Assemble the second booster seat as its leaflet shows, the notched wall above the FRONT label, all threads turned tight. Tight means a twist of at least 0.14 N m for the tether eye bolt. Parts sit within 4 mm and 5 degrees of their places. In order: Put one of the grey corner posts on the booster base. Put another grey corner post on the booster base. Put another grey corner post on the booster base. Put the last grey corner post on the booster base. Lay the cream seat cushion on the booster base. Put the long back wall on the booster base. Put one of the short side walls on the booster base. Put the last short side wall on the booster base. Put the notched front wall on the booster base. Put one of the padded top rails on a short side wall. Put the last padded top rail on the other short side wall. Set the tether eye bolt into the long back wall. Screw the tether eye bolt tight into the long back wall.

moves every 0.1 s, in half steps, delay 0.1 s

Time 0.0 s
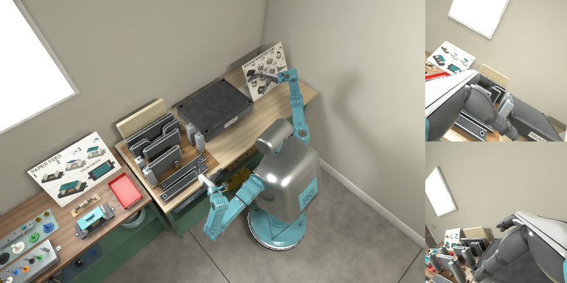C557 R552786534426539445434479573096t515488623i521606624m504606625e628841550 L481801403524528593596510472096t515512623i521394624m504394625e484862339

hold
R500498500 L500498500
R501492499e503490497 L501492499e500492500
R503482497e509482495 L503484497e501484499
R504474496e512474492 L503476497e503478497
R503470497e510468490 L501470499e504472496
R500464500500500500500e510462488 L501464499501500501500e506466495
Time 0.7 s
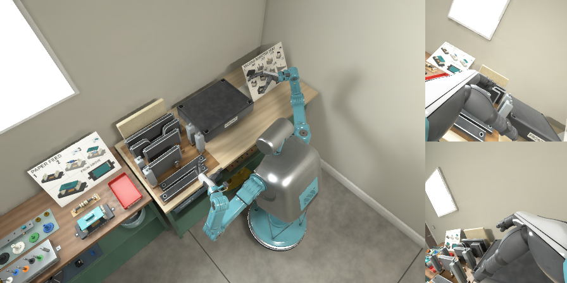C557 R552782533426539445434479572096t515488623i521606624m504606625e629837549 L481797402524528593595510472096t515512623i521394624m504394625e484858338

R501456499501500501500e508456488 L501456499e507458493
R501450499e505452487 L501450499e507450490
R500450500e505450487 L501450499e507450490
R500454500e505452487 L500456500e509454492
R500458500e508456488 L500460500e509460492
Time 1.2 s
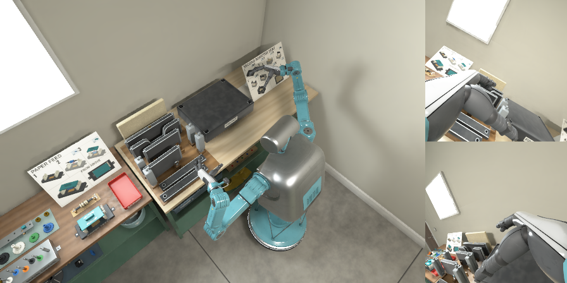C557 R552770533426539445434478572096t515488623i521606624m504606625e631825546 L482785402524528593595511472096t515512623i521394624m504394625e486846336

R500460500e508458488 L500460500e509460492
R500460500e508458488 L500460500e509460492
R500458500e508456488 L500458500e509458492
R500458500e508456488 L500456500e509456492
R500456500e508454488 L500456500e509456492
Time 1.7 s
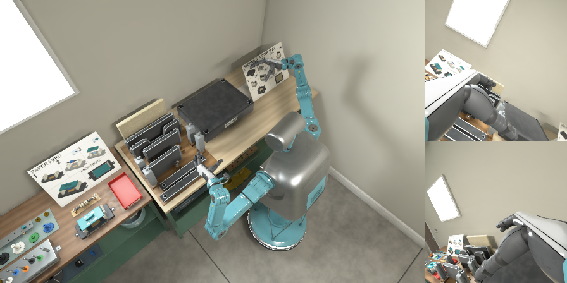C557 R553758532426539445434478572096t515488623i521606624m504606625e633813542 L482774402524528593595511472096t515512623i521394624m504394625e488835334

R500456500e506452489 L500456500e509456492
R500458500e506456489 L499458499e509458492
R500460500e506458489 L500460500e509460492
R500458500e506456489 L500458500e509458492
R500458500e506456489 L500458500e507458493
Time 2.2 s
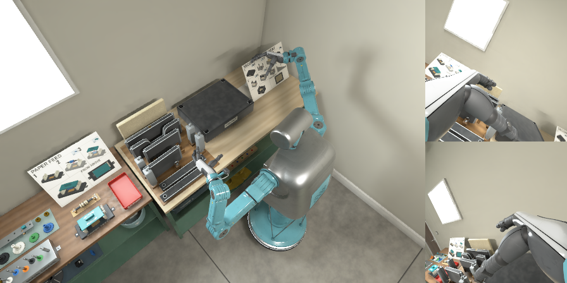C557 R553747532426539445434478572096t515488623i521606624m504606625e634801539 L482762402524527593595511472096t515512623i521394624m504394625e491823332

R499458501e505454490 L500456500e507456493
R499458501e505454490 L499458501e507456493
R500460500e505456490 L499460501e507458493
R500458500e505456490 L500458500e507456493
R500460500e505456490 L500458500e507458493
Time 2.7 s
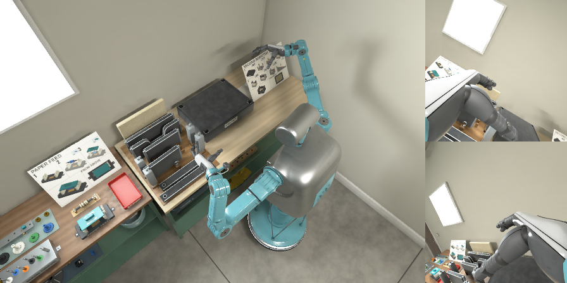C557 R552735533426539445434478572096t515488623i521606624m504606625e635788536 L482751402524528593595511472096t515512623i521394624m504394625e493811330

R499458501e505454490 L500458500e507456493
R499458501e503454492 L499458501e506456495
R500460500e503456492 L499460501e506458495
R500460500e503456492 L500460500e506458495
R499460501e503456492 L500460500e504458496
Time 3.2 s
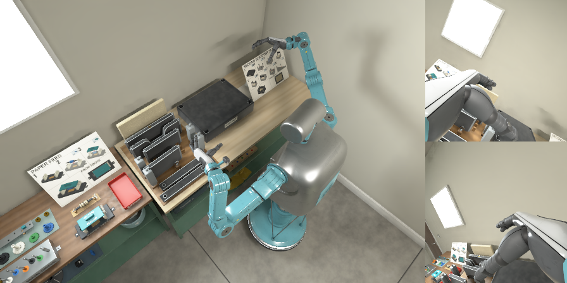C557 R552724533426539445434478572096t515488623i521606624m504606625e636776534 L481739402524528593595511472096t515512623i521394624m504394625e495799328

R499464501e503458492 L500462500e504460496
R499464501e505460493 L499464501e504462496
R500464500e502460493 L499464501e504462496
R500462500e502458493 L500462500e504460496
R500462500499500499500e502458493 L500462500e504458496
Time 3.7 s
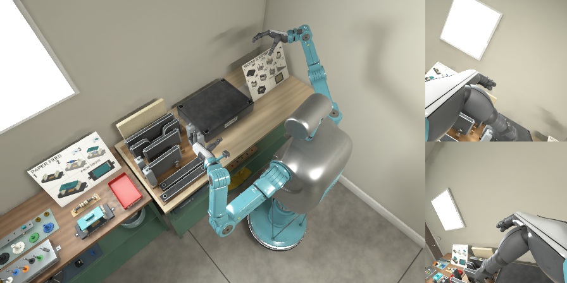C557 R552714533426539445434478572096t515488623i521606624m504606625e637765532 L481729402524528593595511472096t515512623i521394624m504394625e496788327

R500466500e503462494 L500466500e503464497
R499470501e503466494 L499470501499500499500e503468500
R499466501e503462494 L497466500e503464500
R499462501e506460495 L499464501e503464500
R499470501e507464496 L500468500e504468502
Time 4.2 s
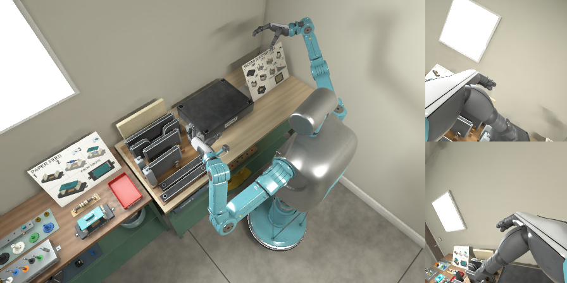C557 R552704533427539445434479572096t515488623i521606624m504606625e638755530 L481720402524528593595510472096t515512623i521394624m504394625e497778326

R499476501e506472497 L500474500e503476503
R499482501e503480497 L499484501e500484503
Re501490499 L499490501e499490501
hold
L500498500
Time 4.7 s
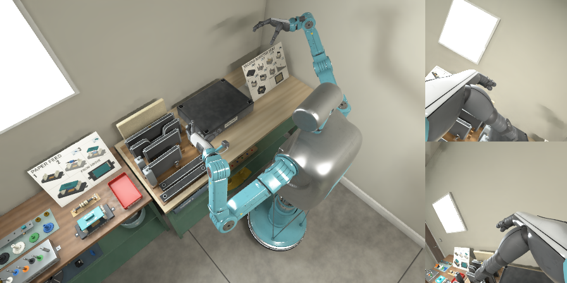C557 R551699533427539445434479572096t515488623i521606624m504606625e639748530 L481714403524528593595510472096t515512623i521394624m504394625e497773327

hold
hold
R500498500
hold
Li501500500
Lm501500500
Li502500500m502500500
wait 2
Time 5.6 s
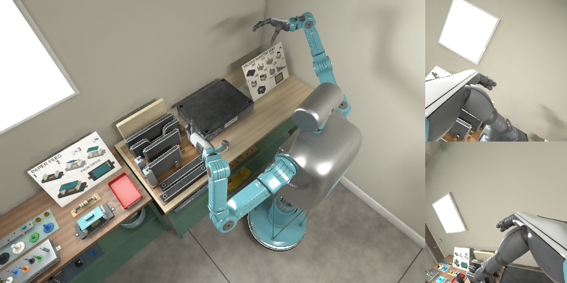C557 R551699534426539445434479572096t515488623i521606624m504606625e639748530 L481714403524528593595510472096t515512623i523395624m506394625e497773327

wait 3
B502502501
B508508503
B517517505
B526527509
B534535512
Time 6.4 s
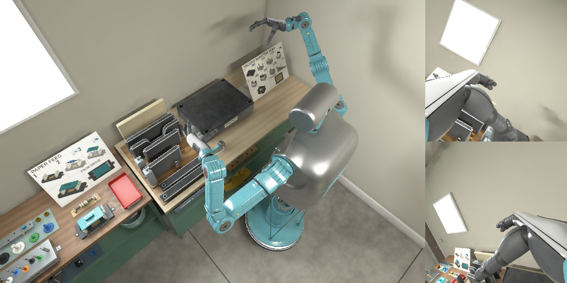C557 R544698533427539444434479572096t515488623i521606624m504606625e633748530 L475713401523528593596511473096t515512623i523394624m506394625e493772326

B539541513
B540542513
B539541513
B535536512
L503498500 B529530510
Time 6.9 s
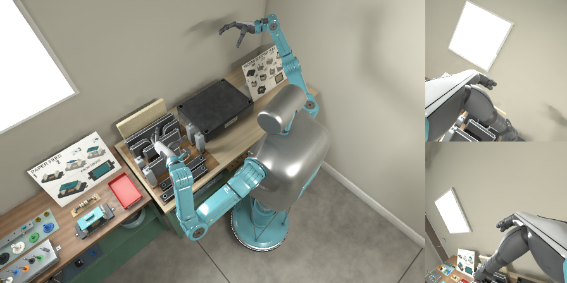C557 R505699528430540440430479568096t515488623i521606624m504606625e597748530 L443714393518528594597510478096t515512623i523394624m506394625e467772319

B521521507
B511511504
hold
hold
hold
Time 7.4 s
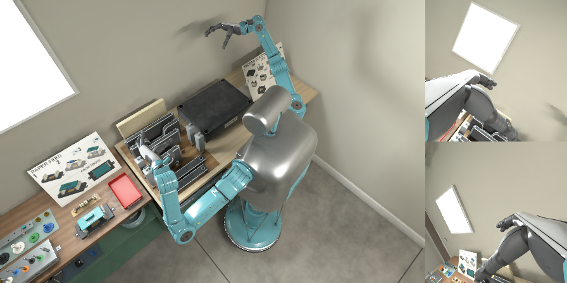C557 R492699526431540439429479567096t515488623i521606624m504606625e580748529 L432714390517528595597510480096t515512623i523394624m506394625e455772316

hold
hold
hold
hold
R508526507496502495500 L492506503498502501500
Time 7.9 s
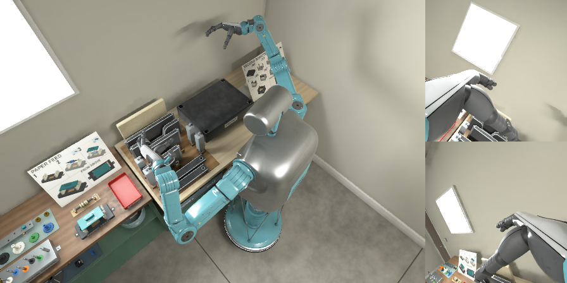C557 R493699526431539439429479567096t515488623i521606624m504606625e580748529 L433714390517528595597510480096t515512623i523394624m506394625e455772316

R511558511493502488500 L481512508496504501500
R520592520490504480500 L474518513494504499500
R529618528487506474500 L468522515494506502500
R535638531485508471500 L461530518492508503500
R535648531484508470500 L456534522490508503500
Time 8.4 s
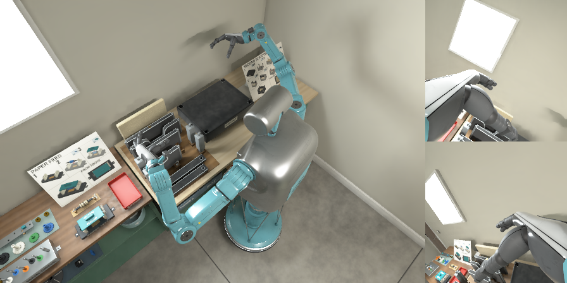C557 R498721531435545438430496571096t515488623i521606624m504606625e589756530 L426718393521532592596510475096t515512623i523394624m506394625e455773316

R535652531482506468500 L454538523490508503500
R538652532481506466500 L456540522490508503500
R543650525483506465500 L457542523488508504500
R551648513484506464500 L460544524488510504500
R563644499483504462500 L462546522490510503500
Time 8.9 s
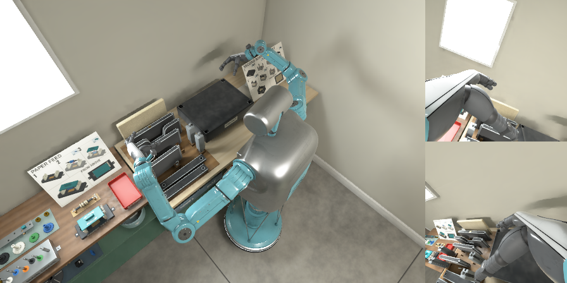C557 R509762538445552434438528573096t515488623i521606624m504606625e607767527 L415729399527543586593510466096t515512623i523394624m506394625e454771316

R571638487482504461500 L463546524490508503500t500498501i501505501m500503500
R578634479482504458500 L466548524489508506500t500496501m500505500
R583632473482502458500 L467550523489508506500t500493501i500507501m500507500
R588626466481502456500 L467552523489508506500t500489501i500506500m500511500
R592620461481500456500 L470552523488508504500t500488501i500507500m500512500
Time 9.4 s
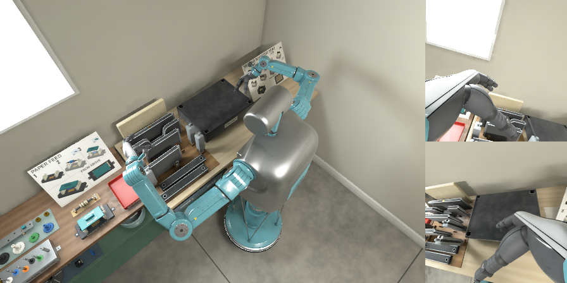C557 R530799533463557426458560567096t515488623i521606624m504606625e624766522 L406743405533552579589510456092t515508624i524401626m506400625e453768318

R596612450478500456500 L473552524488508504500i500511500m500512500
R601606444477500454500 L473554524488508507500t500495499i500505500m500505500
R606598437477500454500 L474556523488508507500t500498498i500505500m500504500
R609594432475500456500 L476556519487508505500t500502500m500503500
R609588425473502455500 L478556517487510505500t500487500i499510500m500510499
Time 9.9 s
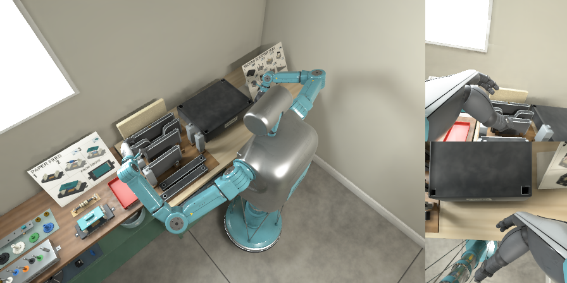C557 R558828517485550415488585552096t515488623i521606624m504606625e632761517 L399758411536562570585509448069t515496625i524411625m506412625e448772325

R612582422471508454500 L479556519488510507500t500497500i500502500m500501500
R614582421470516455500 L481558518488510507500t500489499i500504500m500504499
R613586427471528459500 L482560516486510508500t500503499i501497500m501496500
R606596444478548466500 L484560515486510508500
R601604467488564471500 L484560512486510508500
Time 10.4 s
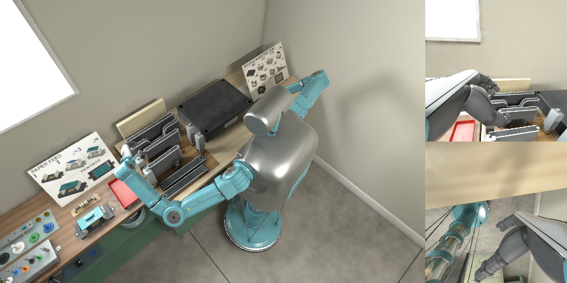C557 R588851497484529406530592524096t515488623i521606624m504606625e635760515 L393774415538572558579508439058t515489624i524416626m506416625e445776333

R589606494500574477500 L485560510485510507500i500499500
R578604515509578483500 L486560508485510507500
R572602527517578486500 L485562507485512510500
R571604526520578487500 L487562505485512510500
R568608515520580487500 L488560501485512510500
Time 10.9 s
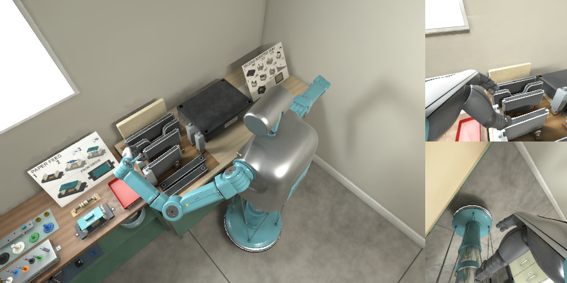C557 R608879499432538437552585496096t515488623i521606624m504606625e637768513 L389791417537582543571505430063t515492624i524414626m507414625e444779340

R561614500519580485500 L490560500485512510500
R548622477516580485500 L490558497486510508500
R531628455512580486500e512608412 L493554498489508506500
R504628428505576486500 L494550499492504503500
R477624409500570487500 L497546500495502504500
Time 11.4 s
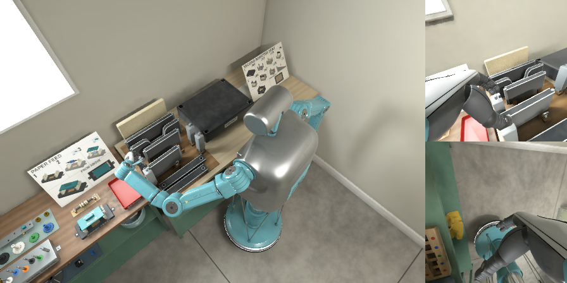C557 R621912496415553502550581468096t515488623i521606624m504606625e641792497 L387807417535589530564501423063t515492624i524414626m507414625e443781345

R462610403496560488500 L497540500497502502500
R455594411494548492500 L499536498
R461570434495534494500 L500528500
R474546457496522495500 L498520501
R487522480499512498500 L498510501
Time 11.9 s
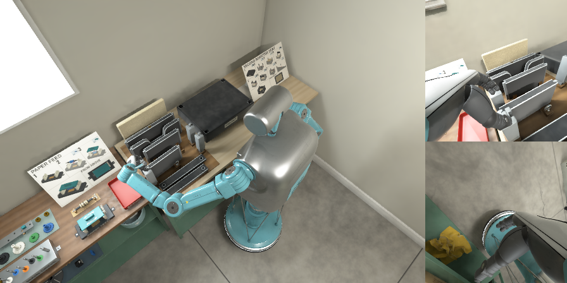C557 R614937475428560535537575445096t515488623i521606624m504606625e631816471 L387816416534590528563500423063t515492624i524414626m507414625e444785346

hold
R497500500
hold
hold
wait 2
L505520496
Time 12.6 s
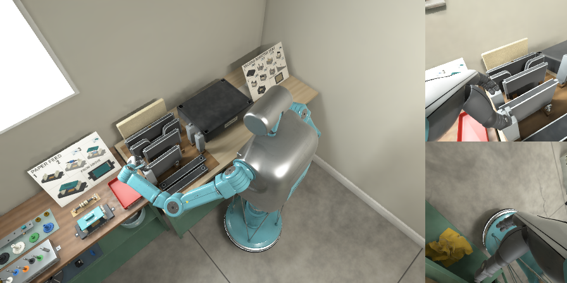C557 R613939474430561537535575444096t515488623i521606624m504606625e628819468 L387817417534590528563500423063t515492624i524414626m507414625e444785347

L508540494
L508548494
L508550494
L505552496
L502550499
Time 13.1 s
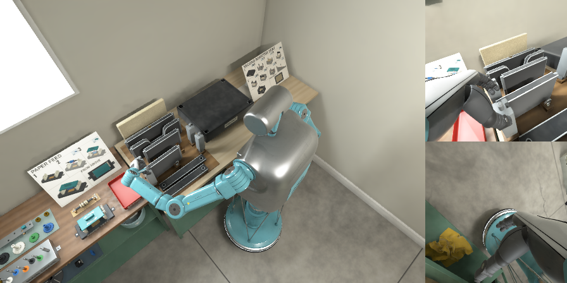C557 R613939474430561537535575444096t515488623i521606624m504606625e628819468 L388827415534590528563500423063t515492624i524414626m507414625e447789345

L500544500
L502538499
L500522500
hold
hold
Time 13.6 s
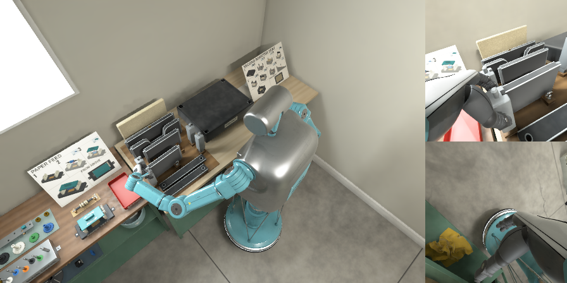C557 R613939474430561537535575444096t515488623i521606624m504606625e628819468 L389837415534590528563500423063t515492624i524414626m507414625e448793347

Lt500496501i500502500m500503501
Lt500491501i500508500m500508501
Lt500487500i500512500m500512500
Li500512500m500512500
Lt500490500i500512500m500513500
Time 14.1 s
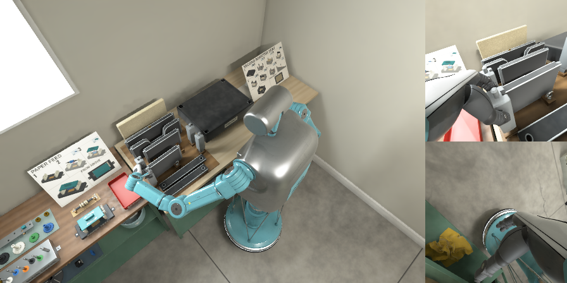C557 R613939474430561537535575444096t515488623i521606624m504606625e628819468 L388837415534590528563500423045t515483625i524423626m507423625e448793347

Lt500500499i500506500m500505500
Lt500493499i499502499m499501499
Lt501484496i499503498m499502497
Lt502479495i499505498m499505497
Lt502482496i499507498
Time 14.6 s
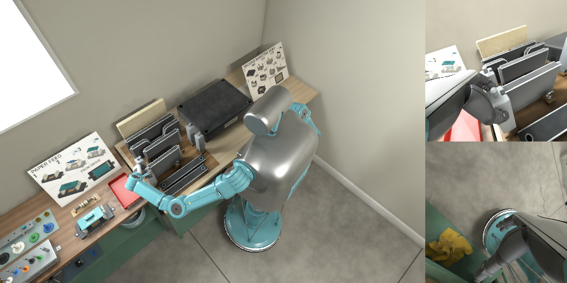C557 R612939474430561537535575444096t515488623i521606624m504606625e628819468 L388837415534590528563500423039t515481624i524426625m506426625e448793347

Lt502483497i499511499m500510498
Li499512498
Lt501483497
L500496500t501487498i500507499m499506499
L500472500e496486488
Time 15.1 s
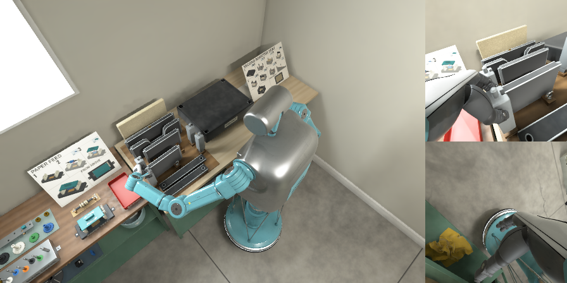C557 R612939474430561537535575444096t515488623i521606624m504606625e628819468 L389837415534590528563500423038t515481624i524427625m507428625e448793347

L500442500
L500416500m500505498
L500404500t501486498i499508499m500506498
L500398500t501484497m500507498
L500398500t501482496i499510498m499508497
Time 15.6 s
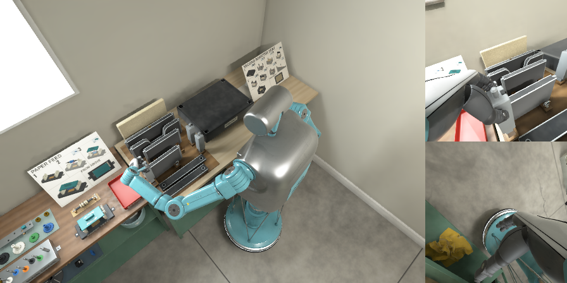C557 R613939474430561537535575444096t515488623i521606624m504606625e628819468 L388818415534590528564500423039t515481624i524426626m507428625e446787344

L500398500500500500500t501481496
L504400502
L514402514t502481496
L526406530
L552426556
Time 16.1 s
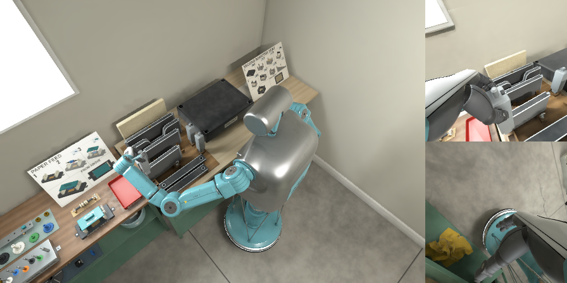C557 R613939474430561537535575444096t515488623i521606624m504606625e628819468 L390792417533590528564500423038t515481624i524427626m506428625e442777344

L573448577e494492518
L582464588
L584468591
L586472593
L586474593
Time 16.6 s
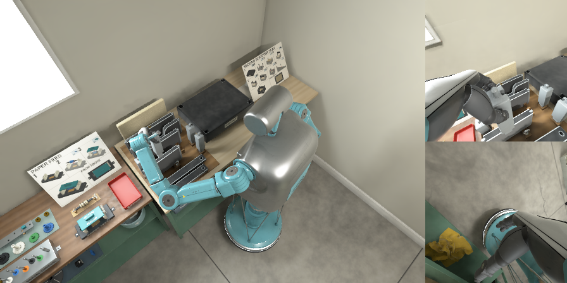C557 R613939474430561537535575444096t515488623i521606624m504606625e628819468 L411779438533590527564500423038t515481624i524427626m506428625e440775351

L587476592
L587476592
L586478593
L586480593
L588484593
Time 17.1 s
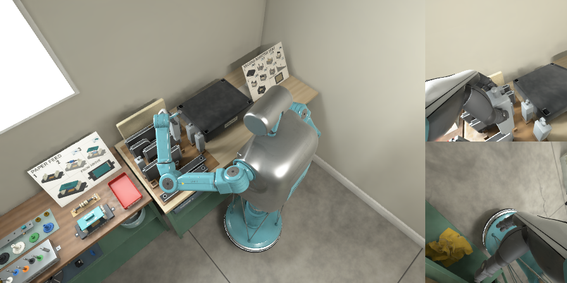C557 R612939474430561537535575444096t515488623i521606624m504606625e628819468 L434773463534590527563500423038t515481624i524427626m506428625e439774371

L588492593
L586512590
L579534585
L569564575
L561586564e530540538
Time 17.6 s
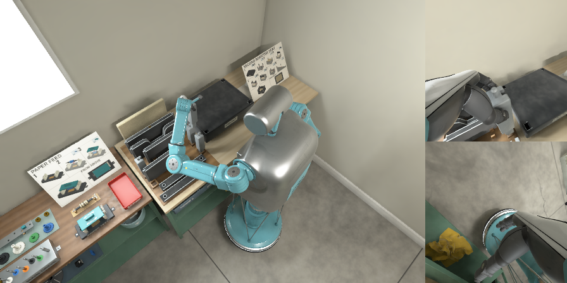C557 R613939474430561537535575444096t515488623i521606624m504606625e628819468 L457777487534590527563500423038t515481624i524427626m506428625e445774393

L554598556e531546527
L549602553e534548524
L538596542
L525586526
L513568513
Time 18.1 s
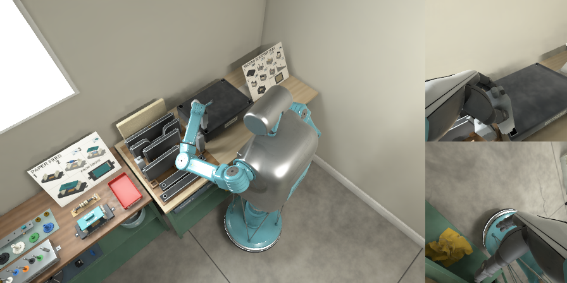C557 R613939474430561537535575444096t515488623i521606624m504606625e628819468 L470802501534590527563500423038t515481624i524427625m506428625e454785401

L505552503
L500528500
L500510500
hold
hold
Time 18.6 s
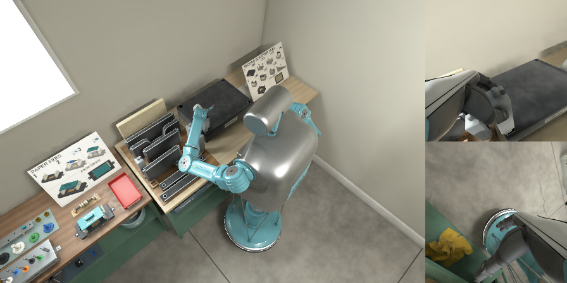C557 R613939474430561537535575444096t515488623i521606624m504606625e628819468 L471812502534590528563500423038t515481624i524427625m506428625e456791401

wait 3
L499500498502500499500
L499504498503502498500
L500508500503504498500
L498508501503504498500
L498508501503502498500
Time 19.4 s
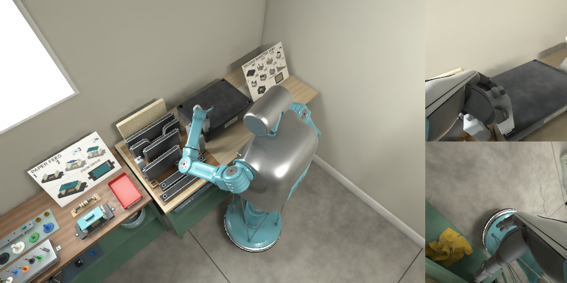C557 R612939474430561537535575444096t515488623i521606624m504606625e628819468 L471813502535589529562501422038t515481624i524427626m506428625e456792400

L500508500
L500510500
L500510500
L500510500
L500510500
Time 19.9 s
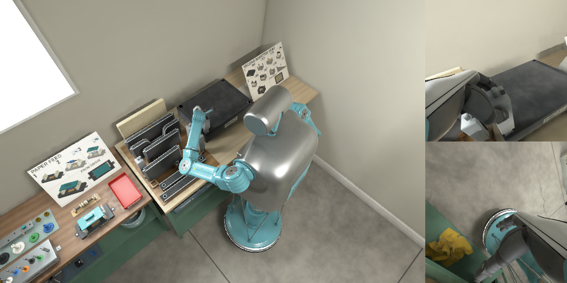C557 R612939474430561537535575444096t515488623i521606624m504606625e628819468 L471815502536588529562501421038t515481624i524427626m506428625e457794399

L500508500
hold
hold
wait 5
L500510500
L499522498
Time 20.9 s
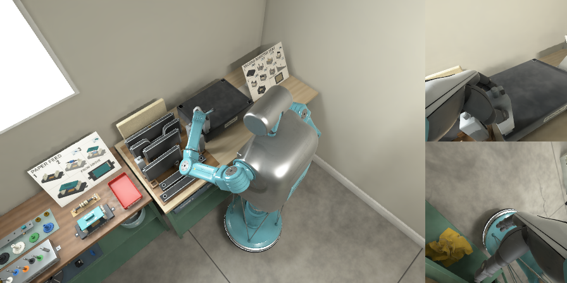C557 R613939474430561537535575444096t515488623i521606624m504606625e628819468 L471817502536588530562501421038t515481624i524427626m506428625e457794398

L499528498
L500528500502500499500
L500524500
L500520500
L500516500
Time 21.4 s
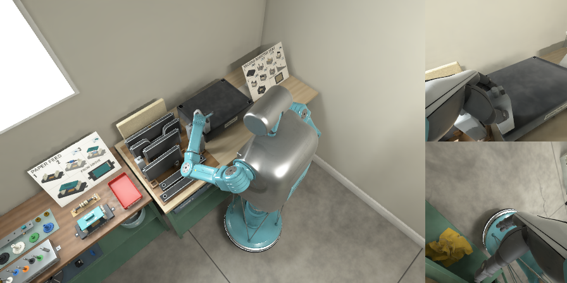C557 R612939474430561537535575444096t515488623i521606624m504606625e628819468 L471824502537588530561501421038t515481624i524427626m506428625e459797397

L500514500
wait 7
L500502500t500490498i500505499m500503499
Lt499500500i500501500m500501500
Lt500501500i500499500m500499500
Lt500502500i500498500m500499500
Lt500502500i500498500m500498500
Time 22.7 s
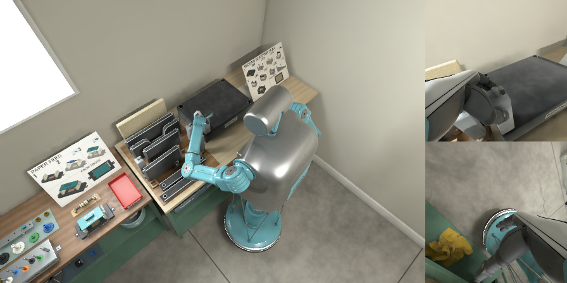C557 R613939474429561537535575444096t515488623i521606624m504606625e628819468 L471826502537588530562501421041t515482624i524426626m507427625e459798396

Lt500502500i500497500m500497500
Lt500507500i500492500m500490500
Li500493500m500491500
Lm500494500
hold
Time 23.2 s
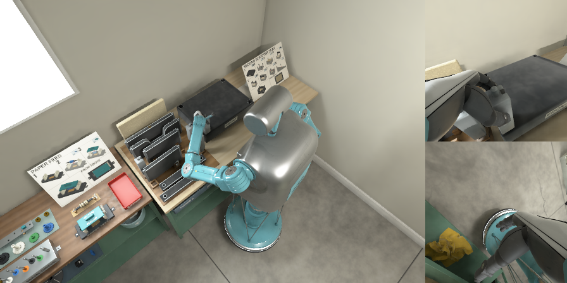C557 R612939474430561537535575444096t515488623i521606624m504606625e628819468 L471826502537588530562501421054t515488624i524418626m507419625e459799396

hold
hold
L500484500
L500458500e487478505
L491434495498500501500
L476422483495500504500
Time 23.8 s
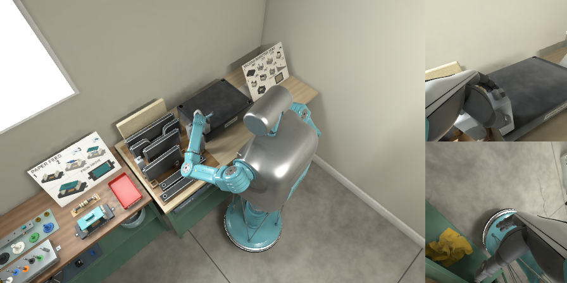C557 R613939474430561537535575444096t515488623i521606624m504606625e628819468 L471822502537588530562501421058t515490624i524417626m507417625e458797397

L452436464490500510500i500499500m500499500
L424468445485500517500
L404496433483500521500t500501500
L400506431482500522500i500499500m500499500
L402510430480498523500t500501500m500499500e469474451
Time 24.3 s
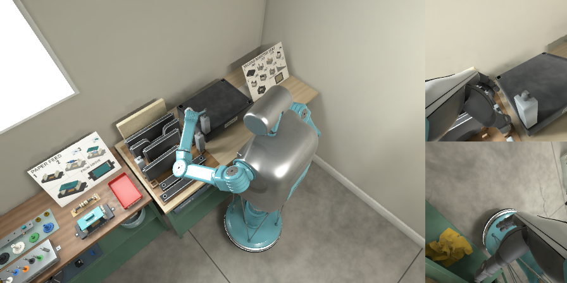C557 R613939474429561537535575444096t515488623i521606624m504606625e628819468 L455810491526594522562501421059t515490624i524416626m507416625e449787391

L402510430480498523500e472472451
L400510428482498522500t500501500i500499500m500499500e476476453
L399510429482498522500t500501500m500499500e480480455
L400512431480500523500i500499500e484480457
L402512430480500523500t500501500i500499500m500499500
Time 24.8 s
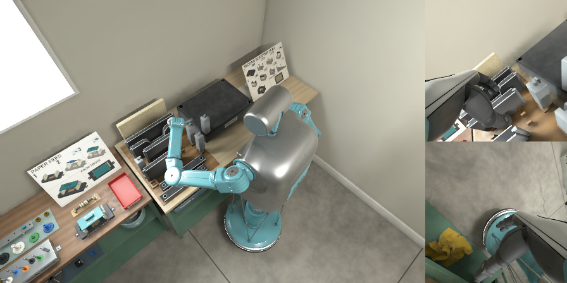C557 R612939474429561537535575444096t515488623i521606624m504606625e629819468 L427813471505600505563501422061t515491624i524415626m507415625e442781378

L402512430482498522500
L402512430482498522500
L400512431482498522500t500501500m500499500
L400512431482498522500
L403514431482500522500
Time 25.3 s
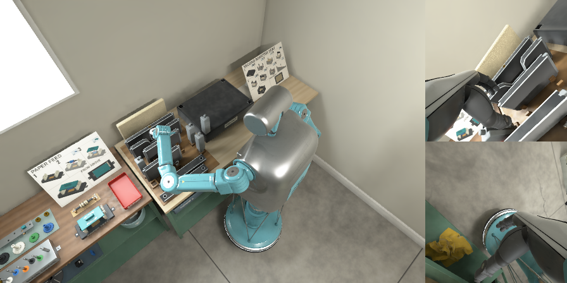C557 R612939474429561537535575444096t515488623i521606624m504606625e629819468 L399816452485598488563500423063t515492624i524414626m507414625e439777369

L406512432482500522500
L417510440485498520500e496488485
L438508457488498514500
L462504474492500509500
hold
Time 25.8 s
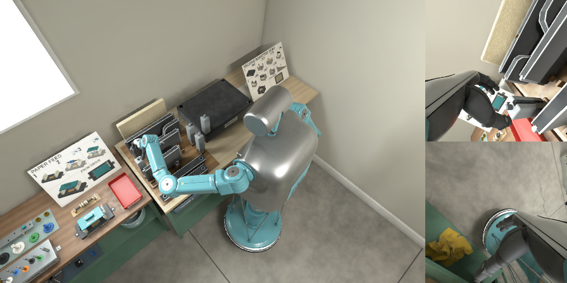C557 R612939474429561537535575444096t515488623i521606624m504606625e629819468 L376819435468591474564500423063t515492624i524414626m507414625e439775364

hold
hold
hold
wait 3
L500518500500498500500
L500536497
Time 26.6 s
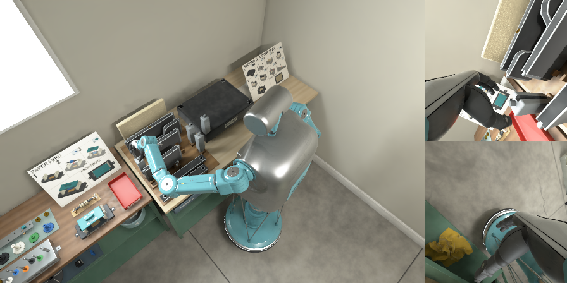C557 R613939474430561537535575444096t515488623i521606624m504606625e629819468 L374819434467590472564500423063t515492624i524414626m507414625e439775364

L500546497
L499546498500498503500
L500548500
L500546500500500500500
L500542500
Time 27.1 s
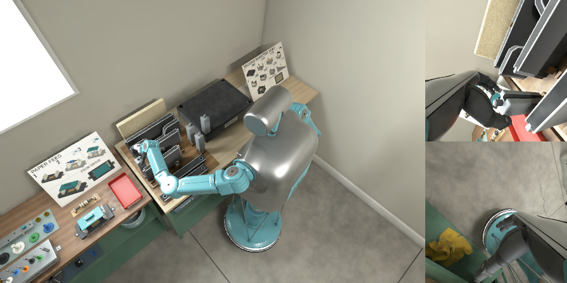C557 R613939474430561537535575444096t515488623i521606624m504606625e629819468 L374830434466590471565500424063t515492624i524414626m507414625e440780365

L500534500
L502520499
L500506500
hold
Lt500497500i500502500m500503500
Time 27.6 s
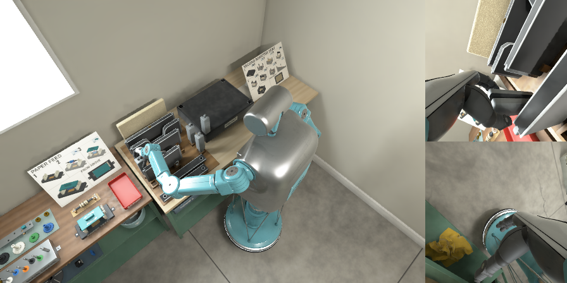C557 R613939474430561537535575444096t515488623i521606624m504606625e629819468 L374837433467590472565500424063t515492624i524414626m507414625e441783366

Lt500492500i500508500m500508500
Lt500488500i500511500m500512500
Lt500489500i500512500m500512500
Lt500490500i500512500m500512500
Lt500490500i500511500m500511500
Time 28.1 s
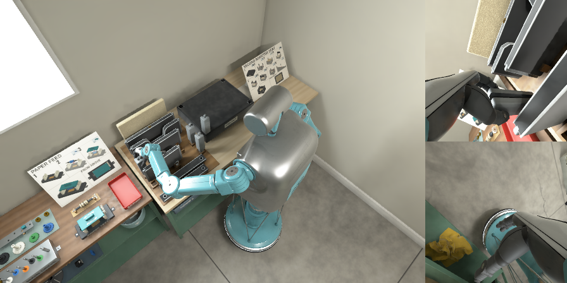C557 R613939474430561537535575444096t515488623i521606624m504606625e629819468 L374837434467590472565500424041t515482625i524426626m507425625e441783367

Lt500495499i500502499m500501499
Lt501486497i499503498m499502498
Lt502479495i499505498m499505497
Lt502482496i499507498
Lt502482496i499511498m500511497
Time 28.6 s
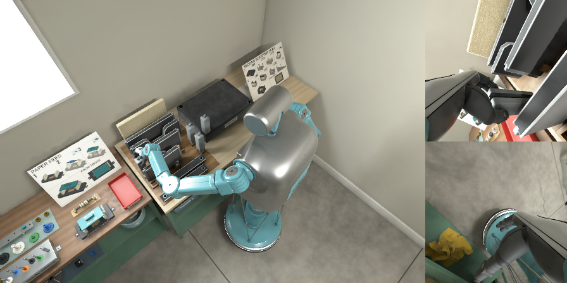C557 R612939474430561537535575444096t515488623i521606624m504606625e629819468 L374837433467590472565500424039t515480624i524426625m506426625e441783366

hold
hold
L501476502t501482496
L501450502
L500424500
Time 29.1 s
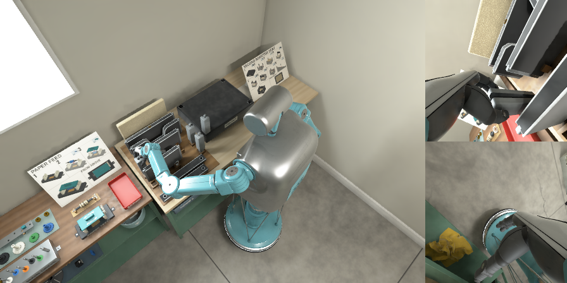C557 R612939474430561537535575444096t515488623i521606624m504606625e629819468 L374834434466590472565500424038t516481624i524428625m507427625e441782366

L499410498t501483497i499509499m499509498e487458490
L500400500t501481496i499509498m499510497
L500402500
L501404502
L500408500
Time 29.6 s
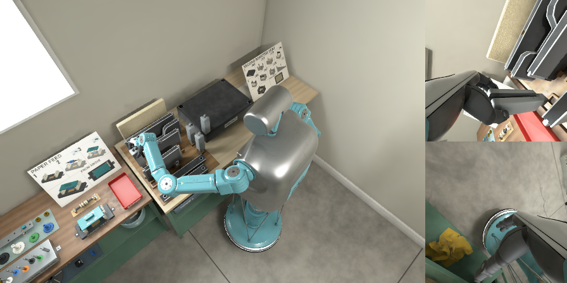C557 R613939474430561537535575444096t515488623i521606624m504606625e628819468 L374810434466590472565500424038t516481624i523429625m507427625e438772364

L500426500
L500448500
L501474502
L500490500
L500498500
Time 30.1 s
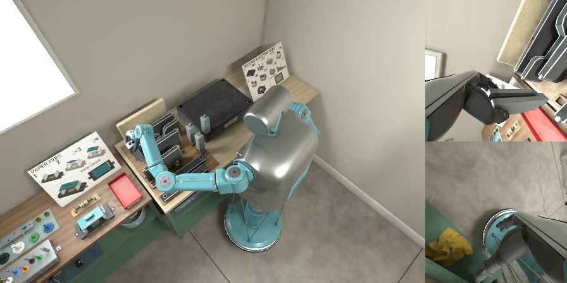C557 R612939474430561537535575444096t515488623i521606624m504606625e628819468 L374795434467590472565500424038t516481624i523429625m507427625e437766365

hold
hold
B500500498
B499501493
B498503485
Lt500481496i500507499 B497505476
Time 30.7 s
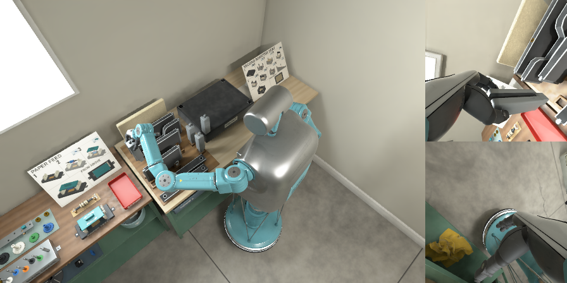C557 R614939473430561538534575443096t515488623i521606624m504606625e629819467 L374795436466590472564500423038t516481624i523429625m507427625e436766366

B497507468
B497508461
B496510454
B495511448
B495512442
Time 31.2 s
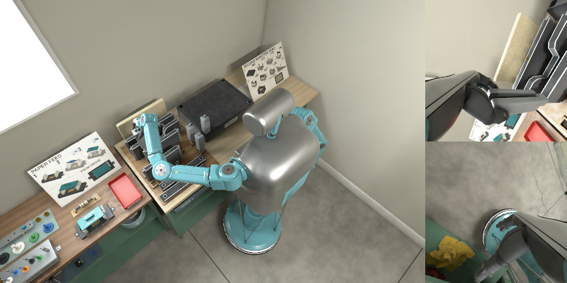C557 R622939459436561548526575439096t515488623i521606624m504606625e635819453 L379795458463590477552500415038t515481624i523429625m507427625e431766378

B494513436
B494514431
B494515428
B494516425
B493517422
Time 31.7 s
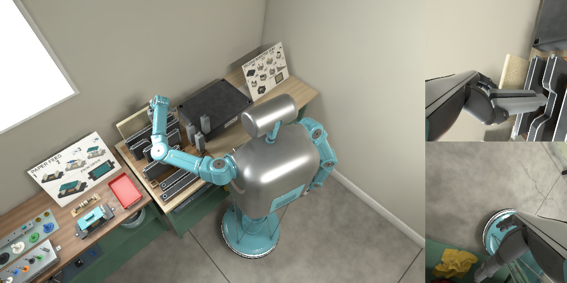C557 R631939433451561562509575434096t515488623i521606624m504606625e642819424 L397795494458590488528500404038t515481624i523429625m507427625e426766403

B493517420
B493517419
B493517419
B493517420
B493517422
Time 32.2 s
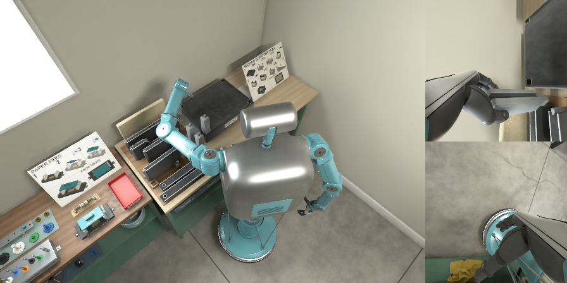C557 R633939400472561575488575435096t515488623i521606624m504606625e641819388 L429795530456590501497500400038t515481624i523429625m507427625e429766434

B494516424
B494515427
B494515431
B494514435
B495512441
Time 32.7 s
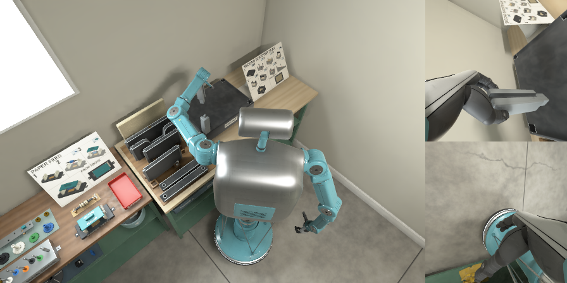C557 R625939370494561579470575441096t515488623i521606624m504606625e629819356 L466795553458590513469500405038t515481624i523429625m507427625e440766461

B495511447
B496510453
B497508460
B497507468
B497505475
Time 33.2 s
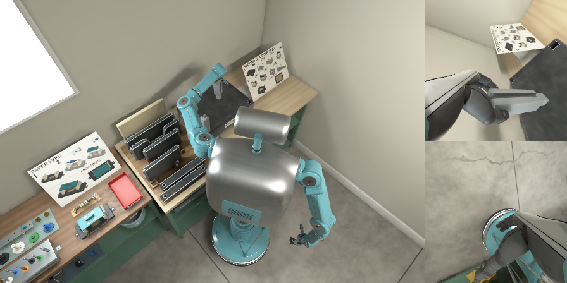C557 R616939353509561579460575447096t515488623i521606624m504606625e617819337 L493795562461590521452500412038t515481624i523429625m507427625e451766477

Lt499481496i501507499 B498503483
B499502491
hold
hold
hold
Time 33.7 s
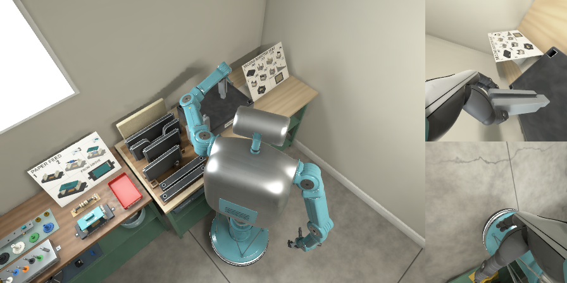C557 R613939349513561578458575449096t515488623i521606624m504606625e612819332 L500795563462590523448500414038t514481624i524429626m507426625e455766482

hold
L474504499500504500500
L444510497501506502500
L409514494501510502500t502481496m498511497
L391518492501512502500
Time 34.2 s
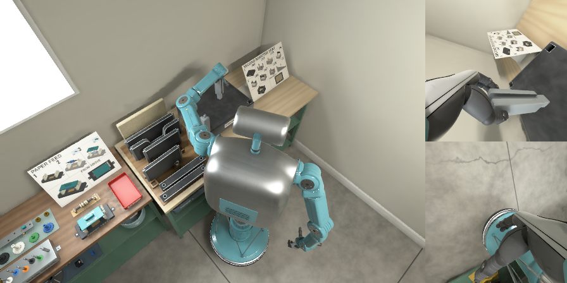C557 R613939349513561579458575449096t515488623i521606624m504606625e612819332 L492797563463589524446500416038t514481624i524429626m507426625e450766480

L380518492501514502500
L378520493501514504500
L378520493503514503500
L378520491503514503500
L378518491501514502500
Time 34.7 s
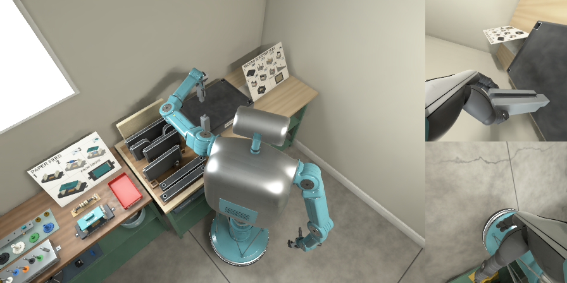C557 R613939349513561579458575449096t515488623i521606624m504606625e612819332 L460802561464588531435500424038t515481624i524429626m506426625e429767467

L378518493501514502500
L383520493501512504500
L389520493501512504500
L418524496501510502500
L453526498503506501500
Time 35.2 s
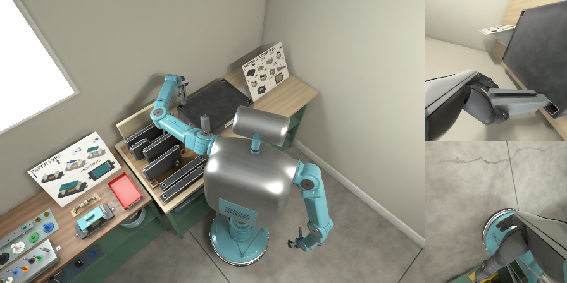C557 R613939349513561579458575449096t515488623i521606624m504606625e612819332 L429808559466587536427499432038t515481624i524429626m506426625e418764457

L480518499501502502500
L493506498
hold
hold
hold
hold
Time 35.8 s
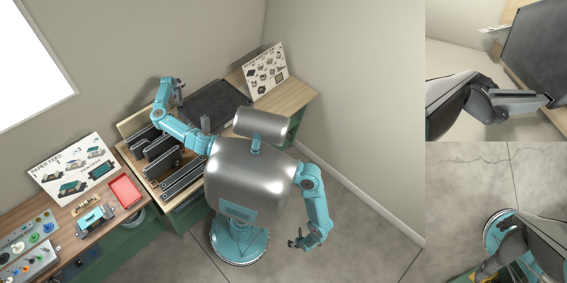C557 R613939349513561578458575449096t515488623i521606624m504606625e612819332 L424811559466586537425499433038t515481624i524429626m506426625e418765456

hold
L500502500
L499506498501498497500
L497510499501496497500
L497510499501496497500
L499512498
L499512498501498497500
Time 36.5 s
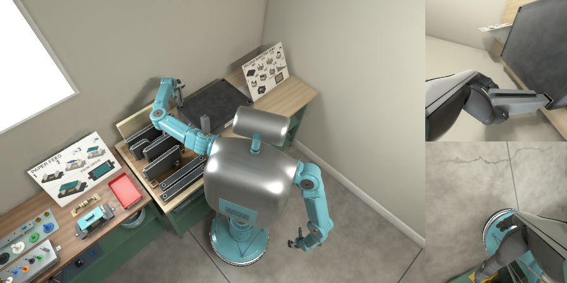C557 R613939349513561578458575449096t515488623i521606624m504606625e612819332 L424813559467587537427501432038t515481624i524429626m506426625e417765456

L500510500
L500510500
L500510500
L500512500t502481496i499507498m500511497
L500508500
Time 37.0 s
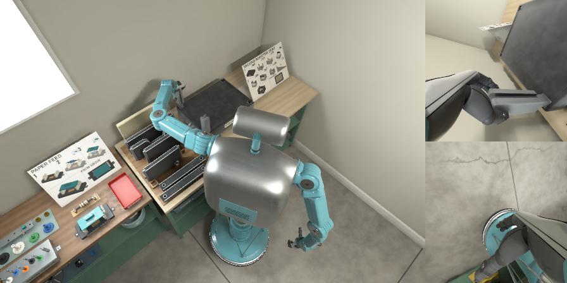C557 R613939349513561578458575449096t515488623i521606624m504606625e612819332 L424816559467587537427502431038t515481624i524429626m506426625e417766456

hold
L500500500
hold
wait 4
L500514500
L500528500e503502501
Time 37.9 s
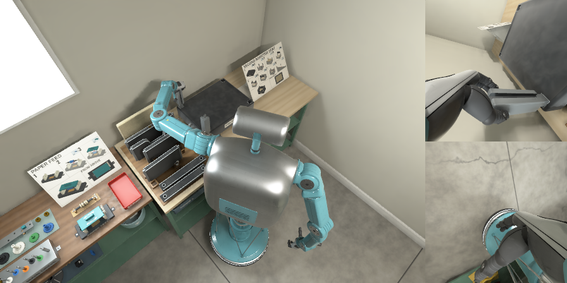C557 R613939349513561578458575449096t515488623i521606624m504606625e612819332 L424817559467587537427502431038t515481624i524430625m507426625e417766456

L500534500
L500530500
L499526498
L500518500
L500510500
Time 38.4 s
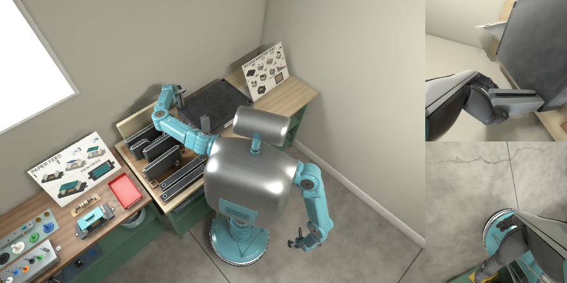C557 R613939349513561578458575449096t515488623i521606624m504606625e612819332 L424825559467587537428502431038t515481624i524430625m507426625e418768456

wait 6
Lt501490499i500503500m500506499
Lt499500500i500501500m500501500
Lt500501500i500499500m500499500
L500502500t500501500i500498500m500498500
Lt500501500i500497500m500498500
Lt500502500i500497500m500497500
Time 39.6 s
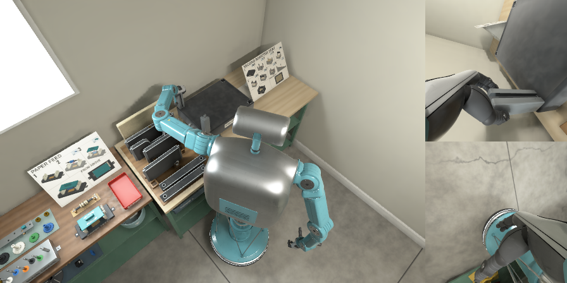C557 R613939349513561578458575449096t515488623i521606624m504606625e612819332 L424826559467587537427502431042t515483624i524428625m507424625e419769457

Lt500508500i500489500m500492500
Lt500507500
Li500493500m500495500
hold
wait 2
L500486500
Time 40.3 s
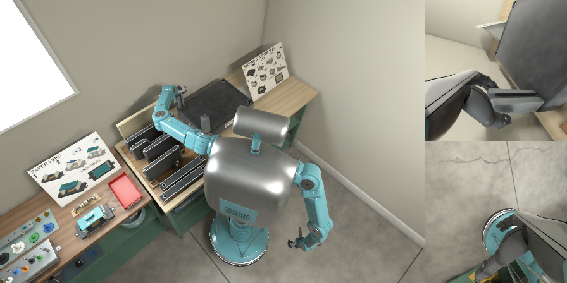C557 R613939349513561578458575449096t515488623i521606624m504606625e612819332 L424826559467587537427502431058t515490625i524417626m507417625e419769457

L500464500
L500438500
L502416499
L500416500
L500434500
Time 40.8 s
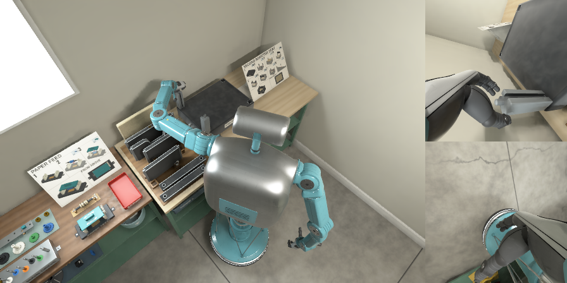C557 R613939349513561578458575449096t515488623i521606624m504606625e612819332 L424814559467587537427502431058t515490625i524417626m507417625e417765455

L500460500
L500484500
hold
hold
hold
B498501500
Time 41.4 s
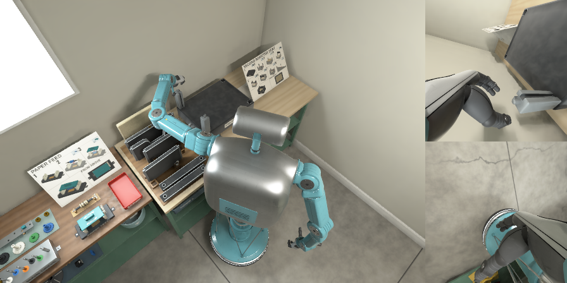C557 R613939349513561579458575449096t515488623i521606624m504606625e612819332 L424804559467587537427502431058t515490625i524417626m507417625e417762455

B490505500
B480510499
B470515498
L494498496 B461520498
B453524497
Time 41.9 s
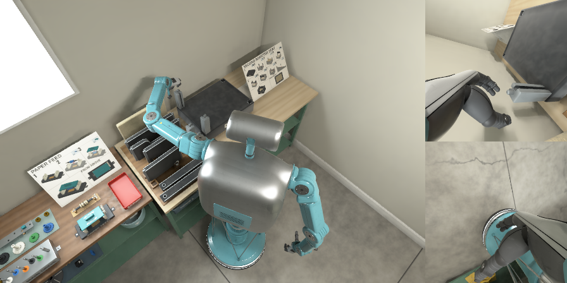C557 R605939341513561578458575449096t515488623i521606624m504606625e606819326 L416804552467587537427502431058t515490625i524417626m507417625e410762450

B448526497
B445528497
B443528497
B443528497
B446527497
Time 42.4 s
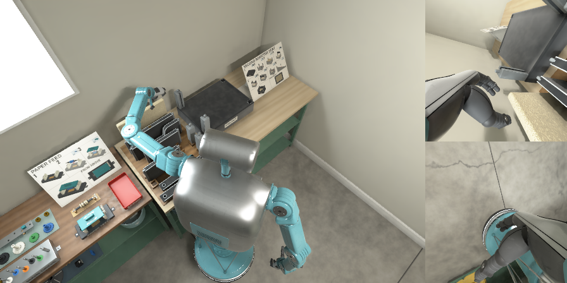C557 R579939318514561578457575450096t515488623i521606624m504606625e580819304 L393804531468587538426502432058t515490625i524417626m507417625e386762430

B451525497
B457522497
B465518498
B474513498
B484508499
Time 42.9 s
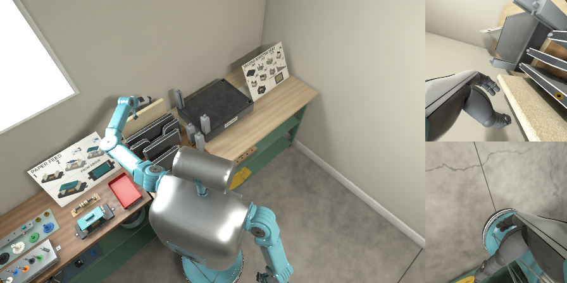C557 R558939300515560578457575450096t515488623i521606624m504606625e558819284 L373804514468587538426502433058t515490625i524417626m507417625e365762412

B493503500
hold
hold
hold
hold
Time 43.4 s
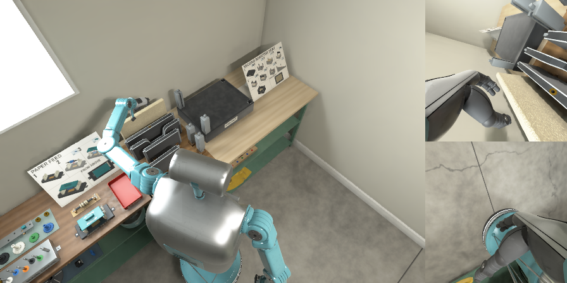C557 R556939298515561578456575450096t515488623i521606624m504606625e554819281 L372804513468587538426502433058t515490625i524417626m507417625e362762409

hold
hold
hold
L522504489500512500500
L548508479500526500500i500499500m499499500
L573512467497538499500
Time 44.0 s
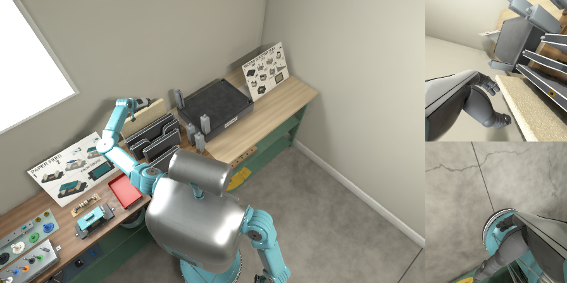C557 R555939298515561578456575450096t515488623i521606624m504606625e554819281 L375805511471587540422502438058t515490625i524417626m507417625e361762409

L594514459497548499500t500501500i500498500
L603516456497554499500m500499500
L605518455497556499500
L606518457496556500500
L606518457496556501500t500501500i500499500m500499500
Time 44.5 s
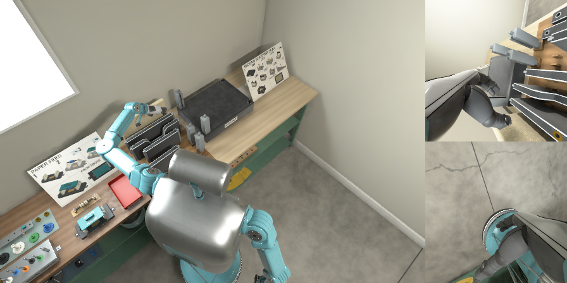C557 R555939298515561578456575450096t515488623i521606624m504606625e554819281 L401809500491588547402501479060t515491625i524415626m506415625e360763407

L606518457498556501500
L606518457497554499500i500499500m500499500e529520530
L606518457496554500500
L606518457496556501500
L604518458498556501500
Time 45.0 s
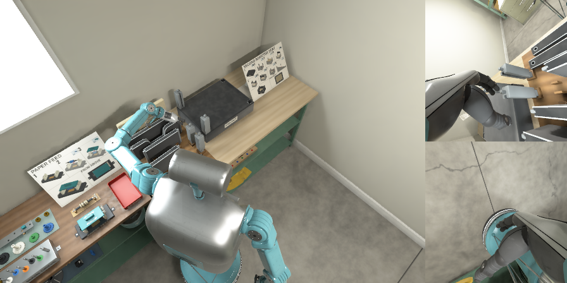C557 R555939298515561578456575450096t515488623i521606624m504606625e554819281 L430813488514589544405501530062t515492625i524414626m506415625e367769414

L604516459498554501500
L603516460499552503500
L595516463499550503500
L573512472498538501500
L550508480498526501500e543502522
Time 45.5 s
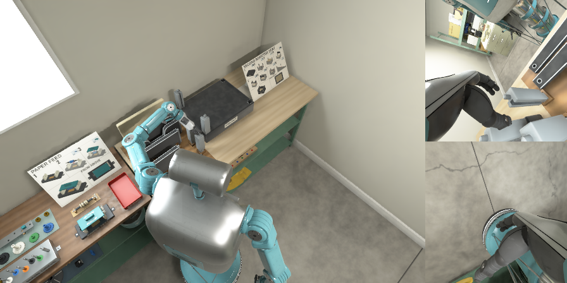C557 R555939298515561578456575450096t515488623i521606624m504606625e554819281 L458818477531590531430500571062t515492625i524414626m506414625e384777425

L526504490498514501500
L507500497500504500500
hold
hold
hold
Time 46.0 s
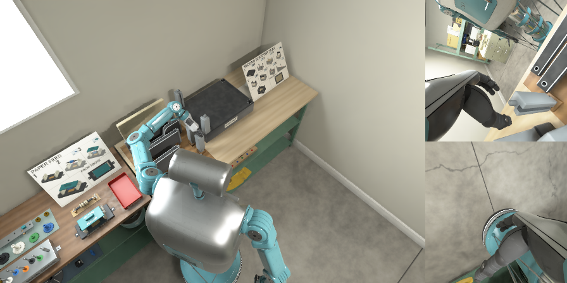C557 R555939298515561578456575450096t515488623i521606624m504606625e554819281 L462818475534590528436500577062t515492625i524414626m506414625e390777428

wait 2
L500520500
L498538501
L498546501
L498546501500498500500
L499548498
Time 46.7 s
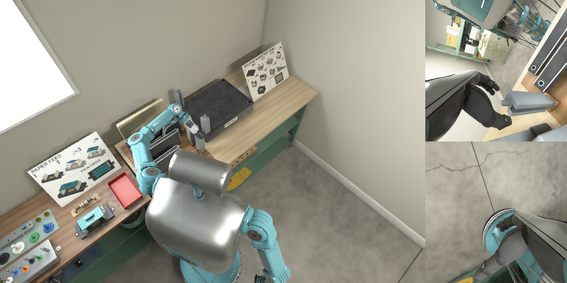C557 R555939298515561578456575450096t515488623i521606624m504606625e554819281 L462825475534590528436500577062t515492625i524414626m506414625e390779427

L500546500
L500542500
L500536500
L500522500
hold
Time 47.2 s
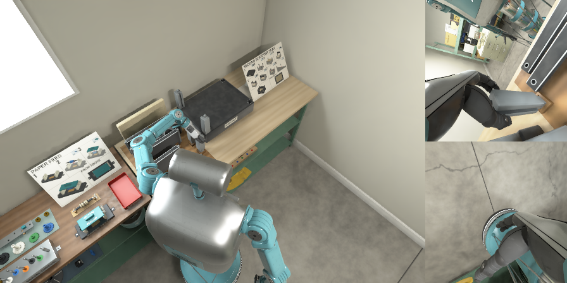C557 R555939298515561578456575450096t515488623i521606624m504606625e554819281 L462837475534590528436500577062t515492625i524414626m506414625e392784426

hold
Lt501498500i500502500m500503500
Lt501492500i500508500m500508500
Lt500488500i500512500m500512500
Lt500489500i500512500m500512500
Lt500490500i500512500m500512500
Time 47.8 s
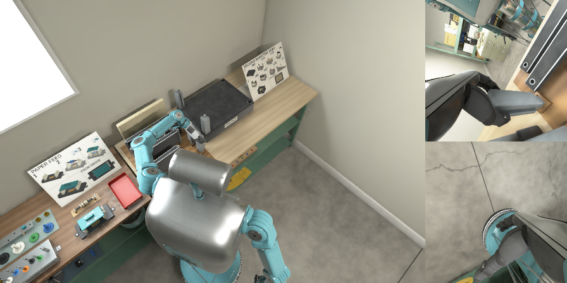C557 R555939298515561578456575450096t515488623i521606624m504606625e554819281 L462837475534590528436500577045t515484625i524423626m506423625e392785426

Lt500490500m500510500
Lt500501500i500501500m500501500
Lt500493498i499503499m500502498
Lt501486496i499506498m500505497
Lt501481496i499509498m500508497
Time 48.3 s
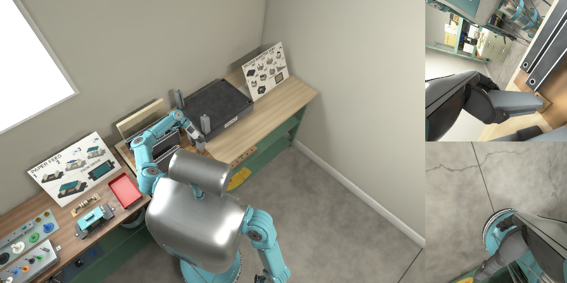C557 R555939298515561578456575450096t515488623i521606624m504606625e554819281 L462837475534590528436500577036t515480625i524429626m506429626e392785426

hold
Lt500483496i499511497m500510497
hold
hold
L500472500
L500440500
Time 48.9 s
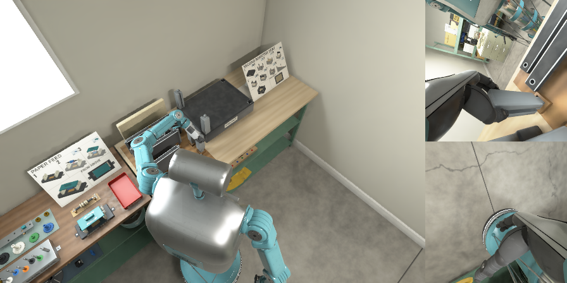C557 R555939298515561578456575450096t515488623i521606624m504606625e554819281 L462837475533590528436500577033t516477624i524429625m507429625e392785426

L500414500
L500402500e487456511
L500392500
L500392500
L500392500
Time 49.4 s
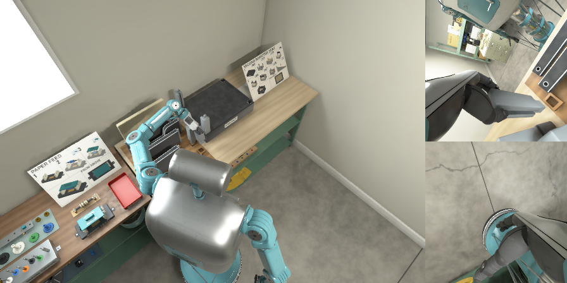C557 R555939298515561578456575450096t515488623i521606624m504606625e554819281 L462812475533590528436500576032t516477624i524430625m507430625e389776428

L500392500
L500392500
L501394502e517454515
L501394502e518450514
L502398499e523450515
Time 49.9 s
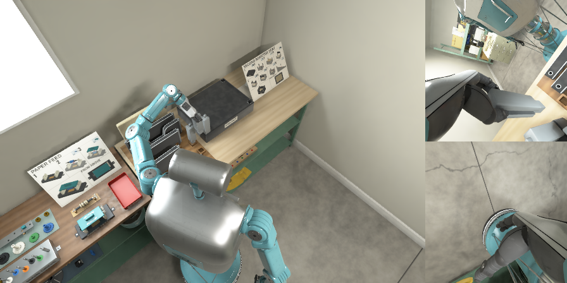C557 R555939298515561578456575450096t515488623i521606624m504606625e554819281 L462783475533590528436500576032t516477624i524430625m507430625e391765431

L500416500e519458510
L500440500
L500470500
hold
hold
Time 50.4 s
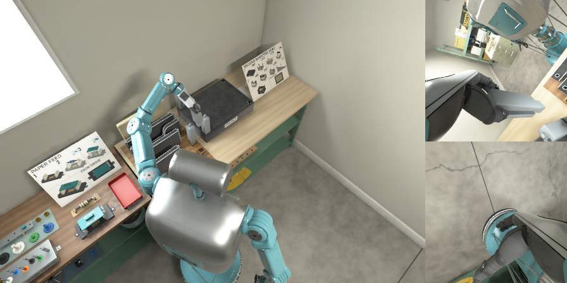C557 R555939298515561578456575450096t515488623i521606624m504606625e554819280 L462767475533590528436500577032t516477624i524430625m507430625e396755434

Lt499485497i499510498
L500500500
hold
hold
B501499500
B505498500
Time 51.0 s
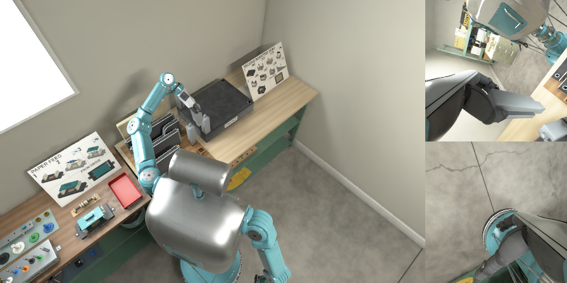C557 R555939298515561578456575450096t515488623i521606624m504606625e554819280 L462767475533590528436500577032t515477624i524430625m507430625e396755434

B510495500
B515493500
B520490500
B525488500
B529485500
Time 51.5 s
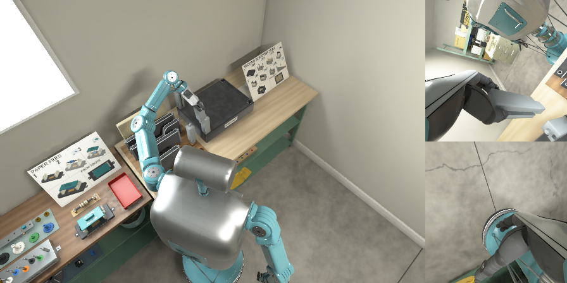C557 R561939302515561578457575450096t515488623i521606624m504606625e560819285 L467767479534590528436500577032t515477624i524430625m507430625e401755438

B533483500
B537481500
B542480500
B546478500
B549476500
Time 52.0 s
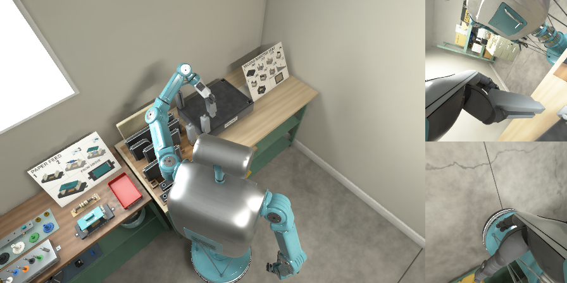C557 R577939316515561578456575450096t515488623i521606624m504606625e576819299 L484767493534590528436500577032t515477624i524430625m507430625e418755452

B552474500
B554473500
B557472500
B560470500
B561469500
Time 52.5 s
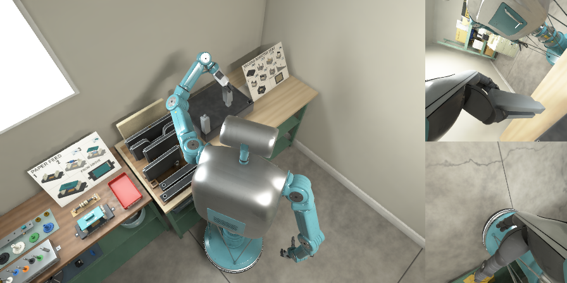C557 R602939337515561578456575450096t515488623i521606624m504606625e601819320 L509767515533590528436500577032t515477624i524430625m507430625e443755473

B562469500
B564469500
B565468500
B565468500
B565468500
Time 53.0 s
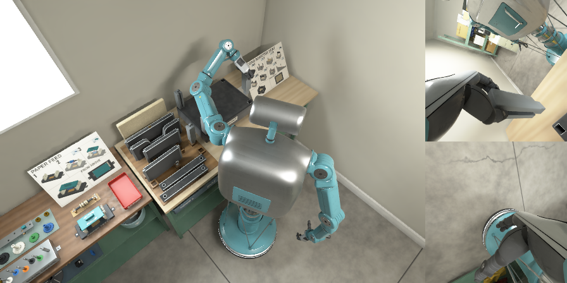C557 R633939363515561578457575450096t515488623i521606624m504606625e632819345 L539767540534590528436500577032t515477624i524430625m507430625e473755499

B564468500
B563468500
B562469500
B560470500
B558472500
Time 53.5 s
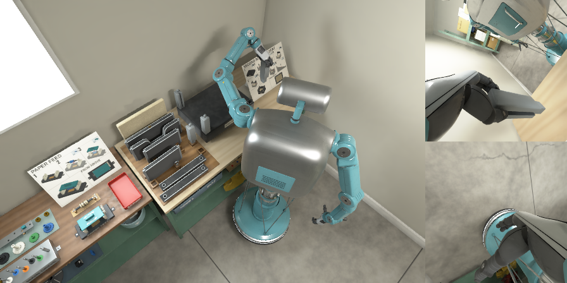C557 R663939388515561578456575450096t515488623i521606624m504606625e662819371 L570767566533590528436500577032t515477624i524430625m507430625e503755524

B556473501
B553474501
B550475500
B547476499
B543478500
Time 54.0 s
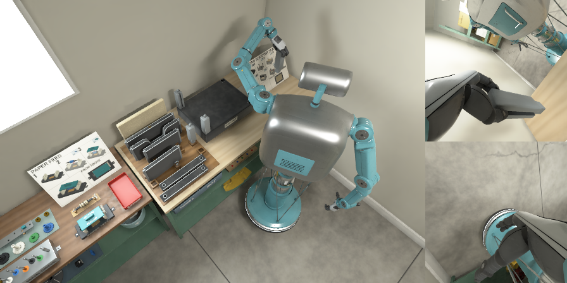C557 R689939410515561578456575450096t515488623i521606624m504606625e688819393 L596767588533590528436500576032t515477624i524430625m507430625e529755546

B539481500
B535483500
B531485500
B527487500
B522489500
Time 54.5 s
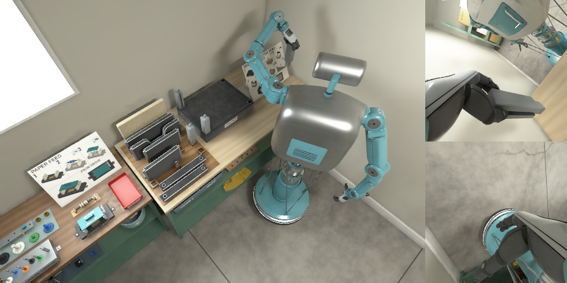C557 R707939426515561578456575450096t515488623i521606624m504606625e706819408 L614767603533590528436500576032t515477624i524430625m507430625e547755561

B517491500
B512494500
B507497500
hold
hold
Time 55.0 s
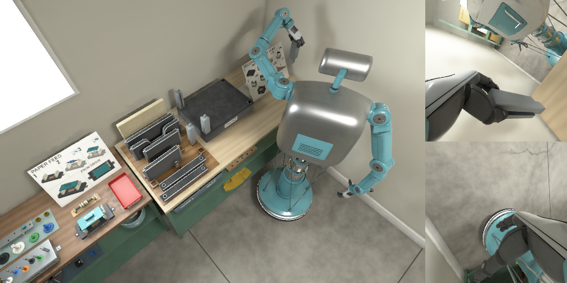C557 R715939432515561578456575450096t515488623i521606624m504606625e713819415 L621767609533590528436500576032t515477624i524430625m507430625e555755568

hold
hold
hold
hold
hold
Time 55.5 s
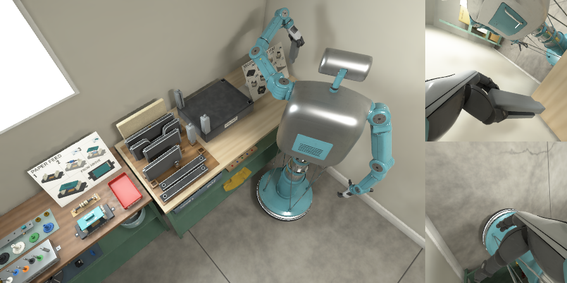C557 R714939432515561578456575450096t515488623i521606624m504606625e713819414 L621767609533590528436500576032t515477624i524430625m507430625e555755567

E504501
E523504
Lt501485497m499510497 E555509
E587515
E609519
E614519
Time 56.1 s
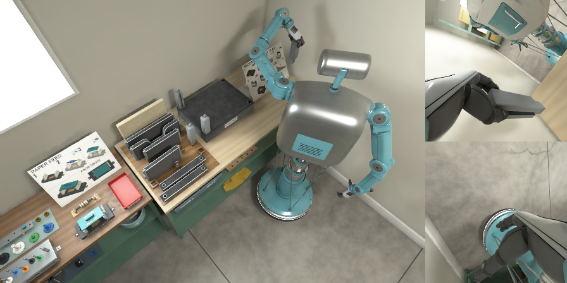C557 R714939432515561578456575450096t515488623i521606624m504606625e713819415 L621767609533590528436500576032t516478624i524430625m506430625e555755567

E600517
E570512
hold
hold
hold
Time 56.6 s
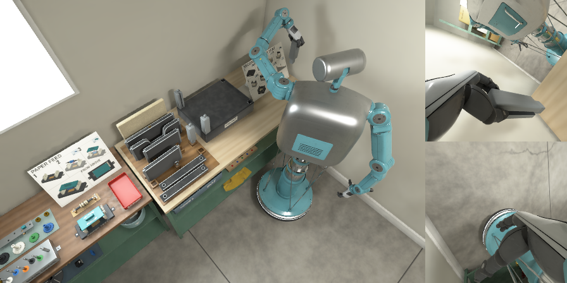C557 R714939432515561578457575450096t515488623i521606624m504606625e713819415 L621767609533590528436500576032t516478624i524430625m506430625e555755567

hold
hold
hold
L496498501500498500500
L478496501500484500500
L457492503500466500500
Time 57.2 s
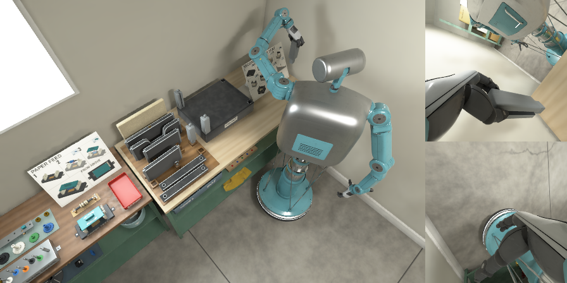C557 R715939432515561578456575450096t515488623i521606624m504606625e713819415 L620767609533590529434500575032t516478624i524430625m506430625e554755567

L433488505498448499500
L417486508498438499500t499484497m500509497
L413488509497432501500
L413490509497432501500
L415492509498432499500
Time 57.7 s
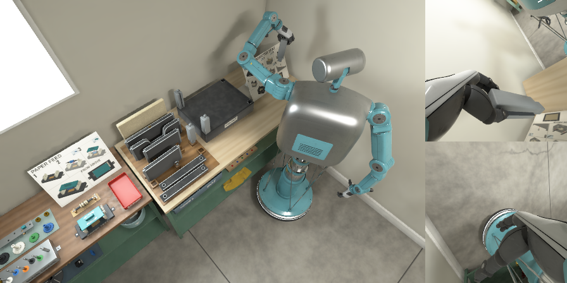C557 R714939432515561578457575450096t515488623i521606624m504606625e713819415 L600764612513591540405500531032t516478624i524430625m506430625e536756558

L414494511498432499500
L412494511498432499500
L412496511498432499500
L414496511499432497500
L413498513499432497500
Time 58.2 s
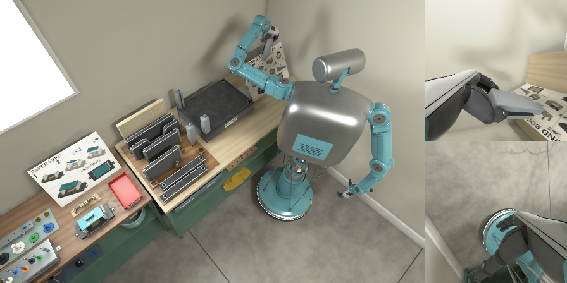C557 R714939432515561578457575450096t515488623i521606624m504606625e713819415 L575763615488591539405501468032t515478624i524431625m507430625e521754544

L411498514498430499500
L411498514498430499500
L413500513499432497500
L411506513499432497500
L411516514501430498500
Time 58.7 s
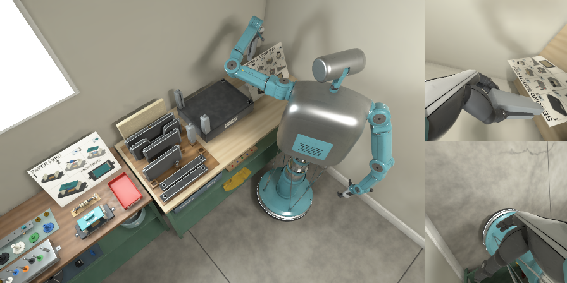C557 R714939432515561578456575450096t515488623i521606624m504606625e713819415 L551763618469592523443502418032t515478624i524431625m507430625e516753537

L410526516500430500500
L410538516500432500500
L410552516501432498500
L411570514501432498500
L415588514500436500500
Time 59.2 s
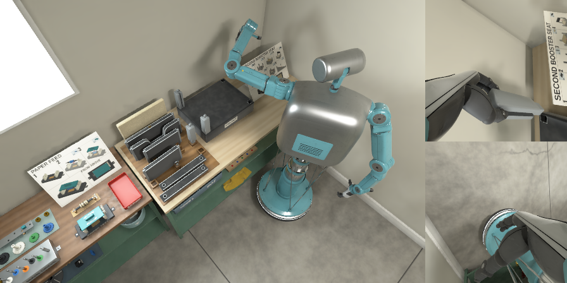C557 R714939432515561578456575450096t515488623i521606624m504606625e713819415 L526773622464593501505502400032t515478624i524431625m507430625e515753536

L422602512500442500500
L429608512501448498500
L435608510501452498500e512516521
L442602510500456500500
L458582507502468501500
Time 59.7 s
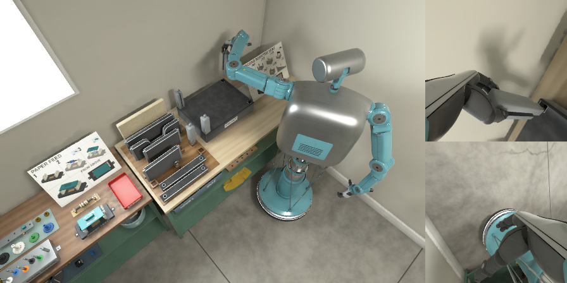C557 R714939432515561578457575450096t515488623i521606624m504606625e713819415 L506800624469594483553502415032t515478624i524431625m507430625e517757539

L478562503500482500500
L491534501
hold
hold
hold
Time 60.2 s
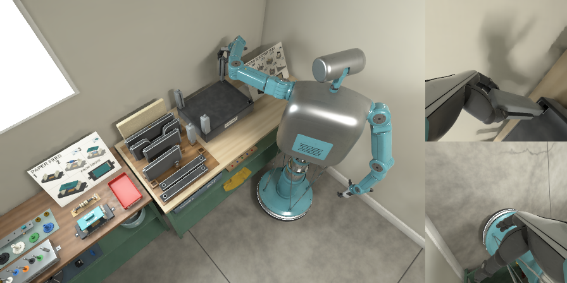C557 R714939432515561578457575450096t515488623i521606624m504606625e713819415 L501811625472594480563502422032t515478624i524431625m507430625e520761543

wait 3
L498504499506496496500
L497508501509494491500
hold
L499500502503500497500
hold
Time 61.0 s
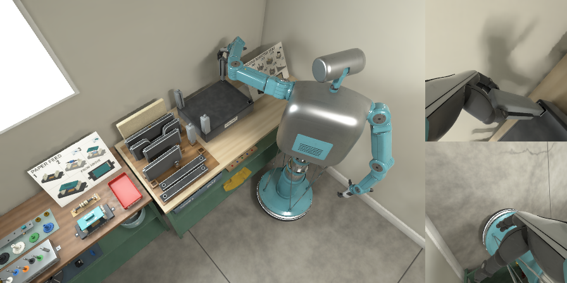C557 R714939432515561578457575450096t515488623i521606624m504606625e713819415 L501812625476596483565503424032t515478624i524431625m507430625e519761542

hold
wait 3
L501502498t501484496m499509497
L501508498
L500512500499502502500
L502512501
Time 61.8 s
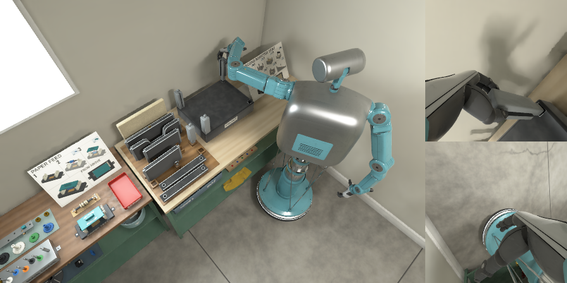C557 R714939432515561578457575450096t515488623i521606624m504606625e713819415 L501813625476596484564503424032t515478624i524431625m506430625e519761541

L502510501
L500510500
L500510500
L500510500
L500508500
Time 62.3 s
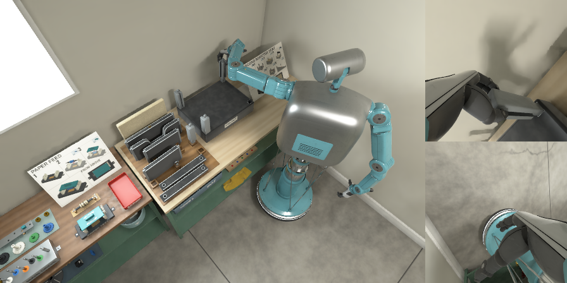C557 R714939432515561578457575450096t515488623i521606624m504606625e713819415 L501816625475596484564503423032t515478624i524431625m506430625e519761542

hold
hold
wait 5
L500514500
L500528500501500498500
L499536502
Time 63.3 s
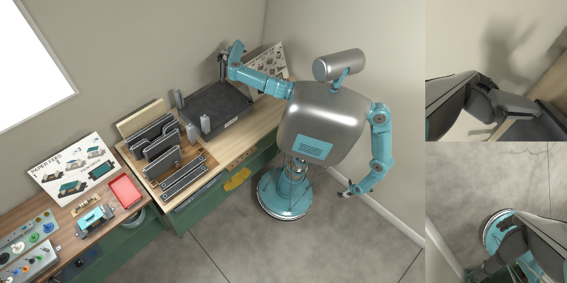C557 R714939432515561578457575450096t515488623i521606624m504606625e713819415 L501818625475596484564503423032t515478624i524431625m506430625e519762542

L499532502
L500526500
L500518500
L500510500
hold
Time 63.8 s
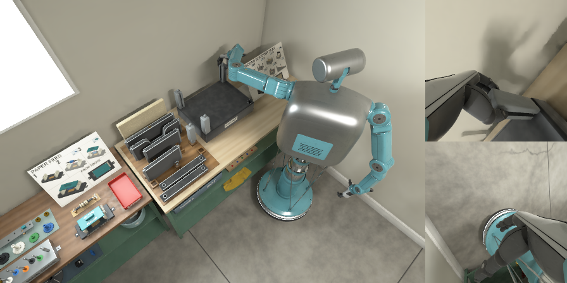C557 R714939432515561578456575450096t515488623i521606624m504606625e713819415 L501826626476596484564503423032t515478624i524431625m506430625e521764543

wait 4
L500502500
hold
hold
Lt501492499i500505499m500504499
Lt500501500i500501500m500501500
Li500499500m500499500
Lt500502500i500498500m500498500
Lt500502500i500497500m500497500
Lt500503500i500497500m500497500
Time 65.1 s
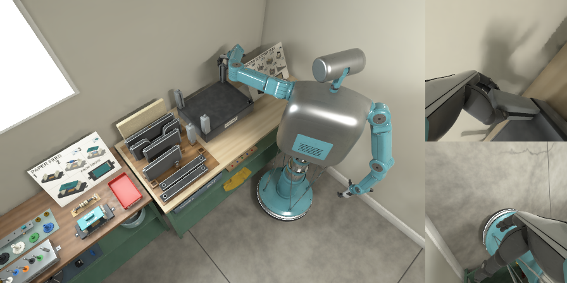C557 R714939432515561578456575450096t515488623i521606624m504606625e713819415 L501826626476596484564503423035t515479624i524429625m506429625e521764543

L500502500t500510500i500491500m500491500
Lt500514500i500489500m500490500
Lt500515500m500491500
Lt500506500
Lt500499500
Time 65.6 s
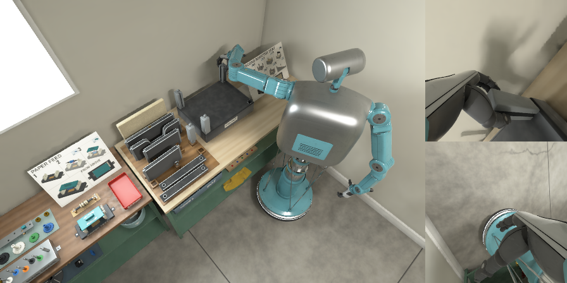C557 R714939432515561578456575450096t515488623i521606624m504606625e713819415 L501826626476596484564503423058t515491624i524418626m506418625e521764543

hold
L500486500
L500464500
L500438500t500499500
L501418498
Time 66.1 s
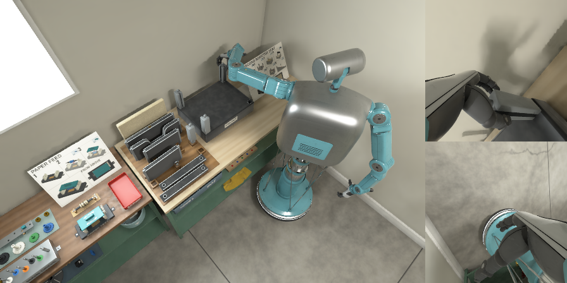C557 R714939432515561578457575450096t515488623i521606624m504606625e713819415 L501823626476596484564503423059t515491624i524417625m506417625e520763542

L498418499
L498436499
L500462500
L500484500
hold
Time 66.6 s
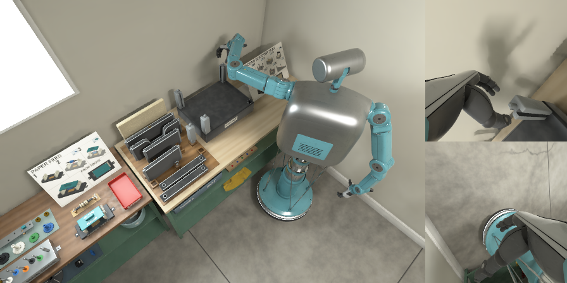C557 R714939432515561578457575450096t515488623i521606624m504606625e713819415 L501805625476596484564503423058t515490624i524417625m506417625e519759541

hold
B499501501
B493504506
B483511516
B471519527
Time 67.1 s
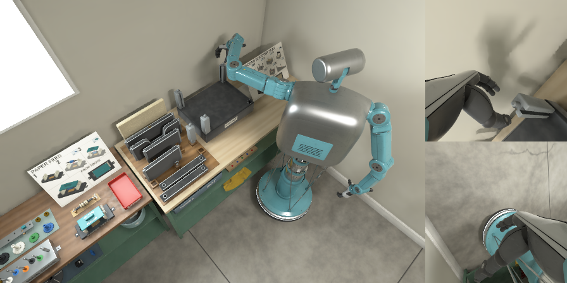C557 R713939432513561578457575449096t515488623i521606624m504606625e713819414 L498805623476596483565503424058t515490624i524417625m506417625e517759540

B460525537
B454529543
B451531545
B452530543
B457526539
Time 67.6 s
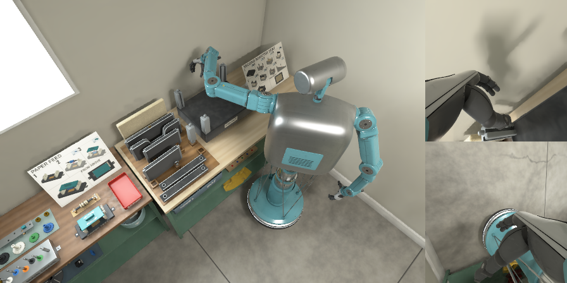C557 R694939428502561579465575444096t515488623i521606624m504606625e698819411 L452805584479596480576503435058t515490624i524417625m506417625e487759508

B466521533
B476515523
B488508512
B495505506
B491511510
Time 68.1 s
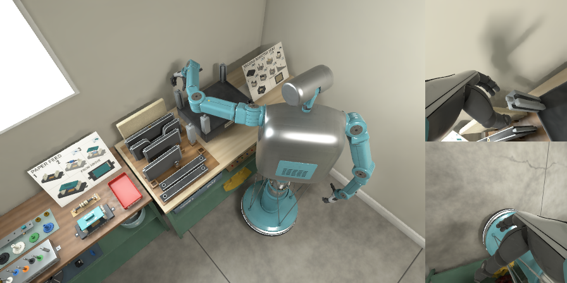C557 R683939424494561579471575441096t515488623i521606624m504606625e687819407 L428805556481596479581503442058t515490624i524417625m506417625e467759480

B481521520
B471531531
B464538538
B461542542
B460542542
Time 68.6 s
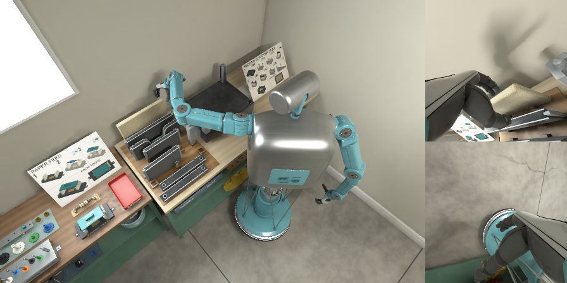C557 R667939422486561578477575438096t515488623i521606624m504606625e675819406 L399805527483596477587503451058t515490624i524417625m506417625e449759459

B462540540
B467535535
B475528528
B484518518
L506498506 B493507508
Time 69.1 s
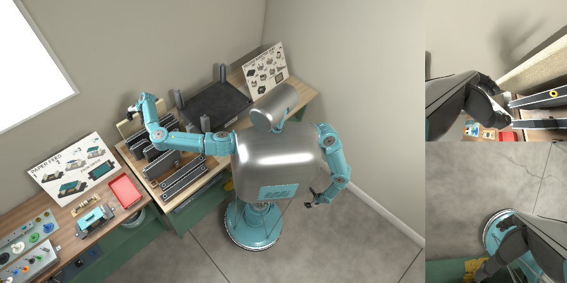C557 R647938416476561576486575436096t515488623i521606624m504606625e655819401 L367805484487596475593503463058t515490624i524417625m506417625e424759421

hold
hold
hold
hold
hold
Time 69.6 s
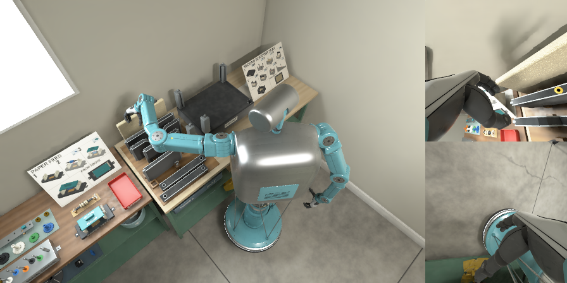C557 R646939416475561576486575435096t515488623i521606624m504606625e654819400 L366805483487596475593503463058t515490624i524417625m506417625e422759417

hold
hold
hold
L518504502504514496500
L541506506509530492500i500499500m501499500
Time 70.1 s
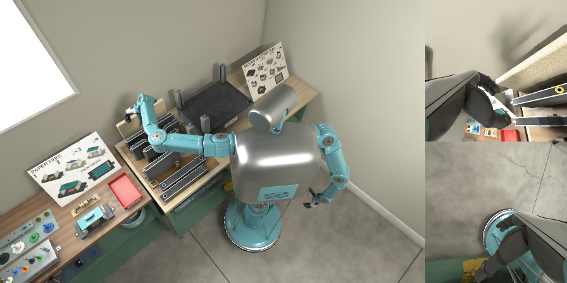C557 R646939416475561576486575435096t515488623i521606624m504606625e653819400 L367805483487596475593503462058t515490624i524417625m506417625e422759417

L562508505513546491500
L576512506516556488500t500501500
L583514508515562484500m500499500
L585514509515562481500i500499500
L583514510514562479500
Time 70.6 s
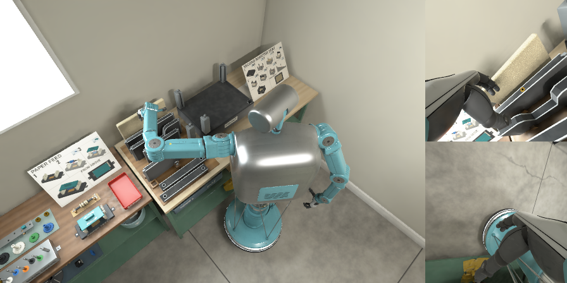C557 R646939416475561576486575435096t515488623i521606624m504606625e653819400 L385808485490599493565501424060t515491624i524416625m507416625e421752401

L580514510511564479500t500501500m500499500
L579514512508564476500
L580514513507562475500t500501500i500499500m500499500
L582514515505562476500m500499500
L580514516504562478500
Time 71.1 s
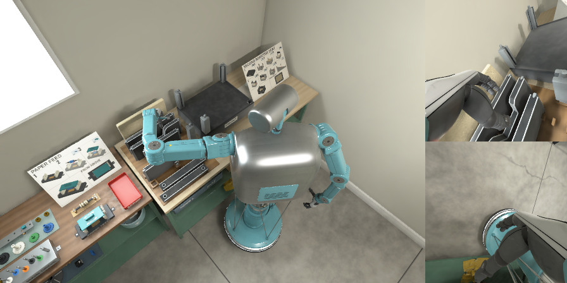C557 R646939416475561576486575435096t515488623i521606624m504606625e653819400 L408812488509600501514500401062t515492624i524415626m507415625e422749395

L580514516500564476500
L581516517495564477500t500501500
L583516519491562478500
L583514519489562480500
L581514517488560481500
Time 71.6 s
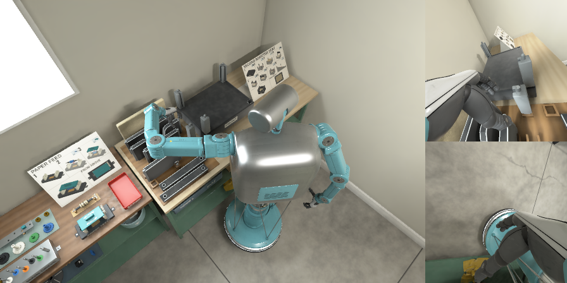C557 R646939416475561576486575435096t515488623i521606624m504606625e653819400 L430816492526596487457499410063t515492624i524414625m507414625e421757408

L577514516487558482500e516536588
L562512514489546485500e518526576
L542508510493532490500e515514554
L522506504496516496500e509510527
Le502502511
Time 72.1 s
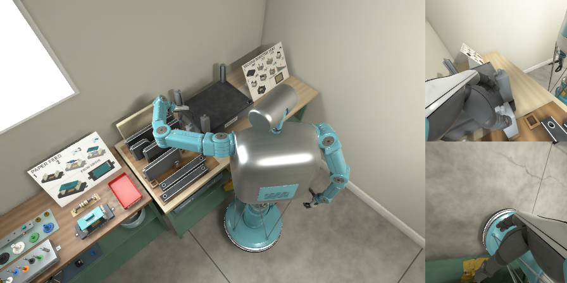C557 R646939416475561576486575435096t515488623i521606624m504606625e653819400 L447818494528590467423500436063t515492624i524414625m507414625e425765428

hold
hold
L500500500500500500500
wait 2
L500520500
L500538500
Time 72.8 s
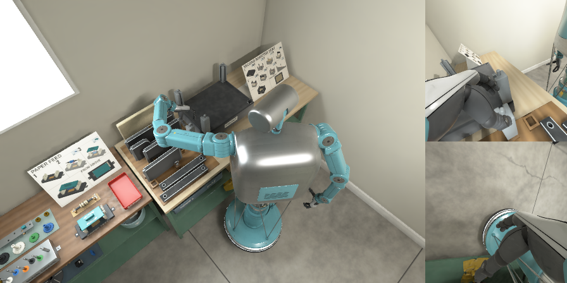C557 R646939416475561576486575435096t515488623i521606624m504606625e653819400 L447819494528590466423500436063t515492624i524414625m507414625e425765429

L500546500
L500548500
L500548500
L500546500
L500542500
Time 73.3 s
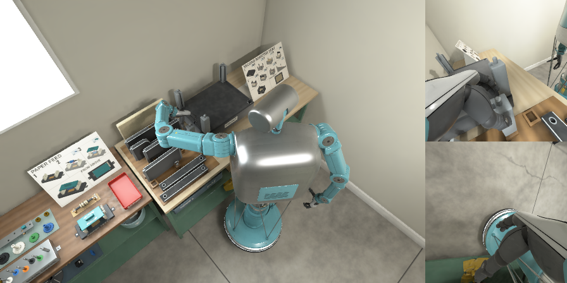C557 R646939416475561576486575435096t515488623i521606624m504606625e653819400 L447831494528590466423500436063t515492624i524414625m507414625e427769431

L500534500
L500520500
hold
hold
L500500500t500496500i500503500m500503500
Lt500490500i500508500m500508500
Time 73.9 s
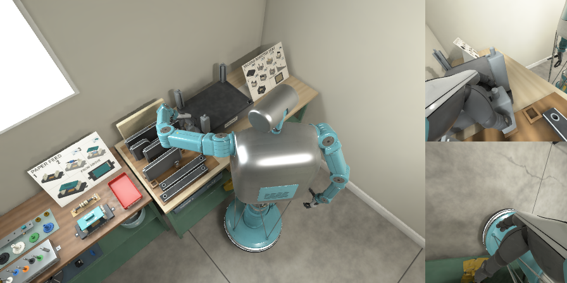C557 R646939416475561576486575435096t515488623i521606624m504606625e653819400 L447837494528590466423500436063t515492624i524414625m507414625e428773433

Lt500487500i500512500m500512500
Lt500488500i500512500m500512500
Lt500490500i500512500m500512500
Lt500502500i500503500m500505500
Lt501494499i499502499m500501499
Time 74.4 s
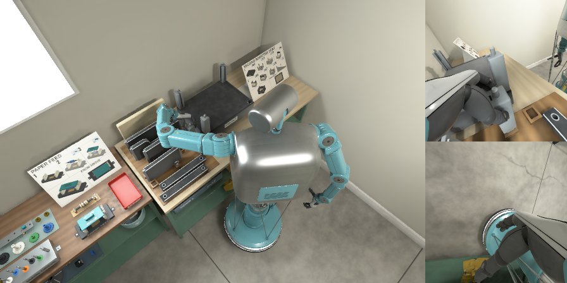C557 R646939416475561576486575435096t515488623i521606624m504606625e653819400 L447837495528590466423500436040t515482625i525427626m507427626e428773433

Lt501485497i499504498m499502498
Lt502479496i499506498m499504498
Lt501482497m499506498
Lt501482496i499511498m500510497
hold
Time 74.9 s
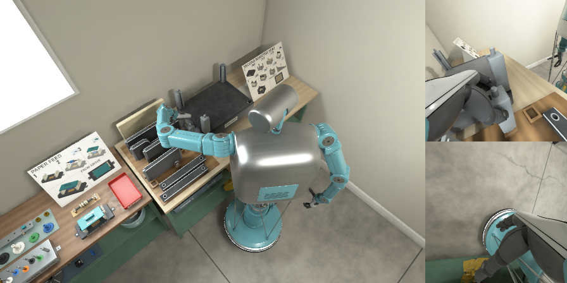C557 R646939416475561576486575435096t515488623i521606624m504606625e653819400 L447837494528590466423500436039t515480624i524426625m506426625e428773433

hold
L500472500m500509498
L500440500
L500416500
L500404500
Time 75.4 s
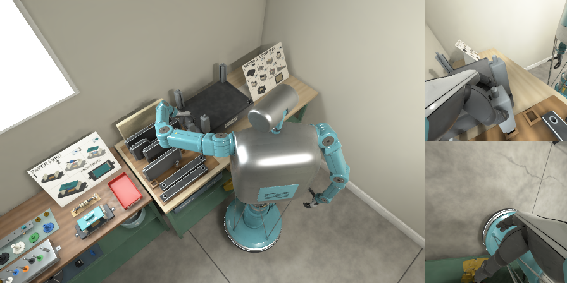C557 R646939416475561576486575435096t515488623i521606624m504606625e653819400 L447829494528590466423500436038t515480624i524427625m507427625e427770431

L500398500
L501398501499498499500
L508396506499496499500e496468493
L517390512500492500500e497468500
L526386519500488500500e500470506
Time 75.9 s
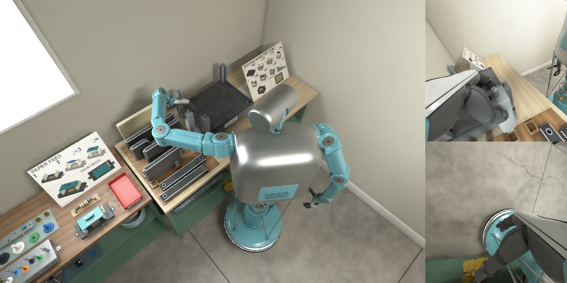C557 R646939416475561576486575435096t515488623i521606624m504606625e653819400 L448802495529590467424500435038t515480624i524427625m507427625e424762428

L534384525499484499500e502470514
L540384528499482499500
L540384528500482500500
L541384530500482500500
L545388534501480499500
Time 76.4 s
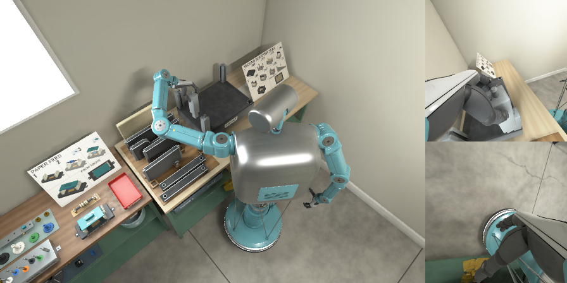C557 R646939416475561576486575435096t515488623i521606624m504606625e654819400 L458770502533590472435500424038t515480624i524427625m507427625e426754432

L563412545501472499500
L580442557500464500500
L591484563500460500500e516484529
L595520567501456499500t503482496e513494526
L596542569501456499500e516502529
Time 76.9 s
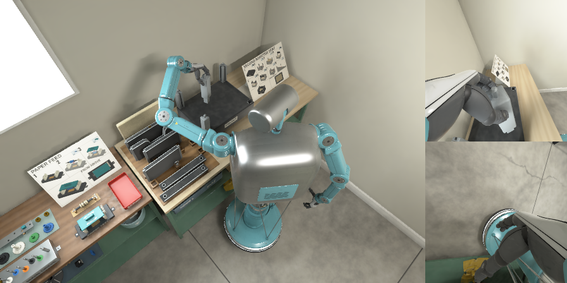C557 R646939416475561576486575435096t515488623i521606624m504606625e654819400 L478755517540590483461499408038t515480624i524427625m507427625e431747442

L595552567501456499500e522504539
L595554567501458499500e529502546
L595554567501458499500
L594554566500458500500
L595556565500458500500
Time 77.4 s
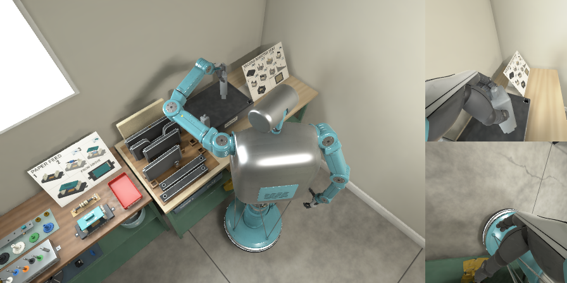C557 R646939416475561576486575435096t515488623i521606624m504606625e654819400 L504768536544590500500500400038t516481624i524427625m507427625e438747454

L596556566501456499500
L595556567501456499500
L594558566500458500500e606504571
L594560566501458501500
L592562565501458501500
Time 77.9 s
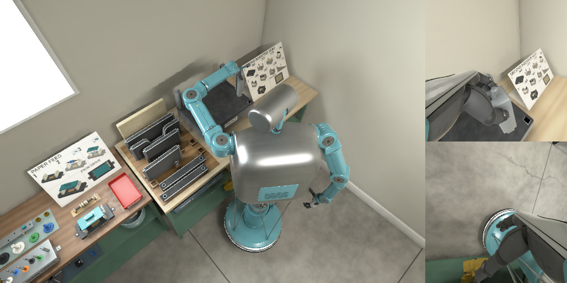C557 R646939416475561575486575435096t515488623i521606624m504606625e653819400 L529782554541590516538499407038t516481624i524427625m507427625e461747473

L588568560500460500500
L570572550501468501500
L550572536501476501500
L526570519501486501500t501482496
L510566507e530528503
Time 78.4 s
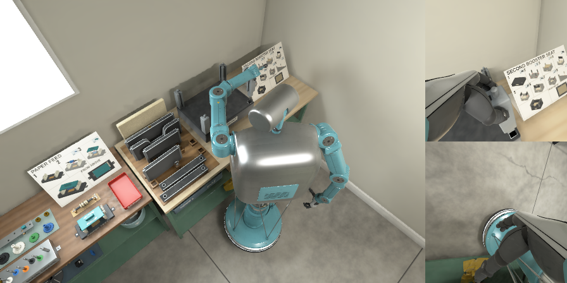C557 R646939416475561575486575435096t515488623i521606624m504606625e653819400 L548799567535590527562499422038t516481624i524427625m507427625e493755482

L501558501500498500500
L499546501500498500500
L500528500
hold
hold
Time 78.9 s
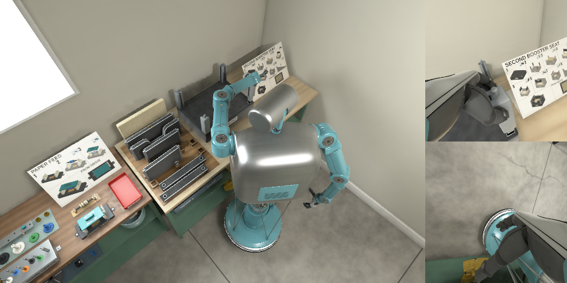C557 R646939416475561576486575435096t515488623i521606624m504606625e654819400 L549811568534590528564500423038t516481624i524427625m507427625e498761482

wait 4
L499502499
L500506497
L500510497500502503500
L500510497
L501510499501502501500
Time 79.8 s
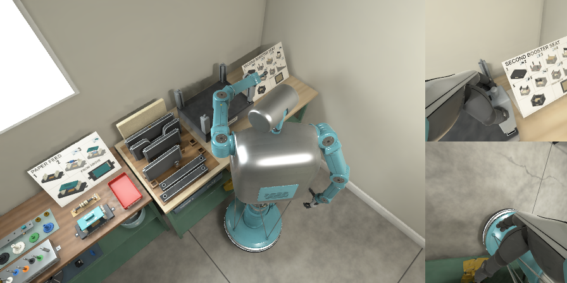C557 R646939416475561576486575435096t515488623i521606624m504606625e653819400 L549812567533590528563500423038t516481624i524427625m507427625e497762482

L501510499
L501510499t500482496i499509498m499509497
L500510500
L500510500
L499510499
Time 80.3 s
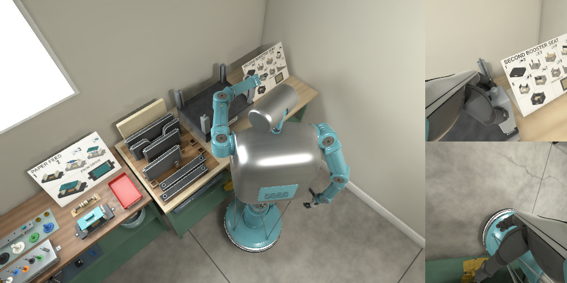C557 R646939416475561576486575435096t515488623i521606624m504606625e653819400 L549815567533590528563501422038t515481624i524427625m506427625e498764482

L499508499
hold
hold
hold
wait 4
L501514501
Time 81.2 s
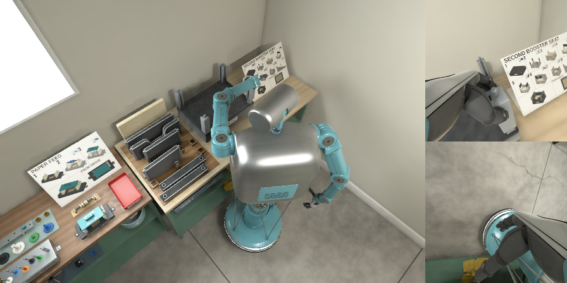C557 R646939416475561576486575435096t515488623i521606624m504606625e653819400 L549817567533590528563501422038t515481624i524427625m506427625e498764482

L501530501
L501536501499498501500
L500532500
L501526499e507522496
L500518500
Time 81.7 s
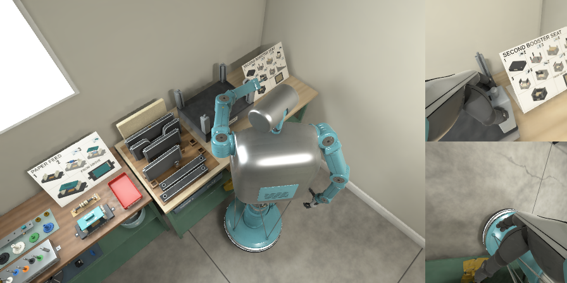C557 R646939416475561576486575435096t515488623i521606624m504606625e653819400 L549824567532591528563501423038t515481624i524427625m506427625e500768481

L500510500
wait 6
Lt501491499i500504500m500504499
Lt501500500i500501500m500501500
Lt500501500i500499500m500499500
Lt500502500i500499500m500499500
Lt499501500i500498500m500498500
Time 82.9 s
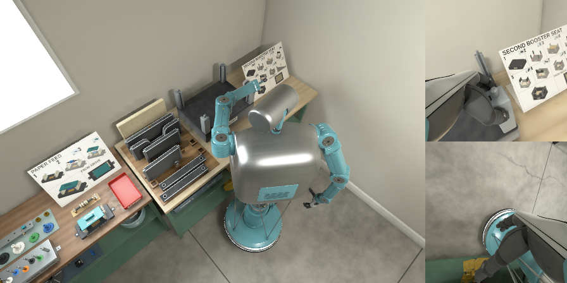C557 R646939416475561576486575435096t515488623i521606624m504606625e654819400 L549826567532591528563501423042t515483624i524426625m506426625e501771481

Lt500502500i500497500m500497500
Lt500507500i500492500m500492500
hold
Lt500505500
hold
Lm500499500
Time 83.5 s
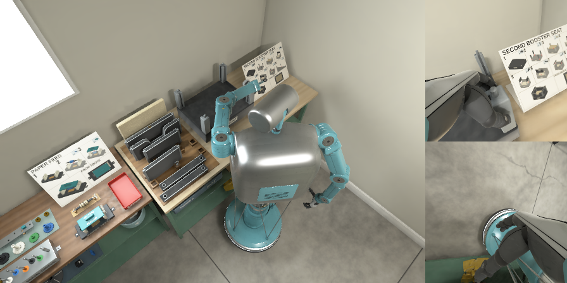C557 R646939416475561576486575435096t515488623i521606624m504606625e654819400 L549826567532591528563501423057t515489624i524417625m507417625e501771481

hold
L500486500
L500460500
L497434500
L494414500
L473418492497500503500
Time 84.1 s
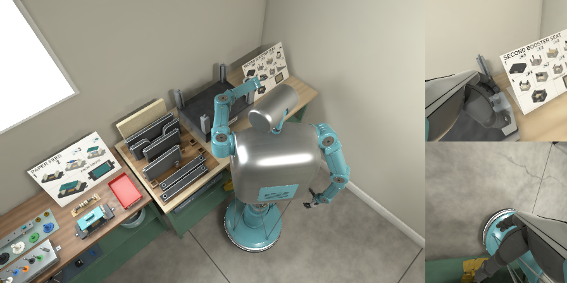C557 R646939416475561576486575435096t515488623i521606624m504606625e654819400 L549818567532590528563501423058t515490624i524417625m507417625e499767482

L436440483494500508500e435460500
L403468475492500512500t500499500m500501500e411468492
L388488470491500514500e403480483
L384498468490500512500i499501500e406488478
L382502467488500514500e412490472
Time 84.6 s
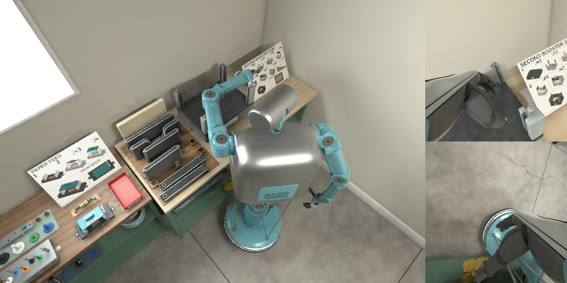C557 R646939416475561576486575435096t515488623i521606624m504606625e654819400 L530805562525594524564503423057t515490624i524417625m507417625e481758481

L382504467489500515500t500499500e415490467
L384504468489500515500i500501500e425490466
L384504468489500515500t501497500i500501500m500501500e428490460
L384500468491500514500t501493500i500503500m500503500e431490458
L382502467489500515500t500498500i500501500m500501500e437494458
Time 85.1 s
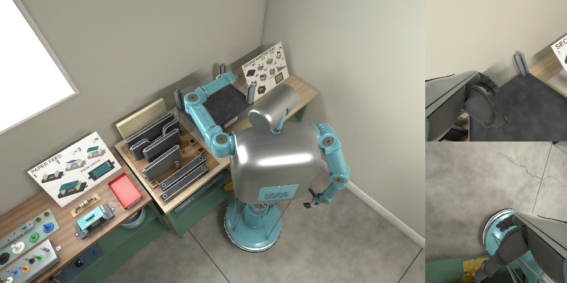C557 R646939416475561576486575435096t515488623i521606624m504606625e653819400 L498805553512598515563504422055t515488624i524418625m507418625e458755472

Re504500499 L382502467489500515500t500501500e441494454
L384502468491500514500t500502500e447494454
L384502468491500514500e452494454
L382504467489500515500i500501500m500501500e455494452
L384502468489500515500
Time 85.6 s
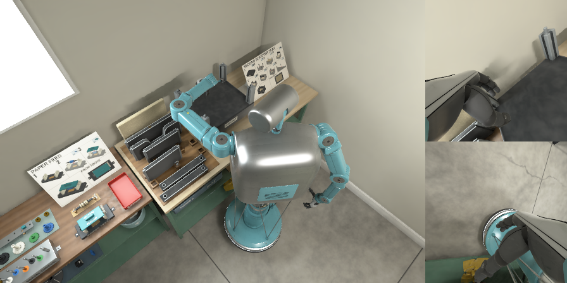C557 R646939416475561576486575435096t515488623i521606624m504606625e654819400 L466806544499600507562506422052t515487624i523420625m507419625e442754459

L384502468491500514500
L384504468491500514500m500501500
L384504468492500515500
L385504467492500515500e476496462
L384502466489500515500t500499500
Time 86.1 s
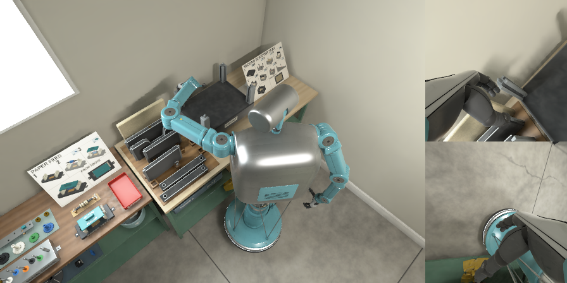C557 R646939416475561576486575435096t515488623i521606624m504606625e653819400 L434807536486599499561508421051t515487624i523420625m506420625e433754447

L382502467489500515500
L384504468492500515500
L384502468492500515500
L384502468492500515500
L384504468492498515500e496498490
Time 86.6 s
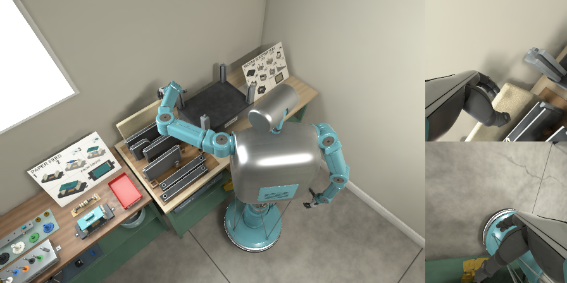C557 R646939416475561576486575435096t515488623i521606624m504606625e653819400 L402807527472596490560509420050t515486624i523420625m506420625e428754439

L385504467491498514500
L389502469491500514500
L405504474492500512500
L430502480495500510500
L458500490498500507500
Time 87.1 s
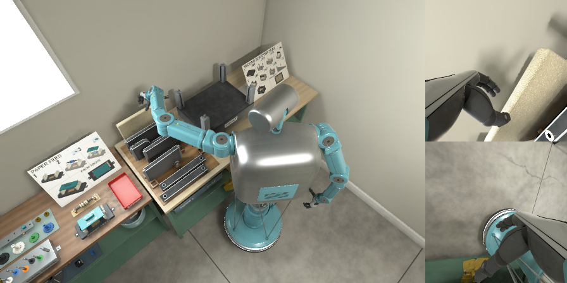C557 R646939416475561576486575435096t515488623i521606624m504606625e653819400 L372808518461591483559510420050t515486624i523420625m506420625e428756439

L483500496
hold
hold
hold
hold
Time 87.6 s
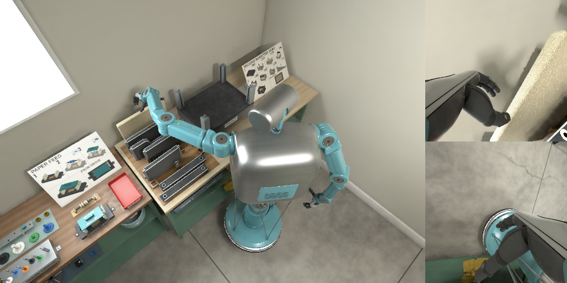C557 R646939416475561576486575435096t515488623i521606624m504606625e653819400 L366808517458589482559511420050t515486624i523420625m506420625e429756440

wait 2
L499520499
L499542499
L499554499
L500552500
L501546499
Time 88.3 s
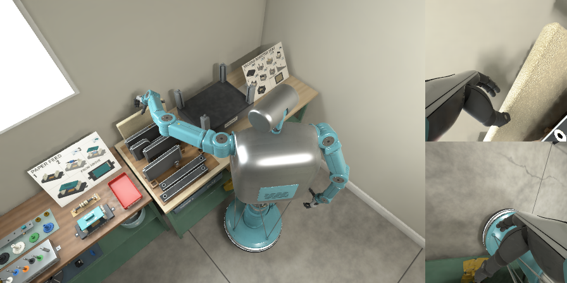C557 R646939416475561576486575435096t515488623i521606624m504606625e653819400 L366815517459589482559511420050t515486624i523420625m506420625e430759441

L501540499
L500524500
hold
hold
L500500500t500497500i500503500m500503500
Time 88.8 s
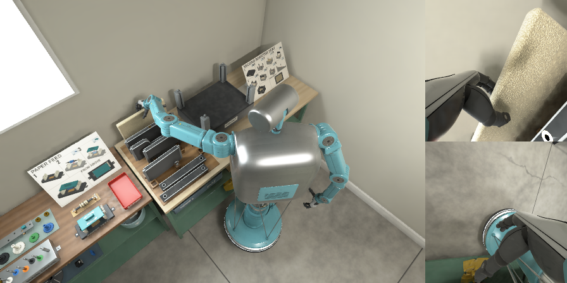C557 R646939416475561576486575435096t515488623i521606624m504606625e653819400 L366824517458589482559511420050t515486624i523420625m506420625e431763443

Lt500495500i500505500m500505500
Lm500505500
Lt500496500i500505500m500505500
Lt500496500i500505500m500505500
Li500505500m500505500
Lt500496500i500505500m500505500
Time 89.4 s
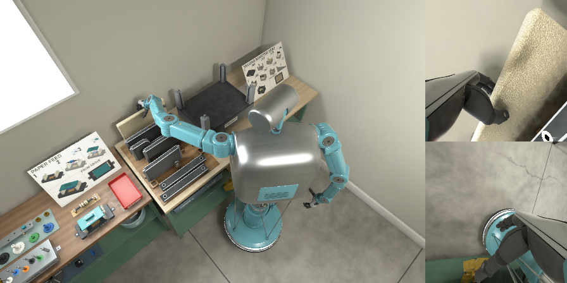C557 R646939416475561576486575435096t515488623i521606624m504606625e653819400 L366824517458589482559511420038t516480624i523427625m506427625e431763443

Lt500496500i500505500m500505500
Li500505500m500505500
Lt499496500i500505500m500505500
Lt499496500i500505500m500505500
Lt500496500i500505500m500505500
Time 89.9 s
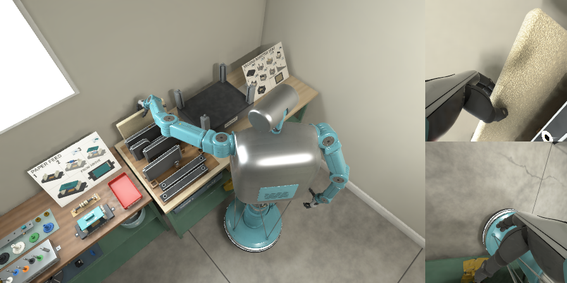C557 R646939416475561576486575435096t515488623i521606624m504606625e653819400 L366824517458589482559511420026t516476624i523435625m506435625e431763443

Lt500499500i500501500m500501500
Lt501484496i499507498m500507497
Lt503469489i498513495m499513494
Lt505459481i497519492m499519490
Lt504461482
Lt505461482i497521492m498521490
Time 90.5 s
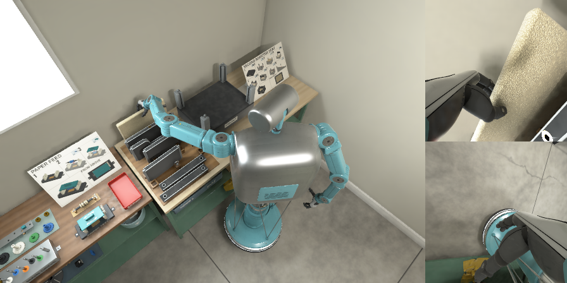C557 R646939416475561576486575435096t515488623i521606624m504606625e653819400 L366824517459589482559511420020t515472624i523437625m507437625e431763443

hold
hold
hold
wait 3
L499496501
hold
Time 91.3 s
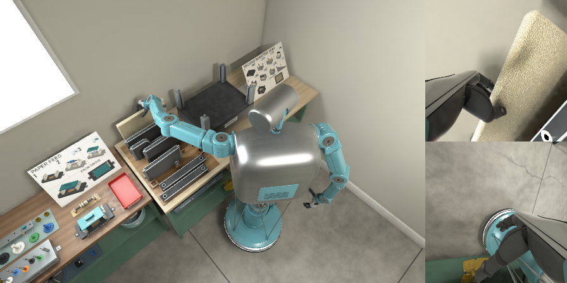C557 R646939416475561576486575435096t515488623i521606624m504606625e653819400 L366824517459589482559511420019t514472624i522438625m501438625e431763443

hold
hold
L500470500
L500442500t505460481m504520489
L500416500e489458485
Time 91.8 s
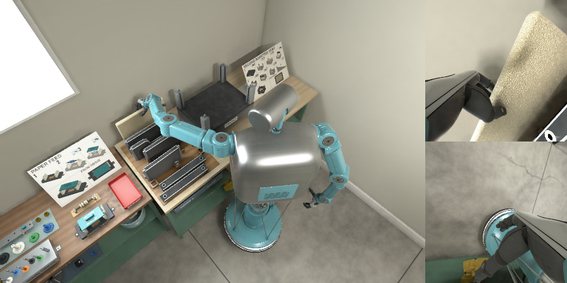C557 R646939416475561576486575435096t515488623i521606624m504606625e653819400 L366820517459589482559511420019t514473624i522438625m501438625e431762442

L501404501
L501400501500500500500
L503400500497502500500
L515398502497510500500
L535396506496520498500
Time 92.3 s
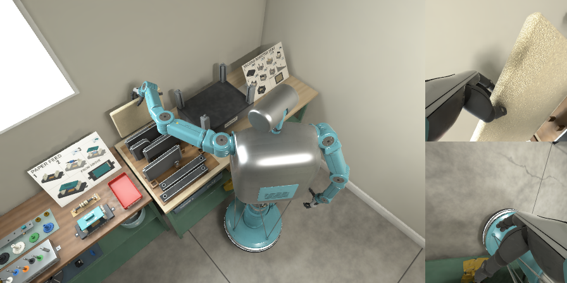C557 R646939416475561576486575435096t515488623i521606624m504606625e653819400 L366794517458589482557510419019t514473624i522438625m502439625e429752439

L556398508492534497500
L572402510489544494500
L580408510488550492500
L584416512487554495500
L586430513486554497500t503460481i498521491m503519490e507470502
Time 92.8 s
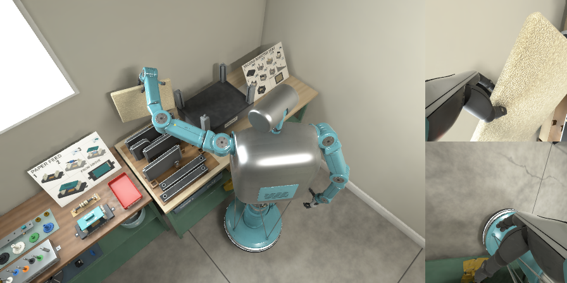C557 R646939416475561576486575435096t515488623i521606624m504606625e653819400 L383768519457590490524501403019t514473624i522438625m502439625e427744434

L589446513485554498500e510468505
L589460513485556498500e509478510
L589470513486556499500e509486513
L589476513486556502500
L589476513486556502500
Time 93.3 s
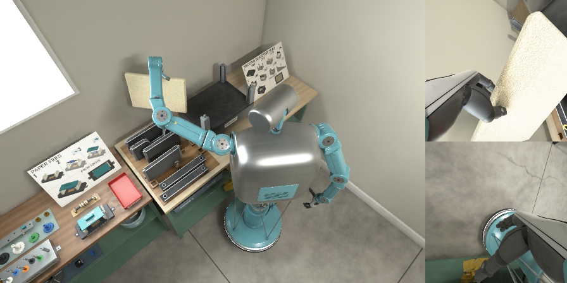C557 R646939416475561576486575435096t515488623i521606624m504606625e653819400 L407756523454589502473488404019t514473624i523438625m501439624e429738435

L590474512486554505500
L590476512487554507500
L587478512487556507500
L586478511488556508500
L587480512488554508500e527480529
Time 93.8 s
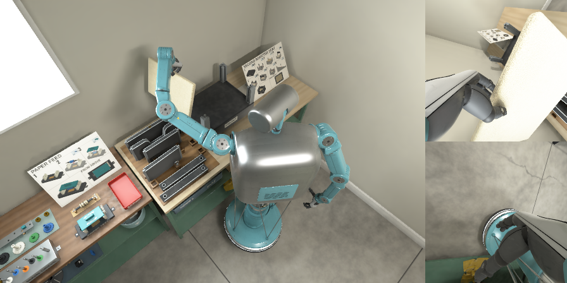C557 R646939416475561576486575435096t515488623i521606624m504606625e654819400 L430749526453587515431475432019t514473624i523438625m501439624e433734442

L587484512490554509500t502460481m504519490e530476532
L586490511491554511500
L586498511492554512500
L586508511495554513500m498516493
L585520509495554513500m496515494
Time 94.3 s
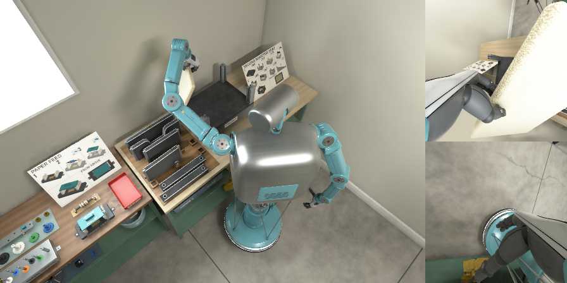C557 R646939416475561576486575435096t515488623i521606624m504606625e653819400 L454747530457584532410463476019t511473624i524441624m510438624e441730451

L585538509497554514500t507459482
L583552510499554514500m498518492e515514525
L583568510501554513500t509460481m499519491e511520520
L582582509501556513500e512528525
L582588509504556513500t510459481m497518492e512534525
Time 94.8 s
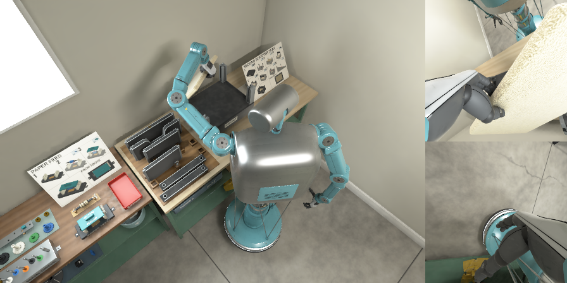C557 R646939416475561576486575435096t515488623i521606624m504606625e653819400 L477760533468580551416451522019t510473624i524441624m509437625e445733457

L582590509505554512500e514538527
L582592509505554512500e520536528
L579592509508552512500
L570590508507546510500
L559586508505540509500
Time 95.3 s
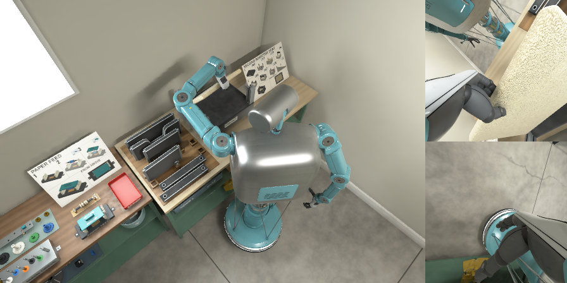C557 R646939416475561576486575435096t515488623i521606624m504606625e654819400 L500785536489574566442441556019t512473624i523440625m506438625e450743465

L539578504505528506500t508459481m499518492
L521568502503516503500
L507554499
L501544499e499512499
L500524500e499504499
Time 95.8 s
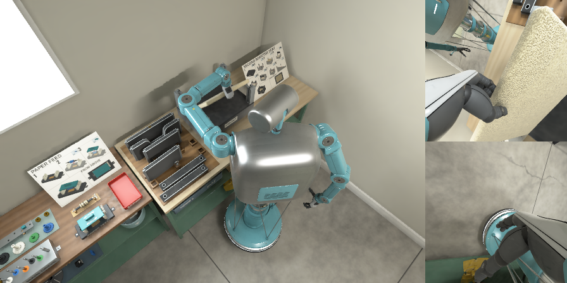C557 R646939416475561576486575435096t515488623i521606624m504606625e654819400 L508804537499572569455438564019t515474624i523439625m507439625e454753469

L500506500
hold
L500498500503500500500
hold
hold
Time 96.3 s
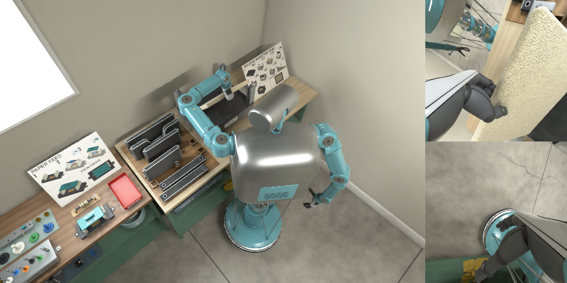C557 R646939416475561576486575435096t515488623i521606624m504606625e654819400 L508806537499572570455438564019t516474624i523439625m507439625e454753469

hold
hold
hold
hold
L501500499
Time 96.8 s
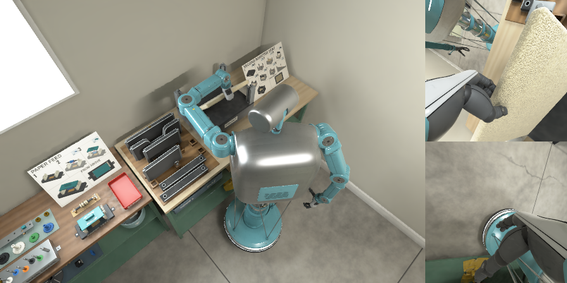C557 R646939416475561576486575435096t515488623i521606624m504606625e654819400 L508806537499572570455438564019t516474624i523439625m507439625e453753469

hold
hold
hold
L502516496510498507500
L507534490519496515500m499515493
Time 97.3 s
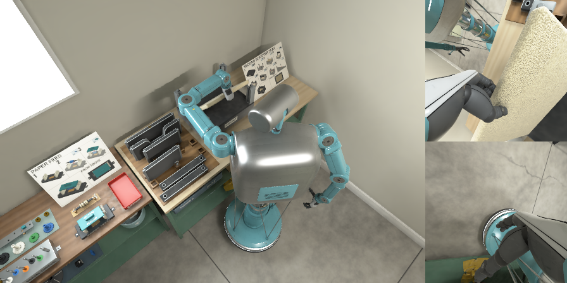C557 R646939416475561576486575435096t515488623i521606624m504606625e654819400 L508807537498571570455437563019t516474624i523439625m507439625e453753469

L512544486521498516500
L515548484518500513500
L515552481515500513500
L516554479516500515500
L518558478521500516500
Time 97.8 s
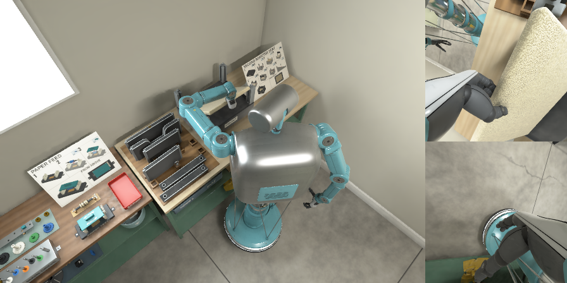C557 R646939416475561576486575435096t515488623i521606624m504606625e654819400 L510819534488558581464422551019t516474624i524439625m507439625e453757469

L519560477523500519500
L519560477523500519500
L518558478525500521500
L515560481525500521500e538540514
L513560482525500521500
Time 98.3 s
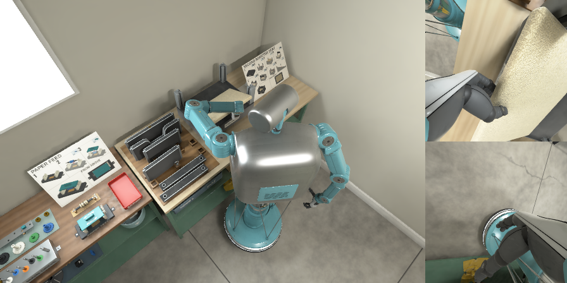C557 R646939416475561576486575435096t515488623i521606624m504606625e654819400 L515835528480536591479408532019t516474624i524439625m507439625e460767472

L512558486525500521500
L509558489523500519500
L506554492520500519500
L505548493519500518500
L503540494516500515500
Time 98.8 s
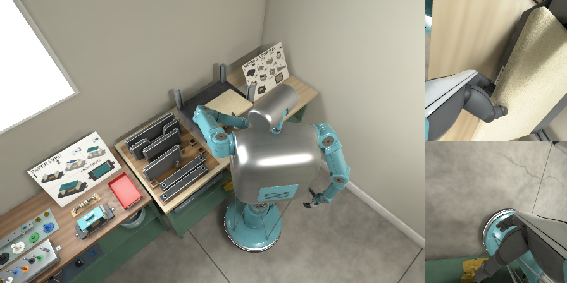C557 R646939416475561576486575435096t515488623i521606624m504606625e654819400 L517849525475512596496401512019t516474624i524439625m507439625e471780473

L502532496512502510500t502467488i497515494m498511495
L501518499t500488497i499505498m499504498
Lt500501500i500499500m500499500
Lt501501500i501499500m501499500
Lt501502500i500499500m501499500
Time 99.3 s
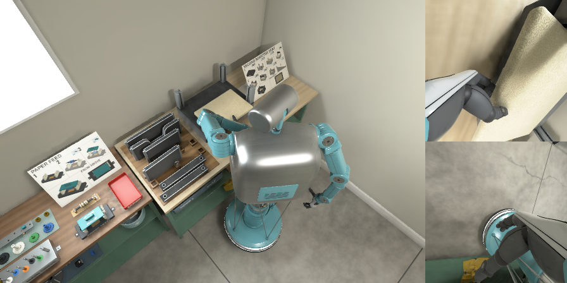C557 R646939416475561576486575435096t515488623i521606624m504606625e654819400 L518854525476504597502400504023t516475625i523437625m507438625e476787472

Lt500502500i500498500m501498500
L497500500t500504500i500495500m500494500
Lt499507500i500487500m500487500
Lt499509499i500486500m499486500
Lt499506499i500490500m499490500
hold
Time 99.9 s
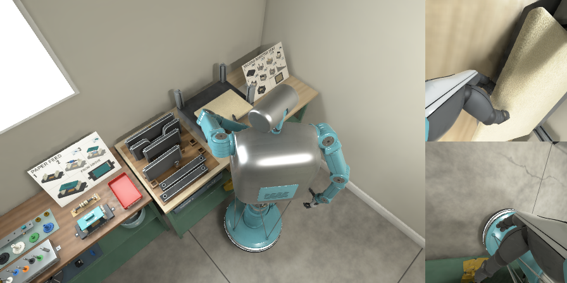C557 R646939416475561576486575435096t515488623i521606624m504606625e654819400 L518854525476504597502400504045t515484624i524424625m507424625e476787472

hold
hold
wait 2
L516500482
L531500463500498500500
L540496455497496497500
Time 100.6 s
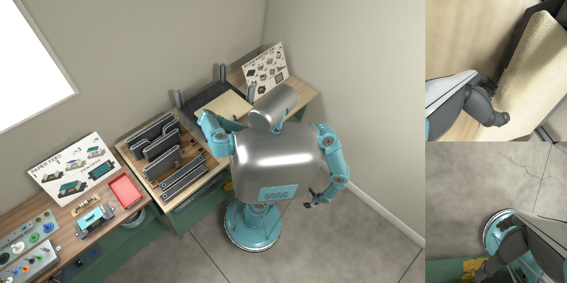C557 R646939416475561576486575435096t515488623i521606624m504606625e654819400 L520854522476504597502400505049t515485624i524422625m507421625e477787472

L538490459492490494500e520518495
L522484480481480491500e506514495
L504476502472470485500
L495470513467466482500
L495468515467464482500
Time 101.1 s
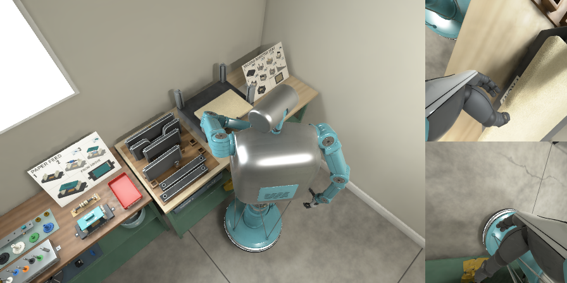C557 R646939416475561576486575435096t515488623i521606624m504606625e654819400 L525851516460522589491403520049t515485624i524422625m507421625e480790472

L495472515470466482500
L494476517474472483500
L488486519483484491500
L482494522494494497500
L479500525
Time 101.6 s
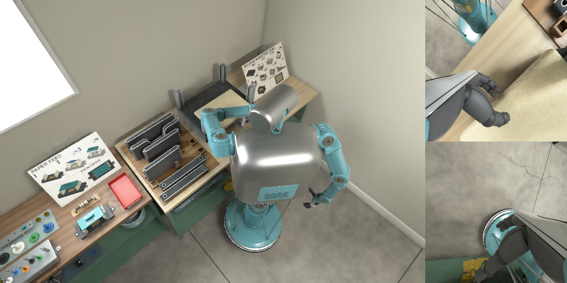C557 R646939416475561576486575435096t515488623i521606624m504606625e654819400 L522846520446547570472412537049t515485624i524422625m507421625e480786474

L476500527500500500500
L473500533
L470500536
L470500536
L470500533m499501500
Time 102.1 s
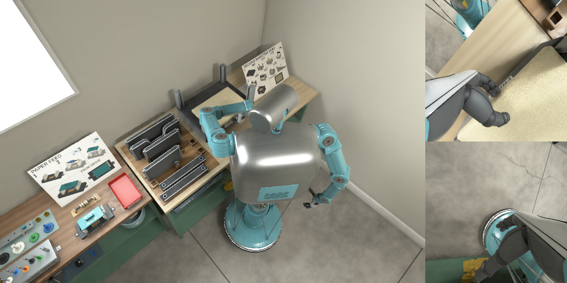C557 R646939416475561576486575435096t515488623i521606624m504606625e654819400 L515846528446547570472412537049t515485624i524422625m507421625e478784474

L478500526
L485500519
L491500511
Lm500501500
hold
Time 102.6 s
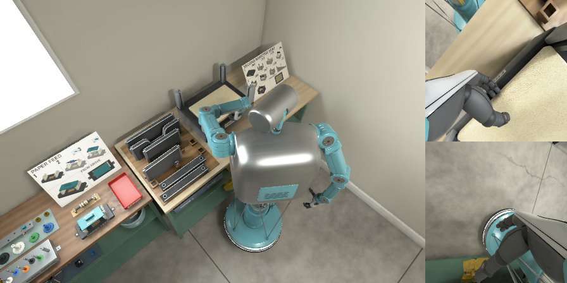C557 R646939416475561576486575435096t515488623i521606624m504606625e654819400 L511846533446547570472412537049t515485624i524422625m506421625e476783474

Lm501502500
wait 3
L494500508500502500500
L488500517500504500500
L484500521500504500500
L484500521500504500500t500499501m500500501
L485500516500504500500
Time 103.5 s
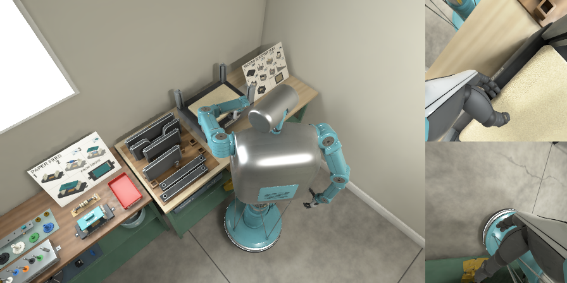C557 R646939416475561576486575435096t515488623i521606624m504606625e654819400 L509846536448547571472412538048t515485624i524422625m507423625e475783474

L488500514
L490500512m499499500
L491500511
hold
hold
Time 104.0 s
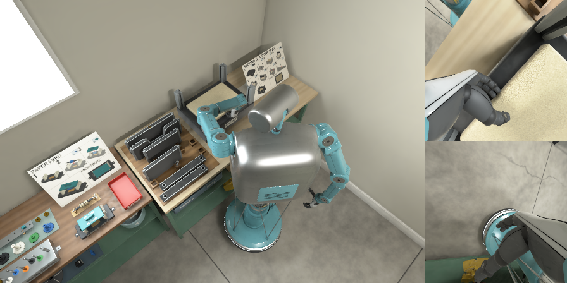C557 R646939416475561576486575435096t515488623i521606624m504606625e654819400 L506846540449547572473412539048t515484625i524422625m506422626e475782474

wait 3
Lm501499500
hold
hold
L509488489
L514470479
L498446483500490497500
L472434488498476491500m500501500
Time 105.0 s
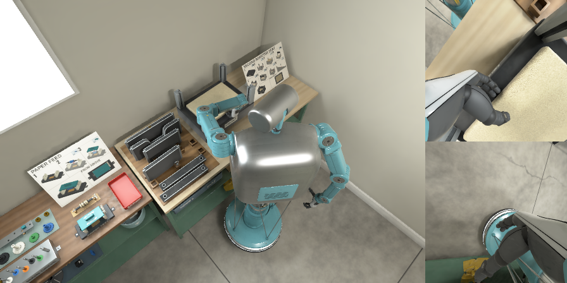C557 R646939416475561576486575435096t515488623i521606624m504606625e654819400 L508843538449547572473412539048t515484625i524421625m507421626e474781474

L440448488496460484500
L417476484497446479500
L407490482498440477500
L407494482499438479500e445492469
L407494482501438477500
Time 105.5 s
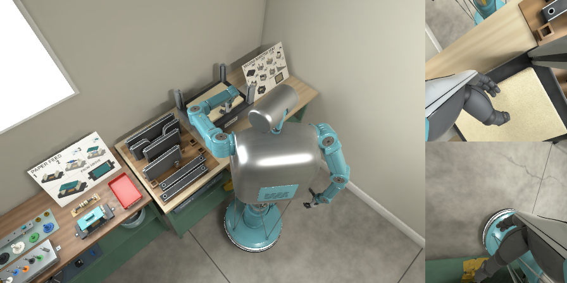C557 R646939416475561576486575435096t515488623i521606624m504606625e654819400 L491832533433558547447419525048t515484625i524421625m507422626e462777470

L407492482505440476500
L405494479508440479500
L403494481511440479500i500501500
L403494481512440481500
L403494481513440482500
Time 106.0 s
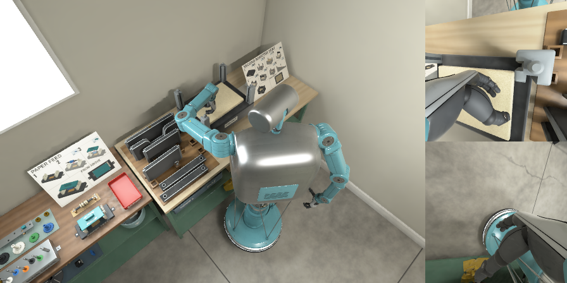C557 R646939416475561576486575435096t515488623i521606624m504606625e653819400 L465831526431571511428433484048t515484625i524422625m507422626e446776459

L403494478518438484500
L403494478519438485500
L403492478522440488500
L403494478522442491500t500499500
L403496478521442494500e468482448
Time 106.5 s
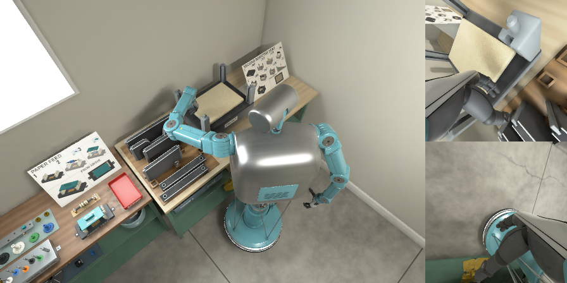C557 R646939416475561576486575435096t515488623i521606624m504606625e653819400 L439830520444582487442450435047t515484625i524422625m507422626e434774444

L402496476523440495500
L403498475524440497500
L403500475524440500500
L403504475524440505500
L405506476524440508500
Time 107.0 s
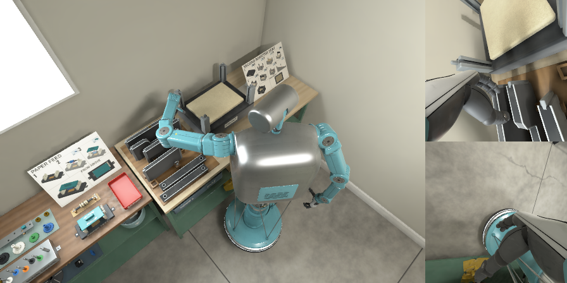C557 R646939416475561576486575435096t515488623i521606624m504606625e654819400 L414830513458588477487469406046t515484625i524422625m507422626e427771431

L406508475522440509500
L406508475521440511500
L408510476521440514500
L412512478518444513500
L430512483514456512500
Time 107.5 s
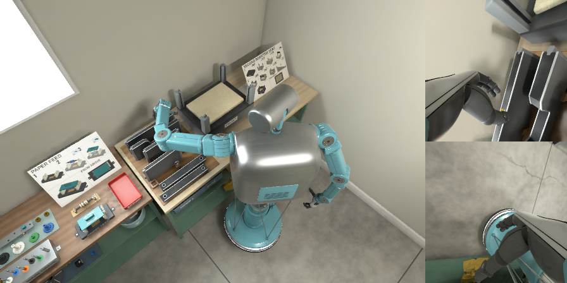C557 R646939416475561576486575435096t515488623i521606624m504606625e654819400 L388832507465590474542490410046t515484625i524422625m507422626e426772427

L452508487509468510500
L478504493505484506500
L493502498
hold
hold
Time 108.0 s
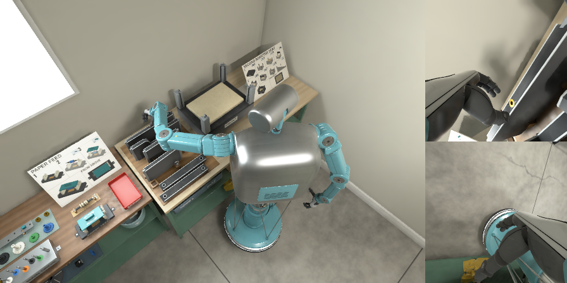C557 R646939416475561576486575435096t515488623i521606624m504606625e654819400 L377833504466590472564500423046t515484625i524422625m507422626e427774429

L501500501
hold
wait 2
L501518499
L501538499500498500500
L501548499
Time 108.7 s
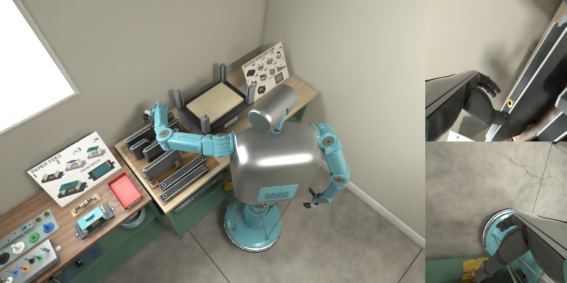C557 R646939416475561576486575435096t515488623i521606624m504606625e654819400 L377836504466590472564500423046t515484625i524422625m507422626e427774429

L500548500
L500544500
L501538499
L500522500
L500508500
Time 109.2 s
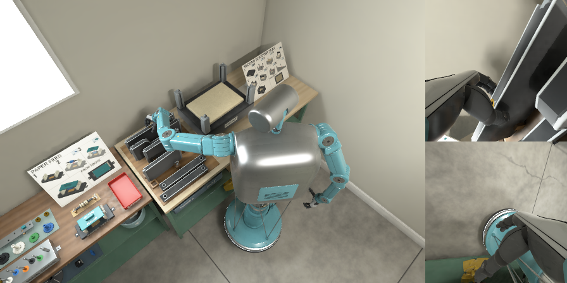C557 R646939416475561576486575435096t515488623i521606624m504606625e654819400 L377847503466590472564500423046t515484625i524422625m507422626e430780432

L500500500501500499500
Lt500497500i500502500m500503500
L500500500t500495500i500505500m500506500
hold
Lt500495500i500505500m500506500
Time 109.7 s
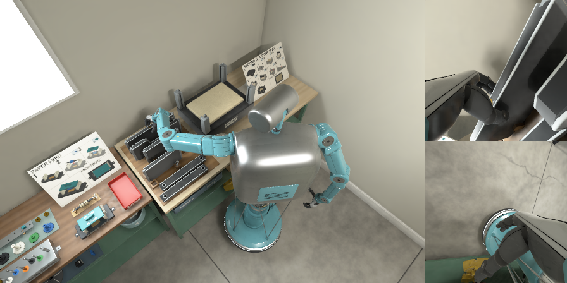C557 R646939416475561576486575435096t515488623i521606624m504606625e654819400 L377848503467590472564500423040t515481625i524425625m507426626e430780432

Lt500495500i500504500m500506500
Lt500495500i500504500m500506500
Lt500495500i500504500m500506500
Lt500495499i500504500m500506499
Lt500494499i500504500m500506499
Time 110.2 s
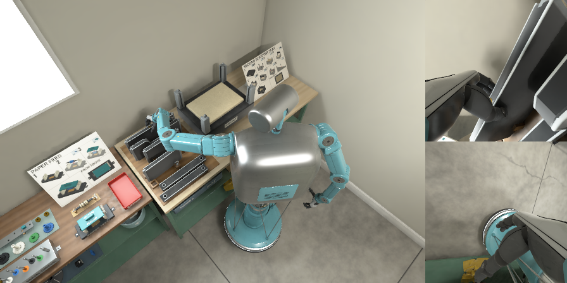C557 R646939416475561576486575435096t515488623i521606624m504606625e654819400 L377848503466590472564500423026t515474625i524431625m507434626e430780432

Lt500499499i500504500m500501499
Li500504500
Li500504500m499500500
Lt500499500i501500500
Lt500493499i500502499m500503499
Lt501486497i499505498m500506498
Lt501482495i498508498m500508497
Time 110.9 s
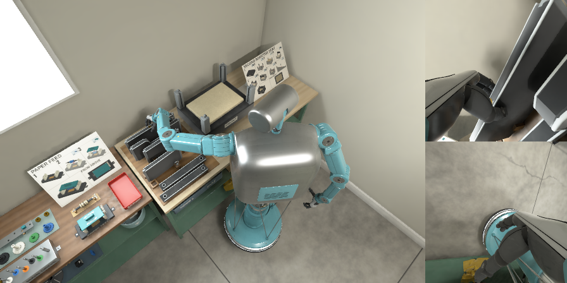C557 R646939416475561576486575435096t515488623i521606624m504606625e654819400 L377848504466590472564500423024t515474624i524436625m506435625e430780432

hold
Li499508498m499508497
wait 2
L500472500e490480495
L500442500
L500412500
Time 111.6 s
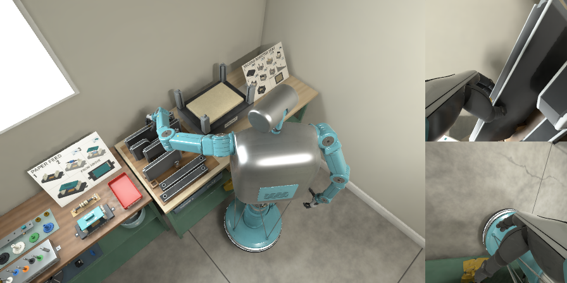C557 R646939416475561576486575435096t515488623i521606624m504606625e654819400 L377844504466590472564500423021t515472624i524436625m506436625e429779432

L500398500
L500392500
L500392500
L500392500
L500390500
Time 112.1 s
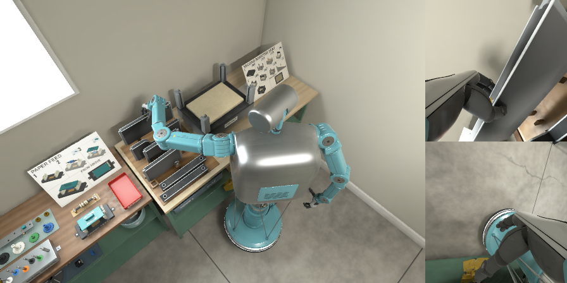C557 R646939416475561576486575435096t515488623i521606624m504606625e654819400 L377817504466590473564500423021t515472624i524436625m506436625e425769427

L500392500
L500392500
L500394500
L500398500e503468521
L501418501
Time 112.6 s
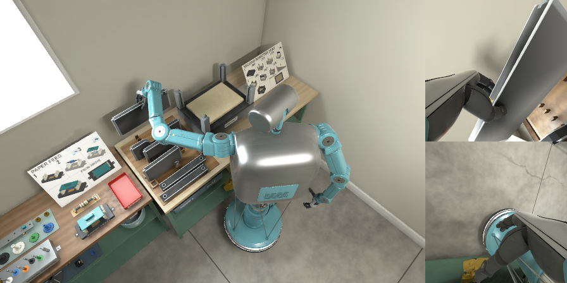C557 R646939416475561576486575435096t515488623i521606624m504606625e654819400 L377788503467590472564500423021t515472624i524436625m506436625e425762429

L500440500
L500468500
hold
hold
hold
hold
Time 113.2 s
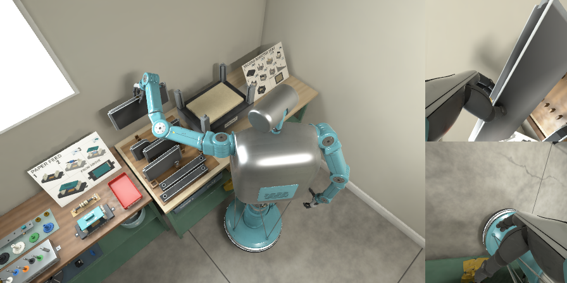C557 R646939416475561576486575435096t515488623i521606624m504606625e653819400 L377777504467590472564500423021t515472624i524436625m506436625e426757432

B501499500
B504495497
B511488491
B518479485
B525470480
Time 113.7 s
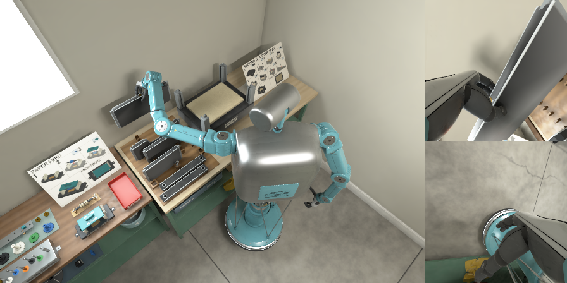C557 R649938417477561576485575436096t515488623i521606624m504606625e656819401 L381777510466590473563500422021t515472624i524436625m506436625e428757436

B531463476
B536458472
B539454469
B541452468
B541451467
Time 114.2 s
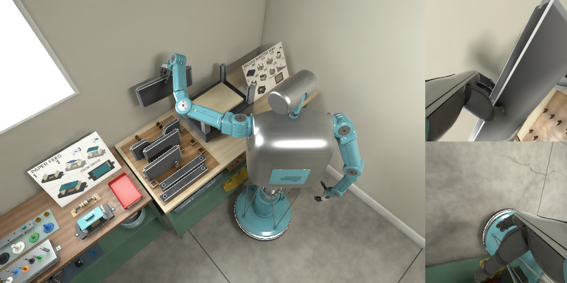C557 R672939428485561578478575437096t515488623i521606624m504606625e675819411 L415777548463590477554500416021t515472624i524436625m506436625e452757468

B539453468
B537456470
B533460473
B528466477
B523474482
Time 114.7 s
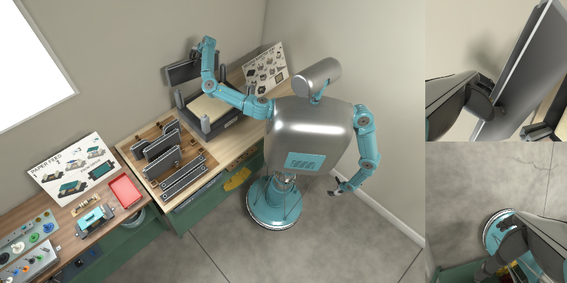C557 R697939437494561579471575440096t515488623i521606624m504606625e699819420 L457777586461590481544500410021t515472624i524436625m506436625e484757503

B516482488
B508491494
Lt502484496i499509497
hold
hold
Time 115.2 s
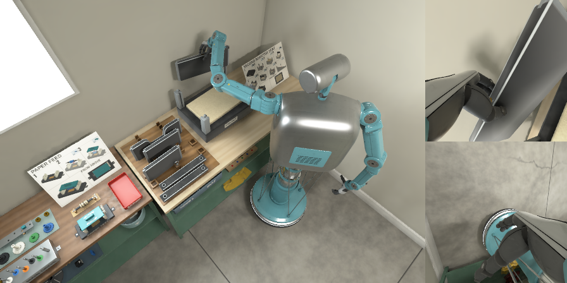C557 R704939439496561579469575441096t515488623i521606624m504606625e708819422 L468777595460590482541500409021t515472624i524436625m506436625e496757514

hold
hold
hold
hold
hold
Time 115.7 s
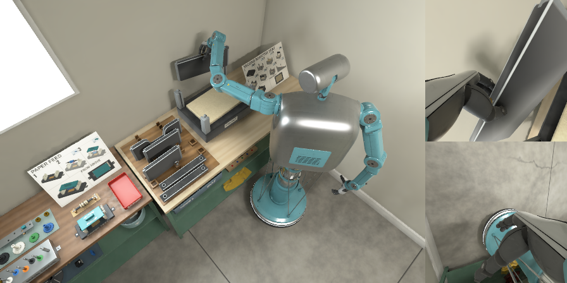C557 R704939439496561579469575441096t515488623i521606624m504606625e707819422 L468777595460590482541500409021t516472624i524437625m506436625e496757513

hold
L493496496500490500500
L485496493502478501500
L479502492503468499500
L478512491503464499500
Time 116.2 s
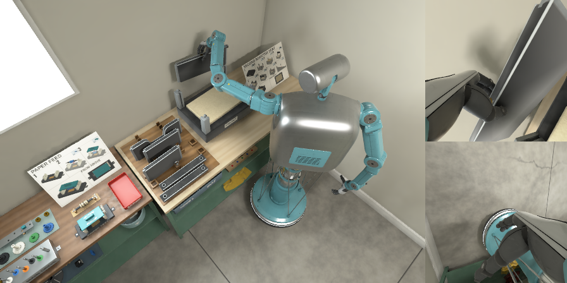C557 R704939439496561579469575441096t515488623i521606624m504606625e707819422 L466777594462590479551501414021t516472624i524437625m506436625e497757515

L484520492502474501500
L490526496500488500500
L497518498
hold
hold
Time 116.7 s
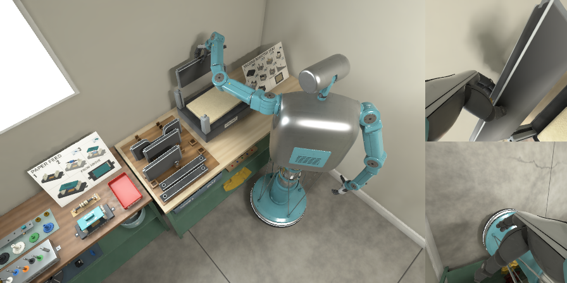C557 R704939439496561579469575441096t515488623i521606624m504606625e707819422 L463782593467591474564501423021t516472624i524437625m506436625e499758517

hold
hold
hold
hold
L500500500
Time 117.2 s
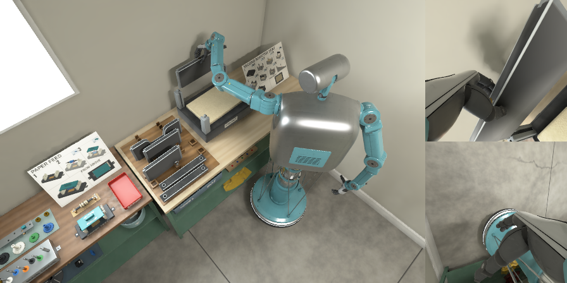C557 R704939439496561579469575441096t515488623i521606624m504606625e707819422 L463782593467591474564501423021t516472624i524437625m506437625e498758517

L498504499
L498508499
L498510499
L498510499498502499500
L498510499
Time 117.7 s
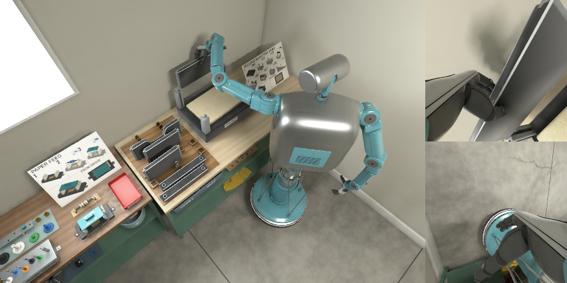C557 R704939439496561579469575441096t515488623i521606624m504606625e707819422 L463784592467590474564501423021t516472624i524437625m506437625e498759516

L498510499
L500510500
L500508500
L501508498
L501510498
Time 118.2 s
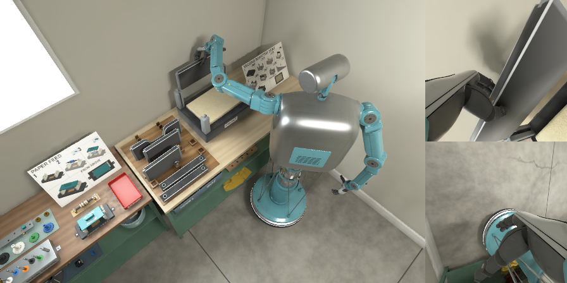C557 R704939439496561579469575441096t515488623i521606624m504606625e707819422 L462787592467590473563500423021t516472624i524437625m506437625e498760516

L500510500
L500506500
hold
L500500500
hold
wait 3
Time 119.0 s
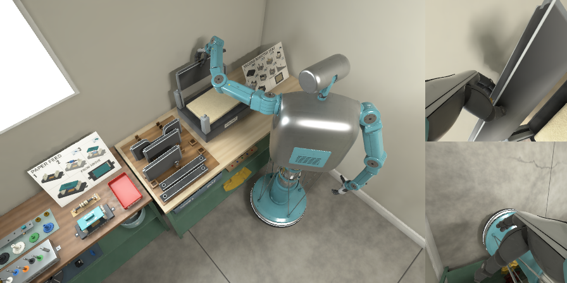C557 R704939439496561579469575441096t515488623i521606624m504606625e707819422 L462789592467590473563500423021t516472624i524437625m506437625e497761515

Lt500483495m500507498
hold
hold
L503498502
L505498503
L504498500
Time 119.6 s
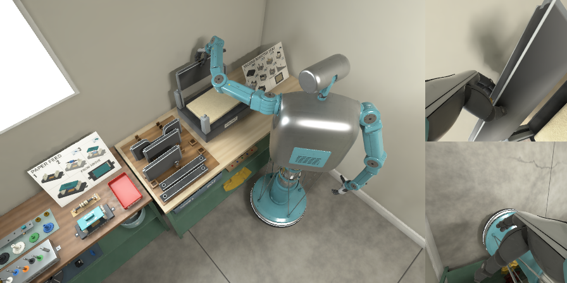C557 R704939439496561579469575441096t515488623i521606624m504606625e707819422 L463789593467590473563500423021t515472624i524437625m506436625e498761515

L503500499
hold
L498502499501500498500
L497502498
L495502497501500498500
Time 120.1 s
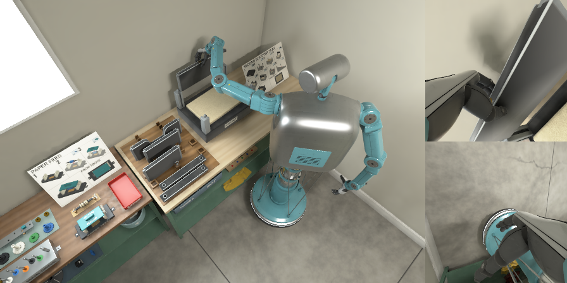C557 R704939439496561579469575441096t515488623i521606624m504606625e707819422 L463789592467591474563500423021t515472624i524437625m506436625e498761515

hold
L501500498
hold
hold
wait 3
L498498499501500498500
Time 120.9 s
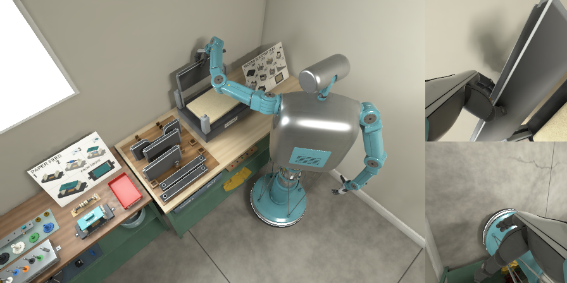C557 R704939439496561579469575441096t515488623i521606624m504606625e707819422 L462789592468591474563500423021t515472624i524437625m506436625e497761515

L497496498
L495496497501500498500
L497496498
hold
L502500501
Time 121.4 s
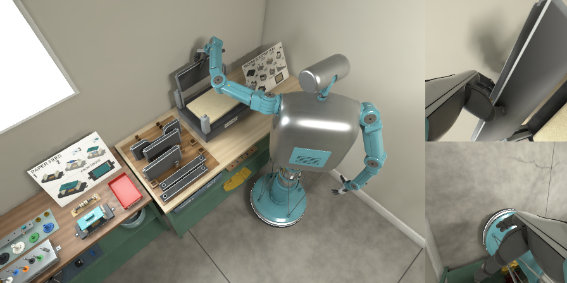C557 R704939439496561579469575441096t515488623i521606624m504606625e707819422 L462789592469592475563500423021t515472624i524437625m506436626e497761514

L504502500499502502500
L504504500
L503504502499500502500t502483495i498509497
L503504502499500502500
L503502502499500502500
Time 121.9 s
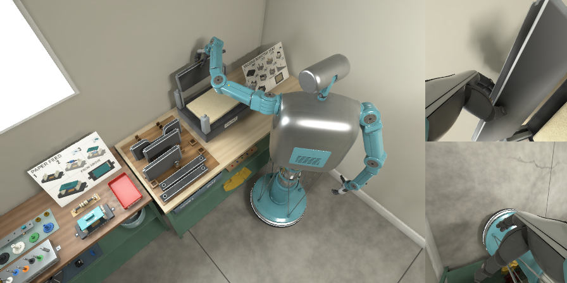C557 R704939439496561579469575441096t515488623i521606624m504606625e707819422 L462790592468591474563500422021t515472624i524437625m506436626e497761514

hold
L500498500
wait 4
L498498499
L498498496502498501500
L496498495
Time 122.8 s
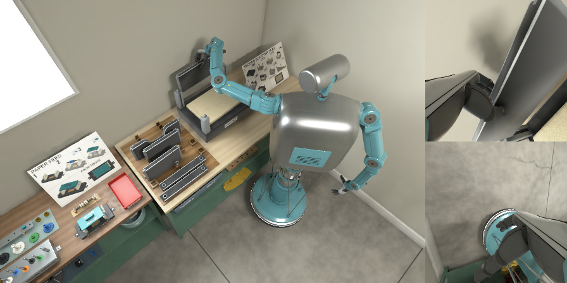C557 R704939439496561579469575441096t515488623i521606624m504606625e707819422 L462790592467591474563500422021t515472624i523437625m506436626e497761514

L496500495
L496500495
L497500498501498503500
L499502502
L501502503499498502500
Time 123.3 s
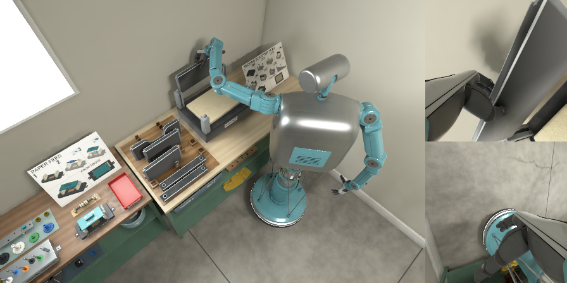C557 R704939439496561579469575441096t515488623i521606624m504606625e707819422 L461790591466591474564502423021t515472624i523437625m506436626e496761513

L502502501
L504502500499500502500
L504504500498502503500
L503504502
L504504505496500502500
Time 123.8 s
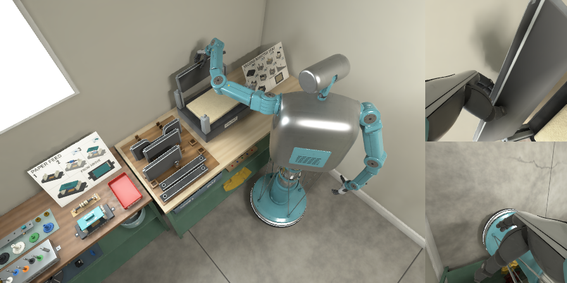C557 R704939439496561579469575441096t515488623i521606624m504606625e707819422 L462791591465590473564502423021t515472624i523437625m506436626e497762514

L504504505
L505504503498500503500
L502504501
L502502501
hold
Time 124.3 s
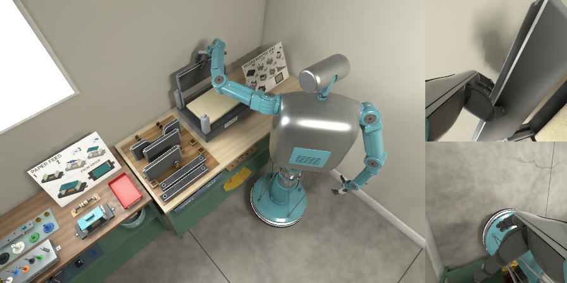C557 R704939439496561579469575441096t515488623i521606624m504606625e707819422 L463792592463588471564502423021t515472624i523437625m506436626e498762515

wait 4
Lt502483495i499508497m500508496
hold
hold
L500508500
L498520499
L498534499501500498500
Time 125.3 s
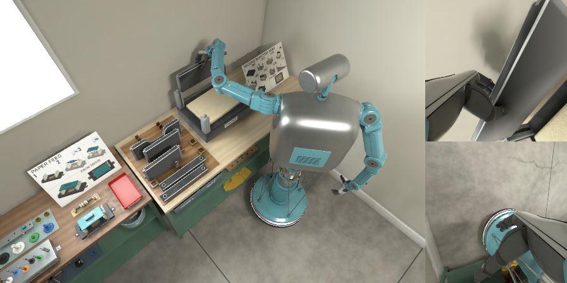C557 R704939439496561579469575441096t515488623i521606624m504606625e707819422 L463793592463588471564502423021t515472624i523437625m507436625e498763515

L501544498
L500550500
L500554500
L500554500
L500554500
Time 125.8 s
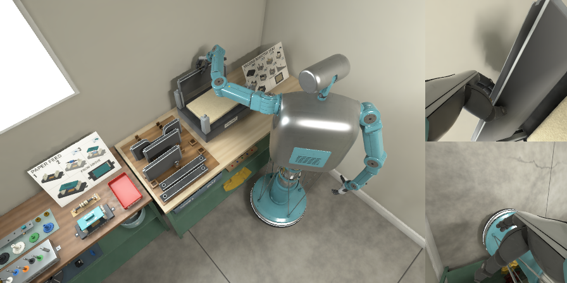C557 R704939439496561579469575441096t515488623i521606624m504606625e707819422 L462805592464589472564502423021t515472624i523437625m507436625e497766514

L500554500
L500554500e503510499
L500550500
L500540500
L501532498
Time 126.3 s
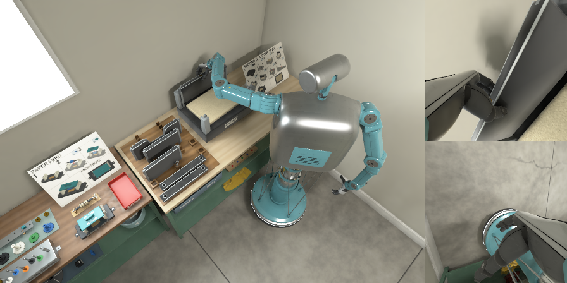C557 R704939439496561579469575441096t515488623i521606624m504606625e707819422 L462820592464589472564502423021t515472624i523437625m507436625e498770514

L501520498
L500510500
hold
hold
hold
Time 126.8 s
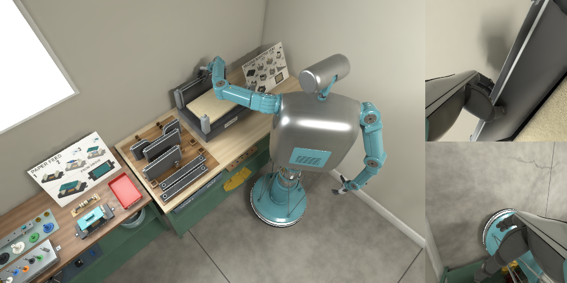C557 R704939439496561579469575441096t515488623i521606624m504606625e707819422 L462825592464589472564502423021t515472624i523436625m507436625e499772514

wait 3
L500502500t501491498i500504499m499504499
Lt500501500i500501500m500501500
Li500499500m500499500
Lt500502500i500498500m500498500
Lt500501500i500497500m500497500
Lt500502500i500497500m500497500
Lt500506500i500493500m500493500
Lt500505500
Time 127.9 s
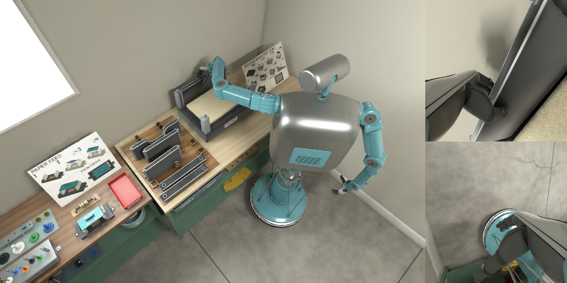C557 R704939439496561579469575441096t515488623i521606624m504606625e707819422 L462825592464589472564502423027t515475624i524433625m507433625e499772514

hold
hold
L500486500
L500464500
L500440500
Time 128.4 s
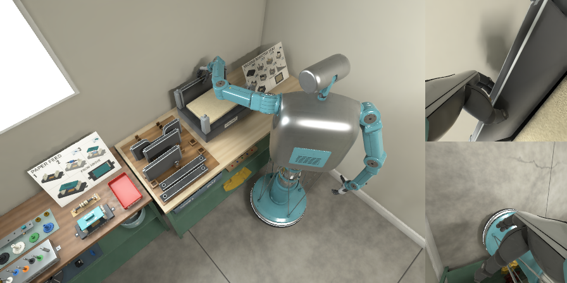C557 R704939439496561579469575441096t515488623i521606624m504606625e707819422 L463824592464589472564502423037t515480624i524427625m507427625e499772514

L500420500
L500422500
L500438500
L500462500
L500484500
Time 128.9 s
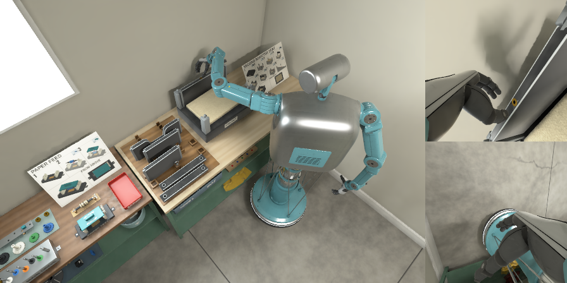C557 R704939439496561579469575441096t515488623i521606624m504606625e707819422 L463806592464589472564502423038t515480624i524427625m507427625e497766514

hold
hold
B497503505
B489512518
B478523536
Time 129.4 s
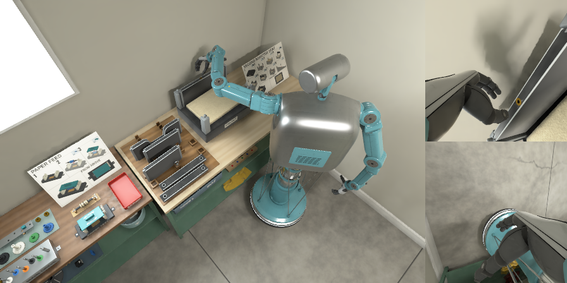C557 R704939439496561579469575441096t515488623i521606624m504606625e707819422 L462804591464589472564502424038t515480624i524427625m507427625e496766513

B469532551
B465536558
B466535557
B471529548
B480520533
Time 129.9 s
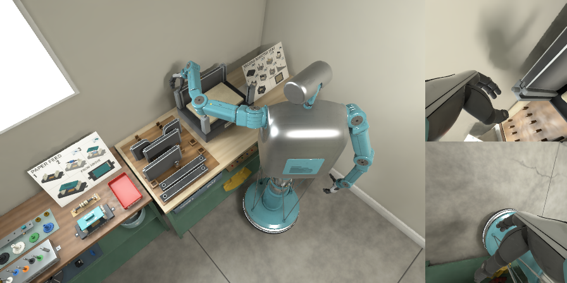C557 R686938442481561577481575437096t515488623i521606624m504606625e692819426 L419805546470589466578502437038t515480624i524427625m507427625e468766476

B491510516
B495508512
B491516524
B484528541
B478538554
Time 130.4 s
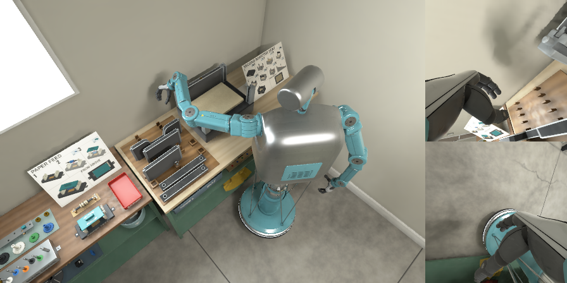C557 R677939443474561575487575435096t515488623i521606624m504606625e684819428 L403804523473589462583502444038t515480624i524427625m507427625e457766456

B475542559
B476539556
B481531545
B488520528
hold
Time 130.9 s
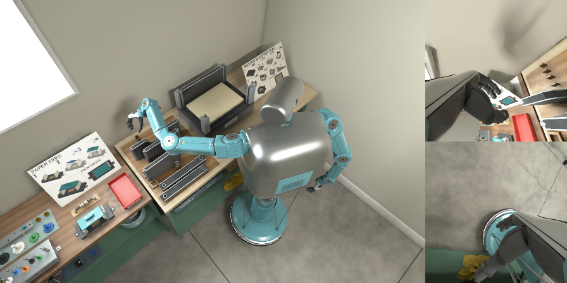C557 R653938445459561568501575434096t515488623i521606624m504606625e664819432 L368805466481589458593502462038t515480624i524427625m507427625e436766413

hold
hold
hold
hold
hold
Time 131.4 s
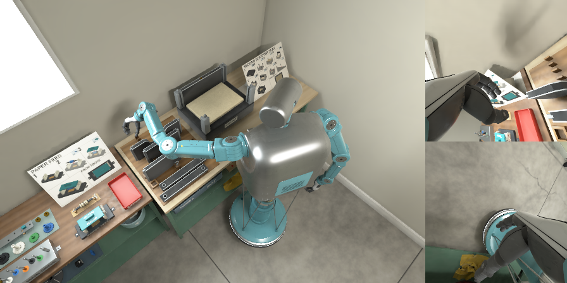C557 R652939445458561568502575434096t515488623i521606624m504606625e662819432 L366804462482589458593502464038t515480624i524427625m507427625e434766410

hold
hold
hold
L516516507500508500500t500501500i500499501m500499500
L538532518500516500500t500502500i500497501m500497500
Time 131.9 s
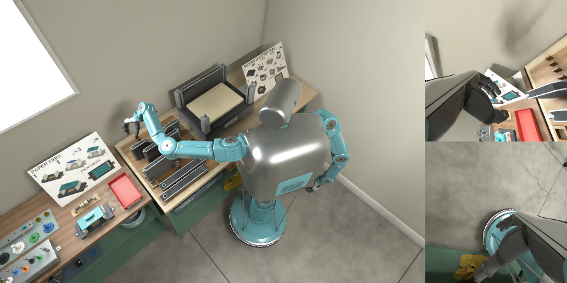C557 R652939445458561568502575434096t515488623i521606624m504606625e662819432 L366804461482589458593502464038t515480624i524427625m507427625e434766410

L559550524501524497500
L572562531501530497500t500502500i500498500
L581570535501534497500t500502500m500499500
L582572537501536497500i500498500m500499500
L580570533501534497500m500499500
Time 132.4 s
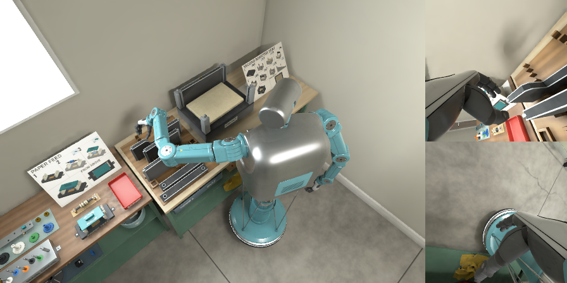C557 R652939445458561568502575434096t515488623i521606624m504606625e662819432 L382818469473589463582501443043t515482624i524424626m507424625e434769402

L575566532501532497500
L558552525501526497500
L539534517501518497500
L518516508501508497500
hold
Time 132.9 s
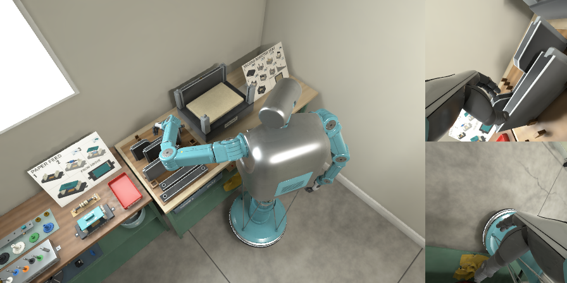C557 R652939445458561568502575434096t515488623i521606624m504606625e662819432 L399833476466590472565500424045t515483624i524423626m507423626e435772400

L500502500
L500500500
hold
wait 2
L499518503
L499536503
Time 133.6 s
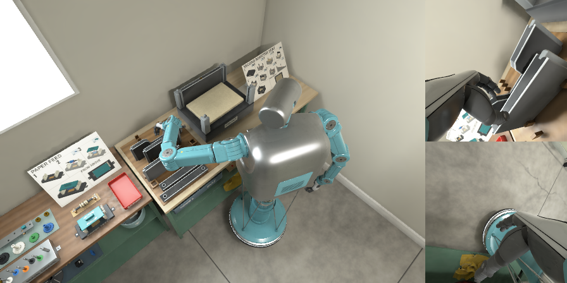C557 R652939445458561568502575434096t515488623i521606624m504606625e662819432 L399834476467590472564500423045t515483624i524423626m507423626e435773400

L501546502
L500546500
L503544501
L500536500e502508508
L500520500
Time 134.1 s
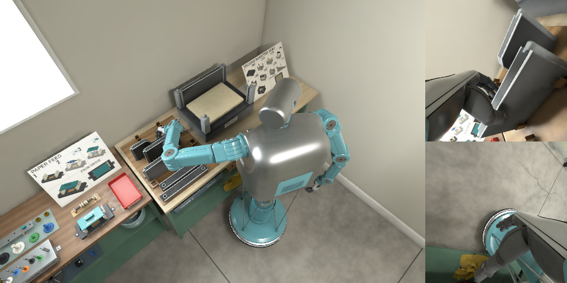C557 R652939445458561568502575434096t515488623i521606624m504606625e662819432 L400846477467590472564500423045t515483624i524423626m507423626e436778402

hold
hold
Lt500497500i500504500m500503500
Lt500495500i500506500m500505500
Li500506500m500505500
Lt500495500i500506500m500505500
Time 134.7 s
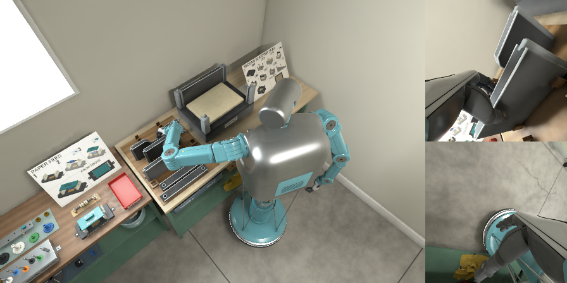C557 R652939445458561568502575434096t515488623i521606624m504606625e663819432 L400847477467590472564500423038t515480624i524427626m507427626e436778403

Lt500496500i500507500m500506500
Lt500496500i500507500
Lt500496500i500507500m500506500
Lt500496500i500507500m500506500
Lt500501500i500507500m500506500
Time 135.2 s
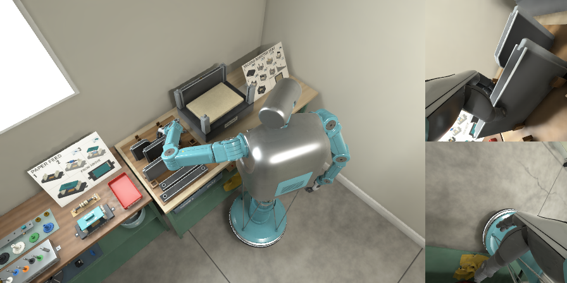C557 R652939445458561568502575434096t515488623i521606624m504606625e663819432 L400847477467590472564500423025t515475624i524436626m507434626e436778403

Lt500501500i500501499m500506500
Lt500495499i499504498m500502499
Lt501485497i499505498m500502498
Lt502479495i499509498m499504497
Lt502480495m499507497
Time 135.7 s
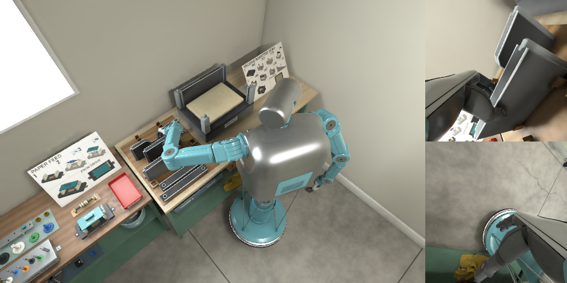C557 R652939445458561568502575434096t515488623i521606624m504606625e663819432 L399847477467590472564500423022t515475624i524438626m507438625e436778403

Li498511497m499508497
hold
Li498511496
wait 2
L500472500
L500442500
L502416503500502500500
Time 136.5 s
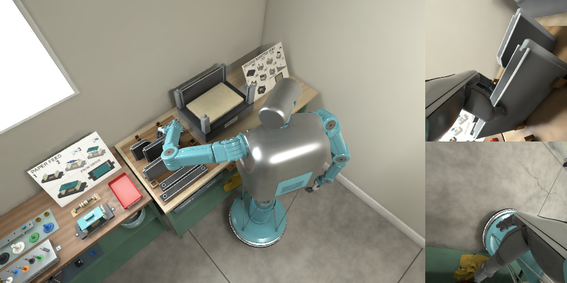C557 R652939445458561568502575434096t515488623i521606624m504606625e663819432 L399844477467590472564500423021t515474625i524439626m506438625e436777402

L507402508500506500500
L516394516500514500500
L526390527500524500500
L533388534498530501500
L535388538498532501500
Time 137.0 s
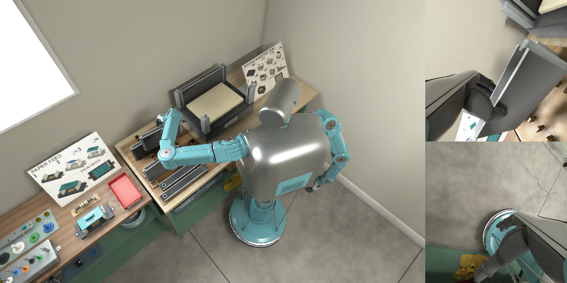C557 R652939445458561568502575434096t515488623i521606624m504606625e663819432 L404816481463590477553500415021t515474625i524439626m506438625e434768399

L540392544500536500500
L548396549499542498500
L555406558499550498500
L562418566500556500500e500484541
L565426571500562500500e502484549
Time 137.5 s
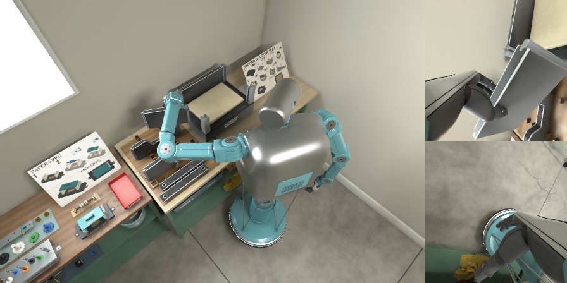C557 R652939445458561568502575434096t515488623i521606624m504606625e663819432 L416789495457590493516500401021t515474625i524439626m506438625e434764404

L566432573500564500500e506490561
L568440577500566500500e511494569
L568446577500566500500e517492580
L570462576500568500500
L567482575500566500500
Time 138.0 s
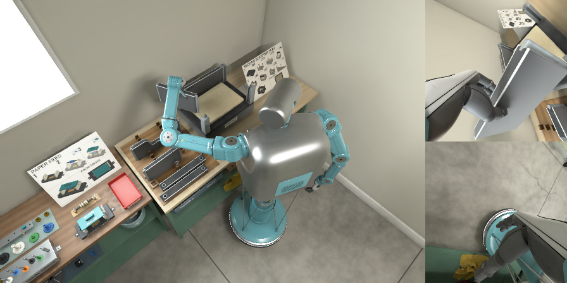C557 R652939445458561568502575434096t515488623i521606624m504606625e662819432 L435773516460590518457499410021t515474625i524439626m506438625e436761422

L559514568502558499500
L546538554502546499500
L527548533500528500500
L511544512501512502500
L504528503
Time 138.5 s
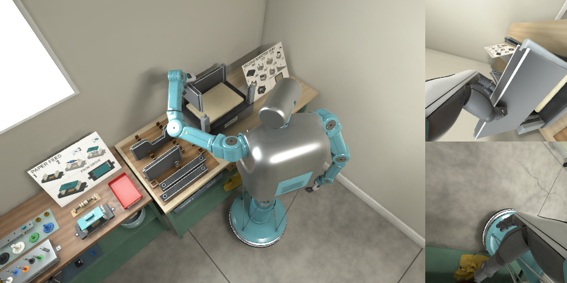C557 R652939445458561568502575434096t515488623i521606624m504606625e662819432 L448779531472590533424500435021t515474625i524439626m506438625e443763437

L499508498500500500500
L500500500
hold
hold
hold
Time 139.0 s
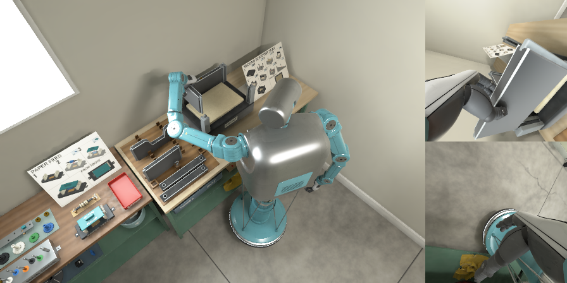C557 R652939445458561568502575434096t515488623i521606624m504606625e662819432 L448781531472590533424500436021t515474625i524439626m506438625e443765437

hold
L500502500
L500506500
L499508498
L500510500
L500510500499500498500
L502510499
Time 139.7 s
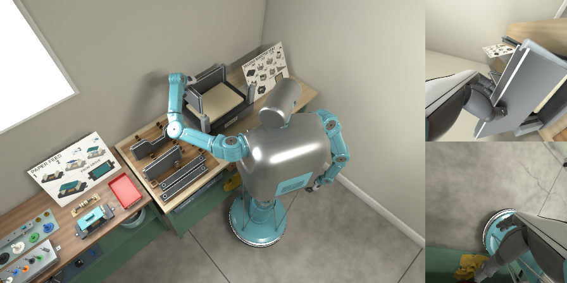C557 R652939445458561568502575434096t515488623i521606624m504606625e662819432 L448783531472590533424500435021t515474625i524439626m506438625e443766436

L502510499
L500510500500498500500
L500510500t501481495
L500510500
L500510500
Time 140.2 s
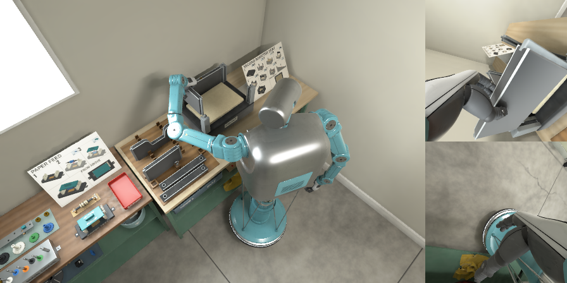C557 R652939445458561568502575434096t515488623i521606624m504606625e662819432 L448786531472590532424500435021t515474625i524439626m506438625e443767436

L500510500
hold
L500502500
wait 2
L502500499
hold
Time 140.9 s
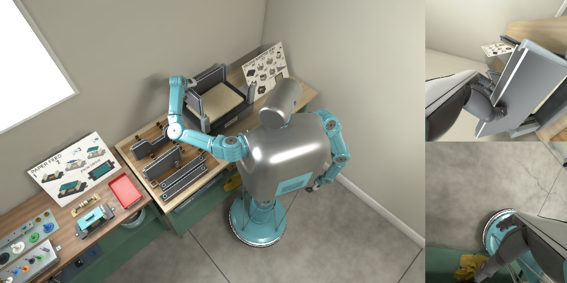C557 R652939445458561568502575434096t515488623i521606624m504606625e662819432 L448788531472590532424500435021t514474625i524439626m506438625e443768436

hold
L500500500
hold
hold
L498498501
L497498502499500498500
L496498505
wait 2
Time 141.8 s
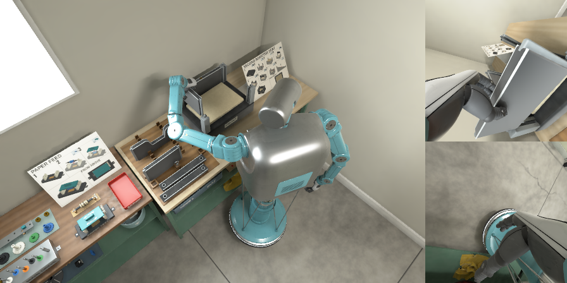C557 R652939445458561568502575434096t515488623i521606624m504606625e662819432 L447788531473591532424500435021t514474625i524439626m506438625e443768436

L502500499503498501500
L501500497503500501500
L500502496501502502500
L501504497501500502500
L503504498503500501500
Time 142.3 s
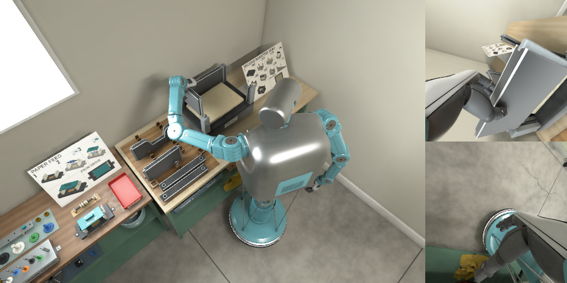C557 R652939445458561568502575434096t515488623i521606624m504606625e662819432 L448788531473590533424501435021t514474625i524439626m506438625e443768436

hold
L502498499501500502500
Lt503481494m500507497
hold
hold
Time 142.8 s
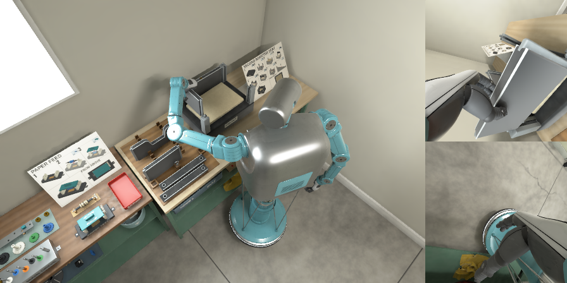C557 R652939445458561568502575434096t515488623i521606624m504606625e662819432 L448789531472590534424501435021t514474625i524439626m506438625e442769435

hold
hold
L499510498
L499522498
L500538500
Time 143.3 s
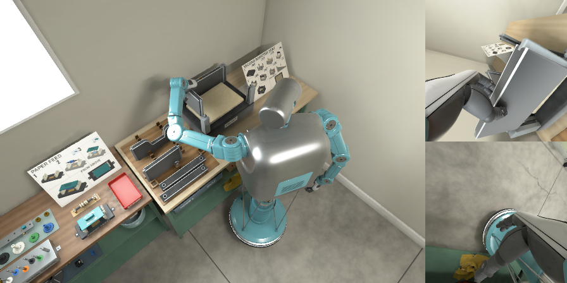C557 R652939445458561568502575434096t515488623i521606624m504606625e662819432 L448790531472590534424501435020t515474624i524439626m507438625e442769434

L500550500
L500558500
L500558500
L500560500e500518488
L500560500
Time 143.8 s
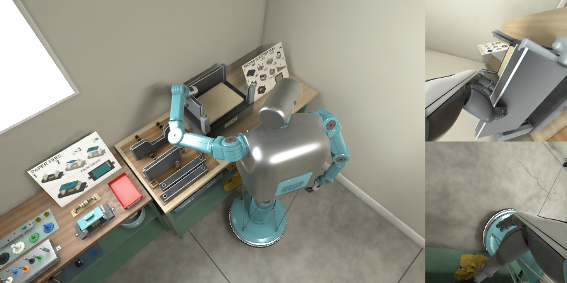C557 R652939445458561568502575434096t515488623i521606624m504606625e662819432 L448804531472590534424501435020t515474624i524439626m507438625e443775432

L499560498
L502560499
L502556499
L500548500
L500534500
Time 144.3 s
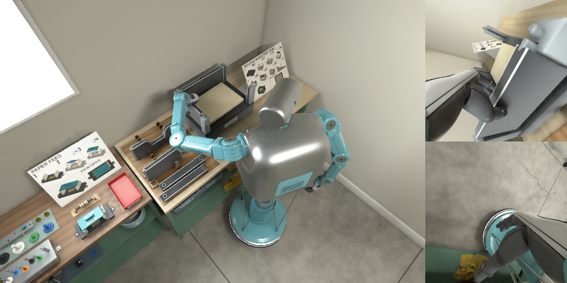C557 R652939445458561568502575434096t515488623i521606624m504606625e662819432 L448820531472590534424501435020t515474624i524439626m507438625e444781430

L500524500
L500512500
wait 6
Lt501490498i499506499m500504499
Lt501500500i500501500m500501500
Lt500501500i500499500m500499500
Lt500501500i500498500m500498500
Lt500501500i500497500m500497500
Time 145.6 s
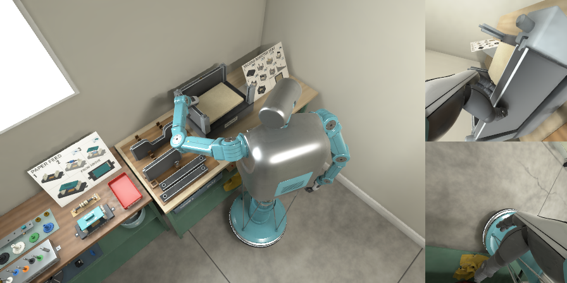C557 R652939445458561568502575434096t515488623i521606624m504606625e662819432 L448824531472590534424501435024t515476624i524438626m507437626e444783430

Lt500502500i500497500m500497500
Lt500508500i500489500m500491500
Lt500506500i500491500
Lt501503500i499493499
Lt501498500
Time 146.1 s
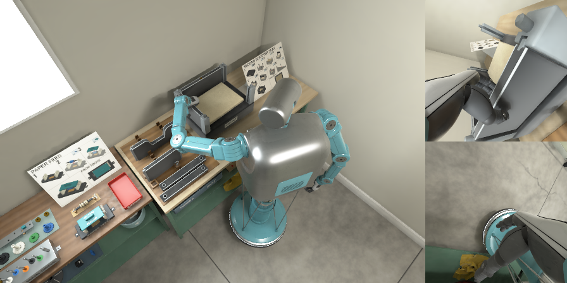C557 R652939445458561568502575434096t515488623i521606624m504606625e662819432 L448825531472590534424501435039t514482624i524428626m507428626e445783430

hold
Lt500498500
L500490500
L500474500
L500458500
L500444500
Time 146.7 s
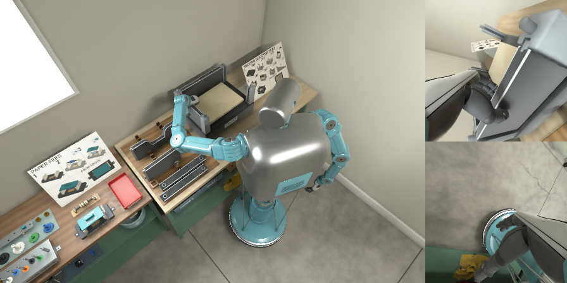C557 R652939445458561568502575434096t515488623i521606624m504606625e662819432 L448822531472590534424501435038t515480624i523427625m507427626e444782430

L500444500
L498456501
L500474500
L500488500
hold
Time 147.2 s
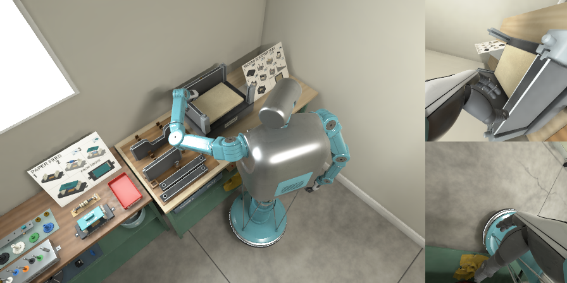C557 R652939445458561568502575434096t515488623i521606624m504606625e662819432 L448810531472590534424501435038t515480624i523427625m507427626e443778431

hold
hold
B500498504
B502495518
B503491536
B504486550
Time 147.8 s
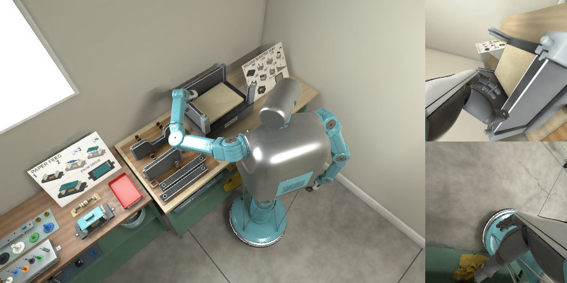C557 R652939447457561567503575434096t515488623i521606624m504606625e663819434 L446810528471590533426501433038t515480624i523427625m507427626e443778429

B505484558
B505484559
B505486553
B504489540
B502494523
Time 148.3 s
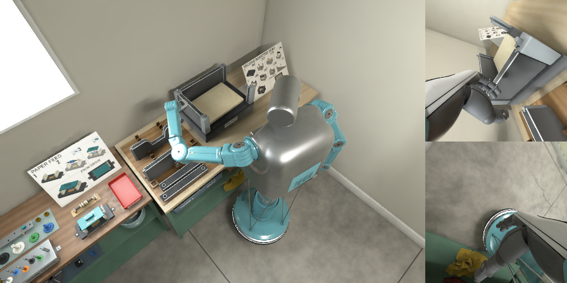C557 R649939469444561556517575436096t515488623i521606624m504606625e662819459 L431810506464590527441501419038t515480624i523427625m507427626e449778408

hold
hold
hold
hold
hold
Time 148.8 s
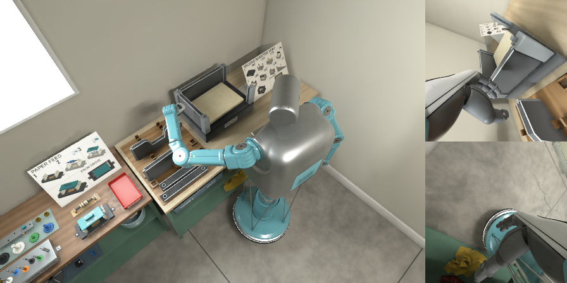C557 R648939473442561554519575437096t515488623i521606624m504606625e662819463 L429810501464590525444501417038t515480624i523427625m507427626e450778404

hold
hold
L491508482500486500500t500501500m499499500
L484518459500472500500i500499500m499498500
L474526434500458500500
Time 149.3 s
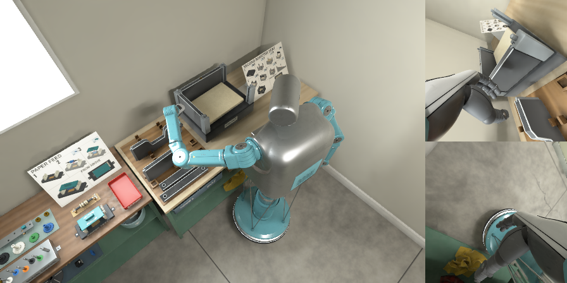C557 R648939473442561554519575437096t515488623i521606624m504606625e662819463 L427811499462590522450500413038t515480624i523426625m507426626e450778402

L466532420500448500500t500502500i500498500m500498500
L463536414500442500500
L462538412500440500500t500503500i500498500m500498500
L462538410500440498500t500502500
L462538410500440498500i500498500
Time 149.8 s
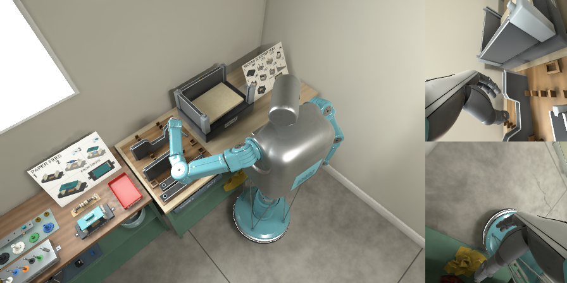C557 R648939473442561554519575437096t515488623i521606624m504606625e662819463 L418820476456590501498500400043t515482624i524424625m506424626e450778383

L460538411500438500500t500501500
L460538413500440500500
L461536415500442500500
L464534420500444500500
L472526437500456500500
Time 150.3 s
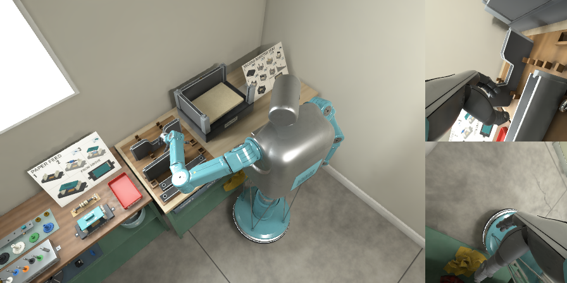C557 R648939473442561554519575437096t515488623i521606624m504606625e662819463 L407830452462590478551501414045t515483624i524423625m506423626e453776371

L479518456500470500500
L489508478
L498504492498496500500
hold
hold
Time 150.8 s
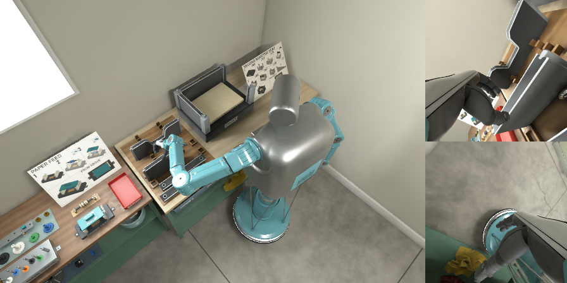C557 R648939473442561554519575437096t515488623i521606624m504606625e662819463 L404834443467590471566500425046t515483624i524423625m506423626e453776369

L500500502
hold
hold
L500518500500500498500
L498536500
L500546500
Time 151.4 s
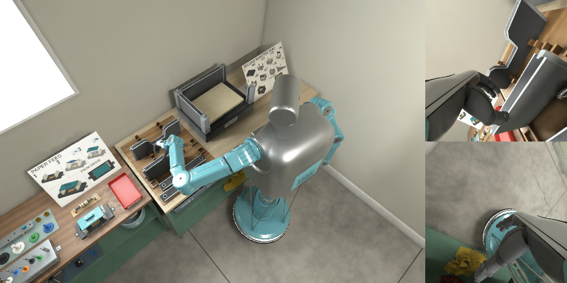C557 R648939473442561554519575437096t515488623i521606624m504606625e662819463 L404836443467590471566500425046t515483624i524423625m506423626e453777369

L500546500
L500544500
L500536500
L500520502
L500506500
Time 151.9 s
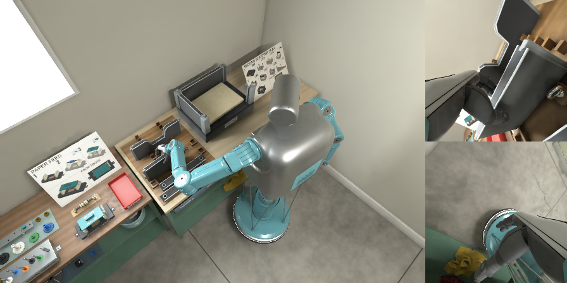C557 R648939473442561554519575437096t515488623i521606624m504606625e662819463 L404847443468590471566499425046t515483624i524423625m506423626e455783371

hold
Lt500497500i500502500m500504500
Lt500495500i500504500m500506500
Lt500495500i500504500
Lt500495500i500505500m500506500
Lt500495500i500504500m500506500
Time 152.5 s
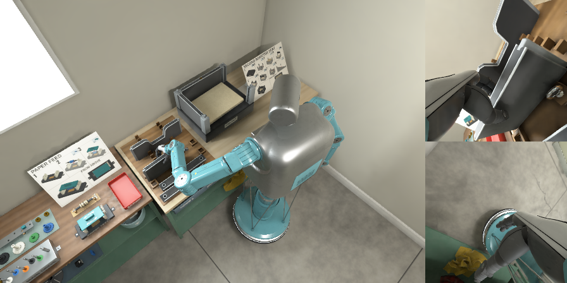C557 R648939473442561554519575437096t515488623i521606624m504606625e662819463 L404847443467590471566500425038t515480625i524426625m506428626e455783372

Li500504500m500506500
Lt500496500i500504500m500506500
Lt500495500i500504500m500506500
Lt500495500i500504501m500506500
Lt500500499i500504500m500501499
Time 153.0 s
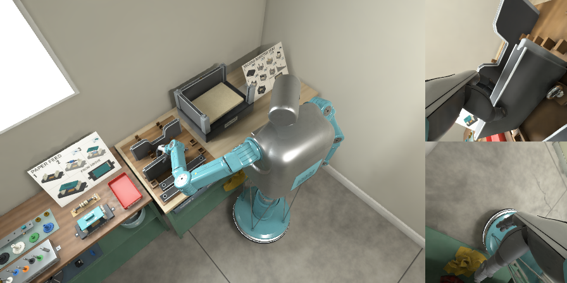C557 R648939473442561554519575437096t515488623i521606624m504606625e662819463 L404847443467590471566500425026t515475625i524432625m506436626e455783372

Li500505500
Li500506500
Li500505500
Lt500497500i500501500m500502500
Lt501489498i499503498m500504498
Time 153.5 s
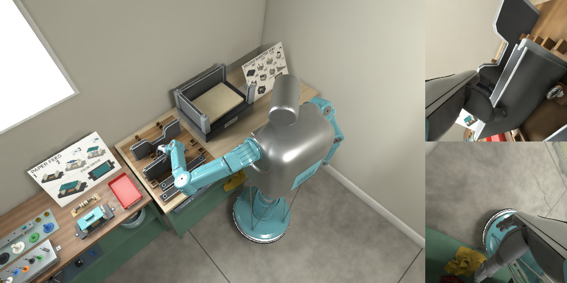C557 R648939473442561554519575437096t515488623i521606624m504606625e662819463 L404847443467590471566500425024t515476624i524438626m506436625e455783372

Lt501483496i499506497m500507497
Lt501482496i499508497m500508497
hold
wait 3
L500476500
L500448500
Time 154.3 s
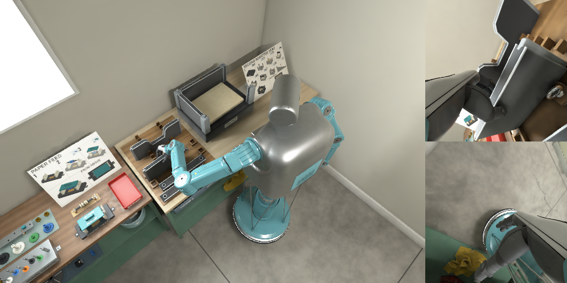C557 R648939473442561554519575437096t515488623i521606624m504606625e662819463 L404847443467590471566500425021t515473624i524437625m507437625e455783372

L498422500
L500406502
L500400500e489454490
L500398500
L500398500
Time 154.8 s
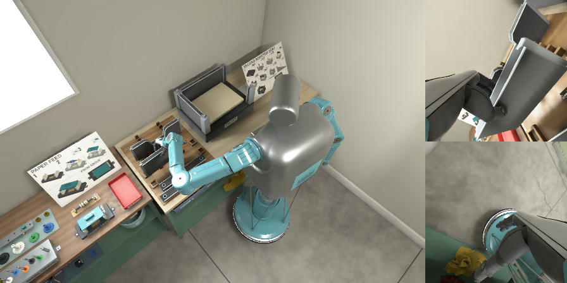C557 R648939473442561554519575437096t515488623i521606624m504606625e662819463 L404827444467590471566500425021t515473624i524437625m507437625e453774369

L500400500
L498400500
L498400500
L500400500
L500406500
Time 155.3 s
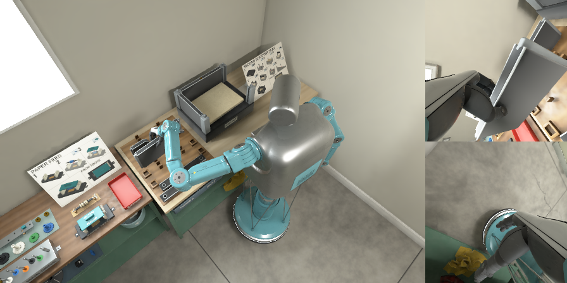C557 R648939473442561554519575437096t515488623i521606624m504606625e662819463 L403800443467590471566500425021t515473624i524437625m507437625e451767369

L500426500
L500446500
L500472500
hold
hold
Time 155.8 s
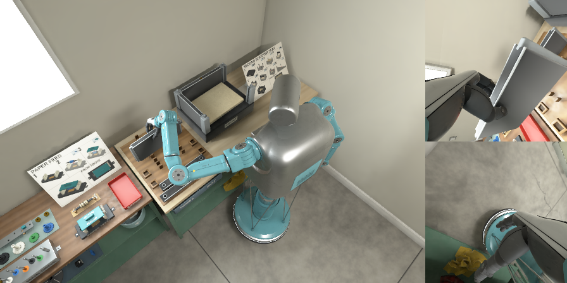C557 R648939473442561554519575437096t515488623i521606624m504606625e662819463 L404782443468590471566500425021t515473624i524437625m507437625e449765373

hold
hold
B500499496
B502496486
L500498502 B503491473
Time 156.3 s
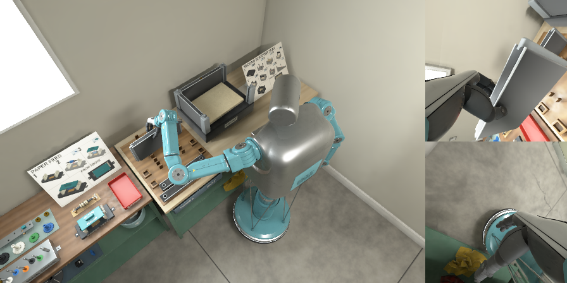C557 R649939473442561555519575437096t515488623i521606624m504606625e662819463 L404783445467590471565500424021t515473624i524437625m507437625e449765374

B505486459
B506482447
B506480438
B507478432
B507477429
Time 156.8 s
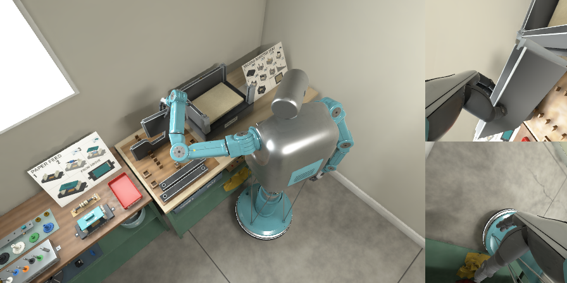C557 R664939466453561564506575434096t515488623i521606624m504606625e674819455 L418782485462590478550499413021t515473624i524437625m507437625e449765403

B507477430
B507478433
B506480440
B505483449
B504487461
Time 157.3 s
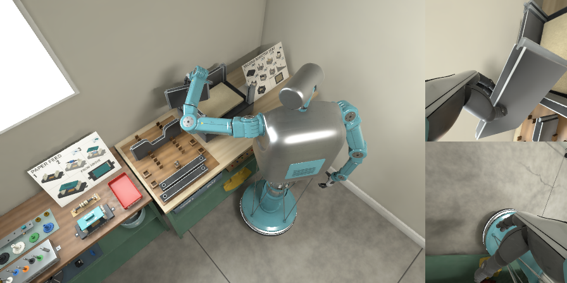C557 R681939451471561574489575435096t515488623i521606624m504606625e688819438 L448782532458590488527499404021t515473624i524437625m507437625e458765446

B503492474
B501497488
L497500497501500499500
L497500497
hold
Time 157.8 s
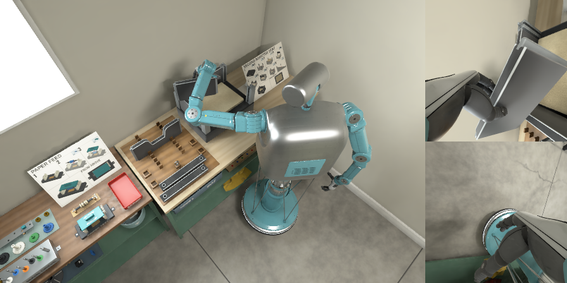C557 R685939447476561576485575435096t515488623i521606624m504606625e692819431 L458782543458590491520500402021t515473624i524437625m507437625e463765459

hold
L522498518500510500500
L546494534500520500500
L569492553500530500500
L587490566499538501500
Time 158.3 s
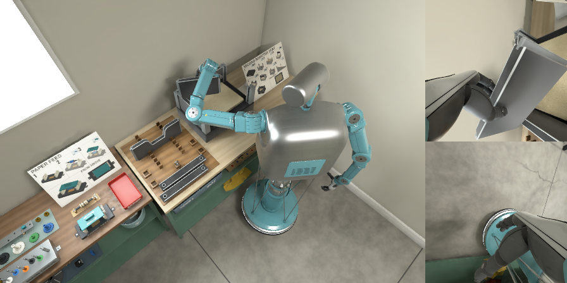C557 R685939447476561576485575435096t515488623i521606624m504606625e692819431 L464782548457590495510500401021t515473624i524437625m507437625e464766463

L596490572500544503500
L597490573501544501500
L596490572500544500500
L596488575500544500500
L596488575501544501500
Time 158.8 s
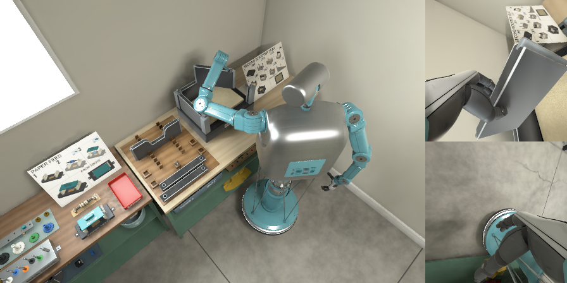C557 R685939447476561576485575435096t515488623i521606624m504606625e692819431 L490779568457590512471499404021t515473624i524437625m507437625e474770481

L596490572501544501500
L596490572503544500500
L594492573503544500500
L590496569501542501500
L582504563500538500500
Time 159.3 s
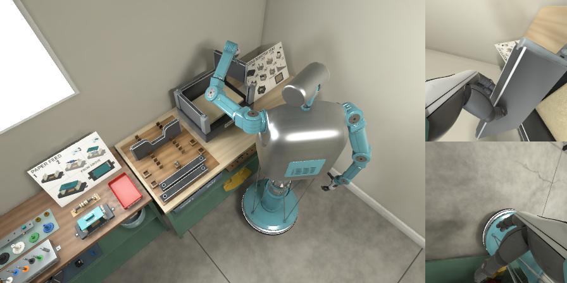C557 R685939447476561576485575435096t515488623i521606624m504606625e692819431 L516777588465589529435499424021t515473624i524437625m507437625e489768499

L555520544501526499500
L528532523503514500500t502484495m499509496
L507526507
hold
hold
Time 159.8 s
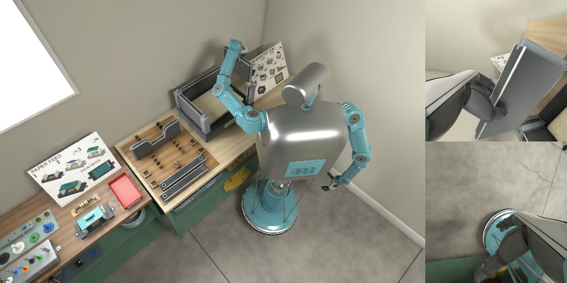C557 R685939447476561576485575435096t515488623i521606624m504606625e692819431 L527782596470589535423499436021t516473624i524437625m506438625e500767506

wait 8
L499500499
hold
hold
hold
hold
L500504500497502500500t500483495m500508497
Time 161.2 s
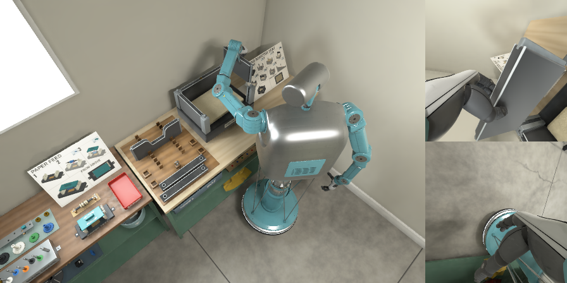C557 R685939447476561576485575435096t515488623i521606624m504606625e692819431 L526782596470589535423499436021t516473624i524437625m506438625e499768505

L500510500
L500510500499504499500
L500510500499504499500
L499510499
L500510500497500500500
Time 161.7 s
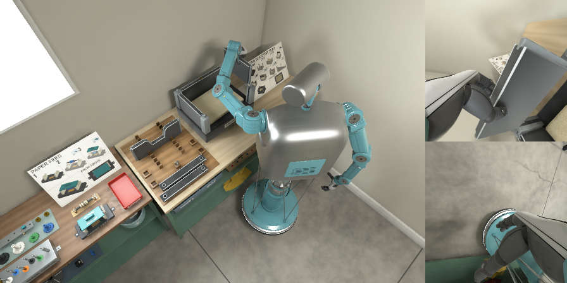C557 R685939447476561576485575435096t515488623i521606624m504606625e692819431 L526784596472590534422499438021t515473624i524437625m507437625e499768505

L500508500
L500508500
L500510500
L500510500
L500510500
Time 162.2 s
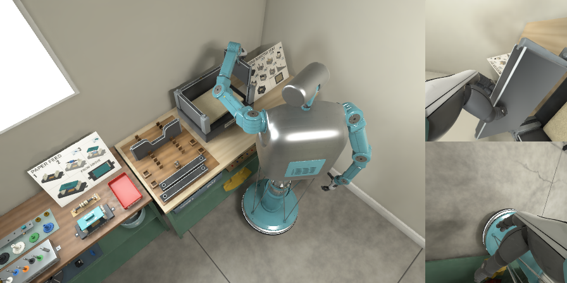C557 R685939447476561576485575435096t515488623i521606624m504606625e692819431 L526787596472590533422498438021t515473624i524437625m507437625e500770505

L500508500
hold
hold
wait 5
L497498500501500499500
L496498501
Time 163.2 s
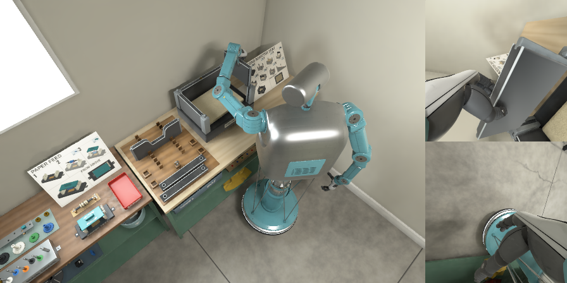C557 R685939447476561576485575435096t515488623i521606624m504606625e692819431 L526788596472590533422498438021t515473624i524437625m507437625e499770505

L494500503501500499500
L496500504501500499500
L496500504501500499500
L498498504501498499500
L501500501
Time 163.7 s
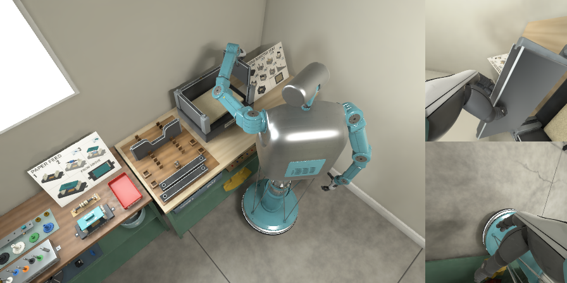C557 R685939447476561576485575435096t515488623i521606624m504606625e692819431 L525788597473590534422500438021t515473624i524437625m507437625e499771505

L503500500501498501500
L501502499
L501502499501500501500
L502502496503500500500
L503502494504500502500
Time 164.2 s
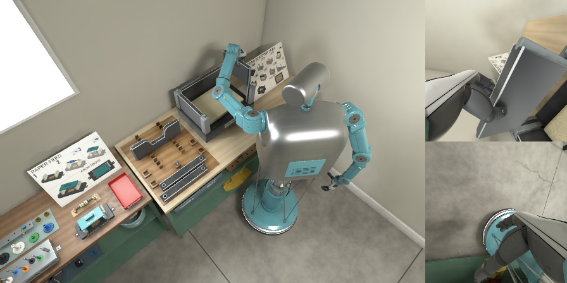C557 R685939447476561576485575435096t515488623i521606624m504606625e692819431 L525789597472589535422500437021t515473624i524437625m507437625e499771504

L504502496
L503504497501500501500
L503502497501500501500
hold
hold
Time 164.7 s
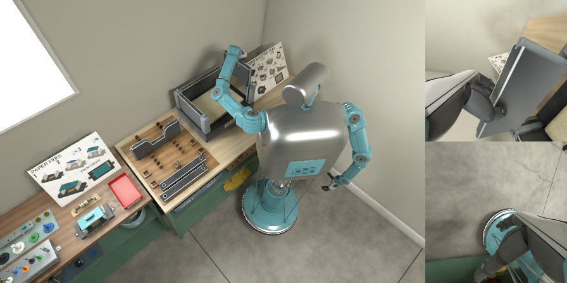C557 R685939447476561576485575435096t515488623i521606624m504606625e692819431 L526789596471588537422501437021t515473624i524437625m507437625e498773503

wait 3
Lt502484495i499507498m499509496
hold
hold
L501510501499500501500
L501522501
L500538500e495512494
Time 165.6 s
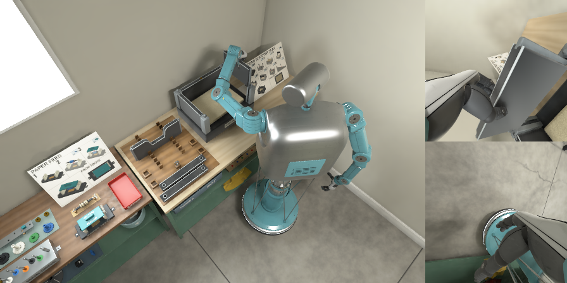C557 R685939447476561576485575435096t515488623i521606624m504606625e692819431 L526790596471588537422500437021t516473624i524437625m506438625e498773503

L500548500
L499556499
L500558500
L500560500
L500560500
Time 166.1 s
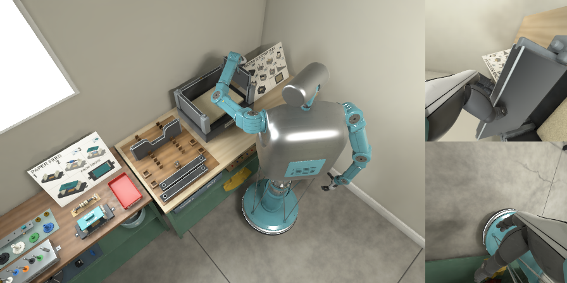C557 R685939447476561576485575435096t515488623i521606624m504606625e692819431 L526803596470588536422500437021t516473624i524437625m506438625e497779501

L500558500
L500558500
L500554500
L500546500
L499534499
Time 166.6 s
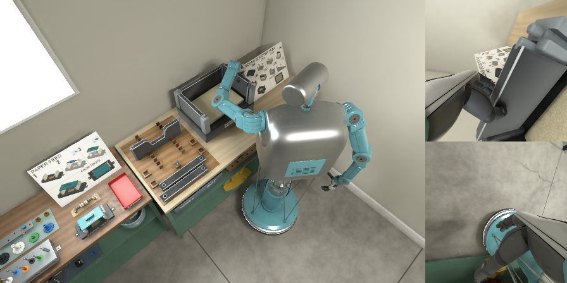C557 R685939447476561576485575435096t515488623i521606624m504606625e692819431 L526819596470588536422500437021t516473624i524437625m506438625e498786499

L500524500
L500512500
hold
hold
hold
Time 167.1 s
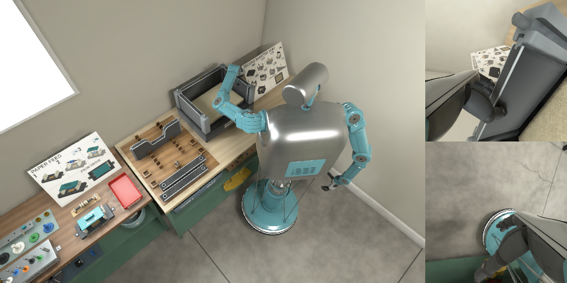C557 R685939447476561576485575435096t515488623i521606624m504606625e692819431 L526824596470588536422500437021t515474624i524437625m506437625e499788498

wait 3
Lt500492498i499504499m500504498
Lt499500500i500501500m500501500
Lt500501500i500499500m500499500
Lt500501500i500498500m500498500
L500502500t500501500i500497500m500497500
Lt500502500i500497500m500497500
Lt500506500i500492500m500492500
Lt500505500
Lt500502500i500494500m500494500
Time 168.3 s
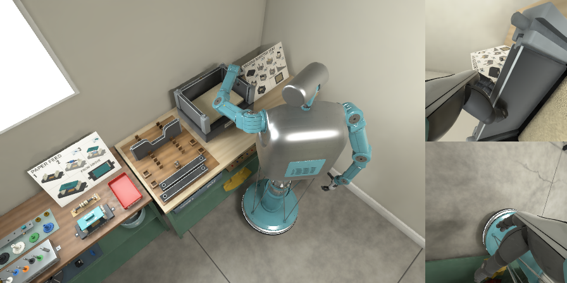C557 R685939447476561576485575435096t515488623i521606624m504606625e692819431 L526825596470588536423500437033t515479624i524431625m506431625e499788498

hold
L500490500
L500472500
L500454500
L500440500
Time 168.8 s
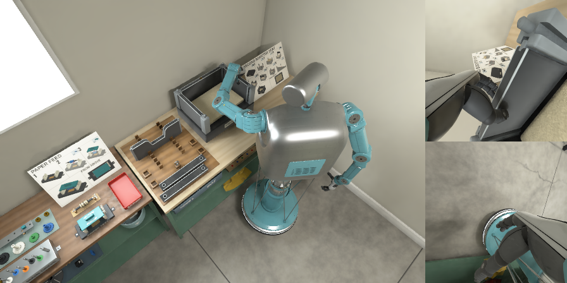C557 R685939447476561576485575435096t515488623i521606624m504606625e692819431 L526821596470588537422500437038t515479624i524427625m506427625e498787498

L500440500
L500452500
L500472500
hold
L499498501
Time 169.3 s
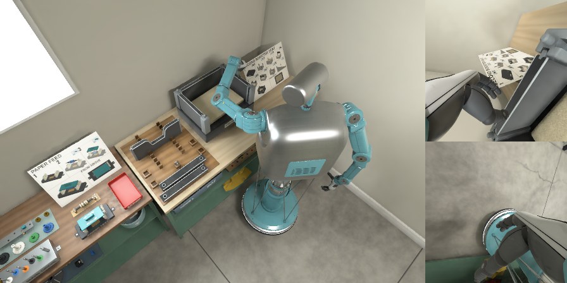C557 R685939447476561576485575435096t515488623i521606624m504606625e692819431 L526809596470588536422500437038t515479624i524427625m506427625e497782500

hold
hold
B499502500
B495507500
B489514500
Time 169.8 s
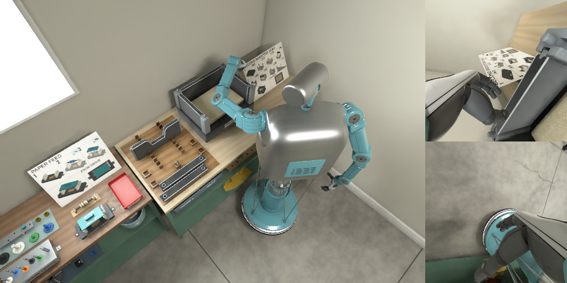C557 R684939447476561576485575435096t515488623i521606624m504606625e692819431 L526809596470588536422500437038t515479624i524427625m506427625e497782500

B484522500
B479529500
B475534500
L499500499 B471540500
B468545500
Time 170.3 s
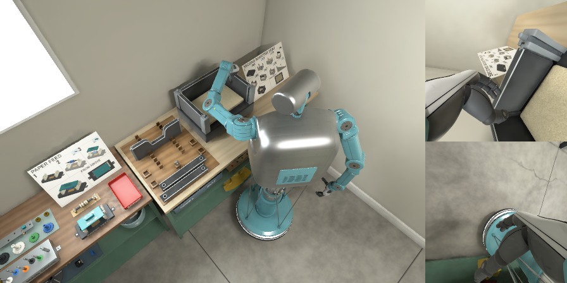C557 R670939435476561576485575435096t515488623i521606624m504606625e680819421 L512809584470588536423500437038t515479624i524427625m506427625e485782489

B465548500
B462551500
B461553500
B460555500
B460555501
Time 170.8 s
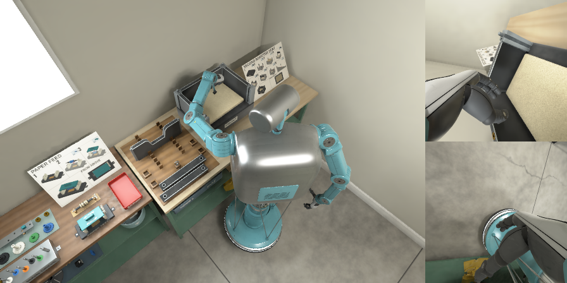C557 R644939412476561576485575435096t515488623i521606624m504606625e654819399 L485809561470588536423500437038t515479624i524427625m506427625e459782467

B461553501
B463551500
B465548499
B467545500
B471540500
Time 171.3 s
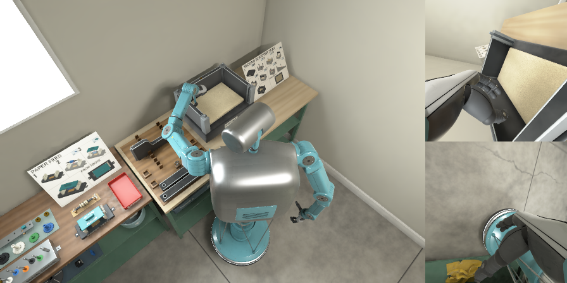C557 R617939389476561576485575436096t515488623i521606624m504606625e627819375 L458809538470588537423500437038t515479624i524427625m506427625e432782444

B475534500
B480528500
B484522500
B489514500
B495507500
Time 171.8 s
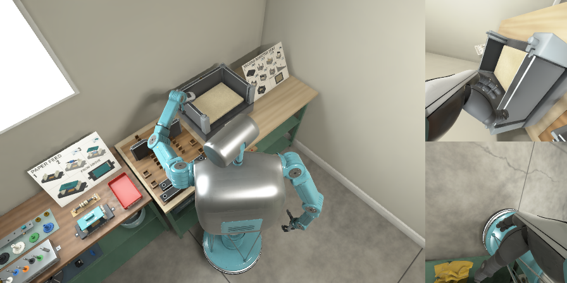C557 R602939375476561576485575436096t515488623i521606624m504606625e610819361 L443809524471588537423500437038t515479624i524427625m506427625e415782429

hold
hold
hold
hold
hold
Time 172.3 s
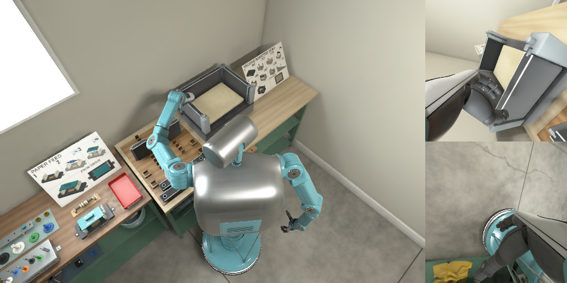C557 R601939375476561576485575435096t515488623i521606624m504606625e608819359 L442809524470588536423500437038t515479624i524427625m506427625e414782428

hold
L497502500499498499500t500501500m500499500
L482508490495486494500
L464516479490470487500t500502500i500499500
L447528470485456478500m500499500
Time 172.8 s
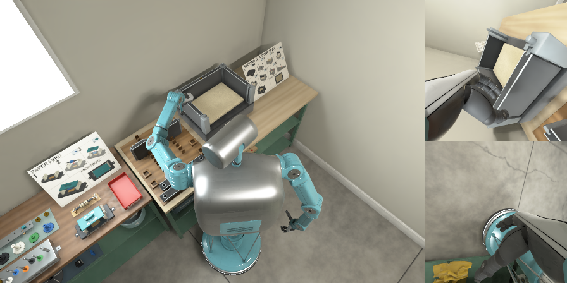C557 R601939375476561576485575435096t515488623i521606624m504606625e608819359 L439810522471590532427501431038t515480624i524427625m506426625e413782427

L435538463481446474500i500498500m500499500
L426546460484442471500m500499500
L425552458487440468500t500502500i500498500m500498500
L423558457488440467500
L423560457492442466500
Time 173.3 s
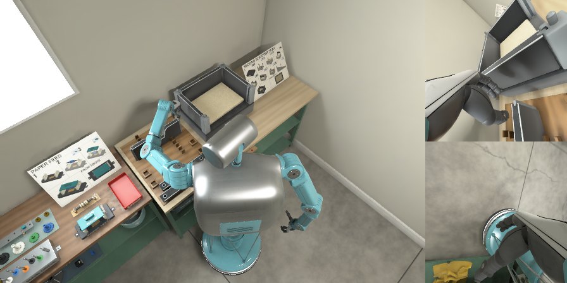C557 R601939375476561576485575435096t515488623i521606624m504606625e608819359 L422822511487599506471502404042t515482624i524424625m506424625e405788418

L425562455497442467500i500499500
L423562454500440467500m500499500
L425562453504440466500
L425562453508440465500
L426562451511442468500
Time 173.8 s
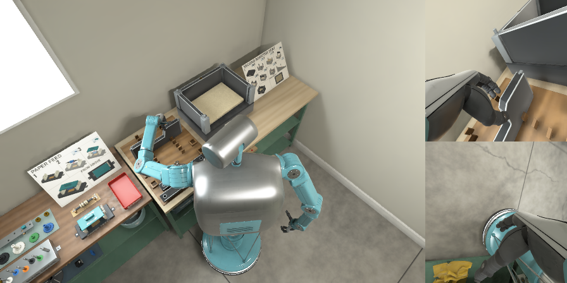C557 R601939375476561576485575435096t515488623i521606624m504606625e608819359 L402839499517598506527502404045t515483624i524423625m506423625e398796402

L431560453512444472500
L444548462512456478500
L461534473510468485500
L481518485506482492500
hold
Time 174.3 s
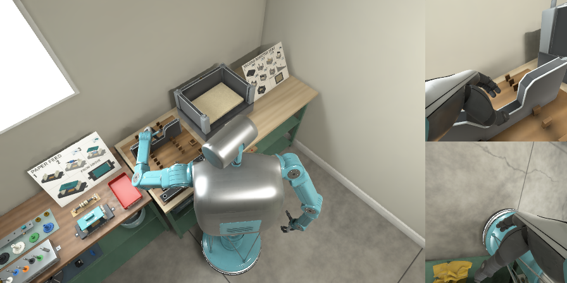C557 R601939375476561576485575435096t515488623i521606624m504606625e608819359 L388851490531591526563500423045t515483624i524423625m506423625e395803386

L500500500
hold
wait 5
L503502503
hold
hold
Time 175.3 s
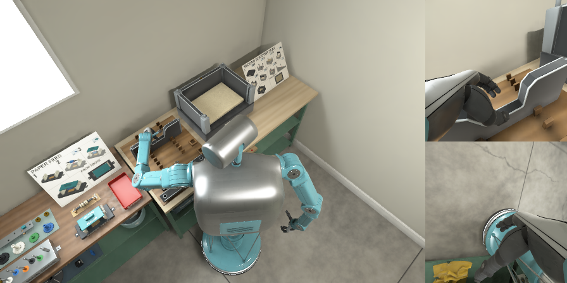C557 R601939375476561576485575435096t515488623i521606624m504606625e608819359 L388851490531591526564500423045t515483624i524423625m506423625e396803386

hold
L501520499
L500540497
L500550497
L500550500499500501500
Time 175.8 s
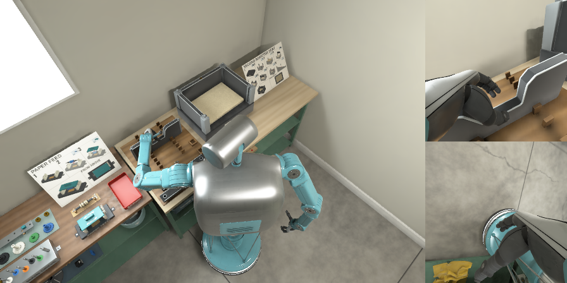C557 R601939375476561576485575435096t515488623i521606624m504606625e608819359 L388856490531591526564500423045t515483624i524423625m506423625e397805386

L500546500
L500538500
L500524500
hold
hold
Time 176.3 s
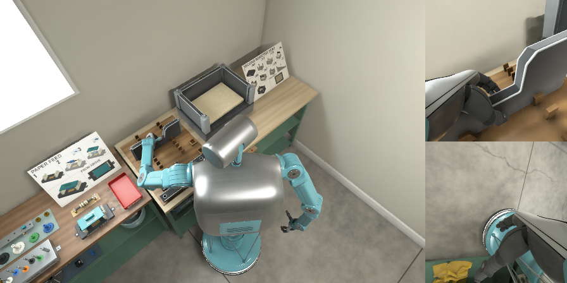C557 R601939375476561576485575435096t515488623i521606624m504606625e608819359 L388866490531592525564500423045t515483624i524423625m506423625e401808388

Lt500498501i500503500m500503500
Lt500495501i500505500m500505500
Lt500495500i500505500m500505500
Lt500495500i500505500m500505500
Lt500495500i500505500m500505500
Lt500496500i500505500m500505500
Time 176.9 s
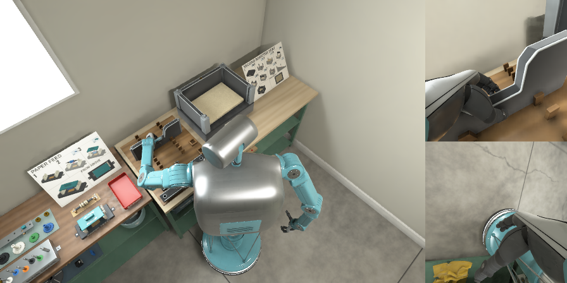C557 R601939375476561576485575435096t515488623i521606624m504606625e608819359 L388866490531592526564500423035t515478624i524428625m506428625e401808388

Lt500496500i500505500m500505500
Lt500500499i500505500m500505500
Lt500501500i500505500m500505500
Li500506500m500505500
Li500506500m500505500
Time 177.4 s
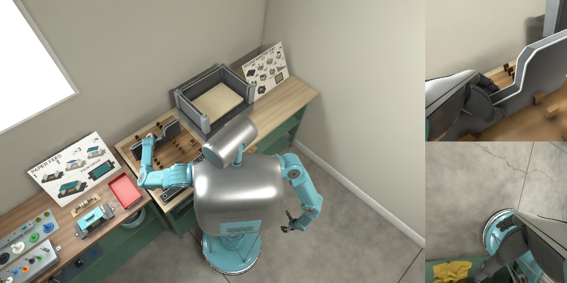C557 R601939375476561576485575435096t515488623i521606624m504606625e608819359 L388866490531592526564500423025t515476624i524436626m506435625e401808388

Li499500500m500503500
Lt500492499i499502499m500502499
Lt501484497i499505498m500504498
Lt502480495i499509497m499507496
hold
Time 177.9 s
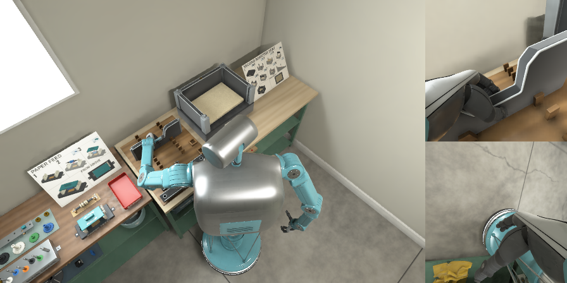C557 R601939375476561576485575435096t515488623i521606624m504606625e608819359 L388866490531592526564500423022t515475625i524438626m507438626e401808388

Lt501481495i498511497m499510496
Lt501482495
hold
L500496500
L500476500e486488494
L500448500
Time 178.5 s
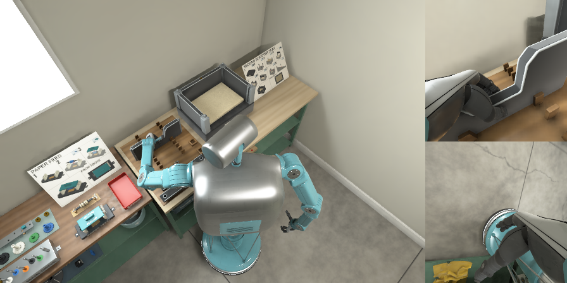C557 R601939375476561576485575435096t515488623i521606624m504606625e608819359 L388866490531592525564500423020t515474625i524439626m506438625e401808388

L500422500
L500406500
L500400500
L500400500
L500400500
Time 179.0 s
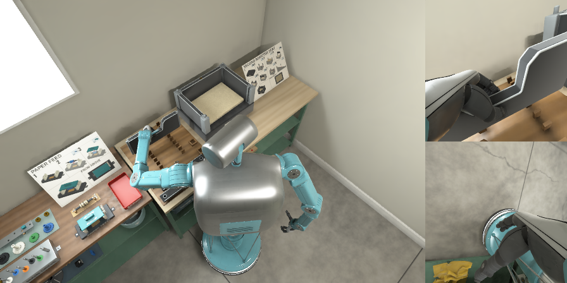C557 R601939375476561576485575435096t515488623i521606624m504606625e608819359 L388843490531592526564500423020t515474625i524439626m506439625e394801385

L500398503
L501398501
L500400500
L500402500
L500406500
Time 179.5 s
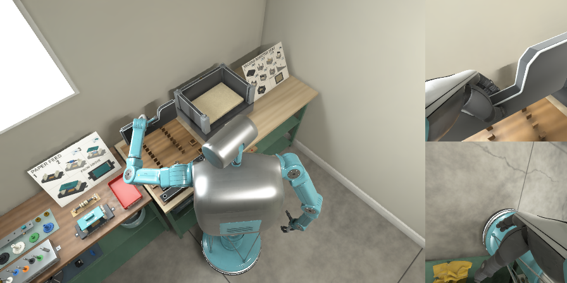C557 R601939375476561576485575435096t515488623i521606624m504606625e608819359 L388816490531592526564500423020t515474625i524439626m506439625e388792387

L500424500
L500446500
L500472500
hold
hold
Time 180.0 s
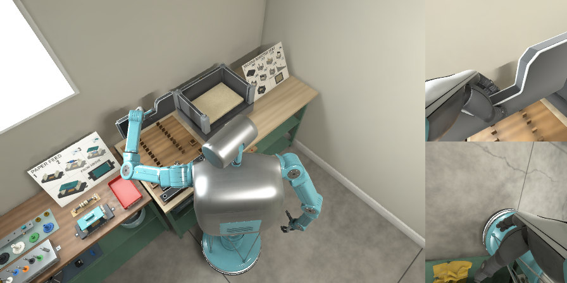C557 R601939375476561576485575435096t515488623i521606624m504606625e608819359 L388801490531592526564500423020t515474625i524439626m506439625e386786391

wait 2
B501499495
B504496482
B508493464
B512490449
B513489442
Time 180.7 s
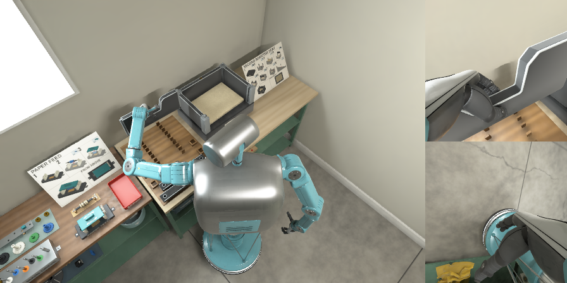C557 R603939371480561577482575436096t515488623i521606624m504606625e609819356 L397802498532592524559500420020t515474625i524439626m506439625e389786399

B513489443
B511490450
B508493463
B504497482
hold
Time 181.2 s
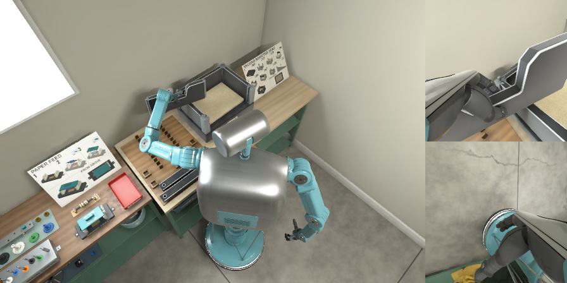C557 R608939360496561579469575441096t515488623i521606624m504606625e611819343 L431802525536592517542500409020t515474625i524439626m506439625e404786430

hold
L498498499501500498500
hold
hold
hold
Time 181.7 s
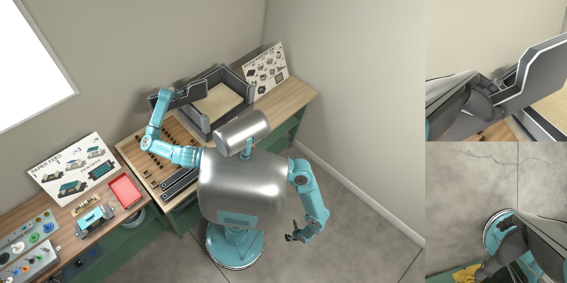C557 R608939360496561579469575441096t515488623i521606624m504606625e611819343 L432802526537591517542500409020t515474625i524439626m506439625e404786430

L528496504500498500500
L561492507500494500500
L596490512500490500500
L616488513500488500500
L627486515500488500500
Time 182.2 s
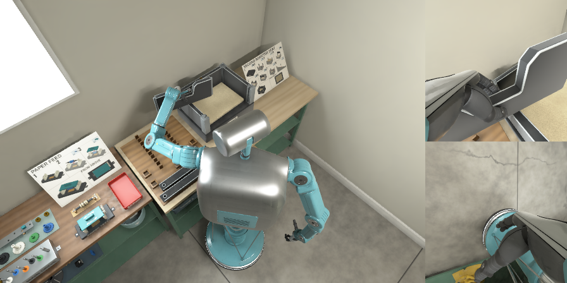C557 R608939360496561579469575441096t515488623i521606624m504606625e611819343 L444800527536591518546500411020t515474625i524439626m506439625e410788436

L629486516499488497500
L629486516499488497500
L627486515500488500500
L627486515500488500500
L627488515501486498500
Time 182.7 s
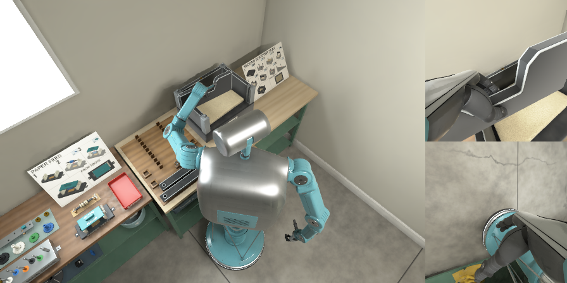C557 R608939360496561579469575441096t515488623i521606624m504606625e611819343 L478797531535591522556499417020t515474625i524439626m506439625e434791452

L625492514501488498500e602480537
L615500512500490500500e594478527
L577518508500492500500e565492510
L540534504
L513528501
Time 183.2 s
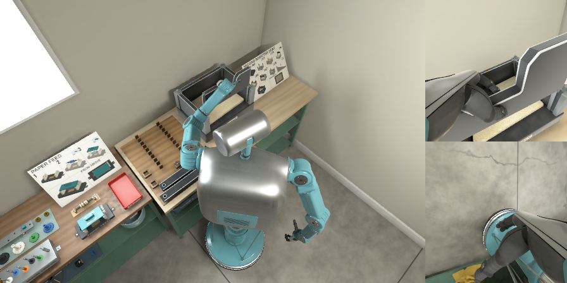C557 R608939360496561579469575441096t515488623i521606624m504606625e611819343 L508797535532591526564499423020t515474625i524439626m506439625e459787460

hold
hold
hold
hold
hold
hold
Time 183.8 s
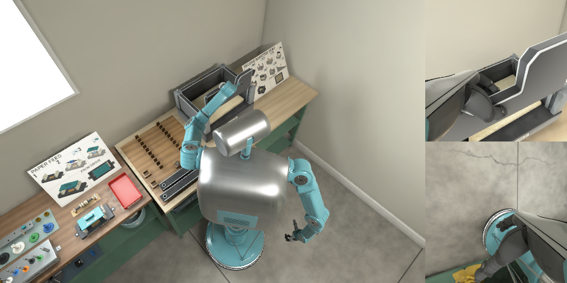C557 R608939360496561579469575441096t515488623i521606624m504606625e611819343 L510800535532591526564499423020t515474625i524439626m506439625e460788459

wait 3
L498498499
hold
Lt502481495m500508497
hold
hold
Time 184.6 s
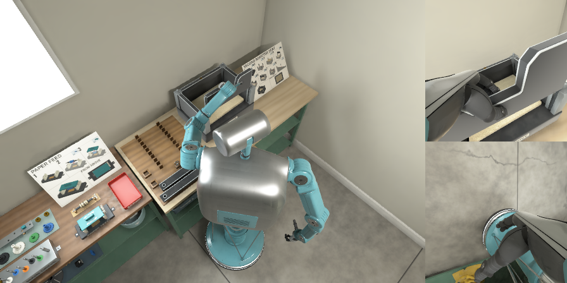C557 R608939360496561579469575441096t515488623i521606624m504606625e611819343 L509800535533591526564499423021t515474625i524439626m506438626e460788459

L500502500500498500500
L500506500
L500510500
L500510500
L500510500
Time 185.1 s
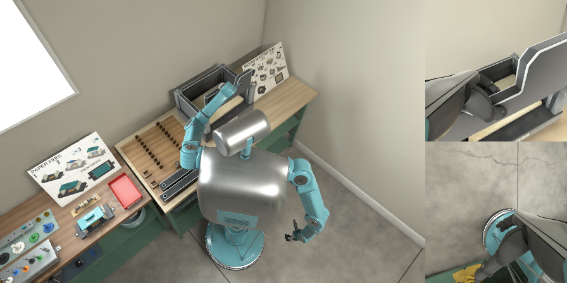C557 R608939360496561579469575441096t515488623i521606624m504606625e611819343 L509802535532591526565499424021t515474625i524439626m507438626e460789459

L500510500
L500510500
L500510500
L500510500
L500510500
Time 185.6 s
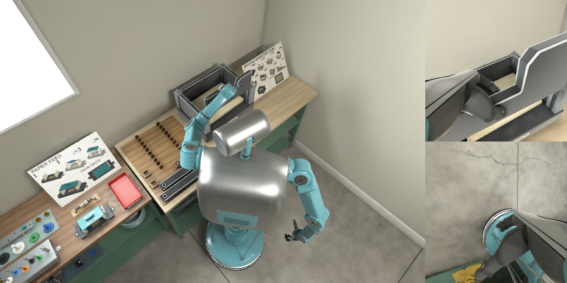C557 R608939360496561579469575441096t515488623i521606624m504606625e611819343 L510805535532591526565499424021t515474625i524439626m507438626e460790458

L500510500
L500510500
L500508500
hold
hold
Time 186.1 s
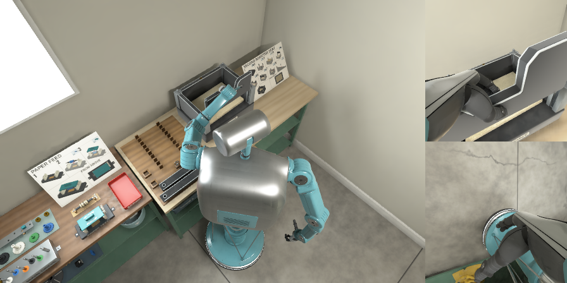C557 R608939360496561579469575441096t515488623i521606624m504606625e611819343 L510807535532591526565499424021t515474625i524439626m507438626e460792458

hold
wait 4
L501508498499498502500
L501518498
L501530498
L500540500502500501500
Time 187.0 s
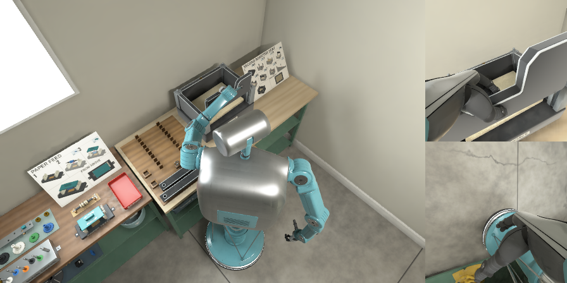C557 R608939360496561579469575441096t515488623i521606624m504606625e611819343 L510809535531591526566499425021t515474625i524439626m507438626e460792457

L498548499
L498552499
L500552500e496516491
L500552500e496514491
L500552500e499516490
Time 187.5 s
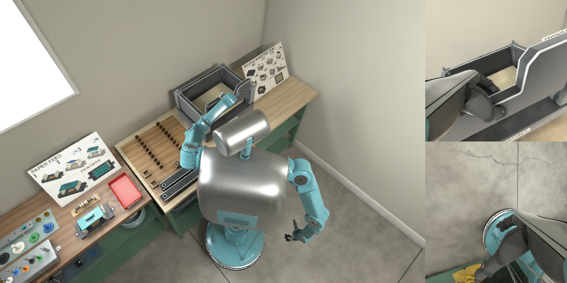C557 R608939360496561579469575441096t515488623i521606624m504606625e611819343 L510822535531591527566500425021t515474625i524439626m507438626e460798454

L500552500
L501552498
L498552499
L500544500t503481495
L500538500
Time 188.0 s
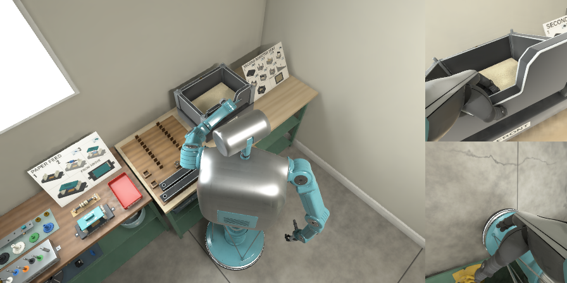C557 R608939360496561579469575441096t515488623i521606624m504606625e611819343 L510836535531591527566500425021t515474625i524439626m507438626e460802451

L500528500
L500520500
L500510500
hold
hold
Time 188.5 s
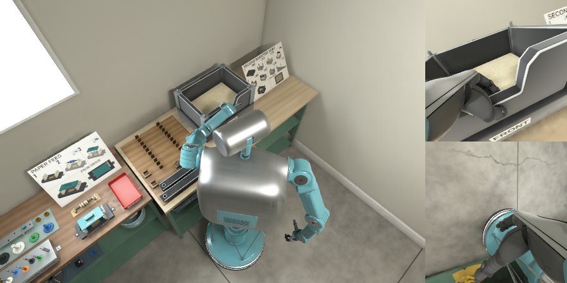C557 R608939360496561579469575441096t515488623i521606624m504606625e611819343 L510843535531591527566500425021t515474625i524439626m507438626e461804449

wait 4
Lt502490498i499505498m500505498
Lt499500500i500501500m500501500
Lt500501500i500499500m500499500
Lt500502500i500498500m500498500
Lt500502500i500498500m500498500
Lt500502500i500497500m500497500
Lt500507500i500490500m500490500
Lt500504499
Lt501502499i500493499m500493499
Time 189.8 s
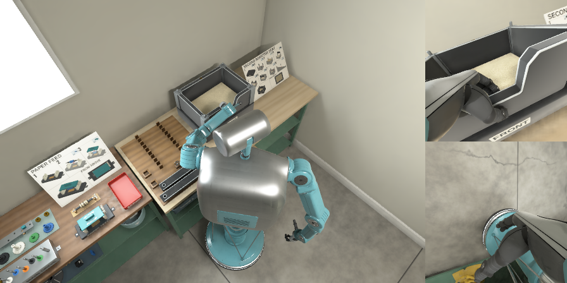C557 R608939360496561579469575441096t515488623i521606624m504606625e611819343 L510843535531591527566500425034t515480625i524431626m507431626e461804449

hold
Lt500499500
hold
L500488500
L500468500t500499500
L500444500
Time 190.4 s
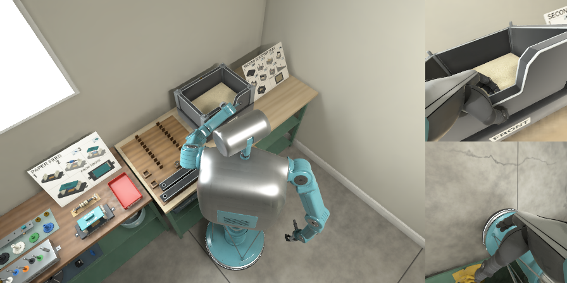C557 R608939360496561579469575441096t515488623i521606624m504606625e611819343 L510842535531591527566500425039t515480624i524427625m507426625e461804449

L500424500e492474521
L500412500
L498408499
L500408500
L500410500
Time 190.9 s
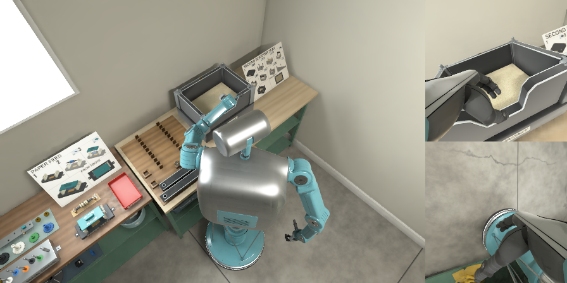C557 R608939360496561579469575441096t515488623i521606624m504606625e611819343 L510822535531591527566500425038t515480624i524427625m507426625e459798454

L502422501
L502442501
L500466500
hold
L500498500
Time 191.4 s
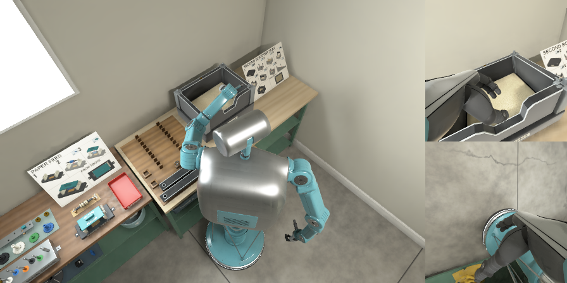C557 R608939360496561579469575441096t515488623i521606624m504606625e611819343 L510804535531591527566500425038t515480624i524427625m507426625e461791458

hold
hold
B498502500
B491507500
B482514500
L496498495500500500500 B473521500
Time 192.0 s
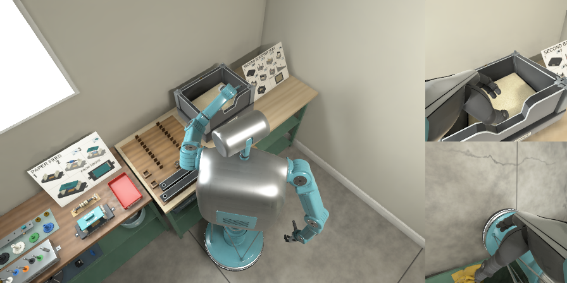C557 R606939358496561579469575441096t515488623i521606624m504606625e610819342 L508804533531591526566500425038t515480624i524427625m507426625e460791457

B465527500
L497498498 B458532501
Le493494503 B454535501
B451538500
B450539500
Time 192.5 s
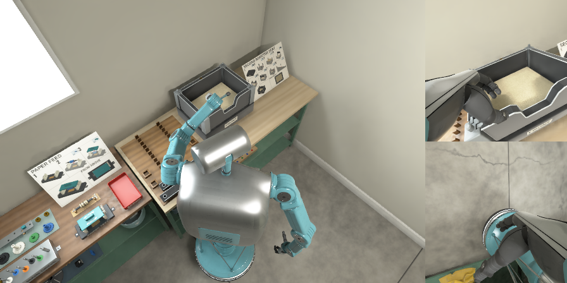C557 R585939339496561579469575441096t515488623i521606624m504606625e591819325 L487804514531591526566500425038t515480624i524427625m507426625e440790440

B450539500
B453537500
B457533500
B462529500
B469524500
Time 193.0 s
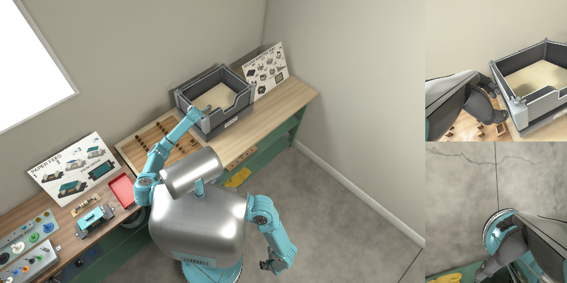C557 R561939317496561580469575441096t515488623i521606624m504606625e566819302 L462804492531591527566500425038t515480624i524427625m507426625e415790418

B477518500
B486510500
hold
L505502503
hold
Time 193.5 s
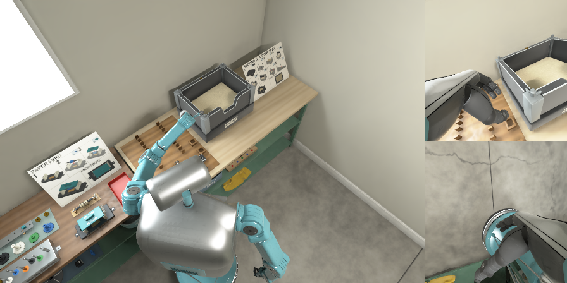C557 R553939310496561580469575441096t515488623i521606624m504606625e556819293 L454804484531591527566500425038t515480624i524427625m507426625e404790408

hold
hold
hold
hold
L497510489498516503500t500501500i500499500
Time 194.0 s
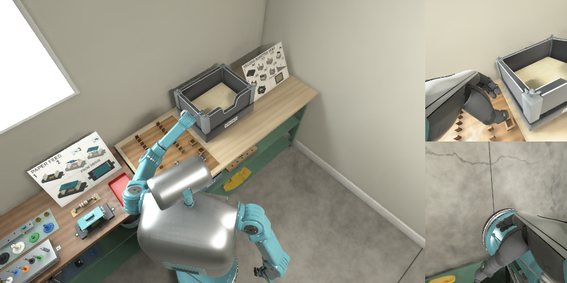C557 R553939310496561579469575441096t515488623i521606624m504606625e556819293 L454804484531591526566500425038t515480624i524427625m507426625e405790408

L493520477497532508500t500502500i500498500m500498500
L491530466495548511500
L492538460493560515500t500503500i500497500m500497500
L491542457494564517500i500498500
L491542454494564517500t500503500i500498500m500498500
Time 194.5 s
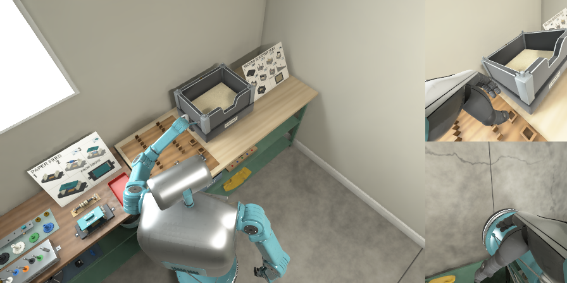C557 R553939310496561579469575441096t515488623i521606624m504606625e556819293 L452811476529595511532502405043t515482624i524424625m507424625e395794405

L491542454497566517500e438504478
L492542453499566516500t500502500i500498500m500498500e441500477
L490542451501564517500i500498500
L492542453504564517500t500502500i500497500m500497500
L492542453505566515500
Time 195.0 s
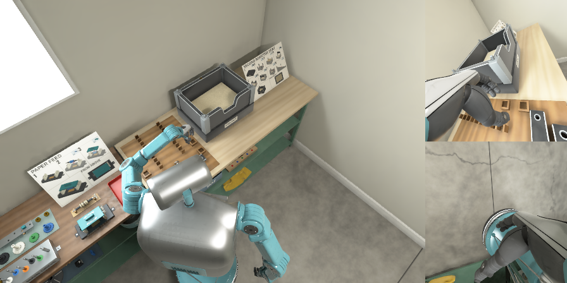C557 R553939310496561579469575441096t515488623i521606624m504606625e556819293 L449823463514599498472502404048t515485624i524422625m507421625e379795399

L490544451507566516500t501503500i500498500
L491542450509564515500i500498500m500498500
L491542450510564514500t500503500i500498500
L491542450513566510500t500502500i500498500m500498500
L489544449513566510500t500502500i500498500m500498500
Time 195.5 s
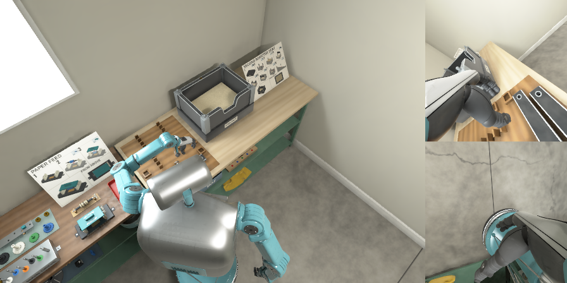C557 R553939310496561579469575441096t515488623i521606624m504606625e556819293 L446834450500600503422501438054t515488624i524419625m507418625e369795393

L489542449514564508500
L489544449516564505500t500502500i500498500
L487544449517566503500
L487542449517566503500m499499500
L487544449516566501500
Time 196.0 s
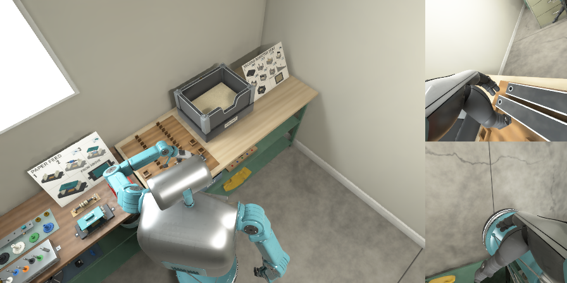C557 R553939310496561579469575441096t515488623i521606624m504606625e556819293 L443846436500598518400501494059t515490624i524416625m507417625e361794388

L487544449517566499500
L484544450517564496500
L484544450516564493500
L485544453515564491500
L485540456514562492500
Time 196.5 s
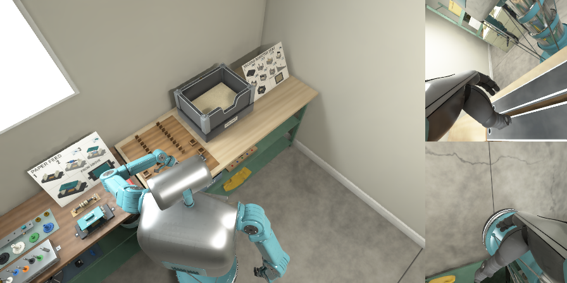C557 R553939310496561579469575441096t515488623i521606624m504606625e556819293 L440858423518594528414501551059t515491624i524416625m506416625e358795383

L489532465511550493500
L493524474508536495500
L496512488504518498500
L500504496503506499500
L500500500
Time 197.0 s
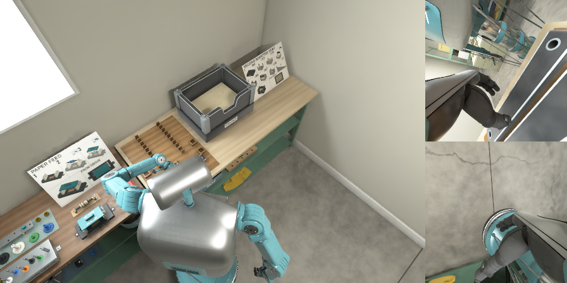C557 R553939310496561579469575441096t515488623i521606624m504606625e556819293 L438864416532591527436500577059t515491624i524416625m506416625e358798381

hold
hold
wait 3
L501516498499500502500
L503530495
L503532495
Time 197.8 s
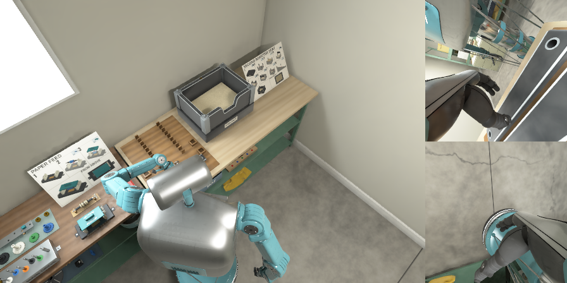C557 R553939310496561579469575441096t515488623i521606624m504606625e556819293 L438865416532591527436500577059t515491624i524416625m506416625e358798381

L500528496
L499524497
L501520498
L505516496
L507516493t500499500i500503500m500503500
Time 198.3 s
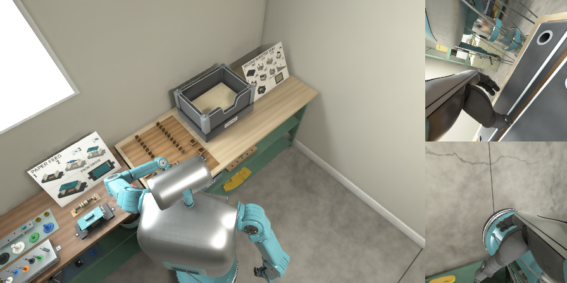C557 R553939310496561579469575441096t515488623i521606624m504606625e556819293 L438872415532591527436500577060t515491624i524416625m506416625e361801380

L503512495t501496500i500502500m500501500
L500508500t501490500i500504500m500503500
L499504502t501484499i499506500m500505499
Lt501483499i499507500m500507499
Lt500503500i500500501m500501500
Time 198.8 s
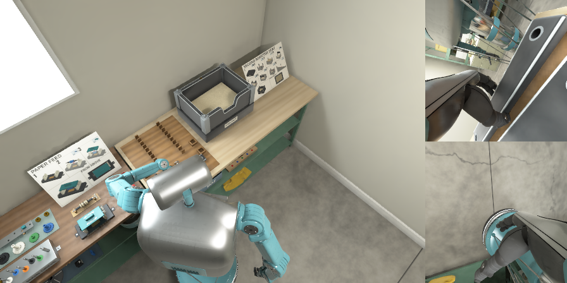C557 R553939310496561579469575441096t515488623i521606624m504606625e556819293 L439875414532591526436500577050t515484624i524420625m506419625e362803379

Lt500497500i500503500m500502500
Lt501490498i500507499m500505499
Lt501482498i499509499m500508499
Lt501483497
Lt501483497i499509499m500508499
Li499510499
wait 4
L502500501
hold
hold
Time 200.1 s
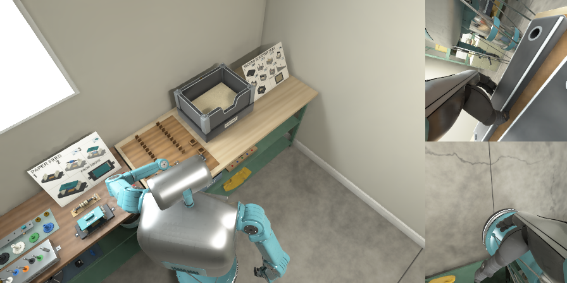C557 R553939310496561579469575441096t515488623i521606624m504606625e556819293 L439875414532591526436500577047t515483624i524421626m506421625e362803380

hold
L500476500
L502448501e480474509
L501424503
L500408500
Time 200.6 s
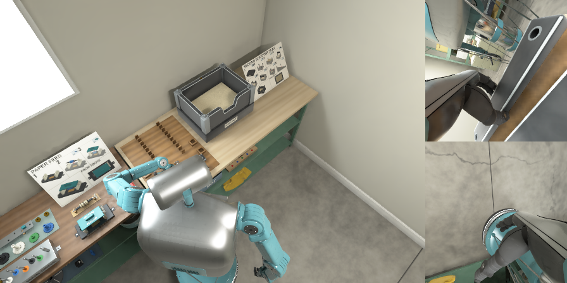C557 R553939310496561579469575441096t515488623i521606624m504606625e556819293 L439868414532591527436500577047t515483624i524421626m506421625e360800380

L498402499
L500406500
L500426500
L500448500
L502472501
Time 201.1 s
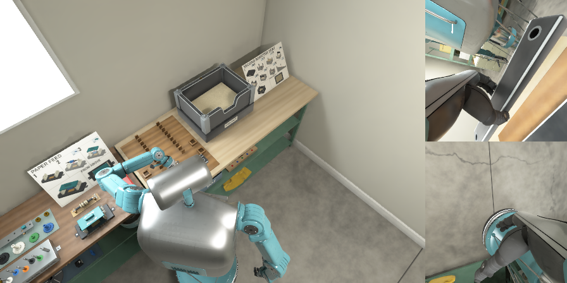C557 R553939310496561579469575441096t515488623i521606624m504606625e556819293 L439845414531591527436499577047t515483624i524421626m506421625e354791382

hold
hold
hold
hold
B503498499
B510493497
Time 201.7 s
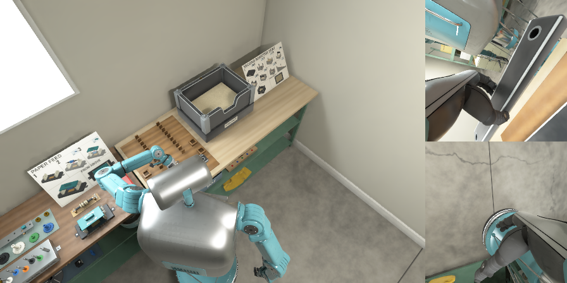C557 R553939310496561579469575441096t515488623i521606624m504606625e556819293 L439842414532591526436500577047t515483624i524421626m506421625e353790383

B520485494
L502500504 B530478491
B538472489
B544468487
B548465485
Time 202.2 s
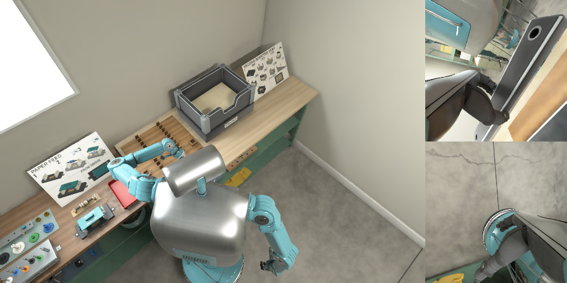C557 R566939320499561580467575442096t515488623i521606624m504606625e566819301 L456842428533591526439500579047t515483624i524421626m506421625e366790396

B550464484
B549464485
B546466486
B540470488
B533476490
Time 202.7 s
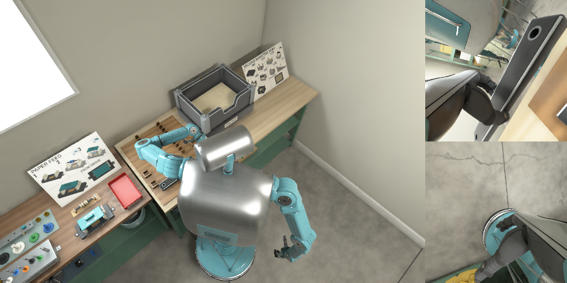C557 R590939337503561579464575444096t515488623i521606624m504606625e590819318 L486842451534591523443500582047t515483624i524421626m506421625e395790425

B524483493
B514490496
B506496498
B507496497
B517491495
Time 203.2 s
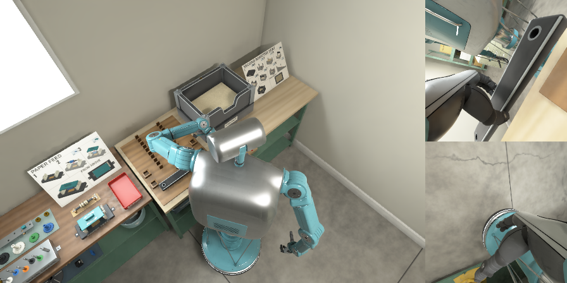C557 R599939342505561579463575445096t515488623i521606624m504606625e600819325 L497842459534591523445500584047t515483624i524421626m506421625e408790436

B530485492
B540479490
B547474487
B552472486
B554471485
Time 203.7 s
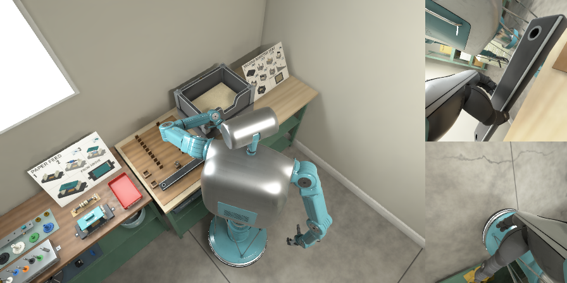C557 R614939355508561579461575447096t515488623i521606624m504606625e612819336 L517842475535591522448500586047t515483624i524421626m506421625e424790453

B554471485
B552472486
B547474487
B540478489
B531483491
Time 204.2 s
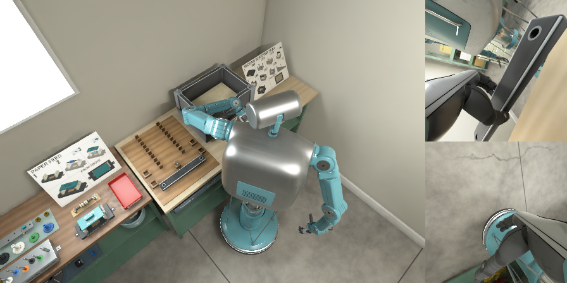C557 R636939372512561578458575449096t515488623i521606624m504606625e634819353 L546843497536591519453500588047t515483624i524421626m506421625e453790481

B521489494
B510495497
hold
hold
hold
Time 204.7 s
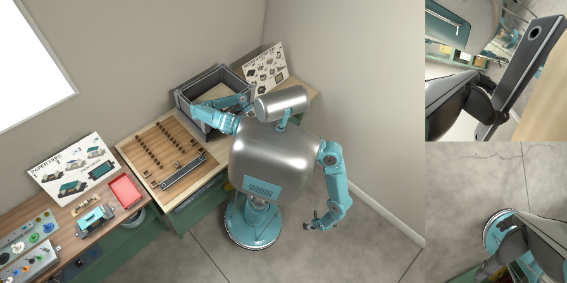C557 R643939376513561578457575449096t515488623i521606624m504606625e642819359 L554842503537591519454500589047t515483624i524421626m506421625e464790491

hold
hold
hold
L495480513500492500500
L491456531500482500500
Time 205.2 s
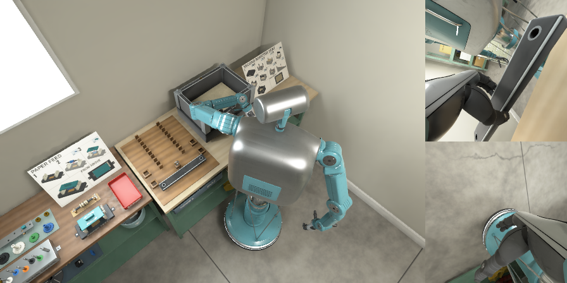C557 R642939376513561578457575449096t515488623i521606624m504606625e642819359 L554842503537591519454500589047t515483624i524421626m506421625e463790490

L485432550500472500500
L481416559500466500500
L479408567500462500500
L479410571500460500500
L476416579500456500500
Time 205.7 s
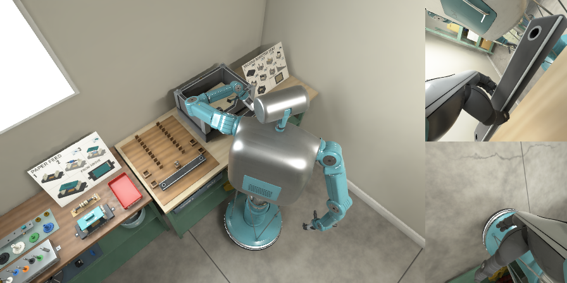C557 R643939376513561578457575449096t515488623i521606624m504606625e642819359 L549822518529591529430500571047t515483624i524421626m506421625e458781491

L474422584501452498500
L474430591501448498500
L472440596502446501500
L470456602502442501500
L470470608502440501500
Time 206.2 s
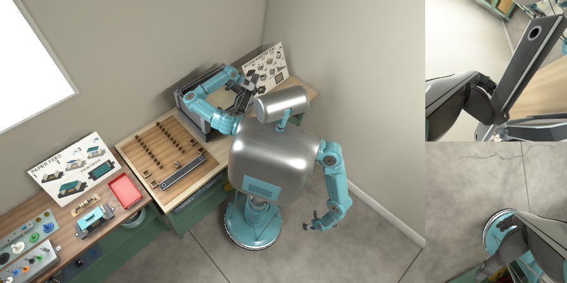C557 R642939376513561578457575449096t515488623i521606624m504606625e642819359 L541803543513591539405500532047t515483624i524421626m506421625e457773493

L469486612500438500500e521490520
L468498614502436501500
L468506614502436501500
L470514615502438501500
L470520610502440501500
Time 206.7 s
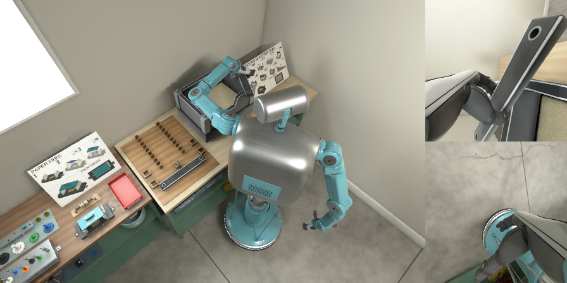C557 R642939376513561578457575449096t515488623i521606624m504606625e642819359 L532801574489591539403500474047t515483624i524421626m506421625e465772499

L472524603504444501500
L478522579503456503500
L485516554501470503500
L493510527502484501500
Lt500483497i500509499
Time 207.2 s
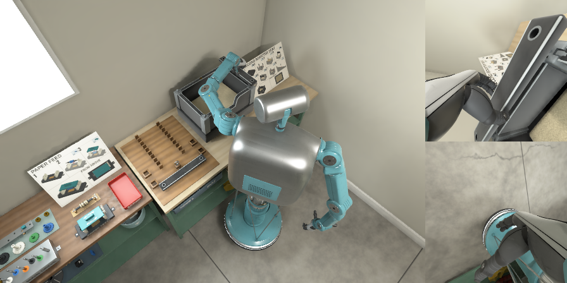C557 R643939376513561578457575449096t515488623i521606624m504606625e642819359 L526805595474591532422499438047t515483624i523421626m506421625e479772507

hold
hold
hold
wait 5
Lt502483497m499509498
hold
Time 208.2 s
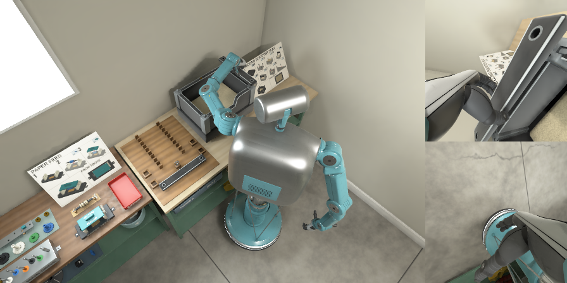C557 R642939376513561578457575449096t515488623i521606624m504606625e642819359 L526806595473591532422500437047t515483624i524421626m506421625e480773507

hold
L497500501
L497504501499498502500
L499508502499496502500
L502510501
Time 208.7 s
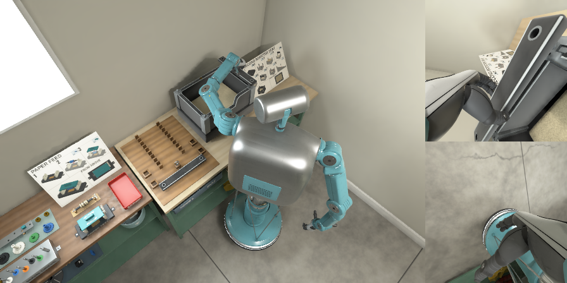C557 R642939376513561578457575449096t515488623i521606624m504606625e642819359 L525807595473591532423499437047t515483624i524421626m506421625e480773507

L499510502
L500508500
L500508500
L500508500
L500510500
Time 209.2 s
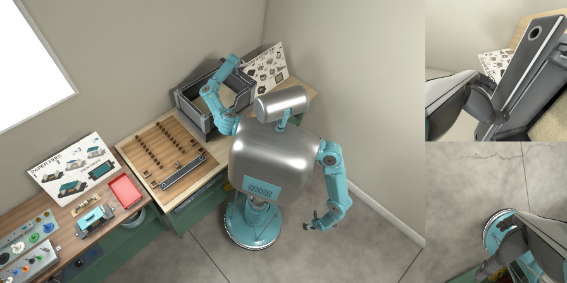C557 R642939376513561578457575449096t515488623i521606624m504606625e642819359 L526809595472591532423499436047t515483624i524421626m506421625e480774507

L500510500
L500508500
hold
L498500499500498500500
hold
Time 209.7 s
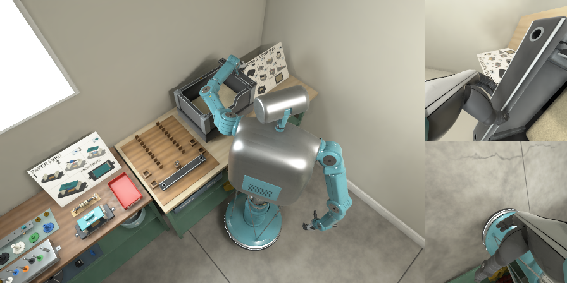C557 R643939376513561578457575449096t515488623i521606624m504606625e642819359 L526811595472591532423499436047t515483624i524421626m506421625e480775507

hold
L500500500
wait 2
L503498499500502500500
hold
L502500501500502500500
L502500501
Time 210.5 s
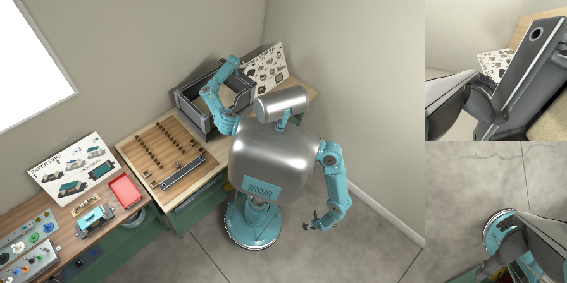C557 R643939376513561578457575449096t515488623i521606624m504606625e642819359 L526811595472591532423499436047t515483624i524421626m506421625e480775507

L502502501
L500502500498500499500
L498504499
L499502502499500497500
L499502502
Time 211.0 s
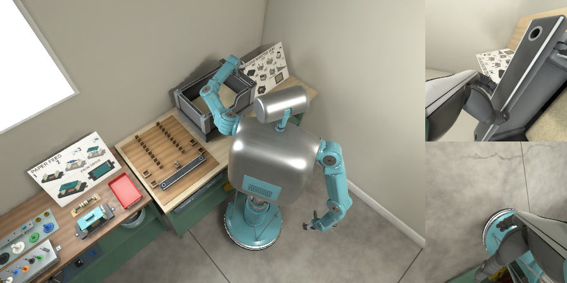C557 R643939376513561578457575449096t515488623i521606624m504606625e642819359 L526811595473591531423498437047t515483624i524421626m506421625e481775507

L500500500498500499500
hold
hold
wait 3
L500504500
L500510500502500501500
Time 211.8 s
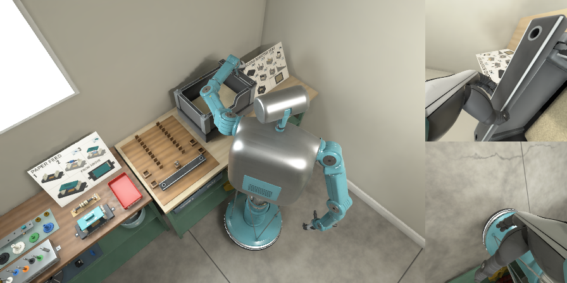C557 R643939376513561578457575449096t515488623i521606624m504606625e642819359 L526812595473592530423498437047t515483624i524421626m506421625e481775507

L500512500
L500510500
L500508500501500503500
L500510500
hold
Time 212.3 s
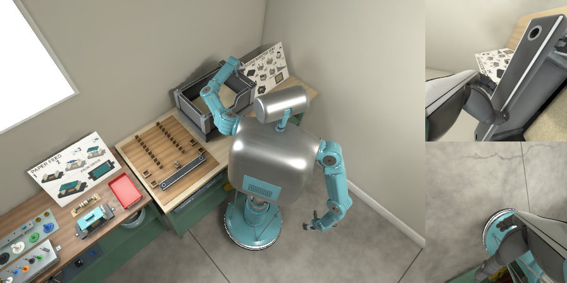C557 R642939376513561578457575449096t515488623i521606624m504606625e642819359 L526814595472591531423498437047t515483624i524421626m506421625e481776507

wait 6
Lt501491499i499505499m500504499
Lt500499500i500501500m500501500
Lt500501500i500499500m500499500
Lt500501500i500498500m500498500
Lt500502500i500497500m500497500
Lt500502500i500497500m500497500
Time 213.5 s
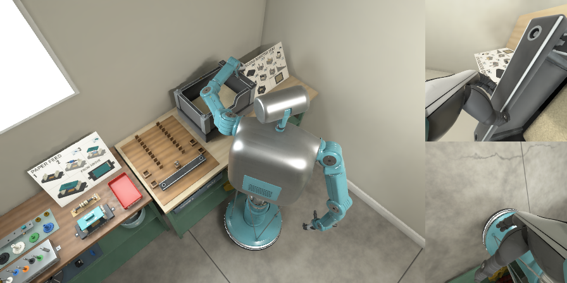C557 R642939376513561578457575449096t515488623i521606624m504606625e642819359 L526815595472591531423498437051t515485624i524419625m505419625e481776506

Lt500508500i500494500m500494500
Li500496500m501496500
hold
Lt500502500
L500486500
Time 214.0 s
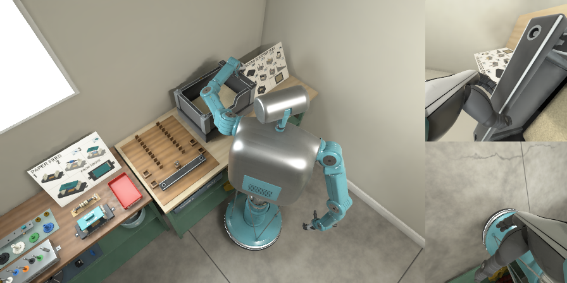C557 R642939376513561578457575449096t515488623i521606624m504606625e642819359 L526815595472591531423498437063t515492624i524414625m506414625e481776506

L500462500
L500446500
L500444500
L500460500
L500482500
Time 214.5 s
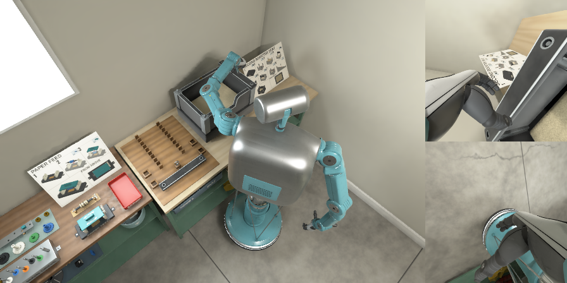C557 R643939376513561578457575449096t515488623i521606624m504606625e642819359 L526804595472591532423498437064t515493624i524414625m506414625e481772507

hold
hold
B499501501
B492505509
B480512524
B467519540
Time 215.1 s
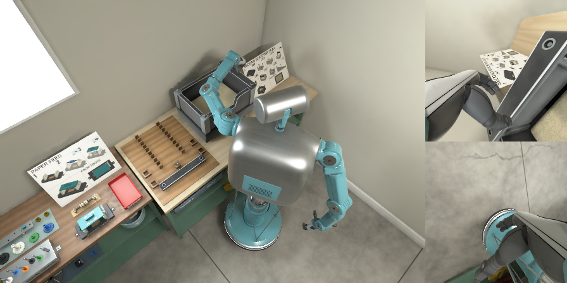C557 R642939376512561578458575449096t515488623i521606624m504606625e641819359 L523803595472591531423498436064t515493624i524414625m506414625e479772506

B458524550
B455526554
B458524551
L504500502500502500500 B466520541
L503500502 B478513526
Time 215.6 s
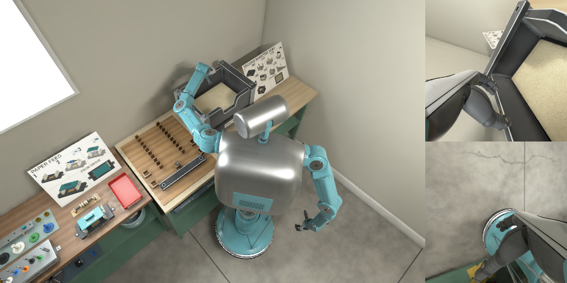C557 R626938376498561580468575442096t515488623i521606624m504606625e629819359 L470803568467591526436498423064t515493624i524414625m506414625e443772474

B491506512
B493507512
B485516525
B473527541
B465534551
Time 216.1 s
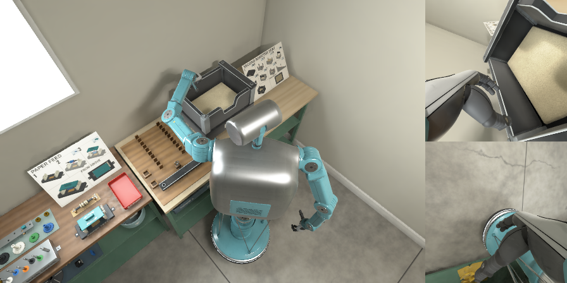C557 R620939376491561579472575439096t515488623i521606624m504606625e623819359 L449803556464591523442498418064t515493624i524414625m506414625e428772458

B462536555
B465534551
B473527540
B483516525
hold
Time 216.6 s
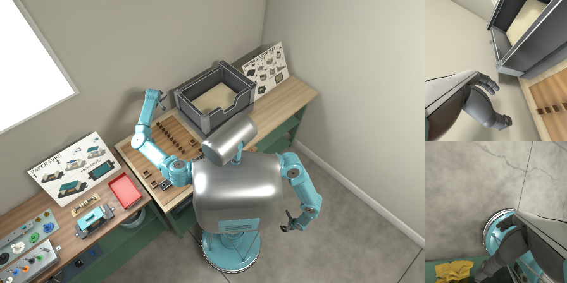C557 R599938375477561576485575436096t515488623i521606624m504606625e607819360 L396803518461591516459499409064t515493624i524414625m506414625e396772420

hold
hold
hold
hold
hold
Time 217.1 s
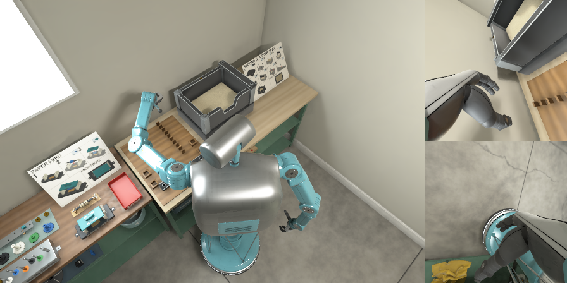C557 R598939375476561576486575435096t515488623i521606624m504606625e606819360 L394803516461591515460498408064t515493624i524414625m506414625e394772417

hold
hold
hold
L509514478500514500500
L523528454500532500500
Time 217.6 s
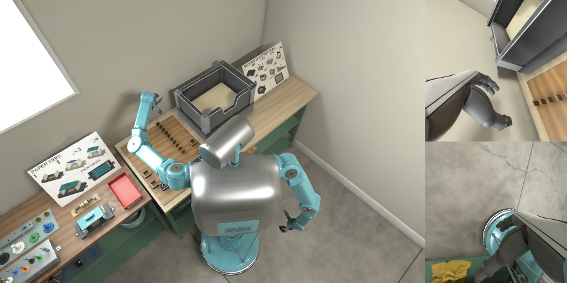C557 R598939375476561576486575435096t515488623i521606624m504606625e606819360 L393803515461591515460498408064t515493624i524414625m506414625e394772417

L531542430500548500500
L538552415499560499500t500499500
L543558405499566499500i500501500m500501500
L544560404500566497500i500501500m500500501
L543560405499566499500t500496500i500502500m500502500
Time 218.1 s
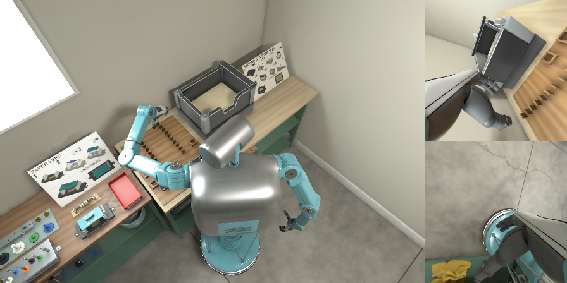C557 R598939375476561576486575435096t515488623i521606624m504606625e606819360 L402814497471591531424498435063t515492624i524414625m506414625e384776399

L544560407499568499500t501500500i500501500m500501500
L544560407499568499500t500499500
L543560408499568499500t500501500
L543560408499568499500
L543560408499568499500
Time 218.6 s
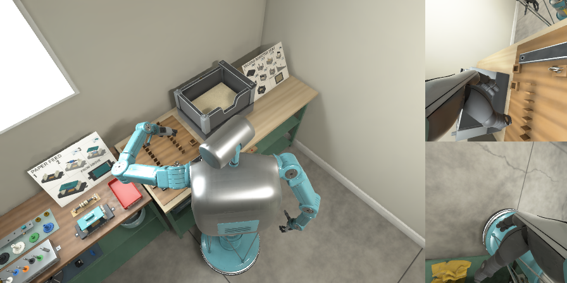C557 R598939375476561576486575435096t515488623i521606624m504606625e606819360 L414830473494591542400498490060t515491624i524415625m506415625e379778385

L543560408499566499500e500510489
L544560410497566500500e503512494
L544560410497566500500
L543560414497566500500
L538564424497558500500
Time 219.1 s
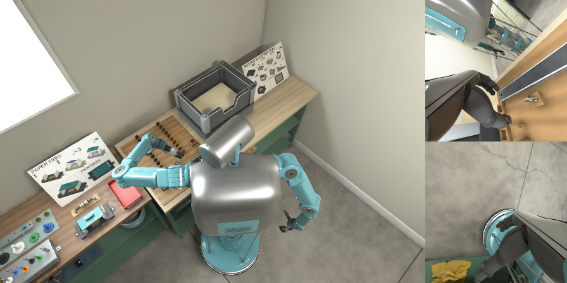C557 R598939375476561576486575435096t515488623i521606624m504606625e606819360 L427846448520591537413499550061t515491624i524415625m506415625e379781381

L530568439499546499500
L518564464499528499500
L508550485
L502528496499502501500
L499510499
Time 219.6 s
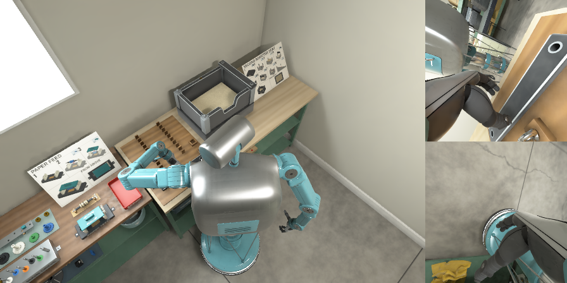C557 R598939375476561576486575435096t515488623i521606624m504606625e606819360 L434863434532591527436500577061t515491624i524415625m506415625e383790382

hold
L500500500
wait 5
L501500501
hold
hold
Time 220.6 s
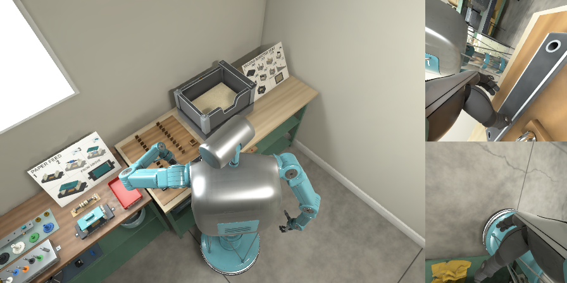C557 R598939375476561576486575435096t515488623i521606624m504606625e606819360 L434864434531591526436500577061t515491624i524415625m506415625e384790383

hold
L500514500
L501528499
L503532497500502500500
L501528499
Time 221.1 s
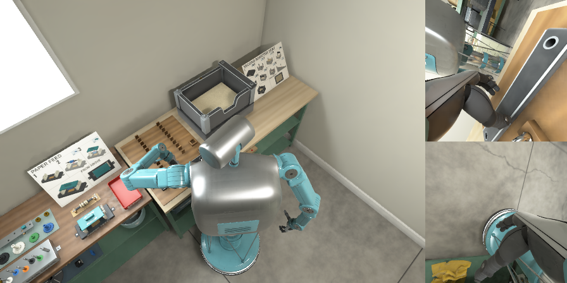C557 R598939375476561576486575435096t515488623i521606624m504606625e606819360 L434868434531591526436500577061t515491624i524415625m506415625e385792383

L501522499
L500520500
L500518500
L500518500t500497500i500503500m500503500
L499514501t500498500i500501500m500501500
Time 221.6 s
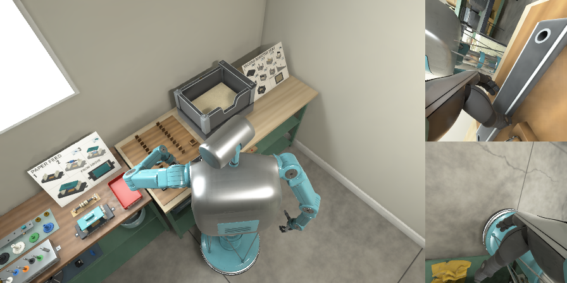C557 R598939375476561576486575435096t515488623i521606624m504606625e606819360 L434873434532591526436500577061t515491624i524415625m506415625e387795384

L497508506t500492500i500503500m500503500
Lt501485499i500507500m500507499
Lt501482498i499509500m500509499
Lt501485497i499509499m500509498
Lt501486498i499508499
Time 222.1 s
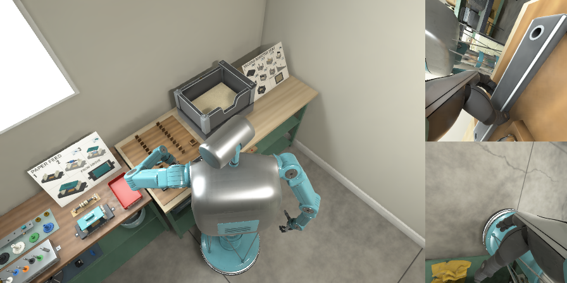C557 R598939375476561576486575435096t515488623i521606624m504606625e606819360 L434875435532591526436500577047t515483624i524420626m506420625e388797385

Lt501485497i500510498m500510498
hold
Lt500484497i500509499
hold
hold
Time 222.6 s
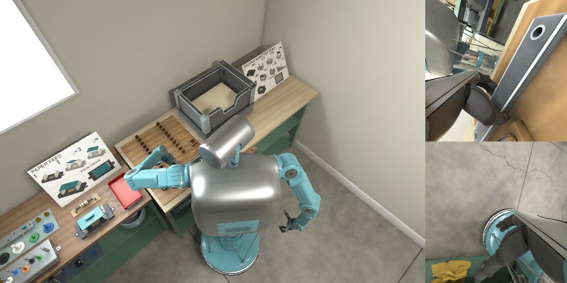C557 R598939375476561576486575435096t515488623i521606624m504606625e606819360 L434875435532591526436500577047t515484624i524422625m507422625e388797385

L499474499
L500444500
L500418506500498500500e472454493
L501404510500494500500
L505396526500488500500
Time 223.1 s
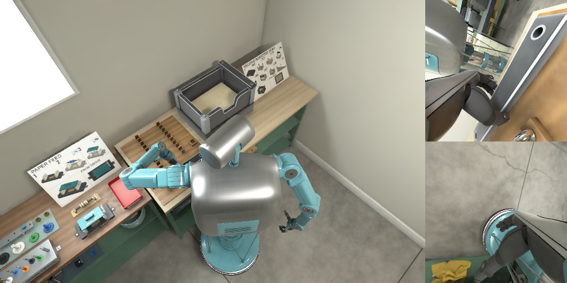C557 R598939375476561576486575435096t515488623i521606624m504606625e606819360 L434862435531591527435499576047t515484624i524422625m507422625e384791384

L508394541499480499500
L509394554499476499500
L509394560501472499500t502483497i499508499
L510394564501470499500
L510398567500468500500
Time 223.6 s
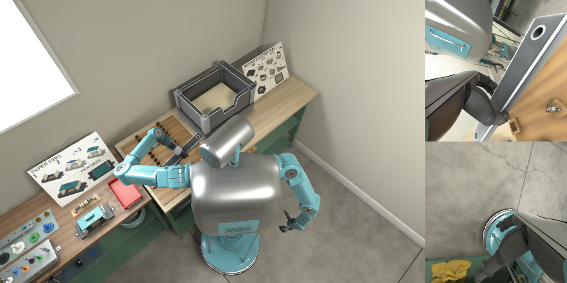C557 R598939375476561576486575435096t515488623i521606624m504606625e606819360 L436833448525591533421499561047t515484624i524422625m507422625e380782385

L513402573500466500500
L514408577501464499500e511484547
L515418587501460499500e516484556
L516430597500454500500
L519452608500448500500
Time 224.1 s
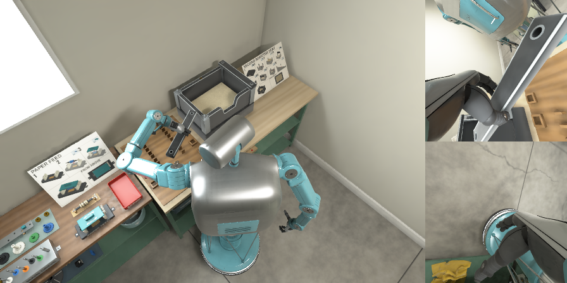C557 R598939375476561576486575435096t515488623i521606624m504606625e606819360 L439809470512591539405499531047t516484624i524422625m507422625e383778397

L520470618501444499500
L521482622501444499500
L521486622503444500500
L521494622503442500500
L521500622503442500500
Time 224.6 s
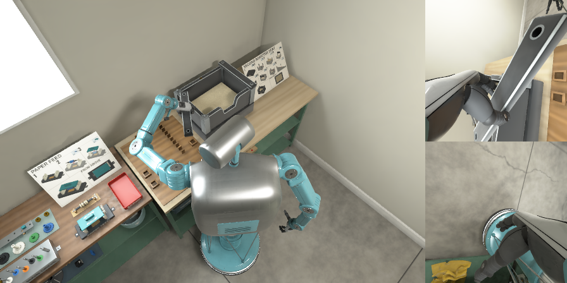C557 R598939375476561576486575435096t515488623i521606624m504606625e606819360 L444801502492591540402500480047t516484624i524422625m507422625e395776417

L521512620501444501500
L519520611501448501500e584478564
L514522588501460501500
L508516561504472502500
L503512530
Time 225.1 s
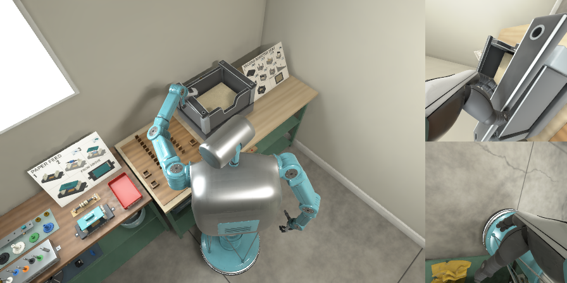C557 R598939375476561576486575435096t515488623i521606624m504606625e606819360 L449804529476592532420500440047t516484624i524422625m507422625e416771434

L501506510501496501500
hold
hold
hold
L499502499
hold
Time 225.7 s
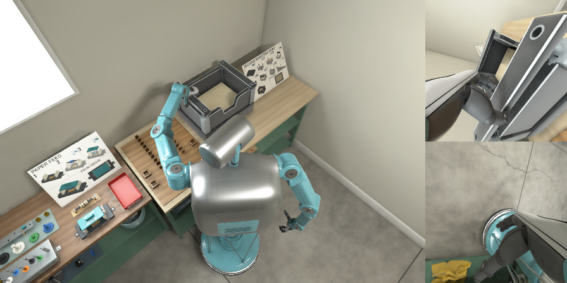C557 R598939375476561576486575435096t515488623i521606624m504606625e606819360 L449805532474591532423500437047t516484624i524422625m507422625e421770436

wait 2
L499502499
L496504498
L494506497
L494506497499498501500
L494506497
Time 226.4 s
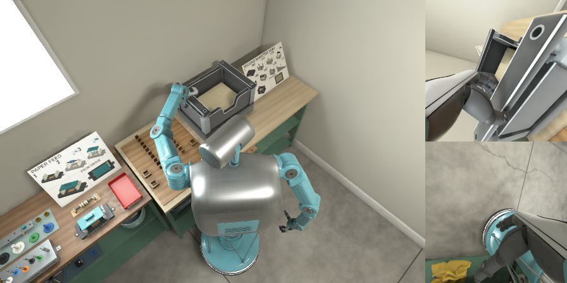C557 R598939375476561576486575435096t515488623i521606624m504606625e606819360 L448806531474591532423500437047t516484624i524422625m507422625e420771435

L494506497
L496508498
L497510500
L500510500
L500510500
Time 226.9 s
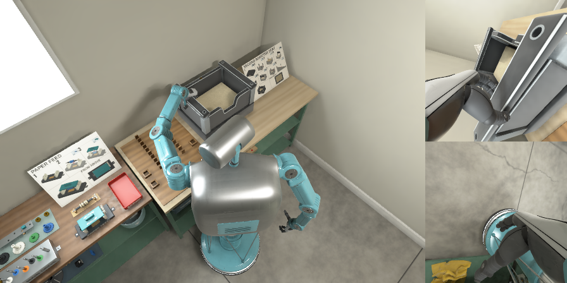C557 R598939375476561576486575435096t515488623i521606624m504606625e606819360 L447808531473591531423499436047t516484624i524422625m507422625e419772435

L500510500
L500510500
L500508500
hold
hold
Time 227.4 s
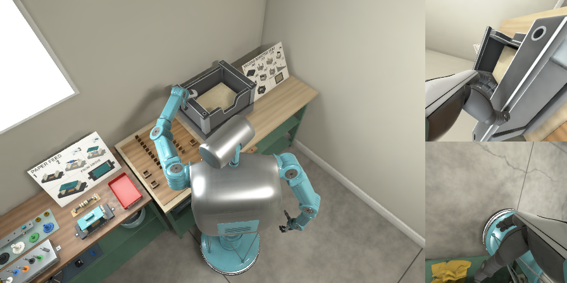C557 R598939375476561576486575435096t515488623i521606624m504606625e606819360 L447811531473591531423499436047t516484624i524422625m507422625e419773435

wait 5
L501498499500500503500t500483497m499508499
hold
L501498499499502501500
L501500499
L500502500499500499500
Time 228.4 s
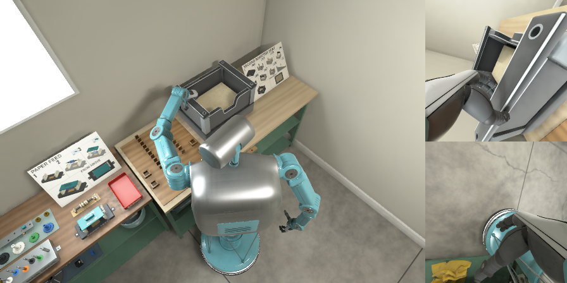C557 R598939375476561576486575435096t515488623i521606624m504606625e606819360 L447811530472591531423498436047t515483624i524422625m506421625e420773435

L500504500497498497500
L499504501
L500504503497500497500
hold
hold
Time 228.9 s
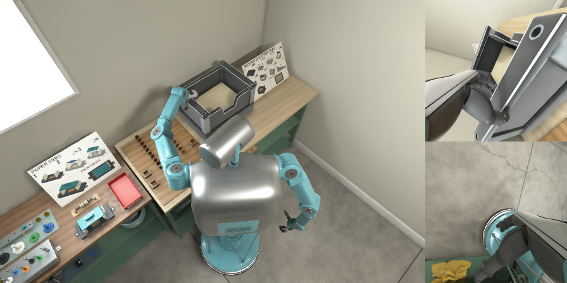C557 R598939375476561576486575435096t515488623i521606624m504606625e606819360 L447812531473592529423498436047t515483624i524422625m506421625e421773435

hold
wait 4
L497498500
L497496500500500497500
L497498500
L499502499500502500500
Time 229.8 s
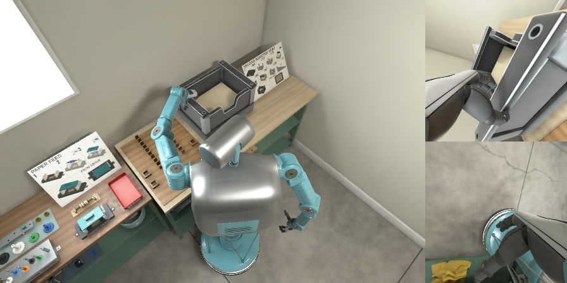C557 R598939375476561576486575435096t515488623i521606624m504606625e606819360 L447812531475592529423499436047t515483624i524422625m506421625e421773435

L500502500501500501500
L501502501
L503504500501500501500
L501506499503500503500
L501506499506500503500
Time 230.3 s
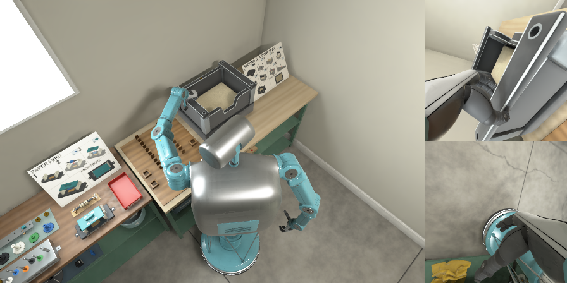C557 R598939375476561576486575435096t515488623i521606624m504606625e606819360 L447812531474592530423498436047t515483624i524422625m506421625e420773435

L501504499
L500502497501500501500
hold
L500500500
hold
hold
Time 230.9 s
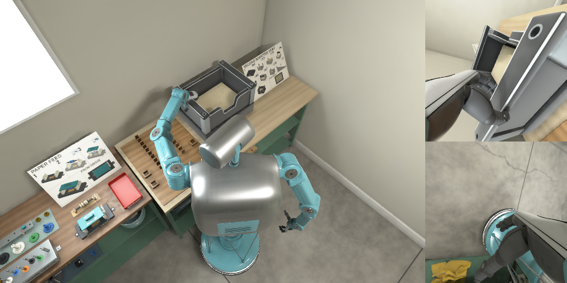C557 R598939375476561576486575435096t515488623i521606624m504606625e606819360 L447813530472591532423499436047t515483624i524422625m506421625e419775434

L500500500
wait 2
L500504500
L500506500501500501500
L500508500
L500506500
hold
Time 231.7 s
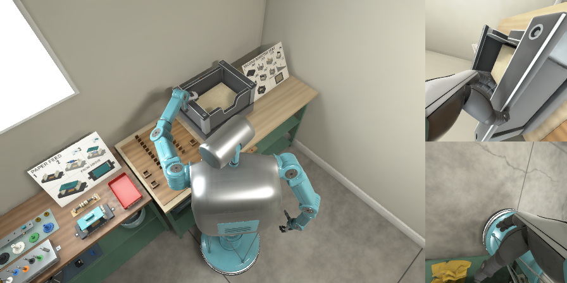C557 R598939375476561576486575435096t515488623i521606624m504606625e606819360 L447815530472590532423499436047t515483624i524422625m506421625e419775434

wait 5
L500502500
hold
hold
Lt500491499i500504500m500504499
Lt501500500i500501500m500501500
Lt500501500i500499500m500499500
Lt500501500i500498500m500498500
L500502500t500501500i500497500m500497500
Lt500502500i500497500m500497500
Lt500508500i500494500m500494500
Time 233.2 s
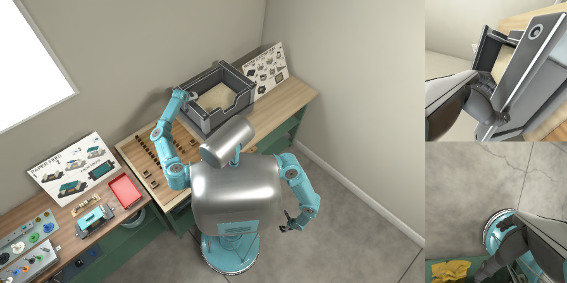C557 R598939375476561576486575435096t515488623i521606624m504606625e606819360 L447815530472590532423499436051t515486624i524419625m506419625e419776434

Lt500507500
Lt500505500
Li500499500
L500486500
L500462500
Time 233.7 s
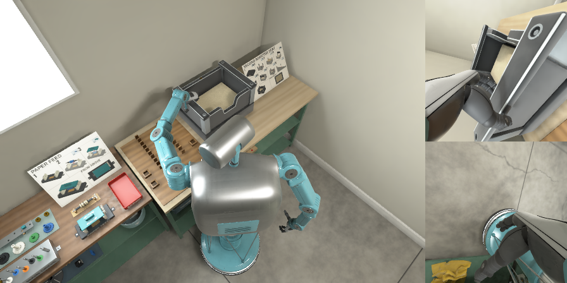C557 R598939375476561576486575435096t515488623i521606624m504606625e606819360 L447815530472590532423499436064t515493624i524414625m506414625e419776434

L500446500
L500446500
L500460500
L500482500
hold
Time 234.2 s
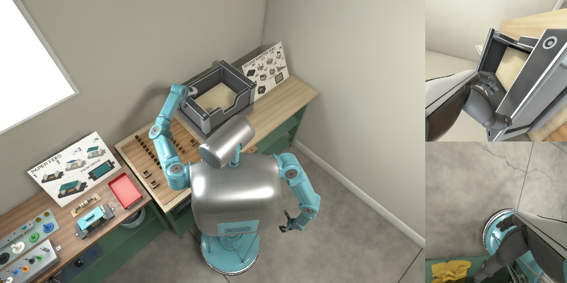C557 R598939375476561576486575435096t515488623i521606624m504606625e606819360 L447803530472590532423499436064t515493624i524414625m506414625e419771435

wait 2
Li500499500m500501500
Lt500505501i498494501m499513496
Lt500511500i495487500m499534479
Lt500516499i494484499m500539461
Lt500515498i493487498m501529458
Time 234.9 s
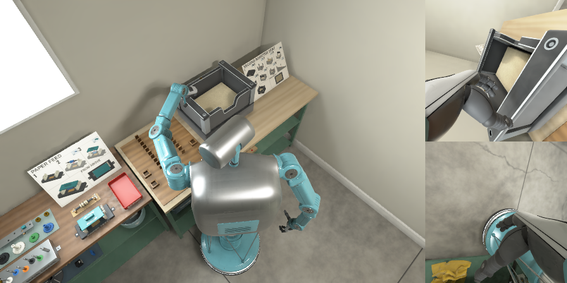C557 R598939375476561576486575435096t515488623i521606624m504606625e606819360 L447803530472590532423499436065t515497625i522407626m506428620e419770435

Lm501512472
hold
Lm500501494
Lm500500495
hold
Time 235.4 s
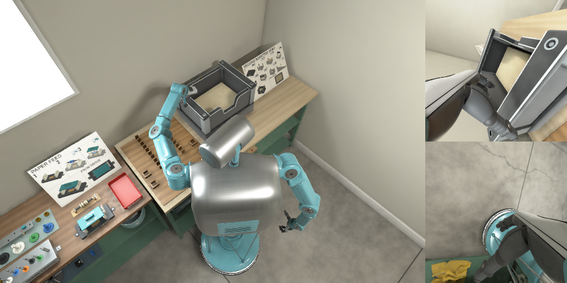C557 R598939375476561576486575435096t515488623i521606624m504606625e606819360 L447803530472590532423499436071t515512623i515396624m506457578e419770435

hold
L499498496500498500500t500495502i500502501
L494494476497484497500
L486490447493468496500t500493501i500503501
L476490418489454494500t500493501i500506501e440504465
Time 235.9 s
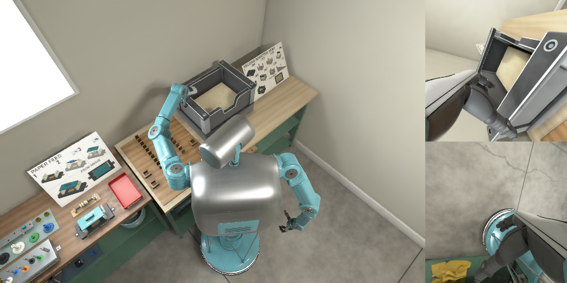C557 R598939375476561576486575435096t515488623i521606624m504606625e606819360 L447803528471591530426499433067t515510624i515398625m506457574e416771434

L471496399483442491500t500493500i500508500e438504460
L468516390483436488500t500490500i500511500e442514456
L467534391485436487500i500510499
L468554396486438485500t500494499i500511500
L470568400488440484500t500491500i500512500
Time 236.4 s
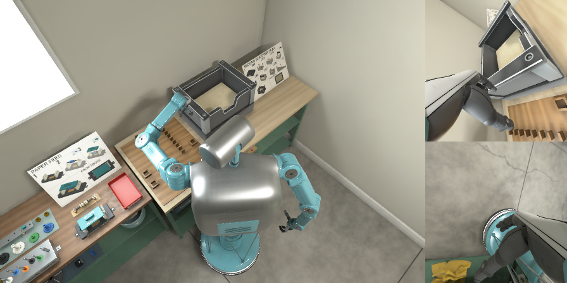C557 R598939375476561576486575435096t515488623i521606624m504606625e606819360 L439805501471596503468494405048t515497625i515410625m506457574e401775422

L471580407491444484500t500489500i500512500
L471586410492448486500t500490500i500512500
L472590411492450486500t500491500i500505500
L472592414495450486500t500491500i500505500
L473592416498452486500t500491500i500505500
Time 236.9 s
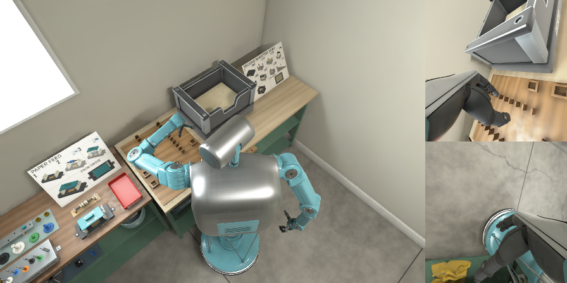C557 R598939375476561576486575435096t515488623i521606624m504606625e606819360 L432826475488598485517487402028t515485625i515427625m506457574e391785406

L475592417498452486500t500500499i500504499e474514431
L475592420498454486500t501495498i501510498m500500499
L476590424500458486500t500497500i500501500m500500501
L482572440502466490500t500493499i500504499m500500499
L487548460502476493500t501489498i501507498m500500497
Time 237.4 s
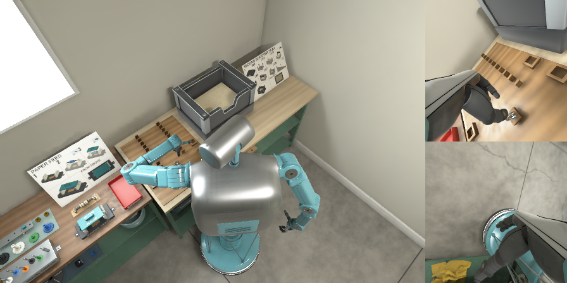C557 R598939375476561576486575435096t515488623i521606624m504606625e605819360 L425851453509598483555481418016t515477624i516435624m506457573e384789388

L494524479t500501500i499498500m500499500
Lt500498500i500502500
Lt499505502i498494502m500500502
Li499497501m500500501
Lm500500501
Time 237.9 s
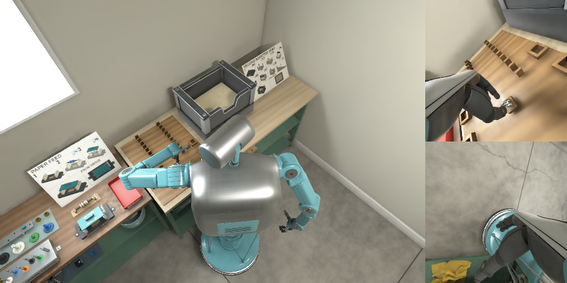C557 R598939375476561576486575435096t515488623i521606624m504606625e605819360 L424857448513598485562480424011t515472624i516435624m506456573e383790383

hold
Li500499500
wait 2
L499520499
L499540499497500500500
L499546499
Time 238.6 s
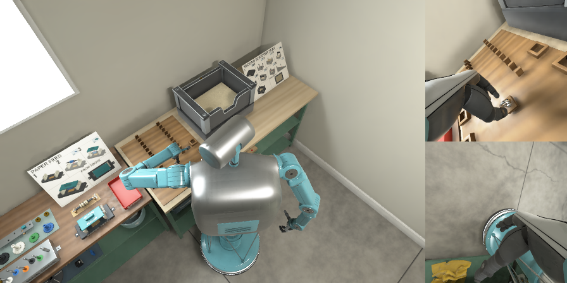C557 R598939375476561576486575435096t515488623i521606624m504606625e605819360 L423860448513598485562480424016t515475625i515432625m506456574e384791383

L500538500
L499524499
hold
hold
Lt500496500i500502500
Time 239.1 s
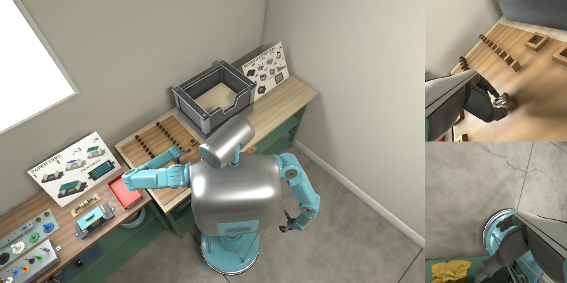C557 R598939375476561576486575435096t515488623i521606624m504606625e605819360 L423867447513598484562479425016t515475625i515432625m506456574e386794383

Lt500494500i500504500
Lt500494500i500504500
Lt500494500i500505500
Lt500495500i500505500
Lt500495500i500505500
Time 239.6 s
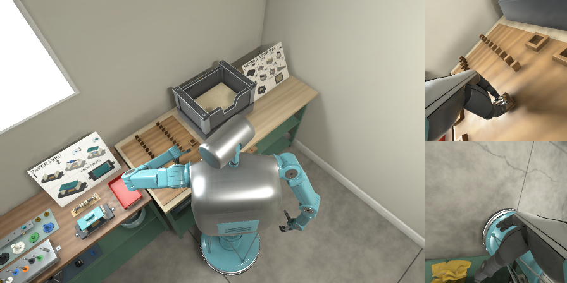C557 R598939375476561576486575435096t515488623i521606624m504606625e605819360 L423867447513598484562479425007t515468625i515436625m506456574e386794383

Lt500495500i500505500
Lt500495500i501505500
Lt500495500i501505500
Lt500494500i501505500
Li501505500
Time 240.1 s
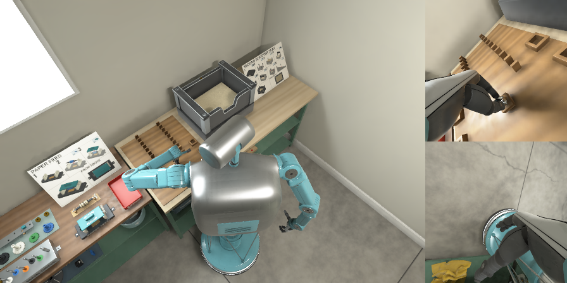C557 R598939375476561576486575435096t515488623i521606624m504606625e605819360 L423867447513598484562479425000t515461625i516444626m506456574e386794383

Li500505500
Lt500495498i500504498m500500499
Lt501491497i501507497m500500497
Lt501492497i501505497
L500496500t501495499i501504499m500500497
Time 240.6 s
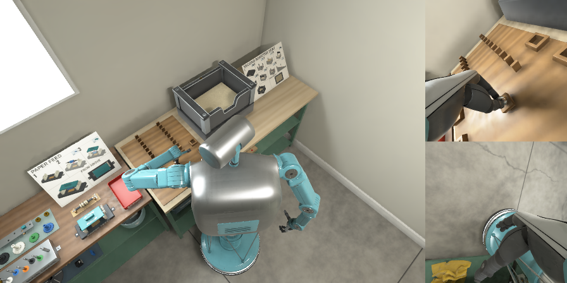C557 R598939375476561576486575435096t515488623i521606624m504606625e605819360 L423867447513598484562479425000t515457625i516447625m506456573e386794383

L500474500t500495499m500500497
L501446501m500500497
L501418501
L500402500
L500396500e480454508
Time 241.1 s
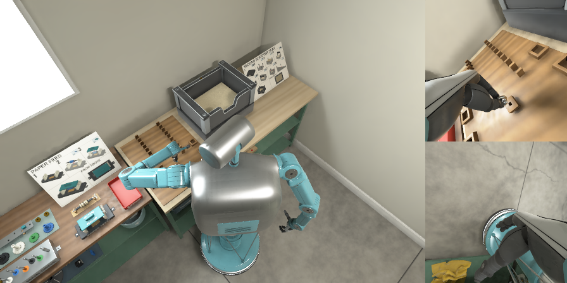C557 R598939375476561576486575435096t515488623i521606624m504606625e605819360 L423854448513598484562479425000t515457625i517446626m506456569e383790383

L500396500
L500396500t501495498i501506498m500500499
L500396500t501494498
L501394501i501507498m500500498
L501394501t501493497i501508497m500500498
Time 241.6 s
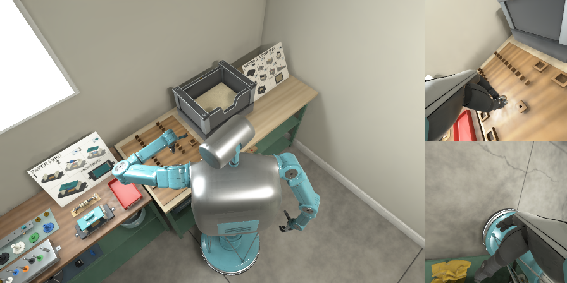C557 R598939375476561576486575435096t515488623i521606624m504606625e605819360 L423825448513598484562479425000t515457625i517446626m506456568e379779385

L500396500m500500498
L500402500m500499498e499466528
L501420501e498462524
L500442500e499466517
L500470500e500480508
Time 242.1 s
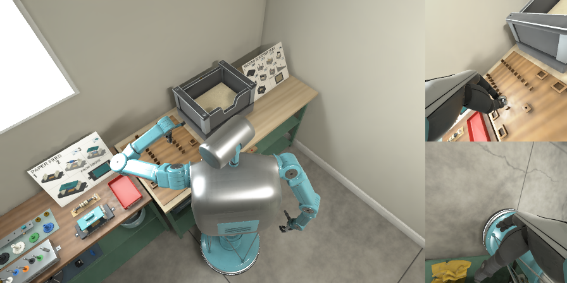C557 R598939375476561576486575435096t515488623i521606624m504606625e606819360 L424800448513598484562479425000t515457624i517447625m506455565e379771391

hold
hold
hold
hold
B501499499
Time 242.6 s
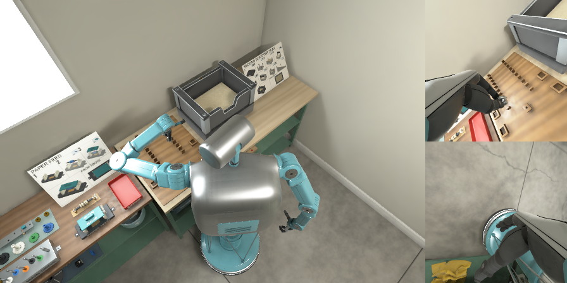C557 R598939375476561576486575435096t515488623i521606624m504606625e605819360 L424798448513598484562479425000t515457624i517447625m506455565e379768392

B506494493
B514484483
B523472471
B530463462
B535457456
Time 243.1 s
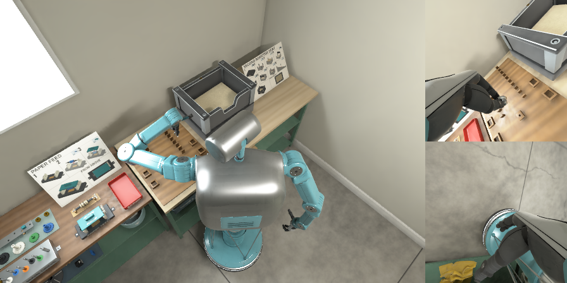C557 R607938377481561577482575436096t515488623i521606624m504606625e611819361 L437798461512598483557479421000t515457624i517447625m506455565e386768405

B536455455
B534458457
B529464462
B523472470
B515482481
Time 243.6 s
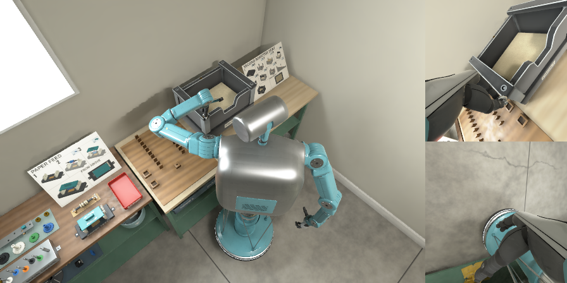C557 R630939381493561579471575440096t515488623i521606624m504606625e632819365 L476798491509598481544479413000t515457624i517447625m506455565e417768444

B506493492
B507495493
B517489483
B530479471
B540471462
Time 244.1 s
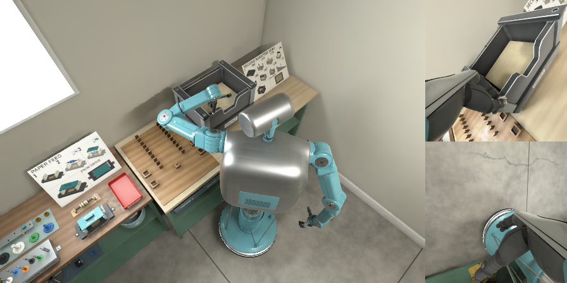C557 R636938382498560580468575442096t515488623i521606624m504606625e638819365 L488798500509598481538479410000t515457624i517447625m506455565e429768457

B546467457
B546466456
B544468458
B538472463
B529478471
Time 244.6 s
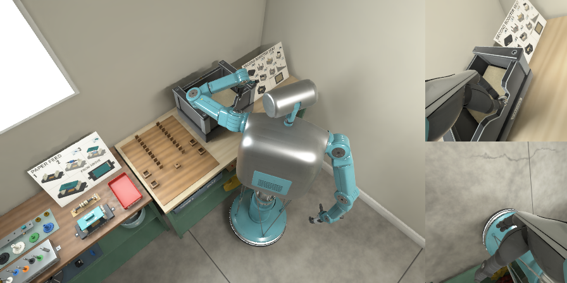C557 R657939388511561579459575448096t515488623i521606624m504606625e654819371 L530798529505598479524479405000t515457624i517447625m506455565e462768495

B518487482
B507495493
hold
hold
hold
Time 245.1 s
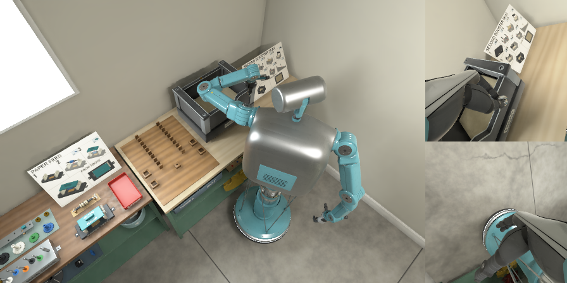C557 R662939388514561578457575450096t515488623i521606624m504606625e661819372 L542798535504598479519479404000t515457624i517447625m506455565e477768507

hold
hold
hold
L497500503
L480500514500496500500e481480487
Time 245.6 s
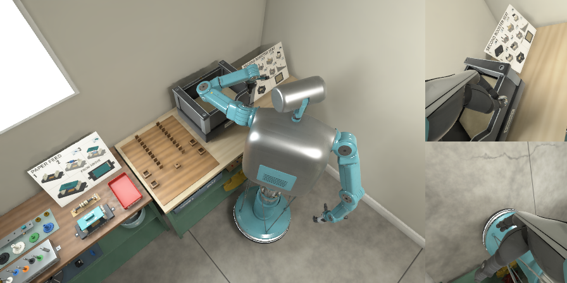C557 R662939388514561578457575450096t515488623i521606624m504606625e661819372 L542798535504598479519479404000t515457624i517447625m506455565e477768507

L456502529500492500500e465470471
L431504546500490500500e453470457
L414506560500488500500
L406504565500484500500
L403504566500484500500
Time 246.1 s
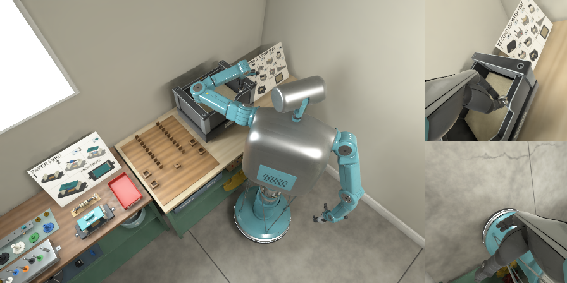C557 R662939388514561578457575450096t515488623i521606624m504606625e660819372 L526799546506598479528478406000t515457624i517447625m506455565e468762499

L401506568502484501500
L401504568502484501500
L403504568502486501500
L405506569502486501500
L403506568502484501500
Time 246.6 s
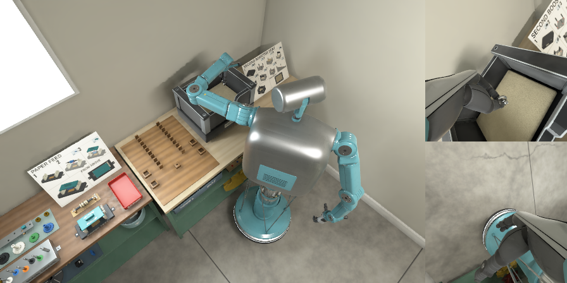C557 R662939388514561578457575450096t515488623i521606624m504606625e660819372 L500801565509598480541478411000t515457624i517447625m506455565e463758493

L403504568502484501500
L403504568502484501500
L405506567502484501500
L410510566502484501500
L418514561501486503500
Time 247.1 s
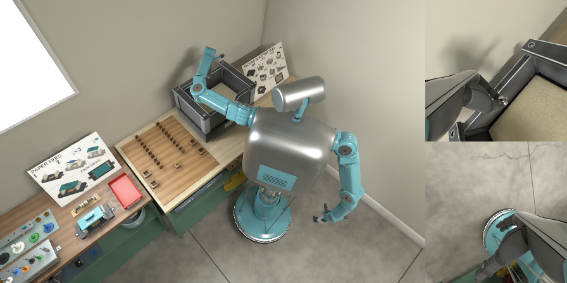C557 R662939388514561578457575450096t515488623i521606624m504606625e660819372 L474802583512598482553478418000t515457624i517447625m506455565e468762499

L443524542501492503500
L471528524501496503500
L488518511
hold
L502502501
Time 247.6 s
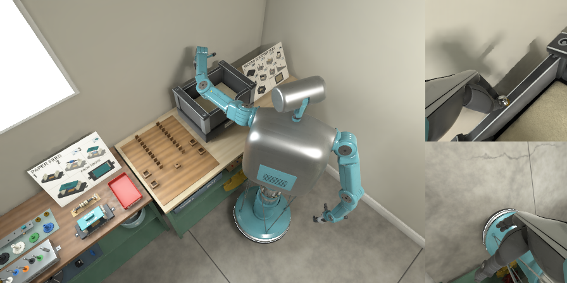C557 R662939388514561578457575450096t515488623i521606624m504606625e660819372 L463807591513598483558479422000t515457624i517447625m506455565e477764508

hold
hold
hold
hold
hold
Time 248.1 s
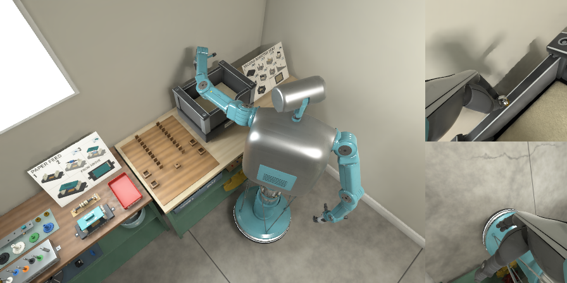C557 R662939388514561578457575450096t515488623i521606624m504606625e660819372 L463807591512598483558479421000t515457624i517447625m506455565e476764507

hold
L498500499
hold
hold
hold
L497502501
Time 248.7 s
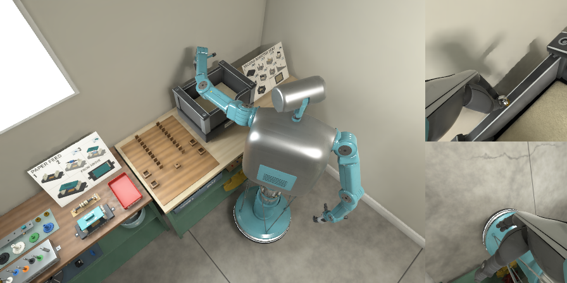C557 R662939388514561578457575450096t515488623i521606624m504606625e660819372 L463807591512598483558479421000t515457624i517447625m506455565e476764507

L493504502
L495506502
L497508501
L500508500
L500508500
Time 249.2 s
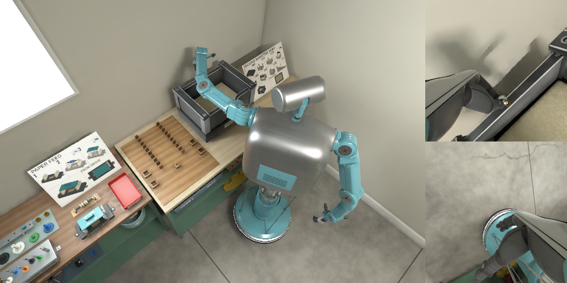C557 R662939388514561578457575450096t515488623i521606624m504606625e660819372 L462809591512598483558479421000t515457624i517447625m506455565e477765508

L501508498
L503508499
hold
hold
hold
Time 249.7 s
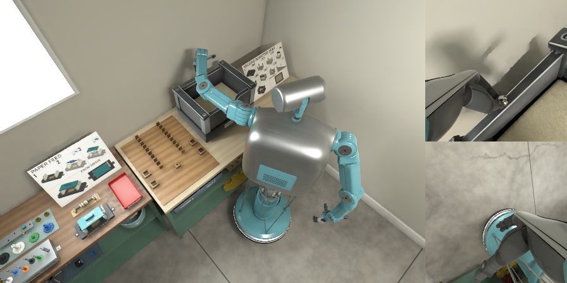C557 R662939388514561578457575450096t515488623i521606624m504606625e660819372 L462811591512598483558479421000t515457624i517447625m506455565e477765507

hold
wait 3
L502506501t502483494i503515494m500501501
L503510503t503471486i505528486
L501512503t506461477i507537476m500501500
L504512501m500499498
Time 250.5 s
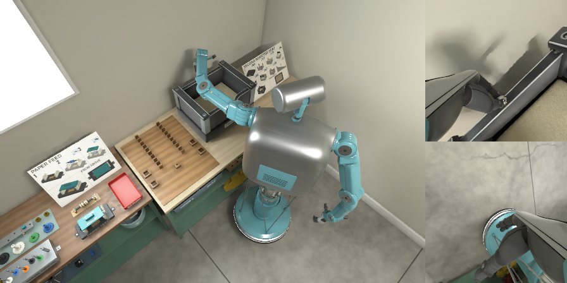C557 R662939388514561578457575450096t515488623i521606624m504606625e660819372 L462811591512598483558479422000t515456624i520448625m506456566e477766508

L500512500t508462477
Lt508471485i505526484m500500499
L499502502t506493498i501505498m500501501
L500498500t503506502i499492503m500501501
L499496504500508500500t504507502i499492503m500501501
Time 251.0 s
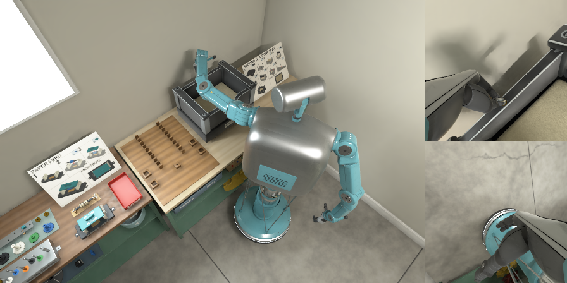C557 R662939388514561578457575450096t515488623i521606624m504606625e660819372 L463813591512598483558479422000t508451621i518456622m506455564e477766508

L497496508502516501500i499491502m500500501
L501496504508532513500t504506501i499491502
L504496499514544526500t504510502i498486503m500500502
L506496496519550532500t506514502i497482503m500501505
L508500496515556530500t505510501i498489501m500501505
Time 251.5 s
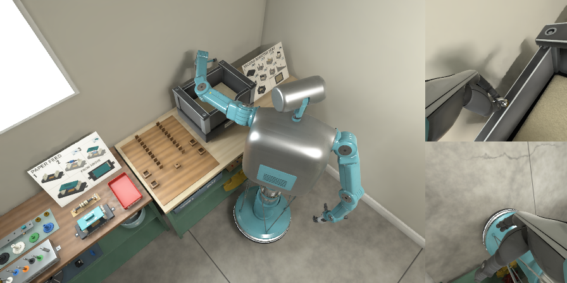C557 R662939388514561578457575450096t515488623i521606624m504606625e660819372 L462812592499599487541488410000t509459623i518447624m506456566e473766504

L510502497499576529500m500500505
L507502498484594528500i499499500m500500504
L506502500477602530500m500500502
L507502498474606531500m500500502
L504502495476608528500t501501500
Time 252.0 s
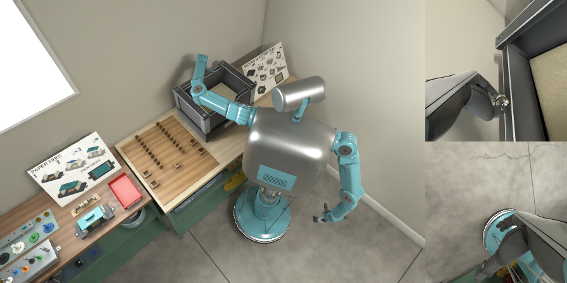C557 R662939388514561578457575450096t515488623i521606624m504606625e660819372 L463812592467594498471488405007t514469624i515436625m506457573e469765499

L502502494480606521500
L501502496489576513500
L501500498496530505500t500499500
L499494502503472497500t500494499i501505499m500500499e489492490
L499488504510424489500t500491498i501508498m500500497
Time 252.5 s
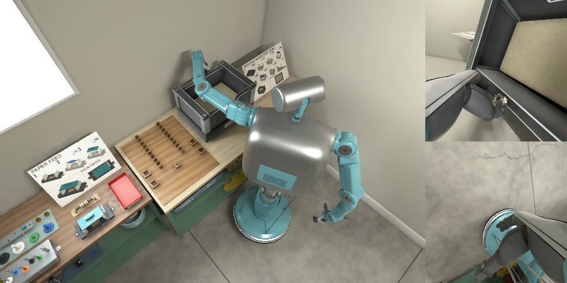C557 R662939388514561578457575450096t515488623i521606624m504606625e660819372 L463812592456588516419469450009t516471624i515436625m507457574e475766506

L497480503518398479500t500491498i501508498
L494474504524392472500t499504501i499497501m500500499
L492474504528390467500i499494502m500500502
L493478502529390465500t499508502i499493502
L494486500528390467500t500503501i500497501m500500502
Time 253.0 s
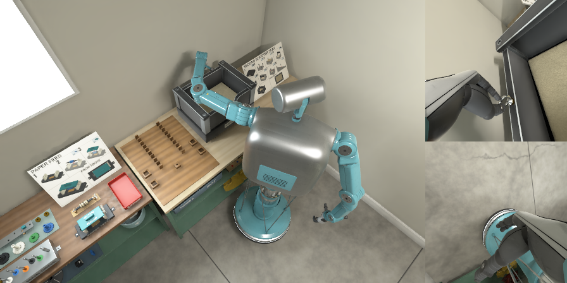C557 R662939388514561578457575450096t515488623i521606624m504606625e661819372 L463807592471596497484492402004t515467624i515439625m507457572e468763499

L494492498526390469500t500501500m500500502
L497498497527390469500i500501500
L497500497527390469500
L495500496527388469500
L496502494527388469500e530514531
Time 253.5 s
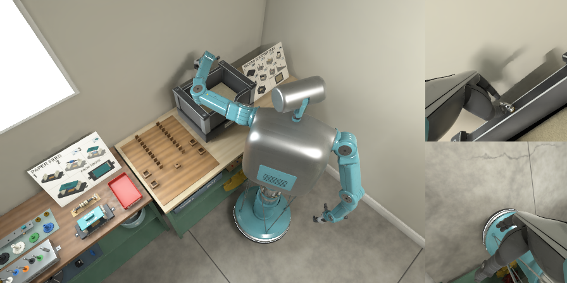C557 R662939388514561578457575450096t515488623i521606624m504606625e661819372 L462805592500600507576504435008t515470624i515436626m507457574e469765499

L498502493528390467500
L500502494528390467500
L503510492528390467500
L504520493526392469500
L504528495518424479500
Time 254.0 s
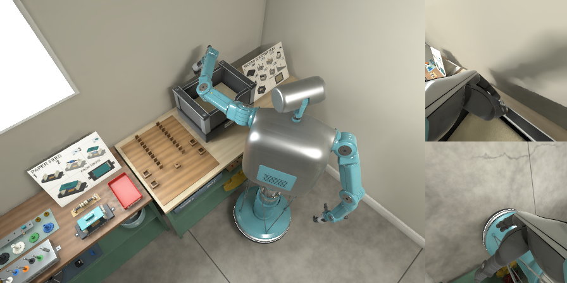C557 R662939388514561578457575450096t515488623i521606624m504606625e661819371 L462806591507592539593480530008t515470624i515437626m507457574e478769508

L503536499507468492500
L497528501493524508500
L496512505480576523500
L498500506473602529500e457484466
L500498506473610531500t499498500
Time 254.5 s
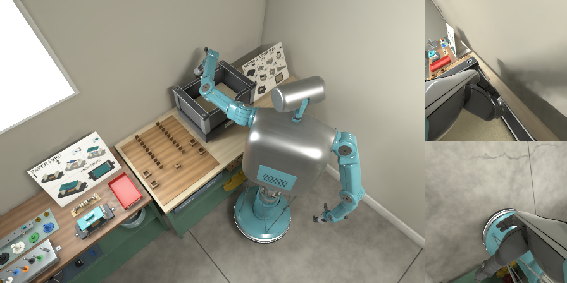C557 R662939388514561578457575450096t515488623i521606624m504606625e661819371 L462812591505591541590478538010t516471625i515436626m507457574e480772509

L500498506473612531500i500501499
L502500505472612533500
L502500505473612531500t498498499
L503500503473612531500
L503500503475612530500
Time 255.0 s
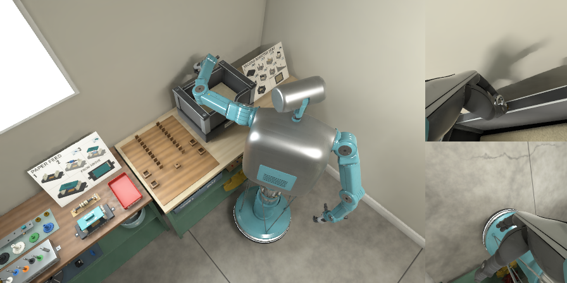C557 R662939388514561578457575450096t515488623i521606624m504606625e661819372 L463812592502600509582503443008t516470625i515437625m507457575e470767500

L506500502475612530500t497499500
L506498502475610530500t497500500
L506498502475608530500
L506500500475606530500
L505502498474604531500t498500500
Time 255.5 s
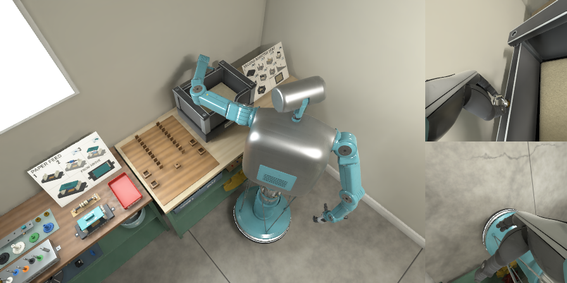C557 R662939388514561578457575450096t515488623i521606624m504606625e661819371 L463812592475597496494494400007t515469624i515436625m507457575e467764498

L505502498478606528500i500500501
L504500495482608523500
L502500494486588516500
L501500498493546508500
Lt499499500
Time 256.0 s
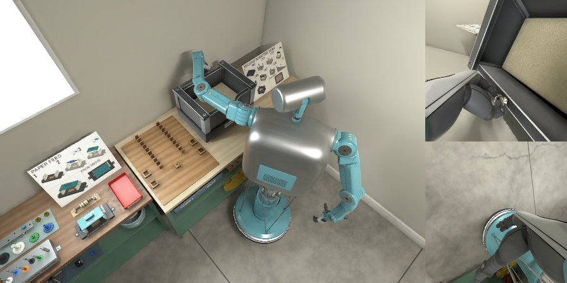C557 R662939388514561578457575450096t515488623i521606624m504606625e661819372 L463812591456589514421469446009t514470624i515435626m507457575e474766505

L500500500500502500500i500502499
hold
hold
hold
hold
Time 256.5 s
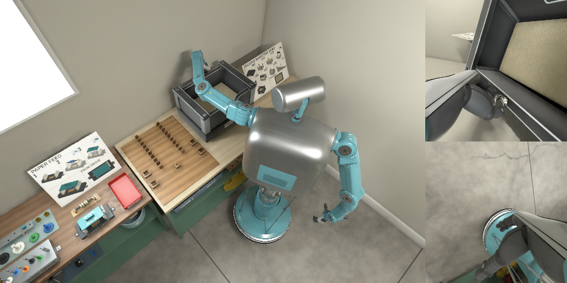C557 R662939388514561578457575450096t515488623i521606624m504606625e661819372 L463812592456588516418468452009t514471625i515436626m507457575e475766506

L498500499t500498499
hold
Lt500498499
hold
Lt500498500
hold
L500500500499498502500
L500498500500492500500
L499494502506458494500
L498488506513418486500e473490474
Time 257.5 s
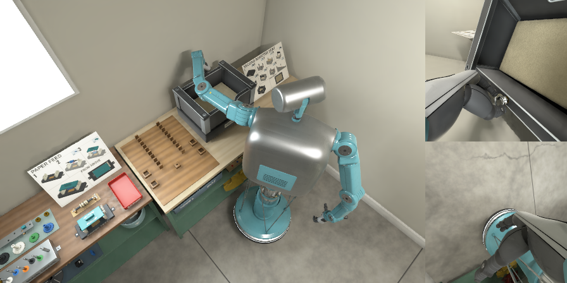C557 R662939388514561578457575450096t515488623i521606624m504606625e661819371 L463812591456589513422469446007t515469624i515437625m507457575e474765506

L498478506518396477500t500501500
L497472503525392470500i500499500
L495476502528392467500
L493480502528394467500
L494488500526394467500
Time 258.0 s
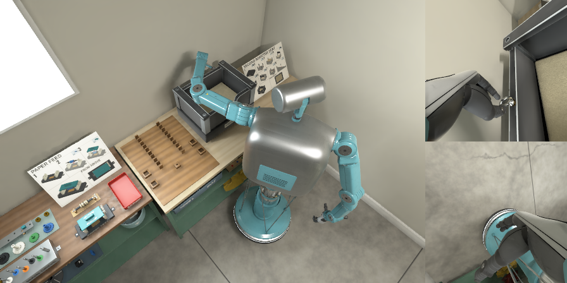C557 R662939388514561578457575450096t515488623i521606624m504606625e661819372 L462807592475597496497495400008t515470624i515437625m507457575e467763498

L494494498526390469500
L495498496527388469500
L497500497527390469500
L495500496527390469500
L498502495527388469500e531512534
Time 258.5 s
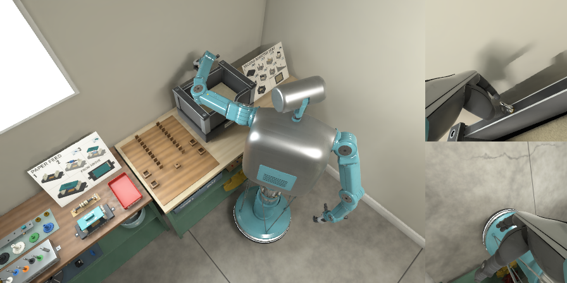C557 R662939388514561578457575450096t515488623i521606624m504606625e661819372 L462805591503599511583503445008t515470624i515437625m507457575e468764499

L500502494527388469500
L501502492527390469500
L503512492528392467500
L504520495526394467500
L503530497518426479500
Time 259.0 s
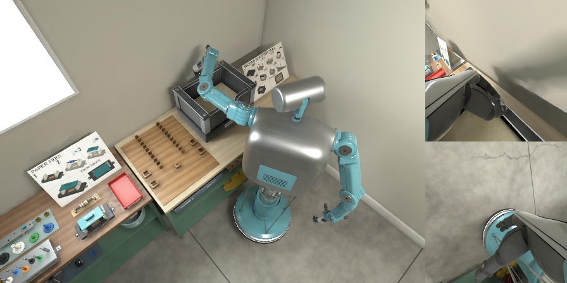C557 R662939388514561578457575450096t515488623i521606624m504606625e661819372 L462806591505590542589476540008t515470624i515437625m507457575e478768508

L503536497504472493500
L497526501492530510500
L496510505480580523500
L496500505473604531500
L500498506472610533500
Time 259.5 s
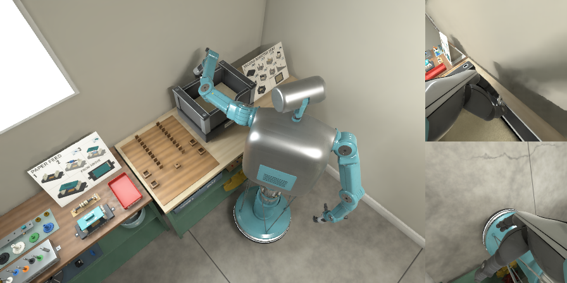C557 R662939388514561578457575450096t515488623i521606624m504606625e661819372 L462812591507593537594482527009t516471625i515436625m507457575e479771508

L500498506472612533500
L502498505473612531500t498499500i500501500
L502498505473612531500t498498500
L503500503473612531500
L505500504473612531500t497499500
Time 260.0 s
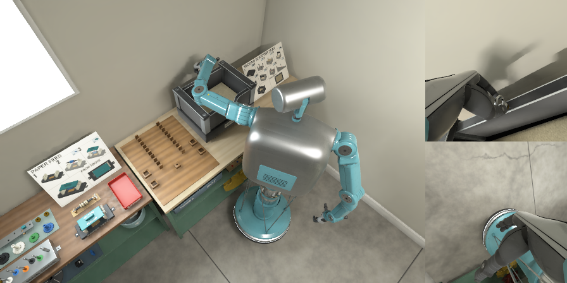C557 R662939388514561578457575450096t515488623i521606624m504606625e661819372 L462812592500600506574504433008t517470625i515436625m507457575e469767500

L506500502475612530500
L504500501475610530500
L504500499475606530500t497500500e504492508
L506500500475606530500t497500499
L506500500474606531500t497500499
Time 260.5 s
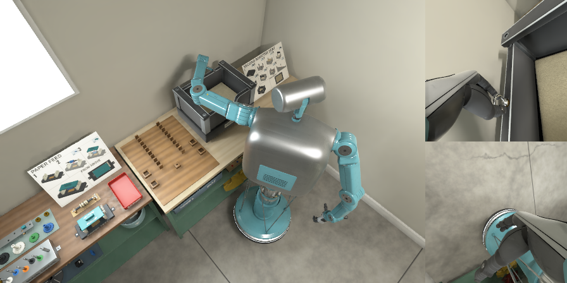C557 R662939388514561578457575450096t515488623i521606624m504606625e661819372 L463812591471596497483491402008t515470625i515436626m507457575e467764498

L505502498478606528500t498500499
L504502495482606521500
L502502494487584514500
L501500498t499499500
L499496502503484499500t500499500
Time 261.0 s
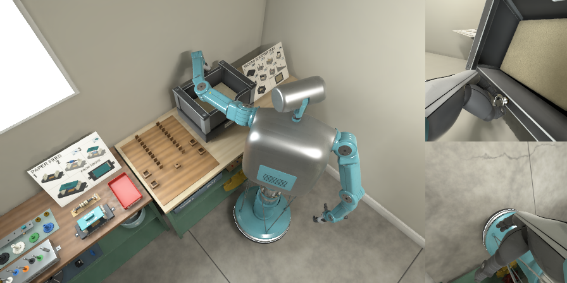C557 R662939388514561578457575450096t515488623i521606624m504606625e661819372 L463812591456589515419469450009t514471624i515436625m507457575e474765505

L499490504510432491500t500498500
L496482505517402482500
L496474505522392474500t501499500
L494474504526392469500t501500500
L493478502528394467500
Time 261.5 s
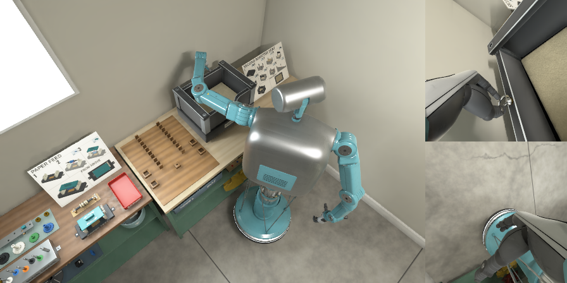C557 R662939388514561578457575450096t515488623i521606624m504606625e661819372 L463808592466594497471487405007t514469624i515437625m507457575e469764500

L494484500528394467500
L494490498528392467500
L492496497527390469500e504500506
L495500496527390469500
L495500496526390469500
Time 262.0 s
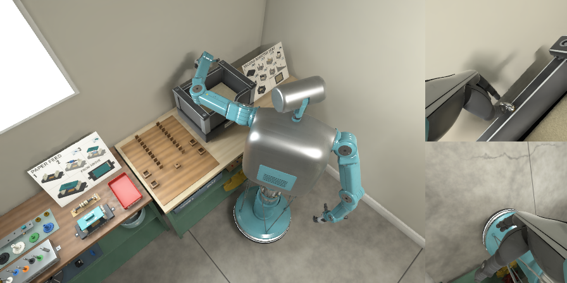C557 R662939388514561578457575450096t515488623i521606624m504606625e661819372 L462805592497600504564505424008t515469624i515437625m507457575e467763498

L498502495526390469500
L500502494527388469500
L501504492527388469500
L503508492528390467500
L502516494528390467500e543510536
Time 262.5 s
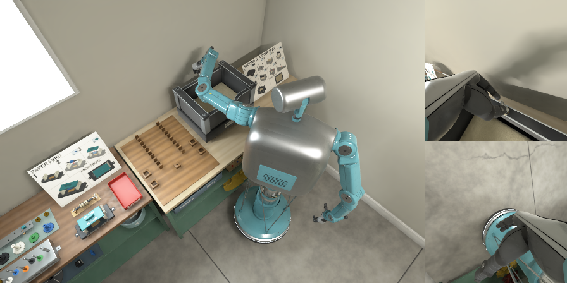C557 R662939388514561578457575450096t515488623i521606624m504606625e661819372 L462805591508594534598487515008t515469624i515437625m507457575e475768505

L504526495522412474500
L503534497511454487500
L500530500497506503500
L497516503483562519500
L496504505476596528500
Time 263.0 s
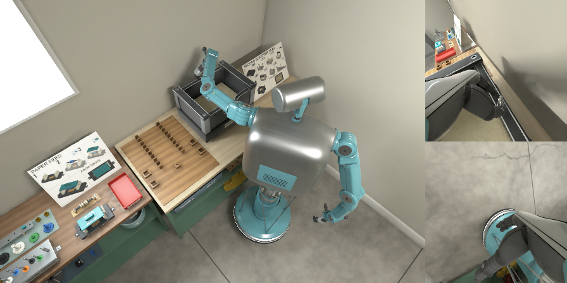C557 R662939388514561578457575450096t515488623i521606624m504606625e661819371 L462812591503589545583473549009t516470624i515437625m507457575e481771510

L498500506473608531500
L500498506472612533500
L502498507472612533500
L502500505473612531500
L504500506473612529500t498499500
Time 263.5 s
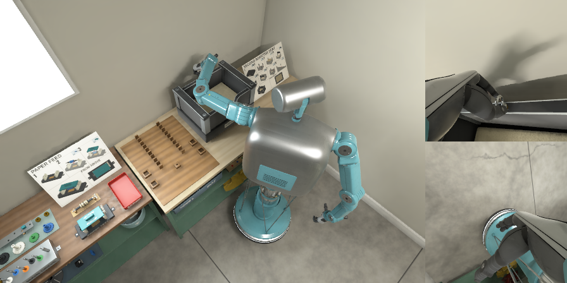C557 R662939388514561578457575450096t515488623i521606624m504606625e661819372 L462812592505599514590502457009t516470624i515436625m507457575e471769502

L505500504473612529500
L505500504474612531500
L504500501474610531500e492486491
L504500499475608530500t497500500
L504500499475606530500
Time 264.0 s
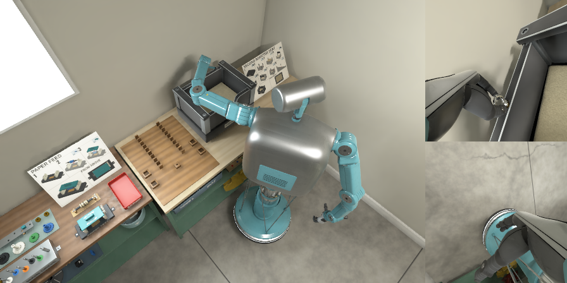C557 R662939388514561578457575450096t515488623i521606624m504606625e661819372 L463812592479598496510498400008t516470625i515436626m507457575e467764497

L506500500475606530500
L507500498475606530500
L503502497481606525500
L501502496485598518500
L501500496492560510500
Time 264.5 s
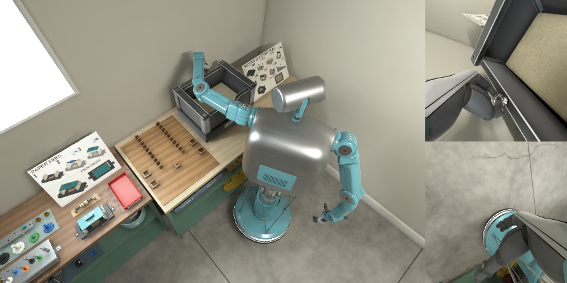C557 R662939388514561578457575450096t515488623i521606624m504606625e661819372 L463812591456589510427472437009t515471625i515436626m507457575e472765503

L503500499497522503500
Lt499498499
hold
hold
L500498500500496500500
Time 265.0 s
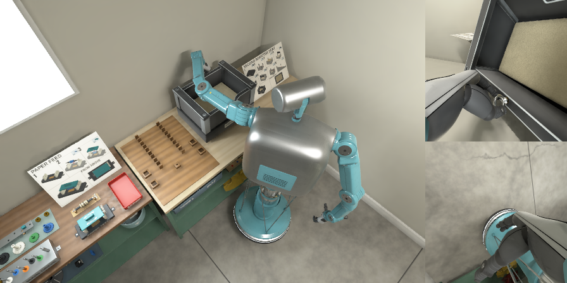C557 R662939388514561578457575450096t515488623i521606624m504606625e661819372 L463813591456588516418468452009t515471624i515436625m507457575e475766506

L499496502503486499500
L499492504506448494500t499497499
L498486506513412486500t500498500
L496478505521394475500e469486468
L495474502526392469500t501501501e470480471
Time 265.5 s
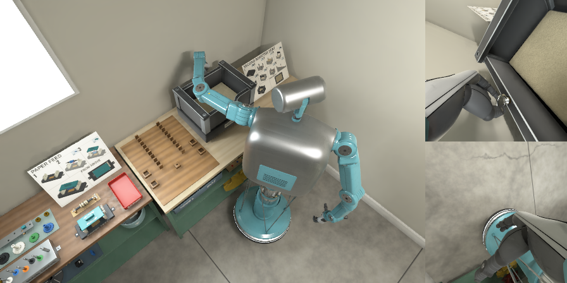C557 R662939388514561578457575450096t515488623i521606624m504606625e661819372 L463810592459591502447478418007t514468624i515437625m507457575e472765503

L493476502526394467500
L494482500528394467500
L494490498527392469500
L494494498527390469500
L496498499527390469500
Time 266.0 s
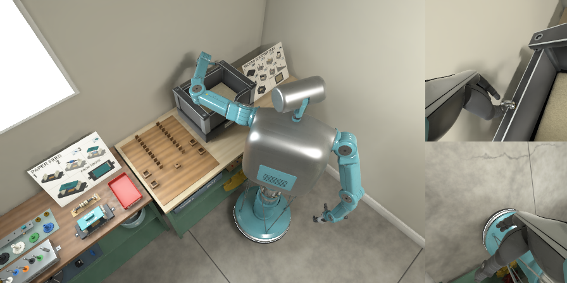C557 R662939388514561578457575450096t515488623i521606624m504606625e661819372 L462806591489599499540503408008t515470625i515437625m507457575e466762497

L495500496527388469500
L496500494528388467500
L498500495528390467500
L500502494526390469500e538514536
L501506492526390469500
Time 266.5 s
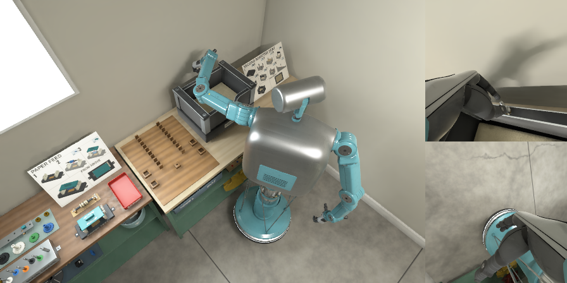C557 R662939388514561578457575450096t515488623i521606624m504606625e661819372 L462805591508597525599495487008t515470625i515437625m507457575e472767503

L503512492528390467500
L504522495525398470500
L503532497515436482500
L503536499504484495500
L497522501489540513500
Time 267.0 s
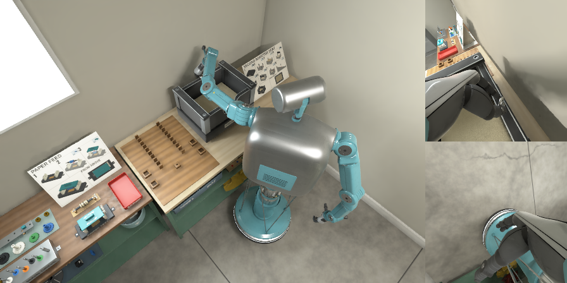C557 R662939388514561578457575450096t515488623i521606624m504606625e661819372 L462810591501588547576469557008t515470625i515437625m507457575e482770511

L496506505478586526500
L498500506473606531500
L498500506470610532500t499499499e455476464
L500498506473612531500
L502498507473612531500
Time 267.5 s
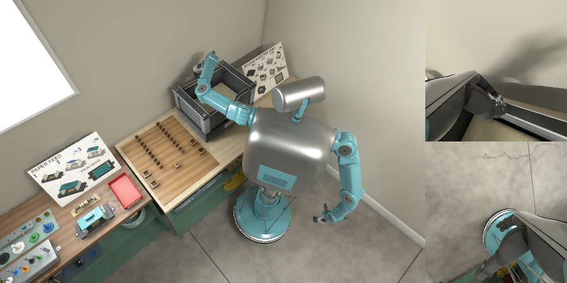C557 R662939388514561578457575450096t515488623i521606624m504606625e661819372 L462812591507597523599496484009t516471625i515437625m507457575e474769504

L502498505473612531500
L505500504473612529500
L505500504475612530500
L506500502475610530500t498499500
L506500502474608531500
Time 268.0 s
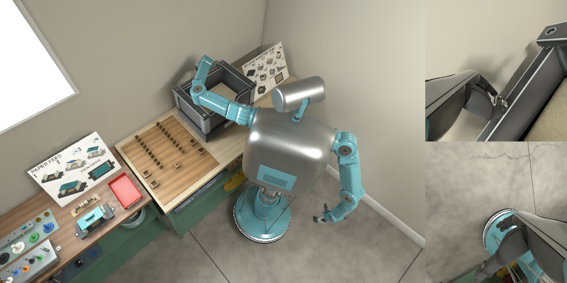C557 R662939388514561578457575450096t515488623i521606624m504606625e661819372 L463813592488599498537503407008t516470624i515436625m507457575e467764498

L504500501475606530500
L504500499475606530500
L505500498474606531500t498499500
L506502496478606528500
L504502495482606521500t498499500
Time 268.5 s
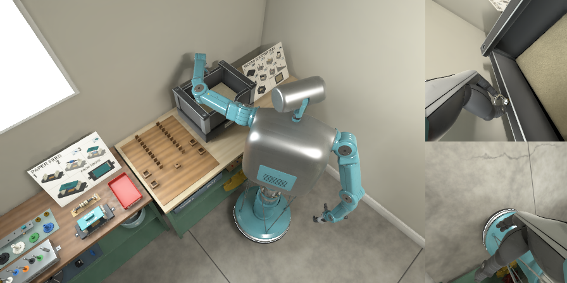C557 R662939388514561578457575450096t515488623i521606624m504606625e661819372 L463812592459591503446478419009t515470625i515436626m507457575e470765501

L501500496489576513500
L501500498496530505500
L499496502503472497500t498499499
L498488506510424489500
L496480505518398479500t499499499
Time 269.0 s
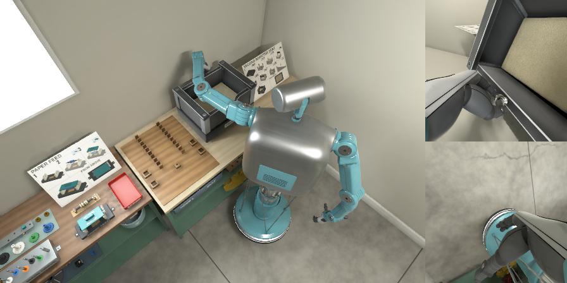C557 R662939388514561578457575450096t515488623i521606624m504606625e661819372 L463812592456589510428471436008t514470624i515437625m507457575e473765505

L494474504524392472500t501500500
L495474502526392469500e476482473
L496478501526394467500
L494486500528394467500
L492494497527392469500
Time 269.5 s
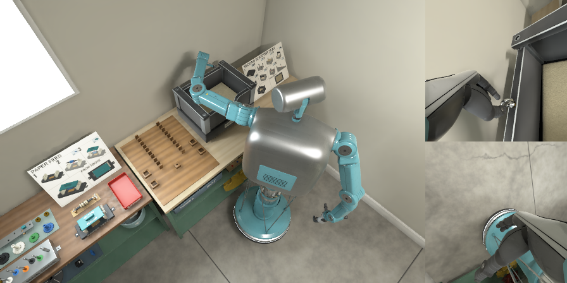C557 R662939388514561578457575450096t515488623i521606624m504606625e661819372 L462806592480598496512498401008t514470624i515437625m507457575e467762498

L494496498527390469500
L497500497527388469500
L497500497527388469500
L498502495527390469500
L498502493527390469500
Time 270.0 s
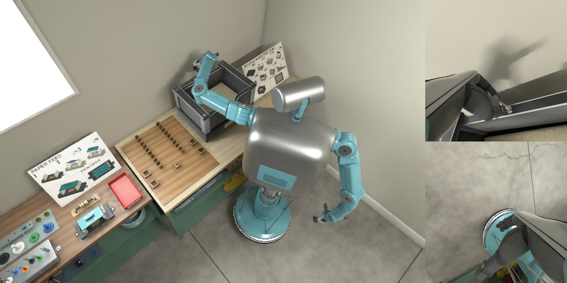C557 R662939388514561578457575450096t515488623i521606624m504606625e661819372 L462806591506599515592501460008t515470624i515437625m507457575e470765500

L500504494528390467500e538512536
L502508494528390467500
L503516492526390467500
L504528495518418477500
L503536497508462490500
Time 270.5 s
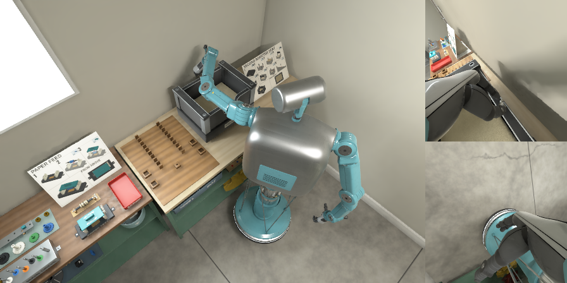C557 R662939388514561578457575450096t515488623i521606624m504606625e661819372 L462808591503589546581471551008t515470624i515437625m507457575e480769509

L500528500496520507500
L497514503482572521500
L496502505473602529500
L497498508472610533500e455482464
L499498508472610533500e457474464
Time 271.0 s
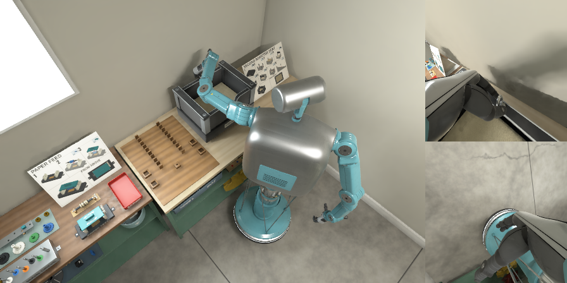C557 R662939388514561578457575450096t515488623i521606624m504606625e661819372 L462812591508594532599488512009t516471624i515436625m507457575e477771507

L502498507473610531500e462476464
L502498505473612531500
L504500506473612531500
L505500504473612529500t499499500
L506500502475612530500
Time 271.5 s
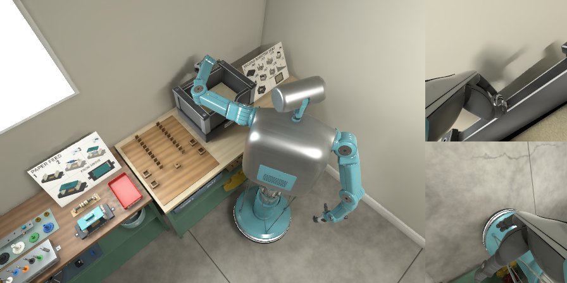C557 R662939388514561578457575450096t515488623i521606624m504606625e661819372 L462813592496600502562504422009t516470624i515436625m507457575e468766499

L506500502475610530500t498499500
L504500501475608530500
L506500500475606530500
L507500498474604531500
L505502498477606530500t498499500
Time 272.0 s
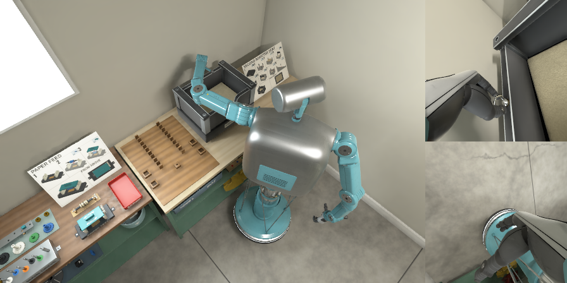C557 R662939388514561578457575450096t515488623i521606624m504606625e661819372 L463813592466594498468487406008t515470624i515436626m507457575e468764499

L501502496482608523500
L502500494486592516500
L501500496493552508500
hold
hold
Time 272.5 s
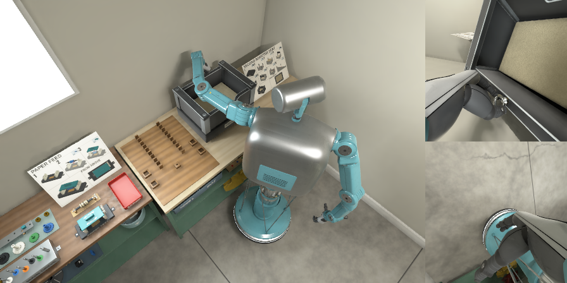C557 R662939388514561578457575450096t515488623i521606624m504606625e661819372 L463813591456589516418469452009t515470625i515436626m507457575e474766505

L499500502499498502500
L499498502500488500500
L499492504506452494500
L498486506513414486500
L496478505521396475500
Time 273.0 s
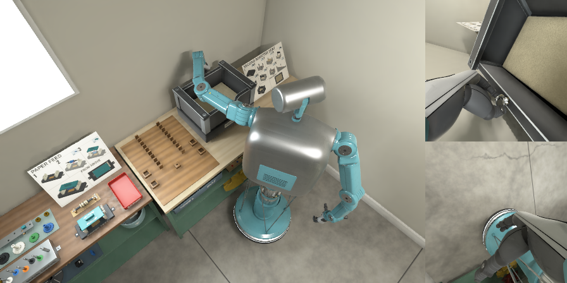C557 R662939388514561578457575450096t515488623i521606624m504606625e661819372 L463812592456589508432472432008t514470625i515437625m507457575e473765504

L495474502526392469500t501500500e469482468
L493476502526392467500e476480473
L494480500526394469500
L496488499526392469500
L494494498527390469500
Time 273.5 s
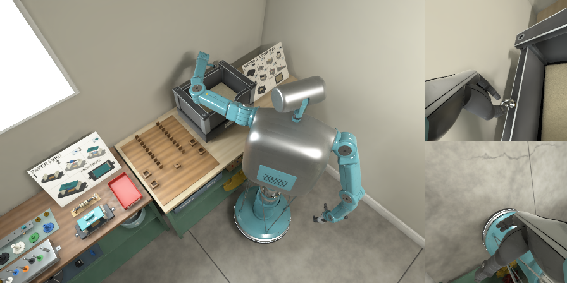C557 R662939388514561578457575450096t515488623i521606624m504606625e661819371 L462806592482598496518500402007t515469625i515437625m507457575e467762498

L494498498527390469500
L495500496527390469500
L496502494527388469500
L498502495527388469500
L500502494527390469500
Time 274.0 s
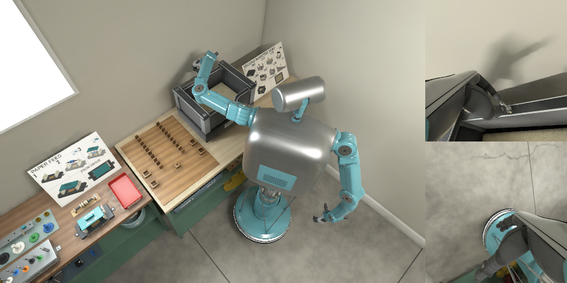C557 R662939388514561578457575450096t515488623i521606624m504606625e661819371 L462806591506598517594500466008t515469625i515437625m507457575e470765501

L500504494528390467500
L503512492528390467500e541510535
L504520493526396469500
L503530497515432480500
L501536498504478495500
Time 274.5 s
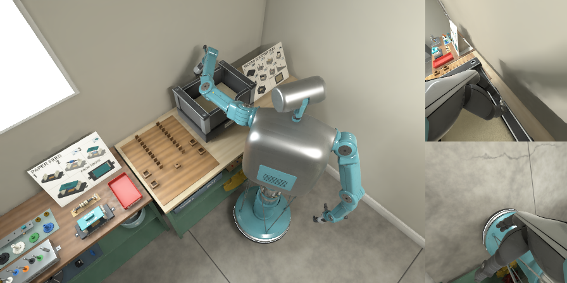C557 R662939388514561578457575450096t515488623i521606624m504606625e661819372 L462808591502588547579470554008t515469625i515437625m507457575e480769510

L497524501492536512500
L497508503479582525500
L498500506473604531500
L499500508472610533500
L500498506473612531500t499499499
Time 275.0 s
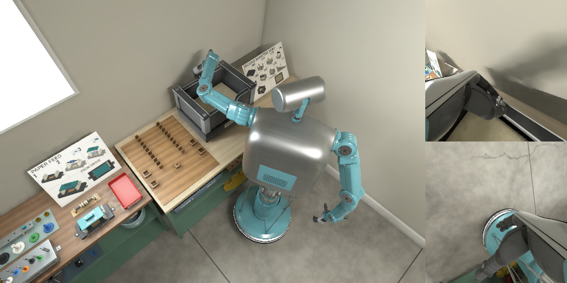C557 R662939388514561578457575450096t515488623i521606624m504606625e661819372 L462813591508595530599490506009t516471625i515436625m507457575e476771506

L502498505473612531500
L504498506473612531500
L504498506473610531500
L505500504475610530500t498499500
L506500502475612530500
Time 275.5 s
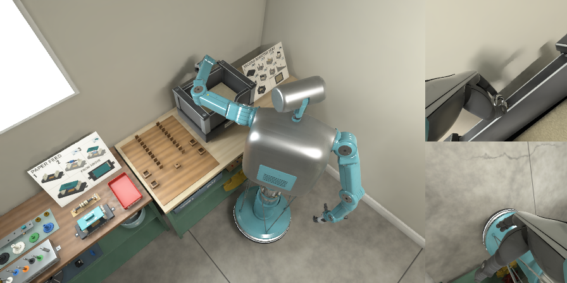C557 R662939388514561578457575450096t515488623i521606624m504606625e661819372 L462813592494600501557504418008t516470624i515436625m507457575e468766499

L506500502475610530500
L504498501475606530500t498500500e506494508
L504500499474606531500t498500500
L505500498474606531500
L505502498478606526500
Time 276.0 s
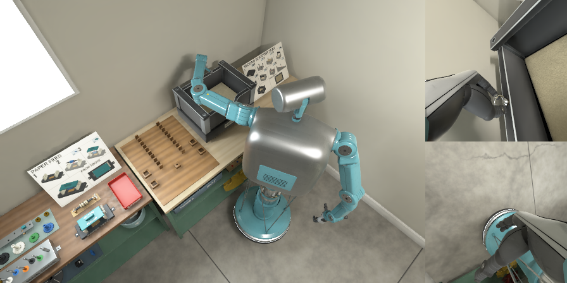C557 R662939388514561578457575450096t515488623i521606624m504606625e661819372 L463813592464593499463485408009t515470624i515436626m507457575e468764499

L504502495482606521500t498499500
L503502497487580514500
hold
L499494502503478497500
L499488504512428489500t498498499
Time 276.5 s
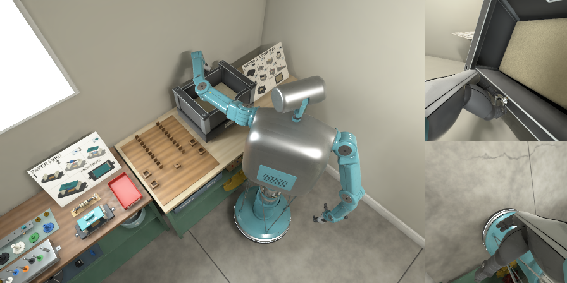C557 R662939388514561578457575450096t515488623i521606624m504606625e661819372 L463813592456589514420469448009t515471625i515436625m507457575e475765506

L496480505517400481500t499498499
L494476504522392472500t501500500
L495474502526392469500
L494478500526394469500
L494486500527394469500
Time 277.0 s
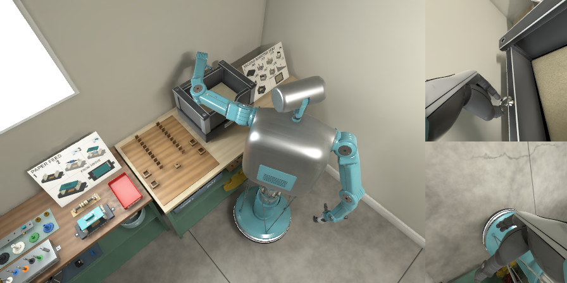C557 R662939388514561578457575450096t515488623i521606624m504606625e661819372 L463807592473596496491493401008t514470624i515437625m507457575e468764499

L494492500527392469500e497494497
L494496498528390467500
L495498496528388467500
L496502494527388469500
L498502495527390469500
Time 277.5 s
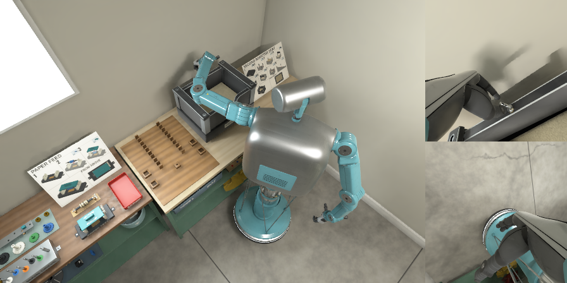C557 R662939388514561578457575450096t515488623i521606624m504606625e661819372 L462806591502600509580504440008t514470624i515437625m507457575e468764499

L498502495527390469500
L500502494526390469500
L503508492526390467500
L504518493528390467500
L504528495521414475500e535508527
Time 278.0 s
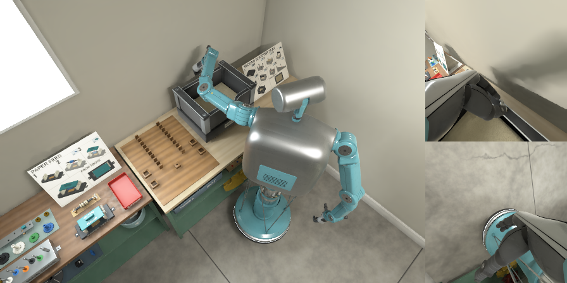C557 R662939388514561578457575450096t515488623i521606624m504606625e661819372 L462807591506591540591479535008t515470624i515437625m507457575e477769507

L503534497508458488500
L500530500496514505500
L499516504483566519500
L496502505475598530500
L498498506473610531500
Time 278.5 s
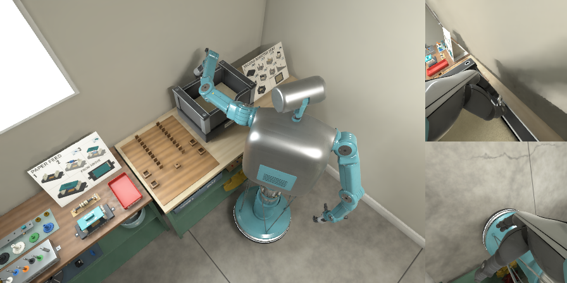C557 R662939388514561578457575450096t515488623i521606624m504606625e661819372 L462813591506592539592480533009t515471625i515436625m507457575e480771509

L500498506473610531500
L502498507473610531500
L502500507473610531500t499498499
L502500505473612531500
L505500504474612531500
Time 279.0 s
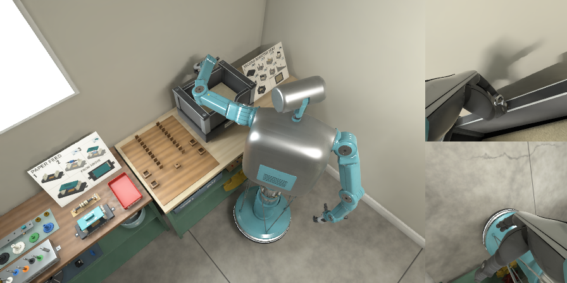C557 R662939388514561578457575450096t515488623i521606624m504606625e661819372 L462813592501600508578504438008t516470624i515436625m507457575e470767500

L506500502475610530500t498499500
L506500502475610530500
L506498502475608530500
L504498501475604530500t498500500
L506502500475604530500e519500525
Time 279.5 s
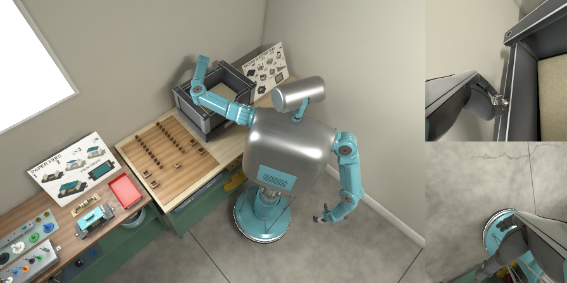C557 R662939388514561578457575450096t515488623i521606624m504606625e661819372 L463813592472596497488493401008t516470624i515436626m507457575e467765498

L505502498475606530500
L504500495479608525500t498500500
L502502494485596518500
L501502496493556508500
hold
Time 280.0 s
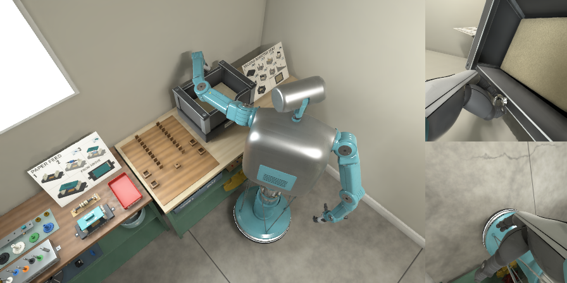C557 R662939388514561578457575450096t515488623i521606624m504606625e661819371 L463813591456589515420469449009t515471625i515436626m507457575e473765505

L500500500499502502500t498499499
hold
hold
L500498500500498500500t499498500
L499498502501490498500t499498500
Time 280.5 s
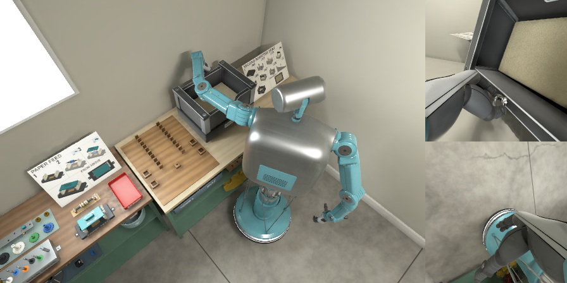C557 R662939388514561578457575450096t515488623i521606624m504606625e661819372 L463813591456588516419468451009t515471624i515436626m507457575e474765505

L499492504506452494500
L498486506513414486500
L496478505518396477500
L495474502525392470500t501500500
L495476502528392467500t501501500
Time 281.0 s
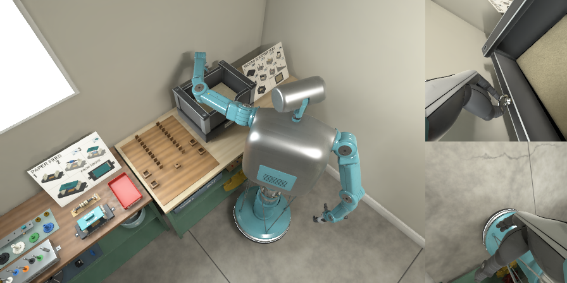C557 R662939388514561578457575450096t515488623i521606624m504606625e661819372 L463810592463593499461483409007t514469624i515437625m507457575e470764501

L494480500528394467500
L494488500526392467500
L494494498527390469500
L494498498527390469500
L495500496527390469500e516506520
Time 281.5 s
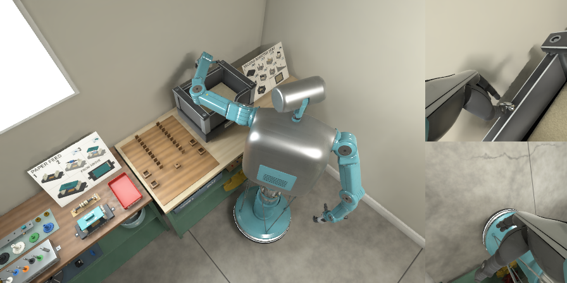C557 R662939388514561578457575450096t515488623i521606624m504606625e661819371 L462806592494600502556505417008t515470624i515437625m507457575e467763498

L496502494527390469500
L498500495527388469500
L500504494526390467500
L502504494528390467500
L503512492527390469500
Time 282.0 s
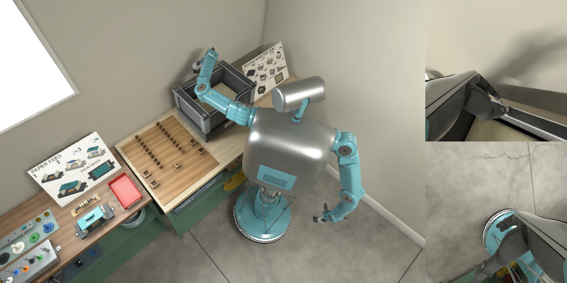C557 R662939388514561578457575450096t515488623i521606624m504606625e661819372 L462806591509595530599489505008t515470624i515437625m507457575e474767504

L504520493525396470500
L503530497515432480500
L501536498507472492500t500498500i500502500
L500524500t500495500i500505500
L501510498t501500500
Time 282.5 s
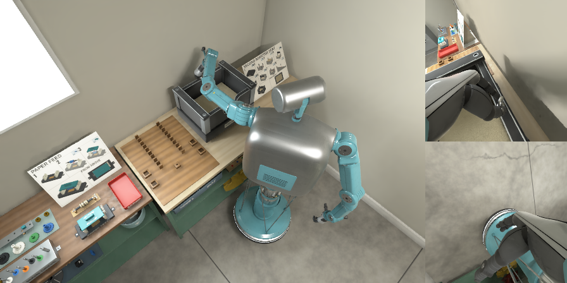C557 R662939388514561578457575450096t515488623i521606624m504606625e661819372 L462812591500588548575468558008t515470624i515437625m507457575e482771511

Lt501494498i501505498
Lt502479493i504519492m500500497
L499500502t503466485i506530484
L499500502497506501500t504464482i507531482m500500497
L495500502479538512500t504469483i505523485m500500497
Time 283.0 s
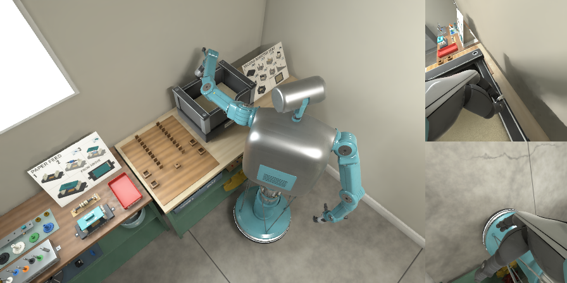C557 R662939388514561578457575450096t515488623i521606624m504606625e661819372 L463813591501588548576468557000t516461622i518452621m507457572e482772511

L494498504459576526500m500500497
L496498507456600531500t499507502i498491505m499500503
L496498507459608526500i499492505
L496498507468614521500t501492498i500501500m500500503e453484465
L498500506474612514500t504474489i504517490m500500498e447478459
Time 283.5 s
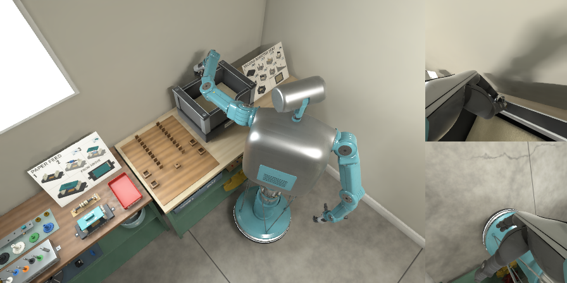C557 R662939388514561578457575450096t515488623i521606624m504606625e661819372 L462813591504599514600497491000t515465623i517446625m506457573e481770510

L501500504484574509500t505460480i507532479
L499498502495530502500t504466481i506528482m500500497
L500498500500508500500t504469483i506526484m500500497
Lt500500501i500498501m500500503
Lt501492497i501506498m500500501
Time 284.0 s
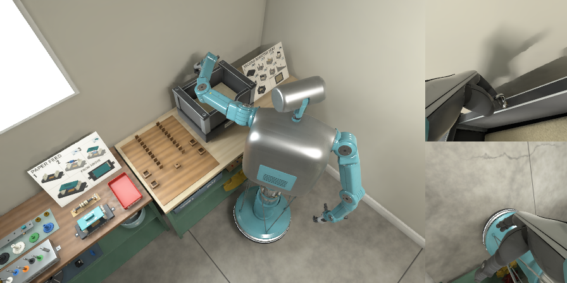C557 R662939388514561578457575450096t515488623i521606624m504606625e661819371 L462813592502600503586500449000t515457622i517449623m506457570e474767504

Lt503483493i503514493m500499498
L499498502500512500500t502483493m500500497
L499498502497526501500t500503501i499495501m500500503
L500498500497534501500t500497499i500501500m500500503
L500498500497534501500t501489496i501509497m500499500
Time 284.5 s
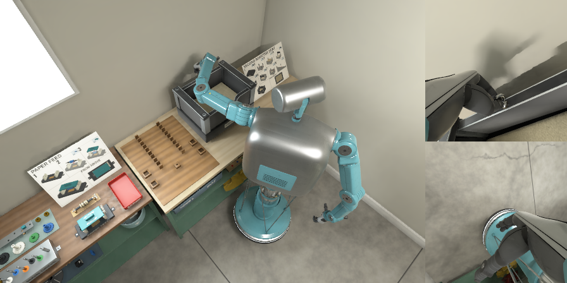C557 R662939388514561578457575450096t515488623i521606624m504606625e661819371 L462813592502600501579500439000t515459623i517446624m506457571e472767503

L500500500497534503500t502485494i503514494m500500497
L502500501497534503500m500500497
L502498501499534502500t501486494m500500497
L502498501499536502500t501485494i501513494m500500497
L500498500499534502500t501484494i501514494m500500497
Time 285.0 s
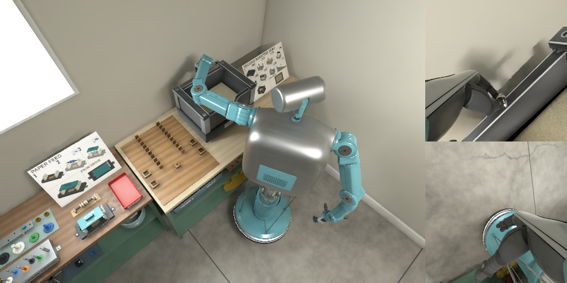C557 R662939388514561578457575450096t515488623i521606624m504606625e661819371 L462813592499600499556500417000t516457623i518448624m506456568e468765499

L500498500499534502500t502481491i502517491m500500497
L500498500499534504500t502483493i503515493m500500497
L499498502499534504500t501484493m500500497
L502500501499534502500m500499498
L502500501499534502500t500480491i501518491m500499498
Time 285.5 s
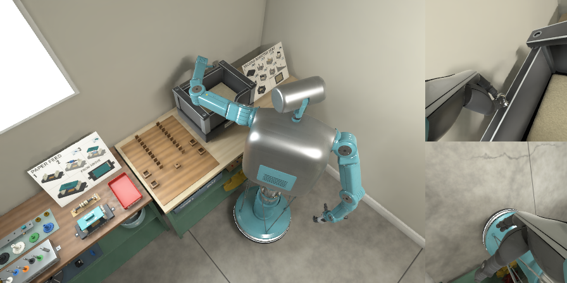C557 R662939388514561578457575450096t515488623i521606624m504606625e661819371 L462813592496600499527500404000t518457623i519448624m506456564e466763496

L502500501499536504500t501476488i502522488
L502500501499536504500t501473486i503525486
L500500500499534502500t502470483i505528483
L500500500501534503500t502467480i506531480
L503500499501536503500t502467480
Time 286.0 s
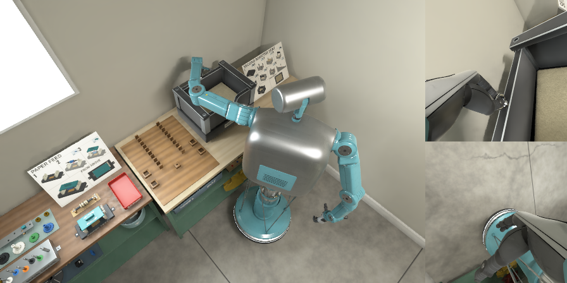C557 R662939388514561578457575450096t515488623i521606624m504606625e661819371 L462813592494600500496500400000t519456623i517448623m506455562e466763496

L503498499501536503500
L502498501499536502500
L502500501499534502500
L503500499501524503500
hold
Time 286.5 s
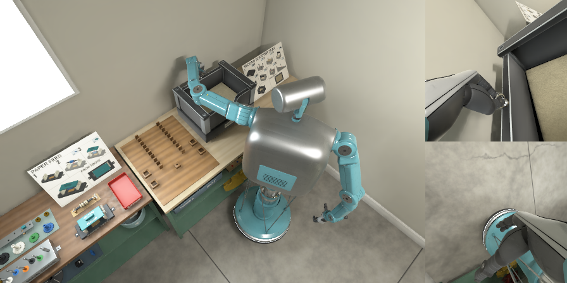C557 R662939388514561578457575450096t515488623i521606624m504606625e661819371 L462813592492600503466500406000t521456622i517448623m506455562e468765498

hold
hold
hold
L500498500499474497500
L500498500497446497500
L500498500499434496500
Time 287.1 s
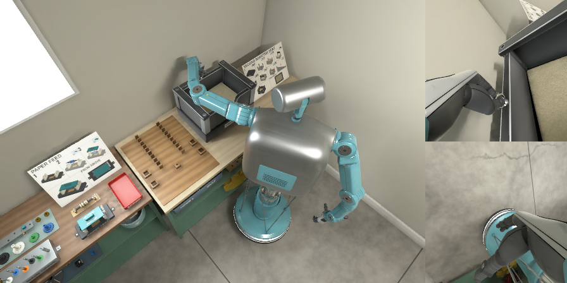C557 R662939388514561578457575450096t515488623i521606624m504606625e661819371 L462813592493600502477500403000t520455622i517448623m506455562e467765498

L499498502501438496500
L499498502501462498500
L499498502501486498500
Lt502471483i506529482
Lt498503501i499496501m500501511
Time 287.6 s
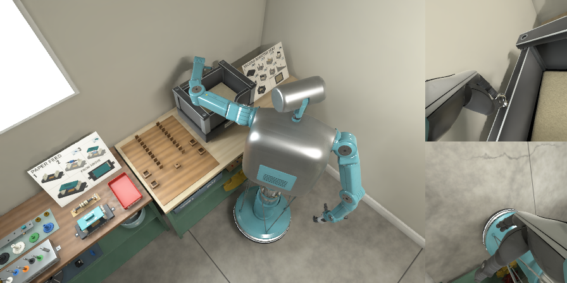C557 R662939388514561578457575450096t515488623i521606624m504606625e661819371 L462813592495600499513500401000t518455622i517448623m506455562e466763496

L500498500500504500500t498496499i500503499m500501510
L499498497499516502500t499489496i501510496m500501505
L498500495499532504500t501483493i503516493m500500497
L498502495501540504500t501484494m500500497
L499500497501542503500t500486494i502514494m500500497
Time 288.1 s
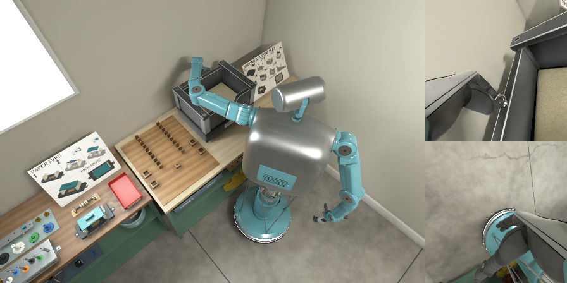C557 R662939388514561578457575450096t515488623i521606624m504606625e661819371 L462813591493600500496500400000t517455623i517446624m506456569e465763496

L500500500499542502500t500483492i503518492m500500497
L500500500499542502500t499484492i503517492
L501500498501542503500t499485493i503516493m500500497
L503500499501542503500t497481491i502520490m500500497
L503502499499544502500t494476488i500523488m500499498
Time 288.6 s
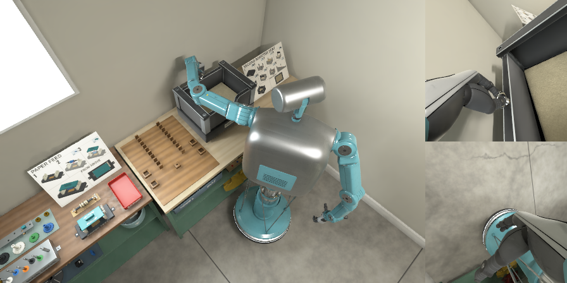C557 R662939388514561578457575450096t515488623i521606624m504606625e661819371 L462813591492600504460500408000t524456623i520446624m506456565e468765498

L501500498499542502500t497473486i504526486
L501500498500528500500t498471483i506529483m500499499
Lt497469481i507532480
hold
Lt493476485i506528483
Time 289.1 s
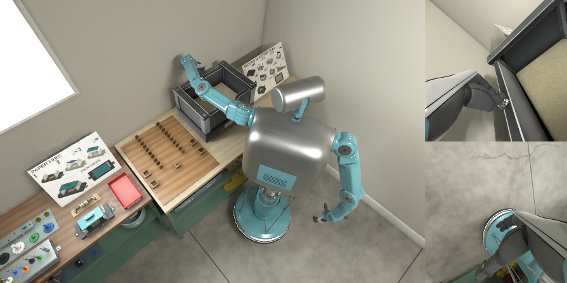C557 R662939388514561578457575450096t515488623i521606624m504606625e661819371 L462813592493600506440501420000t529448619i517450622m507455563e475766506

hold
L501498498500500500500
hold
L501498498
hold
L501500498500500500500
hold
L503498499
hold
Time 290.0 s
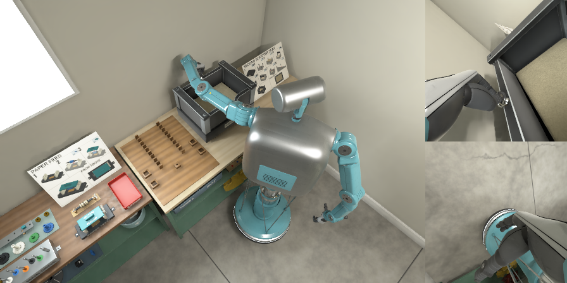C557 R662939388514561578457575450096t515488623i521606624m504606625e661819371 L461814592493600506440501420000t531446619i518452621m507455562e475766506

Lt494479486i506525484
Lt492488493i503515491m500500502
Lt488513503i500493501m500500504
Lt485533506i497475504m500503508
Lt485536506i497471504m500501506
Lt486535504i498473503
Lt489524500i500482501m500500502
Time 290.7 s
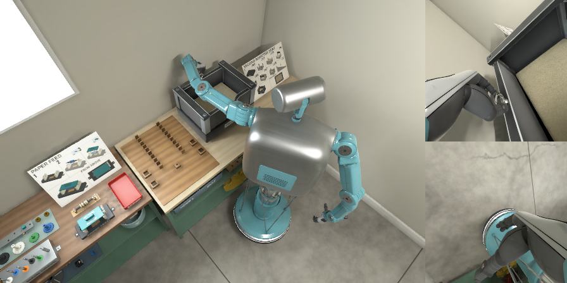C557 R662939388514561578457575450096t515488623i521606624m504606625e661819371 L462813591493600506440501420017t519475624i515429625m507457570e475766506

Lt497506500i500497501m500500504
Lt501496500i500504500
Li500507500
Lt502495500
hold
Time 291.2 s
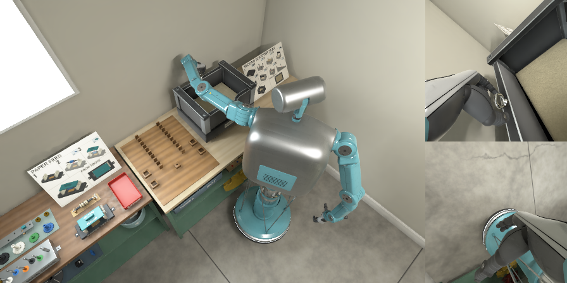C557 R662939388514561578457575450096t515488623i521606624m504606625e661819371 L462813591493600506440501420028t514484624i515424625m507457574e475766506

hold
Lt500499500
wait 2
L501500503499502502500
hold
L502500501
hold
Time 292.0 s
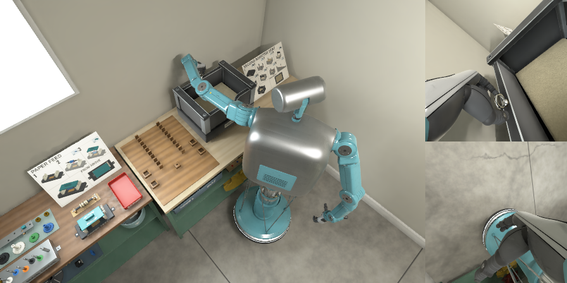C557 R662939388514561578457575450096t515488623i521606624m504606625e661819371 L462813592492600506439500421026t515482624i515425625m507457574e475766506

hold
L501478498
L501454496500498500500t500502500i500498500
L501438490500492500500
L505432480501484498500t500503500i500497500
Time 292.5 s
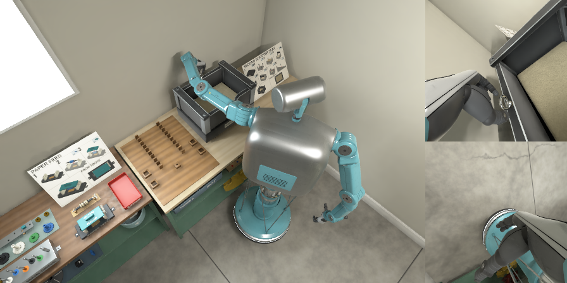C557 R662939388514561578457575450096t515488623i521606624m504606625e661819371 L462807591492600506440500420027t515482624i515424625m507457574e474764505

L507428467501474498500t500504500i500496500
L512426453499466497500t500502500i500498500
L514428448499462497500t500505500i500495500
L515434450499462497500t500502500i500498500
L513446462499468497500t500505500i500496500
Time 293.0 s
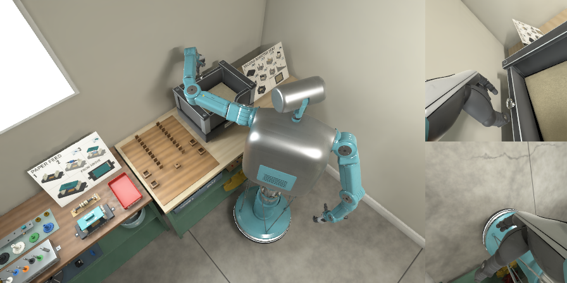C557 R662939388514561578457575450096t515488623i521606624m504606625e661819371 L464788580491600503465500406034t515487624i515419626m507457574e461754489

L507460473499478497500
L503478486499488497500
Li500499500
hold
hold
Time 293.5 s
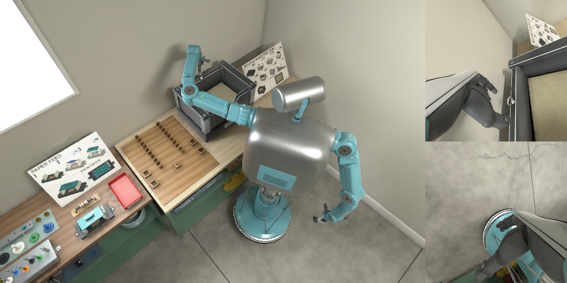C557 R662939388514561578457575450096t515488623i521606624m504606625e661819371 L466781575492600501479500402039t515491624i515416625m507457574e457748482

hold
hold
hold
hold
hold
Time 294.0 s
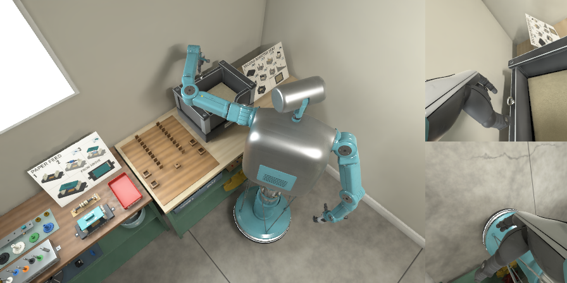C557 R662939388514561578457575450096t515488623i521606624m504606625e661819371 L466781575492600501479500402039t515491624i515416625m507457574e457748482

hold
hold
hold
hold
hold
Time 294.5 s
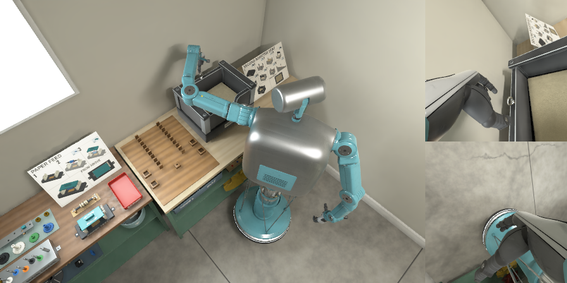C557 R662939388514561578457575450096t515488623i521606624m504606625e661819371 L466781575492600501479500402039t515491624i515416625m507457574e457748482

done
